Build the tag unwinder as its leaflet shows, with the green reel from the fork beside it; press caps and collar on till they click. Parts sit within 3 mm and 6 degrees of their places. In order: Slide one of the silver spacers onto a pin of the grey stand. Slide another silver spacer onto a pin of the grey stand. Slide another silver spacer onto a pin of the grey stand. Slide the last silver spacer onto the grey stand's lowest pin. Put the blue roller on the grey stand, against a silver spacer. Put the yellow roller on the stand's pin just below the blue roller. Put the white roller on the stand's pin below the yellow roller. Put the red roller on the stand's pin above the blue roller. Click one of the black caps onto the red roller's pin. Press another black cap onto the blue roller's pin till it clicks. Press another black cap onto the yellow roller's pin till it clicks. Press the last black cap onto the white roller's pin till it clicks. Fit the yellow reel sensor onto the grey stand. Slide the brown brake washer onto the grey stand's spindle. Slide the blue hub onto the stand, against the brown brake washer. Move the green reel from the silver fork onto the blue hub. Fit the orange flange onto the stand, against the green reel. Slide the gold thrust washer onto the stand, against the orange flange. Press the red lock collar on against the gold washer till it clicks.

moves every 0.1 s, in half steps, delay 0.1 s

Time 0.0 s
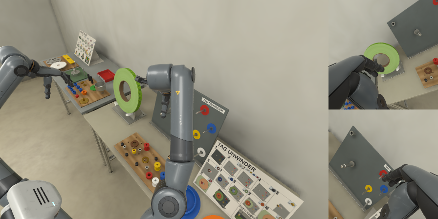C541 R510617391501600501554499584096t517487622i529606624m506607625r482607621e508629306 L382625426501600500446500416096t517513622i529394623m506393625r482393621e329635352

hold
R500496500 L500496500
R500490500e500490500 L500490500e500490500
R500480500e503480500 L500480500e499480501
R500470497e504470499 L499470499e499472501
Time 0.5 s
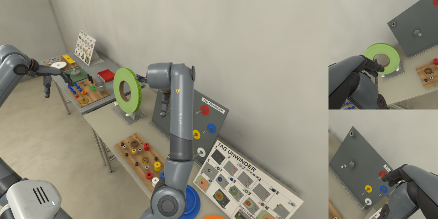C541 R510616391501600500554499584096t517487622i529606624m506607625r482607621e508628306 L382623426501600499446500416096t517513622i529394623m506393625r482393621e329634352

R500462497e500462500 L500462497e500462500
R501454499e496456501 L501454499e503454497
R500446500e489450503 L500446500e507446496
R500450500e491452503 L500450500e506450497
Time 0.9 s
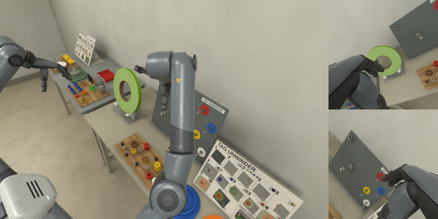C541 R511606391500600501554499584096t517487622i529606624m506607625r482607621e507620306 L382614426501600500446500416096t517513622i529394623m506393625r482393621e329626352

R500456500e497458500 L500456500e500458500
R499458501e500458500 L500458500e499460501
R500458500e501458499 L500460500e500460500
R500458500e500458500 L500458500e501458499
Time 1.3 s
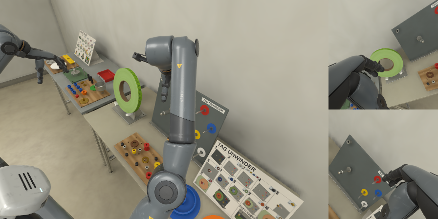C541 R510597391501600500554499584096t517487622i529606624m506607625r482607621e506610306 L382604426501600500446500416096t517513622i529394623m506393625r482393621e330616351

R499460499e503460500 L501460499e500460500
R499458499e500460500 L501458499e500460500
R501460499e501460499 L500460500e499460501
R500460500e500460500 L500458500e500458500
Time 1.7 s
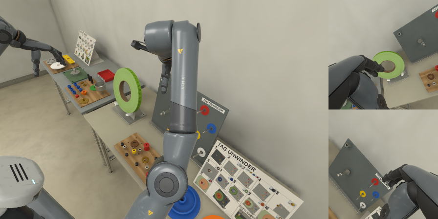C541 R510587391501600501554499584096t517487622i529606624m506607625r482607621e506601306 L382595426501600500446500416096t517513622i529394623m506393625r482393621e330607351

R500460500e500460500 L500460500e500460500
R500462500e503460500 L500462500e497462500
R500460500e503460500 L499462499e497462500
R500458500e500460500 L499458499e499460501
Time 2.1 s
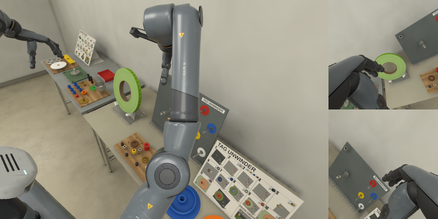C541 R510579391501600500554499584096t517487622i529606624m506607625r482607621e506592306 L382587426501600500446500416096t517513622i529394623m506393625r482393621e330598351

R500456500e497456500 L500456500e503456500
R500458500e500458500 L500458500e500458500
R500458500e500458500 L500458500e500458500
R500460500e503460500 L500458500e500460500
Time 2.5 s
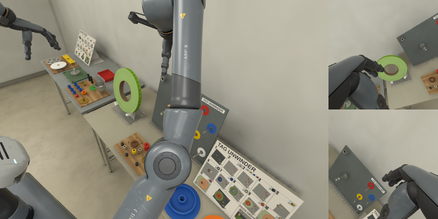C541 R510570391501600501554499584096t517487622i529606624m506607625r482607621e506583306 L382577426501600499446500416096t517513622i529394623m506393625r482393621e330589351

R500458500e501460499 L500458500e500458500
R501460499e504460499 L501460499e497460500
R500464497e509462497 L501464499e494464503
R499474499e513470496 L500472500e491474505
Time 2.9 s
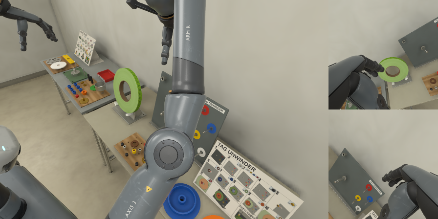C541 R510561391501600501554499584096t517487622i529606624m506607625r482607621e507574306 L382568426501600500446500416096t517513622i529394623m506393625r482393621e330580351

R500484500e507480499 L500484500e494484503
L500494500
hold
hold
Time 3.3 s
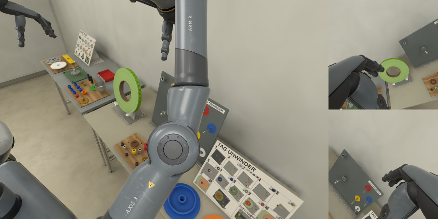C541 R510558391501600501554499584096t517487622i529606624m506607625r482607621e508570305 L382566426501600499446500416096t517513622i529394623m506393625r482393621e329576352

hold
hold
B504500500
B514500500
B528500500
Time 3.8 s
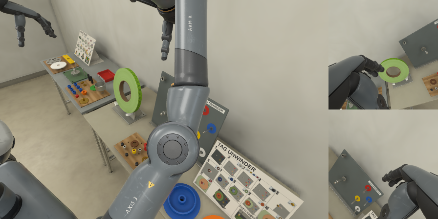C541 R510558391501600501554499584096t517487622i529606624m506607625r482607621e508570306 L382565426501600500446500416096t517513622i529394623m506393625r482393621e329576352

R510504513 B541500500
B549500500
B552500499
B549500499
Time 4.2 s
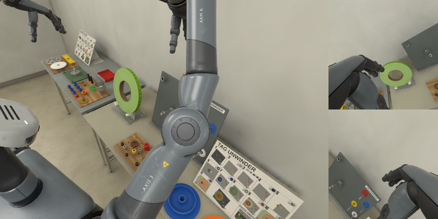C541 R519557404501600501554499584096t517487622i529606624m506607625r482607621e517570319 L391565439501600500446500416096t517513622i529394623m506393625r482393621e338576366

B541500500
B528500500
B514500500
hold
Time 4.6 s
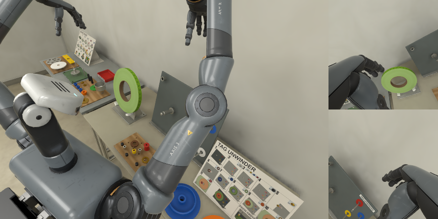C541 R531559422500600500554500584096t517487622i529606623m506607625r482607621e527570334 L403566457500600499446499416096t517513622i529394623m506393625r482393621e348576381

hold
hold
hold
hold
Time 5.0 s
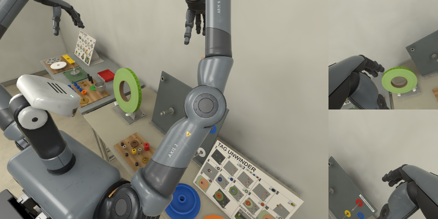C541 R529557419501600501554499584096t517487622i529606623m506607625r482607621e527570335 L401565455501600500446500416096t517513622i529394623m506393625r482393621e348576381

hold
hold
hold
hold
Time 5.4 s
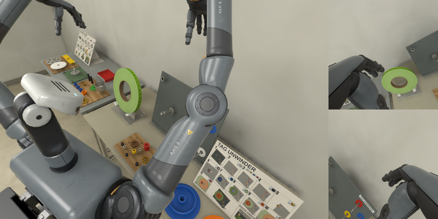C541 R530558421500600500554499584096t517487622i529606623m506607625r482607621e527570335 L402566457501600499446500416096t517513622i529394623m506393625r482393621e348576382

hold
R500502503
R498504507501498501500
R493506510501494504500
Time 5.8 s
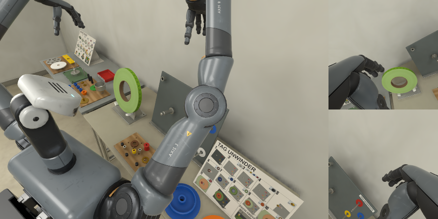C541 R530558420501600501554499584096t517487622i529606623m506607625r482607621e527570335 L402565455501600500446500416096t517513622i529394623m506393625r482393621e348576381

R486506511503492506500
R477508514505488509500
R471510516507486510500
R466512519508482514500
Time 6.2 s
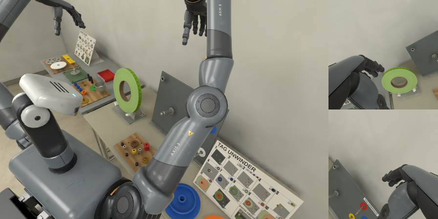C541 R527559423496600503549499587096t517487622i529606623m506607625r482607621e528571336 L402566456501600499446500416096t517513622i529394623m506393625r482393621e348576382

R460512522508480517500e513514502
R456512523511478520500e516516502
R450510520512476524500e517522503
R443508516514474529500e520528509
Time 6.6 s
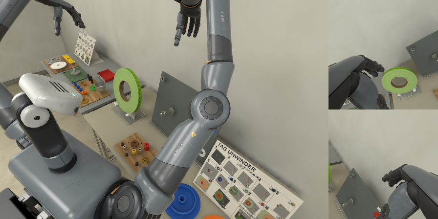C541 R517562428484598508536498593096t517487622i529606623m506607625r482607621e531575337 L402566456501600499446500416096t517513622i529394623m506393625r482393621e348576382

R437502513513474534500e520530509
R435496510515474539500e521532508
R433492506515472541500e523536506
R435484499515472547500e524540505
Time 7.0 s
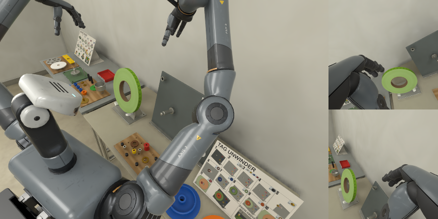C541 R503562431459591512517495598096t517487622i529606623m506607625r482607621e535581338 L402565456501600500446500416096t517513622i529394623m506393625r482393621e348576382

R439472489514474553500e524544505
R448462481513474560500e525548503
R458452474511474564500e525548501
R474444470508476567500e524550499
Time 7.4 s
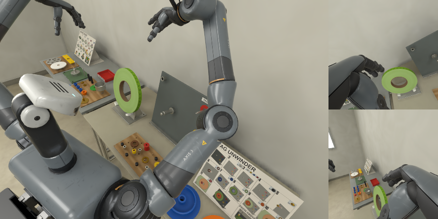C541 R490557429431572509502489599096t517487622i529606623m506607625r482607621e540590339 L402566456501600499446500416096t517513622i529394623m506393625r482393621e348576382

R491436464506476572500e524554499
R509432461503478575500e524558496
R533428457500478578500e526558489
R558428456495478579500e521562491
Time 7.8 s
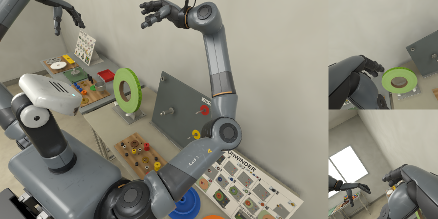C541 R485541421403522495491481598096t517487622i529606623m506607625r482607621e545601339 L402566456501600499446500416096t517513622i529394623m506393625r482393621e348576382

R579434458494480581500e521560488
R597444460493480579500e520564483
R614454460490478576500e520562478
R627468465487478576500e519560474
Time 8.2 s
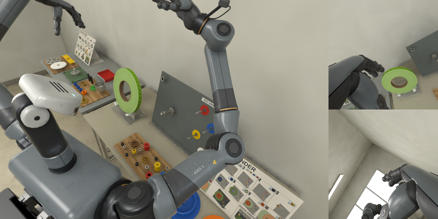C541 R501525411408465481488478597096t517487622i529606623m506607625r482607621e550614335 L402566456501600499446500416096t517513622i529394623m506393625r482393621e348576382

R635482470487478576500e518558472
R638498476486478572500e513558471
R639516480482476570500e514558462
R635532487479474567500e512554461
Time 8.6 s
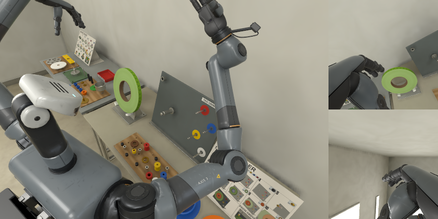C541 R531519404444421474483481597096t517487622i529606623m506607625r482607621e554626329 L402566456501600499446500416096t517513622i529394623m506393625r482393621e348576381

R623548496477472563500e508554462
R610562500476472562500e505556459
R595574506473470559500e504552455
R573582510471468553500e502548451
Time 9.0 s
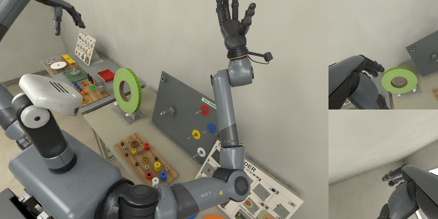C541 R560528404492402484472487595096t517487622i529606623m506607625r482607621e556637320 L402566456501600499446500416096t517513622i529394623m506393625r482393621e348576381

R558592511469466549500e500548448
R541602511468464545500e497548442
R527614508464464540500e494546433
R517632500458468534500e492546419
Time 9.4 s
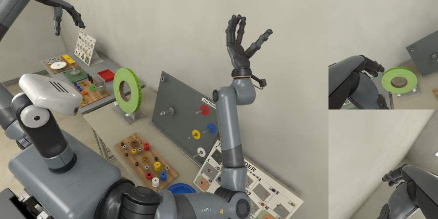C541 R574548407529405510452494587096t517487622i529606623m506607625r482607621e556648308 L402566456501600499446500416096t517513622i529394623m506393625r482393621e348576382

R514640489454476524500e488540409
R516644476452482513500e484532402
R522642465449488505500e481520402
R525640457448490503500e479510403
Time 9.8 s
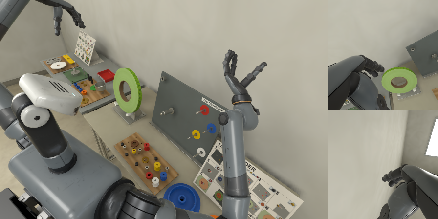C541 R579579407541421546436511576096t517487622i529606623m506607625r482607621e553656289 L402566456501600499446500416096t517513622i529394623m506393625r482393621e348576381

R532640447445488514500
R538636436440486533500e478490413
R540620426440488550500e480480425
R537594429448494558500e486476442
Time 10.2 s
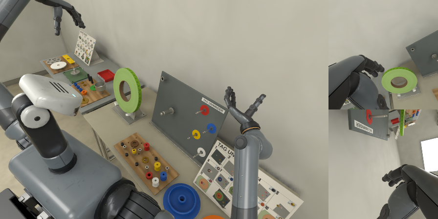C541 R585611396542453578426532559096t517487622i529606623m506607625r482607621e548657268 L402566456501600499446500416096t517513622i529394623m506393625r482393621e348576381

R531572434455500560500e490478457
R527556438459504559500e494478467
R524546438463510557500e495478472
R521538441466512554500e495482477
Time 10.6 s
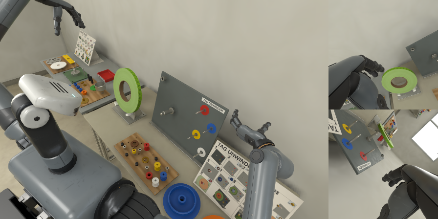C541 R591630381549503587414516548096t517487622i529606623m506607625r482607621e545653258 L402565456501600500446500416096t517513622i529394623m506393625r482393621e348576381

R517532442468514553500e495482480
R514528442469516549500e496480482
R510524444471518545500e496482482
R507518446474518542500e496484484
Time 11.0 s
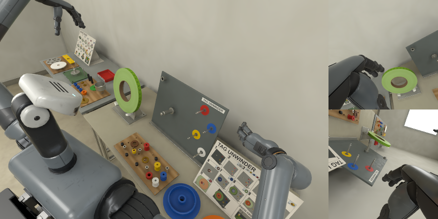C541 R594639368548542577417495555096t517487622i529606623m506607625r482607621e544649253 L402566456501600500446500416096t517513622i529394623m506393625r482393621e348576382

R504514449475518540500e496484484
R504514452478518538500e496486487
R502510456479518534500e497486489
R499508459481516529500e497484489
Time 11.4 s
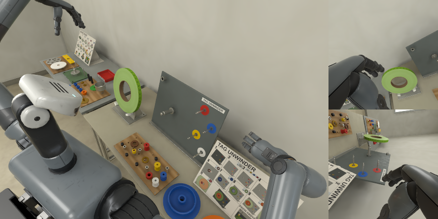C541 R595643356540569561429482568096t517487622i529606623m506607625r482607621e543646250 L402566456501600499446500416096t517513622i529394623m506393625r482393621e348576381

R498506463481516526500e499488493
R499504467484516524500
R499502473485514519500
R499502476488510517500
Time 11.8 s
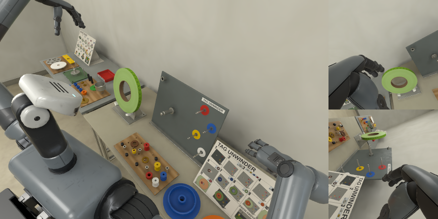C541 R595645347531583546442478578096t517487622i529606623m506607625r482607621e542644248 L402565456501600500446500416096t517513622i529394623m506393625r482393621e348576381

R499502479491510514500
R498502483491508511500
R497500489494506508500
R499498493497504506500
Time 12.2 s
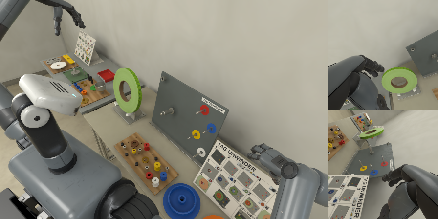C541 R594646342525590537450479584096t517487622i529606623m506607625r482607621e542642246 L402566456501600499446500416096t517513622i529394623m506393625r482393621e348576381

hold
hold
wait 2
Lr501507501
Lr503532498
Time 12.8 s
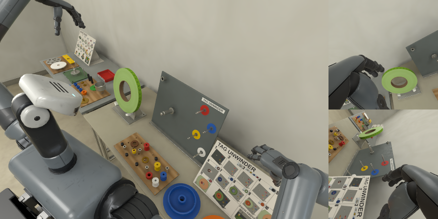C541 R594646341523591535452479585096t517487622i529606623m506607625r482607621e542641246 L402566456501600499446500416096t517513622i529394623m506393625r482393621e348576381

Lr505561475
Lr504557450
Lr502533453
hold
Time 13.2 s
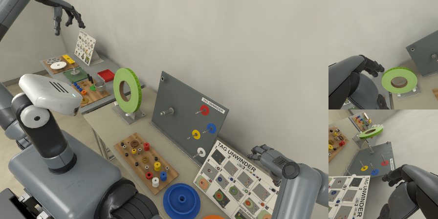C541 R594646341523591535452479585096t517487622i529606623m506607625r482607621e542641246 L402566456501600500446500416096t517513622i529394623m506393625r487453598e348576381

Lr500502492
Lr500500495
L501506499500502500500t500495501i500504501m500505500r500499496
L507520496500508500500t500490502i499510501m500511500
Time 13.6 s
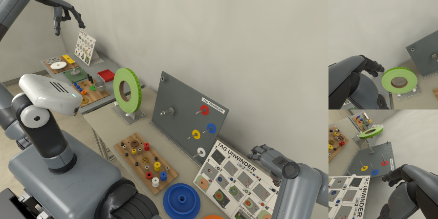C541 R594646341523591535452479585096t517487622i529606623m506607625r482607621e542641246 L402566456501600500446500416096t517513622i529394623m506393625r487461570e348576381

L511536495500516500500t500487502i499511501m500512500
L517554492500524500500t500488501i499512500m500512500
L523570489500530500500i499511500m500512500
L527578488500532500500i499511500m500512500
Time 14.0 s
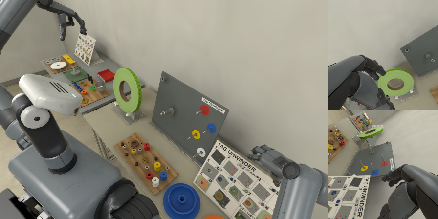C541 R594646341523591536452479585096t517487622i529606623m506607625r482607621e542641246 L405573454501600500437500423079t517501624i528406625m506406625r487460567e344584386

L529582486500534500500i499512500m500512500
L530584485499536501500t500498498i499512500m500512500e504604557
R501502499e500506503 L530584485499536501500t500492499i499512500m500512500e505580531
L530582482499536501500t500490500i500505500m500507500
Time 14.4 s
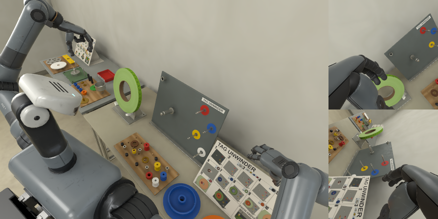C541 R594646342523591535452479585096t517487622i529606623m506607625r482607621e542641246 L410588452501600501421501439061t517497624i527419625m506419625r487460567e342608401

L532582481499536499500t500489500i499506500m500505500
L530582482499536499500t500488500m500504500
L529584486499536501500t500489500m500503500
L529584486499536501500t500497499i500503499m500503499r500500499
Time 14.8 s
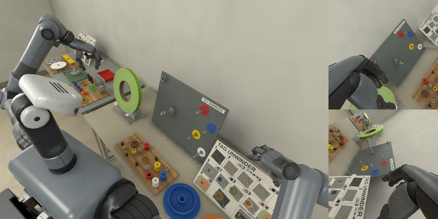C541 R594646341523591536452479585096t517487622i529606623m506607625r482607621e542642246 L417606448501600500407501462040t517486624i526429625m506429625r487460567e344624405

L530582485500536500500t501488497i499507498m500507497r500500497
L531582484500534500500t500497500i500499500m500499500r500500499
L531582484500534500500t500492499i500502500m500502500
L530586485500536500500t499504502i500496501m500496502r500500502
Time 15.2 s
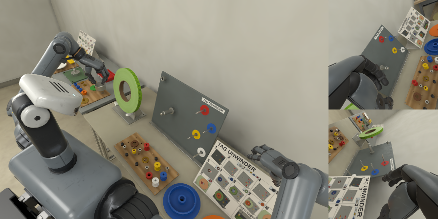C541 R594646341523591535452479585096t517487622i529606623m506607625r482607621e542642246 L423624444500600500401500489023t518475622i525435624m506435623r487460565e345636405

L527590485500536500500t499502501r500500501
L527596485500534500500
L526596486500530500500
L524600488500528500500e505532487
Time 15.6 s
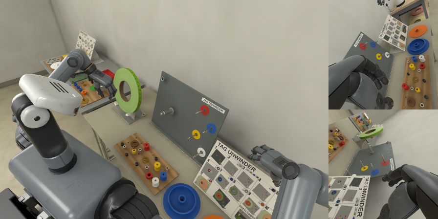C541 R594646341523591535452479585096t517487622i529606623m506607625r482607621e542642246 L430646441500600500402500519028t517475624i526431625m506431625r487460567e347646404

L521602488500526500500
L517600489500522500500
L514600492500518500500
L513602493500514500500
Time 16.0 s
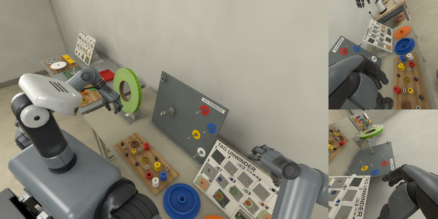C541 R594646341523591535452479585096t517487622i529606623m506607625r482607621e542642246 L435668438500600500407500537028t516475624i526431625m506431625r487460567e349654401

L511602495500512500500
L507602496500510500500
L503602497501506499500
L503602497501504499500
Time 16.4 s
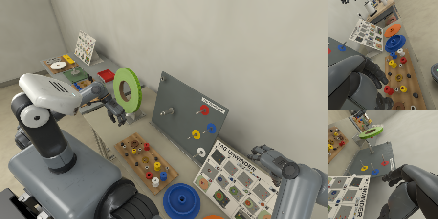C541 R594646341523591535452479585096t517487622i529606623m506607625r482607621e542642246 L438691437500600499411500546028t516475624i526431625m506431625r487460567e350660397

L501600499
L500602500
L499600499
L499592499
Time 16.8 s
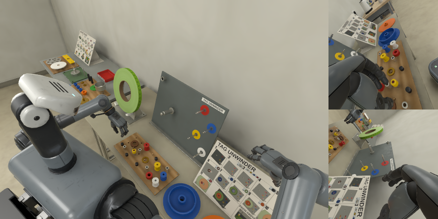C541 R594646341523591535452479585096t517487622i529606623m506607625r482607621e542642246 L438713436500600499412501548028t516475624i526431625m506431625r487460567e352667393

L500578500
L500558500
L500536500
L500514500501500501500
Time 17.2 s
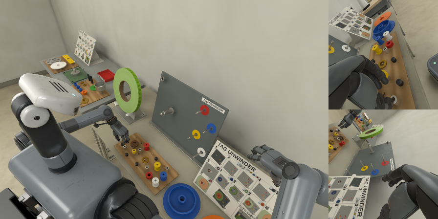C541 R594646341523591535452479585096t517487622i529606623m506607625r482607621e542642246 L438731436500600499412501547028t516475624i526431625m506431625r487460567e355672391

hold
hold
hold
L503516503499500499500
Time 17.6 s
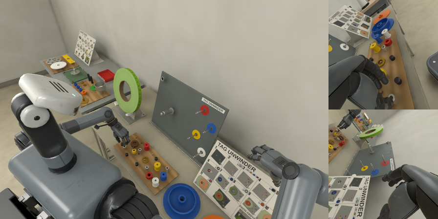C541 R594646341523591535452479585096t517487622i529606623m506607625r482607621e542642246 L438732436500600500412500547028t516475624i526431625m506431625r487460567e355672391

L507534507
L510546510499500499500
L510550507499500499500
L506546503
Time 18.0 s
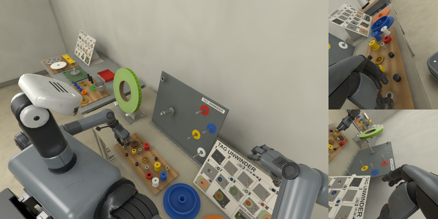C541 R594646341523591536452479585096t517487622i529606623m506607625r482607621e542642246 L439739438501600499412501548028t516475624i526431625m506431625r487460567e358674391

L501536501
L500520500500500500500
hold
hold
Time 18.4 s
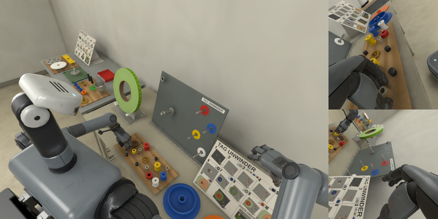C541 R594646341523591535452479585096t517487622i529606623m506607625r482607621e542642246 L440746438501600498412502547028t516475624i526431625m506431625r487460567e362676391

Lt500496500i500503500m500503500
Lt500494500i500505500m500505500
Lt500494500m500506500
Lt500495500i500505500m500506500
Lt501496499i500502500m500502499
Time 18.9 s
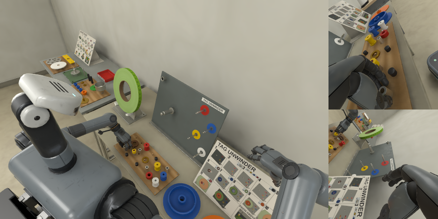C541 R594646341523591535452479585096t517487622i529606623m506607625r482607621e542642246 L440746438501600498412502547019t517471624i525435625m506435625r487460567e362676391

Lt502486496i499507498m500507497r500500498
L497498500t502479493i499510497m500510496r500500497
L497482500t501483494i499509497m500509496
L500462500i499509497r500500497
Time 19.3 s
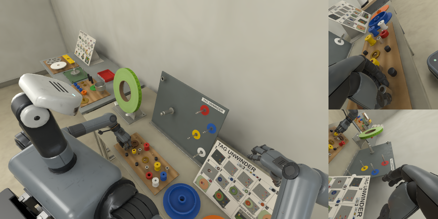C541 R594646341523591535452479585096t517487622i529606623m506607625r482607621e542642246 L440746438501600498412502547011t517466623i525438624m506438624r487460565e362676391

L504438499501500499500t501486496i499508498m500508497r500500497
L513422496504502499500t501487496i499507498m500507497
L534420492511508495500r500500497
L557426487521512491500t501489496i500506498m500506498
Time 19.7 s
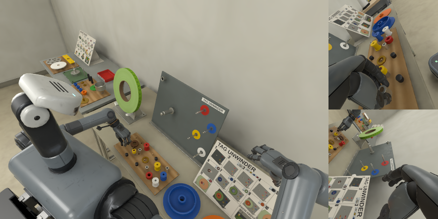C541 R594646341523591535452479585096t517487622i529606623m506607625r482607621e542642246 L441734438502600500412501548011t517466623i525439624m506438624r487460561e358673392

L571434485527514488500t501491497i500505498m500505498r500499497
L575440483529516486500t500492498i500504499m500504499
L578442483529516484500r500499498
L578442483529516484500t501490497m500505498r500499498
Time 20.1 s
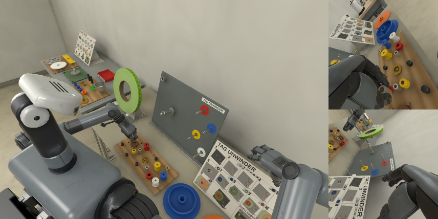C541 R594646341523591535452479585096t517487622i529606623m506607625r482607621e542642246 L455719435511598518418499557012t517467623i525439624m506438624r487459558e359673394

L575442483530516485500t501491498
L575444483530516485500t501493498m500504498r500499499
L578444483530516485500t500494499i500504499
L577444485529516486500t500495498i500503499m500503499e543510516
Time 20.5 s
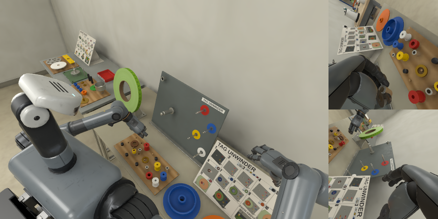C541 R594646341523591535452479585096t517487622i529606623m506607625r482607621e542642246 L473706432525590537425494566012t517467623i525438625m506438624r487458556e365674397

L575442483529516486500
L574444485530516485500i500502499m500502499r500500501
L574446485530516485500t501494498m500503499
L577444485529518484500t501490497i500505498m500505498
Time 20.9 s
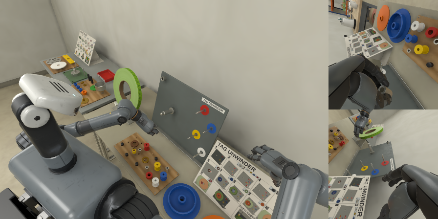C541 R594646341523591535452479585096t517487622i529606623m506607625r482607621e542642246 L490694429539577551432486572013t516467623i525438624m506438624r486457556e375675401

L575444486529518484500t502485496i499507498m500508497
L577444485530516485500t502483495i499509498m500509497
L577446485529516486500i499509497m500509496r500500499e559496515
L577444485530516485500t501485495i499508497e559494513
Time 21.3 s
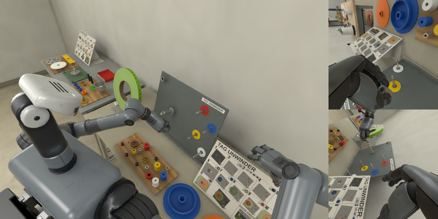C541 R594646341523591535452479585096t517487622i529606623m506607625r482607621e542642246 L507681426553559561439477576011t517466623i525438624m506438624r486457557e386674406

L575444486530516485500t501488496i500506498m500506497e556490513
L574446487529516486500t501491497i500504498m500505498
L572454492526514486500t501492498i500504499m500504499
L569462500521512488500m500505498
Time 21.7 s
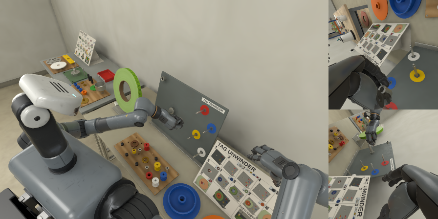C541 R594646341523591535452479585096t517487622i529606623m506607625r482607621e542642246 L524668423566539564446466577011t517466623i525439624m506438624r486458556e400671409

L555482511514508492500t501490497i500505499m500506498
L536498518
L517504514501502499500t500491498m500505498
Lt500492498i500504499
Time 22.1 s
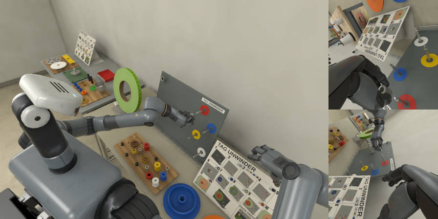C541 R594646341523591535452479585096t517487622i529606623m506607625r482607621e542642246 L537663425572527564448460576012t517466623i525438624m506438625r486458556e409668411

Lt500493498
Lt501494498i500503499m500503499
L501500501t501495498i500502499
L508504509r500500501
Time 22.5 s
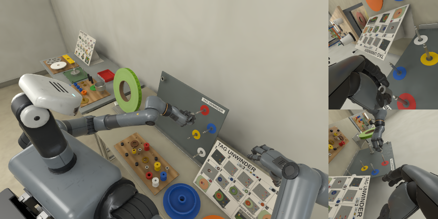C541 R594646341523591535452479585096t517487622i529606623m506607625r482607621e542642246 L537663426572527564448460576012t516467623i525439624m506438624r486458556e409667411

L514506514499502501500t500493498i500503499
L517506517t500490497i500505499m500505498
L518504516499502499500t501485496i499508498m500508497
L515506513
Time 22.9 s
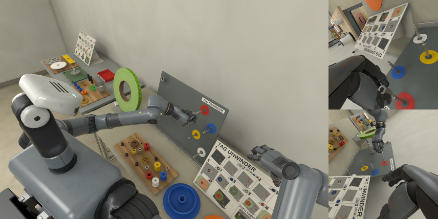C541 R594646341523591535452479585096t517487622i529606623m506607625r482607621e542642246 L540664429573528563449460576012t516467623i525438624m506438625r486457557e411666412

L514504512r500500499
L514504512t501488496i500506498m500506497
L515506513t501491498i500505499m500505498
L522510520t501493498i500503499m500504498
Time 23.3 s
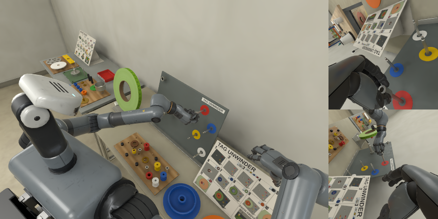C541 R594646341523591535452479585096t517487622i529606623m506607625r482607621e542642246 L544665431573528562449461577011t516466623i525439624m506438625r486457556e413665412

L531512529t501495499m500503499
L539514535t501496499i500502499e538486497
L543514536t500497499m500502499r500500501
L539514532i500502500r500500502
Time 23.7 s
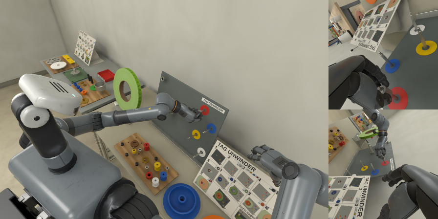C541 R594646341523591535452479585096t517487622i529606623m506607625r482607621e542642246 L550668437573528562449461577012t517467624i525438624m506438625r486458556e419662412

L526510525t500496499m500503499
L512506513t501493498i500503499m500504499
L503502503t501492498
Lt501493498i500502499m500503499r500500499
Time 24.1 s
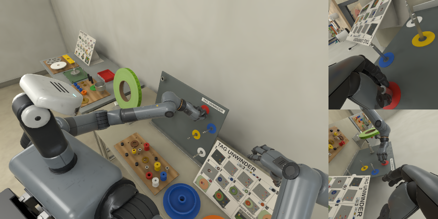C541 R594646341523591535452479585096t517487622i529606623m506607625r482607621e542642246 L557670443573527562449461577013t516468624i525439625m506438624r487458558e425658412

hold
Lt500495499m500502499
Lt500498500i500501500m500501500r500500501
L500500500t500501500i500499500m500499500r500500501
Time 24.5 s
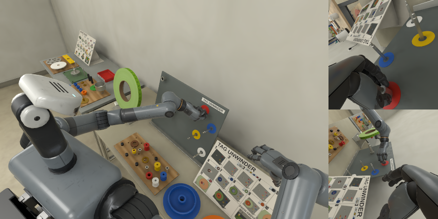C541 R594646341523591535452479585096t517487622i529606623m506607625r482607621e542642246 L556670443573527562449461577012t517468623i525439624m506438625r486458557e425658412

Lt500501500
Lt500502500i500498500m500498500
Lt500502500i500497500m500497500
Lt500506500i501494500m500494500r500501501
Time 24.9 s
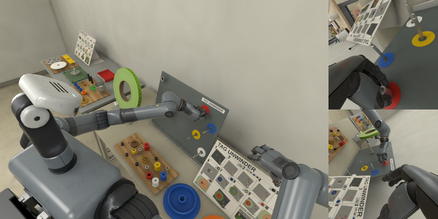C541 R594646341523591536452479585096t517487622i529606623m506607625r482607621e542642246 L556670443573527562449461577016t516470624i525437624m506437625r487458558e425658412

Lr500501504
Lr500501505
Lr500501505
L497498497r500501505
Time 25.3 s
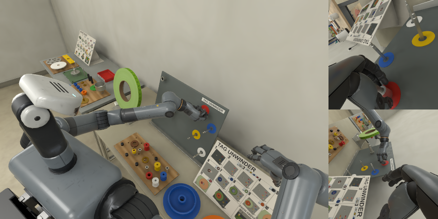C541 R594646341523591535452479585096t517487622i529606623m506607625r482607621e542642246 L557670443573527562449461577027t516475624i525432624m506431625r487459561e426658412

L487494490
L474490478
L457484464
L443482452
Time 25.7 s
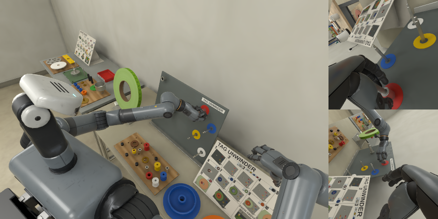C541 R594646341523591535452479585096t517487622i529606623m506607625r482607621e542642246 L554669440573527562449461577028t516475624i525431624m506431625r487460566e423660412

L433484445497500503500
L433494442491498508500
L449520452483494514500
L465544467476490518500e489522486
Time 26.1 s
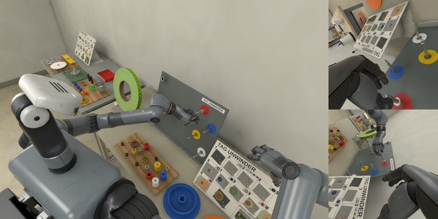C541 R594646341523591536452479585096t517487622i529606623m506607625r482607621e542642246 L540667429572531562450462578028t516475624i525431624m506431625r487460566e411665412

L474556475473490521500
L476556475473490521500
L475556474473490521500
L475554474473490521500
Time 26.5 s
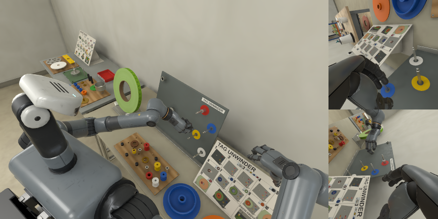C541 R594646341523591535452479585096t517487622i529606623m506607625r482607621e542642246 L533678422562552559449470581028t516475624i525431624m506431625r487460566e409669409

L474554475473490521500
L475554477473490521500
L475556477471490519500
L475556477471490519500
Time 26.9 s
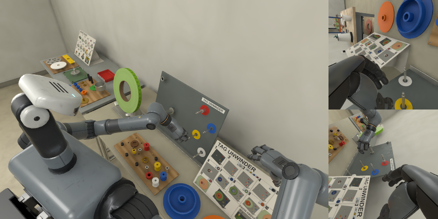C541 R594646341523591536452479585096t517487622i529606623m506607625r482607621e542642246 L527691416548572550447478582028t516475624i525431624m506431625r487460566e409672407

L475556477473492521500
L475554477473492521500
L475558477473490521500
L475558477473490521500
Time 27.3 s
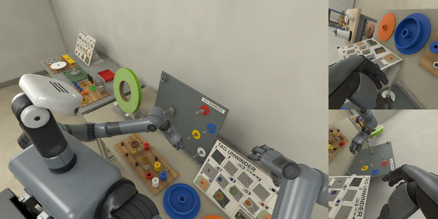C541 R594646341523591535452479585096t517487622i529606623m506607625r482607621e542642246 L521704411533587536444487582028t516475624i525431624m506431625r487460566e409675405

L475558477473490521500
L476556478473490521500
L476556478473490521500
L475558477473490521500
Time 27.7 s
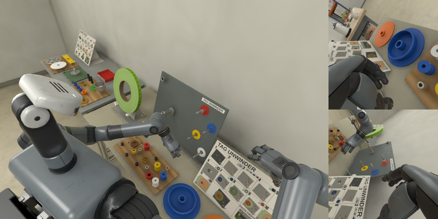C541 R594646341523591535452479585096t517487622i529606623m506607625r482607621e542642246 L515717405516597519439495579028t516475624i525431624m506431625r487460566e409677402

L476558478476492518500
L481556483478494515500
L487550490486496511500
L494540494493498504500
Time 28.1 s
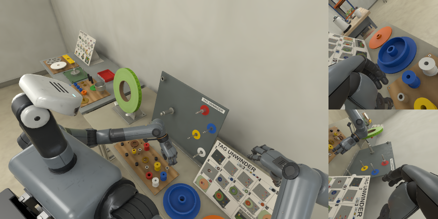C541 R594646341523591535452479585096t517487622i529606623m506607625r482607621e542642246 L510729400502600501435500576028t516475624i525431624m506431625r487460566e410679399

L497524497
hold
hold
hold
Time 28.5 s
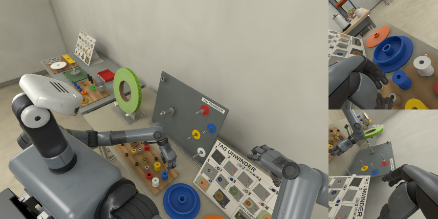C541 R594646341523591535452479585096t517487622i529606623m506607625r482607621e542642246 L509735399500600498434501575028t516475624i525431624m506431625r487460566e411680398

hold
L501498501500494500500
L501498501500486500500
L499496501500478500500e485514484
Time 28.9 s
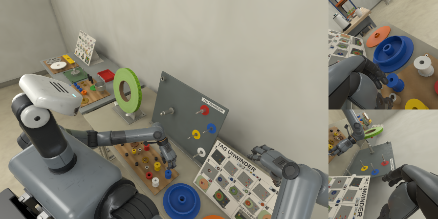C541 R594646341523591535452479585096t517487622i529606623m506607625r482607621e542642246 L509735399500600498433501574028t516475624i525431624m506431625r487460566e410680398

L497496500500474500500
L500496500500470500500
L500496500501466501500
L500496500500464500500
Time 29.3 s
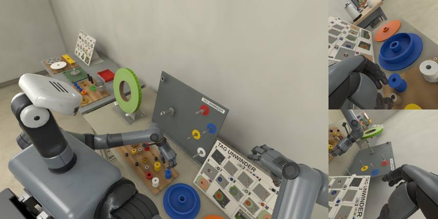C541 R594646341523591536452479585096t517487622i529606623m506607625r482607621e542642246 L509734399500600498420501560028t516475624i525431624m506431625r487460566e407683394

L500496500501464499500
L499496501501466499500
L499494499500466500500
L500494500500464500500
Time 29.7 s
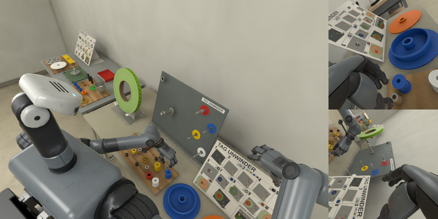C541 R594646341523591535452479585096t517487622i529606623m506607625r482607621e542642246 L510733400501600498407501536028t516475624i525431624m506431625r487460566e402687389

L500496500501464501500
L500496500501466501500
L500496500500466500500
L500496500500466500500
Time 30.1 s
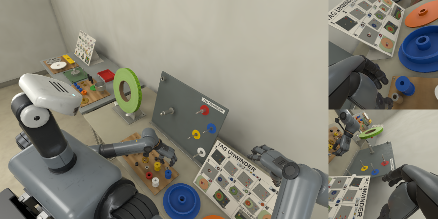C541 R594646341523591535452479585096t517487622i529606623m506607625r482607621e542642246 L510732400500600498401501511028t516475624i525431624m506431625r487460566e400690383

L499496499501466501500e496512476
L499496499503464500500e493506487
L500496500501464499500
L501498501500468500500e502504487
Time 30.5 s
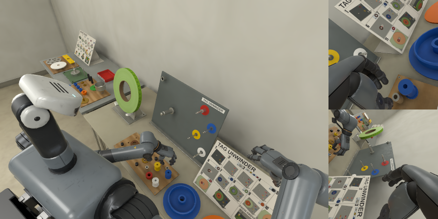C541 R594646341523591535452479585096t517487622i529606623m506607625r482607621e542642246 L510731400501600499401501484028t516475624i525431624m506431625r487460566e399693377

L501504499500472500500e500500500
L500518500501482501500
L500528500500492500500
L499522499500496500500
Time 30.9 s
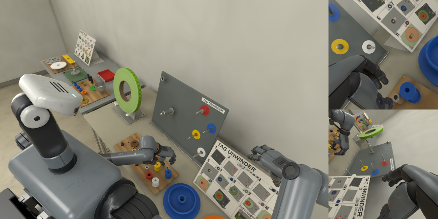C541 R594646341523591536452479585096t517487622i529606623m506607625r482607621e542642246 L510732400501600499407500464028t516475624i525431624m506431625r487460566e399693376

hold
hold
hold
L501514501
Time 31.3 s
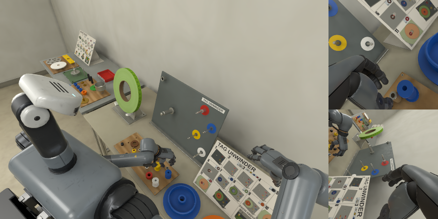C541 R594646341523591535452479585096t517487622i529606623m506607625r482607621e542642246 L510735399501600499407500463028t516475624i525431624m506431625r487460566e399694374

L501528501499502499500
L501536499
L499538499e494498508
L500536500501500499500e495498513
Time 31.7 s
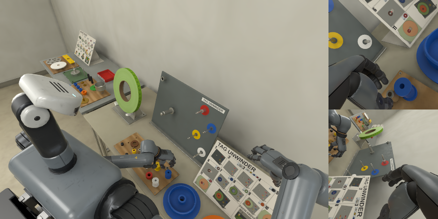C541 R594646341523591535452479585096t517487622i529606623m506607625r482607621e542642246 L510739400501600498407501463028t516475624i525431624m506431625r487460566e399694374

L500530500e495496515
L500516500
hold
L500500500
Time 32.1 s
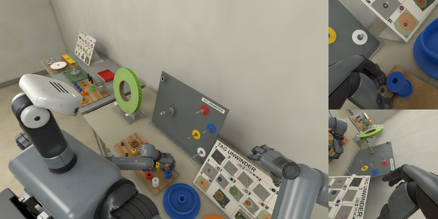C541 R594646341523591535452479585096t517487622i529606623m506607625r482607621e542642246 L510746399502600499407501463028t516475624i525431624m506431625r487460566e398693377

hold
Lt501496500i500501500m500503500
Lt501494500i500504500m500505500
Lm500505500
Lt500495500i500504500m500506500
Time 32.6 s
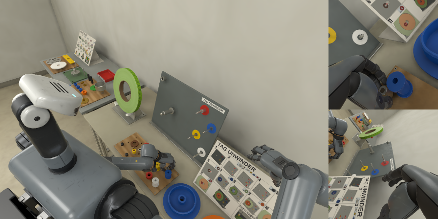C541 R594646341523591535452479585096t517487622i529606623m506607625r482607621e542642246 L510746399502600499407501463021t517471624i525434624m506434625r487460566e398693377

Li500504500
Lt500500499i500499501m500501500
Lt501490497i500503499m500505498r500500499
Lt502482494i499507498m500508496r500500497
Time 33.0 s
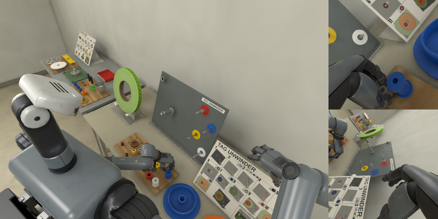C541 R594646341523591536452479585096t517487622i529606623m506607625r482607621e542642246 L510746399502600499407501463016t517469623i525436625m506438625r487460566e398693377

L500498500t501488497i500505498m500506497
L500482500t501489496i500506498m500507496r500500497
L500462500t500488496m500507497r500500497
L500436500503504500500
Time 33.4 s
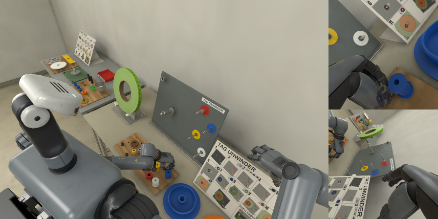C541 R594646341523591535452479585096t517487622i529606623m506607625r482607621e542642246 L510743399502600499407501463011t518466623i525437624m506439624r487460563e398693377

L503422500506508503500t501486496m500507497r500500497
L511434500513516505500t501485495i499507498m500509497r500500497
L518454499520524506500t502483494i499508498m500510496
L520466500523526506500t502483494r500499498
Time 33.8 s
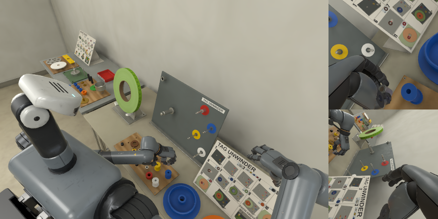C541 R594646341523591536452479585096t517487622i529606623m506607625r482607621e542642246 L512730399500600506404502472011t517466623i525437624m506438624r487460559e399691381

L520470500523526506500r500499498
L518472502523528506500t501485495m500509496
L517472500523528506500t501486495i500507497m500508496r500499499
L517472500523528506500t501487496i500506498
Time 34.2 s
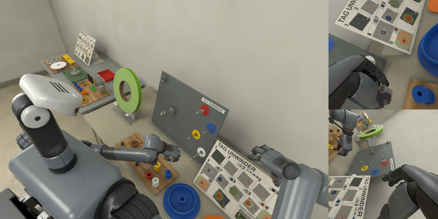C541 R594646341523591536452479585096t517487622i529606623m506607625r482607621e542642246 L516723400499597524400500492011t517466623i525438624m506439624r487459557e403688388

L518474499524528505500t501488496i500505498m500507497r500499499
L518474499524528505500t501487496m500508497
L517474500523528506500t501486495i500506498
L517472500523528506500t502485495i499507498
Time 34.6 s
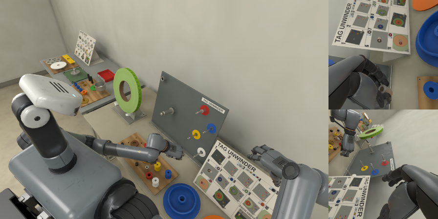C541 R594646341523591535452479585096t517487622i529606623m506607625r482607621e542642246 L520717401502591541401496513011t517466623i525437624m506438624r486457556e407684394

L517474500523528506500m500509496
L517474500523528506500
L517474500523528506500
L517472500521528505500
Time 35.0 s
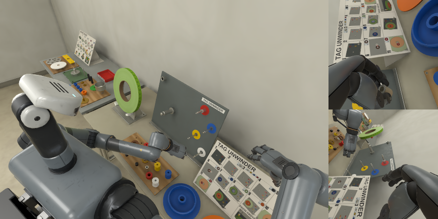C541 R594646341523591535452479585096t517487622i529606623m506607625r482607621e542642246 L524711401508583555406487533011t517466623i525437624m506439624r486457556e411679399

L516474502521526505500
L516474502524528505500
L517474500524528505500
L516474502523528506500
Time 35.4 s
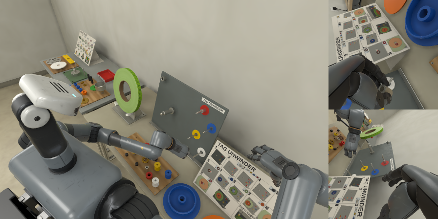C541 R594646341523591535452479585096t517487622i529606623m506607625r482607621e542642246 L527706402518573566416477548011t517466623i525437624m506439624r486457556e414673404

L516474502523528506500e516464526
L517474503523526506500
L517474503523526506500
L516474502523528506500
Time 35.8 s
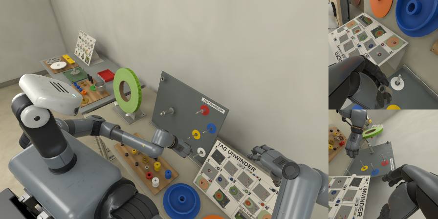C541 R594646341523591535452479585096t517487622i529606623m506607625r482607621e542642246 L531700403529561573428464559011t517466623i525437624m506439624r486457556e418666410

L514474503523528506500
L514474503523528506500
L514476503521528505500t501486495
L515474505524528505500
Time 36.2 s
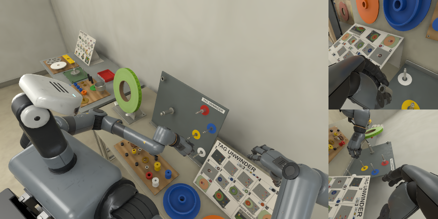C541 R594646341523591535452479585096t517487622i529606623m506607625r482607621e542642246 L535694403543550575443450565011t517466623i525437624m506439624r486457556e420659413

L515474505523526506500
L514474503523526506500
L515474505523528506500
L517474503523528506500
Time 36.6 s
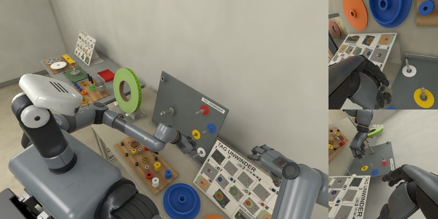C541 R594646341523591535452479585096t517487622i529606623m506607625r482607621e542642246 L539688404556539573459436565011t517466623i525437624m506439624r486457556e422652417

L515474505523526506500
L518476510521526505500
L522482515518524505500
L526494519511514503500
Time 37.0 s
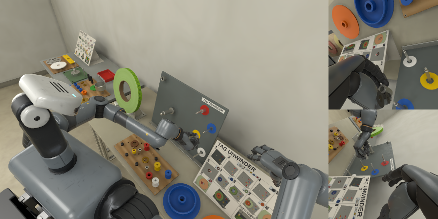C541 R594646341523591536452479585096t517487622i529606623m506607625r482607621e542642246 L544682406569530566475424560011t517466623i525437624m506439624r486457556e424644419

L529502522506506500500
L519504515
hold
hold
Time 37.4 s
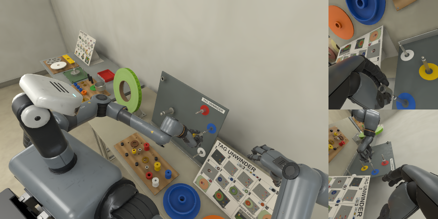C541 R594646341523591535452479585096t517487622i529606623m506607625r482607621e542642246 L548682409572527564478422558011t517466623i525437624m506439624r486457556e427641419

hold
hold
L507502510499504501500
L515502519497506503500
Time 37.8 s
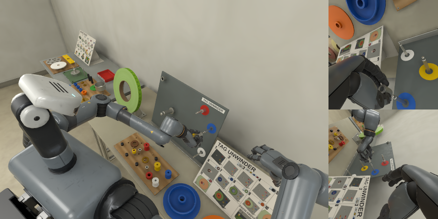C541 R594646341523591535452479585096t517487622i529606623m506607625r482607621e542642246 L548682409572527564478422558011t517466623i525437624m506439624r486457556e427641419

L517502520
L514504514
L514506512
L515506513
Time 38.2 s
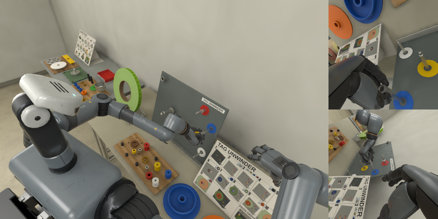C541 R594646341523591535452479585096t517487622i529606623m506607625r482607621e542642246 L552683413573529562480422560011t517466623i525437624m506439624r486457556e429640418

L522508520
L532510528
L539514535
L543516539
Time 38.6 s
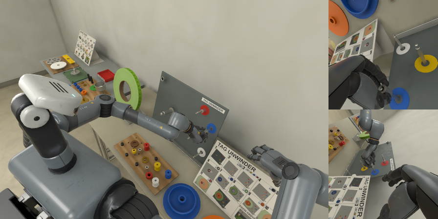C541 R594646341523591535452479585096t517487622i529606623m506607625r482607621e542642246 L558685418573529562480422560011t517466623i525437624m506439624r486457556e433640416

L540514536
L531510529
L515506516
hold
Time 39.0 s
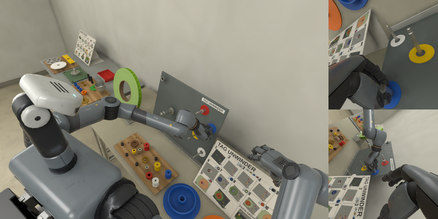C541 R594646341523591535452479585096t517487622i529606623m506607625r482607621e542642246 L566688425573529562480422560011t517466623i525438624m506439624r486457556e441639412

Lt500485495
hold
hold
Lt501485495
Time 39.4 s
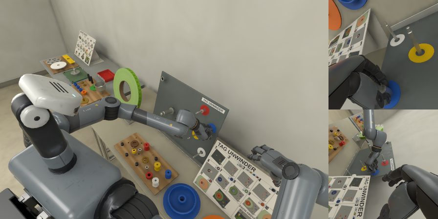C541 R594646341523591535452479585096t517487622i529606623m506607625r482607621e542642246 L566688425573529562480422560011t516466623i525438624m506439624r486457556e441639411

Lt501492498i500504499m500505498
Lt501500500i500500501m500501500
Lt500501500i500499500m500499500
Lt500501500i500498500m500498500
Lt500502500i500498500m500498500
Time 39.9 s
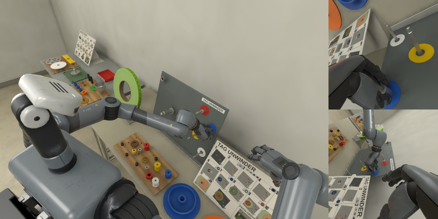C541 R594646341523591536452479585096t517487622i529606623m506607625r482607621e542642246 L566688425573529562480422560014t517468623i525437624m506437624r486457556e441639411

Lt500502500i500497500m500497500
Lt500506500i500495500m500495500r500501504
Lt500506500r500501505
Li500498500r500501505
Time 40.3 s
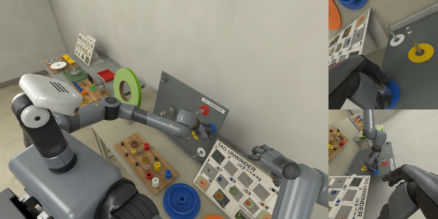C541 R594646341523591535452479585096t517487622i529606623m506607625r482607621e542642246 L566688426573529562480422560022t517471623i525432624m506433624r487458558e441639411

Lr500501506
L493496493r500501505
L481492483r500501504
L462488469r500500502
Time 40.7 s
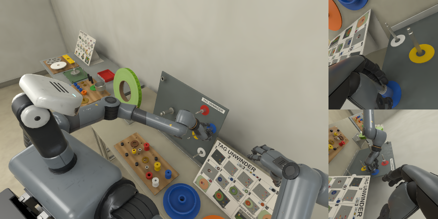C541 R594646341523591535452479585096t517487622i529606623m506607625r482607621e542642246 L565688424573529562480422560027t517475623i526431624m506431624r487460565e441639412

L446482455
L433480448496498501500r500500501
L423486452491496503500
L423502471486490505500
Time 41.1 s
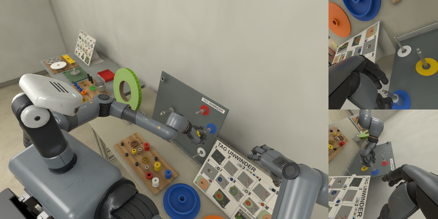C541 R594646341523591536452479585096t517487622i529606623m506607625r482607621e542642246 L552684414573531562480423561027t517475623i526431624m506431624r487460566e431640417

L428520497479484509500
L435532513473482512500
L435538518470480512500
L433536520470480512500
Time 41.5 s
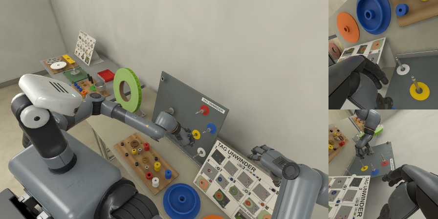C541 R594646341523591536452479585096t517487622i529606623m506607625r482607621e542642246 L537689414563546563478433571027t517475623i526431624m506431624r487460567e420642422

L433534520471480514500
L435534518471480514500
L435536518470480512500
L434536521470480512500
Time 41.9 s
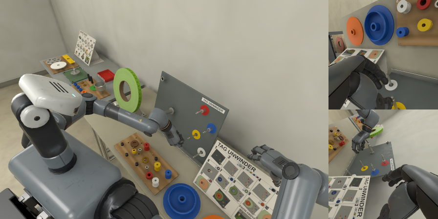C541 R594646341523591536452479585096t517487622i529606623m506607625r482607621e542642246 L522698418549564559472447580027t517475623i526431624m506431624r487460567e409643424

L436536520470480512500
L434536521471480511500
L434536521473480512500
L435536518471482514500e459494501
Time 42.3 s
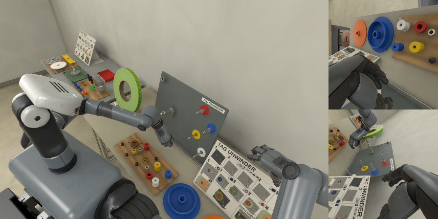C541 R594646341523591536452479585096t517487622i529606623m506607625r482607621e542642246 L507706422534580550463463585027t517475623i526431624m506431624r487460567e398645425

L436536520470482512500
L434536521470480512500
L433538523471480514500
L433536523471480514500
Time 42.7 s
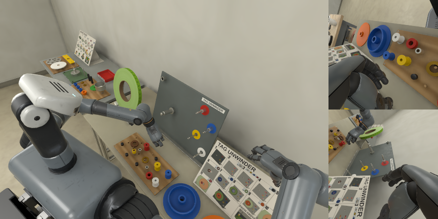C541 R594646341523591536452479585096t517487622i529606623m506607625r482607621e542642246 L492714426520592534453478586027t517475623i526431624m506431624r487460567e389644424

L434538521470480512500
L434538521471480511500
L433538523471480511500
L436538520473482512500
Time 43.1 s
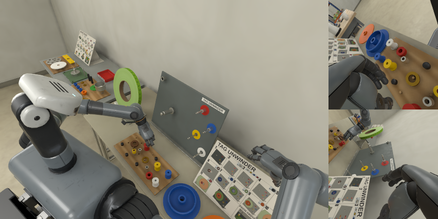C541 R594646341523591536452479585096t517487622i529606623m506607625r482607621e542642246 L477723430508598516442492581027t517475623i526431624m506431624r487460567e382646422

L439540520474484511500
L454540516480486508500
L476540507489492505500e506512497
L490532501
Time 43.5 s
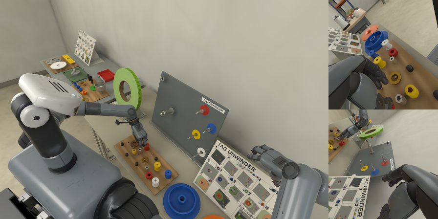C541 R594646341523591536452479585096t517487622i529606623m506607625r482607621e542642246 L466731433501600499433501575027t517475623i526431624m506431624r487460567e378649420

L499514501
hold
L500500500
hold
L500508500
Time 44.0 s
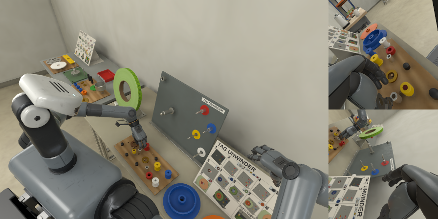C541 R594646341523591536452479585096t517487622i529606623m506607625r482607621e542642246 L465734433500600499433501574027t517475623i526431624m506431624r487460567e379650420

L500520500
L500534497
L500542497
L499542499
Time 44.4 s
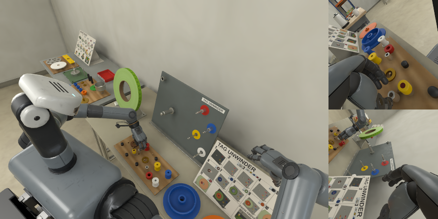C541 R594646341523591535452479585096t517487622i529606623m506607625r482607621e542642246 L465738433500600499433501574027t517475623i526431624m506431624r487460567e380652420

L497538500
L500524500
L500510500
hold
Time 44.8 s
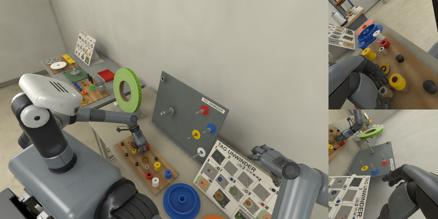C541 R594646341523591535452479585096t517487622i529606623m506607625r482607621e542642246 L465746433500600499433501574027t517475623i526431624m506431624r487460567e383656418

hold
hold
Lt500497500i500504500m500505500
hold
Lt500497500i500504500m500505500
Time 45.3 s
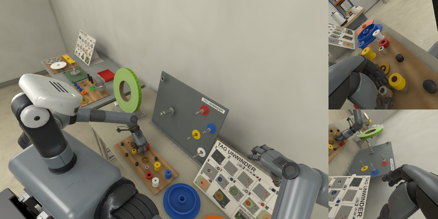C541 R594646341523591535452479585096t517487622i529606623m506607625r482607621e542642246 L465746433500600499433501574024t517474623i525433624m506433625r487460567e383656418

Lt500497500i500504500m500504500
Li500504500m500503500
Lt500497500
hold
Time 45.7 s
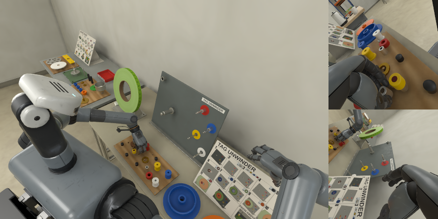C541 R594646341523591535452479585096t517487622i529606623m506607625r482607621e542642246 L465746433500600499433501574016t517471623i525438624m506438625r487460567e383656418

Lt501495499i500502499m500503499
Lt502483494i499508497m500509496r500500497
Lt503473489i499514495m500514493
L500492500r500500497
L500476500t502477491m500513494r500500497
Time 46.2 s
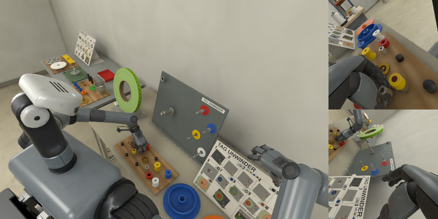C541 R594646341523591535452479585096t517487622i529606623m506607625r482607621e542642246 L465746433500600499433501574012t517468622i525439624m506439624r487460565e383656418

L500452500i499512496r500500497
L503432500503502500500t502480493i499511496m500512495r500500497e479462512
L514428495509506497500t502482494i499509497m500510496r500500497e483460514
L530442488519512493500t502485495i499508497m500509496e491470511
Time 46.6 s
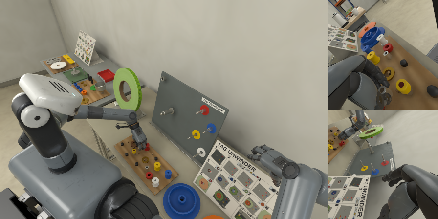C541 R594646341523591535452479585096t517487622i529606623m506607625r482607621e542642246 L465737433500600500434500575010t517467622i525440624m506440624r487460561e380651420

L543460484524516491500t501487496i500506498m500507497r500499497e503480509
L546472484526518489500t501489497
L547478483527518488500t501490497i500505498
L546480481529518489500m500506497r500499499
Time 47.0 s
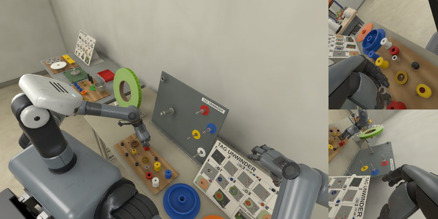C541 R594646341523591536452479585096t517487622i529606623m506607625r482607621e542642246 L474727430507598516442491581011t517468623i525440624m506440624r487459558e379646422

L544480483529518489500
L544482483527518488500t501488496i500506498m500507497r500499499
L546480484527518488500t502485495i499507498m500508497
L546480484529518489500t502483495i499508498m500509497
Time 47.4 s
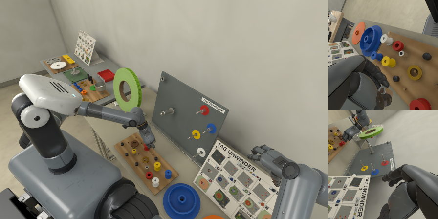C541 R594646341523591535452479585096t517487622i529606623m506607625r482607621e542642246 L484723427518592534452478585011t517468623i525440624m506440624r487458557e382646422

L543482484529518489500t502482494i499509497m500510496
L544482483529518489500t502483494
L546482484527518488500t501485495i499508497
L546480484527518488500t501487496i499507498m500508496
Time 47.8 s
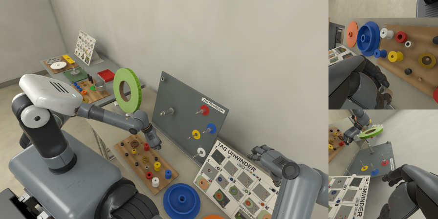C541 R594646341523591535452479585096t517487622i529606623m506607625r482607621e542642246 L494719424531581549461463585011t517467623i525440624m506439624r486458556e387648423

L543482484527518491500t501488497i500506499m500508497
L543482484529518489500t501489497m500507497
L544484485529518489500t501490497i500505498
L544482485527518488500t501492498i500504499m500505498
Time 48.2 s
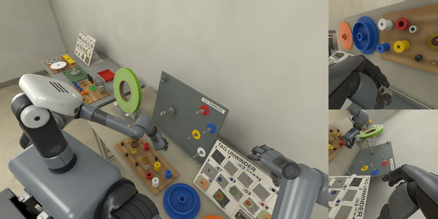C541 R594646341523591535452479585096t517487622i529606623m506607625r482607621e542642246 L504714421545567559469449580011t517468623i525440625m506440624r486458556e392650422

L544482485527518488500t501494498i500503498m500504498
L544482485529518489500i500502499
L544482485529518489500t500494498
L543484487529518489500t501492498i500503499m500505498
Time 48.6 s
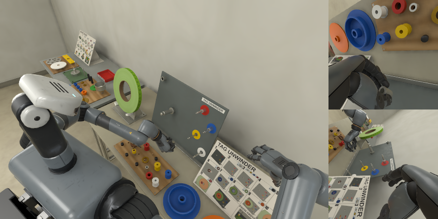C541 R594646341523591535452479585096t517487622i529606623m506607625r482607621e542642246 L515710418558549565475435572012t517469623i525440624m506440624r486458556e398653421

L545486490526518489500t501486496i500506498m500507497
L547488497524516491500t501483495i499508498m500509497
L542494507517512492500
L536502515510506496500m500509496
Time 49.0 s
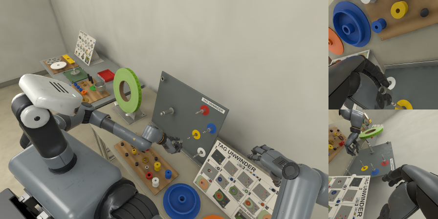C541 R594646341523591535452479585096t517487622i529606623m506607625r482607621e542642246 L525706416570532564478424561011t517468623i525440624m506440624r486458556e405655420

L524504516t502487496i500507498m500508496
L508502509t501490497i500505498m500507497
L501500501t501492498i500504499m500506498
L499500499t501493498i500503499m500505498
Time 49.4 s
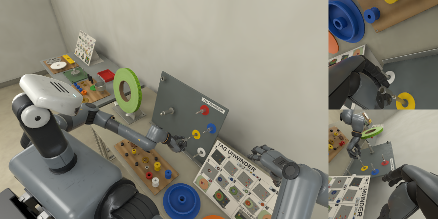C541 R594646341523591535452479585096t517487622i529606623m506607625r482607621e542642246 L531706419572528564479421558011t517468623i525440624m506440625r486458556e409655419

Lt501493498
Lt501494499
L501500501i500503499
L508504509497502500500m500504498
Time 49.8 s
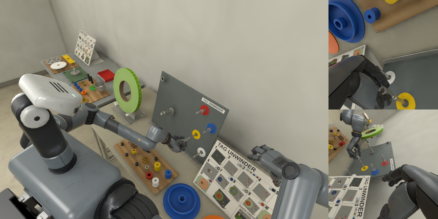C541 R594646341523591535452479585096t517487622i529606623m506607625r482607621e542642246 L531706419572528564478422558012t517469623i525440624m506440625r486458556e409655419

L514508514497506500500t500494498i500502499
L515508516m500503499
L515506513t500495499r500500501
L515504513t500493498m500504498
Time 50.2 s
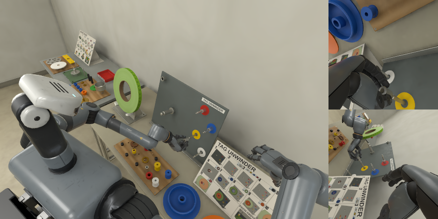C541 R594646341523591535452479585096t517487622i529606623m506607625r482607621e542642246 L534708421574528562480422560012t517469623i525440624m506440624r486458556e411654419

L515504513t501489497i500505499m500506497
L522508520
L531510529m500507498r500500499
L539514535
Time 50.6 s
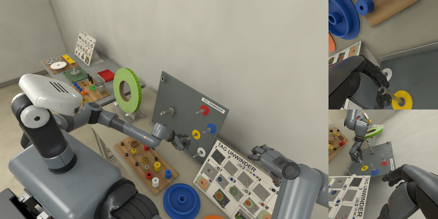C541 R594646341523591536452479585096t517487622i529606623m506607625r482607621e542642246 L538709425573528562480422560012t517468623i525440624m506440624r486458557e415654419

L543516539m500506498
L539512535t501491498i500504499
L532510528t501493498i500503499m500505498
L517506514t501494498i500502499m500504498
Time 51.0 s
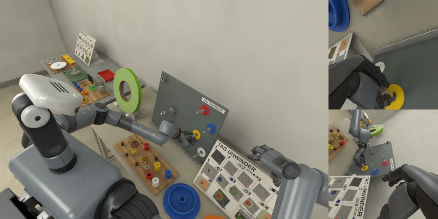C541 R594646341523591535452479585096t517487622i529606623m506607625r482607621e542642246 L546712433573528562480422560012t517468623i525440624m506440625r486458556e424652416

Lt500495498
L500498503t500494499m500503499r500500501
Lt500491498i500504499m500505498
Lt501491498
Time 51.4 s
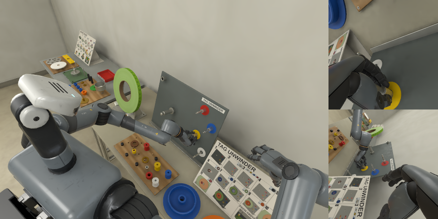C541 R594646341523591536452479585096t517487622i529606623m506607625r482607621e542642246 L548713435574528562480422560012t517469623i525440624m506440624r486458556e427651415

Lt500497499i500501499m500502499r500500499
Lt500501500i500499500m500499500r500500499
Lt500502500i500498500m500498500
Lt500502500i500498500m500498500
Lt500503500i500497500m500498500
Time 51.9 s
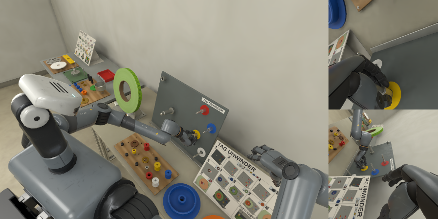C541 R594646341523591536452479585096t517487622i529606623m506607625r482607621e542642246 L549713435574528562480422560015t517470623i525439624m506439625r486458556e426651415

Lt500505500i501494500m500494500r500501502
Lt500504500i501494500m500494500r500501505
Lm500495500r500501505
Lr500501505
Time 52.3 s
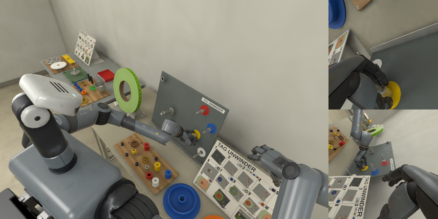C541 R594646341523591535452479585096t517487622i529606623m506607625r482607621e542642246 L549713435573528562480422559025t517475623i525434624m506433625r487459558e427651415

L497500497i500499501r500501505
L487496490r500501505
L475492480
L457486464
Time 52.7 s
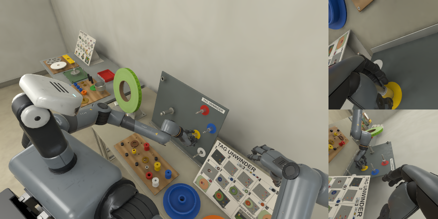C541 R594646341523591535452479585096t517487622i529606623m506607625r482607621e542642246 L548712434574528562480422560028t516475623i526431625m506431625r487460565e425652416

L444482451499500501500
L433480445498500504500
L429484446496502507500
L439496459491506517500
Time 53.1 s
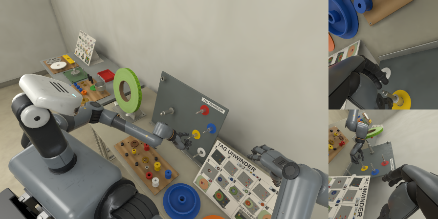C541 R594646341523591536452479585096t517487622i529606623m506607625r482607621e542642246 L536709424573530561481422560028t516475623i525431625m506431625r487460566e414652419

L448510475487508527500
L455516485484508529500
L455518488482508531500
L454518486484510532500
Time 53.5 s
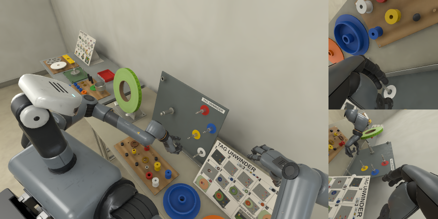C541 R594646341523591536452479585096t517487622i529606623m506607625r482607621e542642246 L524710417570546554496426567028t516475623i525431625m506431625r487460566e409645424

L452516485484510532500
L454518483482510531500
L454518486482510531500
L454518486484508532500
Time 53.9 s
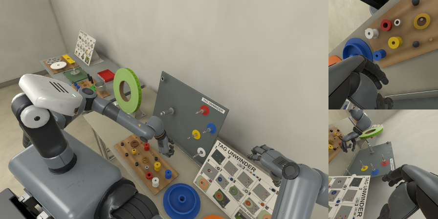C541 R594646341523591536452479585096t517487622i529606623m506607625r482607621e542642246 L513715413561567543517436575028t516475623i525431625m506431625r487460566e409637426

L455518485484508532500
L457518484482510531500
L456518486482510531500
L456518486484508532500
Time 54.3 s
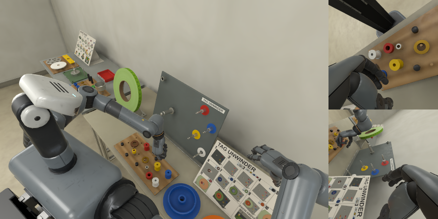C541 R594646341523591535452479585096t517487622i529606623m506607625r482607621e542642246 L503719410546583530535451580028t516475623i525431625m506431625r487460566e411635426

L456518486484508532500
L455520485482510531500
L455520485482508531500
L458520485484508532500
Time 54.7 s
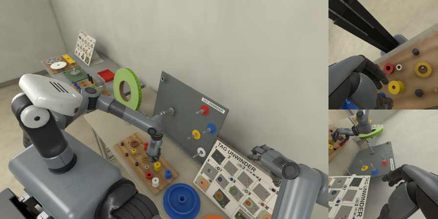C541 R594646341523591535452479585096t517487622i529606623m506607625r482607621e542642246 L492724406528595517550471582028t516475623i525431625m506431625r487460566e414636425

L456520486485510531500
L459522486485508528500e526514489
L465526487487506524500
L476532492491506517500
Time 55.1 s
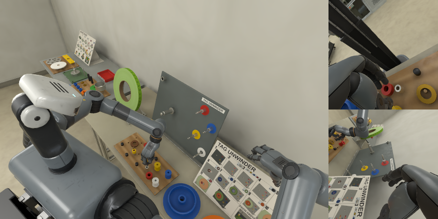C541 R594646341523591535452479585096t517487622i529606623m506607625r482607621e542642246 L482728403507600504559493580028t516475623i525431625m506431625r487460566e419639423

L489534497
L496522498500500503500
hold
hold
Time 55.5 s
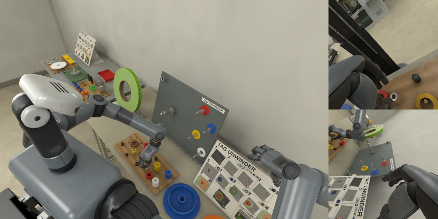C541 R594646341523591535452479585096t517487622i529606623m506607625r482607621e542642246 L479734402499600500562501579028t516475623i525431625m506431625r487460566e421643421

hold
L500514500
L501530501
L500540500
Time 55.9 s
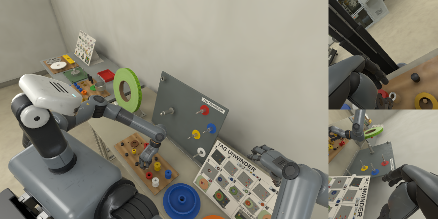C541 R594646341523591535452479585096t517487622i529606623m506607625r482607621e542642246 L479736402499600500562501579028t516475623i525431625m506431625r487460566e422644420

L500542500
L500540500
L500532500e512514489
L500518500
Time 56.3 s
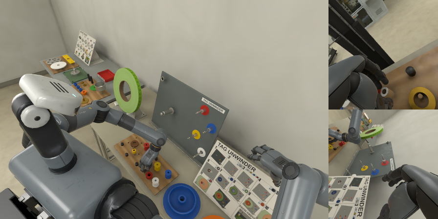C541 R594646341523591535452479585096t517487622i529606623m506607625r482607621e542642246 L479745402499600500562501579028t516475623i525431625m506431625r487460566e424650417

hold
hold
hold
Lt500498501i500504500m500503500
Lt500496501i499506500m500505500
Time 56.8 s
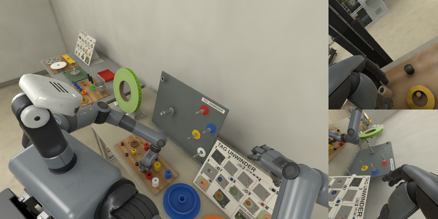C541 R594646341523591535452479585096t517487622i529606623m506607625r482607621e542642246 L479747402499600500562501579028t516475623i525431625m506431625r487460566e425650416

Lt500496500i499506500m500505500
Lt500494500i500505500m500505500
Lt501495499i500503499m500502499
Lt502485496i499508497m500506497r500500498
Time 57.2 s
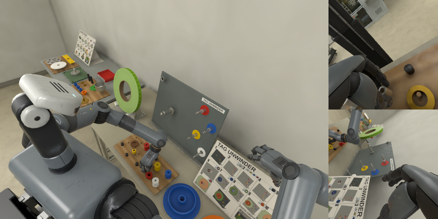C541 R594646341523591535452479585096t517487622i529606623m506607625r482607621e542642246 L479747402499600500562500579016t517470624i525438625m506437625r487460566e425650416

L499496499t500498499i500503499m500501499r500500501
L499482499t500493498i500505499m500504499r500500499
L500466500t501486496i499509498m500507498r500500497
L504444502501500499500t502478492i499512496m500511496r500500497
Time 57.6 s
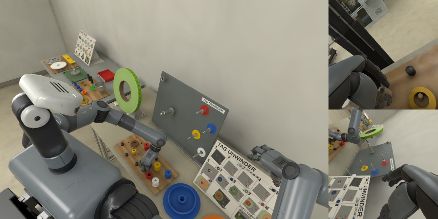C541 R594646341523591535452479585096t517487622i529606623m506607625r482607621e542642246 L479744402499600500562500579013t517468623i525440624m506438624r487460566e424649417

L508430500503500494500t502480493i499510496m500509496r500500497e484456524
L523440498509498486500t502483495i499509497m500508497r500500497
L537462495516496479500t502487496i499507498m500507498
L545482492520496475500t502488496i500506498m500506498r500500497
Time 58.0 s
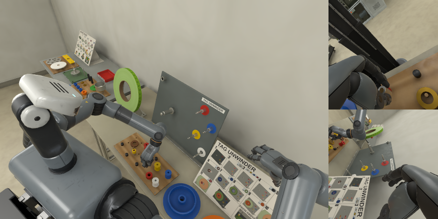C541 R594646341523591536452479585096t517487622i529606623m506607625r482607621e542642246 L483732402506600505561492579011t516467623i525441624m506439624r487460561e421641422

L548490493520496472500t501491497i500505498m500505498r500500497
L550494494520496472500t501494499i500504499m500503499
L548496495520496472500t500495499i500503499r500499498
L548496493520496469500t500494499i500504499
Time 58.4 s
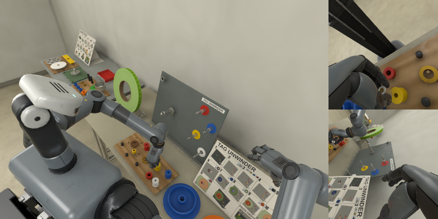C541 R594646341523591536452479585096t517487622i529606623m506607625r482607621e542642246 L492730401523595519555471578012t517468623i525440624m506439624r487460558e420638423

L547494491520496469500i500503499r500498499e506494500
L547496494522498471500t500495499m500502499r500499500e507494499
L548496493520498472500t501496499i500502499r500499501e510500496
R500500500 L548496493520496472500t501497499r500500502
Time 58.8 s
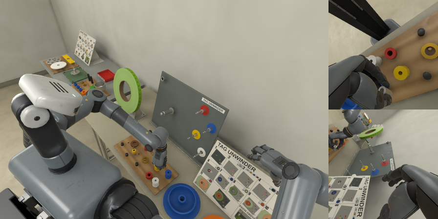C541 R594646341523591535452479585096t517487622i529606623m506607625r482607621e542642246 L505728400544582536543446572013t516469624i525440625m506438625r487458557e421637423

L548496495522496471500i500501500m500501500r500501503
L550498494522496471500t500496499i500502500m500502499r500501503
L547498494522496471500t500492498i500504499m500503499r500500501
L547498494520498469500m500504498r500499498
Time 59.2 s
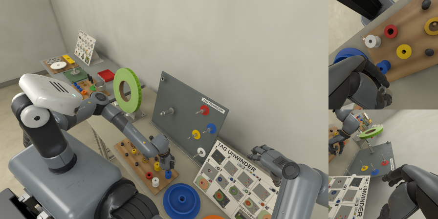C541 R594646341523591535452479585096t517487622i529606623m506607625r482607621e542642246 L516727399558565549527428563013t517469623i525440625m506438624r487459561e424640421

L548500495522498471500
L548500495520496472500t501494499i500503499r500499498
L550500497520496472500m500503499
L551502501519496474500
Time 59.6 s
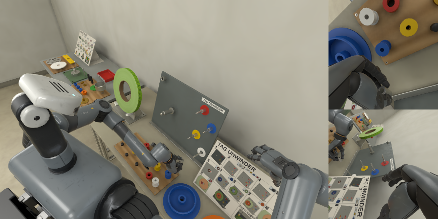C541 R594646341523591535452479585096t517487622i529606623m506607625r482607621e542642246 L527726398568544559509415552012t517469623i525440625m506439624r487458558e427648417

L549504508517496478500t500494498
L541506516512498486500t500496498i500502499m500502499
L531508520504500493500t500497499r500501501
L517506515t500496499r500501502
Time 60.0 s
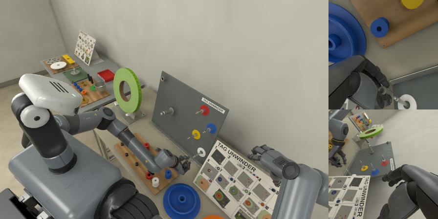C541 R594646341523591535452479585096t517487622i529606623m506607625r482607621e542642246 L538726400572528564497410543013t517469623i525440624m506438624r486457558e431655411

L504502507501500499500t500492498i500504499m500504499
L499500501t501486496i500506498m500506498r500500499
Lt501485495i499507498m500507497
L501500501t502487496m500507497r500499498
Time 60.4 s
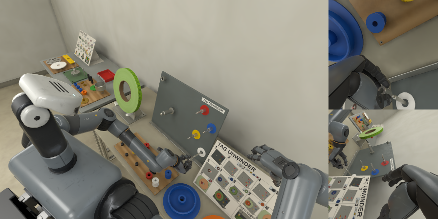C541 R594646341523591535452479585096t517487622i529606623m506607625r482607621e542642246 L539727402572527564496410543012t516468623i525441624m506439624r487458559e432655410

L508504509500502500500t501488497r500499498
L514508514t501489497i500506498
L514508517499502501500t501490497m500506497
L514506514t501490497m500505498
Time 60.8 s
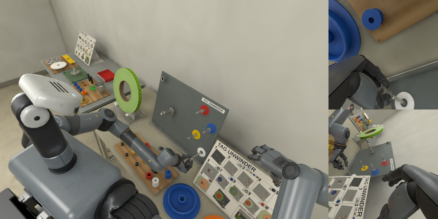C541 R594646341523591535452479585096t517487622i529606623m506607625r482607621e542642246 L541728404572527563496410543011t516468623i525441624m506439624r486457557e432656409

L515504513t501491498i500504499
L515506513t501492498m500504499
L522508520
L531512529
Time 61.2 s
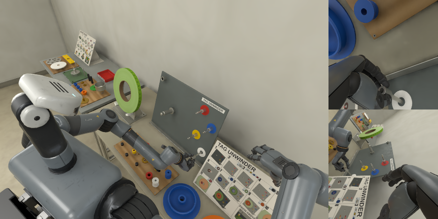C541 R594646341523591535452479585096t517487622i529606623m506607625r482607621e542642246 L545729407573528563497410543012t516468623i525440625m506439624r486457557e435655408

L539514535t501494498i500503499m500503498
L543516539t500495499m500503499
L539514535r500500501
L531510526t500493498m500504499
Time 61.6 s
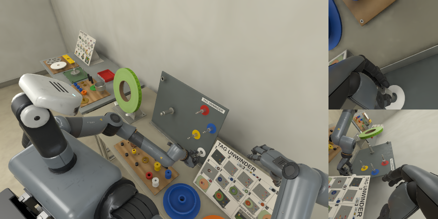C541 R594646341523591535452479585096t517487622i529606623m506607625r482607621e542642246 L554732415573528563497410543013t516469623i525441624m506439624r486457557e441656402

L517504514t501492498i500503499
Lt501493498
L499500501m500503499
hold
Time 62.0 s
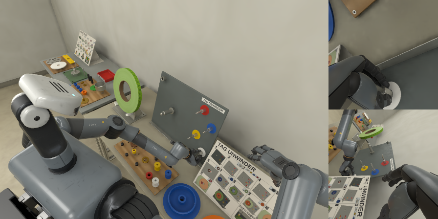C541 R594646341523591535452479585096t517487622i529606623m506607625r482607621e542642246 L557733417573528563497410543012t517468623i525440624m506439624r486457558e445656398

Lt500495499i500502500m500502499
Lt500498500i500501500m500501500
Lt500501500i500499500m500499500
Lt500501500m500499500
Lt500502500i500498500m500498500
Lt500502500i500497500m500497500
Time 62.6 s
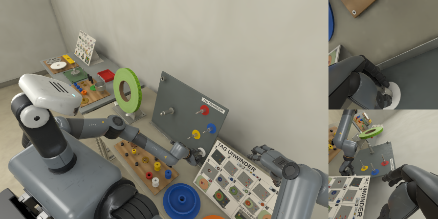C541 R594646341523591536452479585096t517487622i529606623m506607625r482607621e542642246 L557733417573528563497410543015t516470623i525439625m506437625r486457558e445656398

Lt500506500i501493500m500494500r500501501
Lt500511500i501488500m500489500r500501504
Lt500513500i501485500m500487500r500502506
Lr500502506
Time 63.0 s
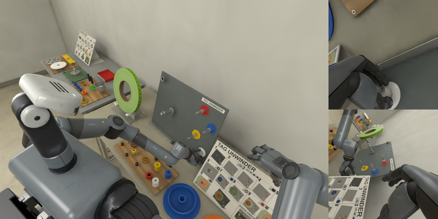C541 R594646341523591535452479585096t517487622i529606623m506607625r482607621e542642246 L557733418573528563497410543027t516476624i525433625m506431625r487458559e445656398

Lr500501505
hold
Lr500500502
hold
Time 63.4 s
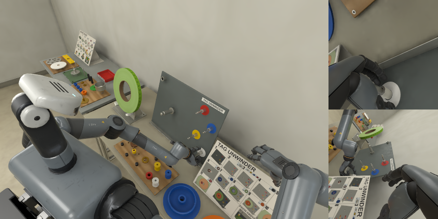C541 R594646341523591535452479585096t517487622i529606623m506607625r482607621e542642246 L557733417573528563497410543047t516485624i526421625m506422625r487460566e445656398

L499498499
L487496490
L474490478
L456484462
L443480452
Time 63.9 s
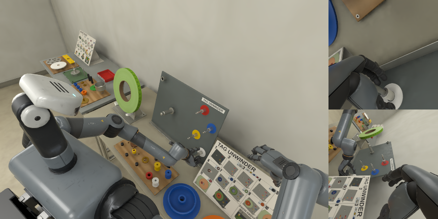C541 R594646341523591536452479585096t517487622i529606623m506607625r482607621e542642246 L554732415573528563497410543047t516485624i526421625m506422625r487460566e442656401

L436478445496496501500
L436480445490492504500
L450486462483488508500
L469496482476484512500
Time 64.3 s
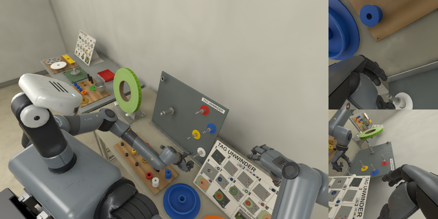C541 R594646341523591536452479585096t517487622i529606623m506607625r482607621e542642246 L541728404571531564497412547047t516485624i526421625m506422625r487460566e433655410

L479500490471482514500
L480500491470482512500
L478500491470482512500
L478500491471482514500e500486508
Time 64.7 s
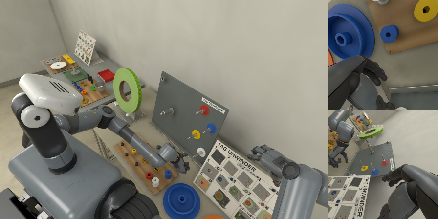C541 R594646341523591536452479585096t517487622i529606623m506607625r482607621e542642246 L534728400559550564497422563047t516485624i526421625m506422625r487460566e430653412

L478498491471482514500
L479498492471484514500
L479500492471484514500
L479500492473482512500
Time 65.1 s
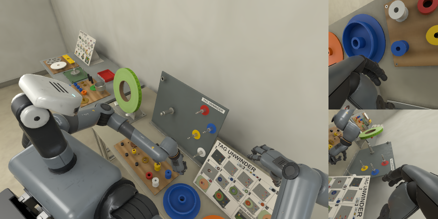C541 R594646341523591536452479585096t517487622i529606623m506607625r482607621e542642246 L529728398547566559495435576047t516485624i526421625m506422625r487460566e429651414

L479500492471482514500
L477500494471482514500
L477500494470482512500
L479500492470482512500
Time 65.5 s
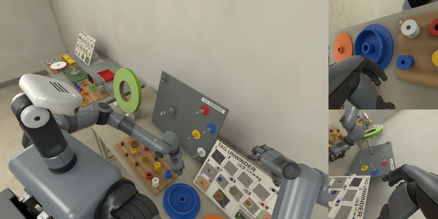C541 R594646341523591536452479585096t517487622i529606623m506607625r482607621e542642246 L524729396531583547489454588047t516485624i526421625m506422625r487460566e427651415

L479500492471482514500
L477502494471482514500
L476502495471484514500
L477502494473484512500
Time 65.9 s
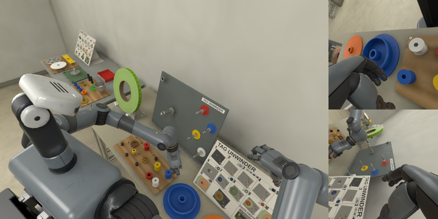C541 R594646341523591536452479585096t517487622i529606623m506607625r482607621e542642246 L519729394517594530480473594047t516485624i526421625m506422625r487460566e425653415

L477502494473482512500
L477502494471482514500
L479504495473484512500
L482512495476486509500
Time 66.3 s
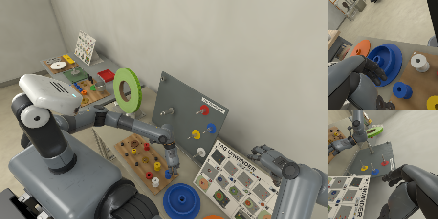C541 R594646341523591536452479585096t517487622i529606623m506607625r482607621e542642246 L513730392505599511470491595047t516485624i526421625m506422625r487460566e422655415

L487522498484490507500
L494530500493496504500
L499522499e509504495
L499508499500500500500
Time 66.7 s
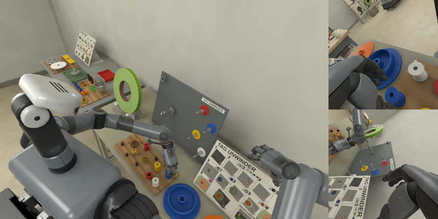C541 R594646341523591535452479585096t517487622i529606623m506607625r482607621e542642246 L510734391499600499463501593047t516485624i526421625m506422625r487460566e421659413

hold
hold
L500512500
L500526500
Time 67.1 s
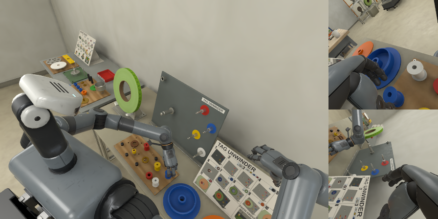C541 R594646341523591535452479585096t517487622i529606623m506607625r482607621e542642246 L510735391499600499463501593047t516485624i526421625m506422625r487460566e421659414

L501534499499498501500
L501536499
L500534500500500500500
L499528501
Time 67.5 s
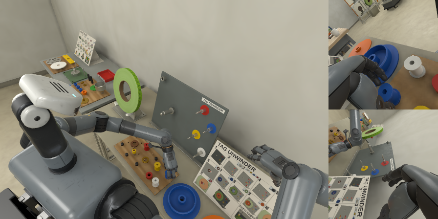C541 R594646341523591535452479585096t517487622i529606623m506607625r482607621e542642246 L511742391499600498462501593047t516485624i526421625m506422625r487460566e423662411

L497516500
hold
L500500500
hold
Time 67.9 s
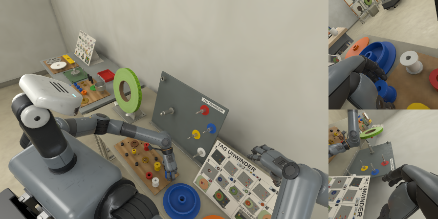C541 R594646341523591535452479585096t517487622i529606623m506607625r482607621e542642246 L510746391499600499462501593047t516485624i526421625m506422625r487460566e424663409

Lt501497500i500503500m500503500
Lt501491500i499508500m500509500
Lt500488500i499512500m500512500
Lt500489500i499512500m500511500
Lt500497500i499505500m500506500
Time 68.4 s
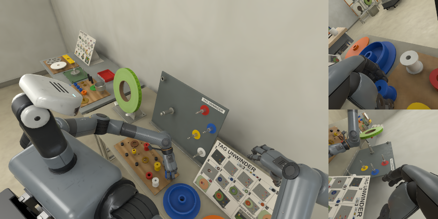C541 R594646341523591535452479585096t517487622i529606623m506607625r482607621e542642246 L510746391499600499462501593029t517476624i526431625m506431625r487460566e424663409

Lt500497500i500503500m500503500
Lt501495499i500503499m500503499
Lt502482494i499509497m500509496r500500498
L500498500t502478493i499511497m500510496r500500497
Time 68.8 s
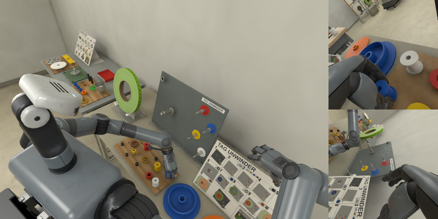C541 R594646341523591535452479585096t517487622i529606623m506607625r482607621e542642246 L510746391499600499462501593022t517473624i525435625m506435625r487460566e424663409

L500482500t501482494i499509497
L500460500t501482495i499511497m500510496r500500497
L501436501503502497500t501483495r500500497e485470528
L506420503509504495500i499510497e487460532
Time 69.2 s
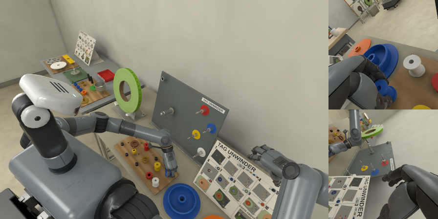C541 R594646341523591535452479585096t517487622i529606623m506607625r482607621e542642246 L511740391499600499463501593020t517472623i525436624m506435624r487460563e423662411

L515424505516508490500t502484495r500500497
L524436508524512485500m500509497
L528448509529514484500r500499497
L528452509530514482500i499509498
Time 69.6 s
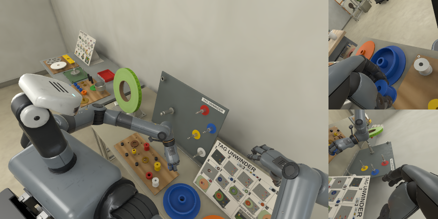C541 R594646341523591536452479585096t517487622i529606623m506607625r482607621e542642246 L515725393509599513469490594020t517472623i525436624m506435624r487460559e421654417

L527454510530514482500
L525454509530512482500r500499499
L525456509530512482500
L527456510529514484500t501486496i499508497m500508497r500499499
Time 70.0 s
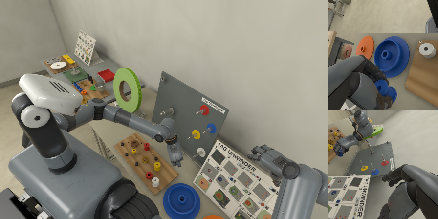C541 R594646341523591535452479585096t517487622i529606623m506607625r482607621e542642246 L521715395523591533476473593020t517472623i525436625m506435625r487458558e421648419

L528456509529514484500t501487497r500499499
L528456509529514481500i499507498m500507497e507472507
L527456510529514481500
L525456512530514482500t501485496m500508497
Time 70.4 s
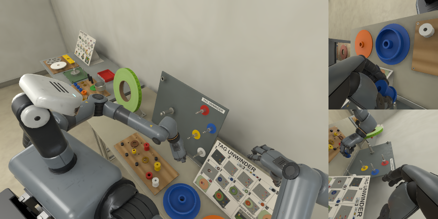C541 R594646341523591535452479585096t517487622i529606623m506607625r482607621e542642246 L528705398539578548480456588020t517472623i525436624m506436625r486457557e423642421

L527456510530514482500i499508498
L525456509530514482500t501486496m500507497
L527456510530514482500t501487497i499507498
L527456510530512482500
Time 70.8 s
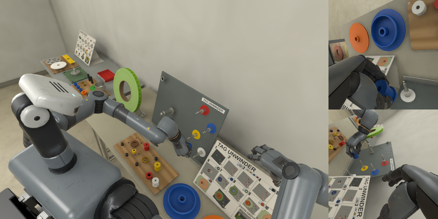C541 R594646341523591535452479585096t517487622i529606623m506607625r482607621e542642246 L534695401554560559482440578020t516472623i525436625m506436625r486457556e424638421

L525458512530512482500t501488497
L527460513529514481500
L531462518527514482500i500506498m500506498
L532470522524510485500
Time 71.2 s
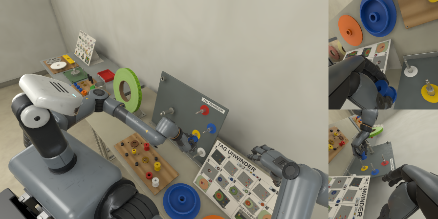C541 R594646341523591535452479585096t517487622i529606623m506607625r482607621e542642246 L541685404567538563480427565020t516473623i525436625m506436624r486457556e425636421

L533486523516506490500
L531500523507504496500
L518502516t502486496i499507498m500507497
hold
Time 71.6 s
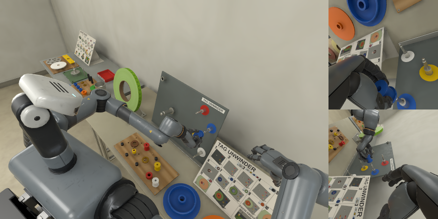C541 R594646341523591535452479585096t517487622i529606623m506607625r482607621e542642246 L548682409572528564479422558020t516473623i525436624m506435625r486457556e428635420

hold
Lt501485496i499508498m500508497
hold
hold
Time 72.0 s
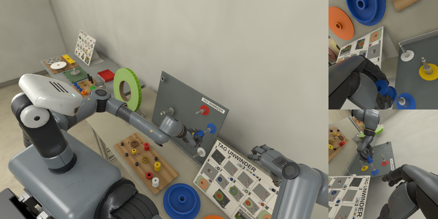C541 R594646341523591535452479585096t517487622i529606623m506607625r482607621e542642246 L548682409572528564478422558020t517472623i525436625m506436624r486457556e428635420

L510504507499500501500
L517508515496500504500
L517506515
L514504514t501486496
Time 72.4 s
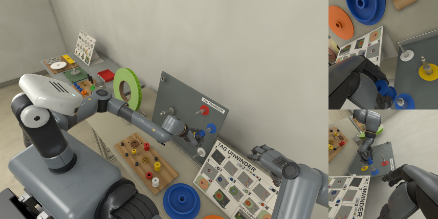C541 R594646341523591535452479585096t517487622i529606623m506607625r482607621e542642246 L550683411571530563480422560020t517472623i525436625m506436624r486457556e430635420

L512504513
L515506513
L522508520
L531510529
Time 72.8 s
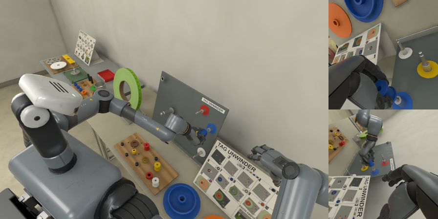C541 R594646341523591535452479585096t517487622i529606623m506607625r482607621e542642246 L553685414571530563480422560020t517472623i525436625m506436624r486457556e432635418

L533512529
L528510526
L515506516
L504500504
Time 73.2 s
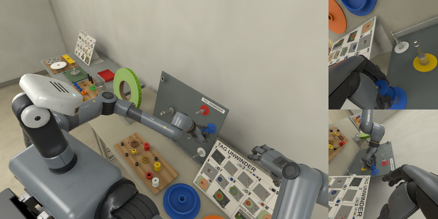C541 R594646341523591535452479585096t517487622i529606623m506607625r482607621e542642246 L560687420571530563480422560020t516472623i525436625m506436624r486457556e437635415

hold
hold
Lt501489497i500506498m500505498
Lt500496499i500502499m500502499
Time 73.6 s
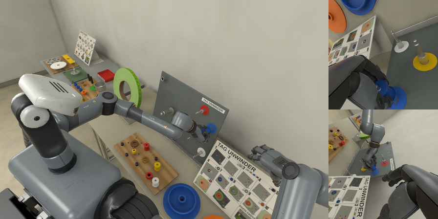C541 R594646341523591535452479585096t517487622i529606623m506607625r482607621e542642246 L560687420571530563480422560020t516472623i525436625m506436624r486457556e437635415

Lt500501500i500499500m500499500
Lt500501500i500499500m500499500
Lt500502500i500498500m500498500
Lt500502500i500498500m500498500
Lt500506500i501493500m500493500r500501502
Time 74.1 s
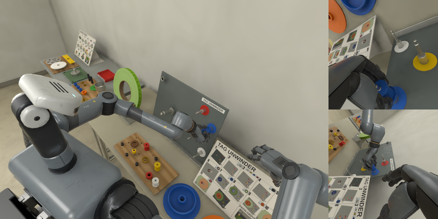C541 R594646341523591536452479585096t517487622i529606623m506607625r482607621e542642246 L560687420571530563480422560024t516474623i525434625m506434625r486457556e437635415

Lt500511500i501488500m500489500r500501505
Lt500509500m500490500r500503506
Lr500502506
Lr500501505
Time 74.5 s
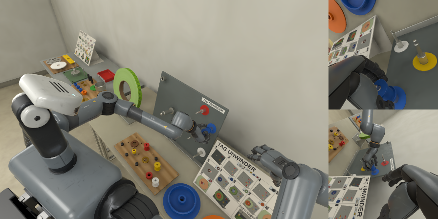C541 R594646341523591535452479585096t517487622i529606623m506607625r482607621e542642246 L560687420571530563480422560043t516483623i526424625m506424625r487459561e437635415

Lr500500504
hold
hold
L497500497
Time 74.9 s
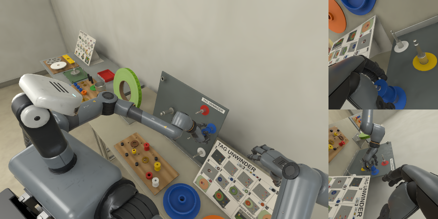C541 R594646341523591535452479585096t517487622i529606623m506607625r482607621e542642246 L560687420571530563480422560047t516485623i526422625m506421625r487460566e437635415

L487496490
L474492478
L458486462
L444486456497498503500
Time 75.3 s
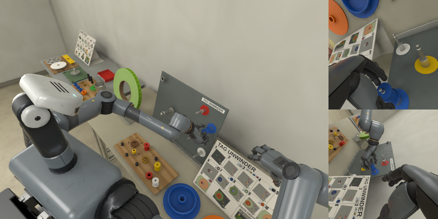C541 R594646341523591535452479585096t517487622i529606623m506607625r482607621e542642246 L556686417571530563480422560047t516485623i526422625m506421625r487460566e435635417

L440502463490496510500
L442522478480496517500
L447536488474496522500
L449540493473494523500
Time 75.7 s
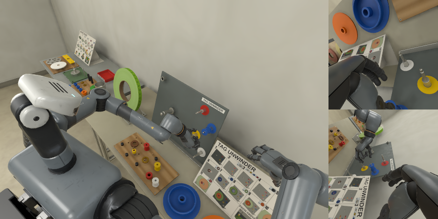C541 R594646341523591536452479585096t517487622i529606623m506607625r482607621e542642246 L543688410567542561485427567047t516485623i526422625m506421625r487460566e428634421

L451542495474494525500
L452542496474494525500
L451540495473494523500
L451540495474492522500
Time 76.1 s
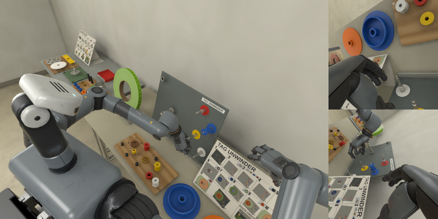C541 R594646341523591536452479585096t517487622i529606623m506607625r482607621e542642246 L532698408555564553494440579047t516485623i526422625m506421625r487460566e424633422

L452542496474492522500
L452542496473494523500
L451542498473494523500
L451542498473494523500
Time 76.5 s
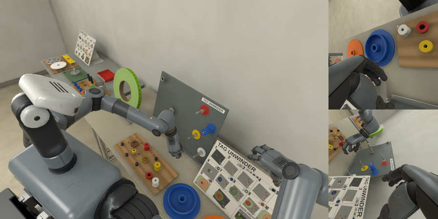C541 R594646341523591536452479585096t517487622i529606623m506607625r482607621e542642246 L521707407540582541498456590047t516485623i526422625m506421625r487460566e420636423

L452542496475494524500
L452542496475494524500
L451542498473494523500e494516497
L453542498474494522500
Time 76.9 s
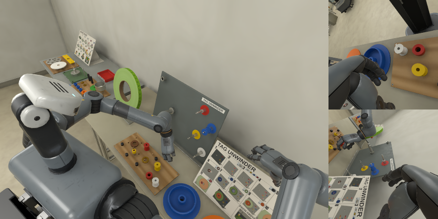C541 R594646341523591536452479585096t517487622i529606623m506607625r482607621e542642246 L510717405524594525500474597047t516485623i526422625m506421625r487460566e418640423

L453544498474494522500
L452544496474494522500
L456544498477494522500
L462546498480496519500
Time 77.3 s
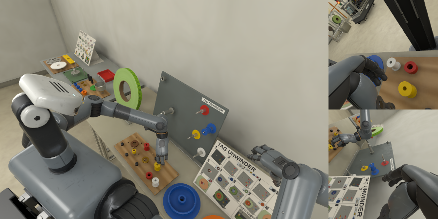C541 R594646341523591535452479585096t517487622i529606623m506607625r482607621e542642246 L499726404507600507498493600047t516485623i526422625m506421625r487460566e417645422

L476544498487498512500
L487538498494498506500
L496522498
hold
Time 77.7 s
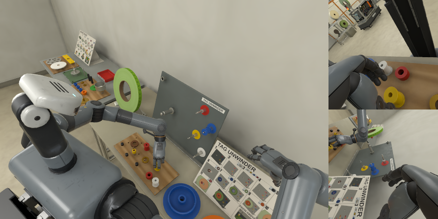C541 R594646341523591535452479585096t517487622i529606623m506607625r482607621e542642246 L494735404499600499496501600047t516485623i526422625m506421625r487460566e418651419

L500500500
hold
L499502501
L499512501
L500524500
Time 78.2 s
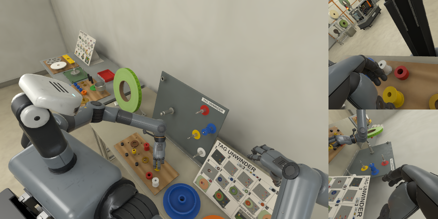C541 R594646341523591535452479585096t517487622i529606623m506607625r482607621e542642246 L494736404499600499496501600047t516485623i526422625m506421625r487460566e418651419

L500532500
L501534501
L500532500e516510490
L500528500
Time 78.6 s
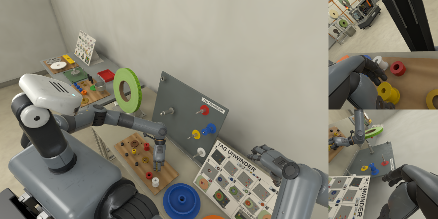C541 R594646341523591535452479585096t517487622i529606623m506607625r482607621e542642246 L494743404499600499496501600047t516485623i526422625m506421625r487460566e420655416

L500516500
hold
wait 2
Lt501494501i499505500m500506500
Lt501489501i499511500m500511500
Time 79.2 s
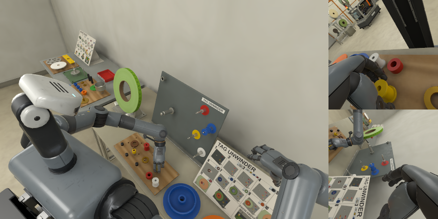C541 R594646341523591535452479585096t517487622i529606623m506607625r482607621e542642246 L494746404499600499497501600047t516485623i526422625m506421625r487460566e422656415

Lt501488500i499512500m500512500
Lt500496500i500505500m500501500
Lt500491498i500504499m500505498r500500499
Lt500499500i500502500m500503500r500500501
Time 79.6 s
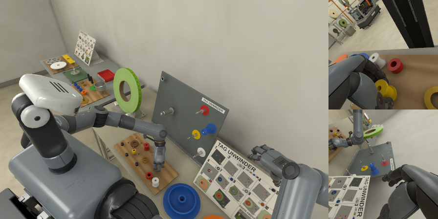C541 R594646341523591535452479585096t517487622i529606623m506607625r482607621e542642246 L494746404499600499496501600026t517475624i525433625m506432625r487460566e422656415

Lt500497500i500503500m500505500
Lt501494498i500504499m500502499r500499500
Lt502479493i499509497m500507496r500500497
Lt503469487i499514495m500512494
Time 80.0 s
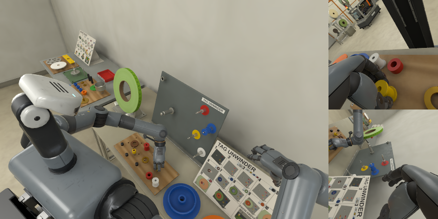C541 R594646341523591536452479585096t517487622i529606623m506607625r482607621e542642246 L494746404499600499497501600022t517473624i525434625m506434625r487460567e422656415

L500490500t503471488m500513494r500500497
L500474500t503471488i499515495m500514494r500500497
L501450501501500499500r500500497
L503428500503502497500t503473489r500500497
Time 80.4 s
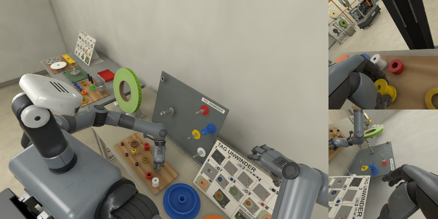C541 R594646341523591535452479585096t517487622i529606623m506607625r482607621e542642246 L494743404499600499496501600018t517469622i525435624m506434624r487460563e421655416

L510428502510504493500t503475491i499514496m500513495r500500497
L518446505521508488500t503477492i499513496m500512496e487458521
L525464506527512482500t503479492i499512496m500511496r500499497e494462517
L527472505529512481500t503480493i499511496m500510496
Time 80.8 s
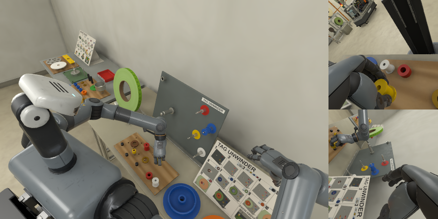C541 R594646341523591536452479585096t517487622i529606623m506607625r482607621e542642246 L497730405505600508500492600019t517470622i525435624m506434624r487460559e417647421

L527474505529512481500t503482494i499510497
L524476508529512481500m500509496r500499499
L524476508529512481500t502482494
L525476506529512481500
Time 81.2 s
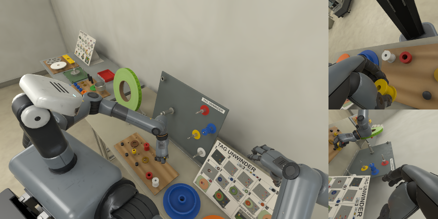C541 R594646341523591535452479585096t517487622i529606623m506607625r482607621e542642246 L503724407520594528506470595019t517470622i525434624m506434624r487458557e416641423

L527478508529512481500
L527478508529512481500t502479493i499512496m500510496r500499499
L525478506529510481500
L524478508529512481500
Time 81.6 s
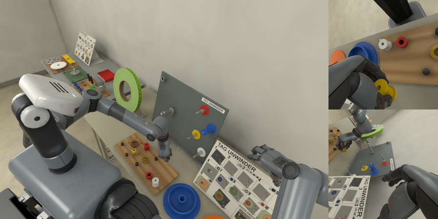C541 R594646341523591535452479585096t517487622i529606623m506607625r482607621e542642246 L508719409534584543508452587019t517470622i525434624m506434624r487458557e415638424

L525478509529512481500e500486503
L525478509529512481500e501492501
L524478508529512481500
L525480506529512481500
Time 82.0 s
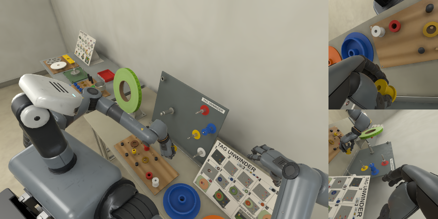C541 R594646341523591535452479585096t517487622i529606623m506607625r482607621e542642246 L515713411551565556507431572019t517470623i525435624m506434624r486457556e416636425

L525480509529512481500
L525480509529512481500
L527482510527510482500
L531484515524510482500
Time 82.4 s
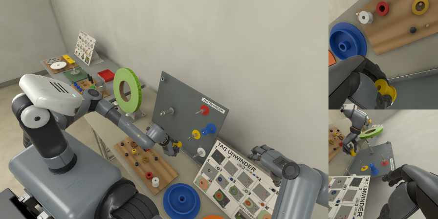C541 R594646341523591535452479585096t517487622i529606623m506607625r482607621e542642246 L522708413564544563502417556019t517470623i525435624m506434624r486457556e416638424

L534490521520508486500
L532502525511504492500
L522506520
hold
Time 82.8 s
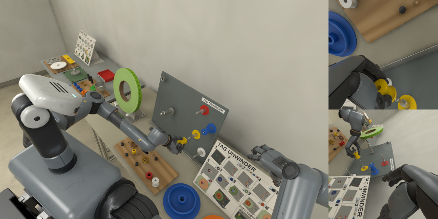C541 R594646341523591535452479585096t517487622i529606623m506607625r482607621e542642246 L529706418571528564496410543019t517470623i525435624m506434624r486457556e418641423

L501500501
L499498499500502500500
hold
hold
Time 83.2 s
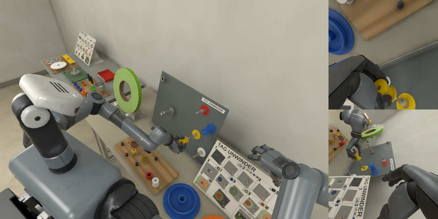C541 R594646341523591535452479585096t517487622i529606623m506607625r482607621e542642246 L530706419572528564496410543019t517470623i525435624m506434624r486457556e419641423

L508502509499498501500
L515504516
L518504516499500501500
L515504513
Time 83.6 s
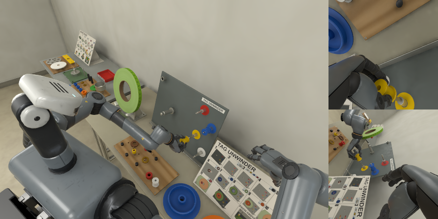C541 R594646341523591535452479585096t517487622i529606623m506607625r482607621e542642246 L532707421571528564496410544019t517470623i525435624m506434624r486457556e420641422

L514504514
L514506514
L522508520
L531510529
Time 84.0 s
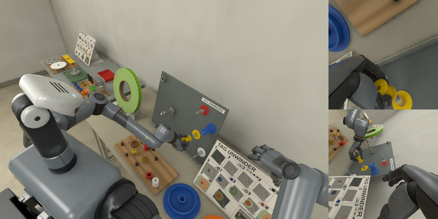C541 R594646341523591535452479585096t517487622i529606623m506607625r482607621e542642246 L535708424571529564497410544019t517470623i525435624m506434624r486457556e423641421

L533510529
L528510526
L517506514
hold
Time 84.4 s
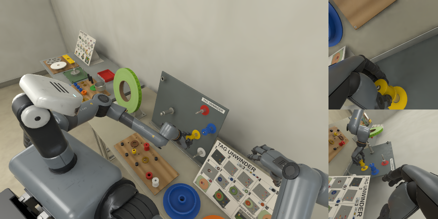C541 R594646341523591535452479585096t517487622i529606623m506607625r482607621e542642246 L542710429571529564497410544019t517470623i525435624m506434624r486457556e428641419

L499498501
Lt502478492m500511496
hold
hold
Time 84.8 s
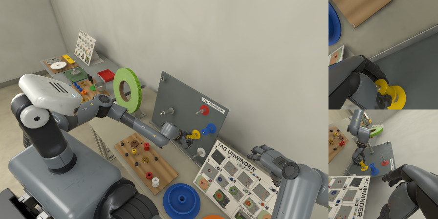C541 R594646341523591535452479585096t517487622i529606623m506607625r482607621e542642246 L543710430571529564497410544019t517470623i525435624m506434623r486457556e429641418

Lt501488497i500506499m500506498
Lt501500500i500501500m500501500
Lt500501500i500499500m500499500
Lt500501500i500499500m500499500
Lt500502500i500498500m500498500
Lt500502500i500498500m500497500
Lt500511500i501490500m500490500r500502504
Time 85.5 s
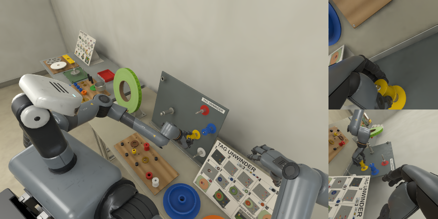C541 R594646341523591536452479585096t517487622i529606623m506607625r482607621e542642246 L543710430571529564497410544023t517472623i525432624m506432624r486457556e429641418

Lt500512500i501488500m500489500r500503506
Li501491500m500492500r500502508
Li500497500m500498500
Lr500500504
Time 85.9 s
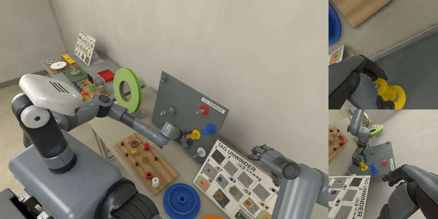C541 R594646341523591535452479585096t517487622i529606623m506607625r482607621e542642246 L543710430571529564497410544045t517483623i526421624m506421624r487460562e429641418

Lr500500503
Lt500500501
Lt500500501
L493498493
L482494484
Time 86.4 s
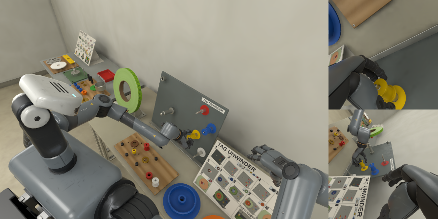C541 R594646341523591535452479585096t517487622i529606623m506607625r482607621e542642246 L543710430571529564497410544047t517485623i526421624m506422624r487460566e429641418

L467488471
L450484457
L446488452493496504500
L452500452483490511500
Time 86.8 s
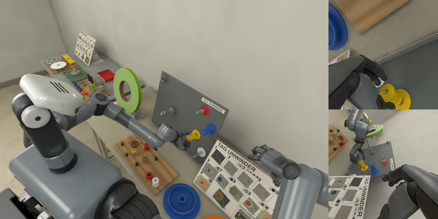C541 R594646341523591536452479585096t517487622i529606623m506607625r482607621e542642246 L536708424571529564497410544047t517485624i526421624m506422624r487460567e423641421

L461510457474486514500
L468514461473486515500
L470516463471486516500
L470516465473486515500
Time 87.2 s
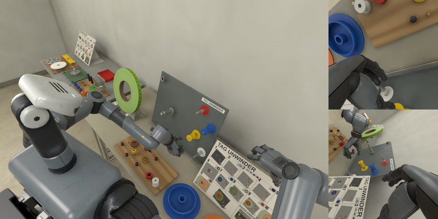C541 R594646341523591536452479585096t517487622i529606623m506607625r482607621e542642246 L526710414563545564500418558047t517485624i526421624m506422624r487460567e420639423

L470516468473484515500
L468518467471484516500
L470518465470486515500
L471516467473486515500
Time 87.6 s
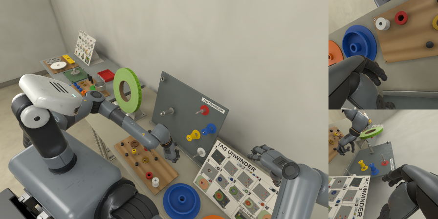C541 R594646341523591535452479585096t517487622i529606623m506607625r482607621e542642246 L519714407549565558502432574047t517485624i526421624m506422624r487460567e419639423

L470518468471486516500
L470518468470486515500
L468518470473484515500e494506500
L470518468473484515500e494506500
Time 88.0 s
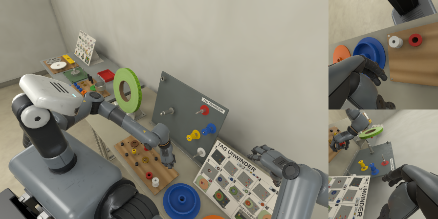C541 R594646341523591536452479585096t517487622i529606623m506607625r482607621e542642246 L512719399535581547500450587047t517485624i526421624m506422624r487460567e417641423

L468518467471486516500
L470520468471486516500
L470520468473486515500
L470520468471486514500
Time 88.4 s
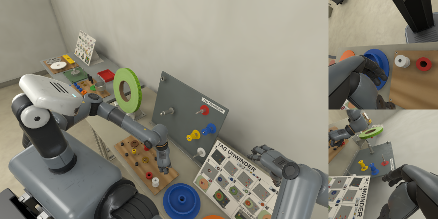C541 R594646341523591536452479585096t517487622i529606623m506607625r482607621e542642246 L504723391520592532494468595047t517485624i526421624m506422624r487460567e416644423

L468518470471486514500
L468520470471486516500
L469522471473486515500
L472524471474486514500
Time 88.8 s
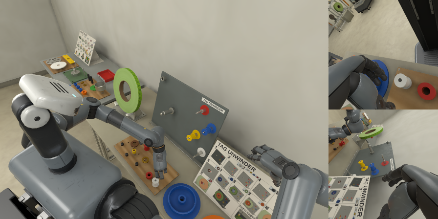C541 R594646341523591536452479585096t517487622i529606623m506607625r482607621e542642246 L497727384507599513486488598047t517485624i526421624m506422624r487460567e412649422

L479528478481490510500
L488536487490496507500
L496530496
L499514499499500501500
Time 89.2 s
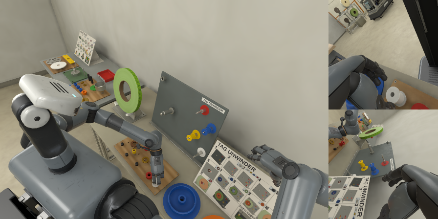C541 R594646341523591535452479585096t517487622i529606623m506607625r482607621e542642246 L492734379499600500479500598047t517485624i526421624m506422624r487460567e410654420

hold
hold
hold
L499512501
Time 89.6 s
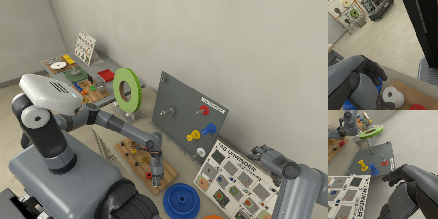C541 R594646341523591535452479585096t517487622i529606623m506607625r482607621e542642246 L492735378499600499479501598047t517485624i526421624m506422624r487460567e411655419

L499526501499500499500
L500534500
L499536499e506512492
L500532500501498499500e507508493
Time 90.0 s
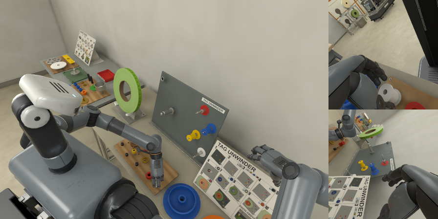C541 R594646341523591535452479585096t517487622i529606623m506607625r482607621e542642246 L492741379499600498479502598047t517485624i526421624m506422624r487460567e411658417

L500526500
L499516499
hold
hold
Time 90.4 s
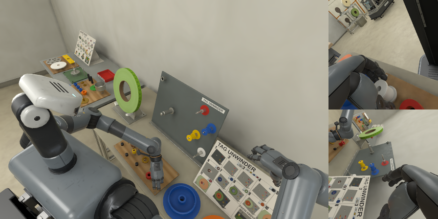C541 R594646341523591535452479585096t517487622i529606623m506607625r482607621e542642246 L492746378500600499479501598047t517485624i526421624m506422624r487460567e412659416

Lt500497500i500502501m500502501
Lt500492500i499508501m500508501
Lt500488500i499512500m500511500
Lt500488500i499512500m500512500
Lt501492498i500506498m500505498r500500499
Lt500500499i500503500m500501500r500500501
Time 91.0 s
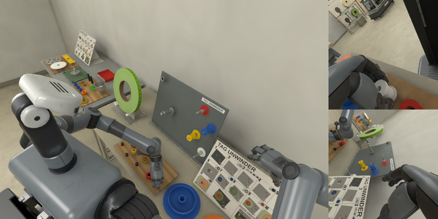C541 R594646341523591535452479585096t517487622i529606623m506607625r482607621e542642246 L492746378500600499479501598025t517474624i525432625m506432625r487460567e412659416

Lt501491497i500506498m500505498r500500499
Lt502478494i499512497m500511497r500500497
Lt504467487i499518494m500517493
Lt504467487r500500497
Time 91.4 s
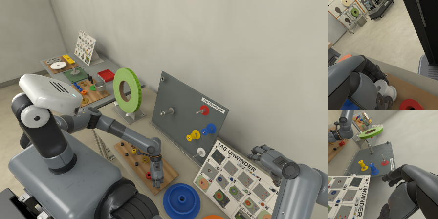C541 R594646341523591535452479585096t517487622i529606623m506607625r482607621e542642246 L492746379500600499479501598020t517472623i525435624m506434624r487460565e412659416

L500496500t503470488r500500497
L500482500t503473490i499515495m500514494
L504464502501502499500t503477492i499513496m500512495r500500497
L514454506510504493500t503480494i499511497m500511496r500500497
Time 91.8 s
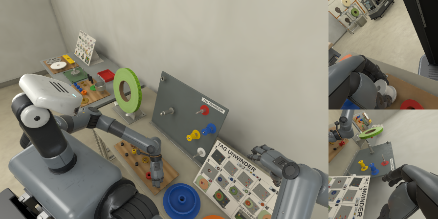C541 R594646341523591535452479585096t517487622i529606623m506607625r482607621e542642246 L492745378500600499479501598019t516471623i525436624m506435624r487460562e412659417

L522454509519506488500t502483495i499509497m500509497
L529468511526510484500t502486496i499508498m500508497r500499498
L537482512529510481500t502488497i499507498m500507498r500499498
L538488514527510479500
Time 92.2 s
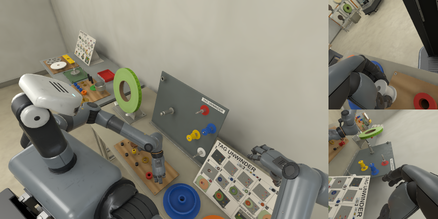C541 R594646341523591535452479585096t517487622i529606623m506607625r482607621e542642246 L497736381508599511483490598020t516471623i525436625m506434624r487459558e412653419

L537488512529510478500t501488497r500499499
L535488513529510478500
L535490513529510478500r500499499
L536490515530510479500
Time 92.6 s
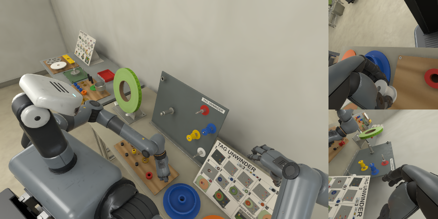C541 R594646341523591535452479585096t517487622i529606623m506607625r482607621e542642246 L506733384525592530487472595020t517472623i525436625m506435625r487458557e415651420

L535490513530510479500
L535490513529510478500
L536492515529512478500
L536492515529510478500
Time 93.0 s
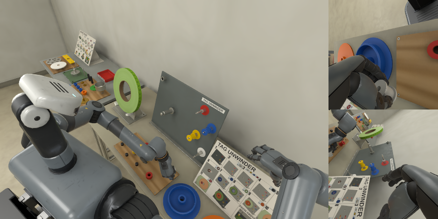C541 R594646341523591535452479585096t517487622i529606623m506607625r482607621e542642246 L513731388539580545489456589020t517472623i525436625m506434625r486457556e417652419

L535492516530510479500
L535492516530510479500
L535494516529510478500
L535494516529510478500
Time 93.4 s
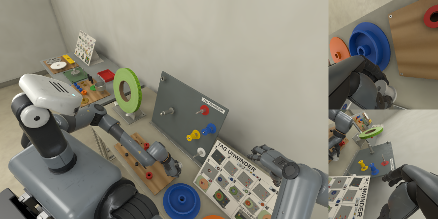C541 R594646341523591535452479585096t517487622i529606623m506607625r482607621e542642246 L523728392556559558487437577020t517472623i525436625m506434625r486457556e419655416

L536494518529510478500
L538496519527510479500
L540498525524508482500
L538504525516506488500
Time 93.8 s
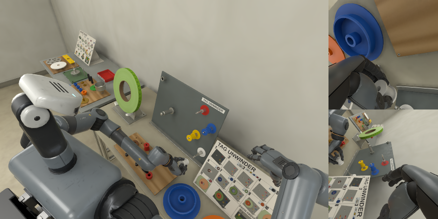C541 R594646341523591535452479585096t517487622i529606623m506607625r482607621e542642246 L532726396568536563481425563020t517472623i525436625m506434625r486457556e420660413

L531508526
L518506516
hold
L500498500
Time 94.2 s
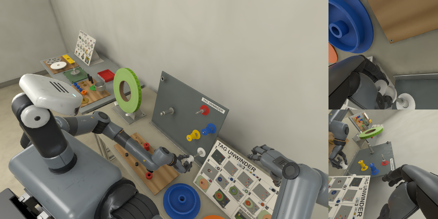C541 R594646341523591535452479585096t517487622i529606623m506607625r482607621e542642246 L539727401572528564478422559020t517472623i525436625m506434625r486457556e423662411

hold
hold
hold
L505504509500504500500
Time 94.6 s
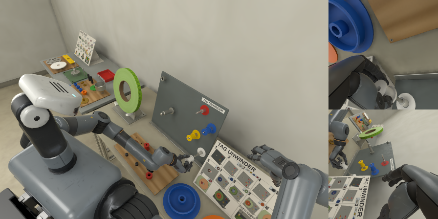C541 R594646341523591535452479585096t517487622i529606623m506607625r482607621e542642246 L539727401572528564478422559020t517472623i525436625m506434625r486457556e424661411

L512506516500508500500
L515506516
L515506513499502499500
L514506512
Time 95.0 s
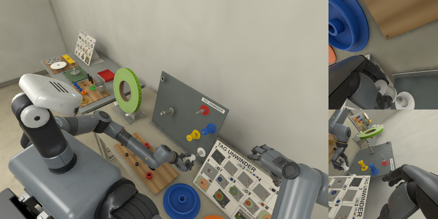C541 R594646341523591535452479585096t517487622i529606623m506607625r482607621e542642246 L541728404574528561480422559020t517472623i525436625m506434625r486457556e425661411

L515506516
L522508520
L529510527
L532510530
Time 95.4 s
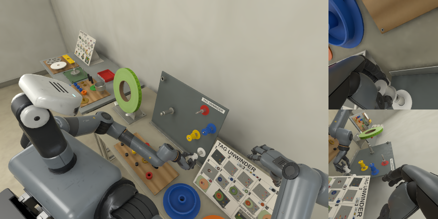C541 R594646341523591535452479585096t517487622i529606623m506607625r482607621e542642246 L546730408574528561480422560020t517472623i525436625m506434625r486457556e428661409

L529510527
L518506516
L506500506
hold
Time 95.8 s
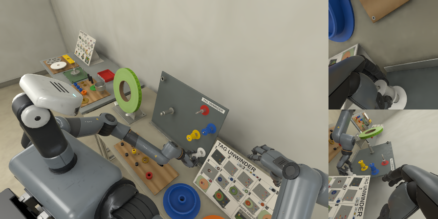C541 R594646341523591535452479585096t517487622i529606623m506607625r482607621e542642246 L551731412574528561480422560020t517472623i525436625m506435625r486457556e433660406

Lm500508497
Lt501490498i500505499m500506498
Lt500497499i500502499m500502499
Lt500501500i500499500m500499500
Lt500501500i500499500m500499500
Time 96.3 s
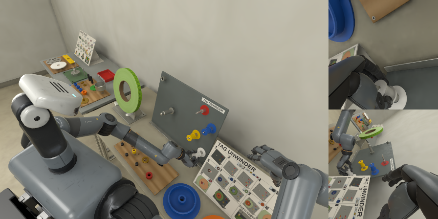C541 R594646341523591536452479585096t517487622i529606623m506607625r482607621e542642246 L551731412574528561480422560022t516473623i525435625m506434625r486457556e433660406

Lt500502500i500498500m500498500
Lt500503500i500498500m500498500
Lt500506500i501493500m500494500r500501502
Lt500511500i501489500m500489500r500501505
Lt500509500i501490500r500503506
Lm500495500r500502506
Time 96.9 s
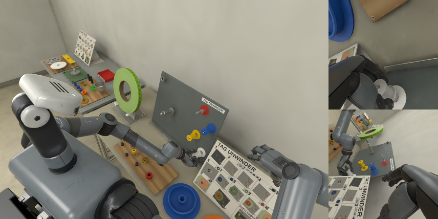C541 R594646341523591535452479585096t517487622i529606623m506607625r482607621e542642246 L551731413574528561480422560035t516479623i526427625m506427625r487458558e433660406

Lr500501505
Lr500500504
hold
hold
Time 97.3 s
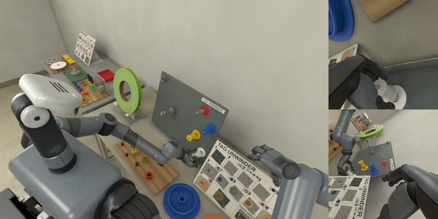C541 R594646341523591535452479585096t517487622i529606623m506607625r482607621e542642246 L551731413574528561480422560047t516485623i526422625m506422625r487460566e433660406

L497500497
L486496488
L474490478
L455484465
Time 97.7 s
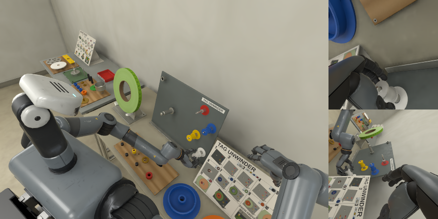C541 R594646341523591535452479585096t517487622i529606623m506607625r482607621e542642246 L549731411574528561480422560047t516485623i526421625m506422625r487460566e432660407

L440482458497498503500
L437486480487492507500
L439492509477486511500
L444496526473484515500
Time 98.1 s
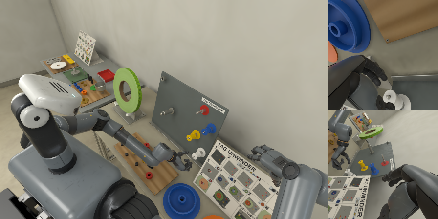C541 R594646341523591536452479585096t517487622i529606623m506607625r482607621e542642246 L536728405571534562480426564047t516485623i526421625m506422625r487460566e423659412

L448498530471482516500
L448500533470482515500
L450498534470482515500
L448498533471484516500e478450526
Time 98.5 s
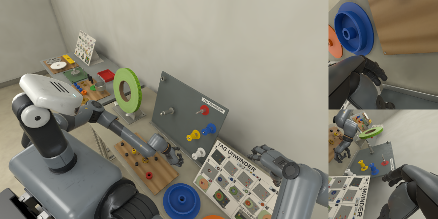C541 R594646341523591536452479585096t517487622i529606623m506607625r482607621e542642246 L524728411558554560479439576047t516485623i526421625m506422625r487460566e416652419

L448498533471484516500e481448524
L450498534470482515500e480452519
L450498534470482515500e480456517
L448500533471484516500e480460514
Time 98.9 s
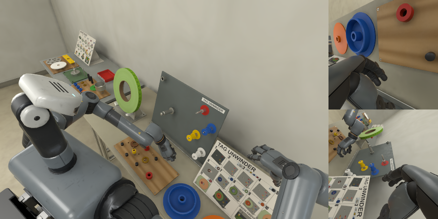C541 R594646341523591536452479585096t517487622i529606623m506607625r482607621e542642246 L513728418544572553475453585047t516485623i526421625m506422625r487460566e411642424

L448500536471484516500e483466511
L450498537471482516500
L448500536470482515500
L447500534470482515500
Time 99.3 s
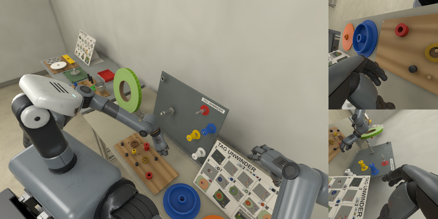C541 R594646341523591536452479585096t517487622i529606623m506607625r482607621e542642246 L501728425529587541468468589047t516485623i526421625m506422625r487460566e406635427

L448500536471482516500
L448500536471484516500
L450502534470484515500
L448502533471482514500
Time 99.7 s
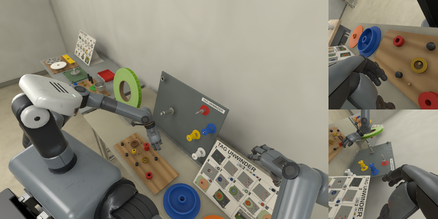C541 R594646341523591536452479585096t517487622i529606623m506607625r482607621e542642246 L489729432515596524459484590047t516485623i526421625m506422625r487460566e400635427

L447502534473482515500
L450504534473484515500e501506499
L458510529476486512500e509512497
L473522518484492510500
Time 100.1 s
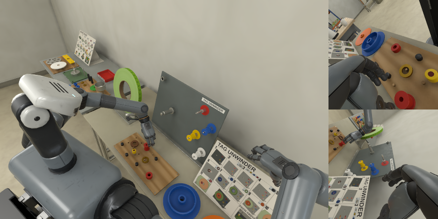C541 R594646341523591536452479585096t517487622i529606623m506607625r482607621e542642246 L478729439503600505449498586047t516485623i526421625m506422625r487460566e398638427

L486532508
L494522503499498501500
hold
hold
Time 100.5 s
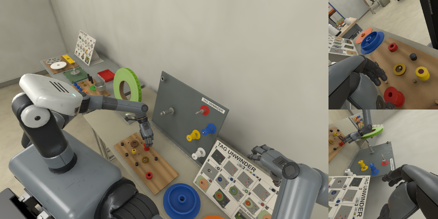C541 R594646341523591535452479585096t517487622i529606623m506607625r482607621e542642246 L475734440500600499447501585047t516485623i526421625m506422625r487460566e400642425

hold
L501512501
L501528501499500501500
L501538499
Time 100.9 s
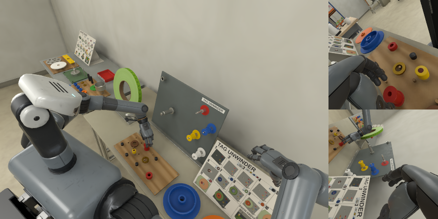C541 R594646341523591536452479585096t517487622i529606623m506607625r482607621e542642246 L475736440500600499447501585047t516485623i526421625m506422625r487460566e400643425

L501540499
L500536500
L499530499
L499516499
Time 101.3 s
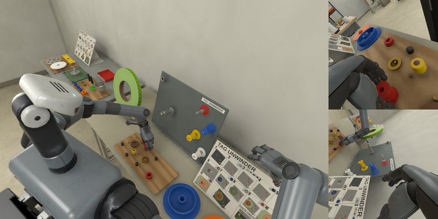C541 R594646341523591535452479585096t517487622i529606623m506607625r482607621e542642246 L475744440499600498447501585047t516485623i526421625m506422625r487460566e404648423

L500504500
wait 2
Lt501497500i500503500m500503500
Lt501491500i499508500m500509500
Lt500488500i499512500m500513500
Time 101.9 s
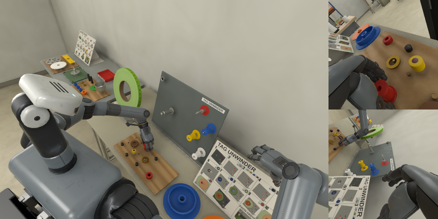C541 R594646341523591535452479585096t517487622i529606623m506607625r482607621e542642246 L475746440499600499447501585046t516485623i526422625m506422625r487460566e405650422

Lt500489500i499512500m500511500
Lt500495500i499506500
Lt500498501i500503500
Lt501490497i500505498m500506497r500499499
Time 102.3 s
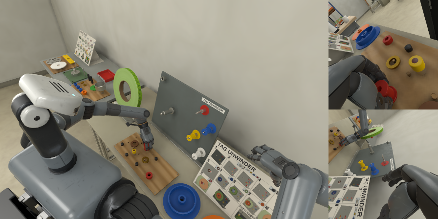C541 R594646341523591535452479585096t517487622i529606623m506607625r482607621e542642246 L475746440499600499447501585023t517474624i525434625m506434625r487460566e405650422

Lt502477492i499512496m500512494r500500497
L500498500t503473490i499514496m500514494
L500482500t502477492i499512496m500512495r500500497
L500462500i499513496m500513495r500500497e486470514
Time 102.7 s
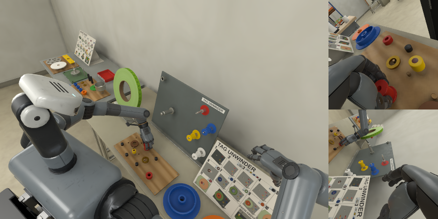C541 R594646341523591535452479585096t517487622i529606623m506607625r482607621e542642246 L475746440499600499447501585019t517471623i525436624m506436624r487460564e405649422

L503436500504502499500t502479493i499512496r500500497
L509418497506502497500t502481494i499511497m500511496r500500497
L523416489513506490500t502483495i499510497m500510496r500500497
L539420485522510485500t501485496i499509498m500509497e476446512
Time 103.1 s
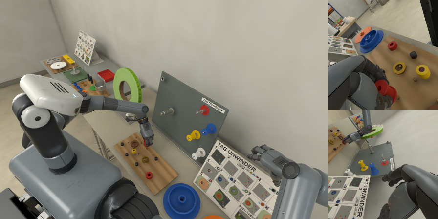C541 R594646341523591535452479585096t517487622i529606623m506607625r482607621e542642246 L476733440500600501447499585019t517472623i525436624m506436624r487460560e399641426

L547430480526512484500t501487496i499508498m500508497r500499498e483450508
L553434480529512481500t501488497i499507498e490454507
L551440481529512481500t501489497i500506498m500507498
L551438481529512481500t501490497r500499499
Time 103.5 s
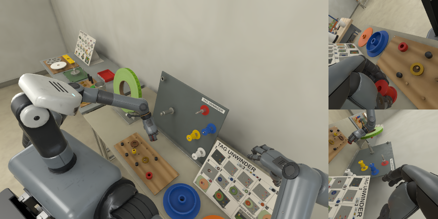C541 R594646341523591536452479585096t517487622i529606623m506607625r482607621e542642246 L486717437513597519454489588020t517472623i525436625m506436625r487459558e395630428

L550438480529512481500t501489497
L550440483529512481500t501487497i500507498r500499499
L550440483529512478500t501485496m500508497
L550440483527512479500r500499500e506468500
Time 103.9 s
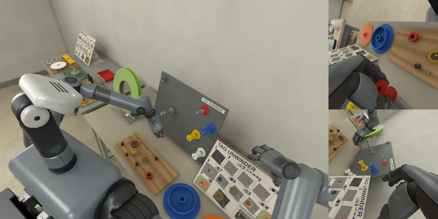C541 R594646341523591535452479585096t517487622i529606623m506607625r482607621e542642246 L498704433529588538459476588020t517473623i525436624m506436625r487458557e395623428

L550440483529512481500
L551440481529512481500
L551440481529512481500
L550440483530512479500
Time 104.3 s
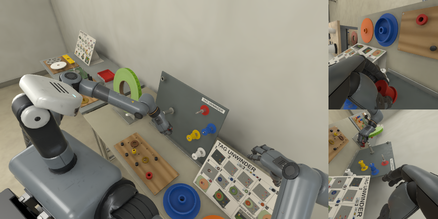C541 R594646341523591535452479585096t517487622i529606623m506607625r482607621e542642246 L510690430545573552462463585020t517473623i525436624m506436625r486457557e397617428

L550442483530512479500
L550442483529512481500
L551442484529512481500
L550444486529512481500
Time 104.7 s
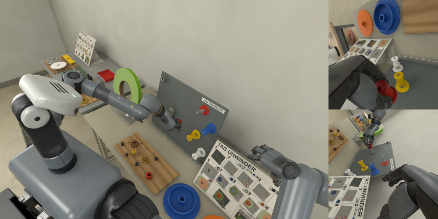C541 R594646341523591535452479585096t517487622i529606623m506607625r482607621e542642246 L521677426560553561464450579020t517473623i525436624m506436625r486457557e401617428

L553448491527512482500
L551456498524510482500
L545476509516506488500
L534496518
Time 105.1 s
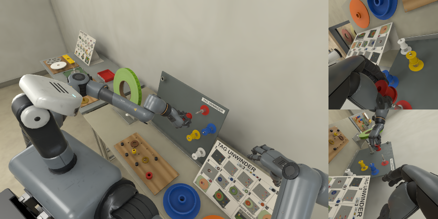C541 R594646341523591535452479585096t517487622i529606623m506607625r482607621e542642246 L533665424571531564463440571020t517473623i525436624m506436625r486457557e406619428

L519502515501502499500
hold
hold
hold
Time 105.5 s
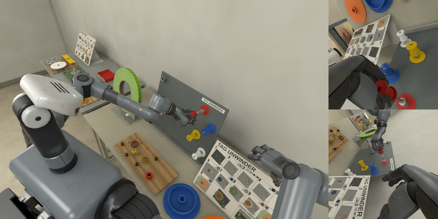C541 R594646341523591535452479585096t517487622i529606623m506607625r482607621e542642246 L538664427572528563463439570020t517473623i525436624m506436625r486457557e410620427

hold
L508504509500502500500
L515506516499504501500
L518506516497504500500
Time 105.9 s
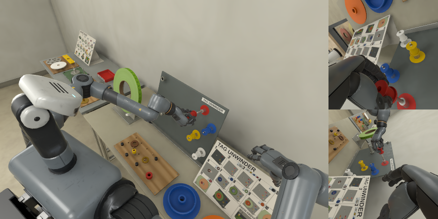C541 R594646341523591536452479585096t517487622i529606623m506607625r482607621e542642246 L538665428572528563463439570020t517473623i525436624m506436625r486457557e410620427

L515506513
L514504512
L514504514
L522506520
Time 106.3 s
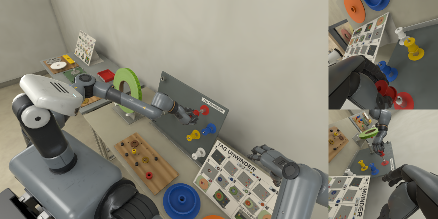C541 R594646341523591535452479585096t517487622i529606623m506607625r482607621e542642246 L542666431573529561464440571020t517473623i525436624m506436625r486457557e413619427

L531510529
L532512530
L528510526
L517504514
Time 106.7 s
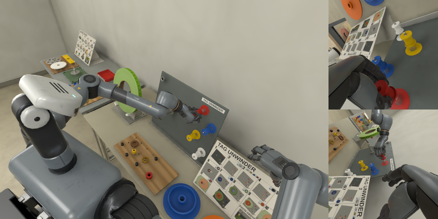C541 R594646341523591535452479585096t517487622i529606623m506607625r482607621e542642246 L548668436574529561464440571020t517472623i525436624m506436625r486457557e419619425

L504500504
hold
hold
Lt501489497i500506498m500507497
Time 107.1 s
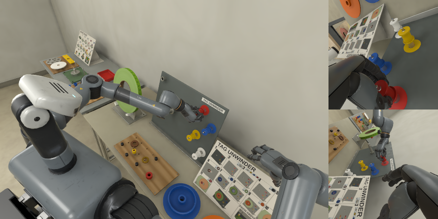C541 R594646341523591535452479585096t517487622i529606623m506607625r482607621e542642246 L550669438574528561464440571020t517472623i525436624m506436625r486457557e422619424

Lt500496499i500502499m500502499
Lt500501500i500499500m500499500
Lt500501500i500499500m500499500
Lt500502500i500498500m500498500
Lt500503500i500498500m500498500
Lt500506500i501494500m500493500r500501502
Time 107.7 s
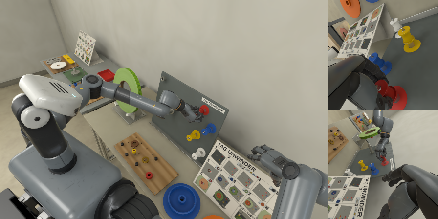C541 R594646341523591536452479585096t517487622i529606623m506607625r482607621e542642246 L550669438574528562464440571023t517474623i525434624m506434625r486457557e421619425

Lt500511500i501488500m500488499r500501505
Lt500508500i501490500r500503506
Lm500494500r500502506
Lr500501505
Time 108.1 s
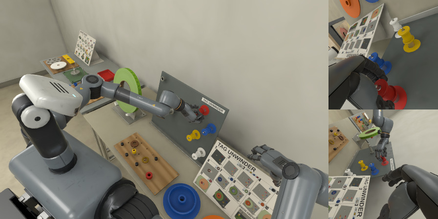C541 R594646341523591535452479585096t517487622i529606623m506607625r482607621e542642246 L550669438574528562464440571043t517483623i526423625m506423624r487459561e421619425

hold
Lt500501501r500500502
hold
L497500497r500500501
L487496490
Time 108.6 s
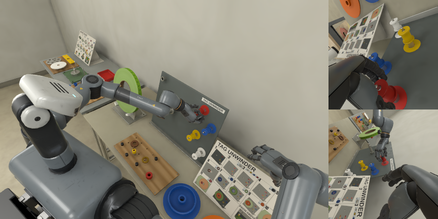C541 R594646341523591535452479585096t517487622i529606623m506607625r482607621e542642246 L550669438574528562464440571047t516485624i526422625m506421625r487460566e421619425

L474492478
L456486462
L442488453497500503500
L441514462488496511500
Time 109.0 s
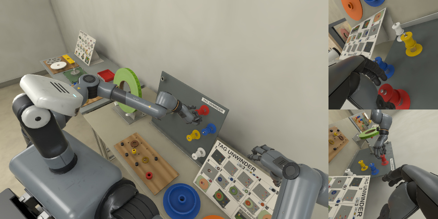C541 R594646341523591535452479585096t517487622i529606623m506607625r482607621e542642246 L545667433574529561464440571047t516485624i526422624m506421625r487460567e416619426

L447542476478492518500
L454558486474492522500
L459562492473492523500
L461562493473492523500
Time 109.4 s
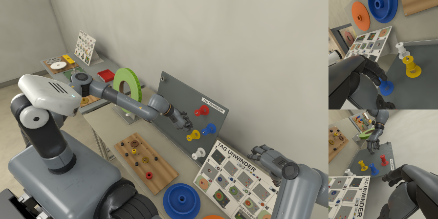C541 R594646341523591536452479585096t517487622i529606623m506607625r482607621e542642246 L533675427567545560467446577047t516485624i526422624m506421625r487460567e409618427

L458564493473492523500e497492500
L456562492473492521500e500498500
L456562492474490522500
L458564493473490523500
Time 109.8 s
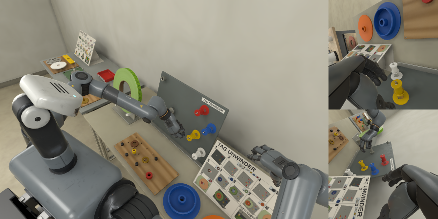C541 R594646341523591536452479585096t517487622i529606623m506607625r482607621e542642246 L523689425554566552470457585047t516485624i526422624m506421625r487460567e409617428

L458564493473492523500
L458564493473492523500
L459564495473492523500
L459562495473490521500
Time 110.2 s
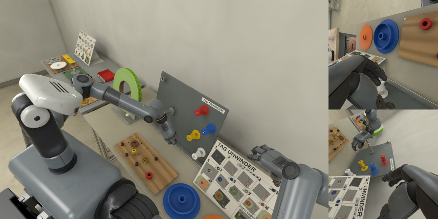C541 R594646341523591535452479585096t517487622i529606623m506607625r482607621e542642246 L513704424538583540471470591047t516485624i526422624m506421625r487460567e409621428

L456564495473490521500
L456566495473492523500e509538495
L459564495473492523500e513536493
L459566495474492522500
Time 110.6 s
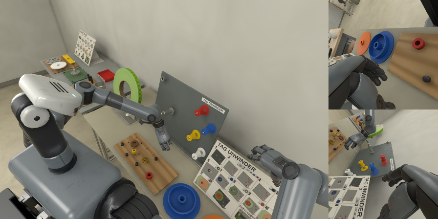C541 R594646341523591535452479585096t517487622i529606623m506607625r482607621e542642246 L504718422521595524468484593047t516485624i526422624m506421625r487460567e409630427

L459566495474492522500
L462564495476492521500
L466562496480492517500
L479554498488496511500
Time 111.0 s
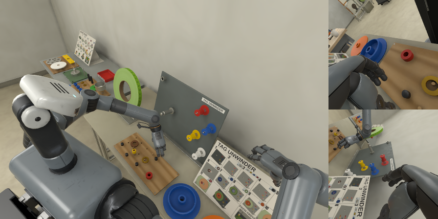C541 R594646341523591535452479585096t517487622i529606623m506607625r482607621e542642246 L495732420505600505464497593047t516485624i526422624m506421625r487460567e412640424

L492542500494498506500e520524486
L497522500
hold
hold
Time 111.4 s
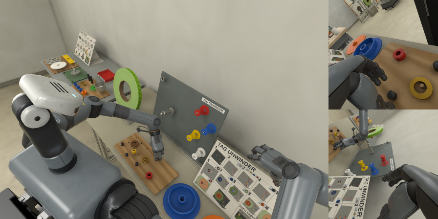C541 R594646341523591535452479585096t517487622i529606623m506607625r482607621e542642246 L492741420499600499462501593047t516485624i526422624m506421625r487460567e415646422

hold
hold
hold
Lt500495500i500505500m500505500
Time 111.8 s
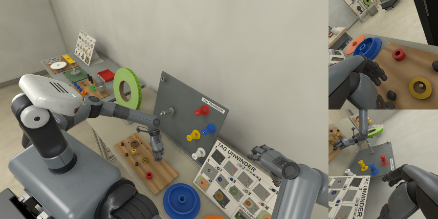C541 R594646341523591535452479585096t517487622i529606623m506607625r482607621e542642246 L491741420499600499462500593047t516485624i526422624m506421625r487460567e415646422

hold
L500500500t500495500m500505500
Lt500495500i500505500m500506500
Lt500495500
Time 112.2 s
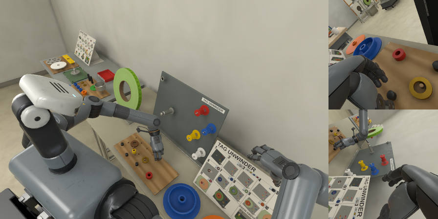C541 R594646341523591535452479585096t517487622i529606623m506607625r482607621e542642246 L491741420499600499462500593037t517480624i526426625m506427625r487460567e415646422

Lt500499499i500500501m500501499
Lt501490498i500504499m500505498r500500499
Lt500498500i500502500m500501500r500500501
L500506500t501494499i500504499m500503500r500500499
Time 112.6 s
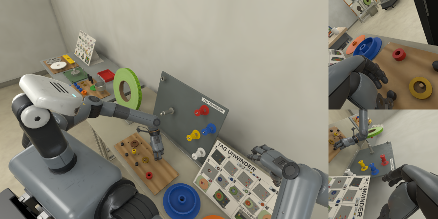C541 R594646341523591535452479585096t517487622i529606623m506607625r482607621e542642246 L491741420499600499462500593026t517474623i526430624m506432624r487460566e415646422

L503518500499500501500t501489497i499506499m500505499r500500497
L503528500t500502500i500499500m500499500r500499500
L500532500i500498501r500500501
L500524500m500496501
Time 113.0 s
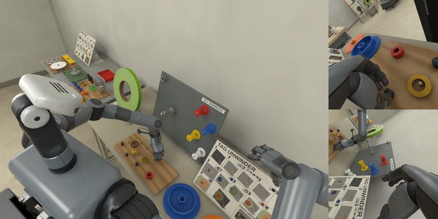C541 R594646341523591535452479585096t517487622i529606623m506607625r482607621e542642246 L492746420499600499462501593019t517469622i525433624m506434624r487459565e417649420

L500510500
hold
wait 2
L500500500t500496500i499506499m500504500
hold
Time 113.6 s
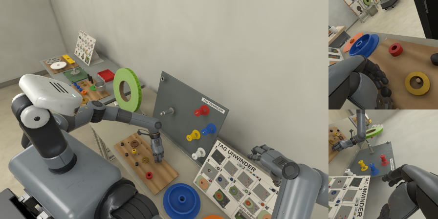C541 R594646341523591535452479585096t517487622i529606623m506607625r482607621e542642246 L492748420499600499462501593027t517475623i526431625m506431624r487460567e418651419

Lt500496500i499506500m500504500
Lt500497500i500504500m500504500
Lt500497500i500504500m500504500
Lt500497500m500505500
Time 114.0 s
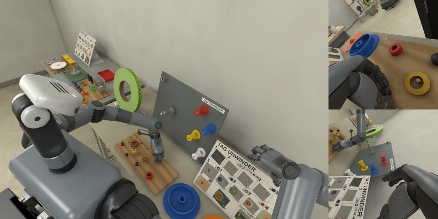C541 R594646341523591535452479585096t517487622i529606623m506607625r482607621e542642246 L492748420499600499462501593017t517471623i525437625m506436624r487460567e418651419

Lt500501500i500501500m500499500
Lt501490497i500505498m500504498r500500499
Lt502478492i499510496m500509495r500500497
Lt503471489i499514495m500513494
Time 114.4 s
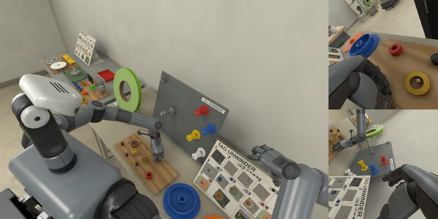C541 R594646341523591535452479585096t517487622i529606623m506607625r482607621e542642246 L492748420499600499462501593014t517470623i525439625m506438624r487460566e418651419

L500490500t503473489i499514495r500500497
L500472500501500499500t504473488i499515494m500514493r500500497
L506450500504502496500t504473489m500514494r500500497
L514430500511504492500t504475490i499514495r500500497e478446526
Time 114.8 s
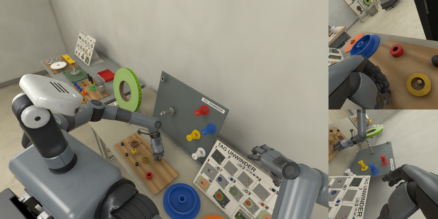C541 R594646341523591535452479585096t517487622i529606623m506607625r482607621e542642246 L492745420499600499462500593010t517466622i525440624m506439624r487460563e417649420

L524420502519506485500t503477491m500513495r500500497e477432528
L531422501524506482500t503478492i499512496m500512495e477436522
L537426501527508479500t503480492i499511496m500511495r500499498
L540428501527510477500t502482493i499510496m500510495r500499498
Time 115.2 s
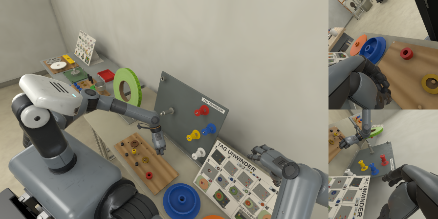C541 R594646341523591536452479585096t517487622i529606623m506607625r482607621e542642246 L497729420509599512465492593010t517467623i525440624m506439624r487460559e412637425

L540428501527508477500t502484494i499509497m500509496
L538430502527508477500t502485495m500508496r500499499e490448507
L538428502529508478500t502482494m500509496
L540428501529508478500i499510497r500499499
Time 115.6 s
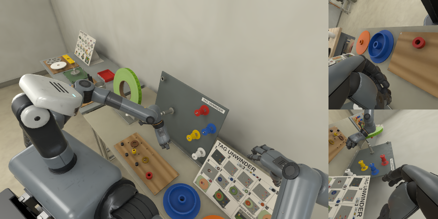C541 R594646341523591535452479585096t517487622i529606623m506607625r482607621e542642246 L506714421527591531469478592011t517467623i525440624m506439624r487458557e409626428

L540428501527510477500
L538430502527510477500t502481493i499510496
L538430502529508478500e499466499
L538430502529508478500t502482494
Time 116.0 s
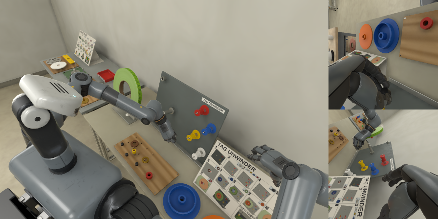C541 R594646341523591536452479585096t517487622i529606623m506607625r482607621e542642246 L515698422544577547470464588011t517467623i525441624m506439624r486458556e407617428

L538430502527508477500t503481494
L540432504527508477500t503480493m500510496
L540432504530508477500
L540430504530508477500
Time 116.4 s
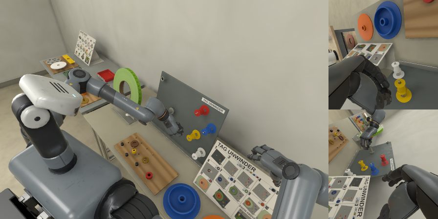C541 R594646341523591536452479585096t517487622i529606623m506607625r482607621e542642246 L524682423558557558468451581010t517467623i525441624m506439624r486458556e407613428

L539436506527508477500
L544442511524508479500
L541462516519506485500
L536482523511504492500
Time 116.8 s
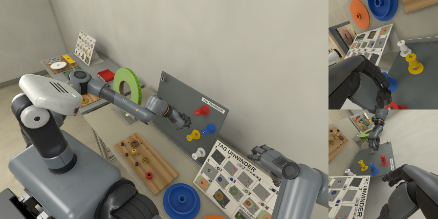C541 R594646341523591535452479585096t517487622i529606623m506607625r482607621e542642246 L534667425569534563464441572010t517467623i525441624m506440624r486458556e409615427

L526500522t502481494m500509496
hold
L501500501
hold
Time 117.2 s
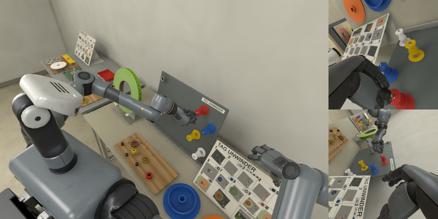C541 R594646341523591535452479585096t517487622i529606623m506607625r482607621e542642246 L540665429572528564463438569011t517467623i525441624m506439624r486458556e412616427

L497498500501500499500t502483494i499508497
Lt502484494m500508496
L500502500
hold
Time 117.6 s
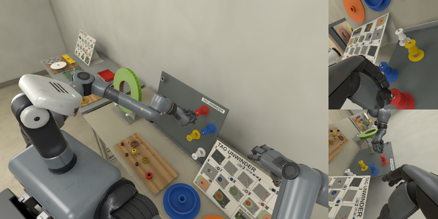C541 R594646341523591536452479585096t517487622i529606623m506607625r482607621e542642246 L540665429572528564462438569011t517467623i525441624m506439624r486458556e412616427

L504502504t503481493i499509497m500509496
L510504510t503479492i499510496m500510495
L514506512t503478492i499511496m500511495
L515506513
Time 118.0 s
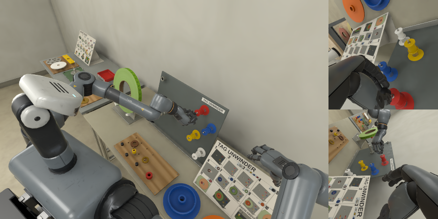C541 R594646341523591535452479585096t517487622i529606623m506607625r482607621e542642246 L541665430572528564462438569010t517467623i525441624m506439624r486458556e413616427

L514506512
L511504512
L510504510
L513504510t502479492m500510495
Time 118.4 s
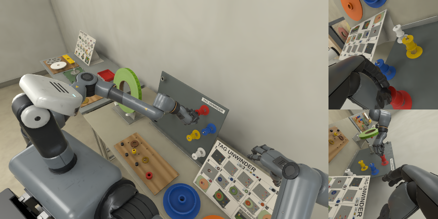C541 R594646341523591535452479585096t517487622i529606623m506607625r482607621e542642246 L544667432572527564462438569010t517467623i525441624m506440624r486458556e416617426

L514506512
L517508517
L517508517
L517506517t503477491m500510496
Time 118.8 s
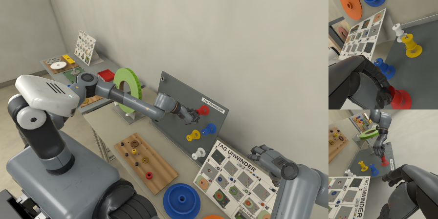C541 R593646341523590536452479585096t517487622i529606623m506607625r482607621e542642246 L545667433572527564462438569010t517467623i525441624m506440623r486458556e418617426

L512506513t503476491i499511496
L507504507t503475490i499512496m500511496
L501502501
L494498497
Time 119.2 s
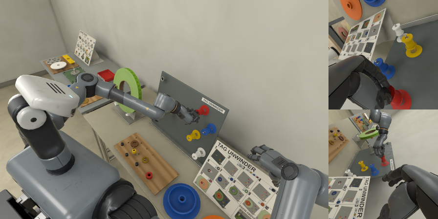C541 R593646341523590536452479585096t517487622i529606623m506607625r482607621e542642246 L544667433572527564462438569010t517467623i525441624m506440623r486458556e417617426

L494498494t503476491
Lt502478492i499511496m500510495
Lt502480493i499510496m500509496
Lt502481494i499509497
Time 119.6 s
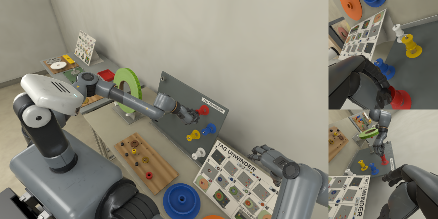C541 R594646341523591535452479585096t517487622i529606623m506607625r482607621e542642246 L544667433572528564462438569010t517467623i525441624m506440624r486458556e416617426

Lt502483494i499508497m500508497
Lt501491498i500504499m500504499
Lt500499500i500501500m500501500
Lt500501500i500499500m500499500
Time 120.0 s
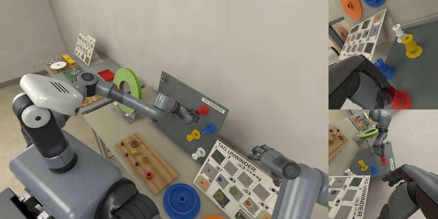C541 R594646341523591535452479585096t517487622i529606623m506607625r482607621e542642246 L544667433572528564462438569012t517468623i525441624m506439624r486458556e416617426

Lt500501499i500499499m500498499
Lt500501499i500498499m500498499
Lt500502500i500497500m500497500
Lt500506500i501492500m500494500r500501504
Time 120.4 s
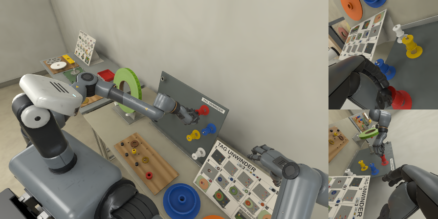C541 R594646341523591535452479585096t517487622i529606623m506607625r482607621e542642246 L544667432572528564462438569016t517471623i525439624m506437624r486458556e416617426

Lt500505501i501493501m500495501r500502506
Lm500496500r500502508
L499500501
L492498494m500499500r500500504
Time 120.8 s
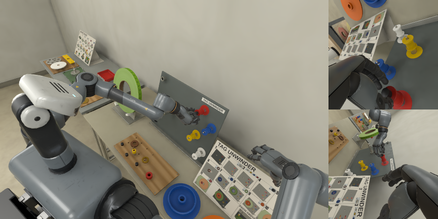C541 R594646341523591535452479585096t517487622i529606623m506607625r482607621e542642246 L544667432572528564462438569028t517476624i525431625m506432624r487460563e416617426

L479494484
L462500478496500504500r500500502
L447518473486498511500
L435536476480496517500
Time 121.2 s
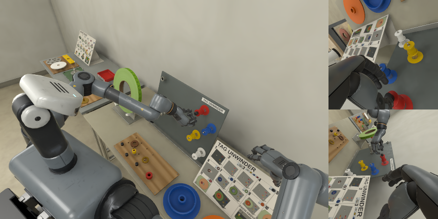C541 R594646341523591536452479585096t517487622i529606623m506607625r482607621e542642246 L538667429571531563464439571028t517476624i526431625m506431624r487460566e412616427

L431550480477496522500
L428558483474496525500
L430558484473496526500
L430558484473496526500
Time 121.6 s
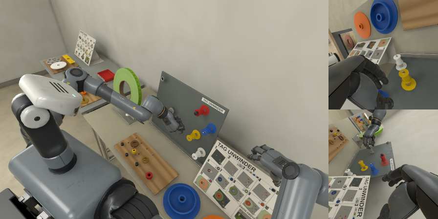C541 R594646341523591536452479585096t517487622i529606623m506607625r482607621e542642246 L522679424563552558470447580028t517476624i526431625m506431624r487460567e405612428

L430558484473496526500
L430558484473496526500
L427560484473496526500
L428562483474496528500e484506501
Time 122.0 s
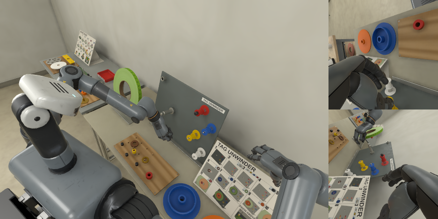C541 R594646341523591536452479585096t517487622i529606623m506607625r482607621e542642246 L506692420549574547477459588028t517476624i526431625m506431624r487460567e400609428

L431560486475496526500e487510501
L431560486473494526500
L428560486473494526500
L430560487474496525500
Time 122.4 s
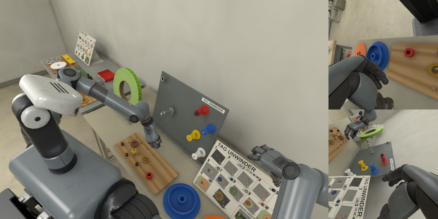C541 R594646341523591536452479585096t517487622i529606623m506607625r482607621e542642246 L490705416532589532480473594028t517476624i526431625m506431624r487460567e396612428

L430560487474496525500
L431562486473496526500
L431562486473496526500e497536500
L434560486475496524500e500530500
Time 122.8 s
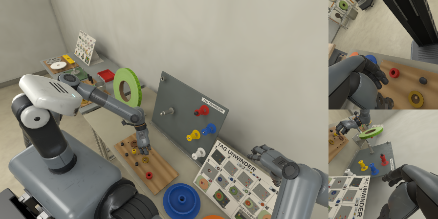C541 R594646341523591536452479585096t517487622i529606623m506607625r482607621e542642246 L474719412514598514481489597028t517476624i526431625m506431624r487460567e392620428

L438560487477496522500
L455556491484496518500
L477546497493498510500
L490534498497500503500
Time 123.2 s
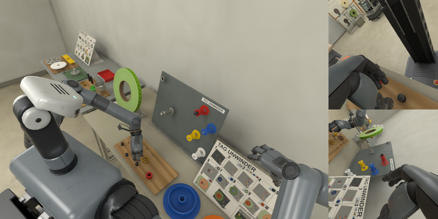C541 R594646341523591535452479585096t517487622i529606623m506607625r482607621e542643246 L463731410500600500479500598028t517476624i526431625m506431624r487460567e392628428

L499514499499500501500
L500502500
hold
hold
L500516500
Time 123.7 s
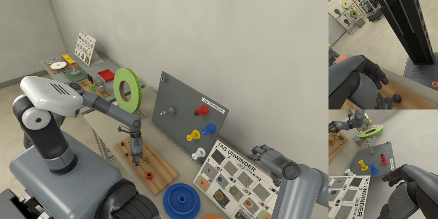C541 R594646341523591535452479585096t517487622i529606623m506607625r482607621e542642246 L462734409499600499479501598028t517476624i526431625m506431624r487460567e393631428

L500532500
L499544499
L500548500501500499500
L500546500
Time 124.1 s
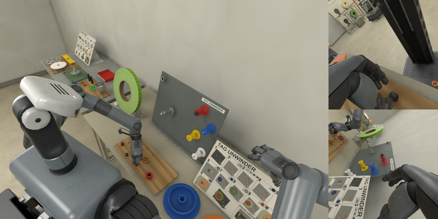C541 R594646341523591535452479585096t517487622i529606623m506607625r482607621e542642246 L462740409499600499479501598028t517476624i526431625m506431624r487460567e395635427

L500536500
L499518499e510508499
hold
L500500500
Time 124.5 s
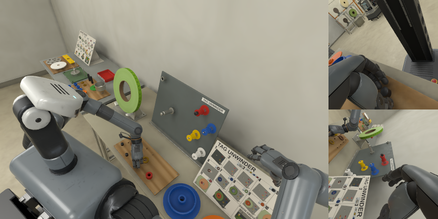C541 R594646341523591535452479585096t517487622i529606623m506607625r482607621e542643246 L462748409499600499479500598028t517476624i526431625m506431624r487460567e397640426

hold
L500500500t500496500i500504500m500502501
Lt500494500i499506500m500504501
Lt500494500m500505500
Lt500494500i499506500m500506500
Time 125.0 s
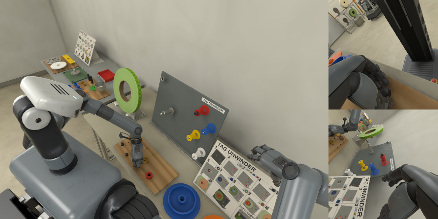C541 R594646341523591535452479585096t517487622i529606623m506607625r482607621e542643246 L462748409499600500479500598023t517473624i525434625m506433625r487460567e397640426

Lt500499499i500502499m500502499
Lt501490497i500506498m500505498r500500499
Lt502482494i499509497m500508496r500500497
Lm500508497
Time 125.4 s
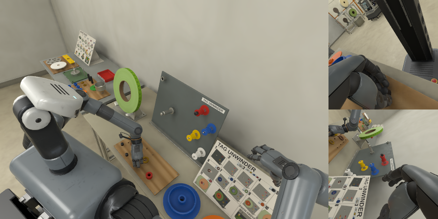C541 R594646341523591535452479585096t517487622i529606623m506607625r482607621e542643246 L462748409499600500479500598014t517469623i525439624m506437624r487460567e397640426

L500496500t502478491i499512496m500511495r500500497
L500482500t502479492r500500497
L500464500m500511496r500500497
L504440502501500499500t502481493i499511496r500500497
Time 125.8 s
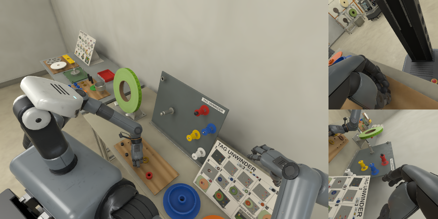C541 R594646341523591535452479585096t517487622i529606623m506607625r482607621e542643246 L462746409499600500479500598010t517466623i525439624m506438624r487460563e397639427

L513422499504502496500t502482493m500510496r500500497e486446508
L535422497513506490500
L558432494522508485500t502480493r500499498
L571444493524508482500t502483494i499509497m500509496r500499498
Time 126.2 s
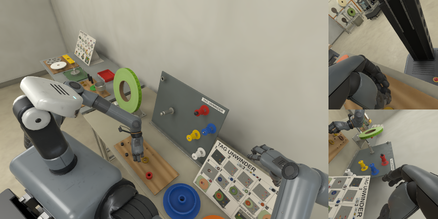C541 R594646341523591535452479585096t517487622i529606623m506607625r482607621e542643246 L464734410502600503480498598010t517466623i525440624m506438624r487460559e394628428

L574450493526510481500t501486496i499508498m500508497
L572452494529510481500t502485495i499508497m500508496r500499499e535458499
L572452494530510479500
L574454493529510478500t501486496i499507498m500507497r500499499
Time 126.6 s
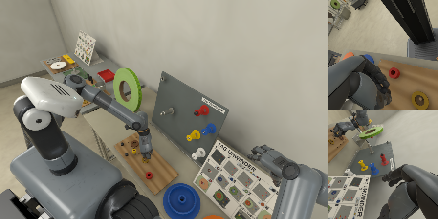C541 R594646341523591535452479585096t517487622i529606623m506607625r482607621e542643246 L482720409517596524486479597011t517467623i525440624m506439624r487459557e400620428

L574454493529510478500r500499499
L572454494527510479500t502482493i499509497m500509496
L575454495529510478500t502480493i499510497m500510496
L574454496529510478500i499510496
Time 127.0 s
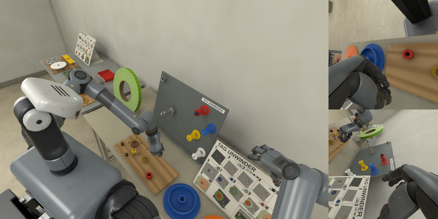C541 R594646341523591535452479585096t517487622i529606623m506607625r482607621e542643246 L499710408534585541488460591011t517467623i525440625m506439624r486457556e408614427

L572454494529512478500t502481493
L574456496529512478500t502482494
L574456496529510478500i499509497m500509496
L574454496529510478500
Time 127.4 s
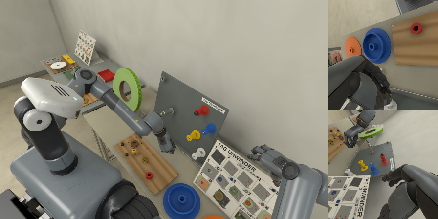C541 R594646341523591535452479585096t517487622i529606623m506607625r482607621e542643246 L515700408550568554488444582011t517466623i525440624m506439624r486457556e416612426

L572454497529510478500
L574456499529510478500
L574458499527510479500
L572462503526510481500
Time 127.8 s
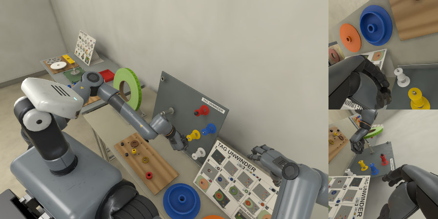C541 R594646341523591535452479585096t517487622i529606623m506607625r482607621e542643246 L532689407563546562484430569011t517466623i525440624m506439624r486457556e424614423

L568470510523508484500
L552488517514504489500t502483494
L536500521
L518504516
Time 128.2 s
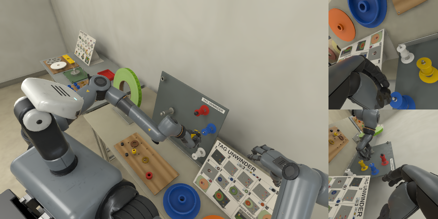C541 R594646341523591535452479585096t517487622i529606623m506607625r482607621e542643246 L547682409571529564479422558011t517467623i525440624m506439624r486457556e432617420

Lt502486496i499507498m500508497
Lt501489496i500506498m500506497
hold
Re496492498 L500500500t501489497
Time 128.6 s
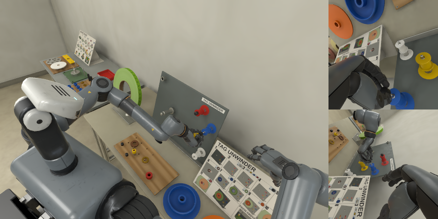C541 R594646341523591535452479585096t517487622i529606623m506607625r482607621e542643246 L549683411571528564478422558011t517467623i525440624m506439624r486457556e433618419

L507504507t501487496m500507497
L511506514501500499500t502483495i499508498m500508497
L511508514i499508497
L512504513
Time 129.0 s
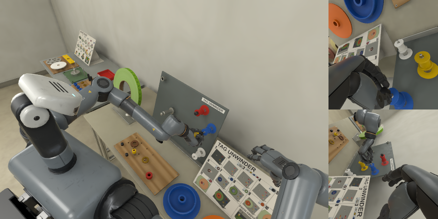C541 R594646341523591536452479585096t517487622i529606623m506607625r482607621e542642246 L551684412571527564478421558011t517467623i525440624m506439624r486457556e434618419

L511504512t501485495
L511504509
L511504509t501486496i500507498m500507497
L510504510
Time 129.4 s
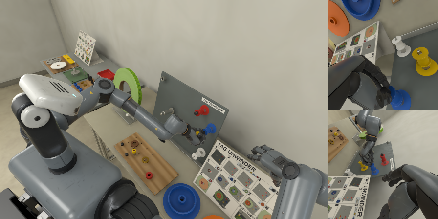C541 R594646341523591535452479585096t517487622i529606623m506607625r482607621e542642246 L553685415572527564478421558011t517467623i525440624m506439624r486457556e436619418

L511504514t502485495m500508497
L515504516t502483494i499508497
L515504516t502481493i499509497m500509496
L511504514t502480493i499510497m500510496
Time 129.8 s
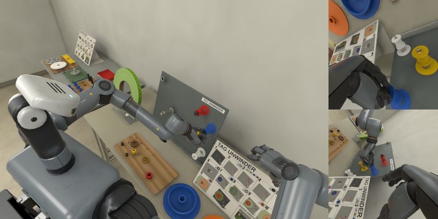C541 R593646341523590536452479585096t517487622i529606623m506607625r482607621e542642246 L554685415572527564478421558011t517467623i525440624m506439624r486457556e437620417

L505502509t503477491i499511496m500511495
L500500503t503476490i499512495
L494498497t503476491i499512496
L490496493
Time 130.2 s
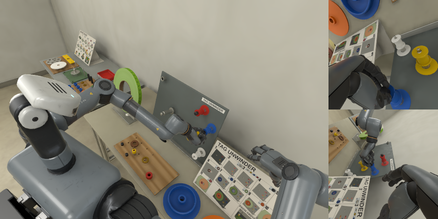C541 R594646341523591536452479585096t517487622i529606623m506607625r482607621e542642246 L554685415572527564478421558010t517466623i525440624m506439623r486457556e436619417

L490496493t502480493i499510497m500511496
hold
Lt502481493m500511495
Lt502484495i499509497m500509496
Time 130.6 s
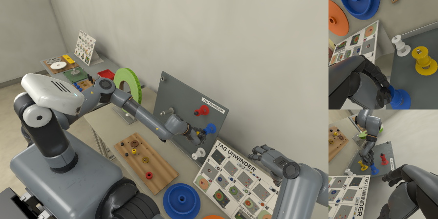C541 R594647342523591535452479585096t517487622i529606623m506607625r482607621e542642246 L554685415571527564478421558010t517466623i525440625m506438624r486457556e436619418

Lt501489496i500506498m500507497
Lt500496499i500502499m500502499
Lt500500499i500499500m500499500
Lt500501500i500499500m500499500
Lt500501500i500498500m500499500
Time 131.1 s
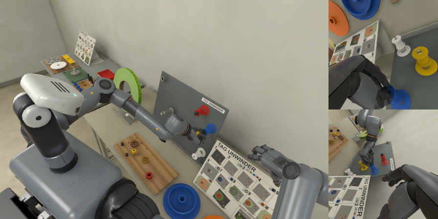C541 R594646341523591535452479585096t517487622i529606623m506607625r482607621e542642246 L553685415571527564478421558014t517468623i525438625m506436625r486457556e436619418

Lt500502500i500498500m500498500
Lt500506500i501494500m500495500r500501502
Lt500507500i501494500m500494500r500501505
Lm500497500r500502508
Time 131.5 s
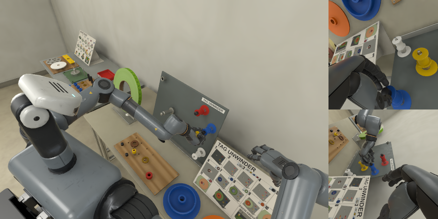C541 R594646341523591536452479585096t517487622i529606623m506607625r482607621e542642246 L553684414572527564478421558021t517471623i525434625m506433625r487458557e435619418

Lr500502507
L497498497r500501505
L486496488r500500503
L471494484499498501500
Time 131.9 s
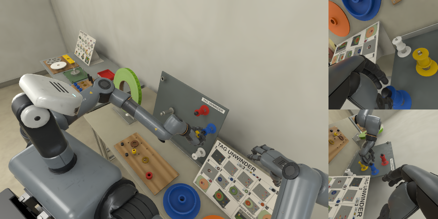C541 R594646341523591535452479585096t517487622i529606623m506607625r482607621e542642246 L552684414572527564478421558028t516475623i526431625m506431625r487460565e435619418

L449502490491496505500
L431512503484494510500
L418524518479490512500
L412532529476488515500
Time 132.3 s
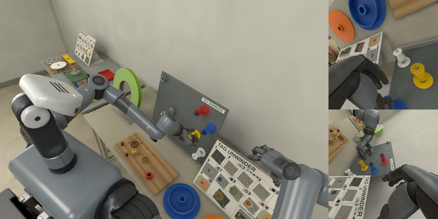C541 R594646341523591536452479585096t517487622i529606623m506607625r482607621e542642246 L540686413568536564480425563028t516475623i526431625m506431625r487459566e428617422

L409536532474488516500
L410536531474488516500
L412534532474488516500e443472510
L412534532473488518500
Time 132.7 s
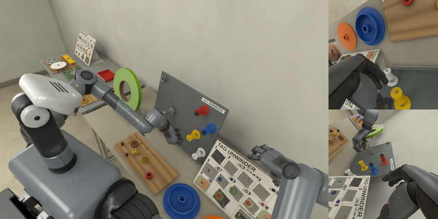C541 R594646341523591536452479585096t517487622i529606623m506607625r482607621e542642246 L520694419557555561481436575028t516475623i526431625m506431625r487459566e414614426

L412534532471488516500
L412536532473488515500
L409536532474486516500
L410536533474488516500
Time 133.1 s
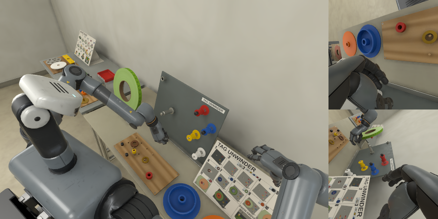C541 R594646341523591536452479585096t517487622i529606623m506607625r482607621e542642246 L501702425545572553481450584028t516475623i526431625m506431625r487459566e403609427

L410536533473488518500
L410536533473488518500
L410536533474488516500
L410536533474488516500e462518498
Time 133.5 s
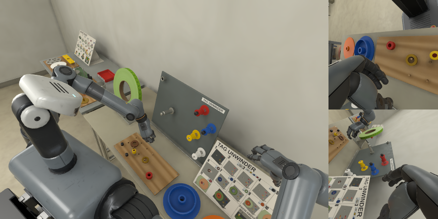C541 R594646341523591536452479585096t517487622i529606623m506607625r482607621e542642246 L481710432531586541478464591028t516475623i526431625m506431625r487459566e391610427

L410536533473488518500
L412536535474488516500
L410538533474486516500
L410538533474486516500e480524497
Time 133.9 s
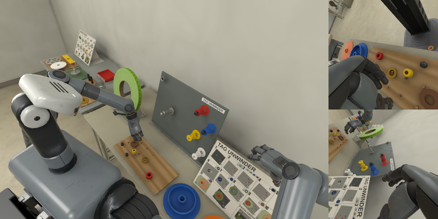C541 R594646341523591536452479585096t517487622i529606623m506607625r482607621e542642246 L461718439517595526473480594028t516475623i526431625m506431625r487459566e383614427

L410536533474488516500e489528500
L413536534474488516500e493532501
L422538528476490515500e503536500
L432540524479492512500e510536502
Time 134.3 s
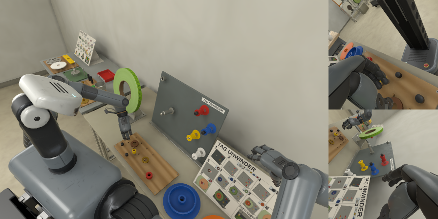C541 R594646341523591536452479585096t517487622i529606623m506607625r482607621e542642246 L441726445505600508465494594028t516475623i526431625m506431625r487459566e379621426

L454540516487494510500
L480538508496496504500
L494522503
hold
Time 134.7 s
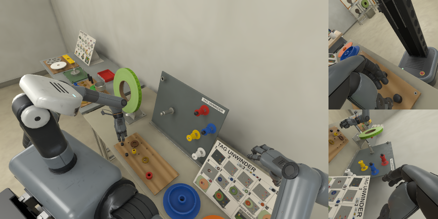C541 R594646341523591535452479585096t517487622i529606623m506607625r482607621e542642246 L433734448500600499462501592028t516475623i526431625m506431625r487459566e381628426

hold
L500500500
L500504500
L500516500499500501500
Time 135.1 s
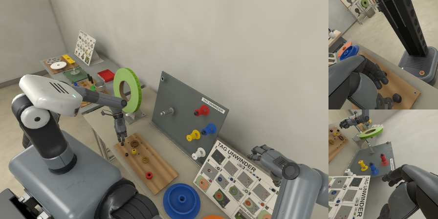C541 R594646341523591536452479585096t517487622i529606623m506607625r482607621e542642246 L433735448500600500462500592028t516475623i526431625m506431625r487459566e381628426

L500532500
L501544499
L501548499
L500544500e524530499
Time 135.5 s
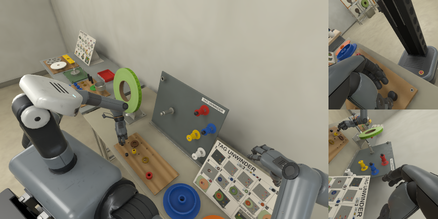C541 R594646341523591535452479585096t517487622i529606623m506607625r482607621e542642246 L433742448499600499462501592028t516475623i526431625m506431625r487459566e384633426

L500536500
L500520500
hold
hold
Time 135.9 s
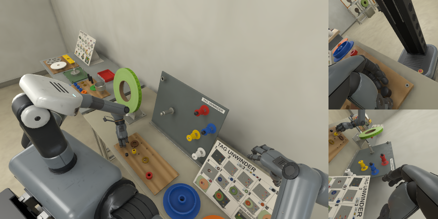C541 R594646341523591535452479585096t517487622i529606623m506607625r482607621e542642246 L433748448499600499462501592028t516475623i526431625m506431625r487459566e388639426

hold
Lt500495501i499505500m500506500
Lt500491501
Lt500496500i499506500m500506500
Lt500494500i499506500m500505500
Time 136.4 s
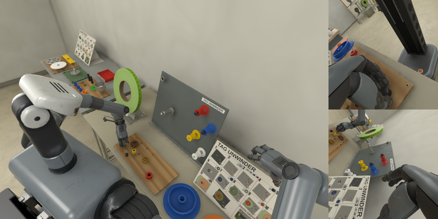C541 R594646341523591535452479585096t517487622i529606623m506607625r482607621e542642246 L433748448499600499462500592018t516470624i525435625m506436625r487459566e388638426

Lt501492497i500505498m500505498
Lt502480494i499509497m500509496r500500497
Lt504472488i499513495m500513493
Lt503475490i499512496m500511495r500500497
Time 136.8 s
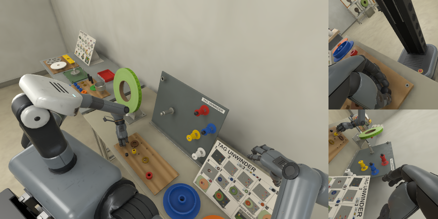C541 R594646341523591535452479585096t517487622i529606623m506607625r482607621e542642246 L433748448499600499462500592011t517467623i525438624m506439624r487459565e388638426

L500490500i499513496m500512495r500500497
L500474500t503478492r500500497
L501450499501502499500t502479492i499513496m500511495
L507428499503502497500t502481493i499512496r500500497e474446505
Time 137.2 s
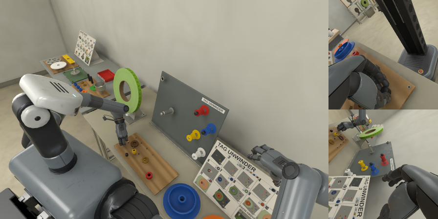C541 R594646341523591535452479585096t517487622i529606623m506607625r482607621e542642246 L433744448499600499462500593010t517466623i525438625m506439624r487459561e386637426

L526426489510506496500t502483494i499509497m500509496
L553442480520512492500t502485495m500508497r500499497
L570460472526516489500t502486496
L578470472529518486500t502487496i499508497m500507497e508464503
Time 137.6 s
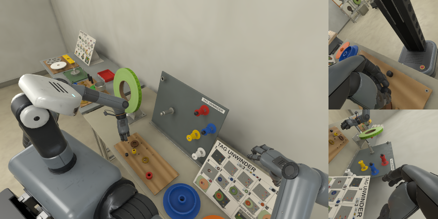C541 R594646341523591535452479585096t517487622i529606623m506607625r482607621e542642246 L441731445504599510468492594011t516466623i525438625m506439625r487459558e381625426

L577476471529518486500t502487496i499507498r500499499e518468505
L577478471529518486500t502487496m500506497e520472503
L576478469530518488500r500499499e525474503
L577478471530518488500e531474503
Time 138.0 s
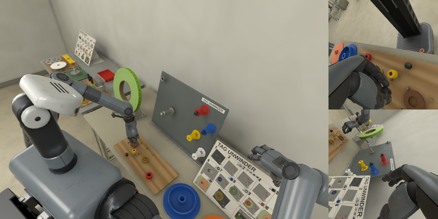C541 R594646341523591535452479585096t517487622i529606623m506607625r482607621e542642246 L459725439516594530479473594011t517467623i525438625m506439624r486458557e384618427

L577480471529518486500e537480504
L576478472530518485500e541478502
L574478470530518485500
L577478471529518486500
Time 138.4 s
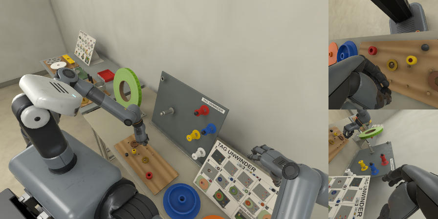C541 R594646341523591535452479585096t517487622i529606623m506607625r482607621e542642246 L476720434530583547489455588011t517467623i525438625m506439624r486457556e392613428

L577478471529518486500
L574480473531518487500
L576480472530518485500
L574480473530518485500
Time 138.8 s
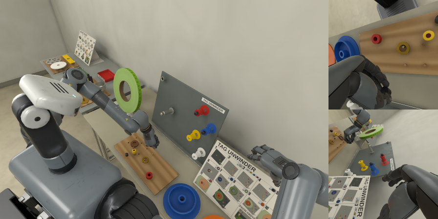C541 R594646341523591535452479585096t517487622i529606623m506607625r482607621e542642246 L493715428544568558495437577011t517467623i525438625m506439624r486457556e401613428

L576480475531518487500
L576480475531518487500
L576480475530518485500
L576480475530518485500
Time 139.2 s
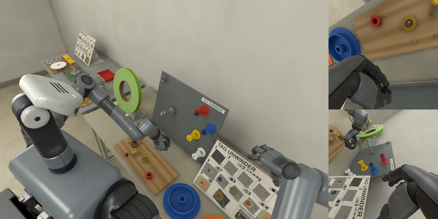C541 R594646341523591535452479585096t517487622i529606623m506607625r482607621e542642246 L510710422558549564498422562011t517467623i525438625m506439624r486457556e410620427

L574482479527516488500
L575484486526516489500
L562492498520512492500
L548502512511506495500
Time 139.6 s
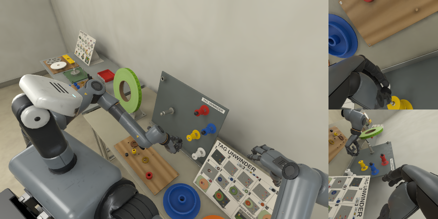C541 R594646341523591535452479585096t517487622i529606623m506607625r482607621e542642246 L525707418569533565497412548011t517467623i525438625m506439624r486457556e421625424

L528506518
L510504510
hold
hold
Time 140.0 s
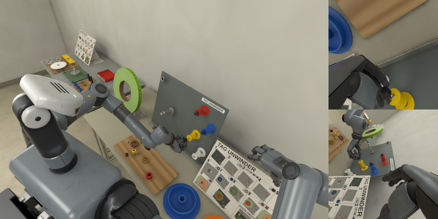C541 R594646341523591535452479585096t517487622i529606623m506607625r482607621e542642246 L532707421571528564496410543011t517467623i525438625m506439624r486457556e426628422

hold
L508502506
L515504513499500501500
L517504515
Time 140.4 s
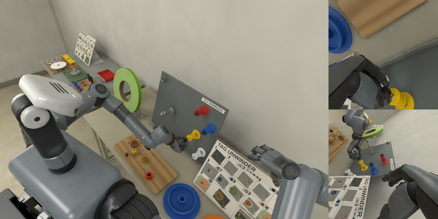C541 R594646341523591536452479585096t517487622i529606623m506607625r482607621e542642246 L533707421571528564496410543011t517467623i525438625m506439624r486457556e426628422

L512504513
L511504512
L510502510
L511504509
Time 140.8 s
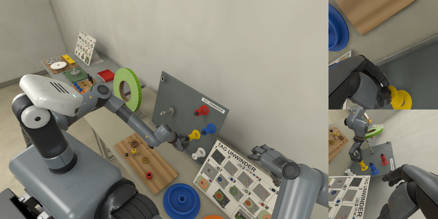C541 R594646341523591535452479585096t517487622i529606623m506607625r482607621e542642246 L536708424571528564496410544011t517467623i525438625m506439624r486457556e429628421

L511504512
L512504513
L515504516t501485495i499508497
L514504514t501484495i499509497m500507498
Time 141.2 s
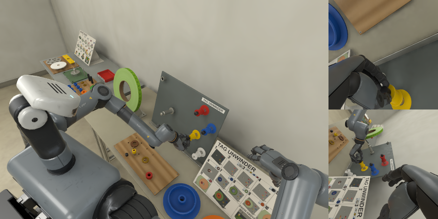C541 R593646341523590536452479585096t517487622i529606623m506607625r482607621e542642246 L537709425571528564497410544011t517467623i525439625m506440624r486457556e430629420

Lt501482494
L505502509t502480493i499510497m500508498
L500500503t502479492m500508497
L494498497t502480493
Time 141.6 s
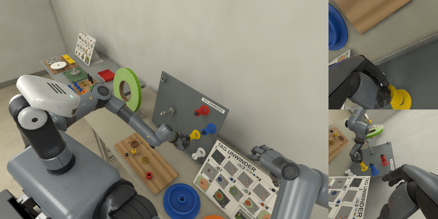C541 R593646341523590536452479585096t517487622i529606623m506607625r482607621e542642246 L537709425571528564497410544011t516467623i525439624m506440624r486457556e430629420

L490496493t502481493
hold
Lt502483494i499509497m500507497
Lt502484495
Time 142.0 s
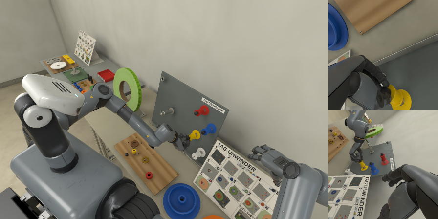C541 R594647342523591535452479585096t517487622i529606623m506607625r482607621e542642246 L537708425571529564497410544011t516466623i525439625m506439624r486457556e429628421

Lt501485495i499508497
Lt501489497i500506498m500505498
Lt500496499i500502499m500502499
Lt500501500i500499500m500499500
Li500499500m500499500
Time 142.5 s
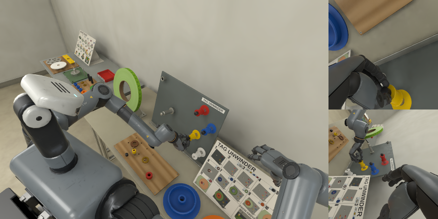C541 R594646342523591535452479585096t517487622i529606623m506607625r482607621e542642246 L536708425571529564497410544013t516467624i525438625m506438625r486457556e429628421

L493498496t500502500i500498500m500498500
Lt500502500i500498500m500498500
Lt500506500i500495500m500495500r500501502
Lt500506500m500494500r500501505
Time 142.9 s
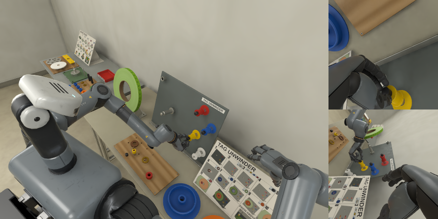C541 R594646341523591536452479585096t517487622i529606623m506607625r482607621e542642246 L535708424571528564496410544018t516470624i525435625m506436625r486457556e428628421

Lt501505500m500496500r500503506
Lr500502506
Li500499500r500501505
Lr500500504
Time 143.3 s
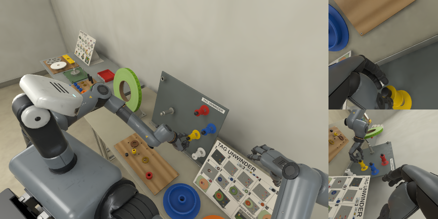C541 R594646341523591535452479585096t517487622i529606623m506607625r482607621e542642246 L536708424571528564497410544027t517475624i525432625m506431625r487460563e428628421

L497498497
L487496490
L474494481499500501500
L451498483493500510500e476470512
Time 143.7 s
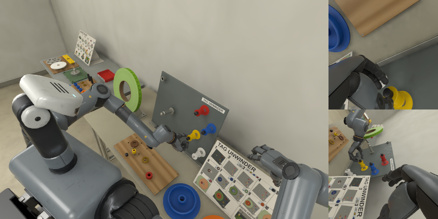C541 R594646341523591535452479585096t517487622i529606623m506607625r482607621e542642246 L534708422571529564497410544028t517475624i526431625m506431625r487460566e428628422

L434504492487500515500e473458515
L425510500481500521500
L419516505477500525500
L421516510477500528500
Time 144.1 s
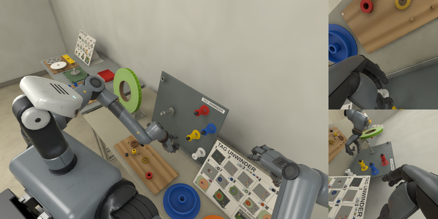C541 R594646341523591536452479585096t517487622i529606623m506607625r482607621e542643246 L519709421567544560508416553028t517475624i526431625m506431625r487460566e421620425

L421520510475500529500
L419520508475498529500
L418518510477498528500
L419518511477500528500
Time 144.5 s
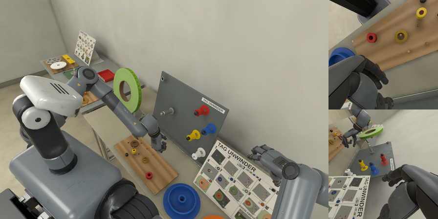C541 R594646341523591535452479585096t517487622i529606623m506607625r482607621e542643246 L503714422557564552521428565028t517475624i526431625m506431625r487460566e416609425

L421520512474500528500
L419522511474500528500
L418520510474500528500
L419520511475498529500
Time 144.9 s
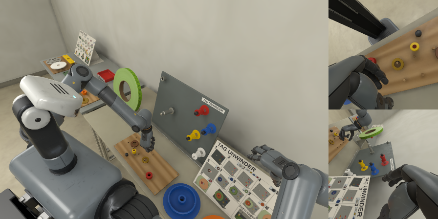C541 R594646341523591536452479585096t517487622i529606623m506607625r482607621e542643246 L483719424541583537535448578028t517475624i526431625m506431625r487460566e410607426

L421522510475498529500
L421522510477500528500e483520505
L419522511477500528500e487518504
L421522512475500529500e491522503
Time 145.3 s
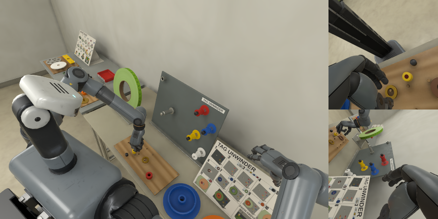C541 R594646341523591536452479585096t517487622i529606623m506607625r482607621e542642246 L465724425523595521543471585028t517475624i526431625m506431625r487460566e404611428

L419524511474500528500
L426524510477500525500
L438528510483498522500
L460532505490500515500
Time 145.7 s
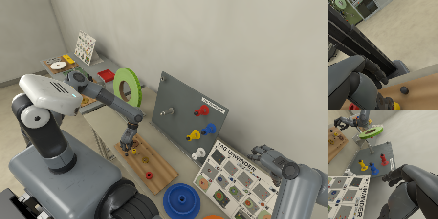C541 R594646341523591535452479585096t517487622i529606623m506607625r482607621e542642246 L448729427504600504547495588028t517475624i526431625m506431625r487460566e401617428

L482534501494500508500
L494522500
L500508500
hold
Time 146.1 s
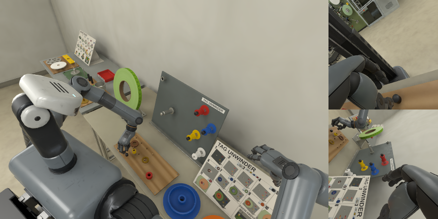C541 R594646341523591535452479585096t517487622i529606623m506607625r482607621e542642246 L444735427498600499546501589028t517475624i526431625m506431625r487460566e403623428

hold
L500516500e510504499
L500532500501500499500
L501542499
L499548499
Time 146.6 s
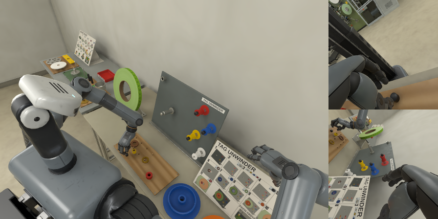C541 R594646341523591535452479585096t517487622i529606623m506607625r482607621e542642246 L444738427499600500546500589028t517475624i526431625m506431625r487460566e404625428

L499544499
L499536499
L500520500
hold
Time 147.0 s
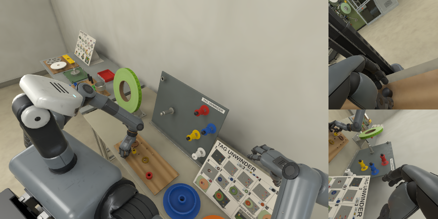C541 R594646341523591535452479585096t517487622i529606623m506607625r482607621e542642246 L444747427499600500546500589028t517475624i526431625m506431625r487460566e407633427

hold
hold
Lt500497500i500503500m500504500
Lt500495500i499505500m500506500
Li499505500m500506500
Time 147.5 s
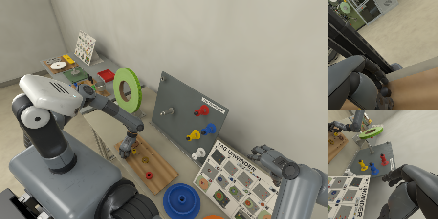C541 R594646341523591535452479585096t517487622i529606623m506607625r482607621e542642246 L444748427499600500547500589027t517475624i525431625m506432625r487460566e407633427

Lt500496500i499506500m500506500
Lt500496500i500505500
Lt500496500
Lt500495499i500503499m500504498
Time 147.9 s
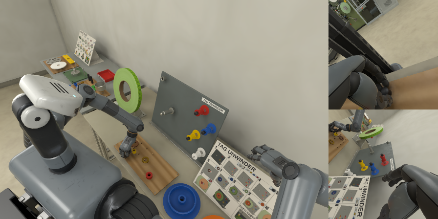C541 R594646341523591535452479585096t517487622i529606623m506607625r482607621e542642246 L444748427499600500547500589015t517470624i525438625m506439625r487460566e407633427

Lt501483494i499509497m500510495r500499498
L500498500t503474489i499513495m500514493r500500497
L500484500t502478492i499511496m500511495e499480501
L500464500i499511496m500512495r500500497e494470506
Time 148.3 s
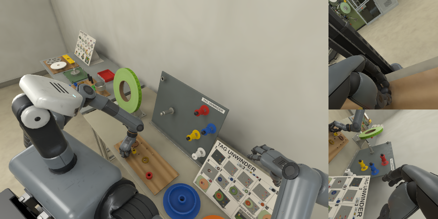C541 R594646341523591535452479585096t517487622i529606623m506607625r482607621e542642246 L444748427499600500547500589011t517467623i525440624m506440624r487459565e407633427

L504442499501500499500t502481493r500500497e484452507
L513432493503500497500t502482493e479444507
L540442487510500487500t502483495i499509497m500511496r500500497e489450503
L564464477517500481500t502484495m500510496e503460500
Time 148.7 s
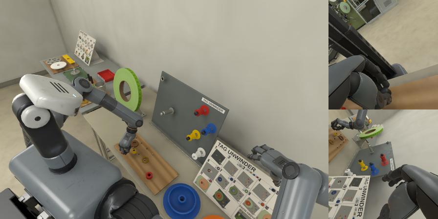C541 R594646341523591535452479585096t517487622i529606623m506607625r482607621e542642246 L445737427501600502546498589010t517467623i525440624m506440625r487460561e404623428

L580480473522500476500t502485495i499508497m500509496r500499497e511468497
L583490471522500474500t501486496i499507498m500508497e520480498
L583492471522500474500t501487496i500506498m500507497r500499498e524482496
L583494471523500472500t501488496r500499499e535480494
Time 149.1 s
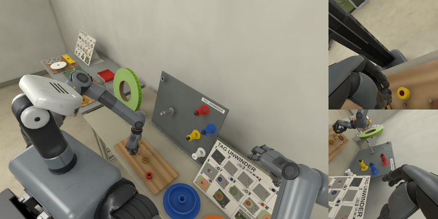C541 R594646341523591535452479585096t517487622i529606623m506607625r482607621e542642246 L462731422517597517544477587011t517468623i525440624m506440625r487459558e406617428

L581496469523502472500t501488497r500499499
L583494471523502472500t501489497r500499499
L581494472523500472500t501488496
L583496471523500472500t501487496
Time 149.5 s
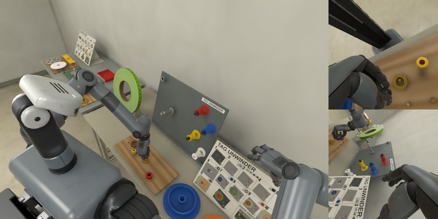C541 R594646341523591535452479585096t517487622i529606623m506607625r482607621e542642246 L480730416535588533538455580011t517469623i525440624m506440625r487458557e415613426

L583496471523500472500
L583496471523500472500t501486496
L583496471523500472500i499507498m500508496
L581496472523500472500t501485495
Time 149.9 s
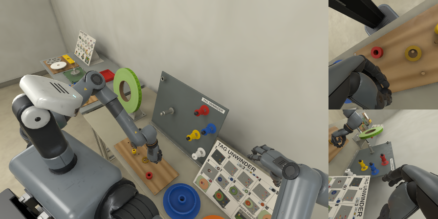C541 R594646341523591535452479585096t517487622i529606623m506607625r482607621e542642246 L499728410551572547527435571011t517468623i525440624m506440625r486457556e424615423

L581496475525500471500
L584498472525500471500
L584498472525500471500
L583498476525500474500
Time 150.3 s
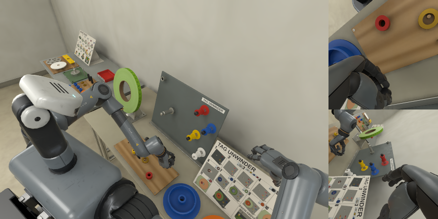C541 R594646341523591535452479585096t517487622i529606623m506607625r482607621e542642246 L517727404563552557513420558011t517468623i525440625m506440625r486457556e430628421

L580500485522500476500
L574502493519500479500
L556506507512500486500
L538508516
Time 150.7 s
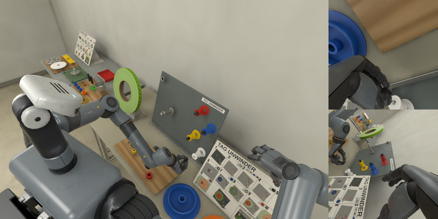C541 R594646341523591535452479585096t517487622i529606623m506607625r482607621e542642246 L535726401570531564499411545011t517468623i525440625m506440625r486457556e438640413

L518506516
hold
hold
L499498501501500499500
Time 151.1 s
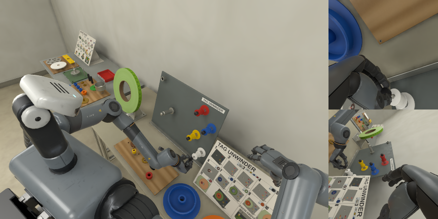C541 R594646341523591535452479585096t517487622i529606623m506607625r482607621e542642246 L540727403571528564496410543011t517468623i525440625m506440625r486457556e440643411

hold
hold
L507504507499500501500
L514508512
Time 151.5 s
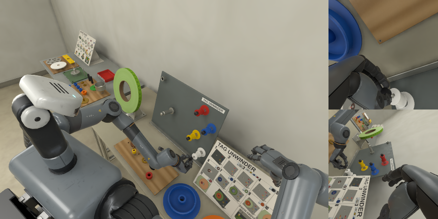C541 R594646341523591535452479585096t517487622i529606623m506607625r482607621e542642246 L540727403571527564496410543011t517468623i525440625m506440625r486457556e440643411

L515508513
L514506512
L511504512
L511504512
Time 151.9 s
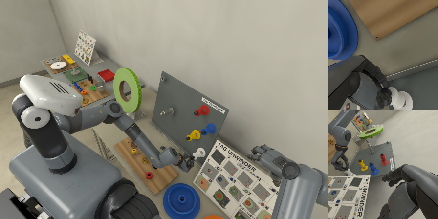C541 R594646341523591535452479585096t517487622i529606623m506607625r482607621e542642246 L543729406571528564496410543011t517468623i525440625m506440625r486457556e442644409

L511504512
L510504510
L514504514
L517506517t502483494i499508497m500509496
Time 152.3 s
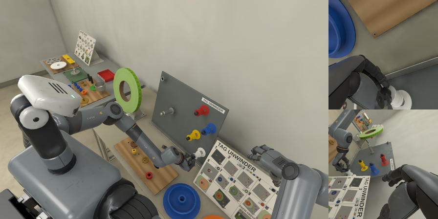C541 R593646341523590536452479585096t517487622i529606623m506607625r482607621e542642246 L545729407571528564496410543011t517468623i525441624m506441624r486457556e443644408

L517506517501498501500t502482494
Lt502479493i499509497m500509496
L507502510t502475491i499511496m500512495
L501498504500500500500t503473490i499512496
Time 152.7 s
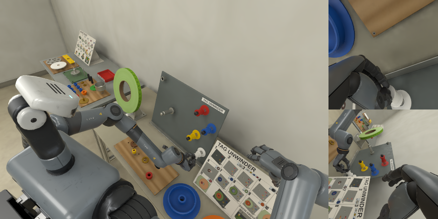C541 R593646341523590536452479585096t517487622i529606623m506607625r482607621e542642246 L545730407571528565496410543011t517469623i525442624m506442623r486457556e443645407

L496498498t502474491
L492496494t502476491i499511496
L492496494t502479492i499510496m500511495
Lt502483495i499508497m500509496
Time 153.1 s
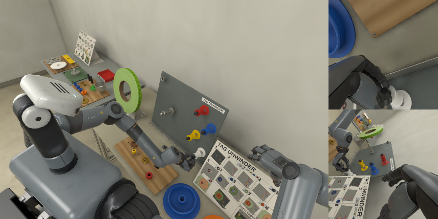C541 R594646341523591535452479585096t517487622i529606623m506607625r482607621e542642246 L545729407571528564496410543010t517468623i525441624m506441625r486457556e442644409

Lt502487496i500506498m500508497
Lt501489497i500505498m500507497
Lt501492498i500504499m500505498
Lt500497499i500502499m500502499
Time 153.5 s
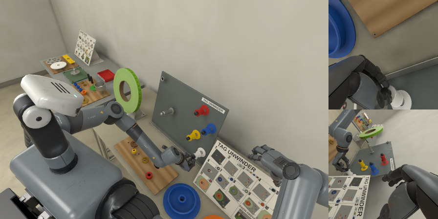C541 R594646341523591535452479585096t517487622i529606623m506607625r482607621e542642246 L545729407571528565496410543011t517468623i525440624m506440625r486457556e442644409

Lt500500499i500500499m500500499
Lt500501500i500499500m500499500
Lt500501500i500499500m500499500
Lt500502500i500498500m500498499
Lt500505500i501495500m500494499r500501502
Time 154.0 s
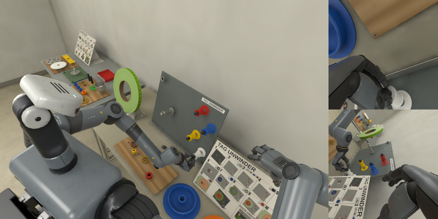C541 R594646341523591535452479585096t517487622i529606623m506607625r482607621e542642246 L544729406571528565496410543015t517470623i525438625m506438625r486457556e442644409

Lt500510500i501489500m500488499r500501505
Lt500508500m500490500r500501505
Lr500501505
Lm500499500r500501505
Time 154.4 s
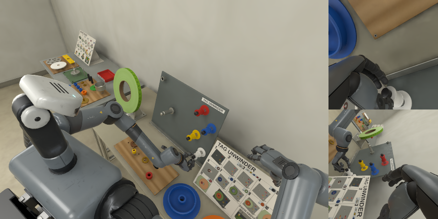C541 R594646341523591535452479585096t517487622i529606623m506607625r482607621e542642246 L544729406571528565496410543033t517478623i526429624m506428624r487459560e442644409

Lr500501505
L499500499
L487496490
L472492482499498501500
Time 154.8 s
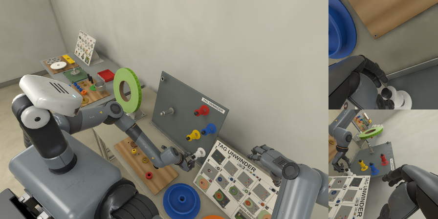C541 R594646341523591536452479585096t517487622i529606623m506607625r482607621e542642246 L544729406571528565496410543036t517480623i526427624m506427624r487460566e442644409

L456486486490492504500
L445484497483488505500
L439484509476484507500
L439488517473482509500e463464533
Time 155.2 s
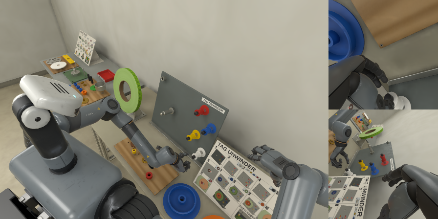C541 R594646341523591536452479585096t517487622i529606623m506607625r482607621e542642246 L535727404567534566496413549036t517480623i526427624m506427624r487460566e437641414

L440488521473480509500
L440488521473480509500
L437488521470480509500
L439488523470480509500
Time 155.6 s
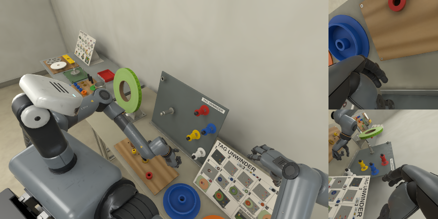C541 R594646341523591536452479585096t517487622i529606623m506607625r482607621e542642246 L521724407555552566494424565036t517480623i526427624m506427624r487460566e427633421

L439488523471480511500
L439486523471480511500
L439488523471480511500
L439488523470480509500
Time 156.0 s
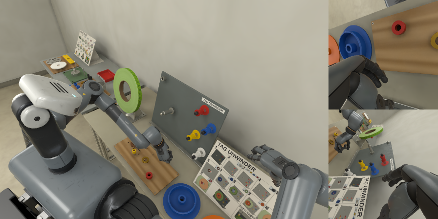C541 R594646341523591536452479585096t517487622i529606623m506607625r482607621e542642246 L507722412541569560488439578036t517480623i526427624m506427624r487460566e416626426

L439488523471478511500
L437490524471478511500
L439490526471480511500
L439490526471480511500e458476502
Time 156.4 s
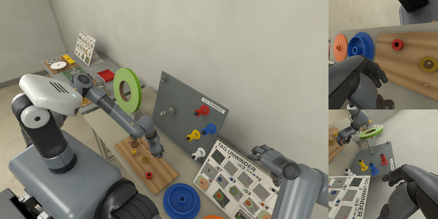C541 R594646341523591536452479585096t517487622i529606623m506607625r482607621e542642246 L494720416528583549478456587036t517480623i526427624m506427624r487460566e406619428

L437490524471480511500
L437490524470480509500
L436490526470480509500
L437490524471480511500
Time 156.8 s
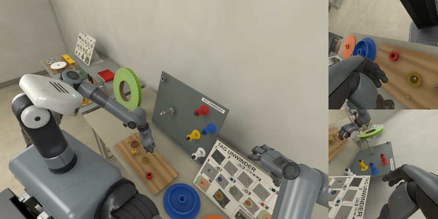C541 R594646341523591536452479585096t517487622i529606623m506607625r482607621e542642246 L480718421516593533468473591036t517480623i526427624m506427624r487460566e395616428

L437492524470480512500
L439496526470480509500
L439514526470480509500e470516495
L442538523473482509500
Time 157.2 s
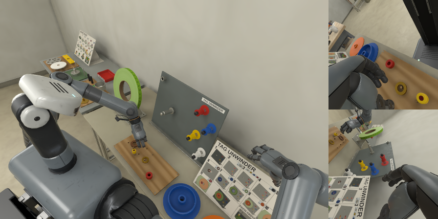C541 R594646341523591536452479585096t517487622i529606623m506607625r482607621e542642246 L466716425506599514456490589036t517480623i526427624m506427624r487460566e384618427

L459560518481488507500
L476574509489492505500
L490566504
L497548500e514526500
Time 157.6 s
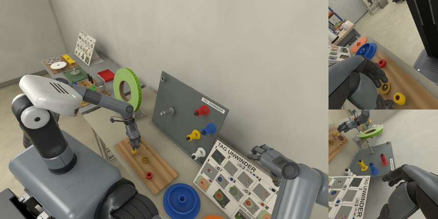C541 R594646341523591535452479585096t517487622i529606623m506607625r482607621e542642246 L457728428500600499447501585036t517480623i526427624m506427624r487460566e382626427

L500522500e508508500
L499506499e503500500
hold
hold
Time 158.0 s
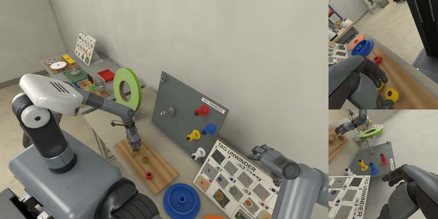C541 R594646341523591536452479585096t517487622i529606623m506607625r482607621e542642246 L456734428499600499447501585036t517480623i526427624m506427624r487460566e385629427

L500516500
L501530499
L501538499
L500534500
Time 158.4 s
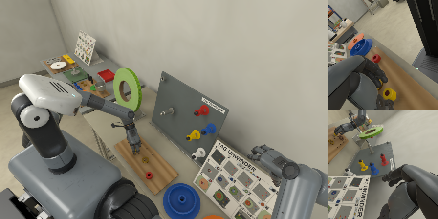C541 R594646341523591535452479585096t517487622i529606623m506607625r482607621e542642246 L456738428499600499447501585036t517480623i526427624m506427624r487460566e386632427

L499520499
L500506500
hold
hold
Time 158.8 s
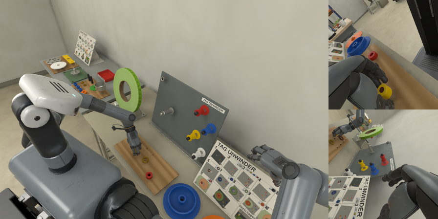C541 R594646341523591535452479585096t517487622i529606623m506607625r482607621e542642246 L456743428499600499447501585036t517480623i526427624m506427624r487460566e387635426

Lt500498500i500502500m500502500
Lt500492500i499508500m500508500
Lt500488500i499511500m500511500
Lt500497500i500501500m500501500
Lt501486497i500506498m500506498r500500498
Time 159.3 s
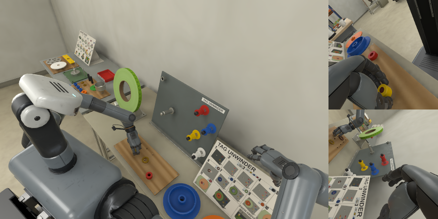C541 R594646341523591535452479585096t517487622i529606623m506607625r482607621e542642246 L456743428499600499447500585021t517472624i525435625m506435625r487460566e387635426

Lt503475491i499512496m500511495r500500497
L500496500t504467486i499518494m500517493
L500482500r500500497
L501462504501500499500i499518494m500516493r500500497e493470504
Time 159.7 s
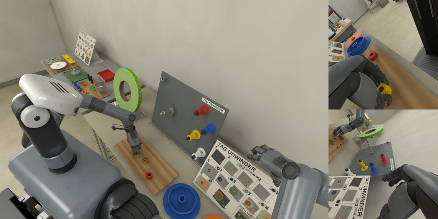C541 R594646341523591535452479585096t517487622i529606623m506607625r482607621e542642246 L456742428499600499447500585016t517468622i525435624m506435624r487460564e387635426

L505440517504500493500t504470487
L509426530510500487500r500500497
L516420546517500481500
L523420558523500475500e463458494
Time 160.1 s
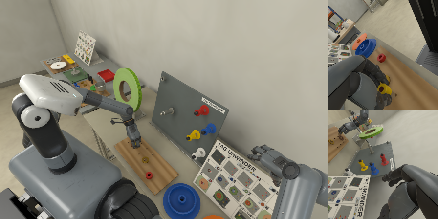C541 R594646341523591535452479585096t517487622i529606623m506607625r482607621e542642246 L458728433506600505447499585016t517468623i525436624m506435624r487460560e382627427

L524424563523500472500r500499498e468466492
L526424564523500472500e471468489
Re501498501 L523426564525500474500
L526426564525500474500r500499499
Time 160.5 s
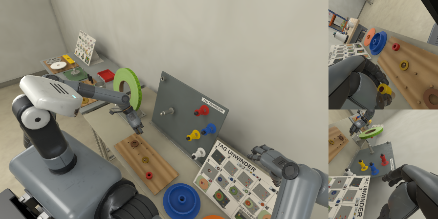C541 R594646341523591535452479585096t517487622i529606623m506607625r482607621e542643246 L464712447526594523446495584016t517468623i525436624m506435624r487459558e375619425

L524426566525500471500
L523428564525500471500
L524426566526500472500
L524426566525500474500
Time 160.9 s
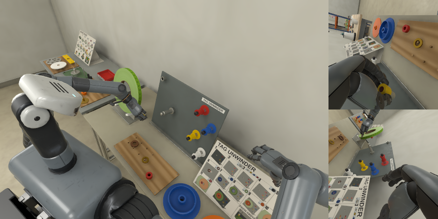C541 R594646341523591536452479585096t517487622i529606623m506607625r482607621e542642246 L470695462544581539445491583016t517468623i525436624m506435624r487458557e370616423

L524426566523500472500
L526428564523500472500
L527428566525500471500
L526428564525500471500e508512506
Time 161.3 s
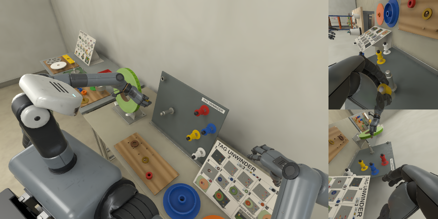C541 R594646341523591536452479585096t517487622i529606623m506607625r482607621e542642246 L477678477559562552442488581016t517468623i525436624m506435624r487458557e369617422

L526428564526500472500e510518504
L527428566526500472500e511538506
L530440563523500475500e524554508
L531452561519498479500e538554511
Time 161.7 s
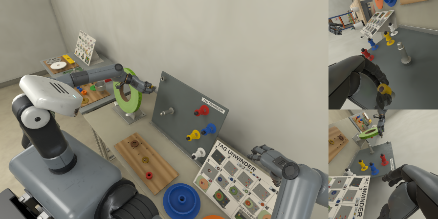C541 R594646341523591536452479585096t517487622i529606623m506607625r482607621e542642246 L483662491570538561440485578016t517468623i525436624m506435624r487458557e371622423

L530476549512498486500
L526496533
L518500516
hold
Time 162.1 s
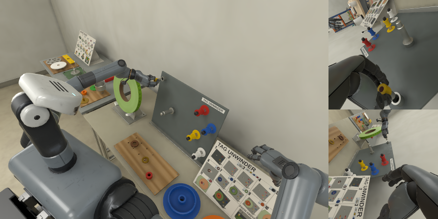C541 R594646341523591535452479585096t517487622i529606623m506607625r482607621e542642246 L489657501572528564438484577016t517468623i525436624m506435624r487458557e380630426

hold
hold
hold
hold
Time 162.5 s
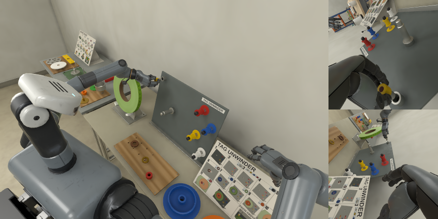C541 R594646341523591536452479585096t517487622i529606623m506607625r482607621e542642246 L490657501572527564438484577016t517468623i525436624m506435624r487458557e381631426

L507502510501504499500
L514506517500506497500
L517506517
L515506513500502500500
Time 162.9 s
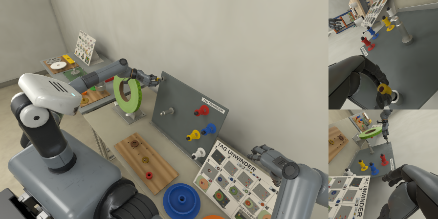C541 R594646341523591535452479585096t517487622i529606623m506607625r482607621e542642246 L492658503574526562440485578016t517468623i525436624m506435624r487458557e384632426

L515506513
L517504515500500500500
L519506517
L519506517
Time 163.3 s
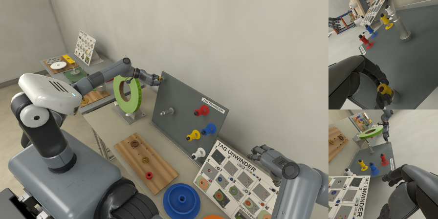C541 R594646341523591535452479585096t517487622i529606623m506607625r482607621e542642246 L495659507574527561440485579016t517468623i525436624m506435624r487458557e392633427

L513504510
hold
hold
hold
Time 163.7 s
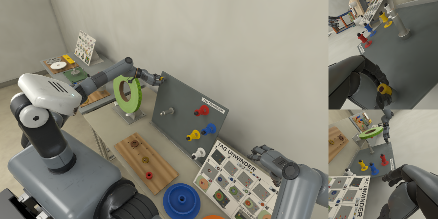C541 R594646341523591536452479585096t517487622i529606623m506607625r482607621e542642246 L497659508574526561440485579016t517468623i525436624m506435624r487458557e397633427

Lt503477491i499513495m500512495r500499499
Lt501492498i500505499m500504499r500499500
Lt500501500i500499500m500499500r500501500
Lt500501500i500499500m500499500r500501501
Lt500501500i500498500m500498500
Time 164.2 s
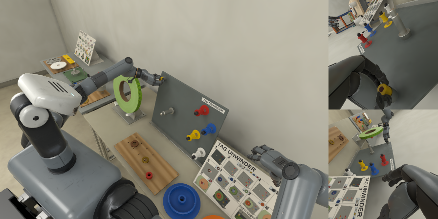C541 R594646341523591536452479585096t517487622i529606623m506607625r482607621e542642246 L497659508574526561440485579019t516470623i525434624m506434624r487458557e397633427

Lt500502500i500498500m500498500
Lt500507500i501494500m500494500r500500501
Lt500509500i501493500m500493500r500501505
Lt500506500i500496500m500496500r500502506
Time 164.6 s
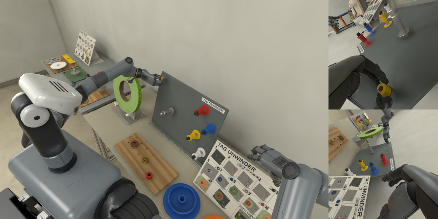C541 R594646341523591535452479585096t517487622i529606623m506607625r482607621e542642246 L497660509574526561440485579028t516474623i526430624m506430624r487458558e397633427

Lm500500501r500501506
Li500501500m500501500r500500504
Lm500501500r500500503
hold
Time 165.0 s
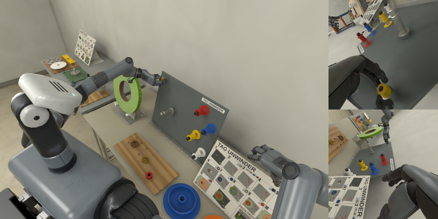C541 R594646341523591535452479585096t517487622i529606623m506607625r482607621e542642246 L497660508574526561440485579034t516479623i526428624m506428624r487460565e397633427

Lt501500501
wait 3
L492496494t500501500i500499500m500499500
L483494486
L475492480e451494498
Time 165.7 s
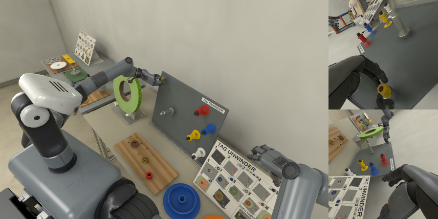C541 R594646341523591535452479585096t517487622i529606623m506607625r482607621e542642246 L497659508574527561440485579034t517479624i526428624m506428624r487460566e396633427

L469490474
L472490477
L481494483
L492496491
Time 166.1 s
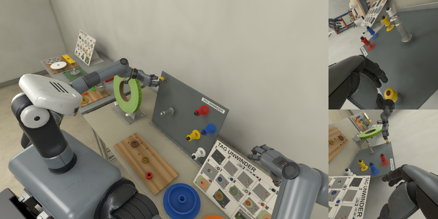C541 R594646341523591536452479585096t517487622i529606623m506607625r482607621e542642246 L491658503574527562440485579036t517480624i526427624m506427624r487460566e385632426

hold
hold
hold
hold
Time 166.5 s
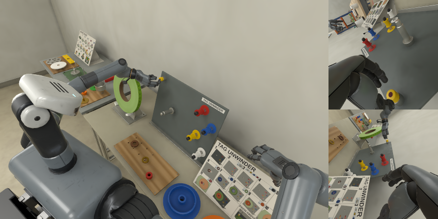C541 R594646341523591535452479585096t517487622i529606623m506607625r482607621e542642246 L490657502574527561440485579036t517480624i526427624m506427624r487460566e383632426

Lt500503500i501495501m500504498
Lt499513501i501485502m500517488
Lt500525500i502476501m500528468
Lt500526499i502477499m500523459
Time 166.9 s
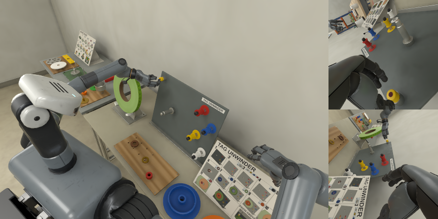C541 R594646341523591535452479585096t517487622i529606623m506607625r482607621e542642246 L490657502574527561440485579039t517483624i526421626m506433621r487460566e383632426

Lt501522497i502482497m500512465
Lm500503485
Lm500501494
Lm500500497
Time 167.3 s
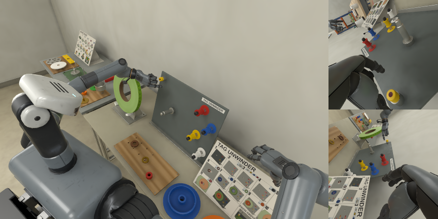C541 R594646341523591535452479585096t517487622i529606623m506607625r482607621e542642246 L490657502574527561440485579069t517511622i529396624m506456578r487460566e383632426

L499502499499500501500t499498500i499507501
L495512491496500504500t500492502i499513502
L489524483491500508500t500489501i499515499
L481538474486500514500t500487500i499512495
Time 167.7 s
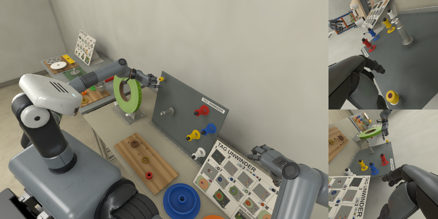C541 R594646341523591535452479585096t517487622i529606623m506607625r482607621e542642246 L490658501574528561441485579064t517510623i528402625m506456575r487460566e383632426

L475550466483500519500t500487495e477488497
L473562460480502522500i500504494e479486495
L471568456477502525500t500495495i500501499e487492498
L473570454475500526500t500493501i500507499m500500498r500500499e490490498
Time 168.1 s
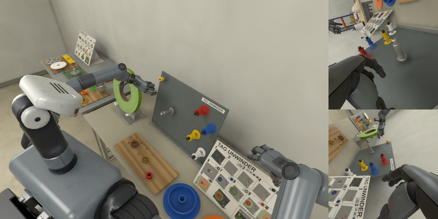C541 R594646341523591535452479585096t517487622i529606623m506607625r482607621e542642246 L485670494569545556443487581042t517494620i527415620m506456575r487460566e378630425

L471572456475500526500t500500499i500500499m500500499r500500501
L471570456477502525500t500497500i500503499r500499500
L470572454475502526500t500492498i499507499m500500498r500499498
L471570456475500526500t500501498i500498500m500500501r500500501
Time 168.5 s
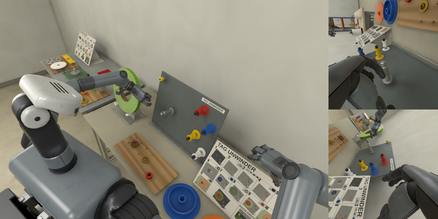C541 R594646341523591535452479585096t517487622i529606623m506607625r482607621e542642246 L478686484559567546445491583037t517491619i527418618m506456574r487460567e376629425

L471570456475500526500r500501501e511504503
L471572456475502526500e513506502
L473570457477502525500e517512503
L473572457477500525500e516518502
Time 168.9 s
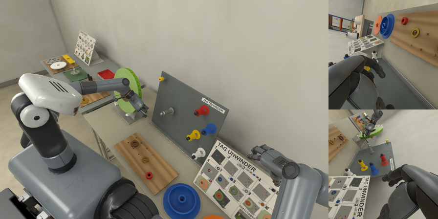C541 R594646341523591536452479585096t517487622i529606623m506607625r482607621e542642246 L471702474544584532447496585038t517491617i527416618m506456575r487460567e378631425

L471572456477500525500e518520502
L471574456475500526500e527524502
L473574454475500526500e532526502
L473574457477502525500
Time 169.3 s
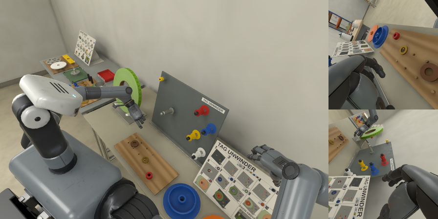C541 R594646341523591535452479585096t517487622i529606623m506607625r482607621e542642246 L464718463527595515447501585039t517491617i527416618m506456575r487460567e382635425

L474572458477502525500
L475570460478500524500
L479566467483500519500
L486554480490500513500
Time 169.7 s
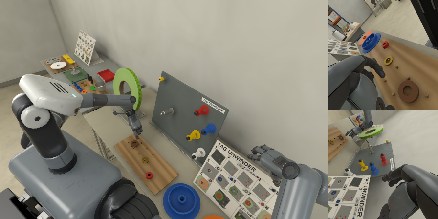C541 R594646341523591535452479585096t517487622i529606623m506607625r482607621e542642246 L458735453509600498447507585039t517491617i527416618m506456575r487460567e390643425

L493542490
L497522497
L500506500500500500500
hold
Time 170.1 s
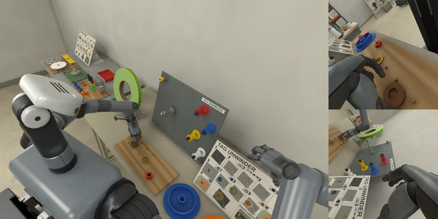C541 R594646341523591535452479585096t517487622i529606623m506607625r482607621e542642246 L456744451504600493447508584039t517491617i527416618m506456575r487460567e395649423

hold
hold
hold
L500514500
L500528500
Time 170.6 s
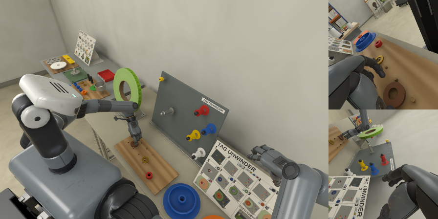C541 R594646341523591535452479585096t517487622i529606623m506607625r482607621e542642246 L456744451503600493447508584039t517491617i527416618m506456575r487460567e395649423

L500534500e530516494
L500528500e526512495
L500522500
L499520499
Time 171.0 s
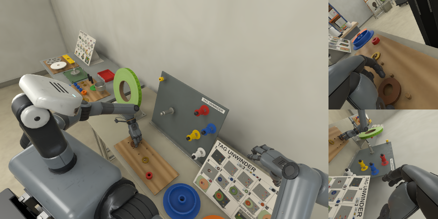C541 R594646341523591535452479585096t517487622i529606623m506607625r482607621e542642246 L456750451504600493447508584039t517491617i527416618m506456575r487460567e400652422

hold
Lt499502501
hold
hold
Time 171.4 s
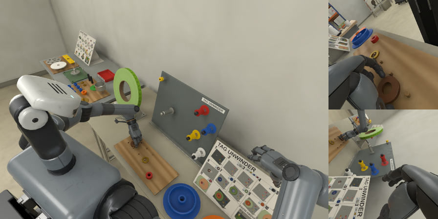C541 R594646341523590536452479585096t517487622i529606623m506607625r482607621e542642246 L456750451503600495447506584038t518490615i527416618m506456575r487460567e401653421

Lt499499497i500502496
Lt499496494i500505493
Lt500496494
Lt500495496i500505495
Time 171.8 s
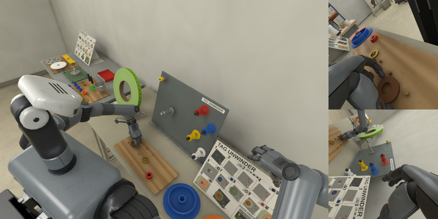C541 R594646341523591536452479585096t517487622i529606623m506607625r482607621e542642246 L455751451503600495447506585035t517489612i527418614m506456575r487460567e401653421

L500504497t500499500i500501500
Lt500498502i500504501m500500498r500500498
L500500497t500497501m500500497r500500497
L500492497t500496500i499505499
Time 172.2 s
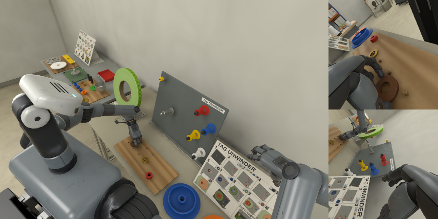C541 R594646341523591535452479585096t517487622i529606623m506607625r482607621e542642246 L456752451503600494447507584032t517486609i527420612m506456575r487460567e402654421

L500482500m500500497r500500497
L500472503m500500497r500500497
L500464500m500500497r500500497
L504454499504504499500m500500497r500500497
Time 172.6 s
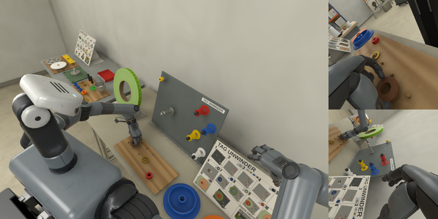C541 R594646341523591535452479585096t517487622i529606623m506607625r482607621e542642246 L456749451503600493447507584030t517485610i527422612m506456571r487460563e399652422

L510448499511508497500m500500497
L517450500520512495500m500500497r500499498
L523460500526516492500e473456512
L525464501529518489500
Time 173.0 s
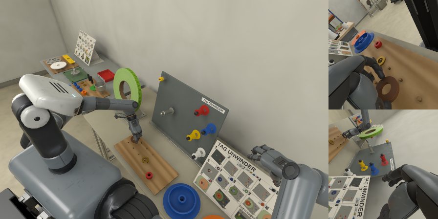C541 R594646341523591536452479585096t517487622i529606623m506607625r482607621e542642246 L458739451505600502452501588030t517485610i527422612m506456567r487460560e391644425

L525464501529518489500m500499499r500499499
L527462499529520489500
L525464501527520491500
L524464499528518492500
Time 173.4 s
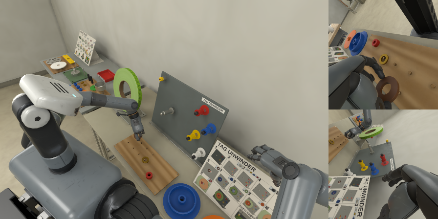C541 R594646341523591535452479585096t517487622i529606623m506607625r482607621e542642246 L464731452515597522464485592030t517485610i527422612m506456566r487458558e386636426

L524464499530516491500
L525464501530518491500
L524466502529518489500e490472501
L527464502529518489500
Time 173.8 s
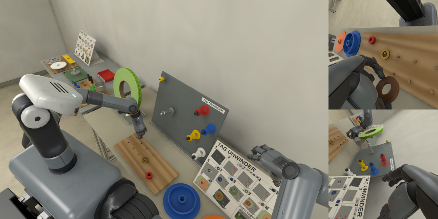C541 R594646341523591535452479585096t517487622i529606623m506607625r482607621e542642246 L469723452525589539475467591030t517485610i527422612m506455565r487458558e382630426

L524466499530518491500
L523468500530518491500
L524466502530518491500
L524466502528518492500
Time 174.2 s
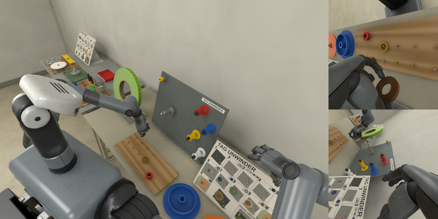C541 R594646341523591535452479585096t517487622i529606623m506607625r482607621e542642246 L475715453537576553484449584030t517485610i527422612m506455565r487458558e380625426

L524466502528520492500
L524466502529518489500
L525466503529518489500
L524468502530518491500
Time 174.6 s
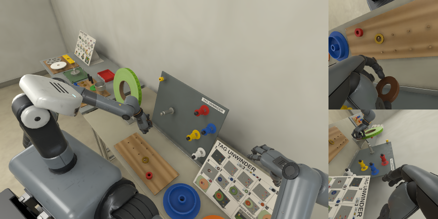C541 R594646341523591535452479585096t517487622i529606623m506607625r482607621e542642246 L481707454550561562491432573030t517485610i527422612m506455565r487458558e379624426

L524466502530518491500
L523468503529518489500
L525468503529518489500
L528472509527518491500
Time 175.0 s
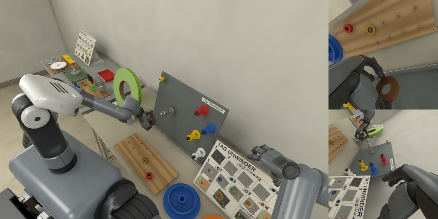C541 R594646341523591535452479585096t517487622i529606623m506607625r482607621e542642246 L487699455563543565495419558030t517485610i527422612m506455565r487458558e377624425

L532476513524516493500
L532490519516510496500
L529502522507504496500
L517504515
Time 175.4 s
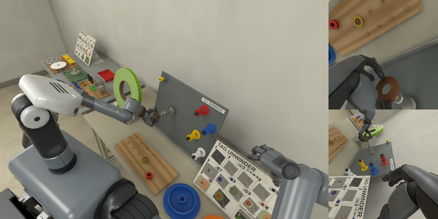C541 R594646341523591536452479585096t517487622i529606623m506607625r482607621e542642246 L494694457571528564496410544030t517485610i527421612m506455565r487458558e379627426

hold
hold
L497500500
hold
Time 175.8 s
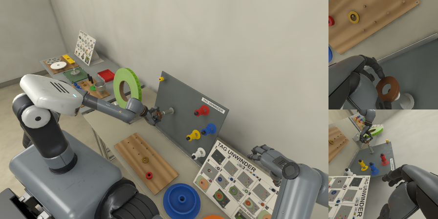C541 R594646341523591535452479585096t517487622i529606623m506607625r482607621e542642246 L496694459572527564495410543030t517485610i527421612m506455565r487458558e381628426

L503500503497498506500
L506500503494498508500
L507498504494500508500
L504500504494500508500
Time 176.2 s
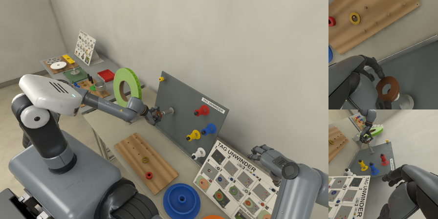C541 R594646341523591535452479585096t517487622i529606623m506607625r482607621e542642246 L497695460571530564498411545030t517485610i527421612m506455565r487458558e383626427

L504500504493498507500
L504500504491498508500
L508500509494498508500e527480505
L513502510496500507500e525486503
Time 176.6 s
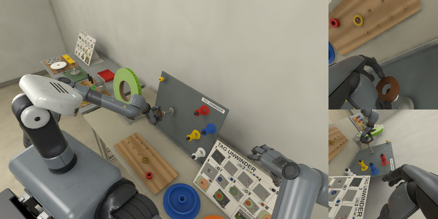C541 R594646341523591535452479585096t517487622i529606623m506607625r482607621e542642246 L498695461568538563502413550030t517485610i527421612m506455565r487458558e386623428

L518504513
L519506515499498501500
L517504515499494501500
L511504512500494503500
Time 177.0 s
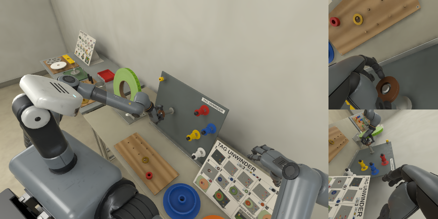C541 R594646341523591535452479585096t517487622i529606623m506607625r482607621e542642246 L501696463567541562505414551030t517485610i527421612m506455565r487458558e392622428

L510502507501492501500
L507502504501490501500
L507502504501490504500
L507502504501490504500
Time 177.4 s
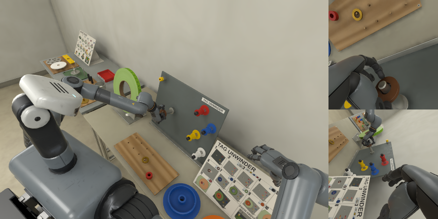C541 R594646341523591535452479585096t517487622i529606623m506607625r482607621e542642246 L503697466562542566503414551030t517485610i527421612m506455565r487458558e396623428

L508502506501486504500
L510502507500482506500
L513502507501482507500
L514502509501482507500
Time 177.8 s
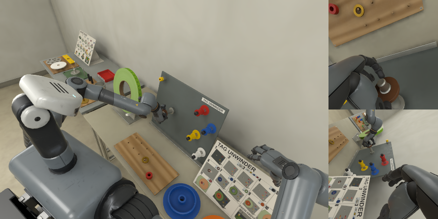C541 R594646341523591535452479585096t517487622i529606623m506607625r482607621e542642246 L505697467553544572501414551030t517485610i527421612m506455565r487458558e401624428

L517506512501482507500
L521508516501484504500
L529510525500488503500
L536512532500492503500
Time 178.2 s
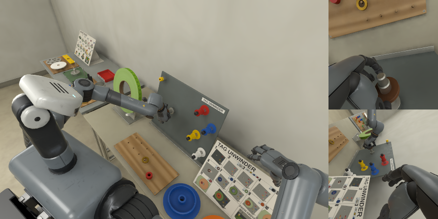C541 R594646341523591535452479585096t517487622i529606623m506607625r482607621e542642246 L508699470541545579499414550030t517485610i527421612m506455565r487458558e409626427

L536512532
L529510525
L517504514
hold
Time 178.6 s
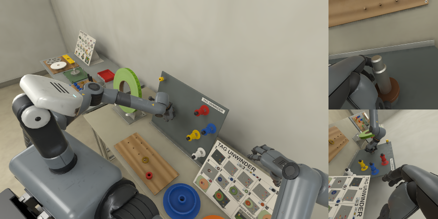C541 R594646341523591535452479585096t517487622i529606623m506607625r482607621e542642246 L516701477538546580498414550030t517485610i527421612m506455565r487458558e420630424

hold
hold
hold
hold
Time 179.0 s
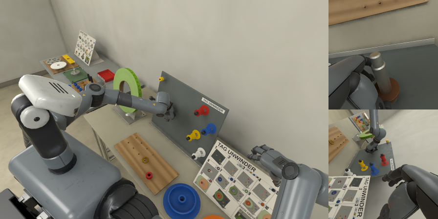C541 R594646341523591535452479585096t517487622i529606623m506607625r482607621e542642246 L516701477538546580498413550030t517485609i527421611m506455565r487458558e421630424

Rt500505501i499495501m500494500r500495500 Lt501499500i500502500
Rt500511502i499489501m500489500r501489500 Lt499500500i500501500
Ri499489501m500488500r501488500 Lt500501501i500499501
Rt500512500i499488500m500488500r501489500 Lt500501502i500498503
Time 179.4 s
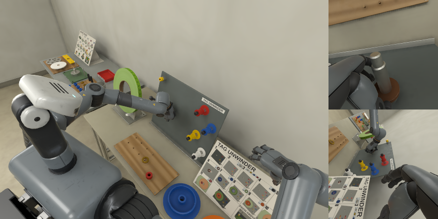C541 R594646341523591536452479585087t517495624i528598625m506599625r483599621e542642246 L516701477538546580498413550031t517486609i527421612m506455565r487458558e421630424

Rt500511500i499488500m500488500r501488500 Lt500502504i500497505
Rt500510500i499490500m500489500r501489500 Lt500503505i500497505
Rt500504500i500497500m500498500 Lt500502503i500497504
Rt500516499i499492499m500495499 Lt500502502i500498503
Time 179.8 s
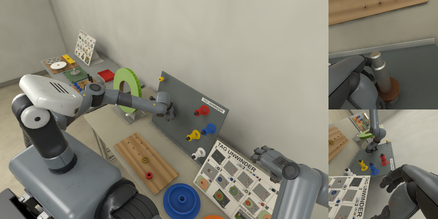C541 R594646341523591536452479585061t517507624i527584625m506585625r484585621e542642246 L516701477538546580498413550036t517488614i527417617m506455565r487458558e421630424

Rt500503500i500499500m500498500 Lt500501502
Rt500511500i499492500m500494500 Lt500502502i500501500m500500502r500501502
Rt500495500i500502500m500500501 Li500501499m500501505r500501505
Ri500502500 Lt500502500i500500499m500501507r500501506
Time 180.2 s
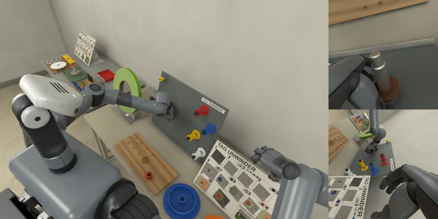C541 R594646341523591535452479585048t517516624i526579625m506582624r484583621e542642246 L516701477538546580498413550038t517490616i527416619m506455566r487459559e421630424

R493506501499498501500 L492498494
R484518504496492501500 L481494483
R470534506494486500500 L462486470m500500502r500500502
R453550509492480500500 L444480454m500500502e433468517
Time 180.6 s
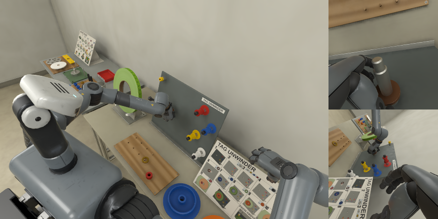C541 R592649342521591535449480584056t517511623i527582625m506583625r484583621e542643246 L514700474538546580498413550039t516492616i527416618m506456573r487459564e418629425

R443564510489476500500 L430476442r500500502
R437570513487472501500 L425474433
R435576516487470501500e500502500 L425474442497494497500
R436574514487470501500e504496502 L434470466492484494500
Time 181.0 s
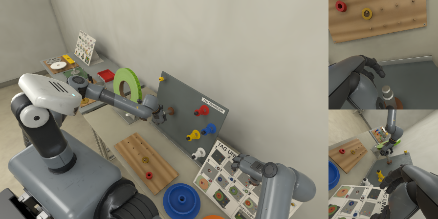C541 R579663344515594530434487574056t517511623i527583625m506583625r484583621e541645246 L498695461538546580498414550039t516492616i527416618m506456574r487460566e402623428

R436576514487470501500 L441470487487476490500
R435576516487470501500 L450472503486472488500
R435574516487470501500 L456476512485470487500
R435576516486470503500 L459476515485468487500
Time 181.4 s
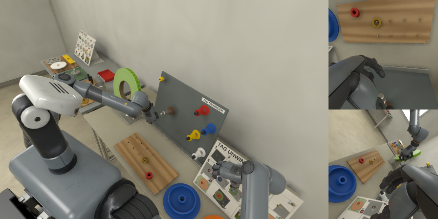C541 R565680347508597523419493558056t517511623i527583625m506583625r484583621e542645247 L486689459527550582482419556039t516492616i527416618m506456574r487460566e388619428

R435576516487470501500 L459474515486468486500
R435576516487470501500 L459474515486468486500
R433576514487470501500 L459474515483468485500
R436574514487470501500 L459474515483470486500e459478486
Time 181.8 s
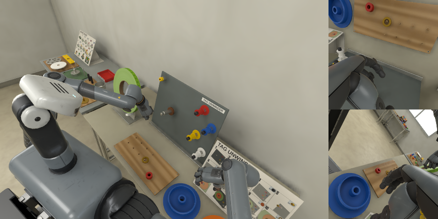C541 R550697351503599514408497538056t517511623i527583625m506583625r484583621e545646253 L476684462513557581459429557039t516492616i527416618m506456574r487460566e379617426

R436574514487470501500 L456474515485470487500
R436576514487472501500 L457472516485468487500
R442582514489474500500 L459474515486468486500
R452586510492478500500 L457474513486470486500
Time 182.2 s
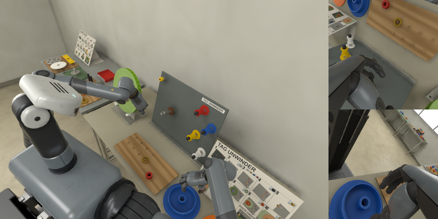C541 R536714354500600504402499517056t517511623i527583625m506583625r484583621e548654263 L467678465501566575439441553039t516492616i527416618m506456574r487460566e371612423

R463588508494484500500 L456474515485470487500
R474586502496490501500 L457472516485468487500
R487574501499494501500 L457472516485468487500
R494554500 L456474515486470486500
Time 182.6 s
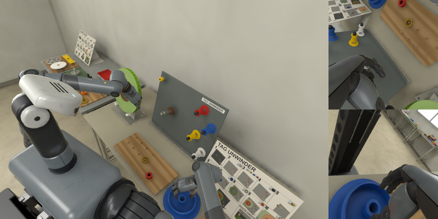C541 R529733355499600500400499506056t517511623i527583625m506583625r484583621e545664271 L457673468492574567422453542039t516492616i527416618m506456574r487460566e363609419

R497534500 L457474516486468486500
L456474515485468487500
R500502500 L456472515485470487500
L454474516485470487500
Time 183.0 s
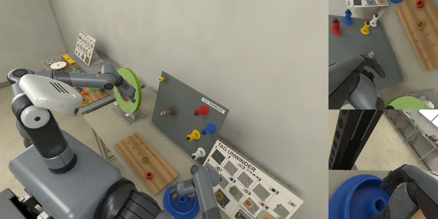C541 R529739355499600500400499506056t517511623i527583625m506583625r484583621e544667273 L448667471486582555410466527039t516492616i527416618m506456574r487460566e356606414

L456474517486468486500
L457474516486468486500
L456474515485470487500
L454474516485470487500
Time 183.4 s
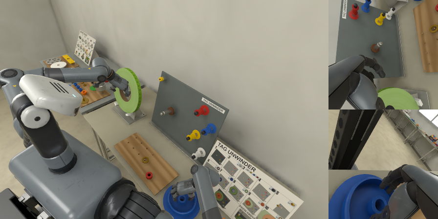C541 R529739355499600500400499506056t517511623i527583625m506583625r484583621e544667273 L438662474483589542403478508039t516492616i527416618m506456574r487460566e351603408

L454474516486470486500
L454474516486468486500
L454474516485468487500
L456476515485470487500
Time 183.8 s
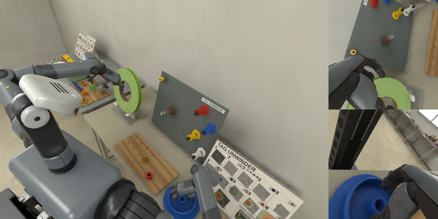C541 R529739355499600500400499506056t517511623i527583625m506583625r484583621e544667273 L428656477485595528402489486039t516492616i527416618m506456574r487460566e347601403

L456474515486470486500
L454474516485470484500
L454474516483468485500
L453476515485468487500
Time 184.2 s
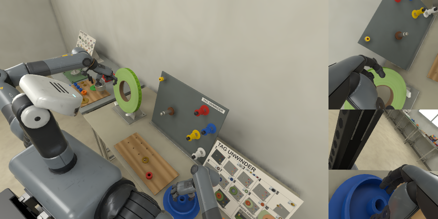C541 R529739355499600500400499506056t517511623i527583625m506583625r484583621e544667273 L418651480491599514407497465039t516492616i527416618m506456574r487460566e343599399

L454476516486470488500
L457478513488472487500
L466480511489476488500
L474486508492484491500
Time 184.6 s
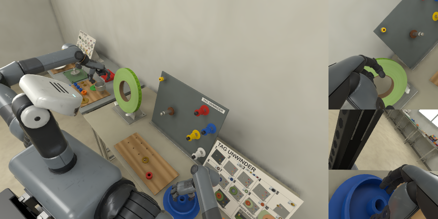C541 R529739355499600500400499506056t517511623i527583625m506583625r484583621e544667273 L409646483499600503417501445039t516492616i527416618m506456574r487460566e341598395

L483492505496490496500
hold
L500498500
hold
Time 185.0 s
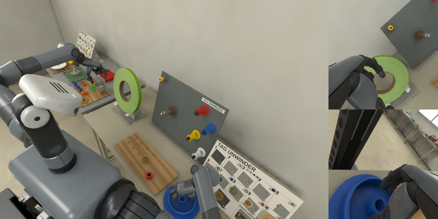C541 R529739355500600500400500506056t517511623i527583625m506583625r484583621e544667273 L406645484502600500420501439039t516492616i527416618m506456574r487460566e341597394

hold
L500500500
R499502501
R500510506499500499500
R500518508
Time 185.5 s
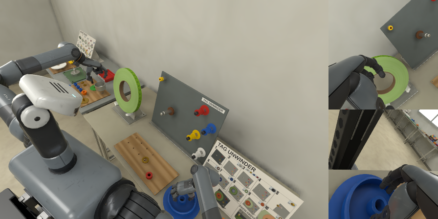C541 R529740355500600500400500506056t517511623i527583625m506583625r484583621e544667273 L407644484502600500420501440039t516492616i527416618m506456574r487460566e341597394

R500526508
R500532506
R500532503
R500524500
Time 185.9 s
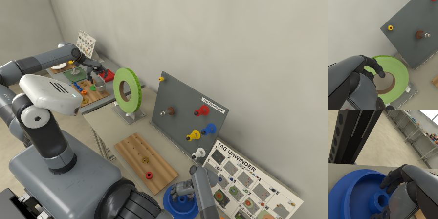C541 R529746357500600499400500506056t517511623i527583625m506583625r484583621e543670276 L407644484502600500420501440039t516492616i527416618m506456574r487460566e341597394

R499514499
hold
hold
hold
Rt500506500i499494500m500494499r500495500
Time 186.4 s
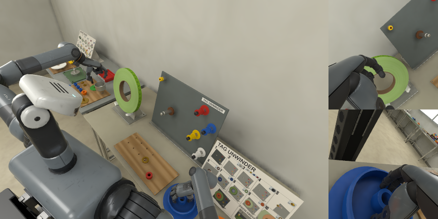C541 R529748357500600500400500506056t517511623i527583625m506583625r484583621e542671277 L407644484502600500420501440039t516492616i527416618m506456574r487460566e341597394

Rt500512500i499489500m500488499r501489500
Rt500512500i499488500m500488500r501488500
Rt500503500i500498500m500499500r501494500
Rt501512498i500495499m500499500r500496500
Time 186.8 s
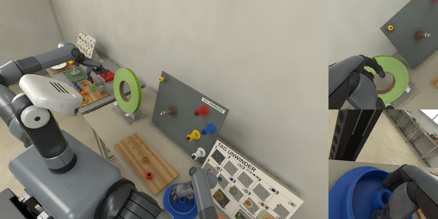C541 R529748357500600500400500506037t517519624i526573625m506573625r485573621e542671277 L407644484502600500420501440039t516492616i527416618m506456574r487460566e341597394

Rt502526493i499488497m500495498
R500500500t503534489i499482495m500491497
Ri499481495m500491497
R500490500t504533489i498478494m500487497r500496500
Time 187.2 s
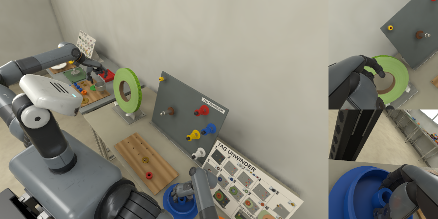C541 R529749357500600500400500506034t516523623i526573625m506574624r485570621e542671277 L407644484502600500420501440039t516492616i527416618m506456574r487460566e341597394

R500474500
R500452503
R498428504501500499500t505530490i498480495m500488496
R490416515506502494500t505526492i499483496m500489497
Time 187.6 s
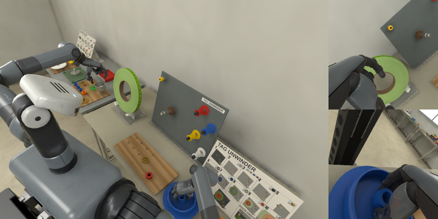C541 R529741357500600500400500506033t516523623i526573625m506574625r486567621e543669276 L407644484502600500420501440039t516492616i527416618m506456574r487460566e341597394

R478416532510502490500t504523493i499485496m500490497
R469428552516502485500t504521495i499486497
R463446566522502479500t503519495m500492498
R457460574525504476500t503518496i499487497
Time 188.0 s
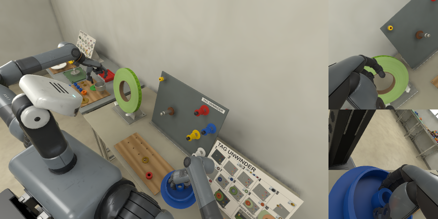C541 R524725366510599509401509508034t517523623i526573625m506574625r486566621e546665275 L407644484502600500420501440039t516492616i527416618m506456574r487460566e341597394

R456464575526504478500
R456464575526504478500t502519495
R456466575527504477500t502521494i499486496
R455468577527502477500t502522494i499485497
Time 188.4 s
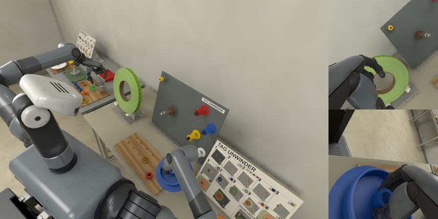C541 R516717383527593526404524514034t517522624i526573625m506573625r486566621e545669282 L407644484502600500420501440039t516492616i527416618m506456574r487460566e341597394

R456468575526502475500t502524493i499484496m500491497
R456468578526504475500t503525492i499483496m500490497
R456468578527504477500
R456468581527502477500t503525493
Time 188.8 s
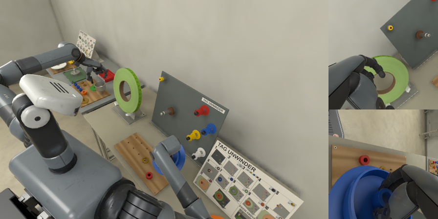C541 R507710400544579542410538523034t517523623i526573625m506574625r486566621e541674295 L407644484502600500420501440039t516492616i527416618m506456574r487460566e341597394

R457468583526502475500t502524493
R459468584525504476500
R457470585525504476500e457510574
R459470587525502476500t503522494i499484496m500491497e456506573
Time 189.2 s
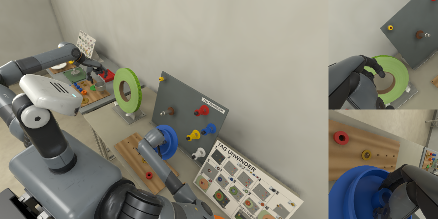C541 R498703419558562553419548533034t517523623i526573625m506573625r486566621e535677311 L407644484502600500420501440039t516492616i527416618m506456574r487460566e341597394

R460470585523502478500
R463470585522502479500t502521494i499485496
R463470588522502479500
R468474586522502479500
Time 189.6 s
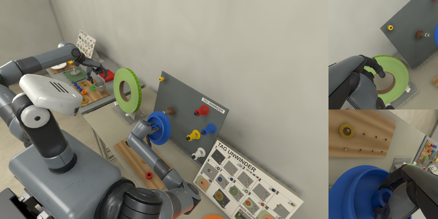C541 R490696438568542560428554544034t517523623i526573625m506573625r486566621e525677327 L407645484502600500420501440039t516492616i527416618m506456574r487460566e341597394

R479478579519500482500t502523494i499484496
R494488566514500486500t502524493i499483496m500490497
R513498546t502525493
R518504524
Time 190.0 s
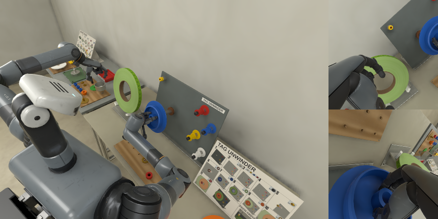C541 R486692454573527563435556551034t517523623i526573625m506573625r486566621e517673340 L406645484502600500420501440039t516492616i527416618m506456574r487460566e341597394

R513502507
R506500500
hold
R499500499501500499500t503524493
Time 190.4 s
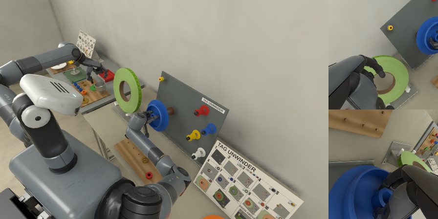C541 R489692456572527564434556551034t517523623i526573625m506573625r486566621e517671341 L407644484502600500420501440039t516492616i527416618m506456574r487460566e341597394

hold
hold
R513498505503498500500
R524500513506496497500
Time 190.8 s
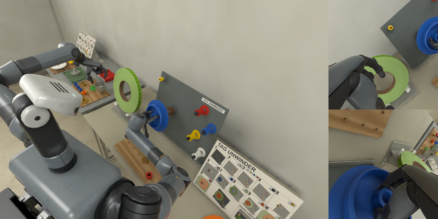C541 R489692456572526564434556551034t517523623i526573625m506573625r486566621e517672341 L407645484502600500420501440039t516492616i527416618m506456574r487460566e341597394

R528502518504496496500
R525502518503496497500
R522504517
R522504517
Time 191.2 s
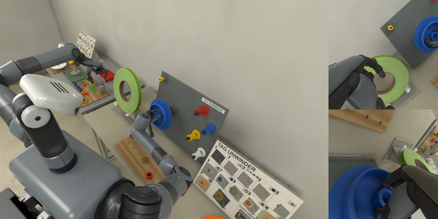C541 R494693460571523567434555551034t517523623i526573625m506573625r486566621e519671341 L407645484502600500420501440039t516492616i527416618m506456574r487460566e341597394

R518504516
R517504512
R521506516
R528508523
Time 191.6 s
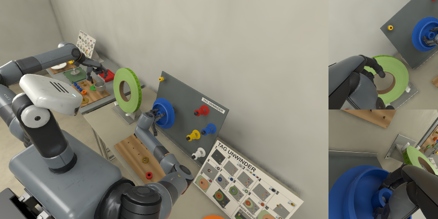C541 R499695464571523567434555551034t517523623i526573625m506573625r486566621e519669342 L407645484502600500420501440039t516492616i527416618m506456574r487460566e341597394

R536510532
R542512535
R538512531
R529508525
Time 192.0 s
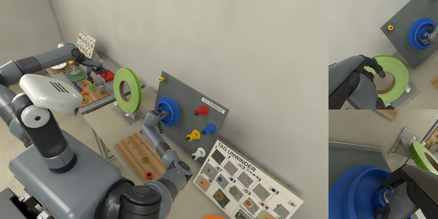C541 R507697471571523567434555551034t517523623i526573625m506573625r486566621e518667345 L407645484502600500420501440039t516492616i527416618m506456574r487460566e341597394

R515504513
R503498500
hold
hold
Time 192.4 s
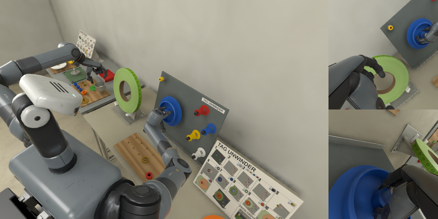C541 R509698474571523567434555551034t517523623i526573625m506573625r486566621e517665347 L406645484502600500420501440039t516492616i527416618m506456574r487460566e341597394

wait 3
R500496497
hold
hold
R500498497t501512497i499491498m500495498
Rt499500500i500499500m500499500
Rt500499500i500501500m500501500r500501500
Rt500498500i500501500m500501500r500502500
Rt500498500i500501500m500502500r500503500
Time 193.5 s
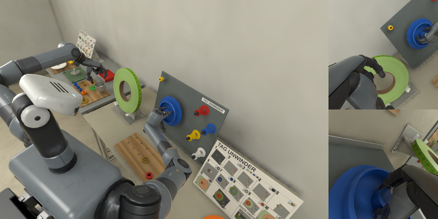C541 R509698474571523567434555551037t517522623i526575625m506575625r486566621e517665347 L406645484502600500420501440039t516492616i527416618m506456574r487460566e341597394

Rt500497500i500502500m500502500r500504500
Rt500492500i501506500m500506499r499511500
Rt500493500i501507499r499511500
Rt500495500i500504499m500503499
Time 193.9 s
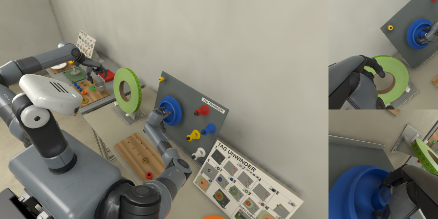C541 R509698473571522567434555551047t517516623i527580625m506580625r485575621e517665347 L407644484502600500420501440039t516492616i527416618m506456574r487460566e341597394

Ri500499500m500499500
hold
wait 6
R499500501
hold
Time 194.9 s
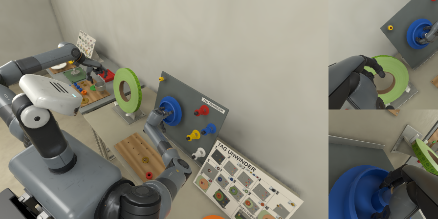C541 R509698473571523567434555551050t517513623i527580625m506580624r484580621e517665347 L407644484502600500420501440039t516492616i527416618m506456574r487460566e341597394

R500500500
hold
R500498497t500498500i500502500m500503500r500503500
R488494487t500497500i500503500
R474490475
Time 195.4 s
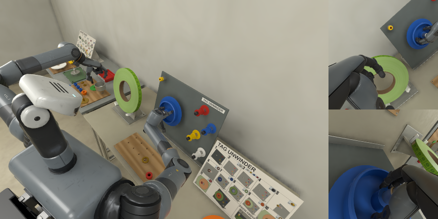C541 R509698473571523567434555551051t517513623i527580625m506580624r484581621e517665347 L406644484502600500420501440039t516492616i527416618m506456574r487460566e341597394

R456484459
R443478446
R446472432500502503500
R463466424497502506500
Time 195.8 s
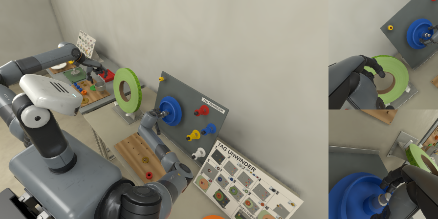C541 R500695465571523567434555551056t517511623i527583625m506583624r484583621e519669343 L407645484502600500420501440039t516492616i527416618m506456574r487460566e341597394

R506464422494504511500
R546462423494504517500
R565462424494504520500
R568462424491506520500
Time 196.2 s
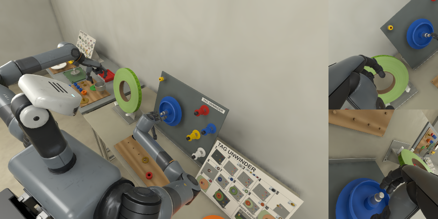C541 R500688449569530565430551550056t517511623i527583625m506583624r484583621e527672332 L406645484502600500420501440039t516492616i527416618m506456574r487460566e341597394

R567462425491506520500
R565460424491506520500
R565460424491504520500
R567462425491504520500
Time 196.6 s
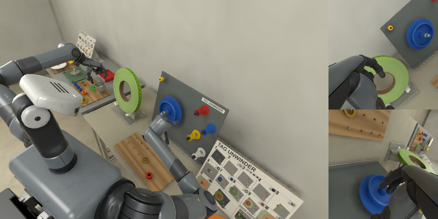C541 R514680432566544561425543550056t517511623i527583625m506583624r484583621e539671317 L407644484502600500420501440039t516492616i527416618m506456574r487460566e341597394

R568462424491506520500
R568462424491506520500
R568462424492506521500
R567462425492506521500
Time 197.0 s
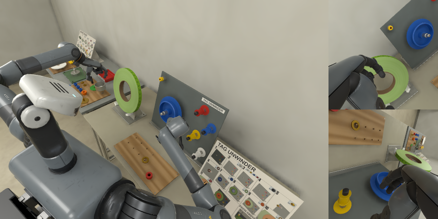C541 R528672415560557557420535549056t517510623i527583625m506583624r484583621e547666301 L407644484502600500420501440039t516492616i527416618m506456574r487460566e341597394

R565460424491504520500
R565460424491504520500e511472431
R568460424491506520500e503478436
R569462425491506520500
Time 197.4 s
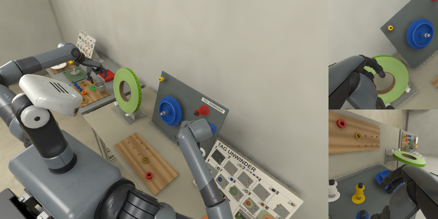C541 R541664398552568552417525550056t517510623i527583625m506583624r484583621e551660284 L406644484502600500420501440039t516492616i527416618m506456574r487460566e341597394

R569462425491504520500
R568462424491504520500
R568462424492506521500
R568462424492506521500
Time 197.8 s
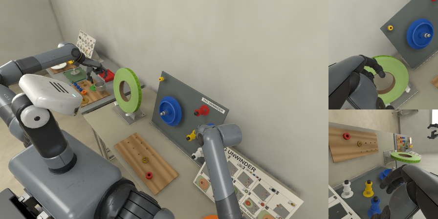C541 R556657382543578546415517551056t517510623i527583625m506583624r484583621e551656273 L407644484502600500420501440039t516492616i527416618m506456574r487460566e341597394

R568462424491504520500
R568462424490504521500
R565464429491506520500
R559466435493504518500
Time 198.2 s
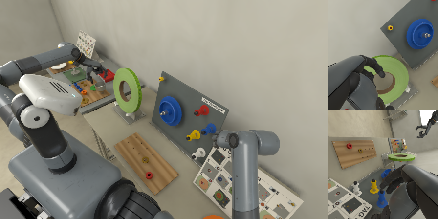C541 R569649365532586540415507552056t517510623i527583625m506583624r484583621e550654268 L407644484502600500420501440039t516492616i527416618m506456574r487460566e341597394

R546474450494504514500
R532482464496502510500
R517490481
hold
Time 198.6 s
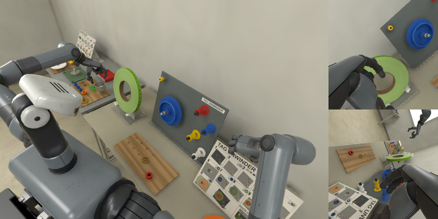C541 R579644354523590536416500554056t517510623i527583625m506583624r484583621e551650267 L407644484502600500420501440039t516492616i527416618m506456574r487460566e341597394

hold
hold
B504500500
B516500500
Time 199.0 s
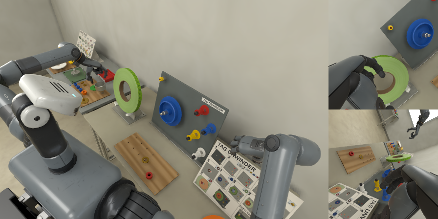C541 R579644353523591535416500554056t517510623i527583625m506583624r484583621e551650267 L407644484502600500420501440039t516492616i527416618m506456574r487460566e341597394

B531500500
B543500499
B551500499
B554500499
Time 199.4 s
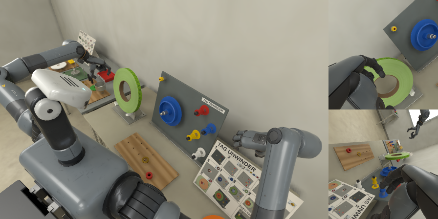C541 R583643359523590536416500554056t517510623i527583625m506583624r484583621e557650276 L410643490502600500420502440039t516492616i527416618m506456574r487460566e347597404

B549500500
B538500500
B523500500
hold
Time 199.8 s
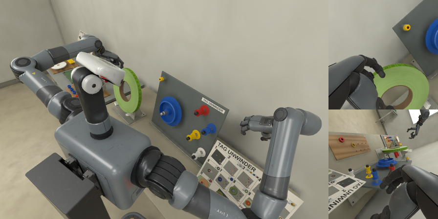C541 R599645381522591535416500554056t517510623i527583625m506583624r484583621e569650293 L426645513501600499420500440039t516492616i527416618m506456574r487460566e359597421

hold
hold
hold
hold
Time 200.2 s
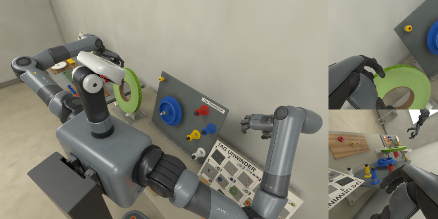C541 R598643381523591536416500554056t517510623i527583625m506583624r484583621e570650295 L425644512502600500420501440039t516492616i527416618m506456574r487460566e360597423

hold
hold
hold
hold
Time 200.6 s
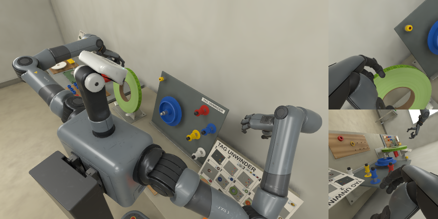C541 R599644382523591535416500554056t517510623i527583625m506583624r484583621e570650295 L426645513502600499420501440039t516492616i527416618m506456574r487460566e360597423

hold
Li500499500m500500501
Lt500503503i500495503m500499508r500501503
Lt500510506i501488506m500489530r501503519
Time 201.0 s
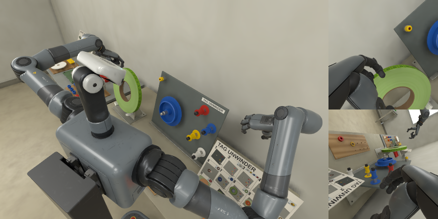C541 R598644381523591535416500554056t517510623i527583625m506583624r484583621e570650295 L426644513502600500420501440039t516492616i527415618m506456575r487460566e360597423

Lt500516506i501485506m500461546r499482545
Lt501517503i501485502m500440540r496448551
Lm500447520r495433534
Lm500474503r496450510
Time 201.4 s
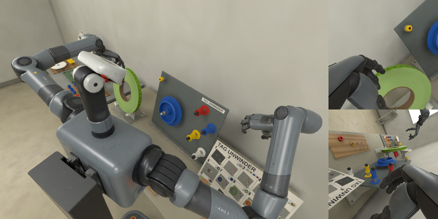C541 R599644381523591535416500554056t517510623i527583625m506583624r484583621e570650295 L426644513502600500420501440080t516507623i529398624m506423622r486445611e360597423

Li500499500m500490499r498478499
Lt500501500r499492498
hold
Lr500498499
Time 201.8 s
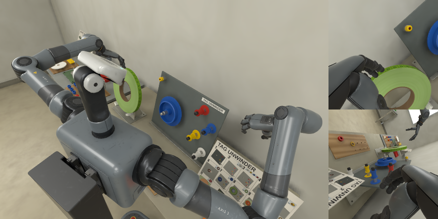C541 R599644381523591535416500554056t517510623i527583625m506583624r484583621e570650295 L426645513502600500420501440096t517512622i529394623m506394625r482395622e360597423

L501500504t500496501i500504501m500504500r500504500
L511500517497498503500t500490502i499509501m500510500r501510500
L521498536496498507500t500485502i499511501m500512500r501512500
L533498554493496510500t500488501i499512500m500511500r501511500
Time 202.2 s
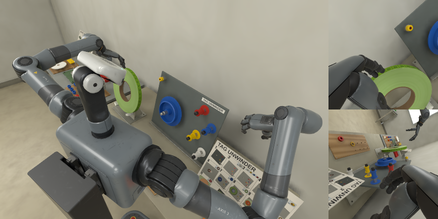C541 R598644381523591535416500554056t517510623i527583625m506583624r484583621e570650295 L427644514501600499421500439095t517510623i529399625m506397625r482398621e361598425

L540500570491494511500i499511500m500512500r501512500
L545500581490494513500i499511500m500512500r501512500
L547498583490494515500i500505500m500505500r500505500
L545502576490494515500t499498498i500504500m500505500r500504500
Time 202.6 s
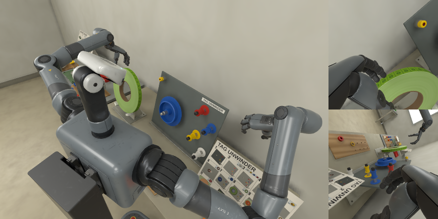C541 R598644381523591535416500554056t517510623i527583625m506583624r484583621e570650295 L434644528493599492423490437066t517496626i527414625m506413625r484413621e375603441

L541506569491496514500t499492499
L529528553494496511500t500495501i500505500m500504500
L515552533497496508500t500500499i500501500m500501500
L501554516499498504500t500498500e528514509
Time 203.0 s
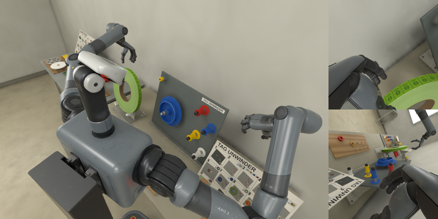C541 R599644381523591535416500554056t517510623i527583625m506583624r484583621e570650295 L443646543484597484427477436057t517491624i527418625m506418625r484417621e400608454

L491540503t501488499i500505499m500503499
L492520497t500499500i500499500m500499500
Lt500500499m500499500
Lt500504500
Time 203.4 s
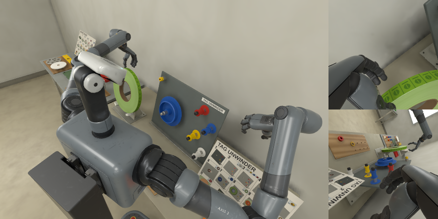C541 R598644381523591535416500554056t517510623i527583625m506583624r484583621e570650295 L442655545482597483428476435048t517485624i526421624m506419624r484417621e403610455

L503500500t500501500
hold
hold
L494518497
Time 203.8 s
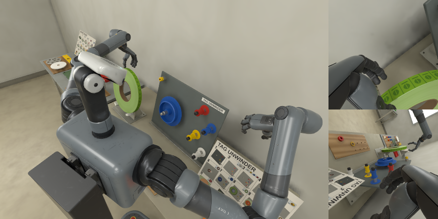C541 R599644381523591535416500554056t517510623i527583625m506583624r484583621e570650295 L443655544482597483428476435055t517489623i527418625m506418625r484417621e402610455

L490536493499500501500
L489552491
L489560491
L490556490
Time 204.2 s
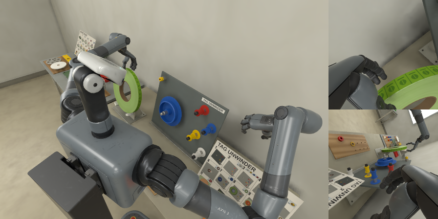C541 R599644381523591535416500554056t517510623i527583625m506583624r484583621e570650295 L441662543482597482428475435055t517489623i527418625m506417625r484417621e399613455

L492542491
L494522494
hold
L501500499
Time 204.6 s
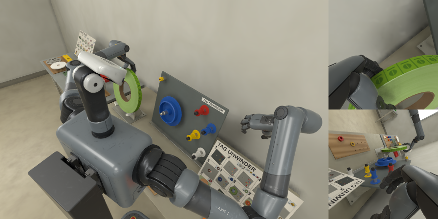C541 R598644381523591535416500554056t517510623i527583625m506583624r484583621e570650295 L439672542482597482428475435055t517489623i527418625m506417625r484417621e395616454

hold
Lt500497500i500503500m500503500r500503500
Lt500495500i500505500m500505500r500505500
Lt500495500m500505500
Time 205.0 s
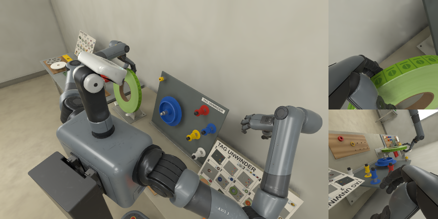C541 R599644381523591535416500554056t517510623i527583625m506583624r484583621e570650295 L439672541482597482428475435054t517489623i527418625m506418625r484417621e395616454

Lt500496500i500505500m500505500r500505500
Lt500496500i500505500m500505500r500505500
Lt500496500i499505500m500505500r500505500
Lt500496500i499505500m500505500r500505500
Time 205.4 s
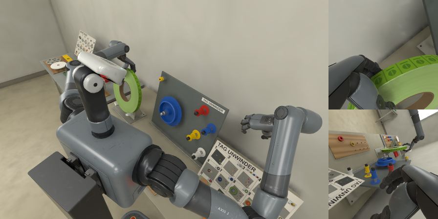C541 R599644381523591535416500554056t517510623i527583625m506583624r484583621e570650295 L439672541482597482428475435042t517483624i526424625m506424625r485424621e395616454

Lt500496500i499505500m500505500r500505500
Lt500496500i499506500m500505500r500505500
Lt500496500i499506500m500505500r500505500
Lt500496500i499506500m500505500r500505500
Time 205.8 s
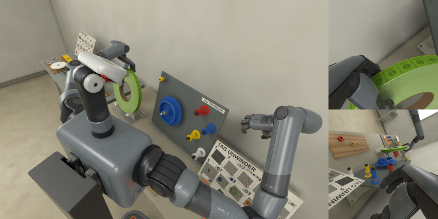C541 R599644381523591535416500554056t517510623i527583625m506583624r484583621e570650295 L439672541482597482428475435031t517479624i526431625m506431625r485430621e395616454

Lt500496500i500501500m500500499r500505500
Lt500494499i500505499m500502499r501507500
Lt502480495i499512496m500505498r500503499
Lt503468489i498519493m500510497r500506498
Lt504465486i498521492m500510496r501507497
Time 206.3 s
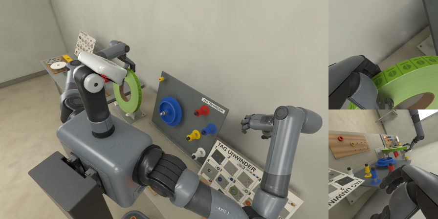C541 R599644381523591535416500554056t517510623i527583625m506583624r484583621e570650295 L440672542482597482428475436025t517476624i525434625m506434624r486434622e395616454

L497498500t504465486i498522492m500511496r500506498
L500486503t504465486
L503474503
L504460504
L504446501
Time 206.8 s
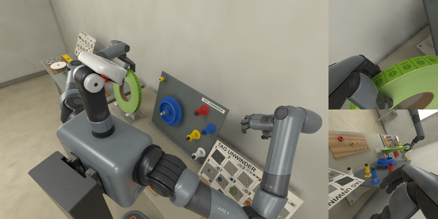C541 R599644382523591535416500554056t517510623i527583625m506583624r484583621e570650295 L439671542481596481428474436024t517475623i525434625m506434624r486434621e396616454

L496428487
L486408471e468462484
L481406454e451458475
L487418440e444462468
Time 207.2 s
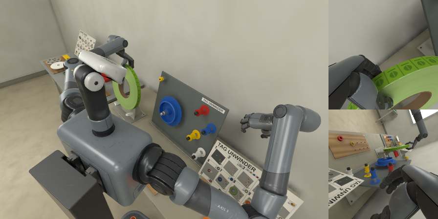C541 R599644383523591535416500554056t517510623i527583625m506583624r484583621e570650295 L438661541482597482428474436024t517475624i525434625m506434624r486434621e392611452

L511444425e444474465
L543460415500500500500e455474468
L560476406
L565478406
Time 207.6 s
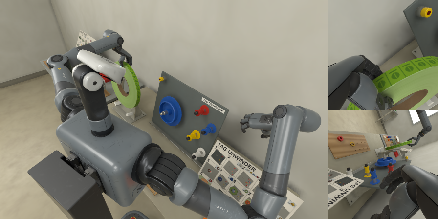C541 R598644382523591535416500554056t517510623i527583625m506583624r484583621e570650295 L439652526482597483428476435024t517475624i525434625m506434624r486435621e380605445

L567478408
L564482408
L561486408
L561488411
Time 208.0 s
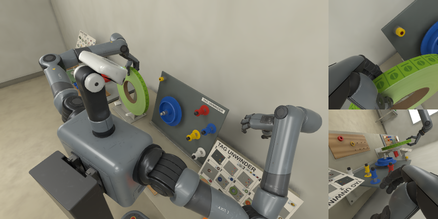C541 R599644382523591535416500554056t517510623i527583625m506583624r484583621e570650295 L454650507482597483428476435024t517475624i525434625m506434624r486435621e375603441

L562494412
L567500411e515496510
L568504412e518496513
L569506414e527500519
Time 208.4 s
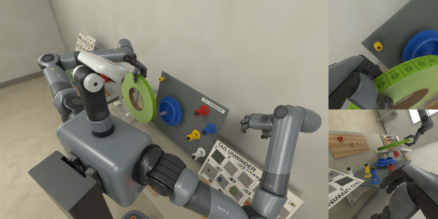C541 R598644382523591535416500554056t517510623i527583625m506583624r484583621e570650295 L467652488482597483428475435024t517475624i525434625m506434624r486435621e375602441

L565510415e534506523
L564510416497500503500e541508528
L565510418e549508531
L568510426e555508531
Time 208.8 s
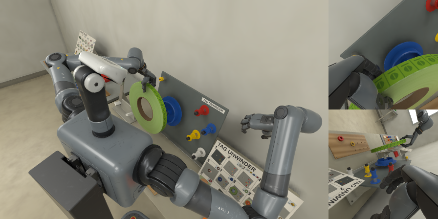C541 R599644382523591535416500554056t517510623i527583625m506583624r484583621e570650295 L481656470482597482428475436024t517475624i525434625m506434624r486435621e382603446

L567512460e560512531
L562508496e559512527
L549504519e549510519
L533502526e534506512
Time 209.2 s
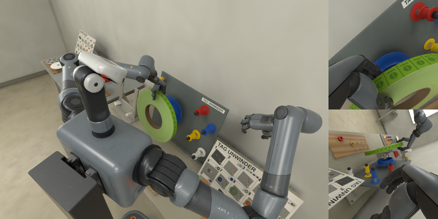C541 R599644381523591535416500554056t517510623i527583625m506583624r484583621e570650295 L495661461481596482428474436024t517475624i525434625m506434624r486435621e394606452

L514496514
hold
L496486496
hold
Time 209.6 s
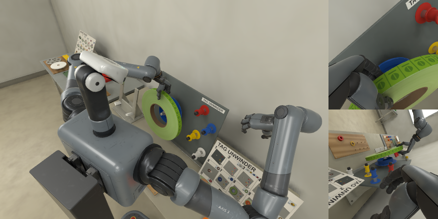C541 R599644382523591535416500554056t517510623i527583625m506583624r484583621e570650295 L500663465481597482428474436024t517475624i525434625m506434624r486435621e399607454

hold
L510488504
L518492510497502500500
L522494512
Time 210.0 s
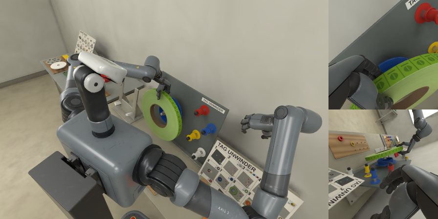C541 R599644382523591535416500554056t517510623i527583625m506583624r484583621e570650295 L501663465481597482428474436024t517475624i525434625m506434624r486435621e400608454

L522492512500502500500
L521492513
L522494515
L521496516
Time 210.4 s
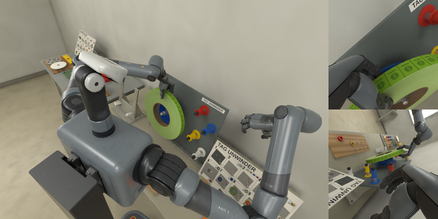C541 R599644382523591535416500554056t517510623i527583625m506583624r484583621e570650295 L506664469481597482427474437024t517475624i525434625m506434624r486435621e405609455

L522496517
L522494517
L522492517
L518492513504502496500
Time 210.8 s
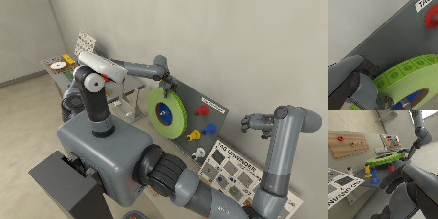C541 R599644382523591535416500554056t517510623i527583625m506583624r484583621e570650295 L511666473481596481427473437024t517475624i525434625m506434624r486435621e410611456

L513492507507502493500
L507490504507500490500
L506490503507498490500
L506492503507500490500
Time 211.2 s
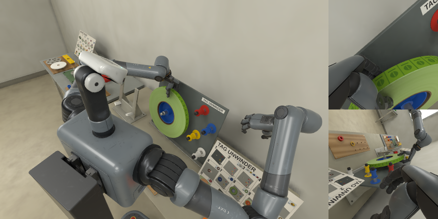C541 R599644382523591535416500554056t517510623i527583625m506583624r484583621e570650295 L514667476485598485426479437024t517474623i525434625m506434625r486435621e411612457

L507494504510500490500
L507494504510500490500
L507496504510500490500e487500498
L506496503509500489500e487500498
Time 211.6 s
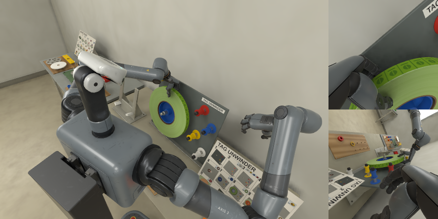C541 R599644382523591535416500554056t517510623i527583625m506583624r484583621e570650295 L515667477492599491425488435024t517474623i525434625m506434625r486434621e410614457

L504496504507500490500
L503496503507500493500
hold
Lm500512495r501508497
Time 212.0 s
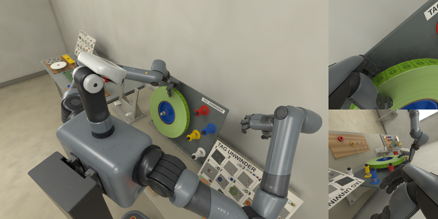C541 R598644381523591535416500554056t517510623i527583625m506583624r484583621e570650295 L516667478497600495424494435024t516474623i525434625m506434625r486433622e408614456

hold
L501506501t504474491i499517494m500509496r500506498
Lt501491498i500506499m500503499r500502500
Lt500501500i500499500m500499500r500499500
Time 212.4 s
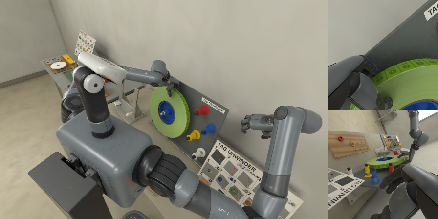C541 R599644381523591535416500554056t517510623i527583625m506583624r484583621e570650295 L517667478497600496424496435024t516474623i525434625m506434625r486434622e408614456

Lt500501500i500499500m500498500r500498500
L499506499t500501500i500498500m500498500r500498500
Lt500501500i500498500m500497500r500497500
Lt500504500i501493500m500495500r500495500
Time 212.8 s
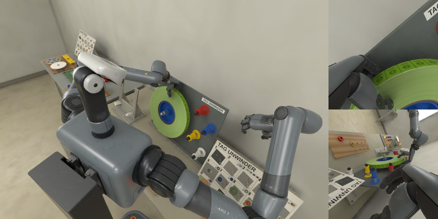C541 R599644381523591535416500554056t517510623i527583625m506583624r484583621e570650295 L517667478498600497424496435029t516477623i525431626m506431625r486431622e408614456

Li500495499
Li500497499r500497499
Lt501500500i500500499m500500499r500499499
hold
Lt500498500
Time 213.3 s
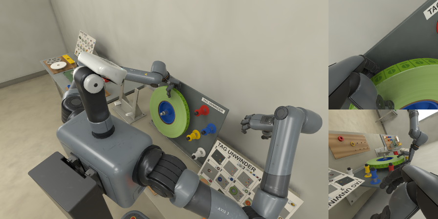C541 R599644381523591535416500554056t517510623i527583625m506583624r484583621e570650295 L517668478498600497424497435036t517480623i526427625m506428624r485427621e408615456

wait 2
L503484503t500506500i501494500m500493500r499494500
L506466506t500510500i501490500m500488500r499490500
L510444507m500488500
L511430514m500489500
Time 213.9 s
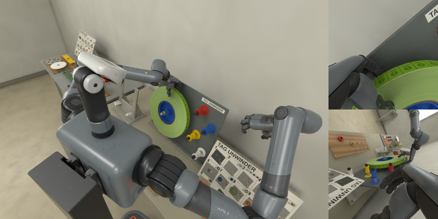C541 R598644381523591535416500554056t517510623i527583625m506583624r484583621e570650295 L517665479498600497424496435044t517484623i526422625m506424624r485422621e408613456

L494428525m500492500e499466496
L470436535500502503500m500499500e479466493
L440454541500502506500e459476489
L419474545m500503500e445486486
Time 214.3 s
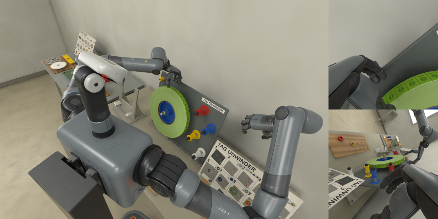C541 R599644381523591535416500554056t517510623i527583625m506583624r484583621e570650295 L516650484497600497424496435057t516489623i527417624m506414624r484417621e407607455

L410480545499502504500
L409484541499502504500
L410484537499502504500
L409482532500502503500
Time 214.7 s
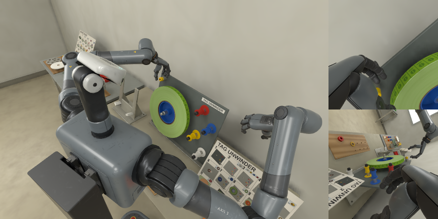C541 R598644381523591535416500554056t517510623i527583625m506583624r484583621e570650295 L497645493494600497423494436056t516489623i527417624m506416624r484417621e394605452

L406480529
L405480525500502500500
L402478519499504499500
L401480515499504499500
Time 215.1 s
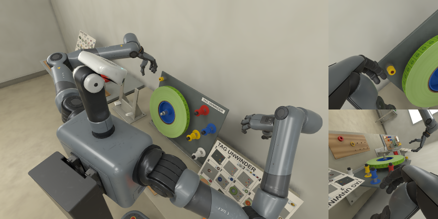C541 R599644381523591535416500554056t517510623i527583625m506583624r484583621e570650295 L477641500494600497422493438056t516489623i527417624m506416624r484417621e381603445

L402480511501502496500
L404480507501502496500
L408480503500502494500
L419482500502502493500
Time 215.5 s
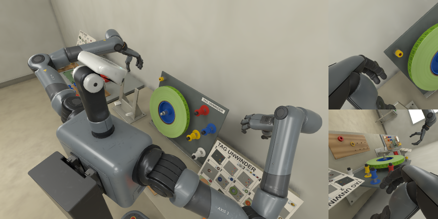C541 R599644381523591535416500554056t517510623i527583625m506583624r484583621e570650295 L455637502497600498421496439056t516489623i527417624m506416624r484417621e367599434

L438486499
L455490499500500497500
L477496500
L493500501500500500500
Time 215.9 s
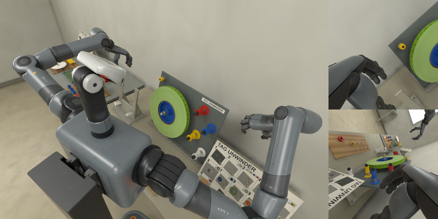C541 R598644381523591535416500554056t517510623i527583625m506583624r484583621e570650295 L441634502501600499420500440056t516489623i527417624m506416624r484417621e361597424

hold
hold
B499500499
B492500495
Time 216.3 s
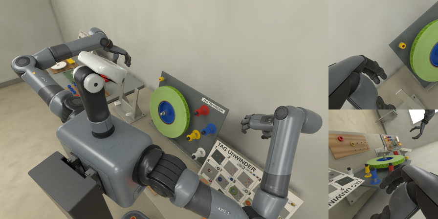C541 R599644381523591535416500554056t517510623i527583625m506583624r484583621e570650295 L441634502501600499420501440056t516489623i527417624m506416624r484417621e360596423

B478500486
B463501476
R493494484 L496490484 B451502467
L494488480 B445502464
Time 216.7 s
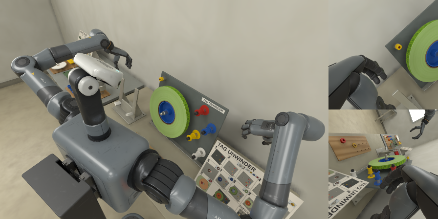C541 R596645371524591534418500557056t517510623i527583625m506583624r484583621e563650283 L443635498501600498418500443056t516489623i527417624m506416624r484417621e359596419

R495496487 B443502465
B448501469
B458501474
B470501482
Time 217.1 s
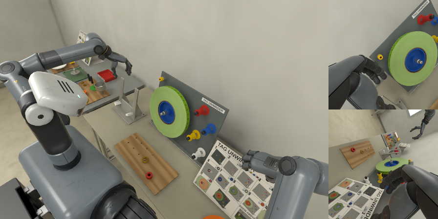C541 R584643332528590532425500566056t517510623i527583625m506583624r484583621e543650253 L445633474501600500412501452056t516489623i527417624m506416624r484417621e354596410

R505504514 L505508514 B485500491
hold
hold
R505502506
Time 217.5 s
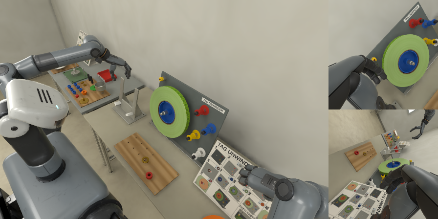C541 R579643322529591531427500568056t517510623i527583625m506583624r484583621e535650243 L445633469501600499411501455056t516489623i527417624m506416624r484417621e352596406

hold
hold
hold
L500498497
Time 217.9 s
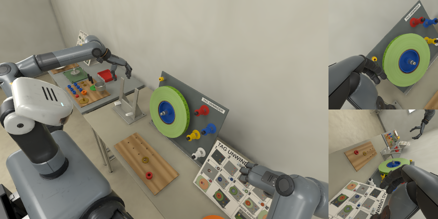C541 R579644323529591531427500568056t517510623i527583625m506583624r484583621e536650243 L445634470501600499411500455056t516489623i527417624m506416624r484417621e352596406

hold
hold
R496518499498504503500
R490538493495506506500
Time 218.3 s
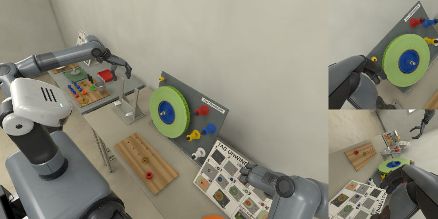C541 R579644323529591531427500568056t517510623i527583625m506583624r484583621e536650243 L445634470501600499411500455056t516489623i527417624m506416624r484417621e352596406

R485560489492510511500
R484580488488514516500
R482594487487518518500
R481602489487518518500
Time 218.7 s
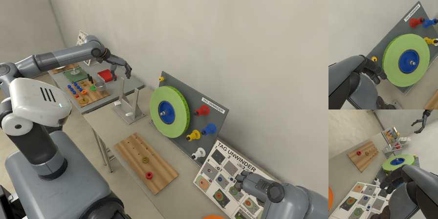C541 R577656321523594523432498574056t517510623i527583625m506583624r484583621e531655240 L445634470501600499411501455056t516489623i527417624m506416624r484417621e352596406

R479602488486518519500
R479602485484518518500
R481602486485516517500
R484604488488514516500
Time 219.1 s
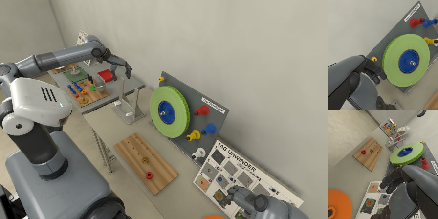C541 R572679318512599510444498583056t517510623i527583625m506583624r484583621e524661236 L445634470501600499411500455056t516489623i527417624m506416624r484417621e352596406

R487606491491514513500
R489604492493512510500
R490606493495508506500
R494606495496504505500
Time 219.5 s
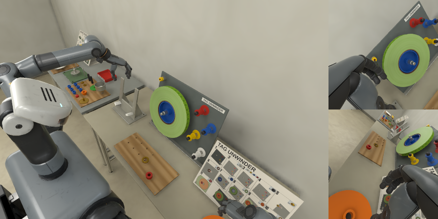C541 R569699316502600503452499588056t517510623i527583625m506583624r484583621e518666235 L445634470501600499411500455056t516489623i527417624m506416624r484417621e352596406

R497606498
R498606499
R500600500
R500590500
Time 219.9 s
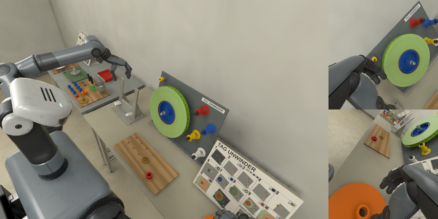C541 R568726315499600500454499589056t517510623i527583625m506583624r484583621e515672238 L445634470501600499411501455056t516489623i527417624m506416624r484417621e352596406

R500570500
R498548499
R500524500
hold
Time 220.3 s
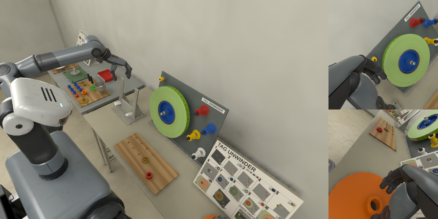C541 R568741315499600501454499589056t517510623i527583625m506583624r484583621e514676242 L445634470501600499411500455056t516489623i527417624m506416624r484417621e352596406

R500500500
hold
R500502500
R500512500498502499500
R500524500
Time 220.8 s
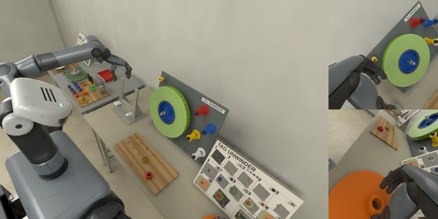C541 R568743315499600501454499589056t517510623i527583625m506583624r484583621e514676242 L445634470501600499411500455056t516489623i527417624m506416624r484417621e352596406

R498528499
R498528499
R500518500
hold
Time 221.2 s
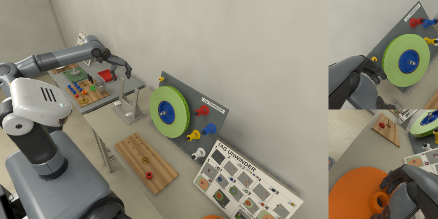C541 R568748315500600500455500589056t517510623i527583625m506583624r484583621e513677244 L445634470501600499411500455056t516489623i527417624m506416624r484417621e352596406

hold
Rt500504500i500497500m500498500r500497500
Rt500510500i499492500m500492500r501492500
Rt500513500i499488500m500488500r501488500
Rt500511500i499488500m500489500r501489500
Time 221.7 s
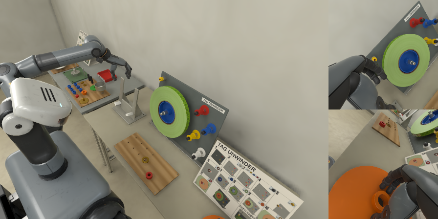C541 R568749315500600500455500589050t517514623i527581625m506580624r484580621e513678244 L445634470501600499411500455056t516489623i527417624m506416624r484417621e352596406

Rt501509499i500495499m500499500r500495500
Rt502521495i499491498m500496498
Rt503534489i499484496m500492497
Ri499483496m500490497
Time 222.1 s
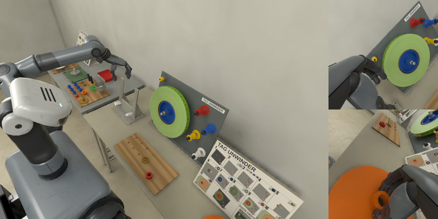C541 R568749315500600500455500589036t517522623i526573624m506575624r485570621e513678244 L445634470501600499411501455056t516489623i527417624m506416624r484417621e352596406

R499498502t504533488i498480495m500487497r500498500
R499484502t503529490i498481495m500487497r500497500
R499462502t504532488i498479494m500486496
R499436504501498498500t504528491i499482495m500487496
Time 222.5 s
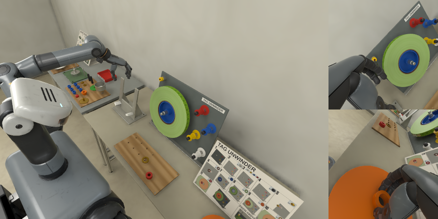C541 R567748315500600500455500589033t516524623i526573625m506575625r485569621e513677244 L445634470501600499411500455056t516489623i527417624m506416624r484417621e352596406

R494420508502498497500t504521494i499486497m500489497
R480416528503494492500
R465426551505490486500t504522494i499485497
R454444570507488480500t503524493m500489497
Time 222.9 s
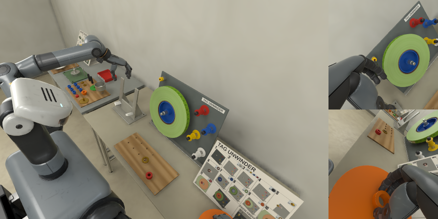C541 R566733318503600501453500588034t516524623i526573625m506575625r486568621e513674239 L445634470501600499411500455056t516489623i527417624m506416624r484417621e352596406

R445464579506486477500t503523493
R442472584508486476500
R442474584509486474500
R443474582509486474500
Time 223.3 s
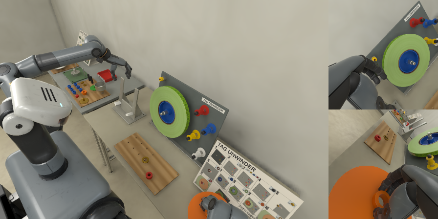C541 R555723335519598507445505583034t517523623i526573625m506575625r486568621e512675240 L445634470501600499411500455056t516489623i527417624m506416624r484417621e352596406

R443474582509484474500
R443474582508484476500
R443474582509486477500e502526546
R442474584510486475500e498528550
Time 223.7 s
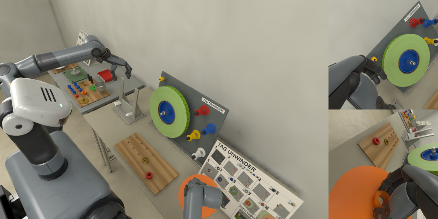C541 R543718353536592515438512577034t517523623i526573625m506575625r486568621e513679246 L445634470501600499411500455056t516489623i527417624m506416624r484417621e352596406

R442476584509484474500e502524556
R443476582509484474500e504520560
R444476581509486474500e503520564
R443476582508486476500e501518570
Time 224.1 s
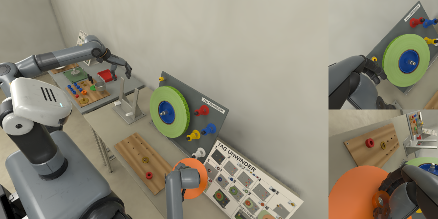C541 R532712371551582526432519571034t517523623i526573625m506575625r486568621e513684258 L445634470501600499411500455056t516489623i527417624m506416624r484417621e352596406

R445476583508484476500e500516574
R446476582509484477500
R446476582509486477500
R446476585509488477500
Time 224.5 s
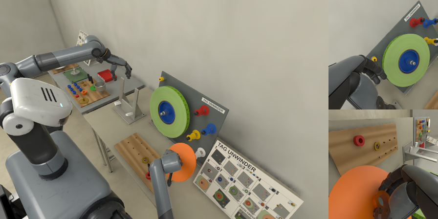C541 R520707390561570536429528565034t517523623i526573625m506575625r486568621e514688274 L445634470501600499411500455056t516489623i527417624m506416624r484417621e352597406

R446476585508486479500
R448478586506486477500
R450478582505488479500
R449478584507488480500
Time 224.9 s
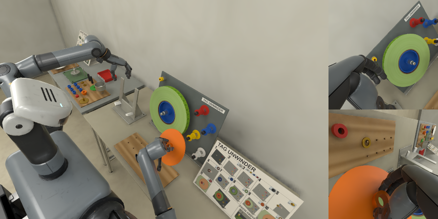C541 R509701409569557545429538560034t517523623i526573625m506575625r486568621e513687293 L445634470501600499411500455056t516489623i527417624m506416624r484417621e352596406

R451478585508488481500e494474580
R451478585507486480500e515452585
R453478585507486480500e517444586
R456480584507488480500e493452581
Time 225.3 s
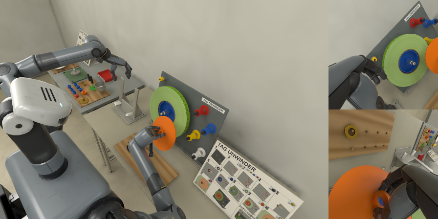C541 R497696428572543554431546556034t517523623i526573625m506575625r486568621e512681311 L445634470501600499411500455056t516489623i527417624m506416624r484417621e352596406

R456480584506488482500
R460480582506488485500
R473486574505490486500
R499496556504494491500
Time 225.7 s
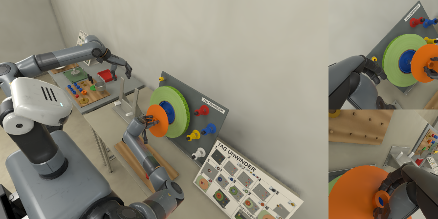C541 R488691447573530562433553552034t517524623i526573625m506575625r486568621e508671328 L445634470501600499411500455056t516489623i527417624m506416624r484417621e352596406

R517504537
R518504516
hold
hold
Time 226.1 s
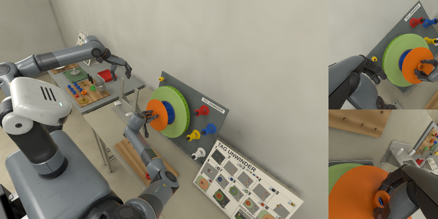C541 R489691456572526564435556551034t517524623i526573625m506575625r486568621e505667334 L445634470501600499411500455056t516489623i527417624m506416624r484417621e352596406

R501500498
R502500501
R510504507501498498500
R519508514e511486508
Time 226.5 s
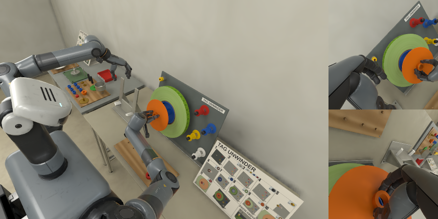C541 R489691456572526564434555551034t517524623i526573625m506575625r486568621e505667334 L445634470501600499411501455056t516489623i527417624m506416624r484417621e352596406

R527510517e516478512
R527508517501500498500e510480510
R524506518
R520506517
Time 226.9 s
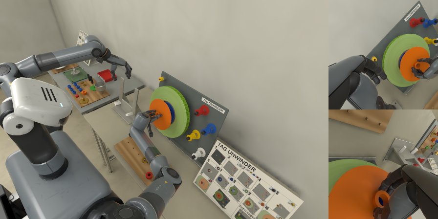C541 R494693460572525565435556551034t517524623i526573625m506575625r486568621e507663336 L445634470501600499411500455056t516489623i527417624m506416624r484417621e352596406

R518504516
R517504515e503484510
R518506516e508476513
R522506518e504474515
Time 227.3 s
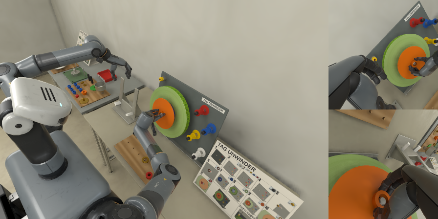C541 R498695464572524565435556551034t517524623i526573625m506575625r486568621e506661338 L445634470501600499411500455056t516489623i527417624m506416624r484417621e352596406

R525508520e502472518
R522506521e500472517
R513504512e500480510
R502498501e505488504
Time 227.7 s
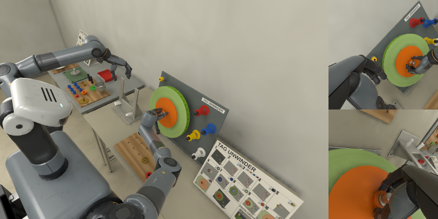C541 R503697468572524565435556551034t517523623i526573625m506574625r486568621e507655342 L445634470501600499411500455056t516489623i527417624m506416624r484417621e352597406

Rt503525493e504494501
hold
hold
hold
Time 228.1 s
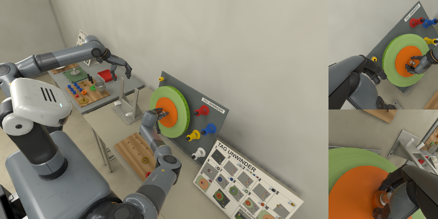C541 R503697468572525565434556551034t517523623i526573625m506574625r486568621e507653342 L445634470501600499411500455056t516489623i527417624m506416624r484417621e352596406

R503500500t502519496i499489498m500492498
Rt501506499i500496499m500497499
Rt500499500i500501500m500501500r500501500
Rt500499500i500501500m500501500r500502500
Rt500498500i500502500m500502500r500503500
Rt500498500i500502500m500502500r500503500
Rt500493500i501505500m500505500r499507500
Rt500491500i501507500m500507500r499510500
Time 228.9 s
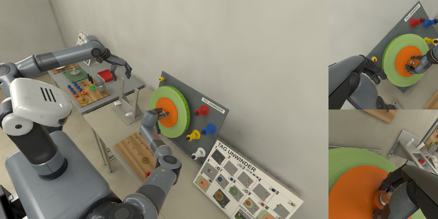C541 R503696468572524565434556551039t517520623i526575625m506577625r485571621e507654342 L445634470501600499411501455056t516489623i527417624m506416624r484417621e352596406

Rt500491500i501507500m500507500
Rt500496500i501506500m500506500
Rt500501500
Rt500502500
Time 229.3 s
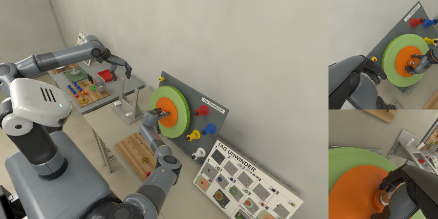C541 R503696468572524565434556551055t517511623i527583625m506584625r484580621e507653342 L445634470501600499411501455056t516489623i527417624m506416624r484417621e352596406

Ri500499500m500499500
Rt500505500i500498500m500499500
Rt501516498i499492499m500496499
Rt502525495i499486499m500493499
Rt502523495i499485498m500491499
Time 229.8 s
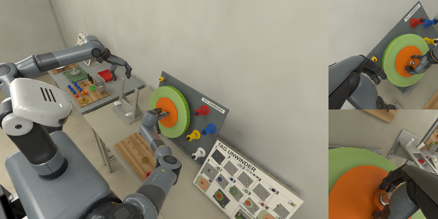C541 R503696468572524565435556551043t517521623i527579624m506583624r484580621e507654342 L445634470501600499411501455056t516489623i527417624m506416624r484417621e352596406

Rt501514497i499491499r501494500
Rt501513498i499491499m500495500r501492500 Lt500503501i500497501m500505499r500501500
R498502503t501514497m500495500 Lt500510501i501489501m500520490r501515495
Ri499491499r500496500 Lt500518500i501486501m500533473r503536478
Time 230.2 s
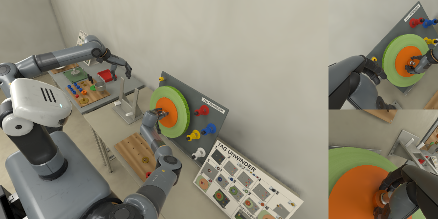C541 R503696468572525565434556551035t517525623i526575624m506577624r485574621e508653342 L445634470501600499411501455057t516491624i527415625m506419624r484418621e352596406

L499500502t501519498i502482498m500533459r503539459
Lt501514498m500518464r501526456
Lm500507478
Lr500502488
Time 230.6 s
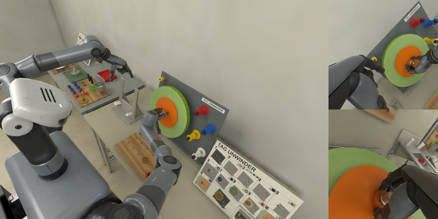C541 R503696468572524565435556551035t517524623i526575624m506577624r485572621e507654342 L445634470501600499411501455069t517511622i529396624m506455581r487459577e352596406

Li500499500m500501496r500501494
R497500500t502512497i500494499m500497499 L500504500t500498501i499508502r500500496
R484496491t501504500i500498500m500499500 L504514495500506500500t500493502i499514502
R472490477t500499500i500501500m500501500r500501500 L509528487500514500500t500489501i499515499
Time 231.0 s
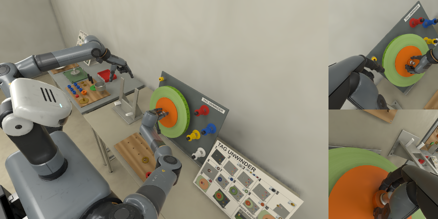C541 R503696468572524565435556551035t517524623i526575624m506577624r485572621e507654342 L445634470501600499410501456068t517512622i529399625m506456575r487460568e352596406

R456482456t500499500i500501500m500501500r500502500 L515544476500522500500t500487501i499511495
R451476438499500504500t500499500i500502500m500502500r500503500 L518558468500528500500i500510489
R485468422495504511500t500498500i500503500m500503500r500503500 L523570462500532500500i500505493
R528466414490508517500t500490500i501507500m500507500r499510500e576496446 L524576460498534499500t500497496i500504493
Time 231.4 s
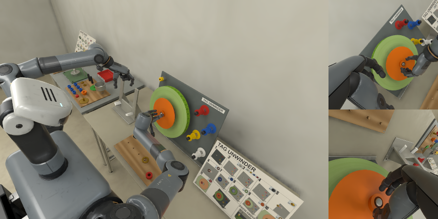C541 R494692457571527565433554551038t517522623i526576624m506578624r485574621e514656338 L448645465501600499404501472044t517497625i527417618m506456575r487460567e352597407

R552464412489510522500t500489500e580490437 L527580460498536499500t500494492i500503495
R558466413489510522500m500502500 L527576463501536498500t500490488i500501499
R558466416489510522500 L525578462500536500500t500489497i500506499m500500499r500500498
R558466413486510522500 L522578459498536499500t499502500i500501498m500501500r500500499
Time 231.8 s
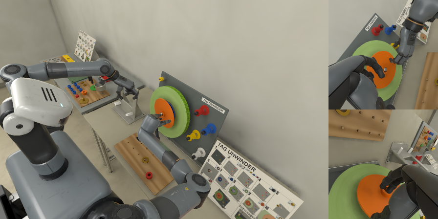C541 R505685438570542558428548551055t517512623i527583624m506584624r484583621e530655324 L454662456501600499400501499034t518489615i527420613m506456575r487460567e355599410

R556464412486510522500t500499500 L521578461498536499500t500500495m500500501
R556464412488510521500 L523578462500536500500t500494497i500505500m500500499r500500499
R558466416489510522500 L525576462500534500500t500501497i500499500m500499500r500500501
R561466413488510523500 L525578462500536497500t500499500i500501500
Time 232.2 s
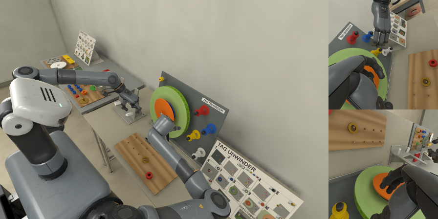C541 R517678419565558550425540552055t517511623i527583624m506583624r484583621e542651308 L459679447501600497403502526028t517485613i527424612m506456574r487460566e360605416

R559466415486508522500 L524576460500536497500t501494498i500505497m500500498r500499499
R558464413486508522500 L524578460500536500500t500500499i500499500m500501500r500499500e543534529
R558464413486510522500 L523578462500536500500t500495499i500504499m500500498r500500498e544540527
R558466413488510523500 L524576463500534500500t499505498i500494501m500500502r500501501e542546523
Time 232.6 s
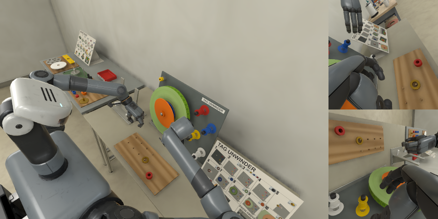C541 R529671400557572541422532553055t517511623i527583624m506583624r484583621e549645290 L464696439501600497414503551026t518483612i526425610m506456574r487459566e368613423

R559466415488510523500 L524578460500534500500m500500501e545550523
R559466415488510523500 L524576460501536498500t500504498e549548518
R559468412486508522500 L524576460501536498500
R561464413486508522500 L525574462500536500500
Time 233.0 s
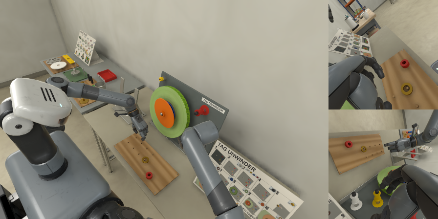C541 R541665382546583531421523556055t517511623i527583624m506583624r484584621e551636271 L469713430501600497431503572031t517487610i527421611m506456575r487460566e379624428

R561464413485510524500 L522578459500536500500
R559466415487510525500 L523578462498534499500
R558466413488508523500 L520576465500532500500e557550497
R558466413488508523500 L519568470501526498500e554542494
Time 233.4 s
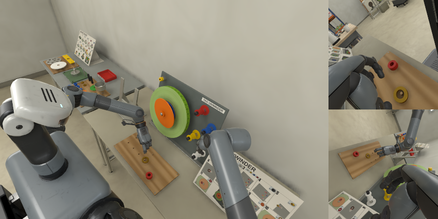C541 R554658363533592520421515559055t517511623i527583624m506583624r484584621e548627257 L474730422500600495452504588032t517487610i527421611m506456575r487460566e391637429

R559466415488510523500 L511558481501516498500
R559468415486510522500 L503544492500508500500
R558466413486508522500e485466477 L500522497
R557466415489508522500 L500506500
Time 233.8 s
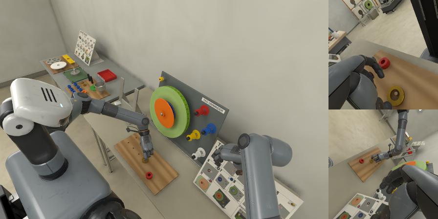C541 R566651344518598510423507563055t517511623i527583624m506583624r484584621e544619248 L476742418500600496463504593032t517487610i527421611m506456575r487460566e400645427

R556468419489508522500
R551474426489508519500
R541478441491506516500
R528484458492504511500
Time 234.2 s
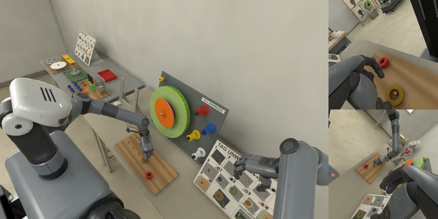C541 R577645327504600503426501567055t517511623i527583624m506583624r484583621e542615245 L476742418500600496462504593032t517487610i527421611m506456575r487460566e400645427

R515492479
hold
hold
hold
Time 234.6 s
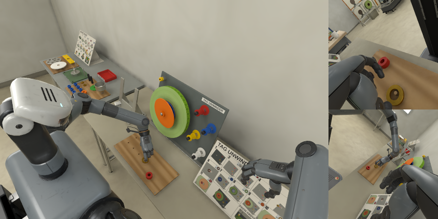C541 R579644323500600500427500568055t517511623i527583624m506583624r484584621e542615246 L476742419500600496462504593032t517487610i527421611m506456575r487460566e400645427

hold
Lt500502503i500497505m500500504r500500501
Lt500508510i501488512m500497521r500501513
Lt500518513i502479513m500476542r500489538
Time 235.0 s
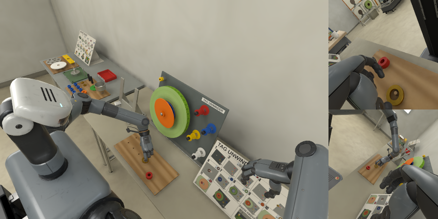C541 R579644323500600500427500568055t517511623i527583624m506583624r484584621e542615246 L476742419500600496462504593034t517488611i527418614m506457577r487460567e400645427

Lt500521509i502481507m500445544r497454553
Lt500518503i501487500m500447528r495436540
Lm500463508r495445516
Lm500481499
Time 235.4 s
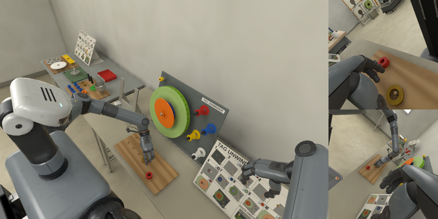C541 R579644323500600500427500568055t517511623i527583624m506583624r484584621e542615246 L476742419500600496462504593093t517510622i529396624m506406625r484411623e400645427

Lm500490499r499489498
hold
hold
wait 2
L500484500t500492502i499506502m500503501r500502500
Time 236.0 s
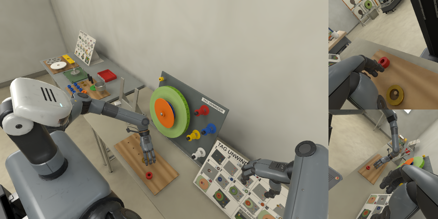C541 R579644323500600500427500568055t517511623i527583624m506583624r484584621e542615246 L476742419500600496462504593096t517513622i529394623m506393624r482393621e400645427

L500464500503502500500t500486502i499513502m500509501r501508500
L501446506510504497500t500483501i498516501m500512500r501512500
L501440508515508493500t500488500i499512500m500511500r501512500
L502452511521514491500t500491500i499510500m500511500r501512500
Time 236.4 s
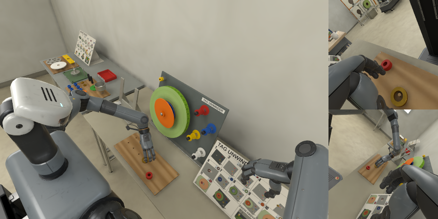C541 R579644323500600500427500568055t517511623i527583624m506583624r484584621e542615246 L476735419501600499464501593080t517500624i528407625m506401625r483401621e397641428

L501468516527516490500i500505500m500512500r501511500e485462507
L503476517529518491500t500495500i500501500m500500499r501506500
L503476517527518490500t500483499i500507500m500501500r500504500
L501478516528516488500t500501500i500500499m500501500
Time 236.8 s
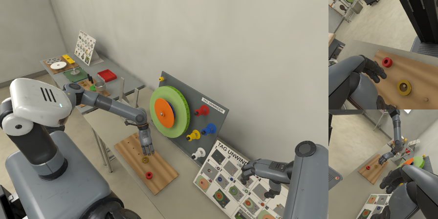C541 R579644323500600500427500568055t517511623i527583624m506583624r484584621e542615246 L477727423509598517474486596061t517491624i527415625m506413625r484414621e393633430

L500478517530516489500t500491499i499507499m500508499
L500476517530518489500t500508500i500498500m500504500
L503476517528518488500t500505500m500502500
L502478518528518488500
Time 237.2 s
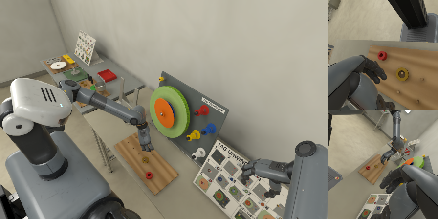C541 R579644323500600500427500568055t517511623i527583624m506583624r484584621e542615246 L478721427520591536485467593049t517484623i527420624m506416624r484415621e389628430

L502478518530516489500
L502478518530516489500i500499500
L502478518528518488500
L500480517528518488500
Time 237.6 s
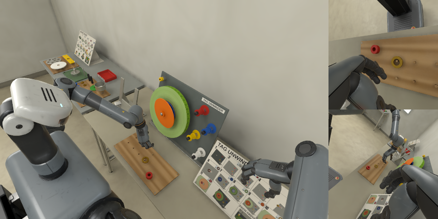C541 R579644323500600500427500568055t517511623i527583624m506583624r484584621e542615246 L479716432533579551493448585057t517490624i527417625m506416624r484415621e385625429

L500480520530516489500
L502478521530516489500
L504478522528518488500
L504478522528518488500
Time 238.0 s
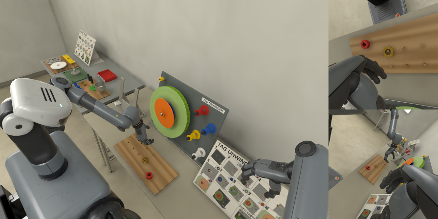C541 R579644323500600500427500568055t517511623i527583624m506583624r484584621e542615246 L480711436546564562498431573058t517490624i527416625m506416624r484415621e380625428

L504478525530516489500
L506476526530516489500
L507476527530518489500
L506476529528518488500
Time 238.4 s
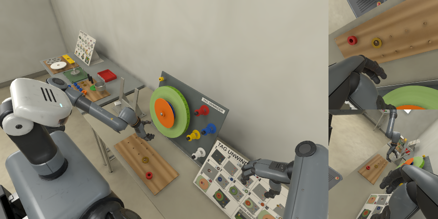C541 R579644323500600500427500568055t517511623i527583624m506583624r484584621e542615246 L481706442559546566500417556058t517490624i527416625m506416624r484415621e376625427

L507476532528516488500
L508476530528516488500
L508478530530518489500
L513480534527516490500
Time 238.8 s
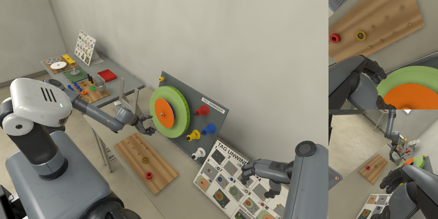C541 R579644323500600500427500568055t517511623i527583624m506583624r484584621e542615246 L483700448571526566499407538058t517490624i527416625m506416624r484415621e372625425

L519484536524514490500
L524496532515508493500
L524504528507504497500
L517504515
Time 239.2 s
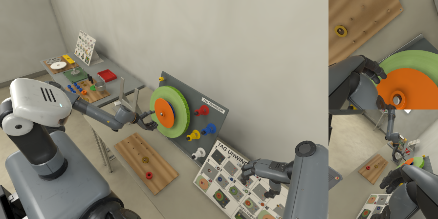C541 R579644323500600500427500568055t517511623i527583624m506583624r484584621e542615246 L487696456578511562496403522058t517490624i527416625m506416624r484415621e372628425

hold
hold
L498498499
R498498499
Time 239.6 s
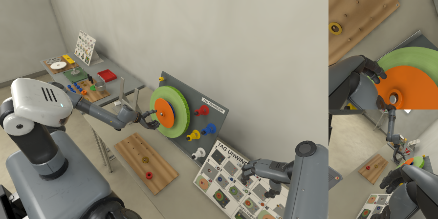C541 R579644323500600500427500568055t517511623i527583624m506583624r484584621e542615246 L490697458579510561496402521058t517490624i527416625m506416624r484415621e374630426

hold
L508500506
L519500514
L529502521e532500511
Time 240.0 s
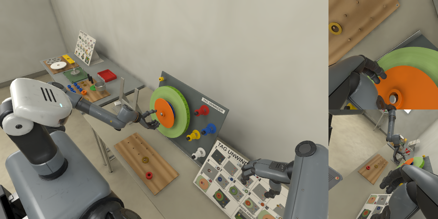C541 R579644323500600500427500568055t517511623i527583624m506583624r484584621e542615246 L490697458579510561496402521058t517490624i527416625m506416624r484415621e374630426

L533502526
L534502525
L526504519
L518500513
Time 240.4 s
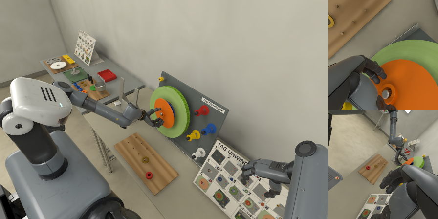C541 R579644323500600500427500568055t517511623i527583624m506583624r484584621e542615246 L497697463579510561496402521058t517490624i527416625m506416624r484415621e381630428

hold
L500500500
hold
hold
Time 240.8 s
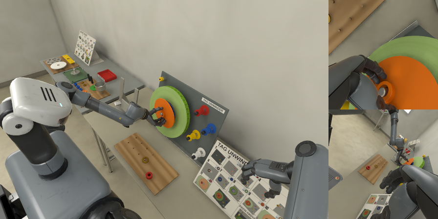C541 R579644323500600500427500568055t517511623i527583624m506583624r484584621e542615246 L499697465579510561496402521058t517490624i527416625m506416624r484415621e384631428

hold
hold
L497500500
hold
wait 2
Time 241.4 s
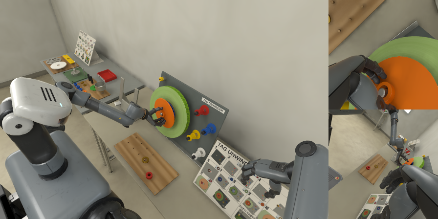C541 R579644323500600500427500568055t517511623i527583624m506583624r484584621e542615246 L499697465579510561496402521058t517490624i527416625m506416624r484415621e383631428

Lt500495500i499505500m500505500r500506500
Lt500489500i499511500m500511500r501511500
L500500500t500489500i499512500m500512500r501512500
Lt500489500i499510500m500510500r501507500
Lt500497500m500502500r500505500
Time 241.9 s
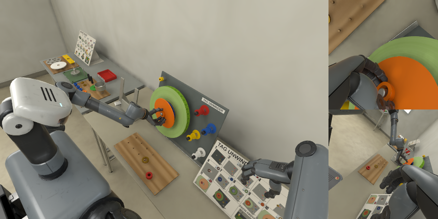C541 R579644323500600500427500568055t517511623i527583624m506583624r484584621e542615246 L499698465579510561496402521038t517481624i526427625m506426625r485426621e383631428

Lt500496499i500504499m500502499r500505500
Lt501482495i499510497m500505498
Lt503469490i499517495m500510497r500503500
Lt504466488i498519494m500511496
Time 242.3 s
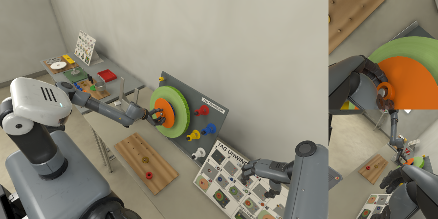C541 R579644323500600500427500568055t517511623i527583624m506583624r484584621e542615246 L499698465579510561496402521035t517479623i526429624m506427624r486432621e384631428

Lt504466488i498521494m500513496r500502500
Li498522494r500502500
Lt504468489i498521494r500502500
Lt504470491i498520495m500512497
Lt503474492i499517495m500511497
Lt503475493i499516496
L500498500496498502500
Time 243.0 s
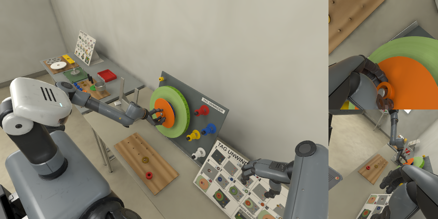C541 R579644323500600500427500568055t517511623i527583624m506583624r484584621e542615246 L499697465579510561496402521034t516478623i526429625m506427625r486435621e384631428

L501498498493496507500
L501496498493496510500
L503496500493496510500t504474492i499517495
L502496501492496511500t504472492
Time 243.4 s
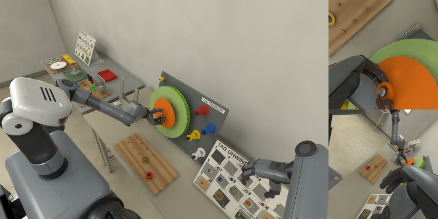C541 R579644323500600500427500568055t517511623i527583624m506583624r484584621e542615246 L499697465576517562500403525034t516478623i526429625m506427625r486435621e385628429

L503496500492496511500t504470491i498519495m500512497
L506498505496496509500t505467489i498520494m500513496
L510500507496498505500
L510502510498498503500
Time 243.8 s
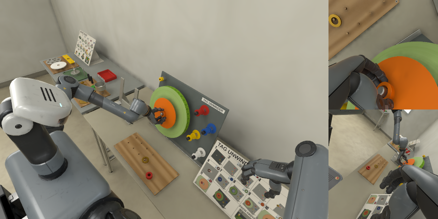C541 R579644323500600500427500568055t517511623i527583624m506583624r484584621e542615246 L500697466573525564506405530033t516478623i526429625m506427625r486435621e389623430

L512504511t504468489
L513504512
L512504511t504469490i498519494m500512496
Lt505470490
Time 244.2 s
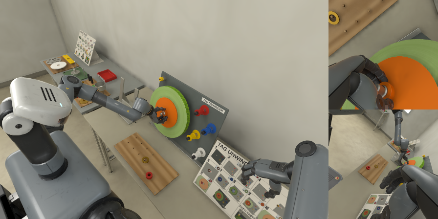C541 R579644323500600500427500568055t517511623i527583624m506583624r484584621e542615246 L503698468573526564507405531033t516478623i526429625m506427625r486435621e393624430

L500500500t505471491i499518495
L500500500
Lt504475493i499516496m500510497
Lt503481495i499513497m500508498
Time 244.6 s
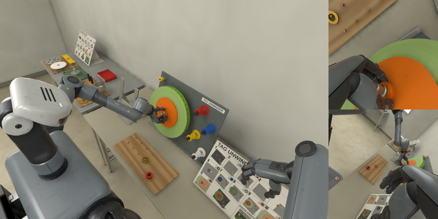C541 R579644323500600500427500568055t517511623i527583624m506583624r484584621e542615246 L503698468573526564507405530033t517478623i526429625m506427625r486435621e393624430

hold
Lt502485497i499510498m500506498
Lt500495499i500503499m500502499
Lt499500500i500499500m500499500r500499500
Lt500501500i500499500m500499500r500498500
Lt500501500i500498500m500498500r500497500
Lt500502500i500498500m500498500r500497500
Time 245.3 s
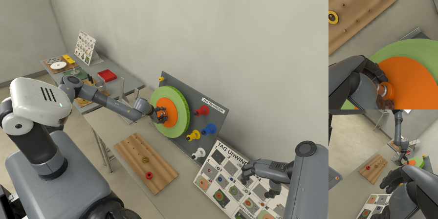C541 R579644323500600500427500568055t517511623i527583624m506583624r484584621e542615246 L503698468573526564507405530038t517480623i526427625m506425625r486433621e393624430

Lt500506500i501495500m500494500r499493500
Lt500511500i501488500m500490500r499488500
Lt500511500i502484499m500489500r499487500
Li501485499m500494500r499488500
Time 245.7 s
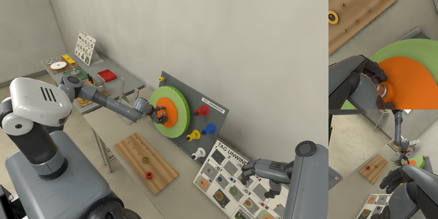C541 R579644323500600500427500568055t517511623i527583624m506583624r484584621e542615246 L503698468573526564507405530053t517488623i527419625m506418625r485424621e393624430

Lt500503500i500496500m500497500r499492500
Li500503501
hold
hold
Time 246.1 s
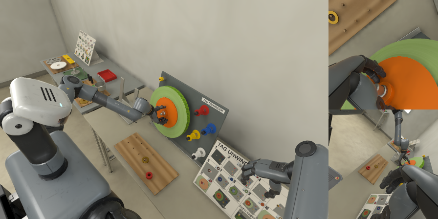C541 R579644323500600500427500568055t517511623i527583624m506583624r484584621e542615246 L503698468573526564507405530063t517493623i527412625m506414625r484414621e393624430

hold
hold
L488496489
L476490478
L462486467m500501500
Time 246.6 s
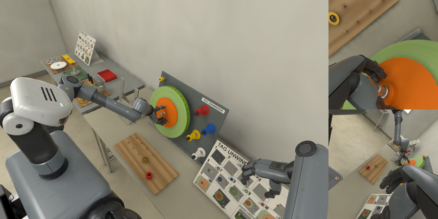C541 R579644323500600500427500568055t517511623i527583624m506583624r484584621e542615246 L501698467573526564507405530063t517493623i527414625m506413625r484414621e392624430

L455484460
L459484465
L470488473
L485496487
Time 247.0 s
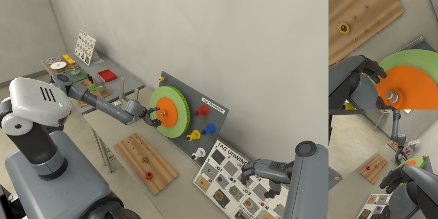C541 R579643323500600500427500568055t517511623i527583624m506583624r484584621e542615246 L492694459573526564507405531062t517493623i527414625m506414625r484414621e383621429

L498500496
L502500501
hold
hold
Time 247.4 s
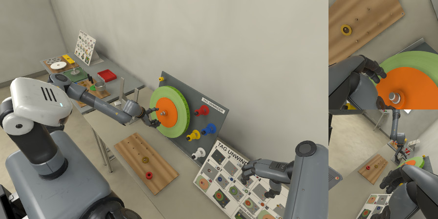C541 R579644323500600500427500568055t517511623i527583624m506583624r484584621e542615246 L492694458573526564507405531062t517493623i527414625m506414625r484414621e381620428

hold
hold
L499498502
hold
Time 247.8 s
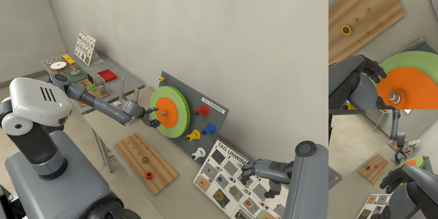C541 R579644323500600500427500568055t517511623i527583624m506583624r484584621e542615246 L491694458573526564507405531062t517493623i527414625m506414625r484414621e381620428

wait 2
Lm500501500
Lt500505501i500495501m500512496r501507499
Lt500512500i501488500m500533480r502527489
Lt500517499i501486500m500538462r503543467
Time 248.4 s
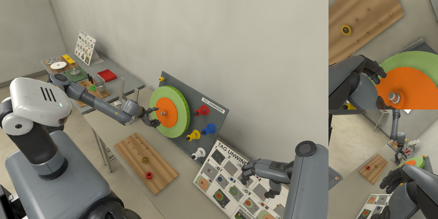C541 R579644323500600500427500568055t517511623i527583624m506583624r484584621e542615246 L491694458573526564507405531063t516496624i527410626m506421622r484418621e381620428

Lt500515498i501487498m500528460r502537451
Li501492498r501518458
L498500499
Lm500501494
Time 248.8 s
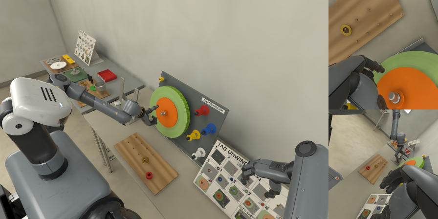C541 R579644323500600500427500568055t517511623i527583624m506583624r484584621e542615246 L491694458573526564507405531069t516512622i529396624m506456580r487460571e381620428

Lm500500495
hold
L500502497497500500500t501495502i499510502
L497508490492498504500t500490502i498516501
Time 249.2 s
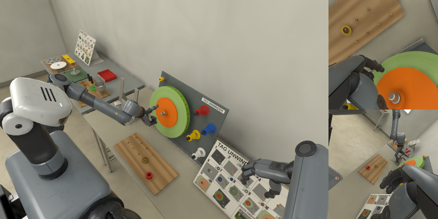C541 R579644323500600500427500568055t517511623i527583624m506583624r484584621e542615246 L491694458572526564507405531070t516513622i529395624m506456575r487460567e381620428

L496516482486494509500t500489502i498515499
L492524474481492513500t500489500i499511493
L491528469475490517500t500492500i499511486
L489532465472488519500i500504493
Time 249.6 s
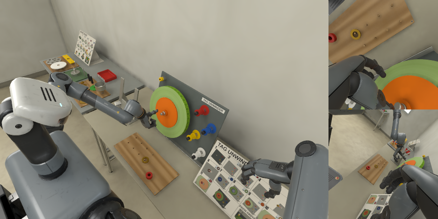C541 R579644323500600500427500568055t517511623i527583624m506583624r484584621e542615246 L489698454567539563512410542047t517499625i527415621m506456575r487460567e383619429

L490534463470488521500t500497496i500503493
L489536465470488521500t500493490i500501497
L490534466470488521500t500490489i500501500
L490534466470488521500t500490498i499507499m500500499r500500498
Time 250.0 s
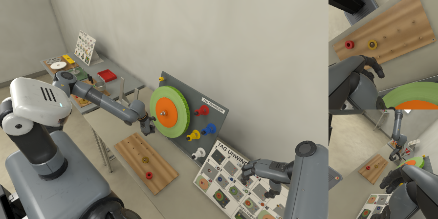C541 R579644323500600500427500568055t517511623i527583624m506583624r484584621e542615246 L486707446554561558520424562037t517491619i527420611m506456575r487460567e389618430

L490534466469488519500t500503501i500500499m500500501r500500499
L490536466469490519500t500500495m500500501
L489536467470490521500t501494497i500504500m500500499r500500499
L487536466470488521500t500501497i500499500m500499500r500500501
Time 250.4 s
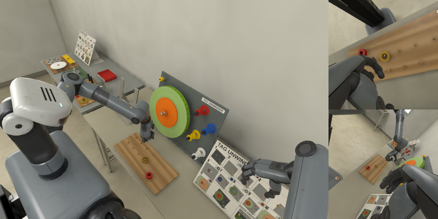C541 R579644323500600500427500568055t517511623i527583624m506583624r484584621e542615246 L484715438540580546524443579033t517488614i527421611m506456575r487460566e395620431

L487536466470488521500t500499500i500502499m500500499e532516501
L489536467470488521500t500494498i499506497m500500498r500500499e533520499
L491536469470488521500t500501499i500499500m500501500r500501500e531528498
L489538467469488519500t500502497i500496501m500500501r500500501e532534496
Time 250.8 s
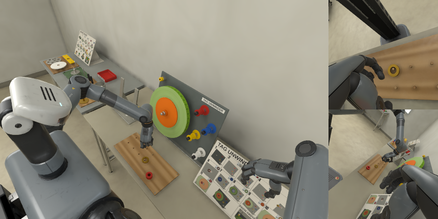C541 R579644323500600500427500568055t517511623i527583624m506583624r484584621e542614246 L481723430523593529523466591025t517483612i526427609m506456573r487460566e403624431

L489538467470488521500r500500501
L489538467472488519500
L488540469472490519500
L488540472473490517500
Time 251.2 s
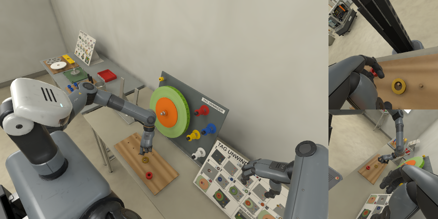C541 R579644323500600500427500568055t517511623i527583624m506583624r484584621e542615246 L478732422507599509518490598032t517487610i527421611m506456575r487460567e409632430

L492542477479492515500
L495542486490496507500
L496532495496498502500
L498516499
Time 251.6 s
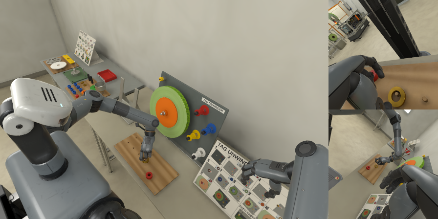C541 R579644323500600500427500568055t517511623i527583624m506583624r484584621e542615246 L476740418498600496514504599032t517487610i527421611m506456575r487460567e415641427

hold
hold
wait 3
L502500501
hold
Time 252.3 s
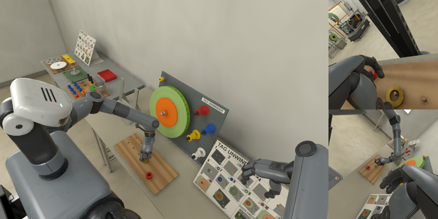C541 R579644323500600500427500568055t517511623i527583624m506583624r484584621e542615246 L476742418499600496514504599032t517487610i527421611m506456575r487460567e415643426

hold
hold
L500516500
L500532500e519516491
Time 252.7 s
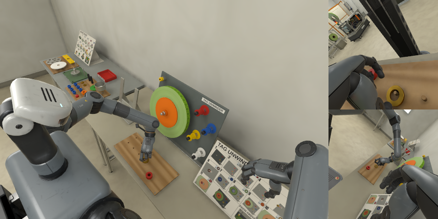C541 R579644323500600500427500568055t517511623i527583624m506583624r484584621e542615246 L476742418499600496514504599032t517487610i527421611m506456575r487460567e416643426

L500542497499500502500
L500540500
L500534500
L500524500
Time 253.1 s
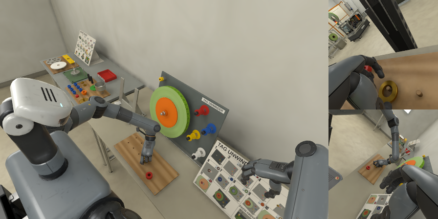C541 R579644323500600500427500568055t517511623i527583624m506583624r484584621e542615246 L476751418498600496514505599032t517487610i527421611m506456575r487460567e420648423

hold
L498504499
hold
hold
Lt500497498i500503498
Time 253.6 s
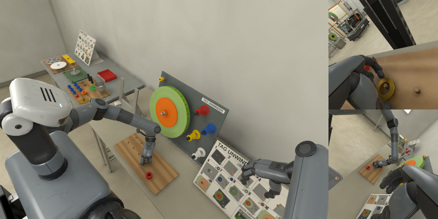C541 R579644323500600500427500568055t517511623i527583624m506583624r484584621e542615246 L477752418498600496514504599032t517487609i527421611m506456575r487460567e421650422

Lt500495498i500505498
hold
Lt500495500i500504500
Lt500497500i500501500
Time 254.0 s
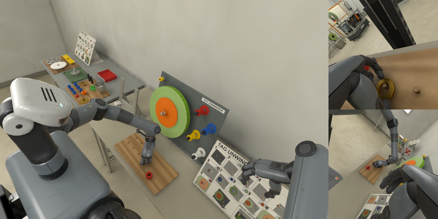C541 R579644323500600500427500568055t517511623i527583624m506583624r484584621e542615246 L476753418498600496514504599026t517483608i527425609m506456575r487460567e421650422

Lt500499500i500502499m500500499r500500499
L500498500t501497499i500504498m500500497r500500497
L500488500
L499476502t501496499i500504499m500500497r500500497
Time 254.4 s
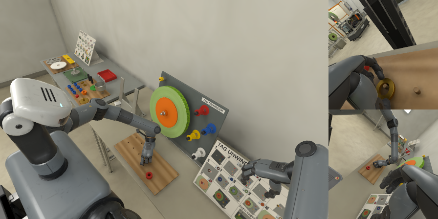C541 R579644323500600500427500568055t517511623i527583624m506583624r484584621e542615246 L476752418498600496514504599024t517482608i526426608m506456573r487460565e421650422

L499464502m500500497r500500497
L500452503502500497500m500500497r500500497
L506446512511502491500t500497499m500500497r500500497e474450523
L509446521519506484500m500500497r500500497e466442523
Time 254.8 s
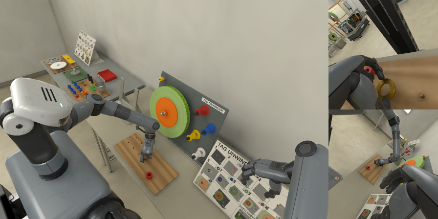C541 R579644323500600500427500568055t517511623i527583624m506583624r484584621e542615246 L477744418500600498514502599024t517481607i526426609m506456569r487460561e417645425

L510448527524508480500e463444520
L509450531527508480500m500500497r500499498
L511452533528508478500
L511454533528508478500
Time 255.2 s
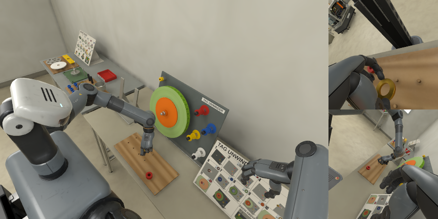C541 R579644323500600500427500568055t517511623i527583624m506583624r484584621e542615246 L479733425515598516518481597023t517481607i526426609m506456566r487459558e409633429

L512454531528508478500
L512454531529508477500
L511454533529508477500
L511454533528508478500e464468501
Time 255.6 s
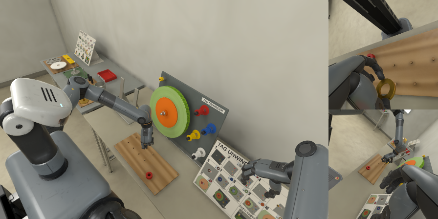C541 R579644323500600500427500568055t517511623i527583624m506583624r484584621e542615246 L483723433532588535518458589023t517481607i526426609m506456565r487459558e401625431

L511456533528508478500e467470498
L511458533528508478500e465476497
L511456533529508477500
L511456533529508477500
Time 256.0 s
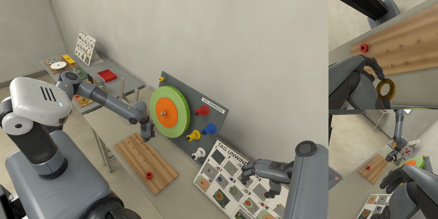C541 R579644323500600500427500568055t517511623i527583624m506583624r484584621e542614246 L486713441548572550515437576023t517481607i526426609m506456565r487459558e393619431

L510458534526508477500
L511456535529508477500
L511456535529508477500
L513458534528508478500
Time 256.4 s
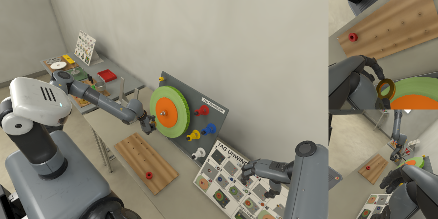C541 R579644323500600500427500568055t517511623i527583624m506583624r484584621e542614246 L489702448562551560507421561023t517481607i526426609m506456565r487459558e386617429

L516462536528506478500
L519470538524506480500
L526484536515504486500
L528500530506502495500
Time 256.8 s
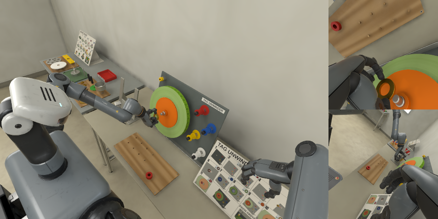C541 R579644323500600500427500568055t517511623i527583624m506583624r484584621e542614246 L493694457571530564497411545023t517481607i526426609m506456565r487459558e381619428

L519504518
L506500505
hold
L497498498501500498500
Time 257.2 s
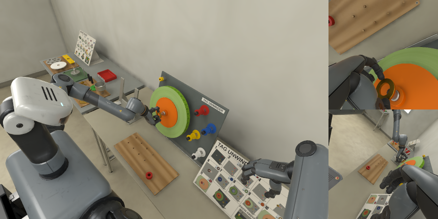C541 R580644323500600500427500568055t517511623i527583624m506583624r484584621e542614246 L497695460571528564496410544023t517481607i526426609m506456565r487459558e384621429

hold
hold
L509502509498498503500
L515504513498498506500
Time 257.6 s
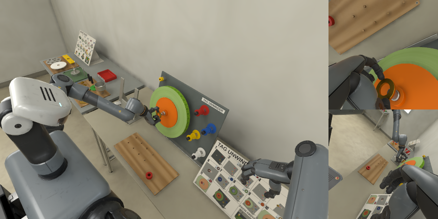C541 R579644323500600500427500568055t517511623i527583624m506583624r484584621e542614246 L496695460571528564496410544023t517481607i526426609m506456565r487459558e383621429

L519504514498498506500
L518506516
L518506516499498502500
L515506513500498500500
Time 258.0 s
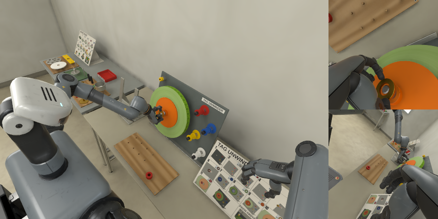C541 R579644323500600500427500568055t517511623i527583624m506583624r484584621e542614246 L500696463570531565498411545023t517481607i526426609m506456565r487459558e389621430

L512504511500496500500
L510504510500494500500
L510502507500496503500
L506502505500496503500
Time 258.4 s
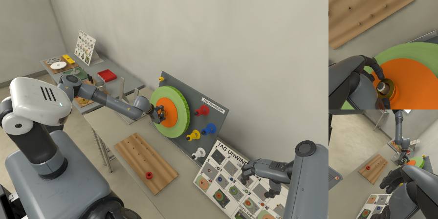C541 R579644323500600500427500568055t517511623i527583624m506583624r484584621e542614246 L503697466567531567497411545023t517481607i526426609m506456565r487459558e393623430

L506502505500494503500
L506502505
L503500502500496500500
hold
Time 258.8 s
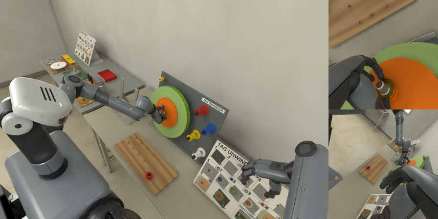C541 R579644323500600500427500568055t517511623i527583624m506583624r484584621e542614246 L504698467565532569497410544023t517481607i526426609m506456565r487459558e395623431

L502500501500500500500
hold
Li500504500r500499500
Lt500499500i500501500r500499500
Lt500501500i500499500r500501500
Lt500502500i500498500r500501500
Lt500503500i500497500
L502502501t500503500i500497500
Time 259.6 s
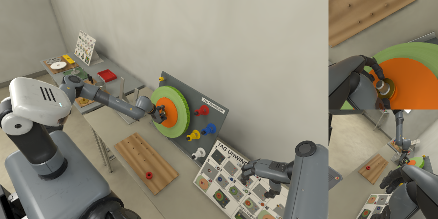C541 R579644323500600500427500568055t517511623i527583624m506583624r484584621e542614246 L504698467564532569497411545025t517482607i527425609m506456565r487459558e395623431

Lt500504502i500496503
hold
Li500499501m500500504r500501504
L497500500t500501501m500500506r500501506
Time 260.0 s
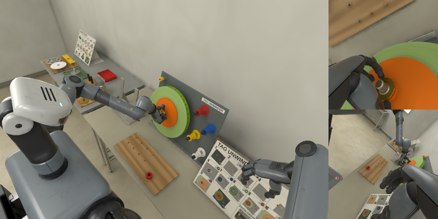C541 R579644323500600500427500568055t517511623i527583624m506583624r484584621e542614246 L505698467564532569497411544031t517486609i527420611m506456565r487459558e396623431

Lm500500506
Lm500500506r500500505
R499500502 L498498499
L488494489
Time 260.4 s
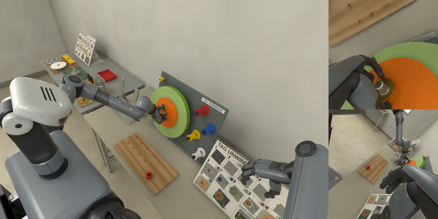C541 R579644323500600500427500568055t517511623i527583624m506583624r484584621e542614246 L504698467564532569497411545031t517487609i527421611m506456572r487460564e395623431

R501500498 L478490479m500500501
R500500497 L465488470
L458484462
L461486465
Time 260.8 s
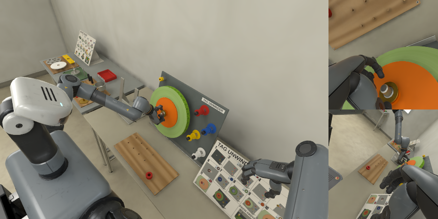C541 R579644323500600500427500568055t517511623i527583624m506583624r484584621e542615246 L500696463564532569497411545031t517487609i527421611m506456575r487460566e390622430

L470490473
L485494487
hold
hold
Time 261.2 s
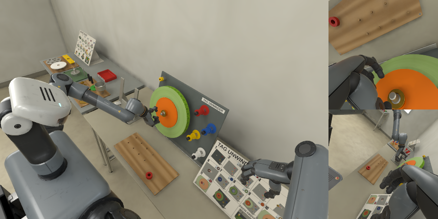C541 R579644323500600500427500568055t517511623i527583624m506583624r484584621e542614246 L493694457564532569497411545031t517487609i527421611m506456575r487460566e384620429

hold
Li500499500
Lt500502503i500496505m500500504
Lt500508510i501488512m500497521
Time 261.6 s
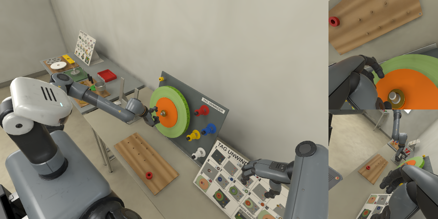C541 R579644323500600500427500568055t517511623i527583624m506583624r484584621e542614246 L493694457564532569497411545031t517487609i527421610m506456575r487460566e384620429

Lt500518513i502480513m500477542
Lt500521509i502481508m500445544
Lt500518503i501486501m500446528
Lm500463509
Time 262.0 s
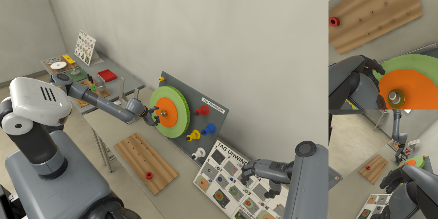C541 R579644323500600500427500568055t517511623i527583624m506583624r484584621e542614246 L493694457564532569497411545069t517503623i529400624m506436617r487460566e384620429

Lm500481499
Lm500491499
L498500499t500498501i500503501m500502499
L498506489495500504500t500493502i499508502m500512500
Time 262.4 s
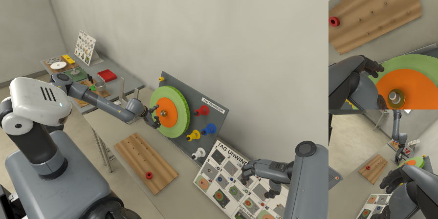C541 R579644323500600500427500568055t517511623i527583624m506583624r484584621e542614246 L493694457564532569497411545096t517512622i529393623m506395625r487460566e384620429

L496514478490498507500t500489501i499511501m500512500
L495522462483496513500t500487501i499512500m500512500
L493530448478494516500i499510499m500512500e524490505
L493534438472492519500i499511500m500512500
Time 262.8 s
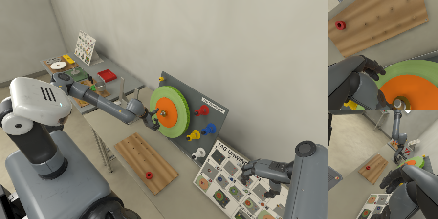C541 R579644323500600500427500568055t517511623i527583624m506583624r484584621e542614246 L492697452561541568501414551080t516503624i528406625m506407624r487460566e385619429

L491536437470492521500t500496498i499511500m500505500
L491540437469494522500t500491499i499506500m500505500
L491540437469494522500t500490500i500504500
L493538435470492521500t500492500i500504500m500507499
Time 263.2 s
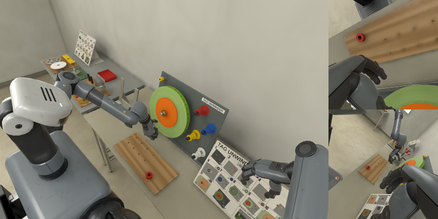C541 R579644323500600500427500568055t517511623i527583624m506583624r484584621e542615246 L490706438550563560510427568059t517494623i527418625m506418624r487460566e392618430

L492540435470492521500t500499500i500502500m500501500
L491540437469492522500t500496500i500502500m500501500
L491540437470494521500t500499500i500499500m500497501
L493540435470494521500t500499500
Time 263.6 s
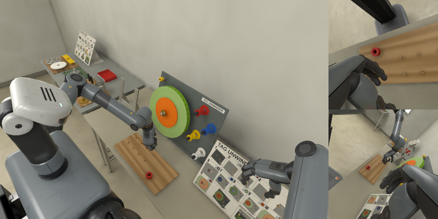C541 R579644323500600500427500568055t517511623i527583624m506583624r484584621e542615246 L488715424536581546515446583050t517487623i527421625m506422624r487460566e400622431

L491540437469492522500
L491540437469492522500
L493542438470494521500e539530494
L493542438470494521500
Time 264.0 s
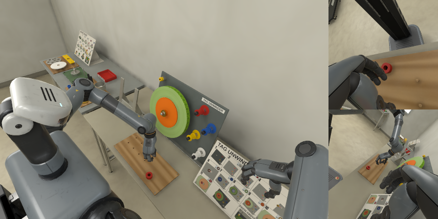C541 R579644323500600500427500568055t517511623i527583624m506583624r484584621e542615246 L485724409520594527517469594050t517486623i527420625m506420625r487460566e407628430

L492542440470492521500
L491544441472492519500
L492544450475494517500
L495542466485496511500
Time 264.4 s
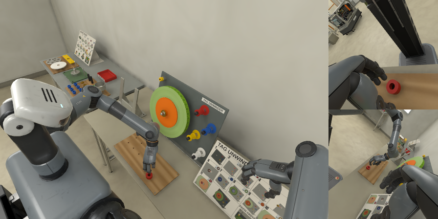C541 R579644323500600500427500568055t517511623i527583624m506583624r484584621e542615246 L483734395504600507515493599050t517486623i527420625m506420625r487460566e415637428

L498538486
L498524496499500502500
hold
hold
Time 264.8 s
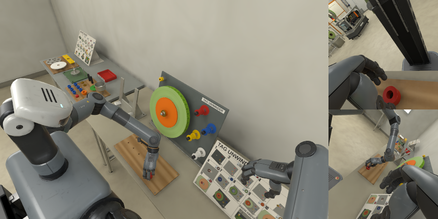C541 R579644323500600500427500568055t517511623i527583624m506583624r484584621e542615246 L482741391498600500514500599050t517486623i527420625m506420625r487460566e418644425

hold
L500512500498500499500
L501526498
L501532498
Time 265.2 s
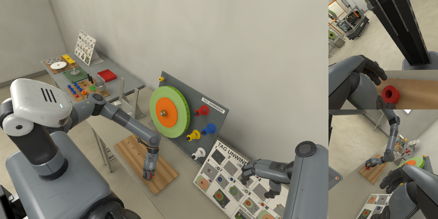C541 R579644323500600500427500568055t517511623i527583624m506583624r484584621e542615246 L482743391499600499514501599050t517486623i527420625m506420625r487460566e418645425

L500528500e509512491
L498518499e506506495
Le501502498
hold
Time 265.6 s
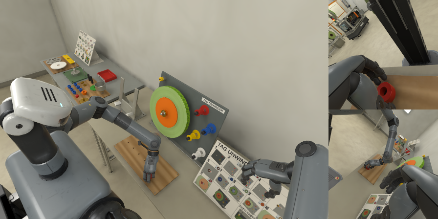C541 R579644323500600500427500568055t517511623i527583624m506583624r484584621e542615246 L482748390499600499514501599050t517486623i527420625m506420625r487460566e420648423

hold
Lt500497500i500503500m500503500
Lt500492500i499508500m500509500
Lt500495500i499506500m500506500
Lt500490499i500504500m500504499r500500499
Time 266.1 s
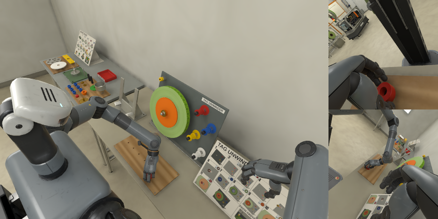C541 R579644323500600500427500568055t517511623i527583624m506583624r484584621e542615246 L482748390499600499514501599041t517482624i526425625m506425625r487460566e420648423

Lt500499500i500502500m500502500r500500501
Lt500497500i500505500m500505500
Lt500501500i500501500m500501500r500500501
Lt501485497i500506499m500506498r500500498
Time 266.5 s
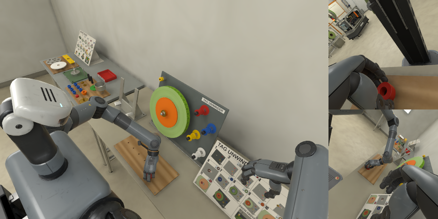C541 R579644323500600500427500568055t517511623i527583624m506583624r484584621e542615246 L482748390499600499514501599035t517480624i526428625m506428625r487460567e420648423

Lt503471492i499511497m500511496r500500497
Lt504464488i499516496m500516494r500500497
L500496500t504467488r500500497
L499480502t504466487i498519495m500519493r500500497
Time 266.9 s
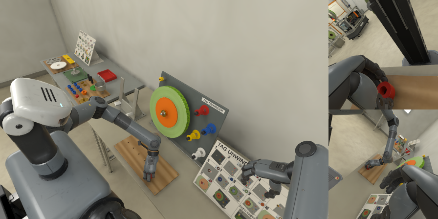C541 R579644323500600500427500568055t517511623i527583624m506583624r484584621e542615246 L482748390499600499514501599031t517476623i526428625m506428625r487460564e420648423

L501462506501500498500r500500497
L502446518509502494500t503469489i499518496m500518494r500500497
L499438532517506487500t503471490i499516496m500516494r500500497e474444523
L500440544523508482500t502475492i499514496m500514495e466438523
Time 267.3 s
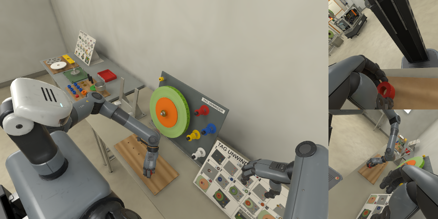C541 R579644323500600500427500568055t517511623i527583624m506583624r484584621e542615246 L483739393502600504515496599031t517476623i526429625m506428625r487460560e417643426

L500450554527508480500t502478494i499512497m500512496r500499498e464442519
L501454557528508478500t502481495i499510498m500511497r500499498
L501456557528508478500t502482496m500510497
L503456557528508478500t502483496i499509498r500499499
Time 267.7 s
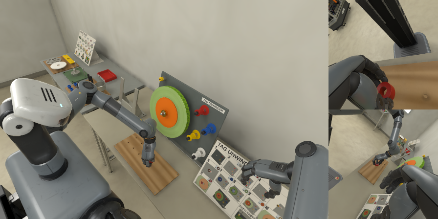C541 R579644323500600500427500568055t517511623i527583624m506583624r484584621e542615246 L483728406519596523518474595032t516477623i526429625m506428625r487459558e409631430

L502458558528508478500t502481495
L502456558528508478500t502478494i499511497m500511496r500498499
L501456557528508478500t503476493i499512497m500513496
L501458557529508477500t503474492i499513497
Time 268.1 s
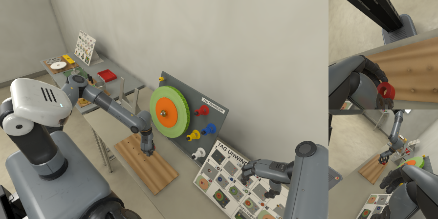C541 R579644323500600500427500568055t517511623i527583624m506583624r484584621e542615246 L485718419535585540518452586032t516477623i526429625m506428625r486457556e400623431

L501460557529508477500t503472491m500514495
L502460558528508478500i499514497
L501458560528508478500
L502458558529508477500
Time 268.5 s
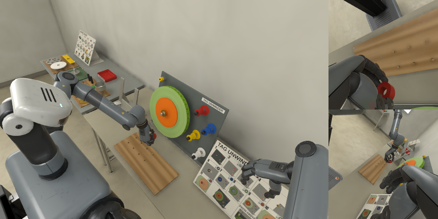C541 R579644323500600500427500568055t517511623i527583624m506583624r484584621e542615246 L485710430549569552513435574031t516476623i526429625m506428625r486457556e390619430

L502460558529508477500t503474492i499513496
L502460558528510478500t503476493i499513497m500513496
L501460560528508478500t503477493i499512497
L505464561526508477500i499511497m500512496
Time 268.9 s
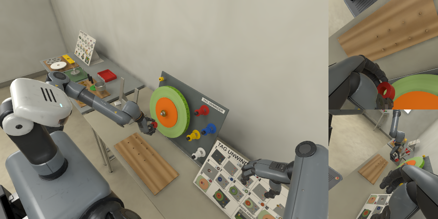C541 R579644323500600500427500568055t517511623i527583624m506583624r484584621e542615246 L487699445565545562504417556031t516477623i526429625m506428625r486457556e381617428

L512474558521506481500t503478494
L521486550515504489500
L525500533506502495500
L517504517t502476493i499512497
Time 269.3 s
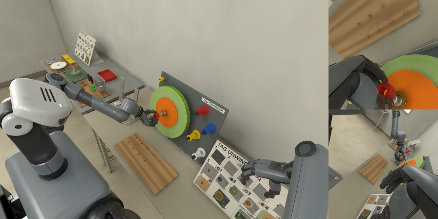C541 R579644323500600500427500568055t517511623i527583624m506583624r484584621e542615246 L490694457571528564496410544031t517477623i526429624m506428625r486457556e378619427

L506500505501500498500
Lt503475492i499513497m500513495
hold
hold
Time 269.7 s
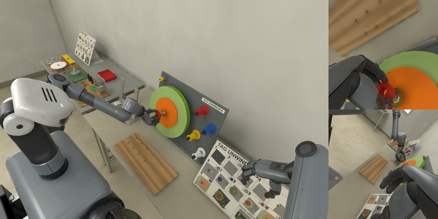C541 R579644323500600500427500568055t517511623i527583624m506583624r484584621e542615246 L492694458572527564495410544031t517476623i526429624m506428624r486457556e379620428

Lt503473492m500514496
L500502500i499514497
hold
Lt502474492
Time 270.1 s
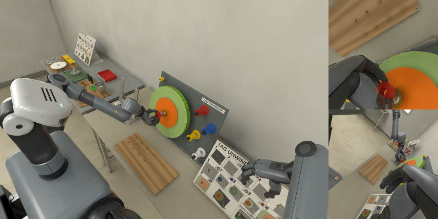C541 R579644323500600500427500568055t517511623i527583624m506583624r484584621e542615246 L492694458572528564495410544031t517476623i526429625m506428625r486457556e379620428

L498500499t502475493i499513497m500513496
Lt502477493i499512497
Lt502478494i499511497m500512496
L505500504t502479494
L513502509499500502500
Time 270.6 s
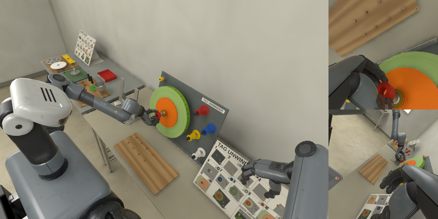C541 R579644323500600500427500568055t517511623i527583624m506583624r484584621e542615246 L492694458572527564495410544031t517477623i526429625m506428625r486457556e379620428

L517504515
L517504515t503476493i499512497m500513495
L517504515t503474492i499513497m500514495
L515506513
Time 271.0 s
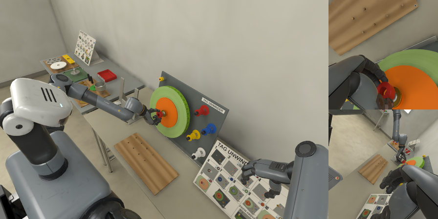C541 R579644323500600500427500568055t517511623i527583624m506583624r484584621e542615246 L495695461571528564496410544031t517477623i526429624m506428625r486457556e383621429

L513506512t503473492
L513504512e519494504
L513504512e519494504
L513504512e515502503
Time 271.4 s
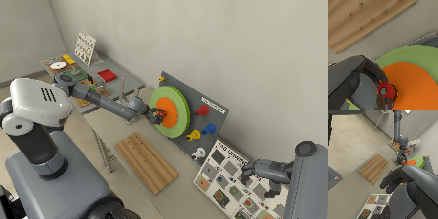C541 R579644323500600500427500568055t517511623i527583624m506583624r484584621e542615246 L498696464571528564496410544031t517477623i526429624m506428625r486457556e387621430

L517506515
L520508520t503474492m500513496
L524508522
hold
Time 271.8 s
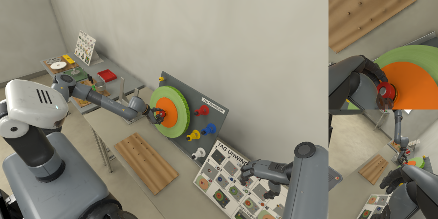C541 R578643322500600500427500568055t517511623i527583624m506583624r484584621e542615246 L498696464571528564496410544031t517477623i526429624m506429624r486457556e388621430

L515506516t503470490i499515496m500515495
L510504510t504467489i499516496m500516495
L502500504
L495498496
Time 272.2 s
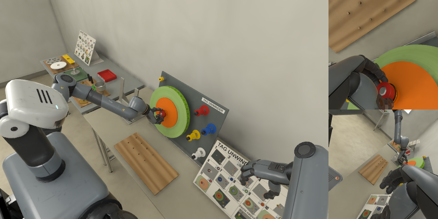C541 R578643322500600500427500568055t517511623i527583624m506583624r484584621e542615246 L499696464571528564496410544031t517477623i526430624m506429624r486457556e388621430

L493498493t503468489
L495498494t503471490i499515496m500515494
R498498499 L494498495t503473492i499514497m500514496
Lt502476493i499512497m500513496
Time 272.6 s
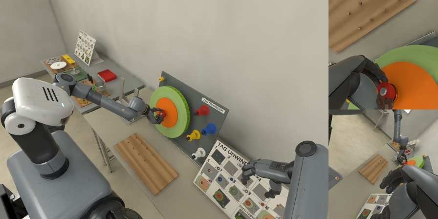C541 R580644323500600500427500568055t517511623i527583624m506583624r484584621e542615246 L498696464571528564496410544031t517477623i526429624m506429625r486457556e387621430

Lt502477494m500512496
L494498495t501488498i500506499m500506498
R496498499 Lt500499500i500501500m500501500
Lt500501500i500499500m500499500
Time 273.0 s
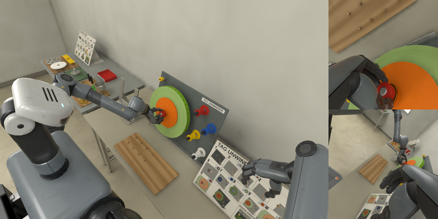C541 R580644323500600500427500568055t517511623i527583624m506583624r484584621e542615246 L498696464571528564496410544032t516477624i526429625m506428625r486457556e386621430

R497498498 Lt500501500i500498500m500499500
L495498496t500501499m500498499
R500500497 Lt500502499i500497499m500498499
Lt500509499i501492499m500492499r500502504
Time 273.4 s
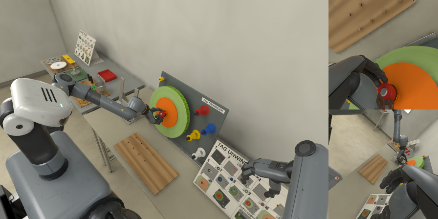C541 R579644323500600500427500568055t517511623i527583624m506583624r484584621e542615246 L497696463571528564496410544036t516479624i526427625m506426625r486457556e386621429

R501500498 L503500500t500513500i501488500m500487500r500501505
Li501491500m500491500r500501505
Lt500505500m500496500r500501506
Li500499500
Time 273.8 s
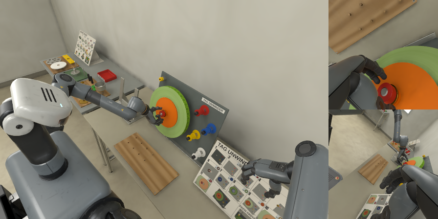C541 R579644323500600500427500568055t517511623i527583624m506583624r484584621e542615246 L498696463571528564496410544058t516490623i527416625m506415625r487458561e386621429

Lr500501504
L492498494
L480494483
L462488487r500500501
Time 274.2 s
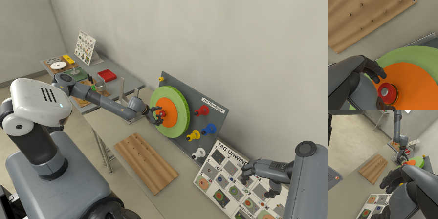C541 R579644323500600500427500568055t517511623i527583624m506583624r484584621e542615246 L497696463571528564496410544060t516491623i527415624m506414625r487459566e385620429

L440480501
L426476520
L419476540
L422478550
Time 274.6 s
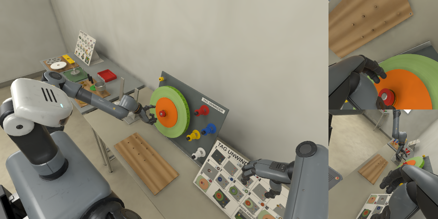C541 R579644323500600500427500568055t517511623i527583624m506583624r484584621e542615246 L485692463571528564496410544060t516491623i527415625m506414625r487459567e375615426

L426480548
L439482540
L455486532
L472492519
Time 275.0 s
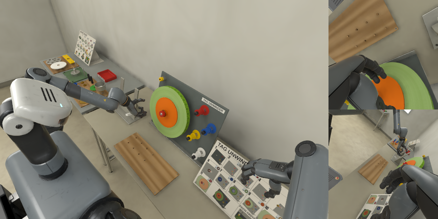C541 R579644323500600500427500568055t517511623i527583624m506583624r484584621e542615246 L470688473572528564495410544060t516491623i527415625m506414625r487459567e365608420

hold
L499500502
R500500500
hold
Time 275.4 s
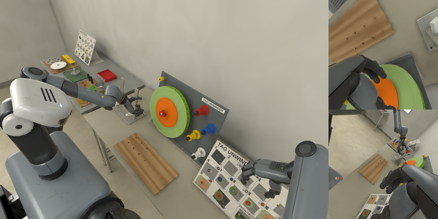C541 R579644323500600500427500568055t517511623i527583624m506583624r484584621e542615246 L466687475571528564495410544060t516491623i527415625m506414625r487459567e363607419

hold
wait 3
L500498500
hold
hold
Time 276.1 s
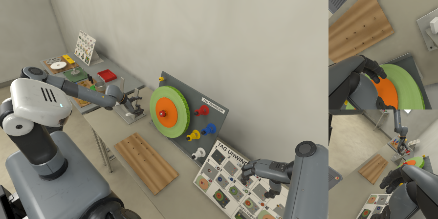C541 R579644323500600500427500568055t517511623i527583624m506583624r484584621e542615246 L466686475571528564496410544060t516491623i527415625m506414625r487459567e363607419

hold
hold
hold
hold
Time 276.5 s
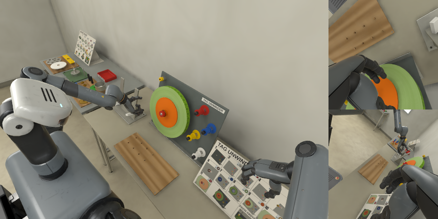C541 R579644323500600500427500568055t517511623i527583624m506583624r484584621e542615246 L466686475571528564496410544060t516491623i527415625m506414625r487459567e363607419

hold
hold
hold
hold
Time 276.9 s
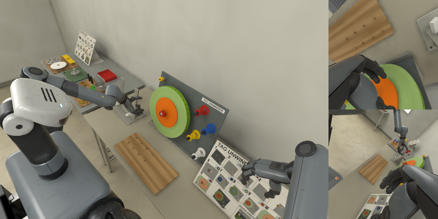C541 R579644323500600500427500568055t517511623i527583624m506583624r484584621e542615246 L466686475571528564496410544060t516491623i527415625m506414625r487459567e363607419

done
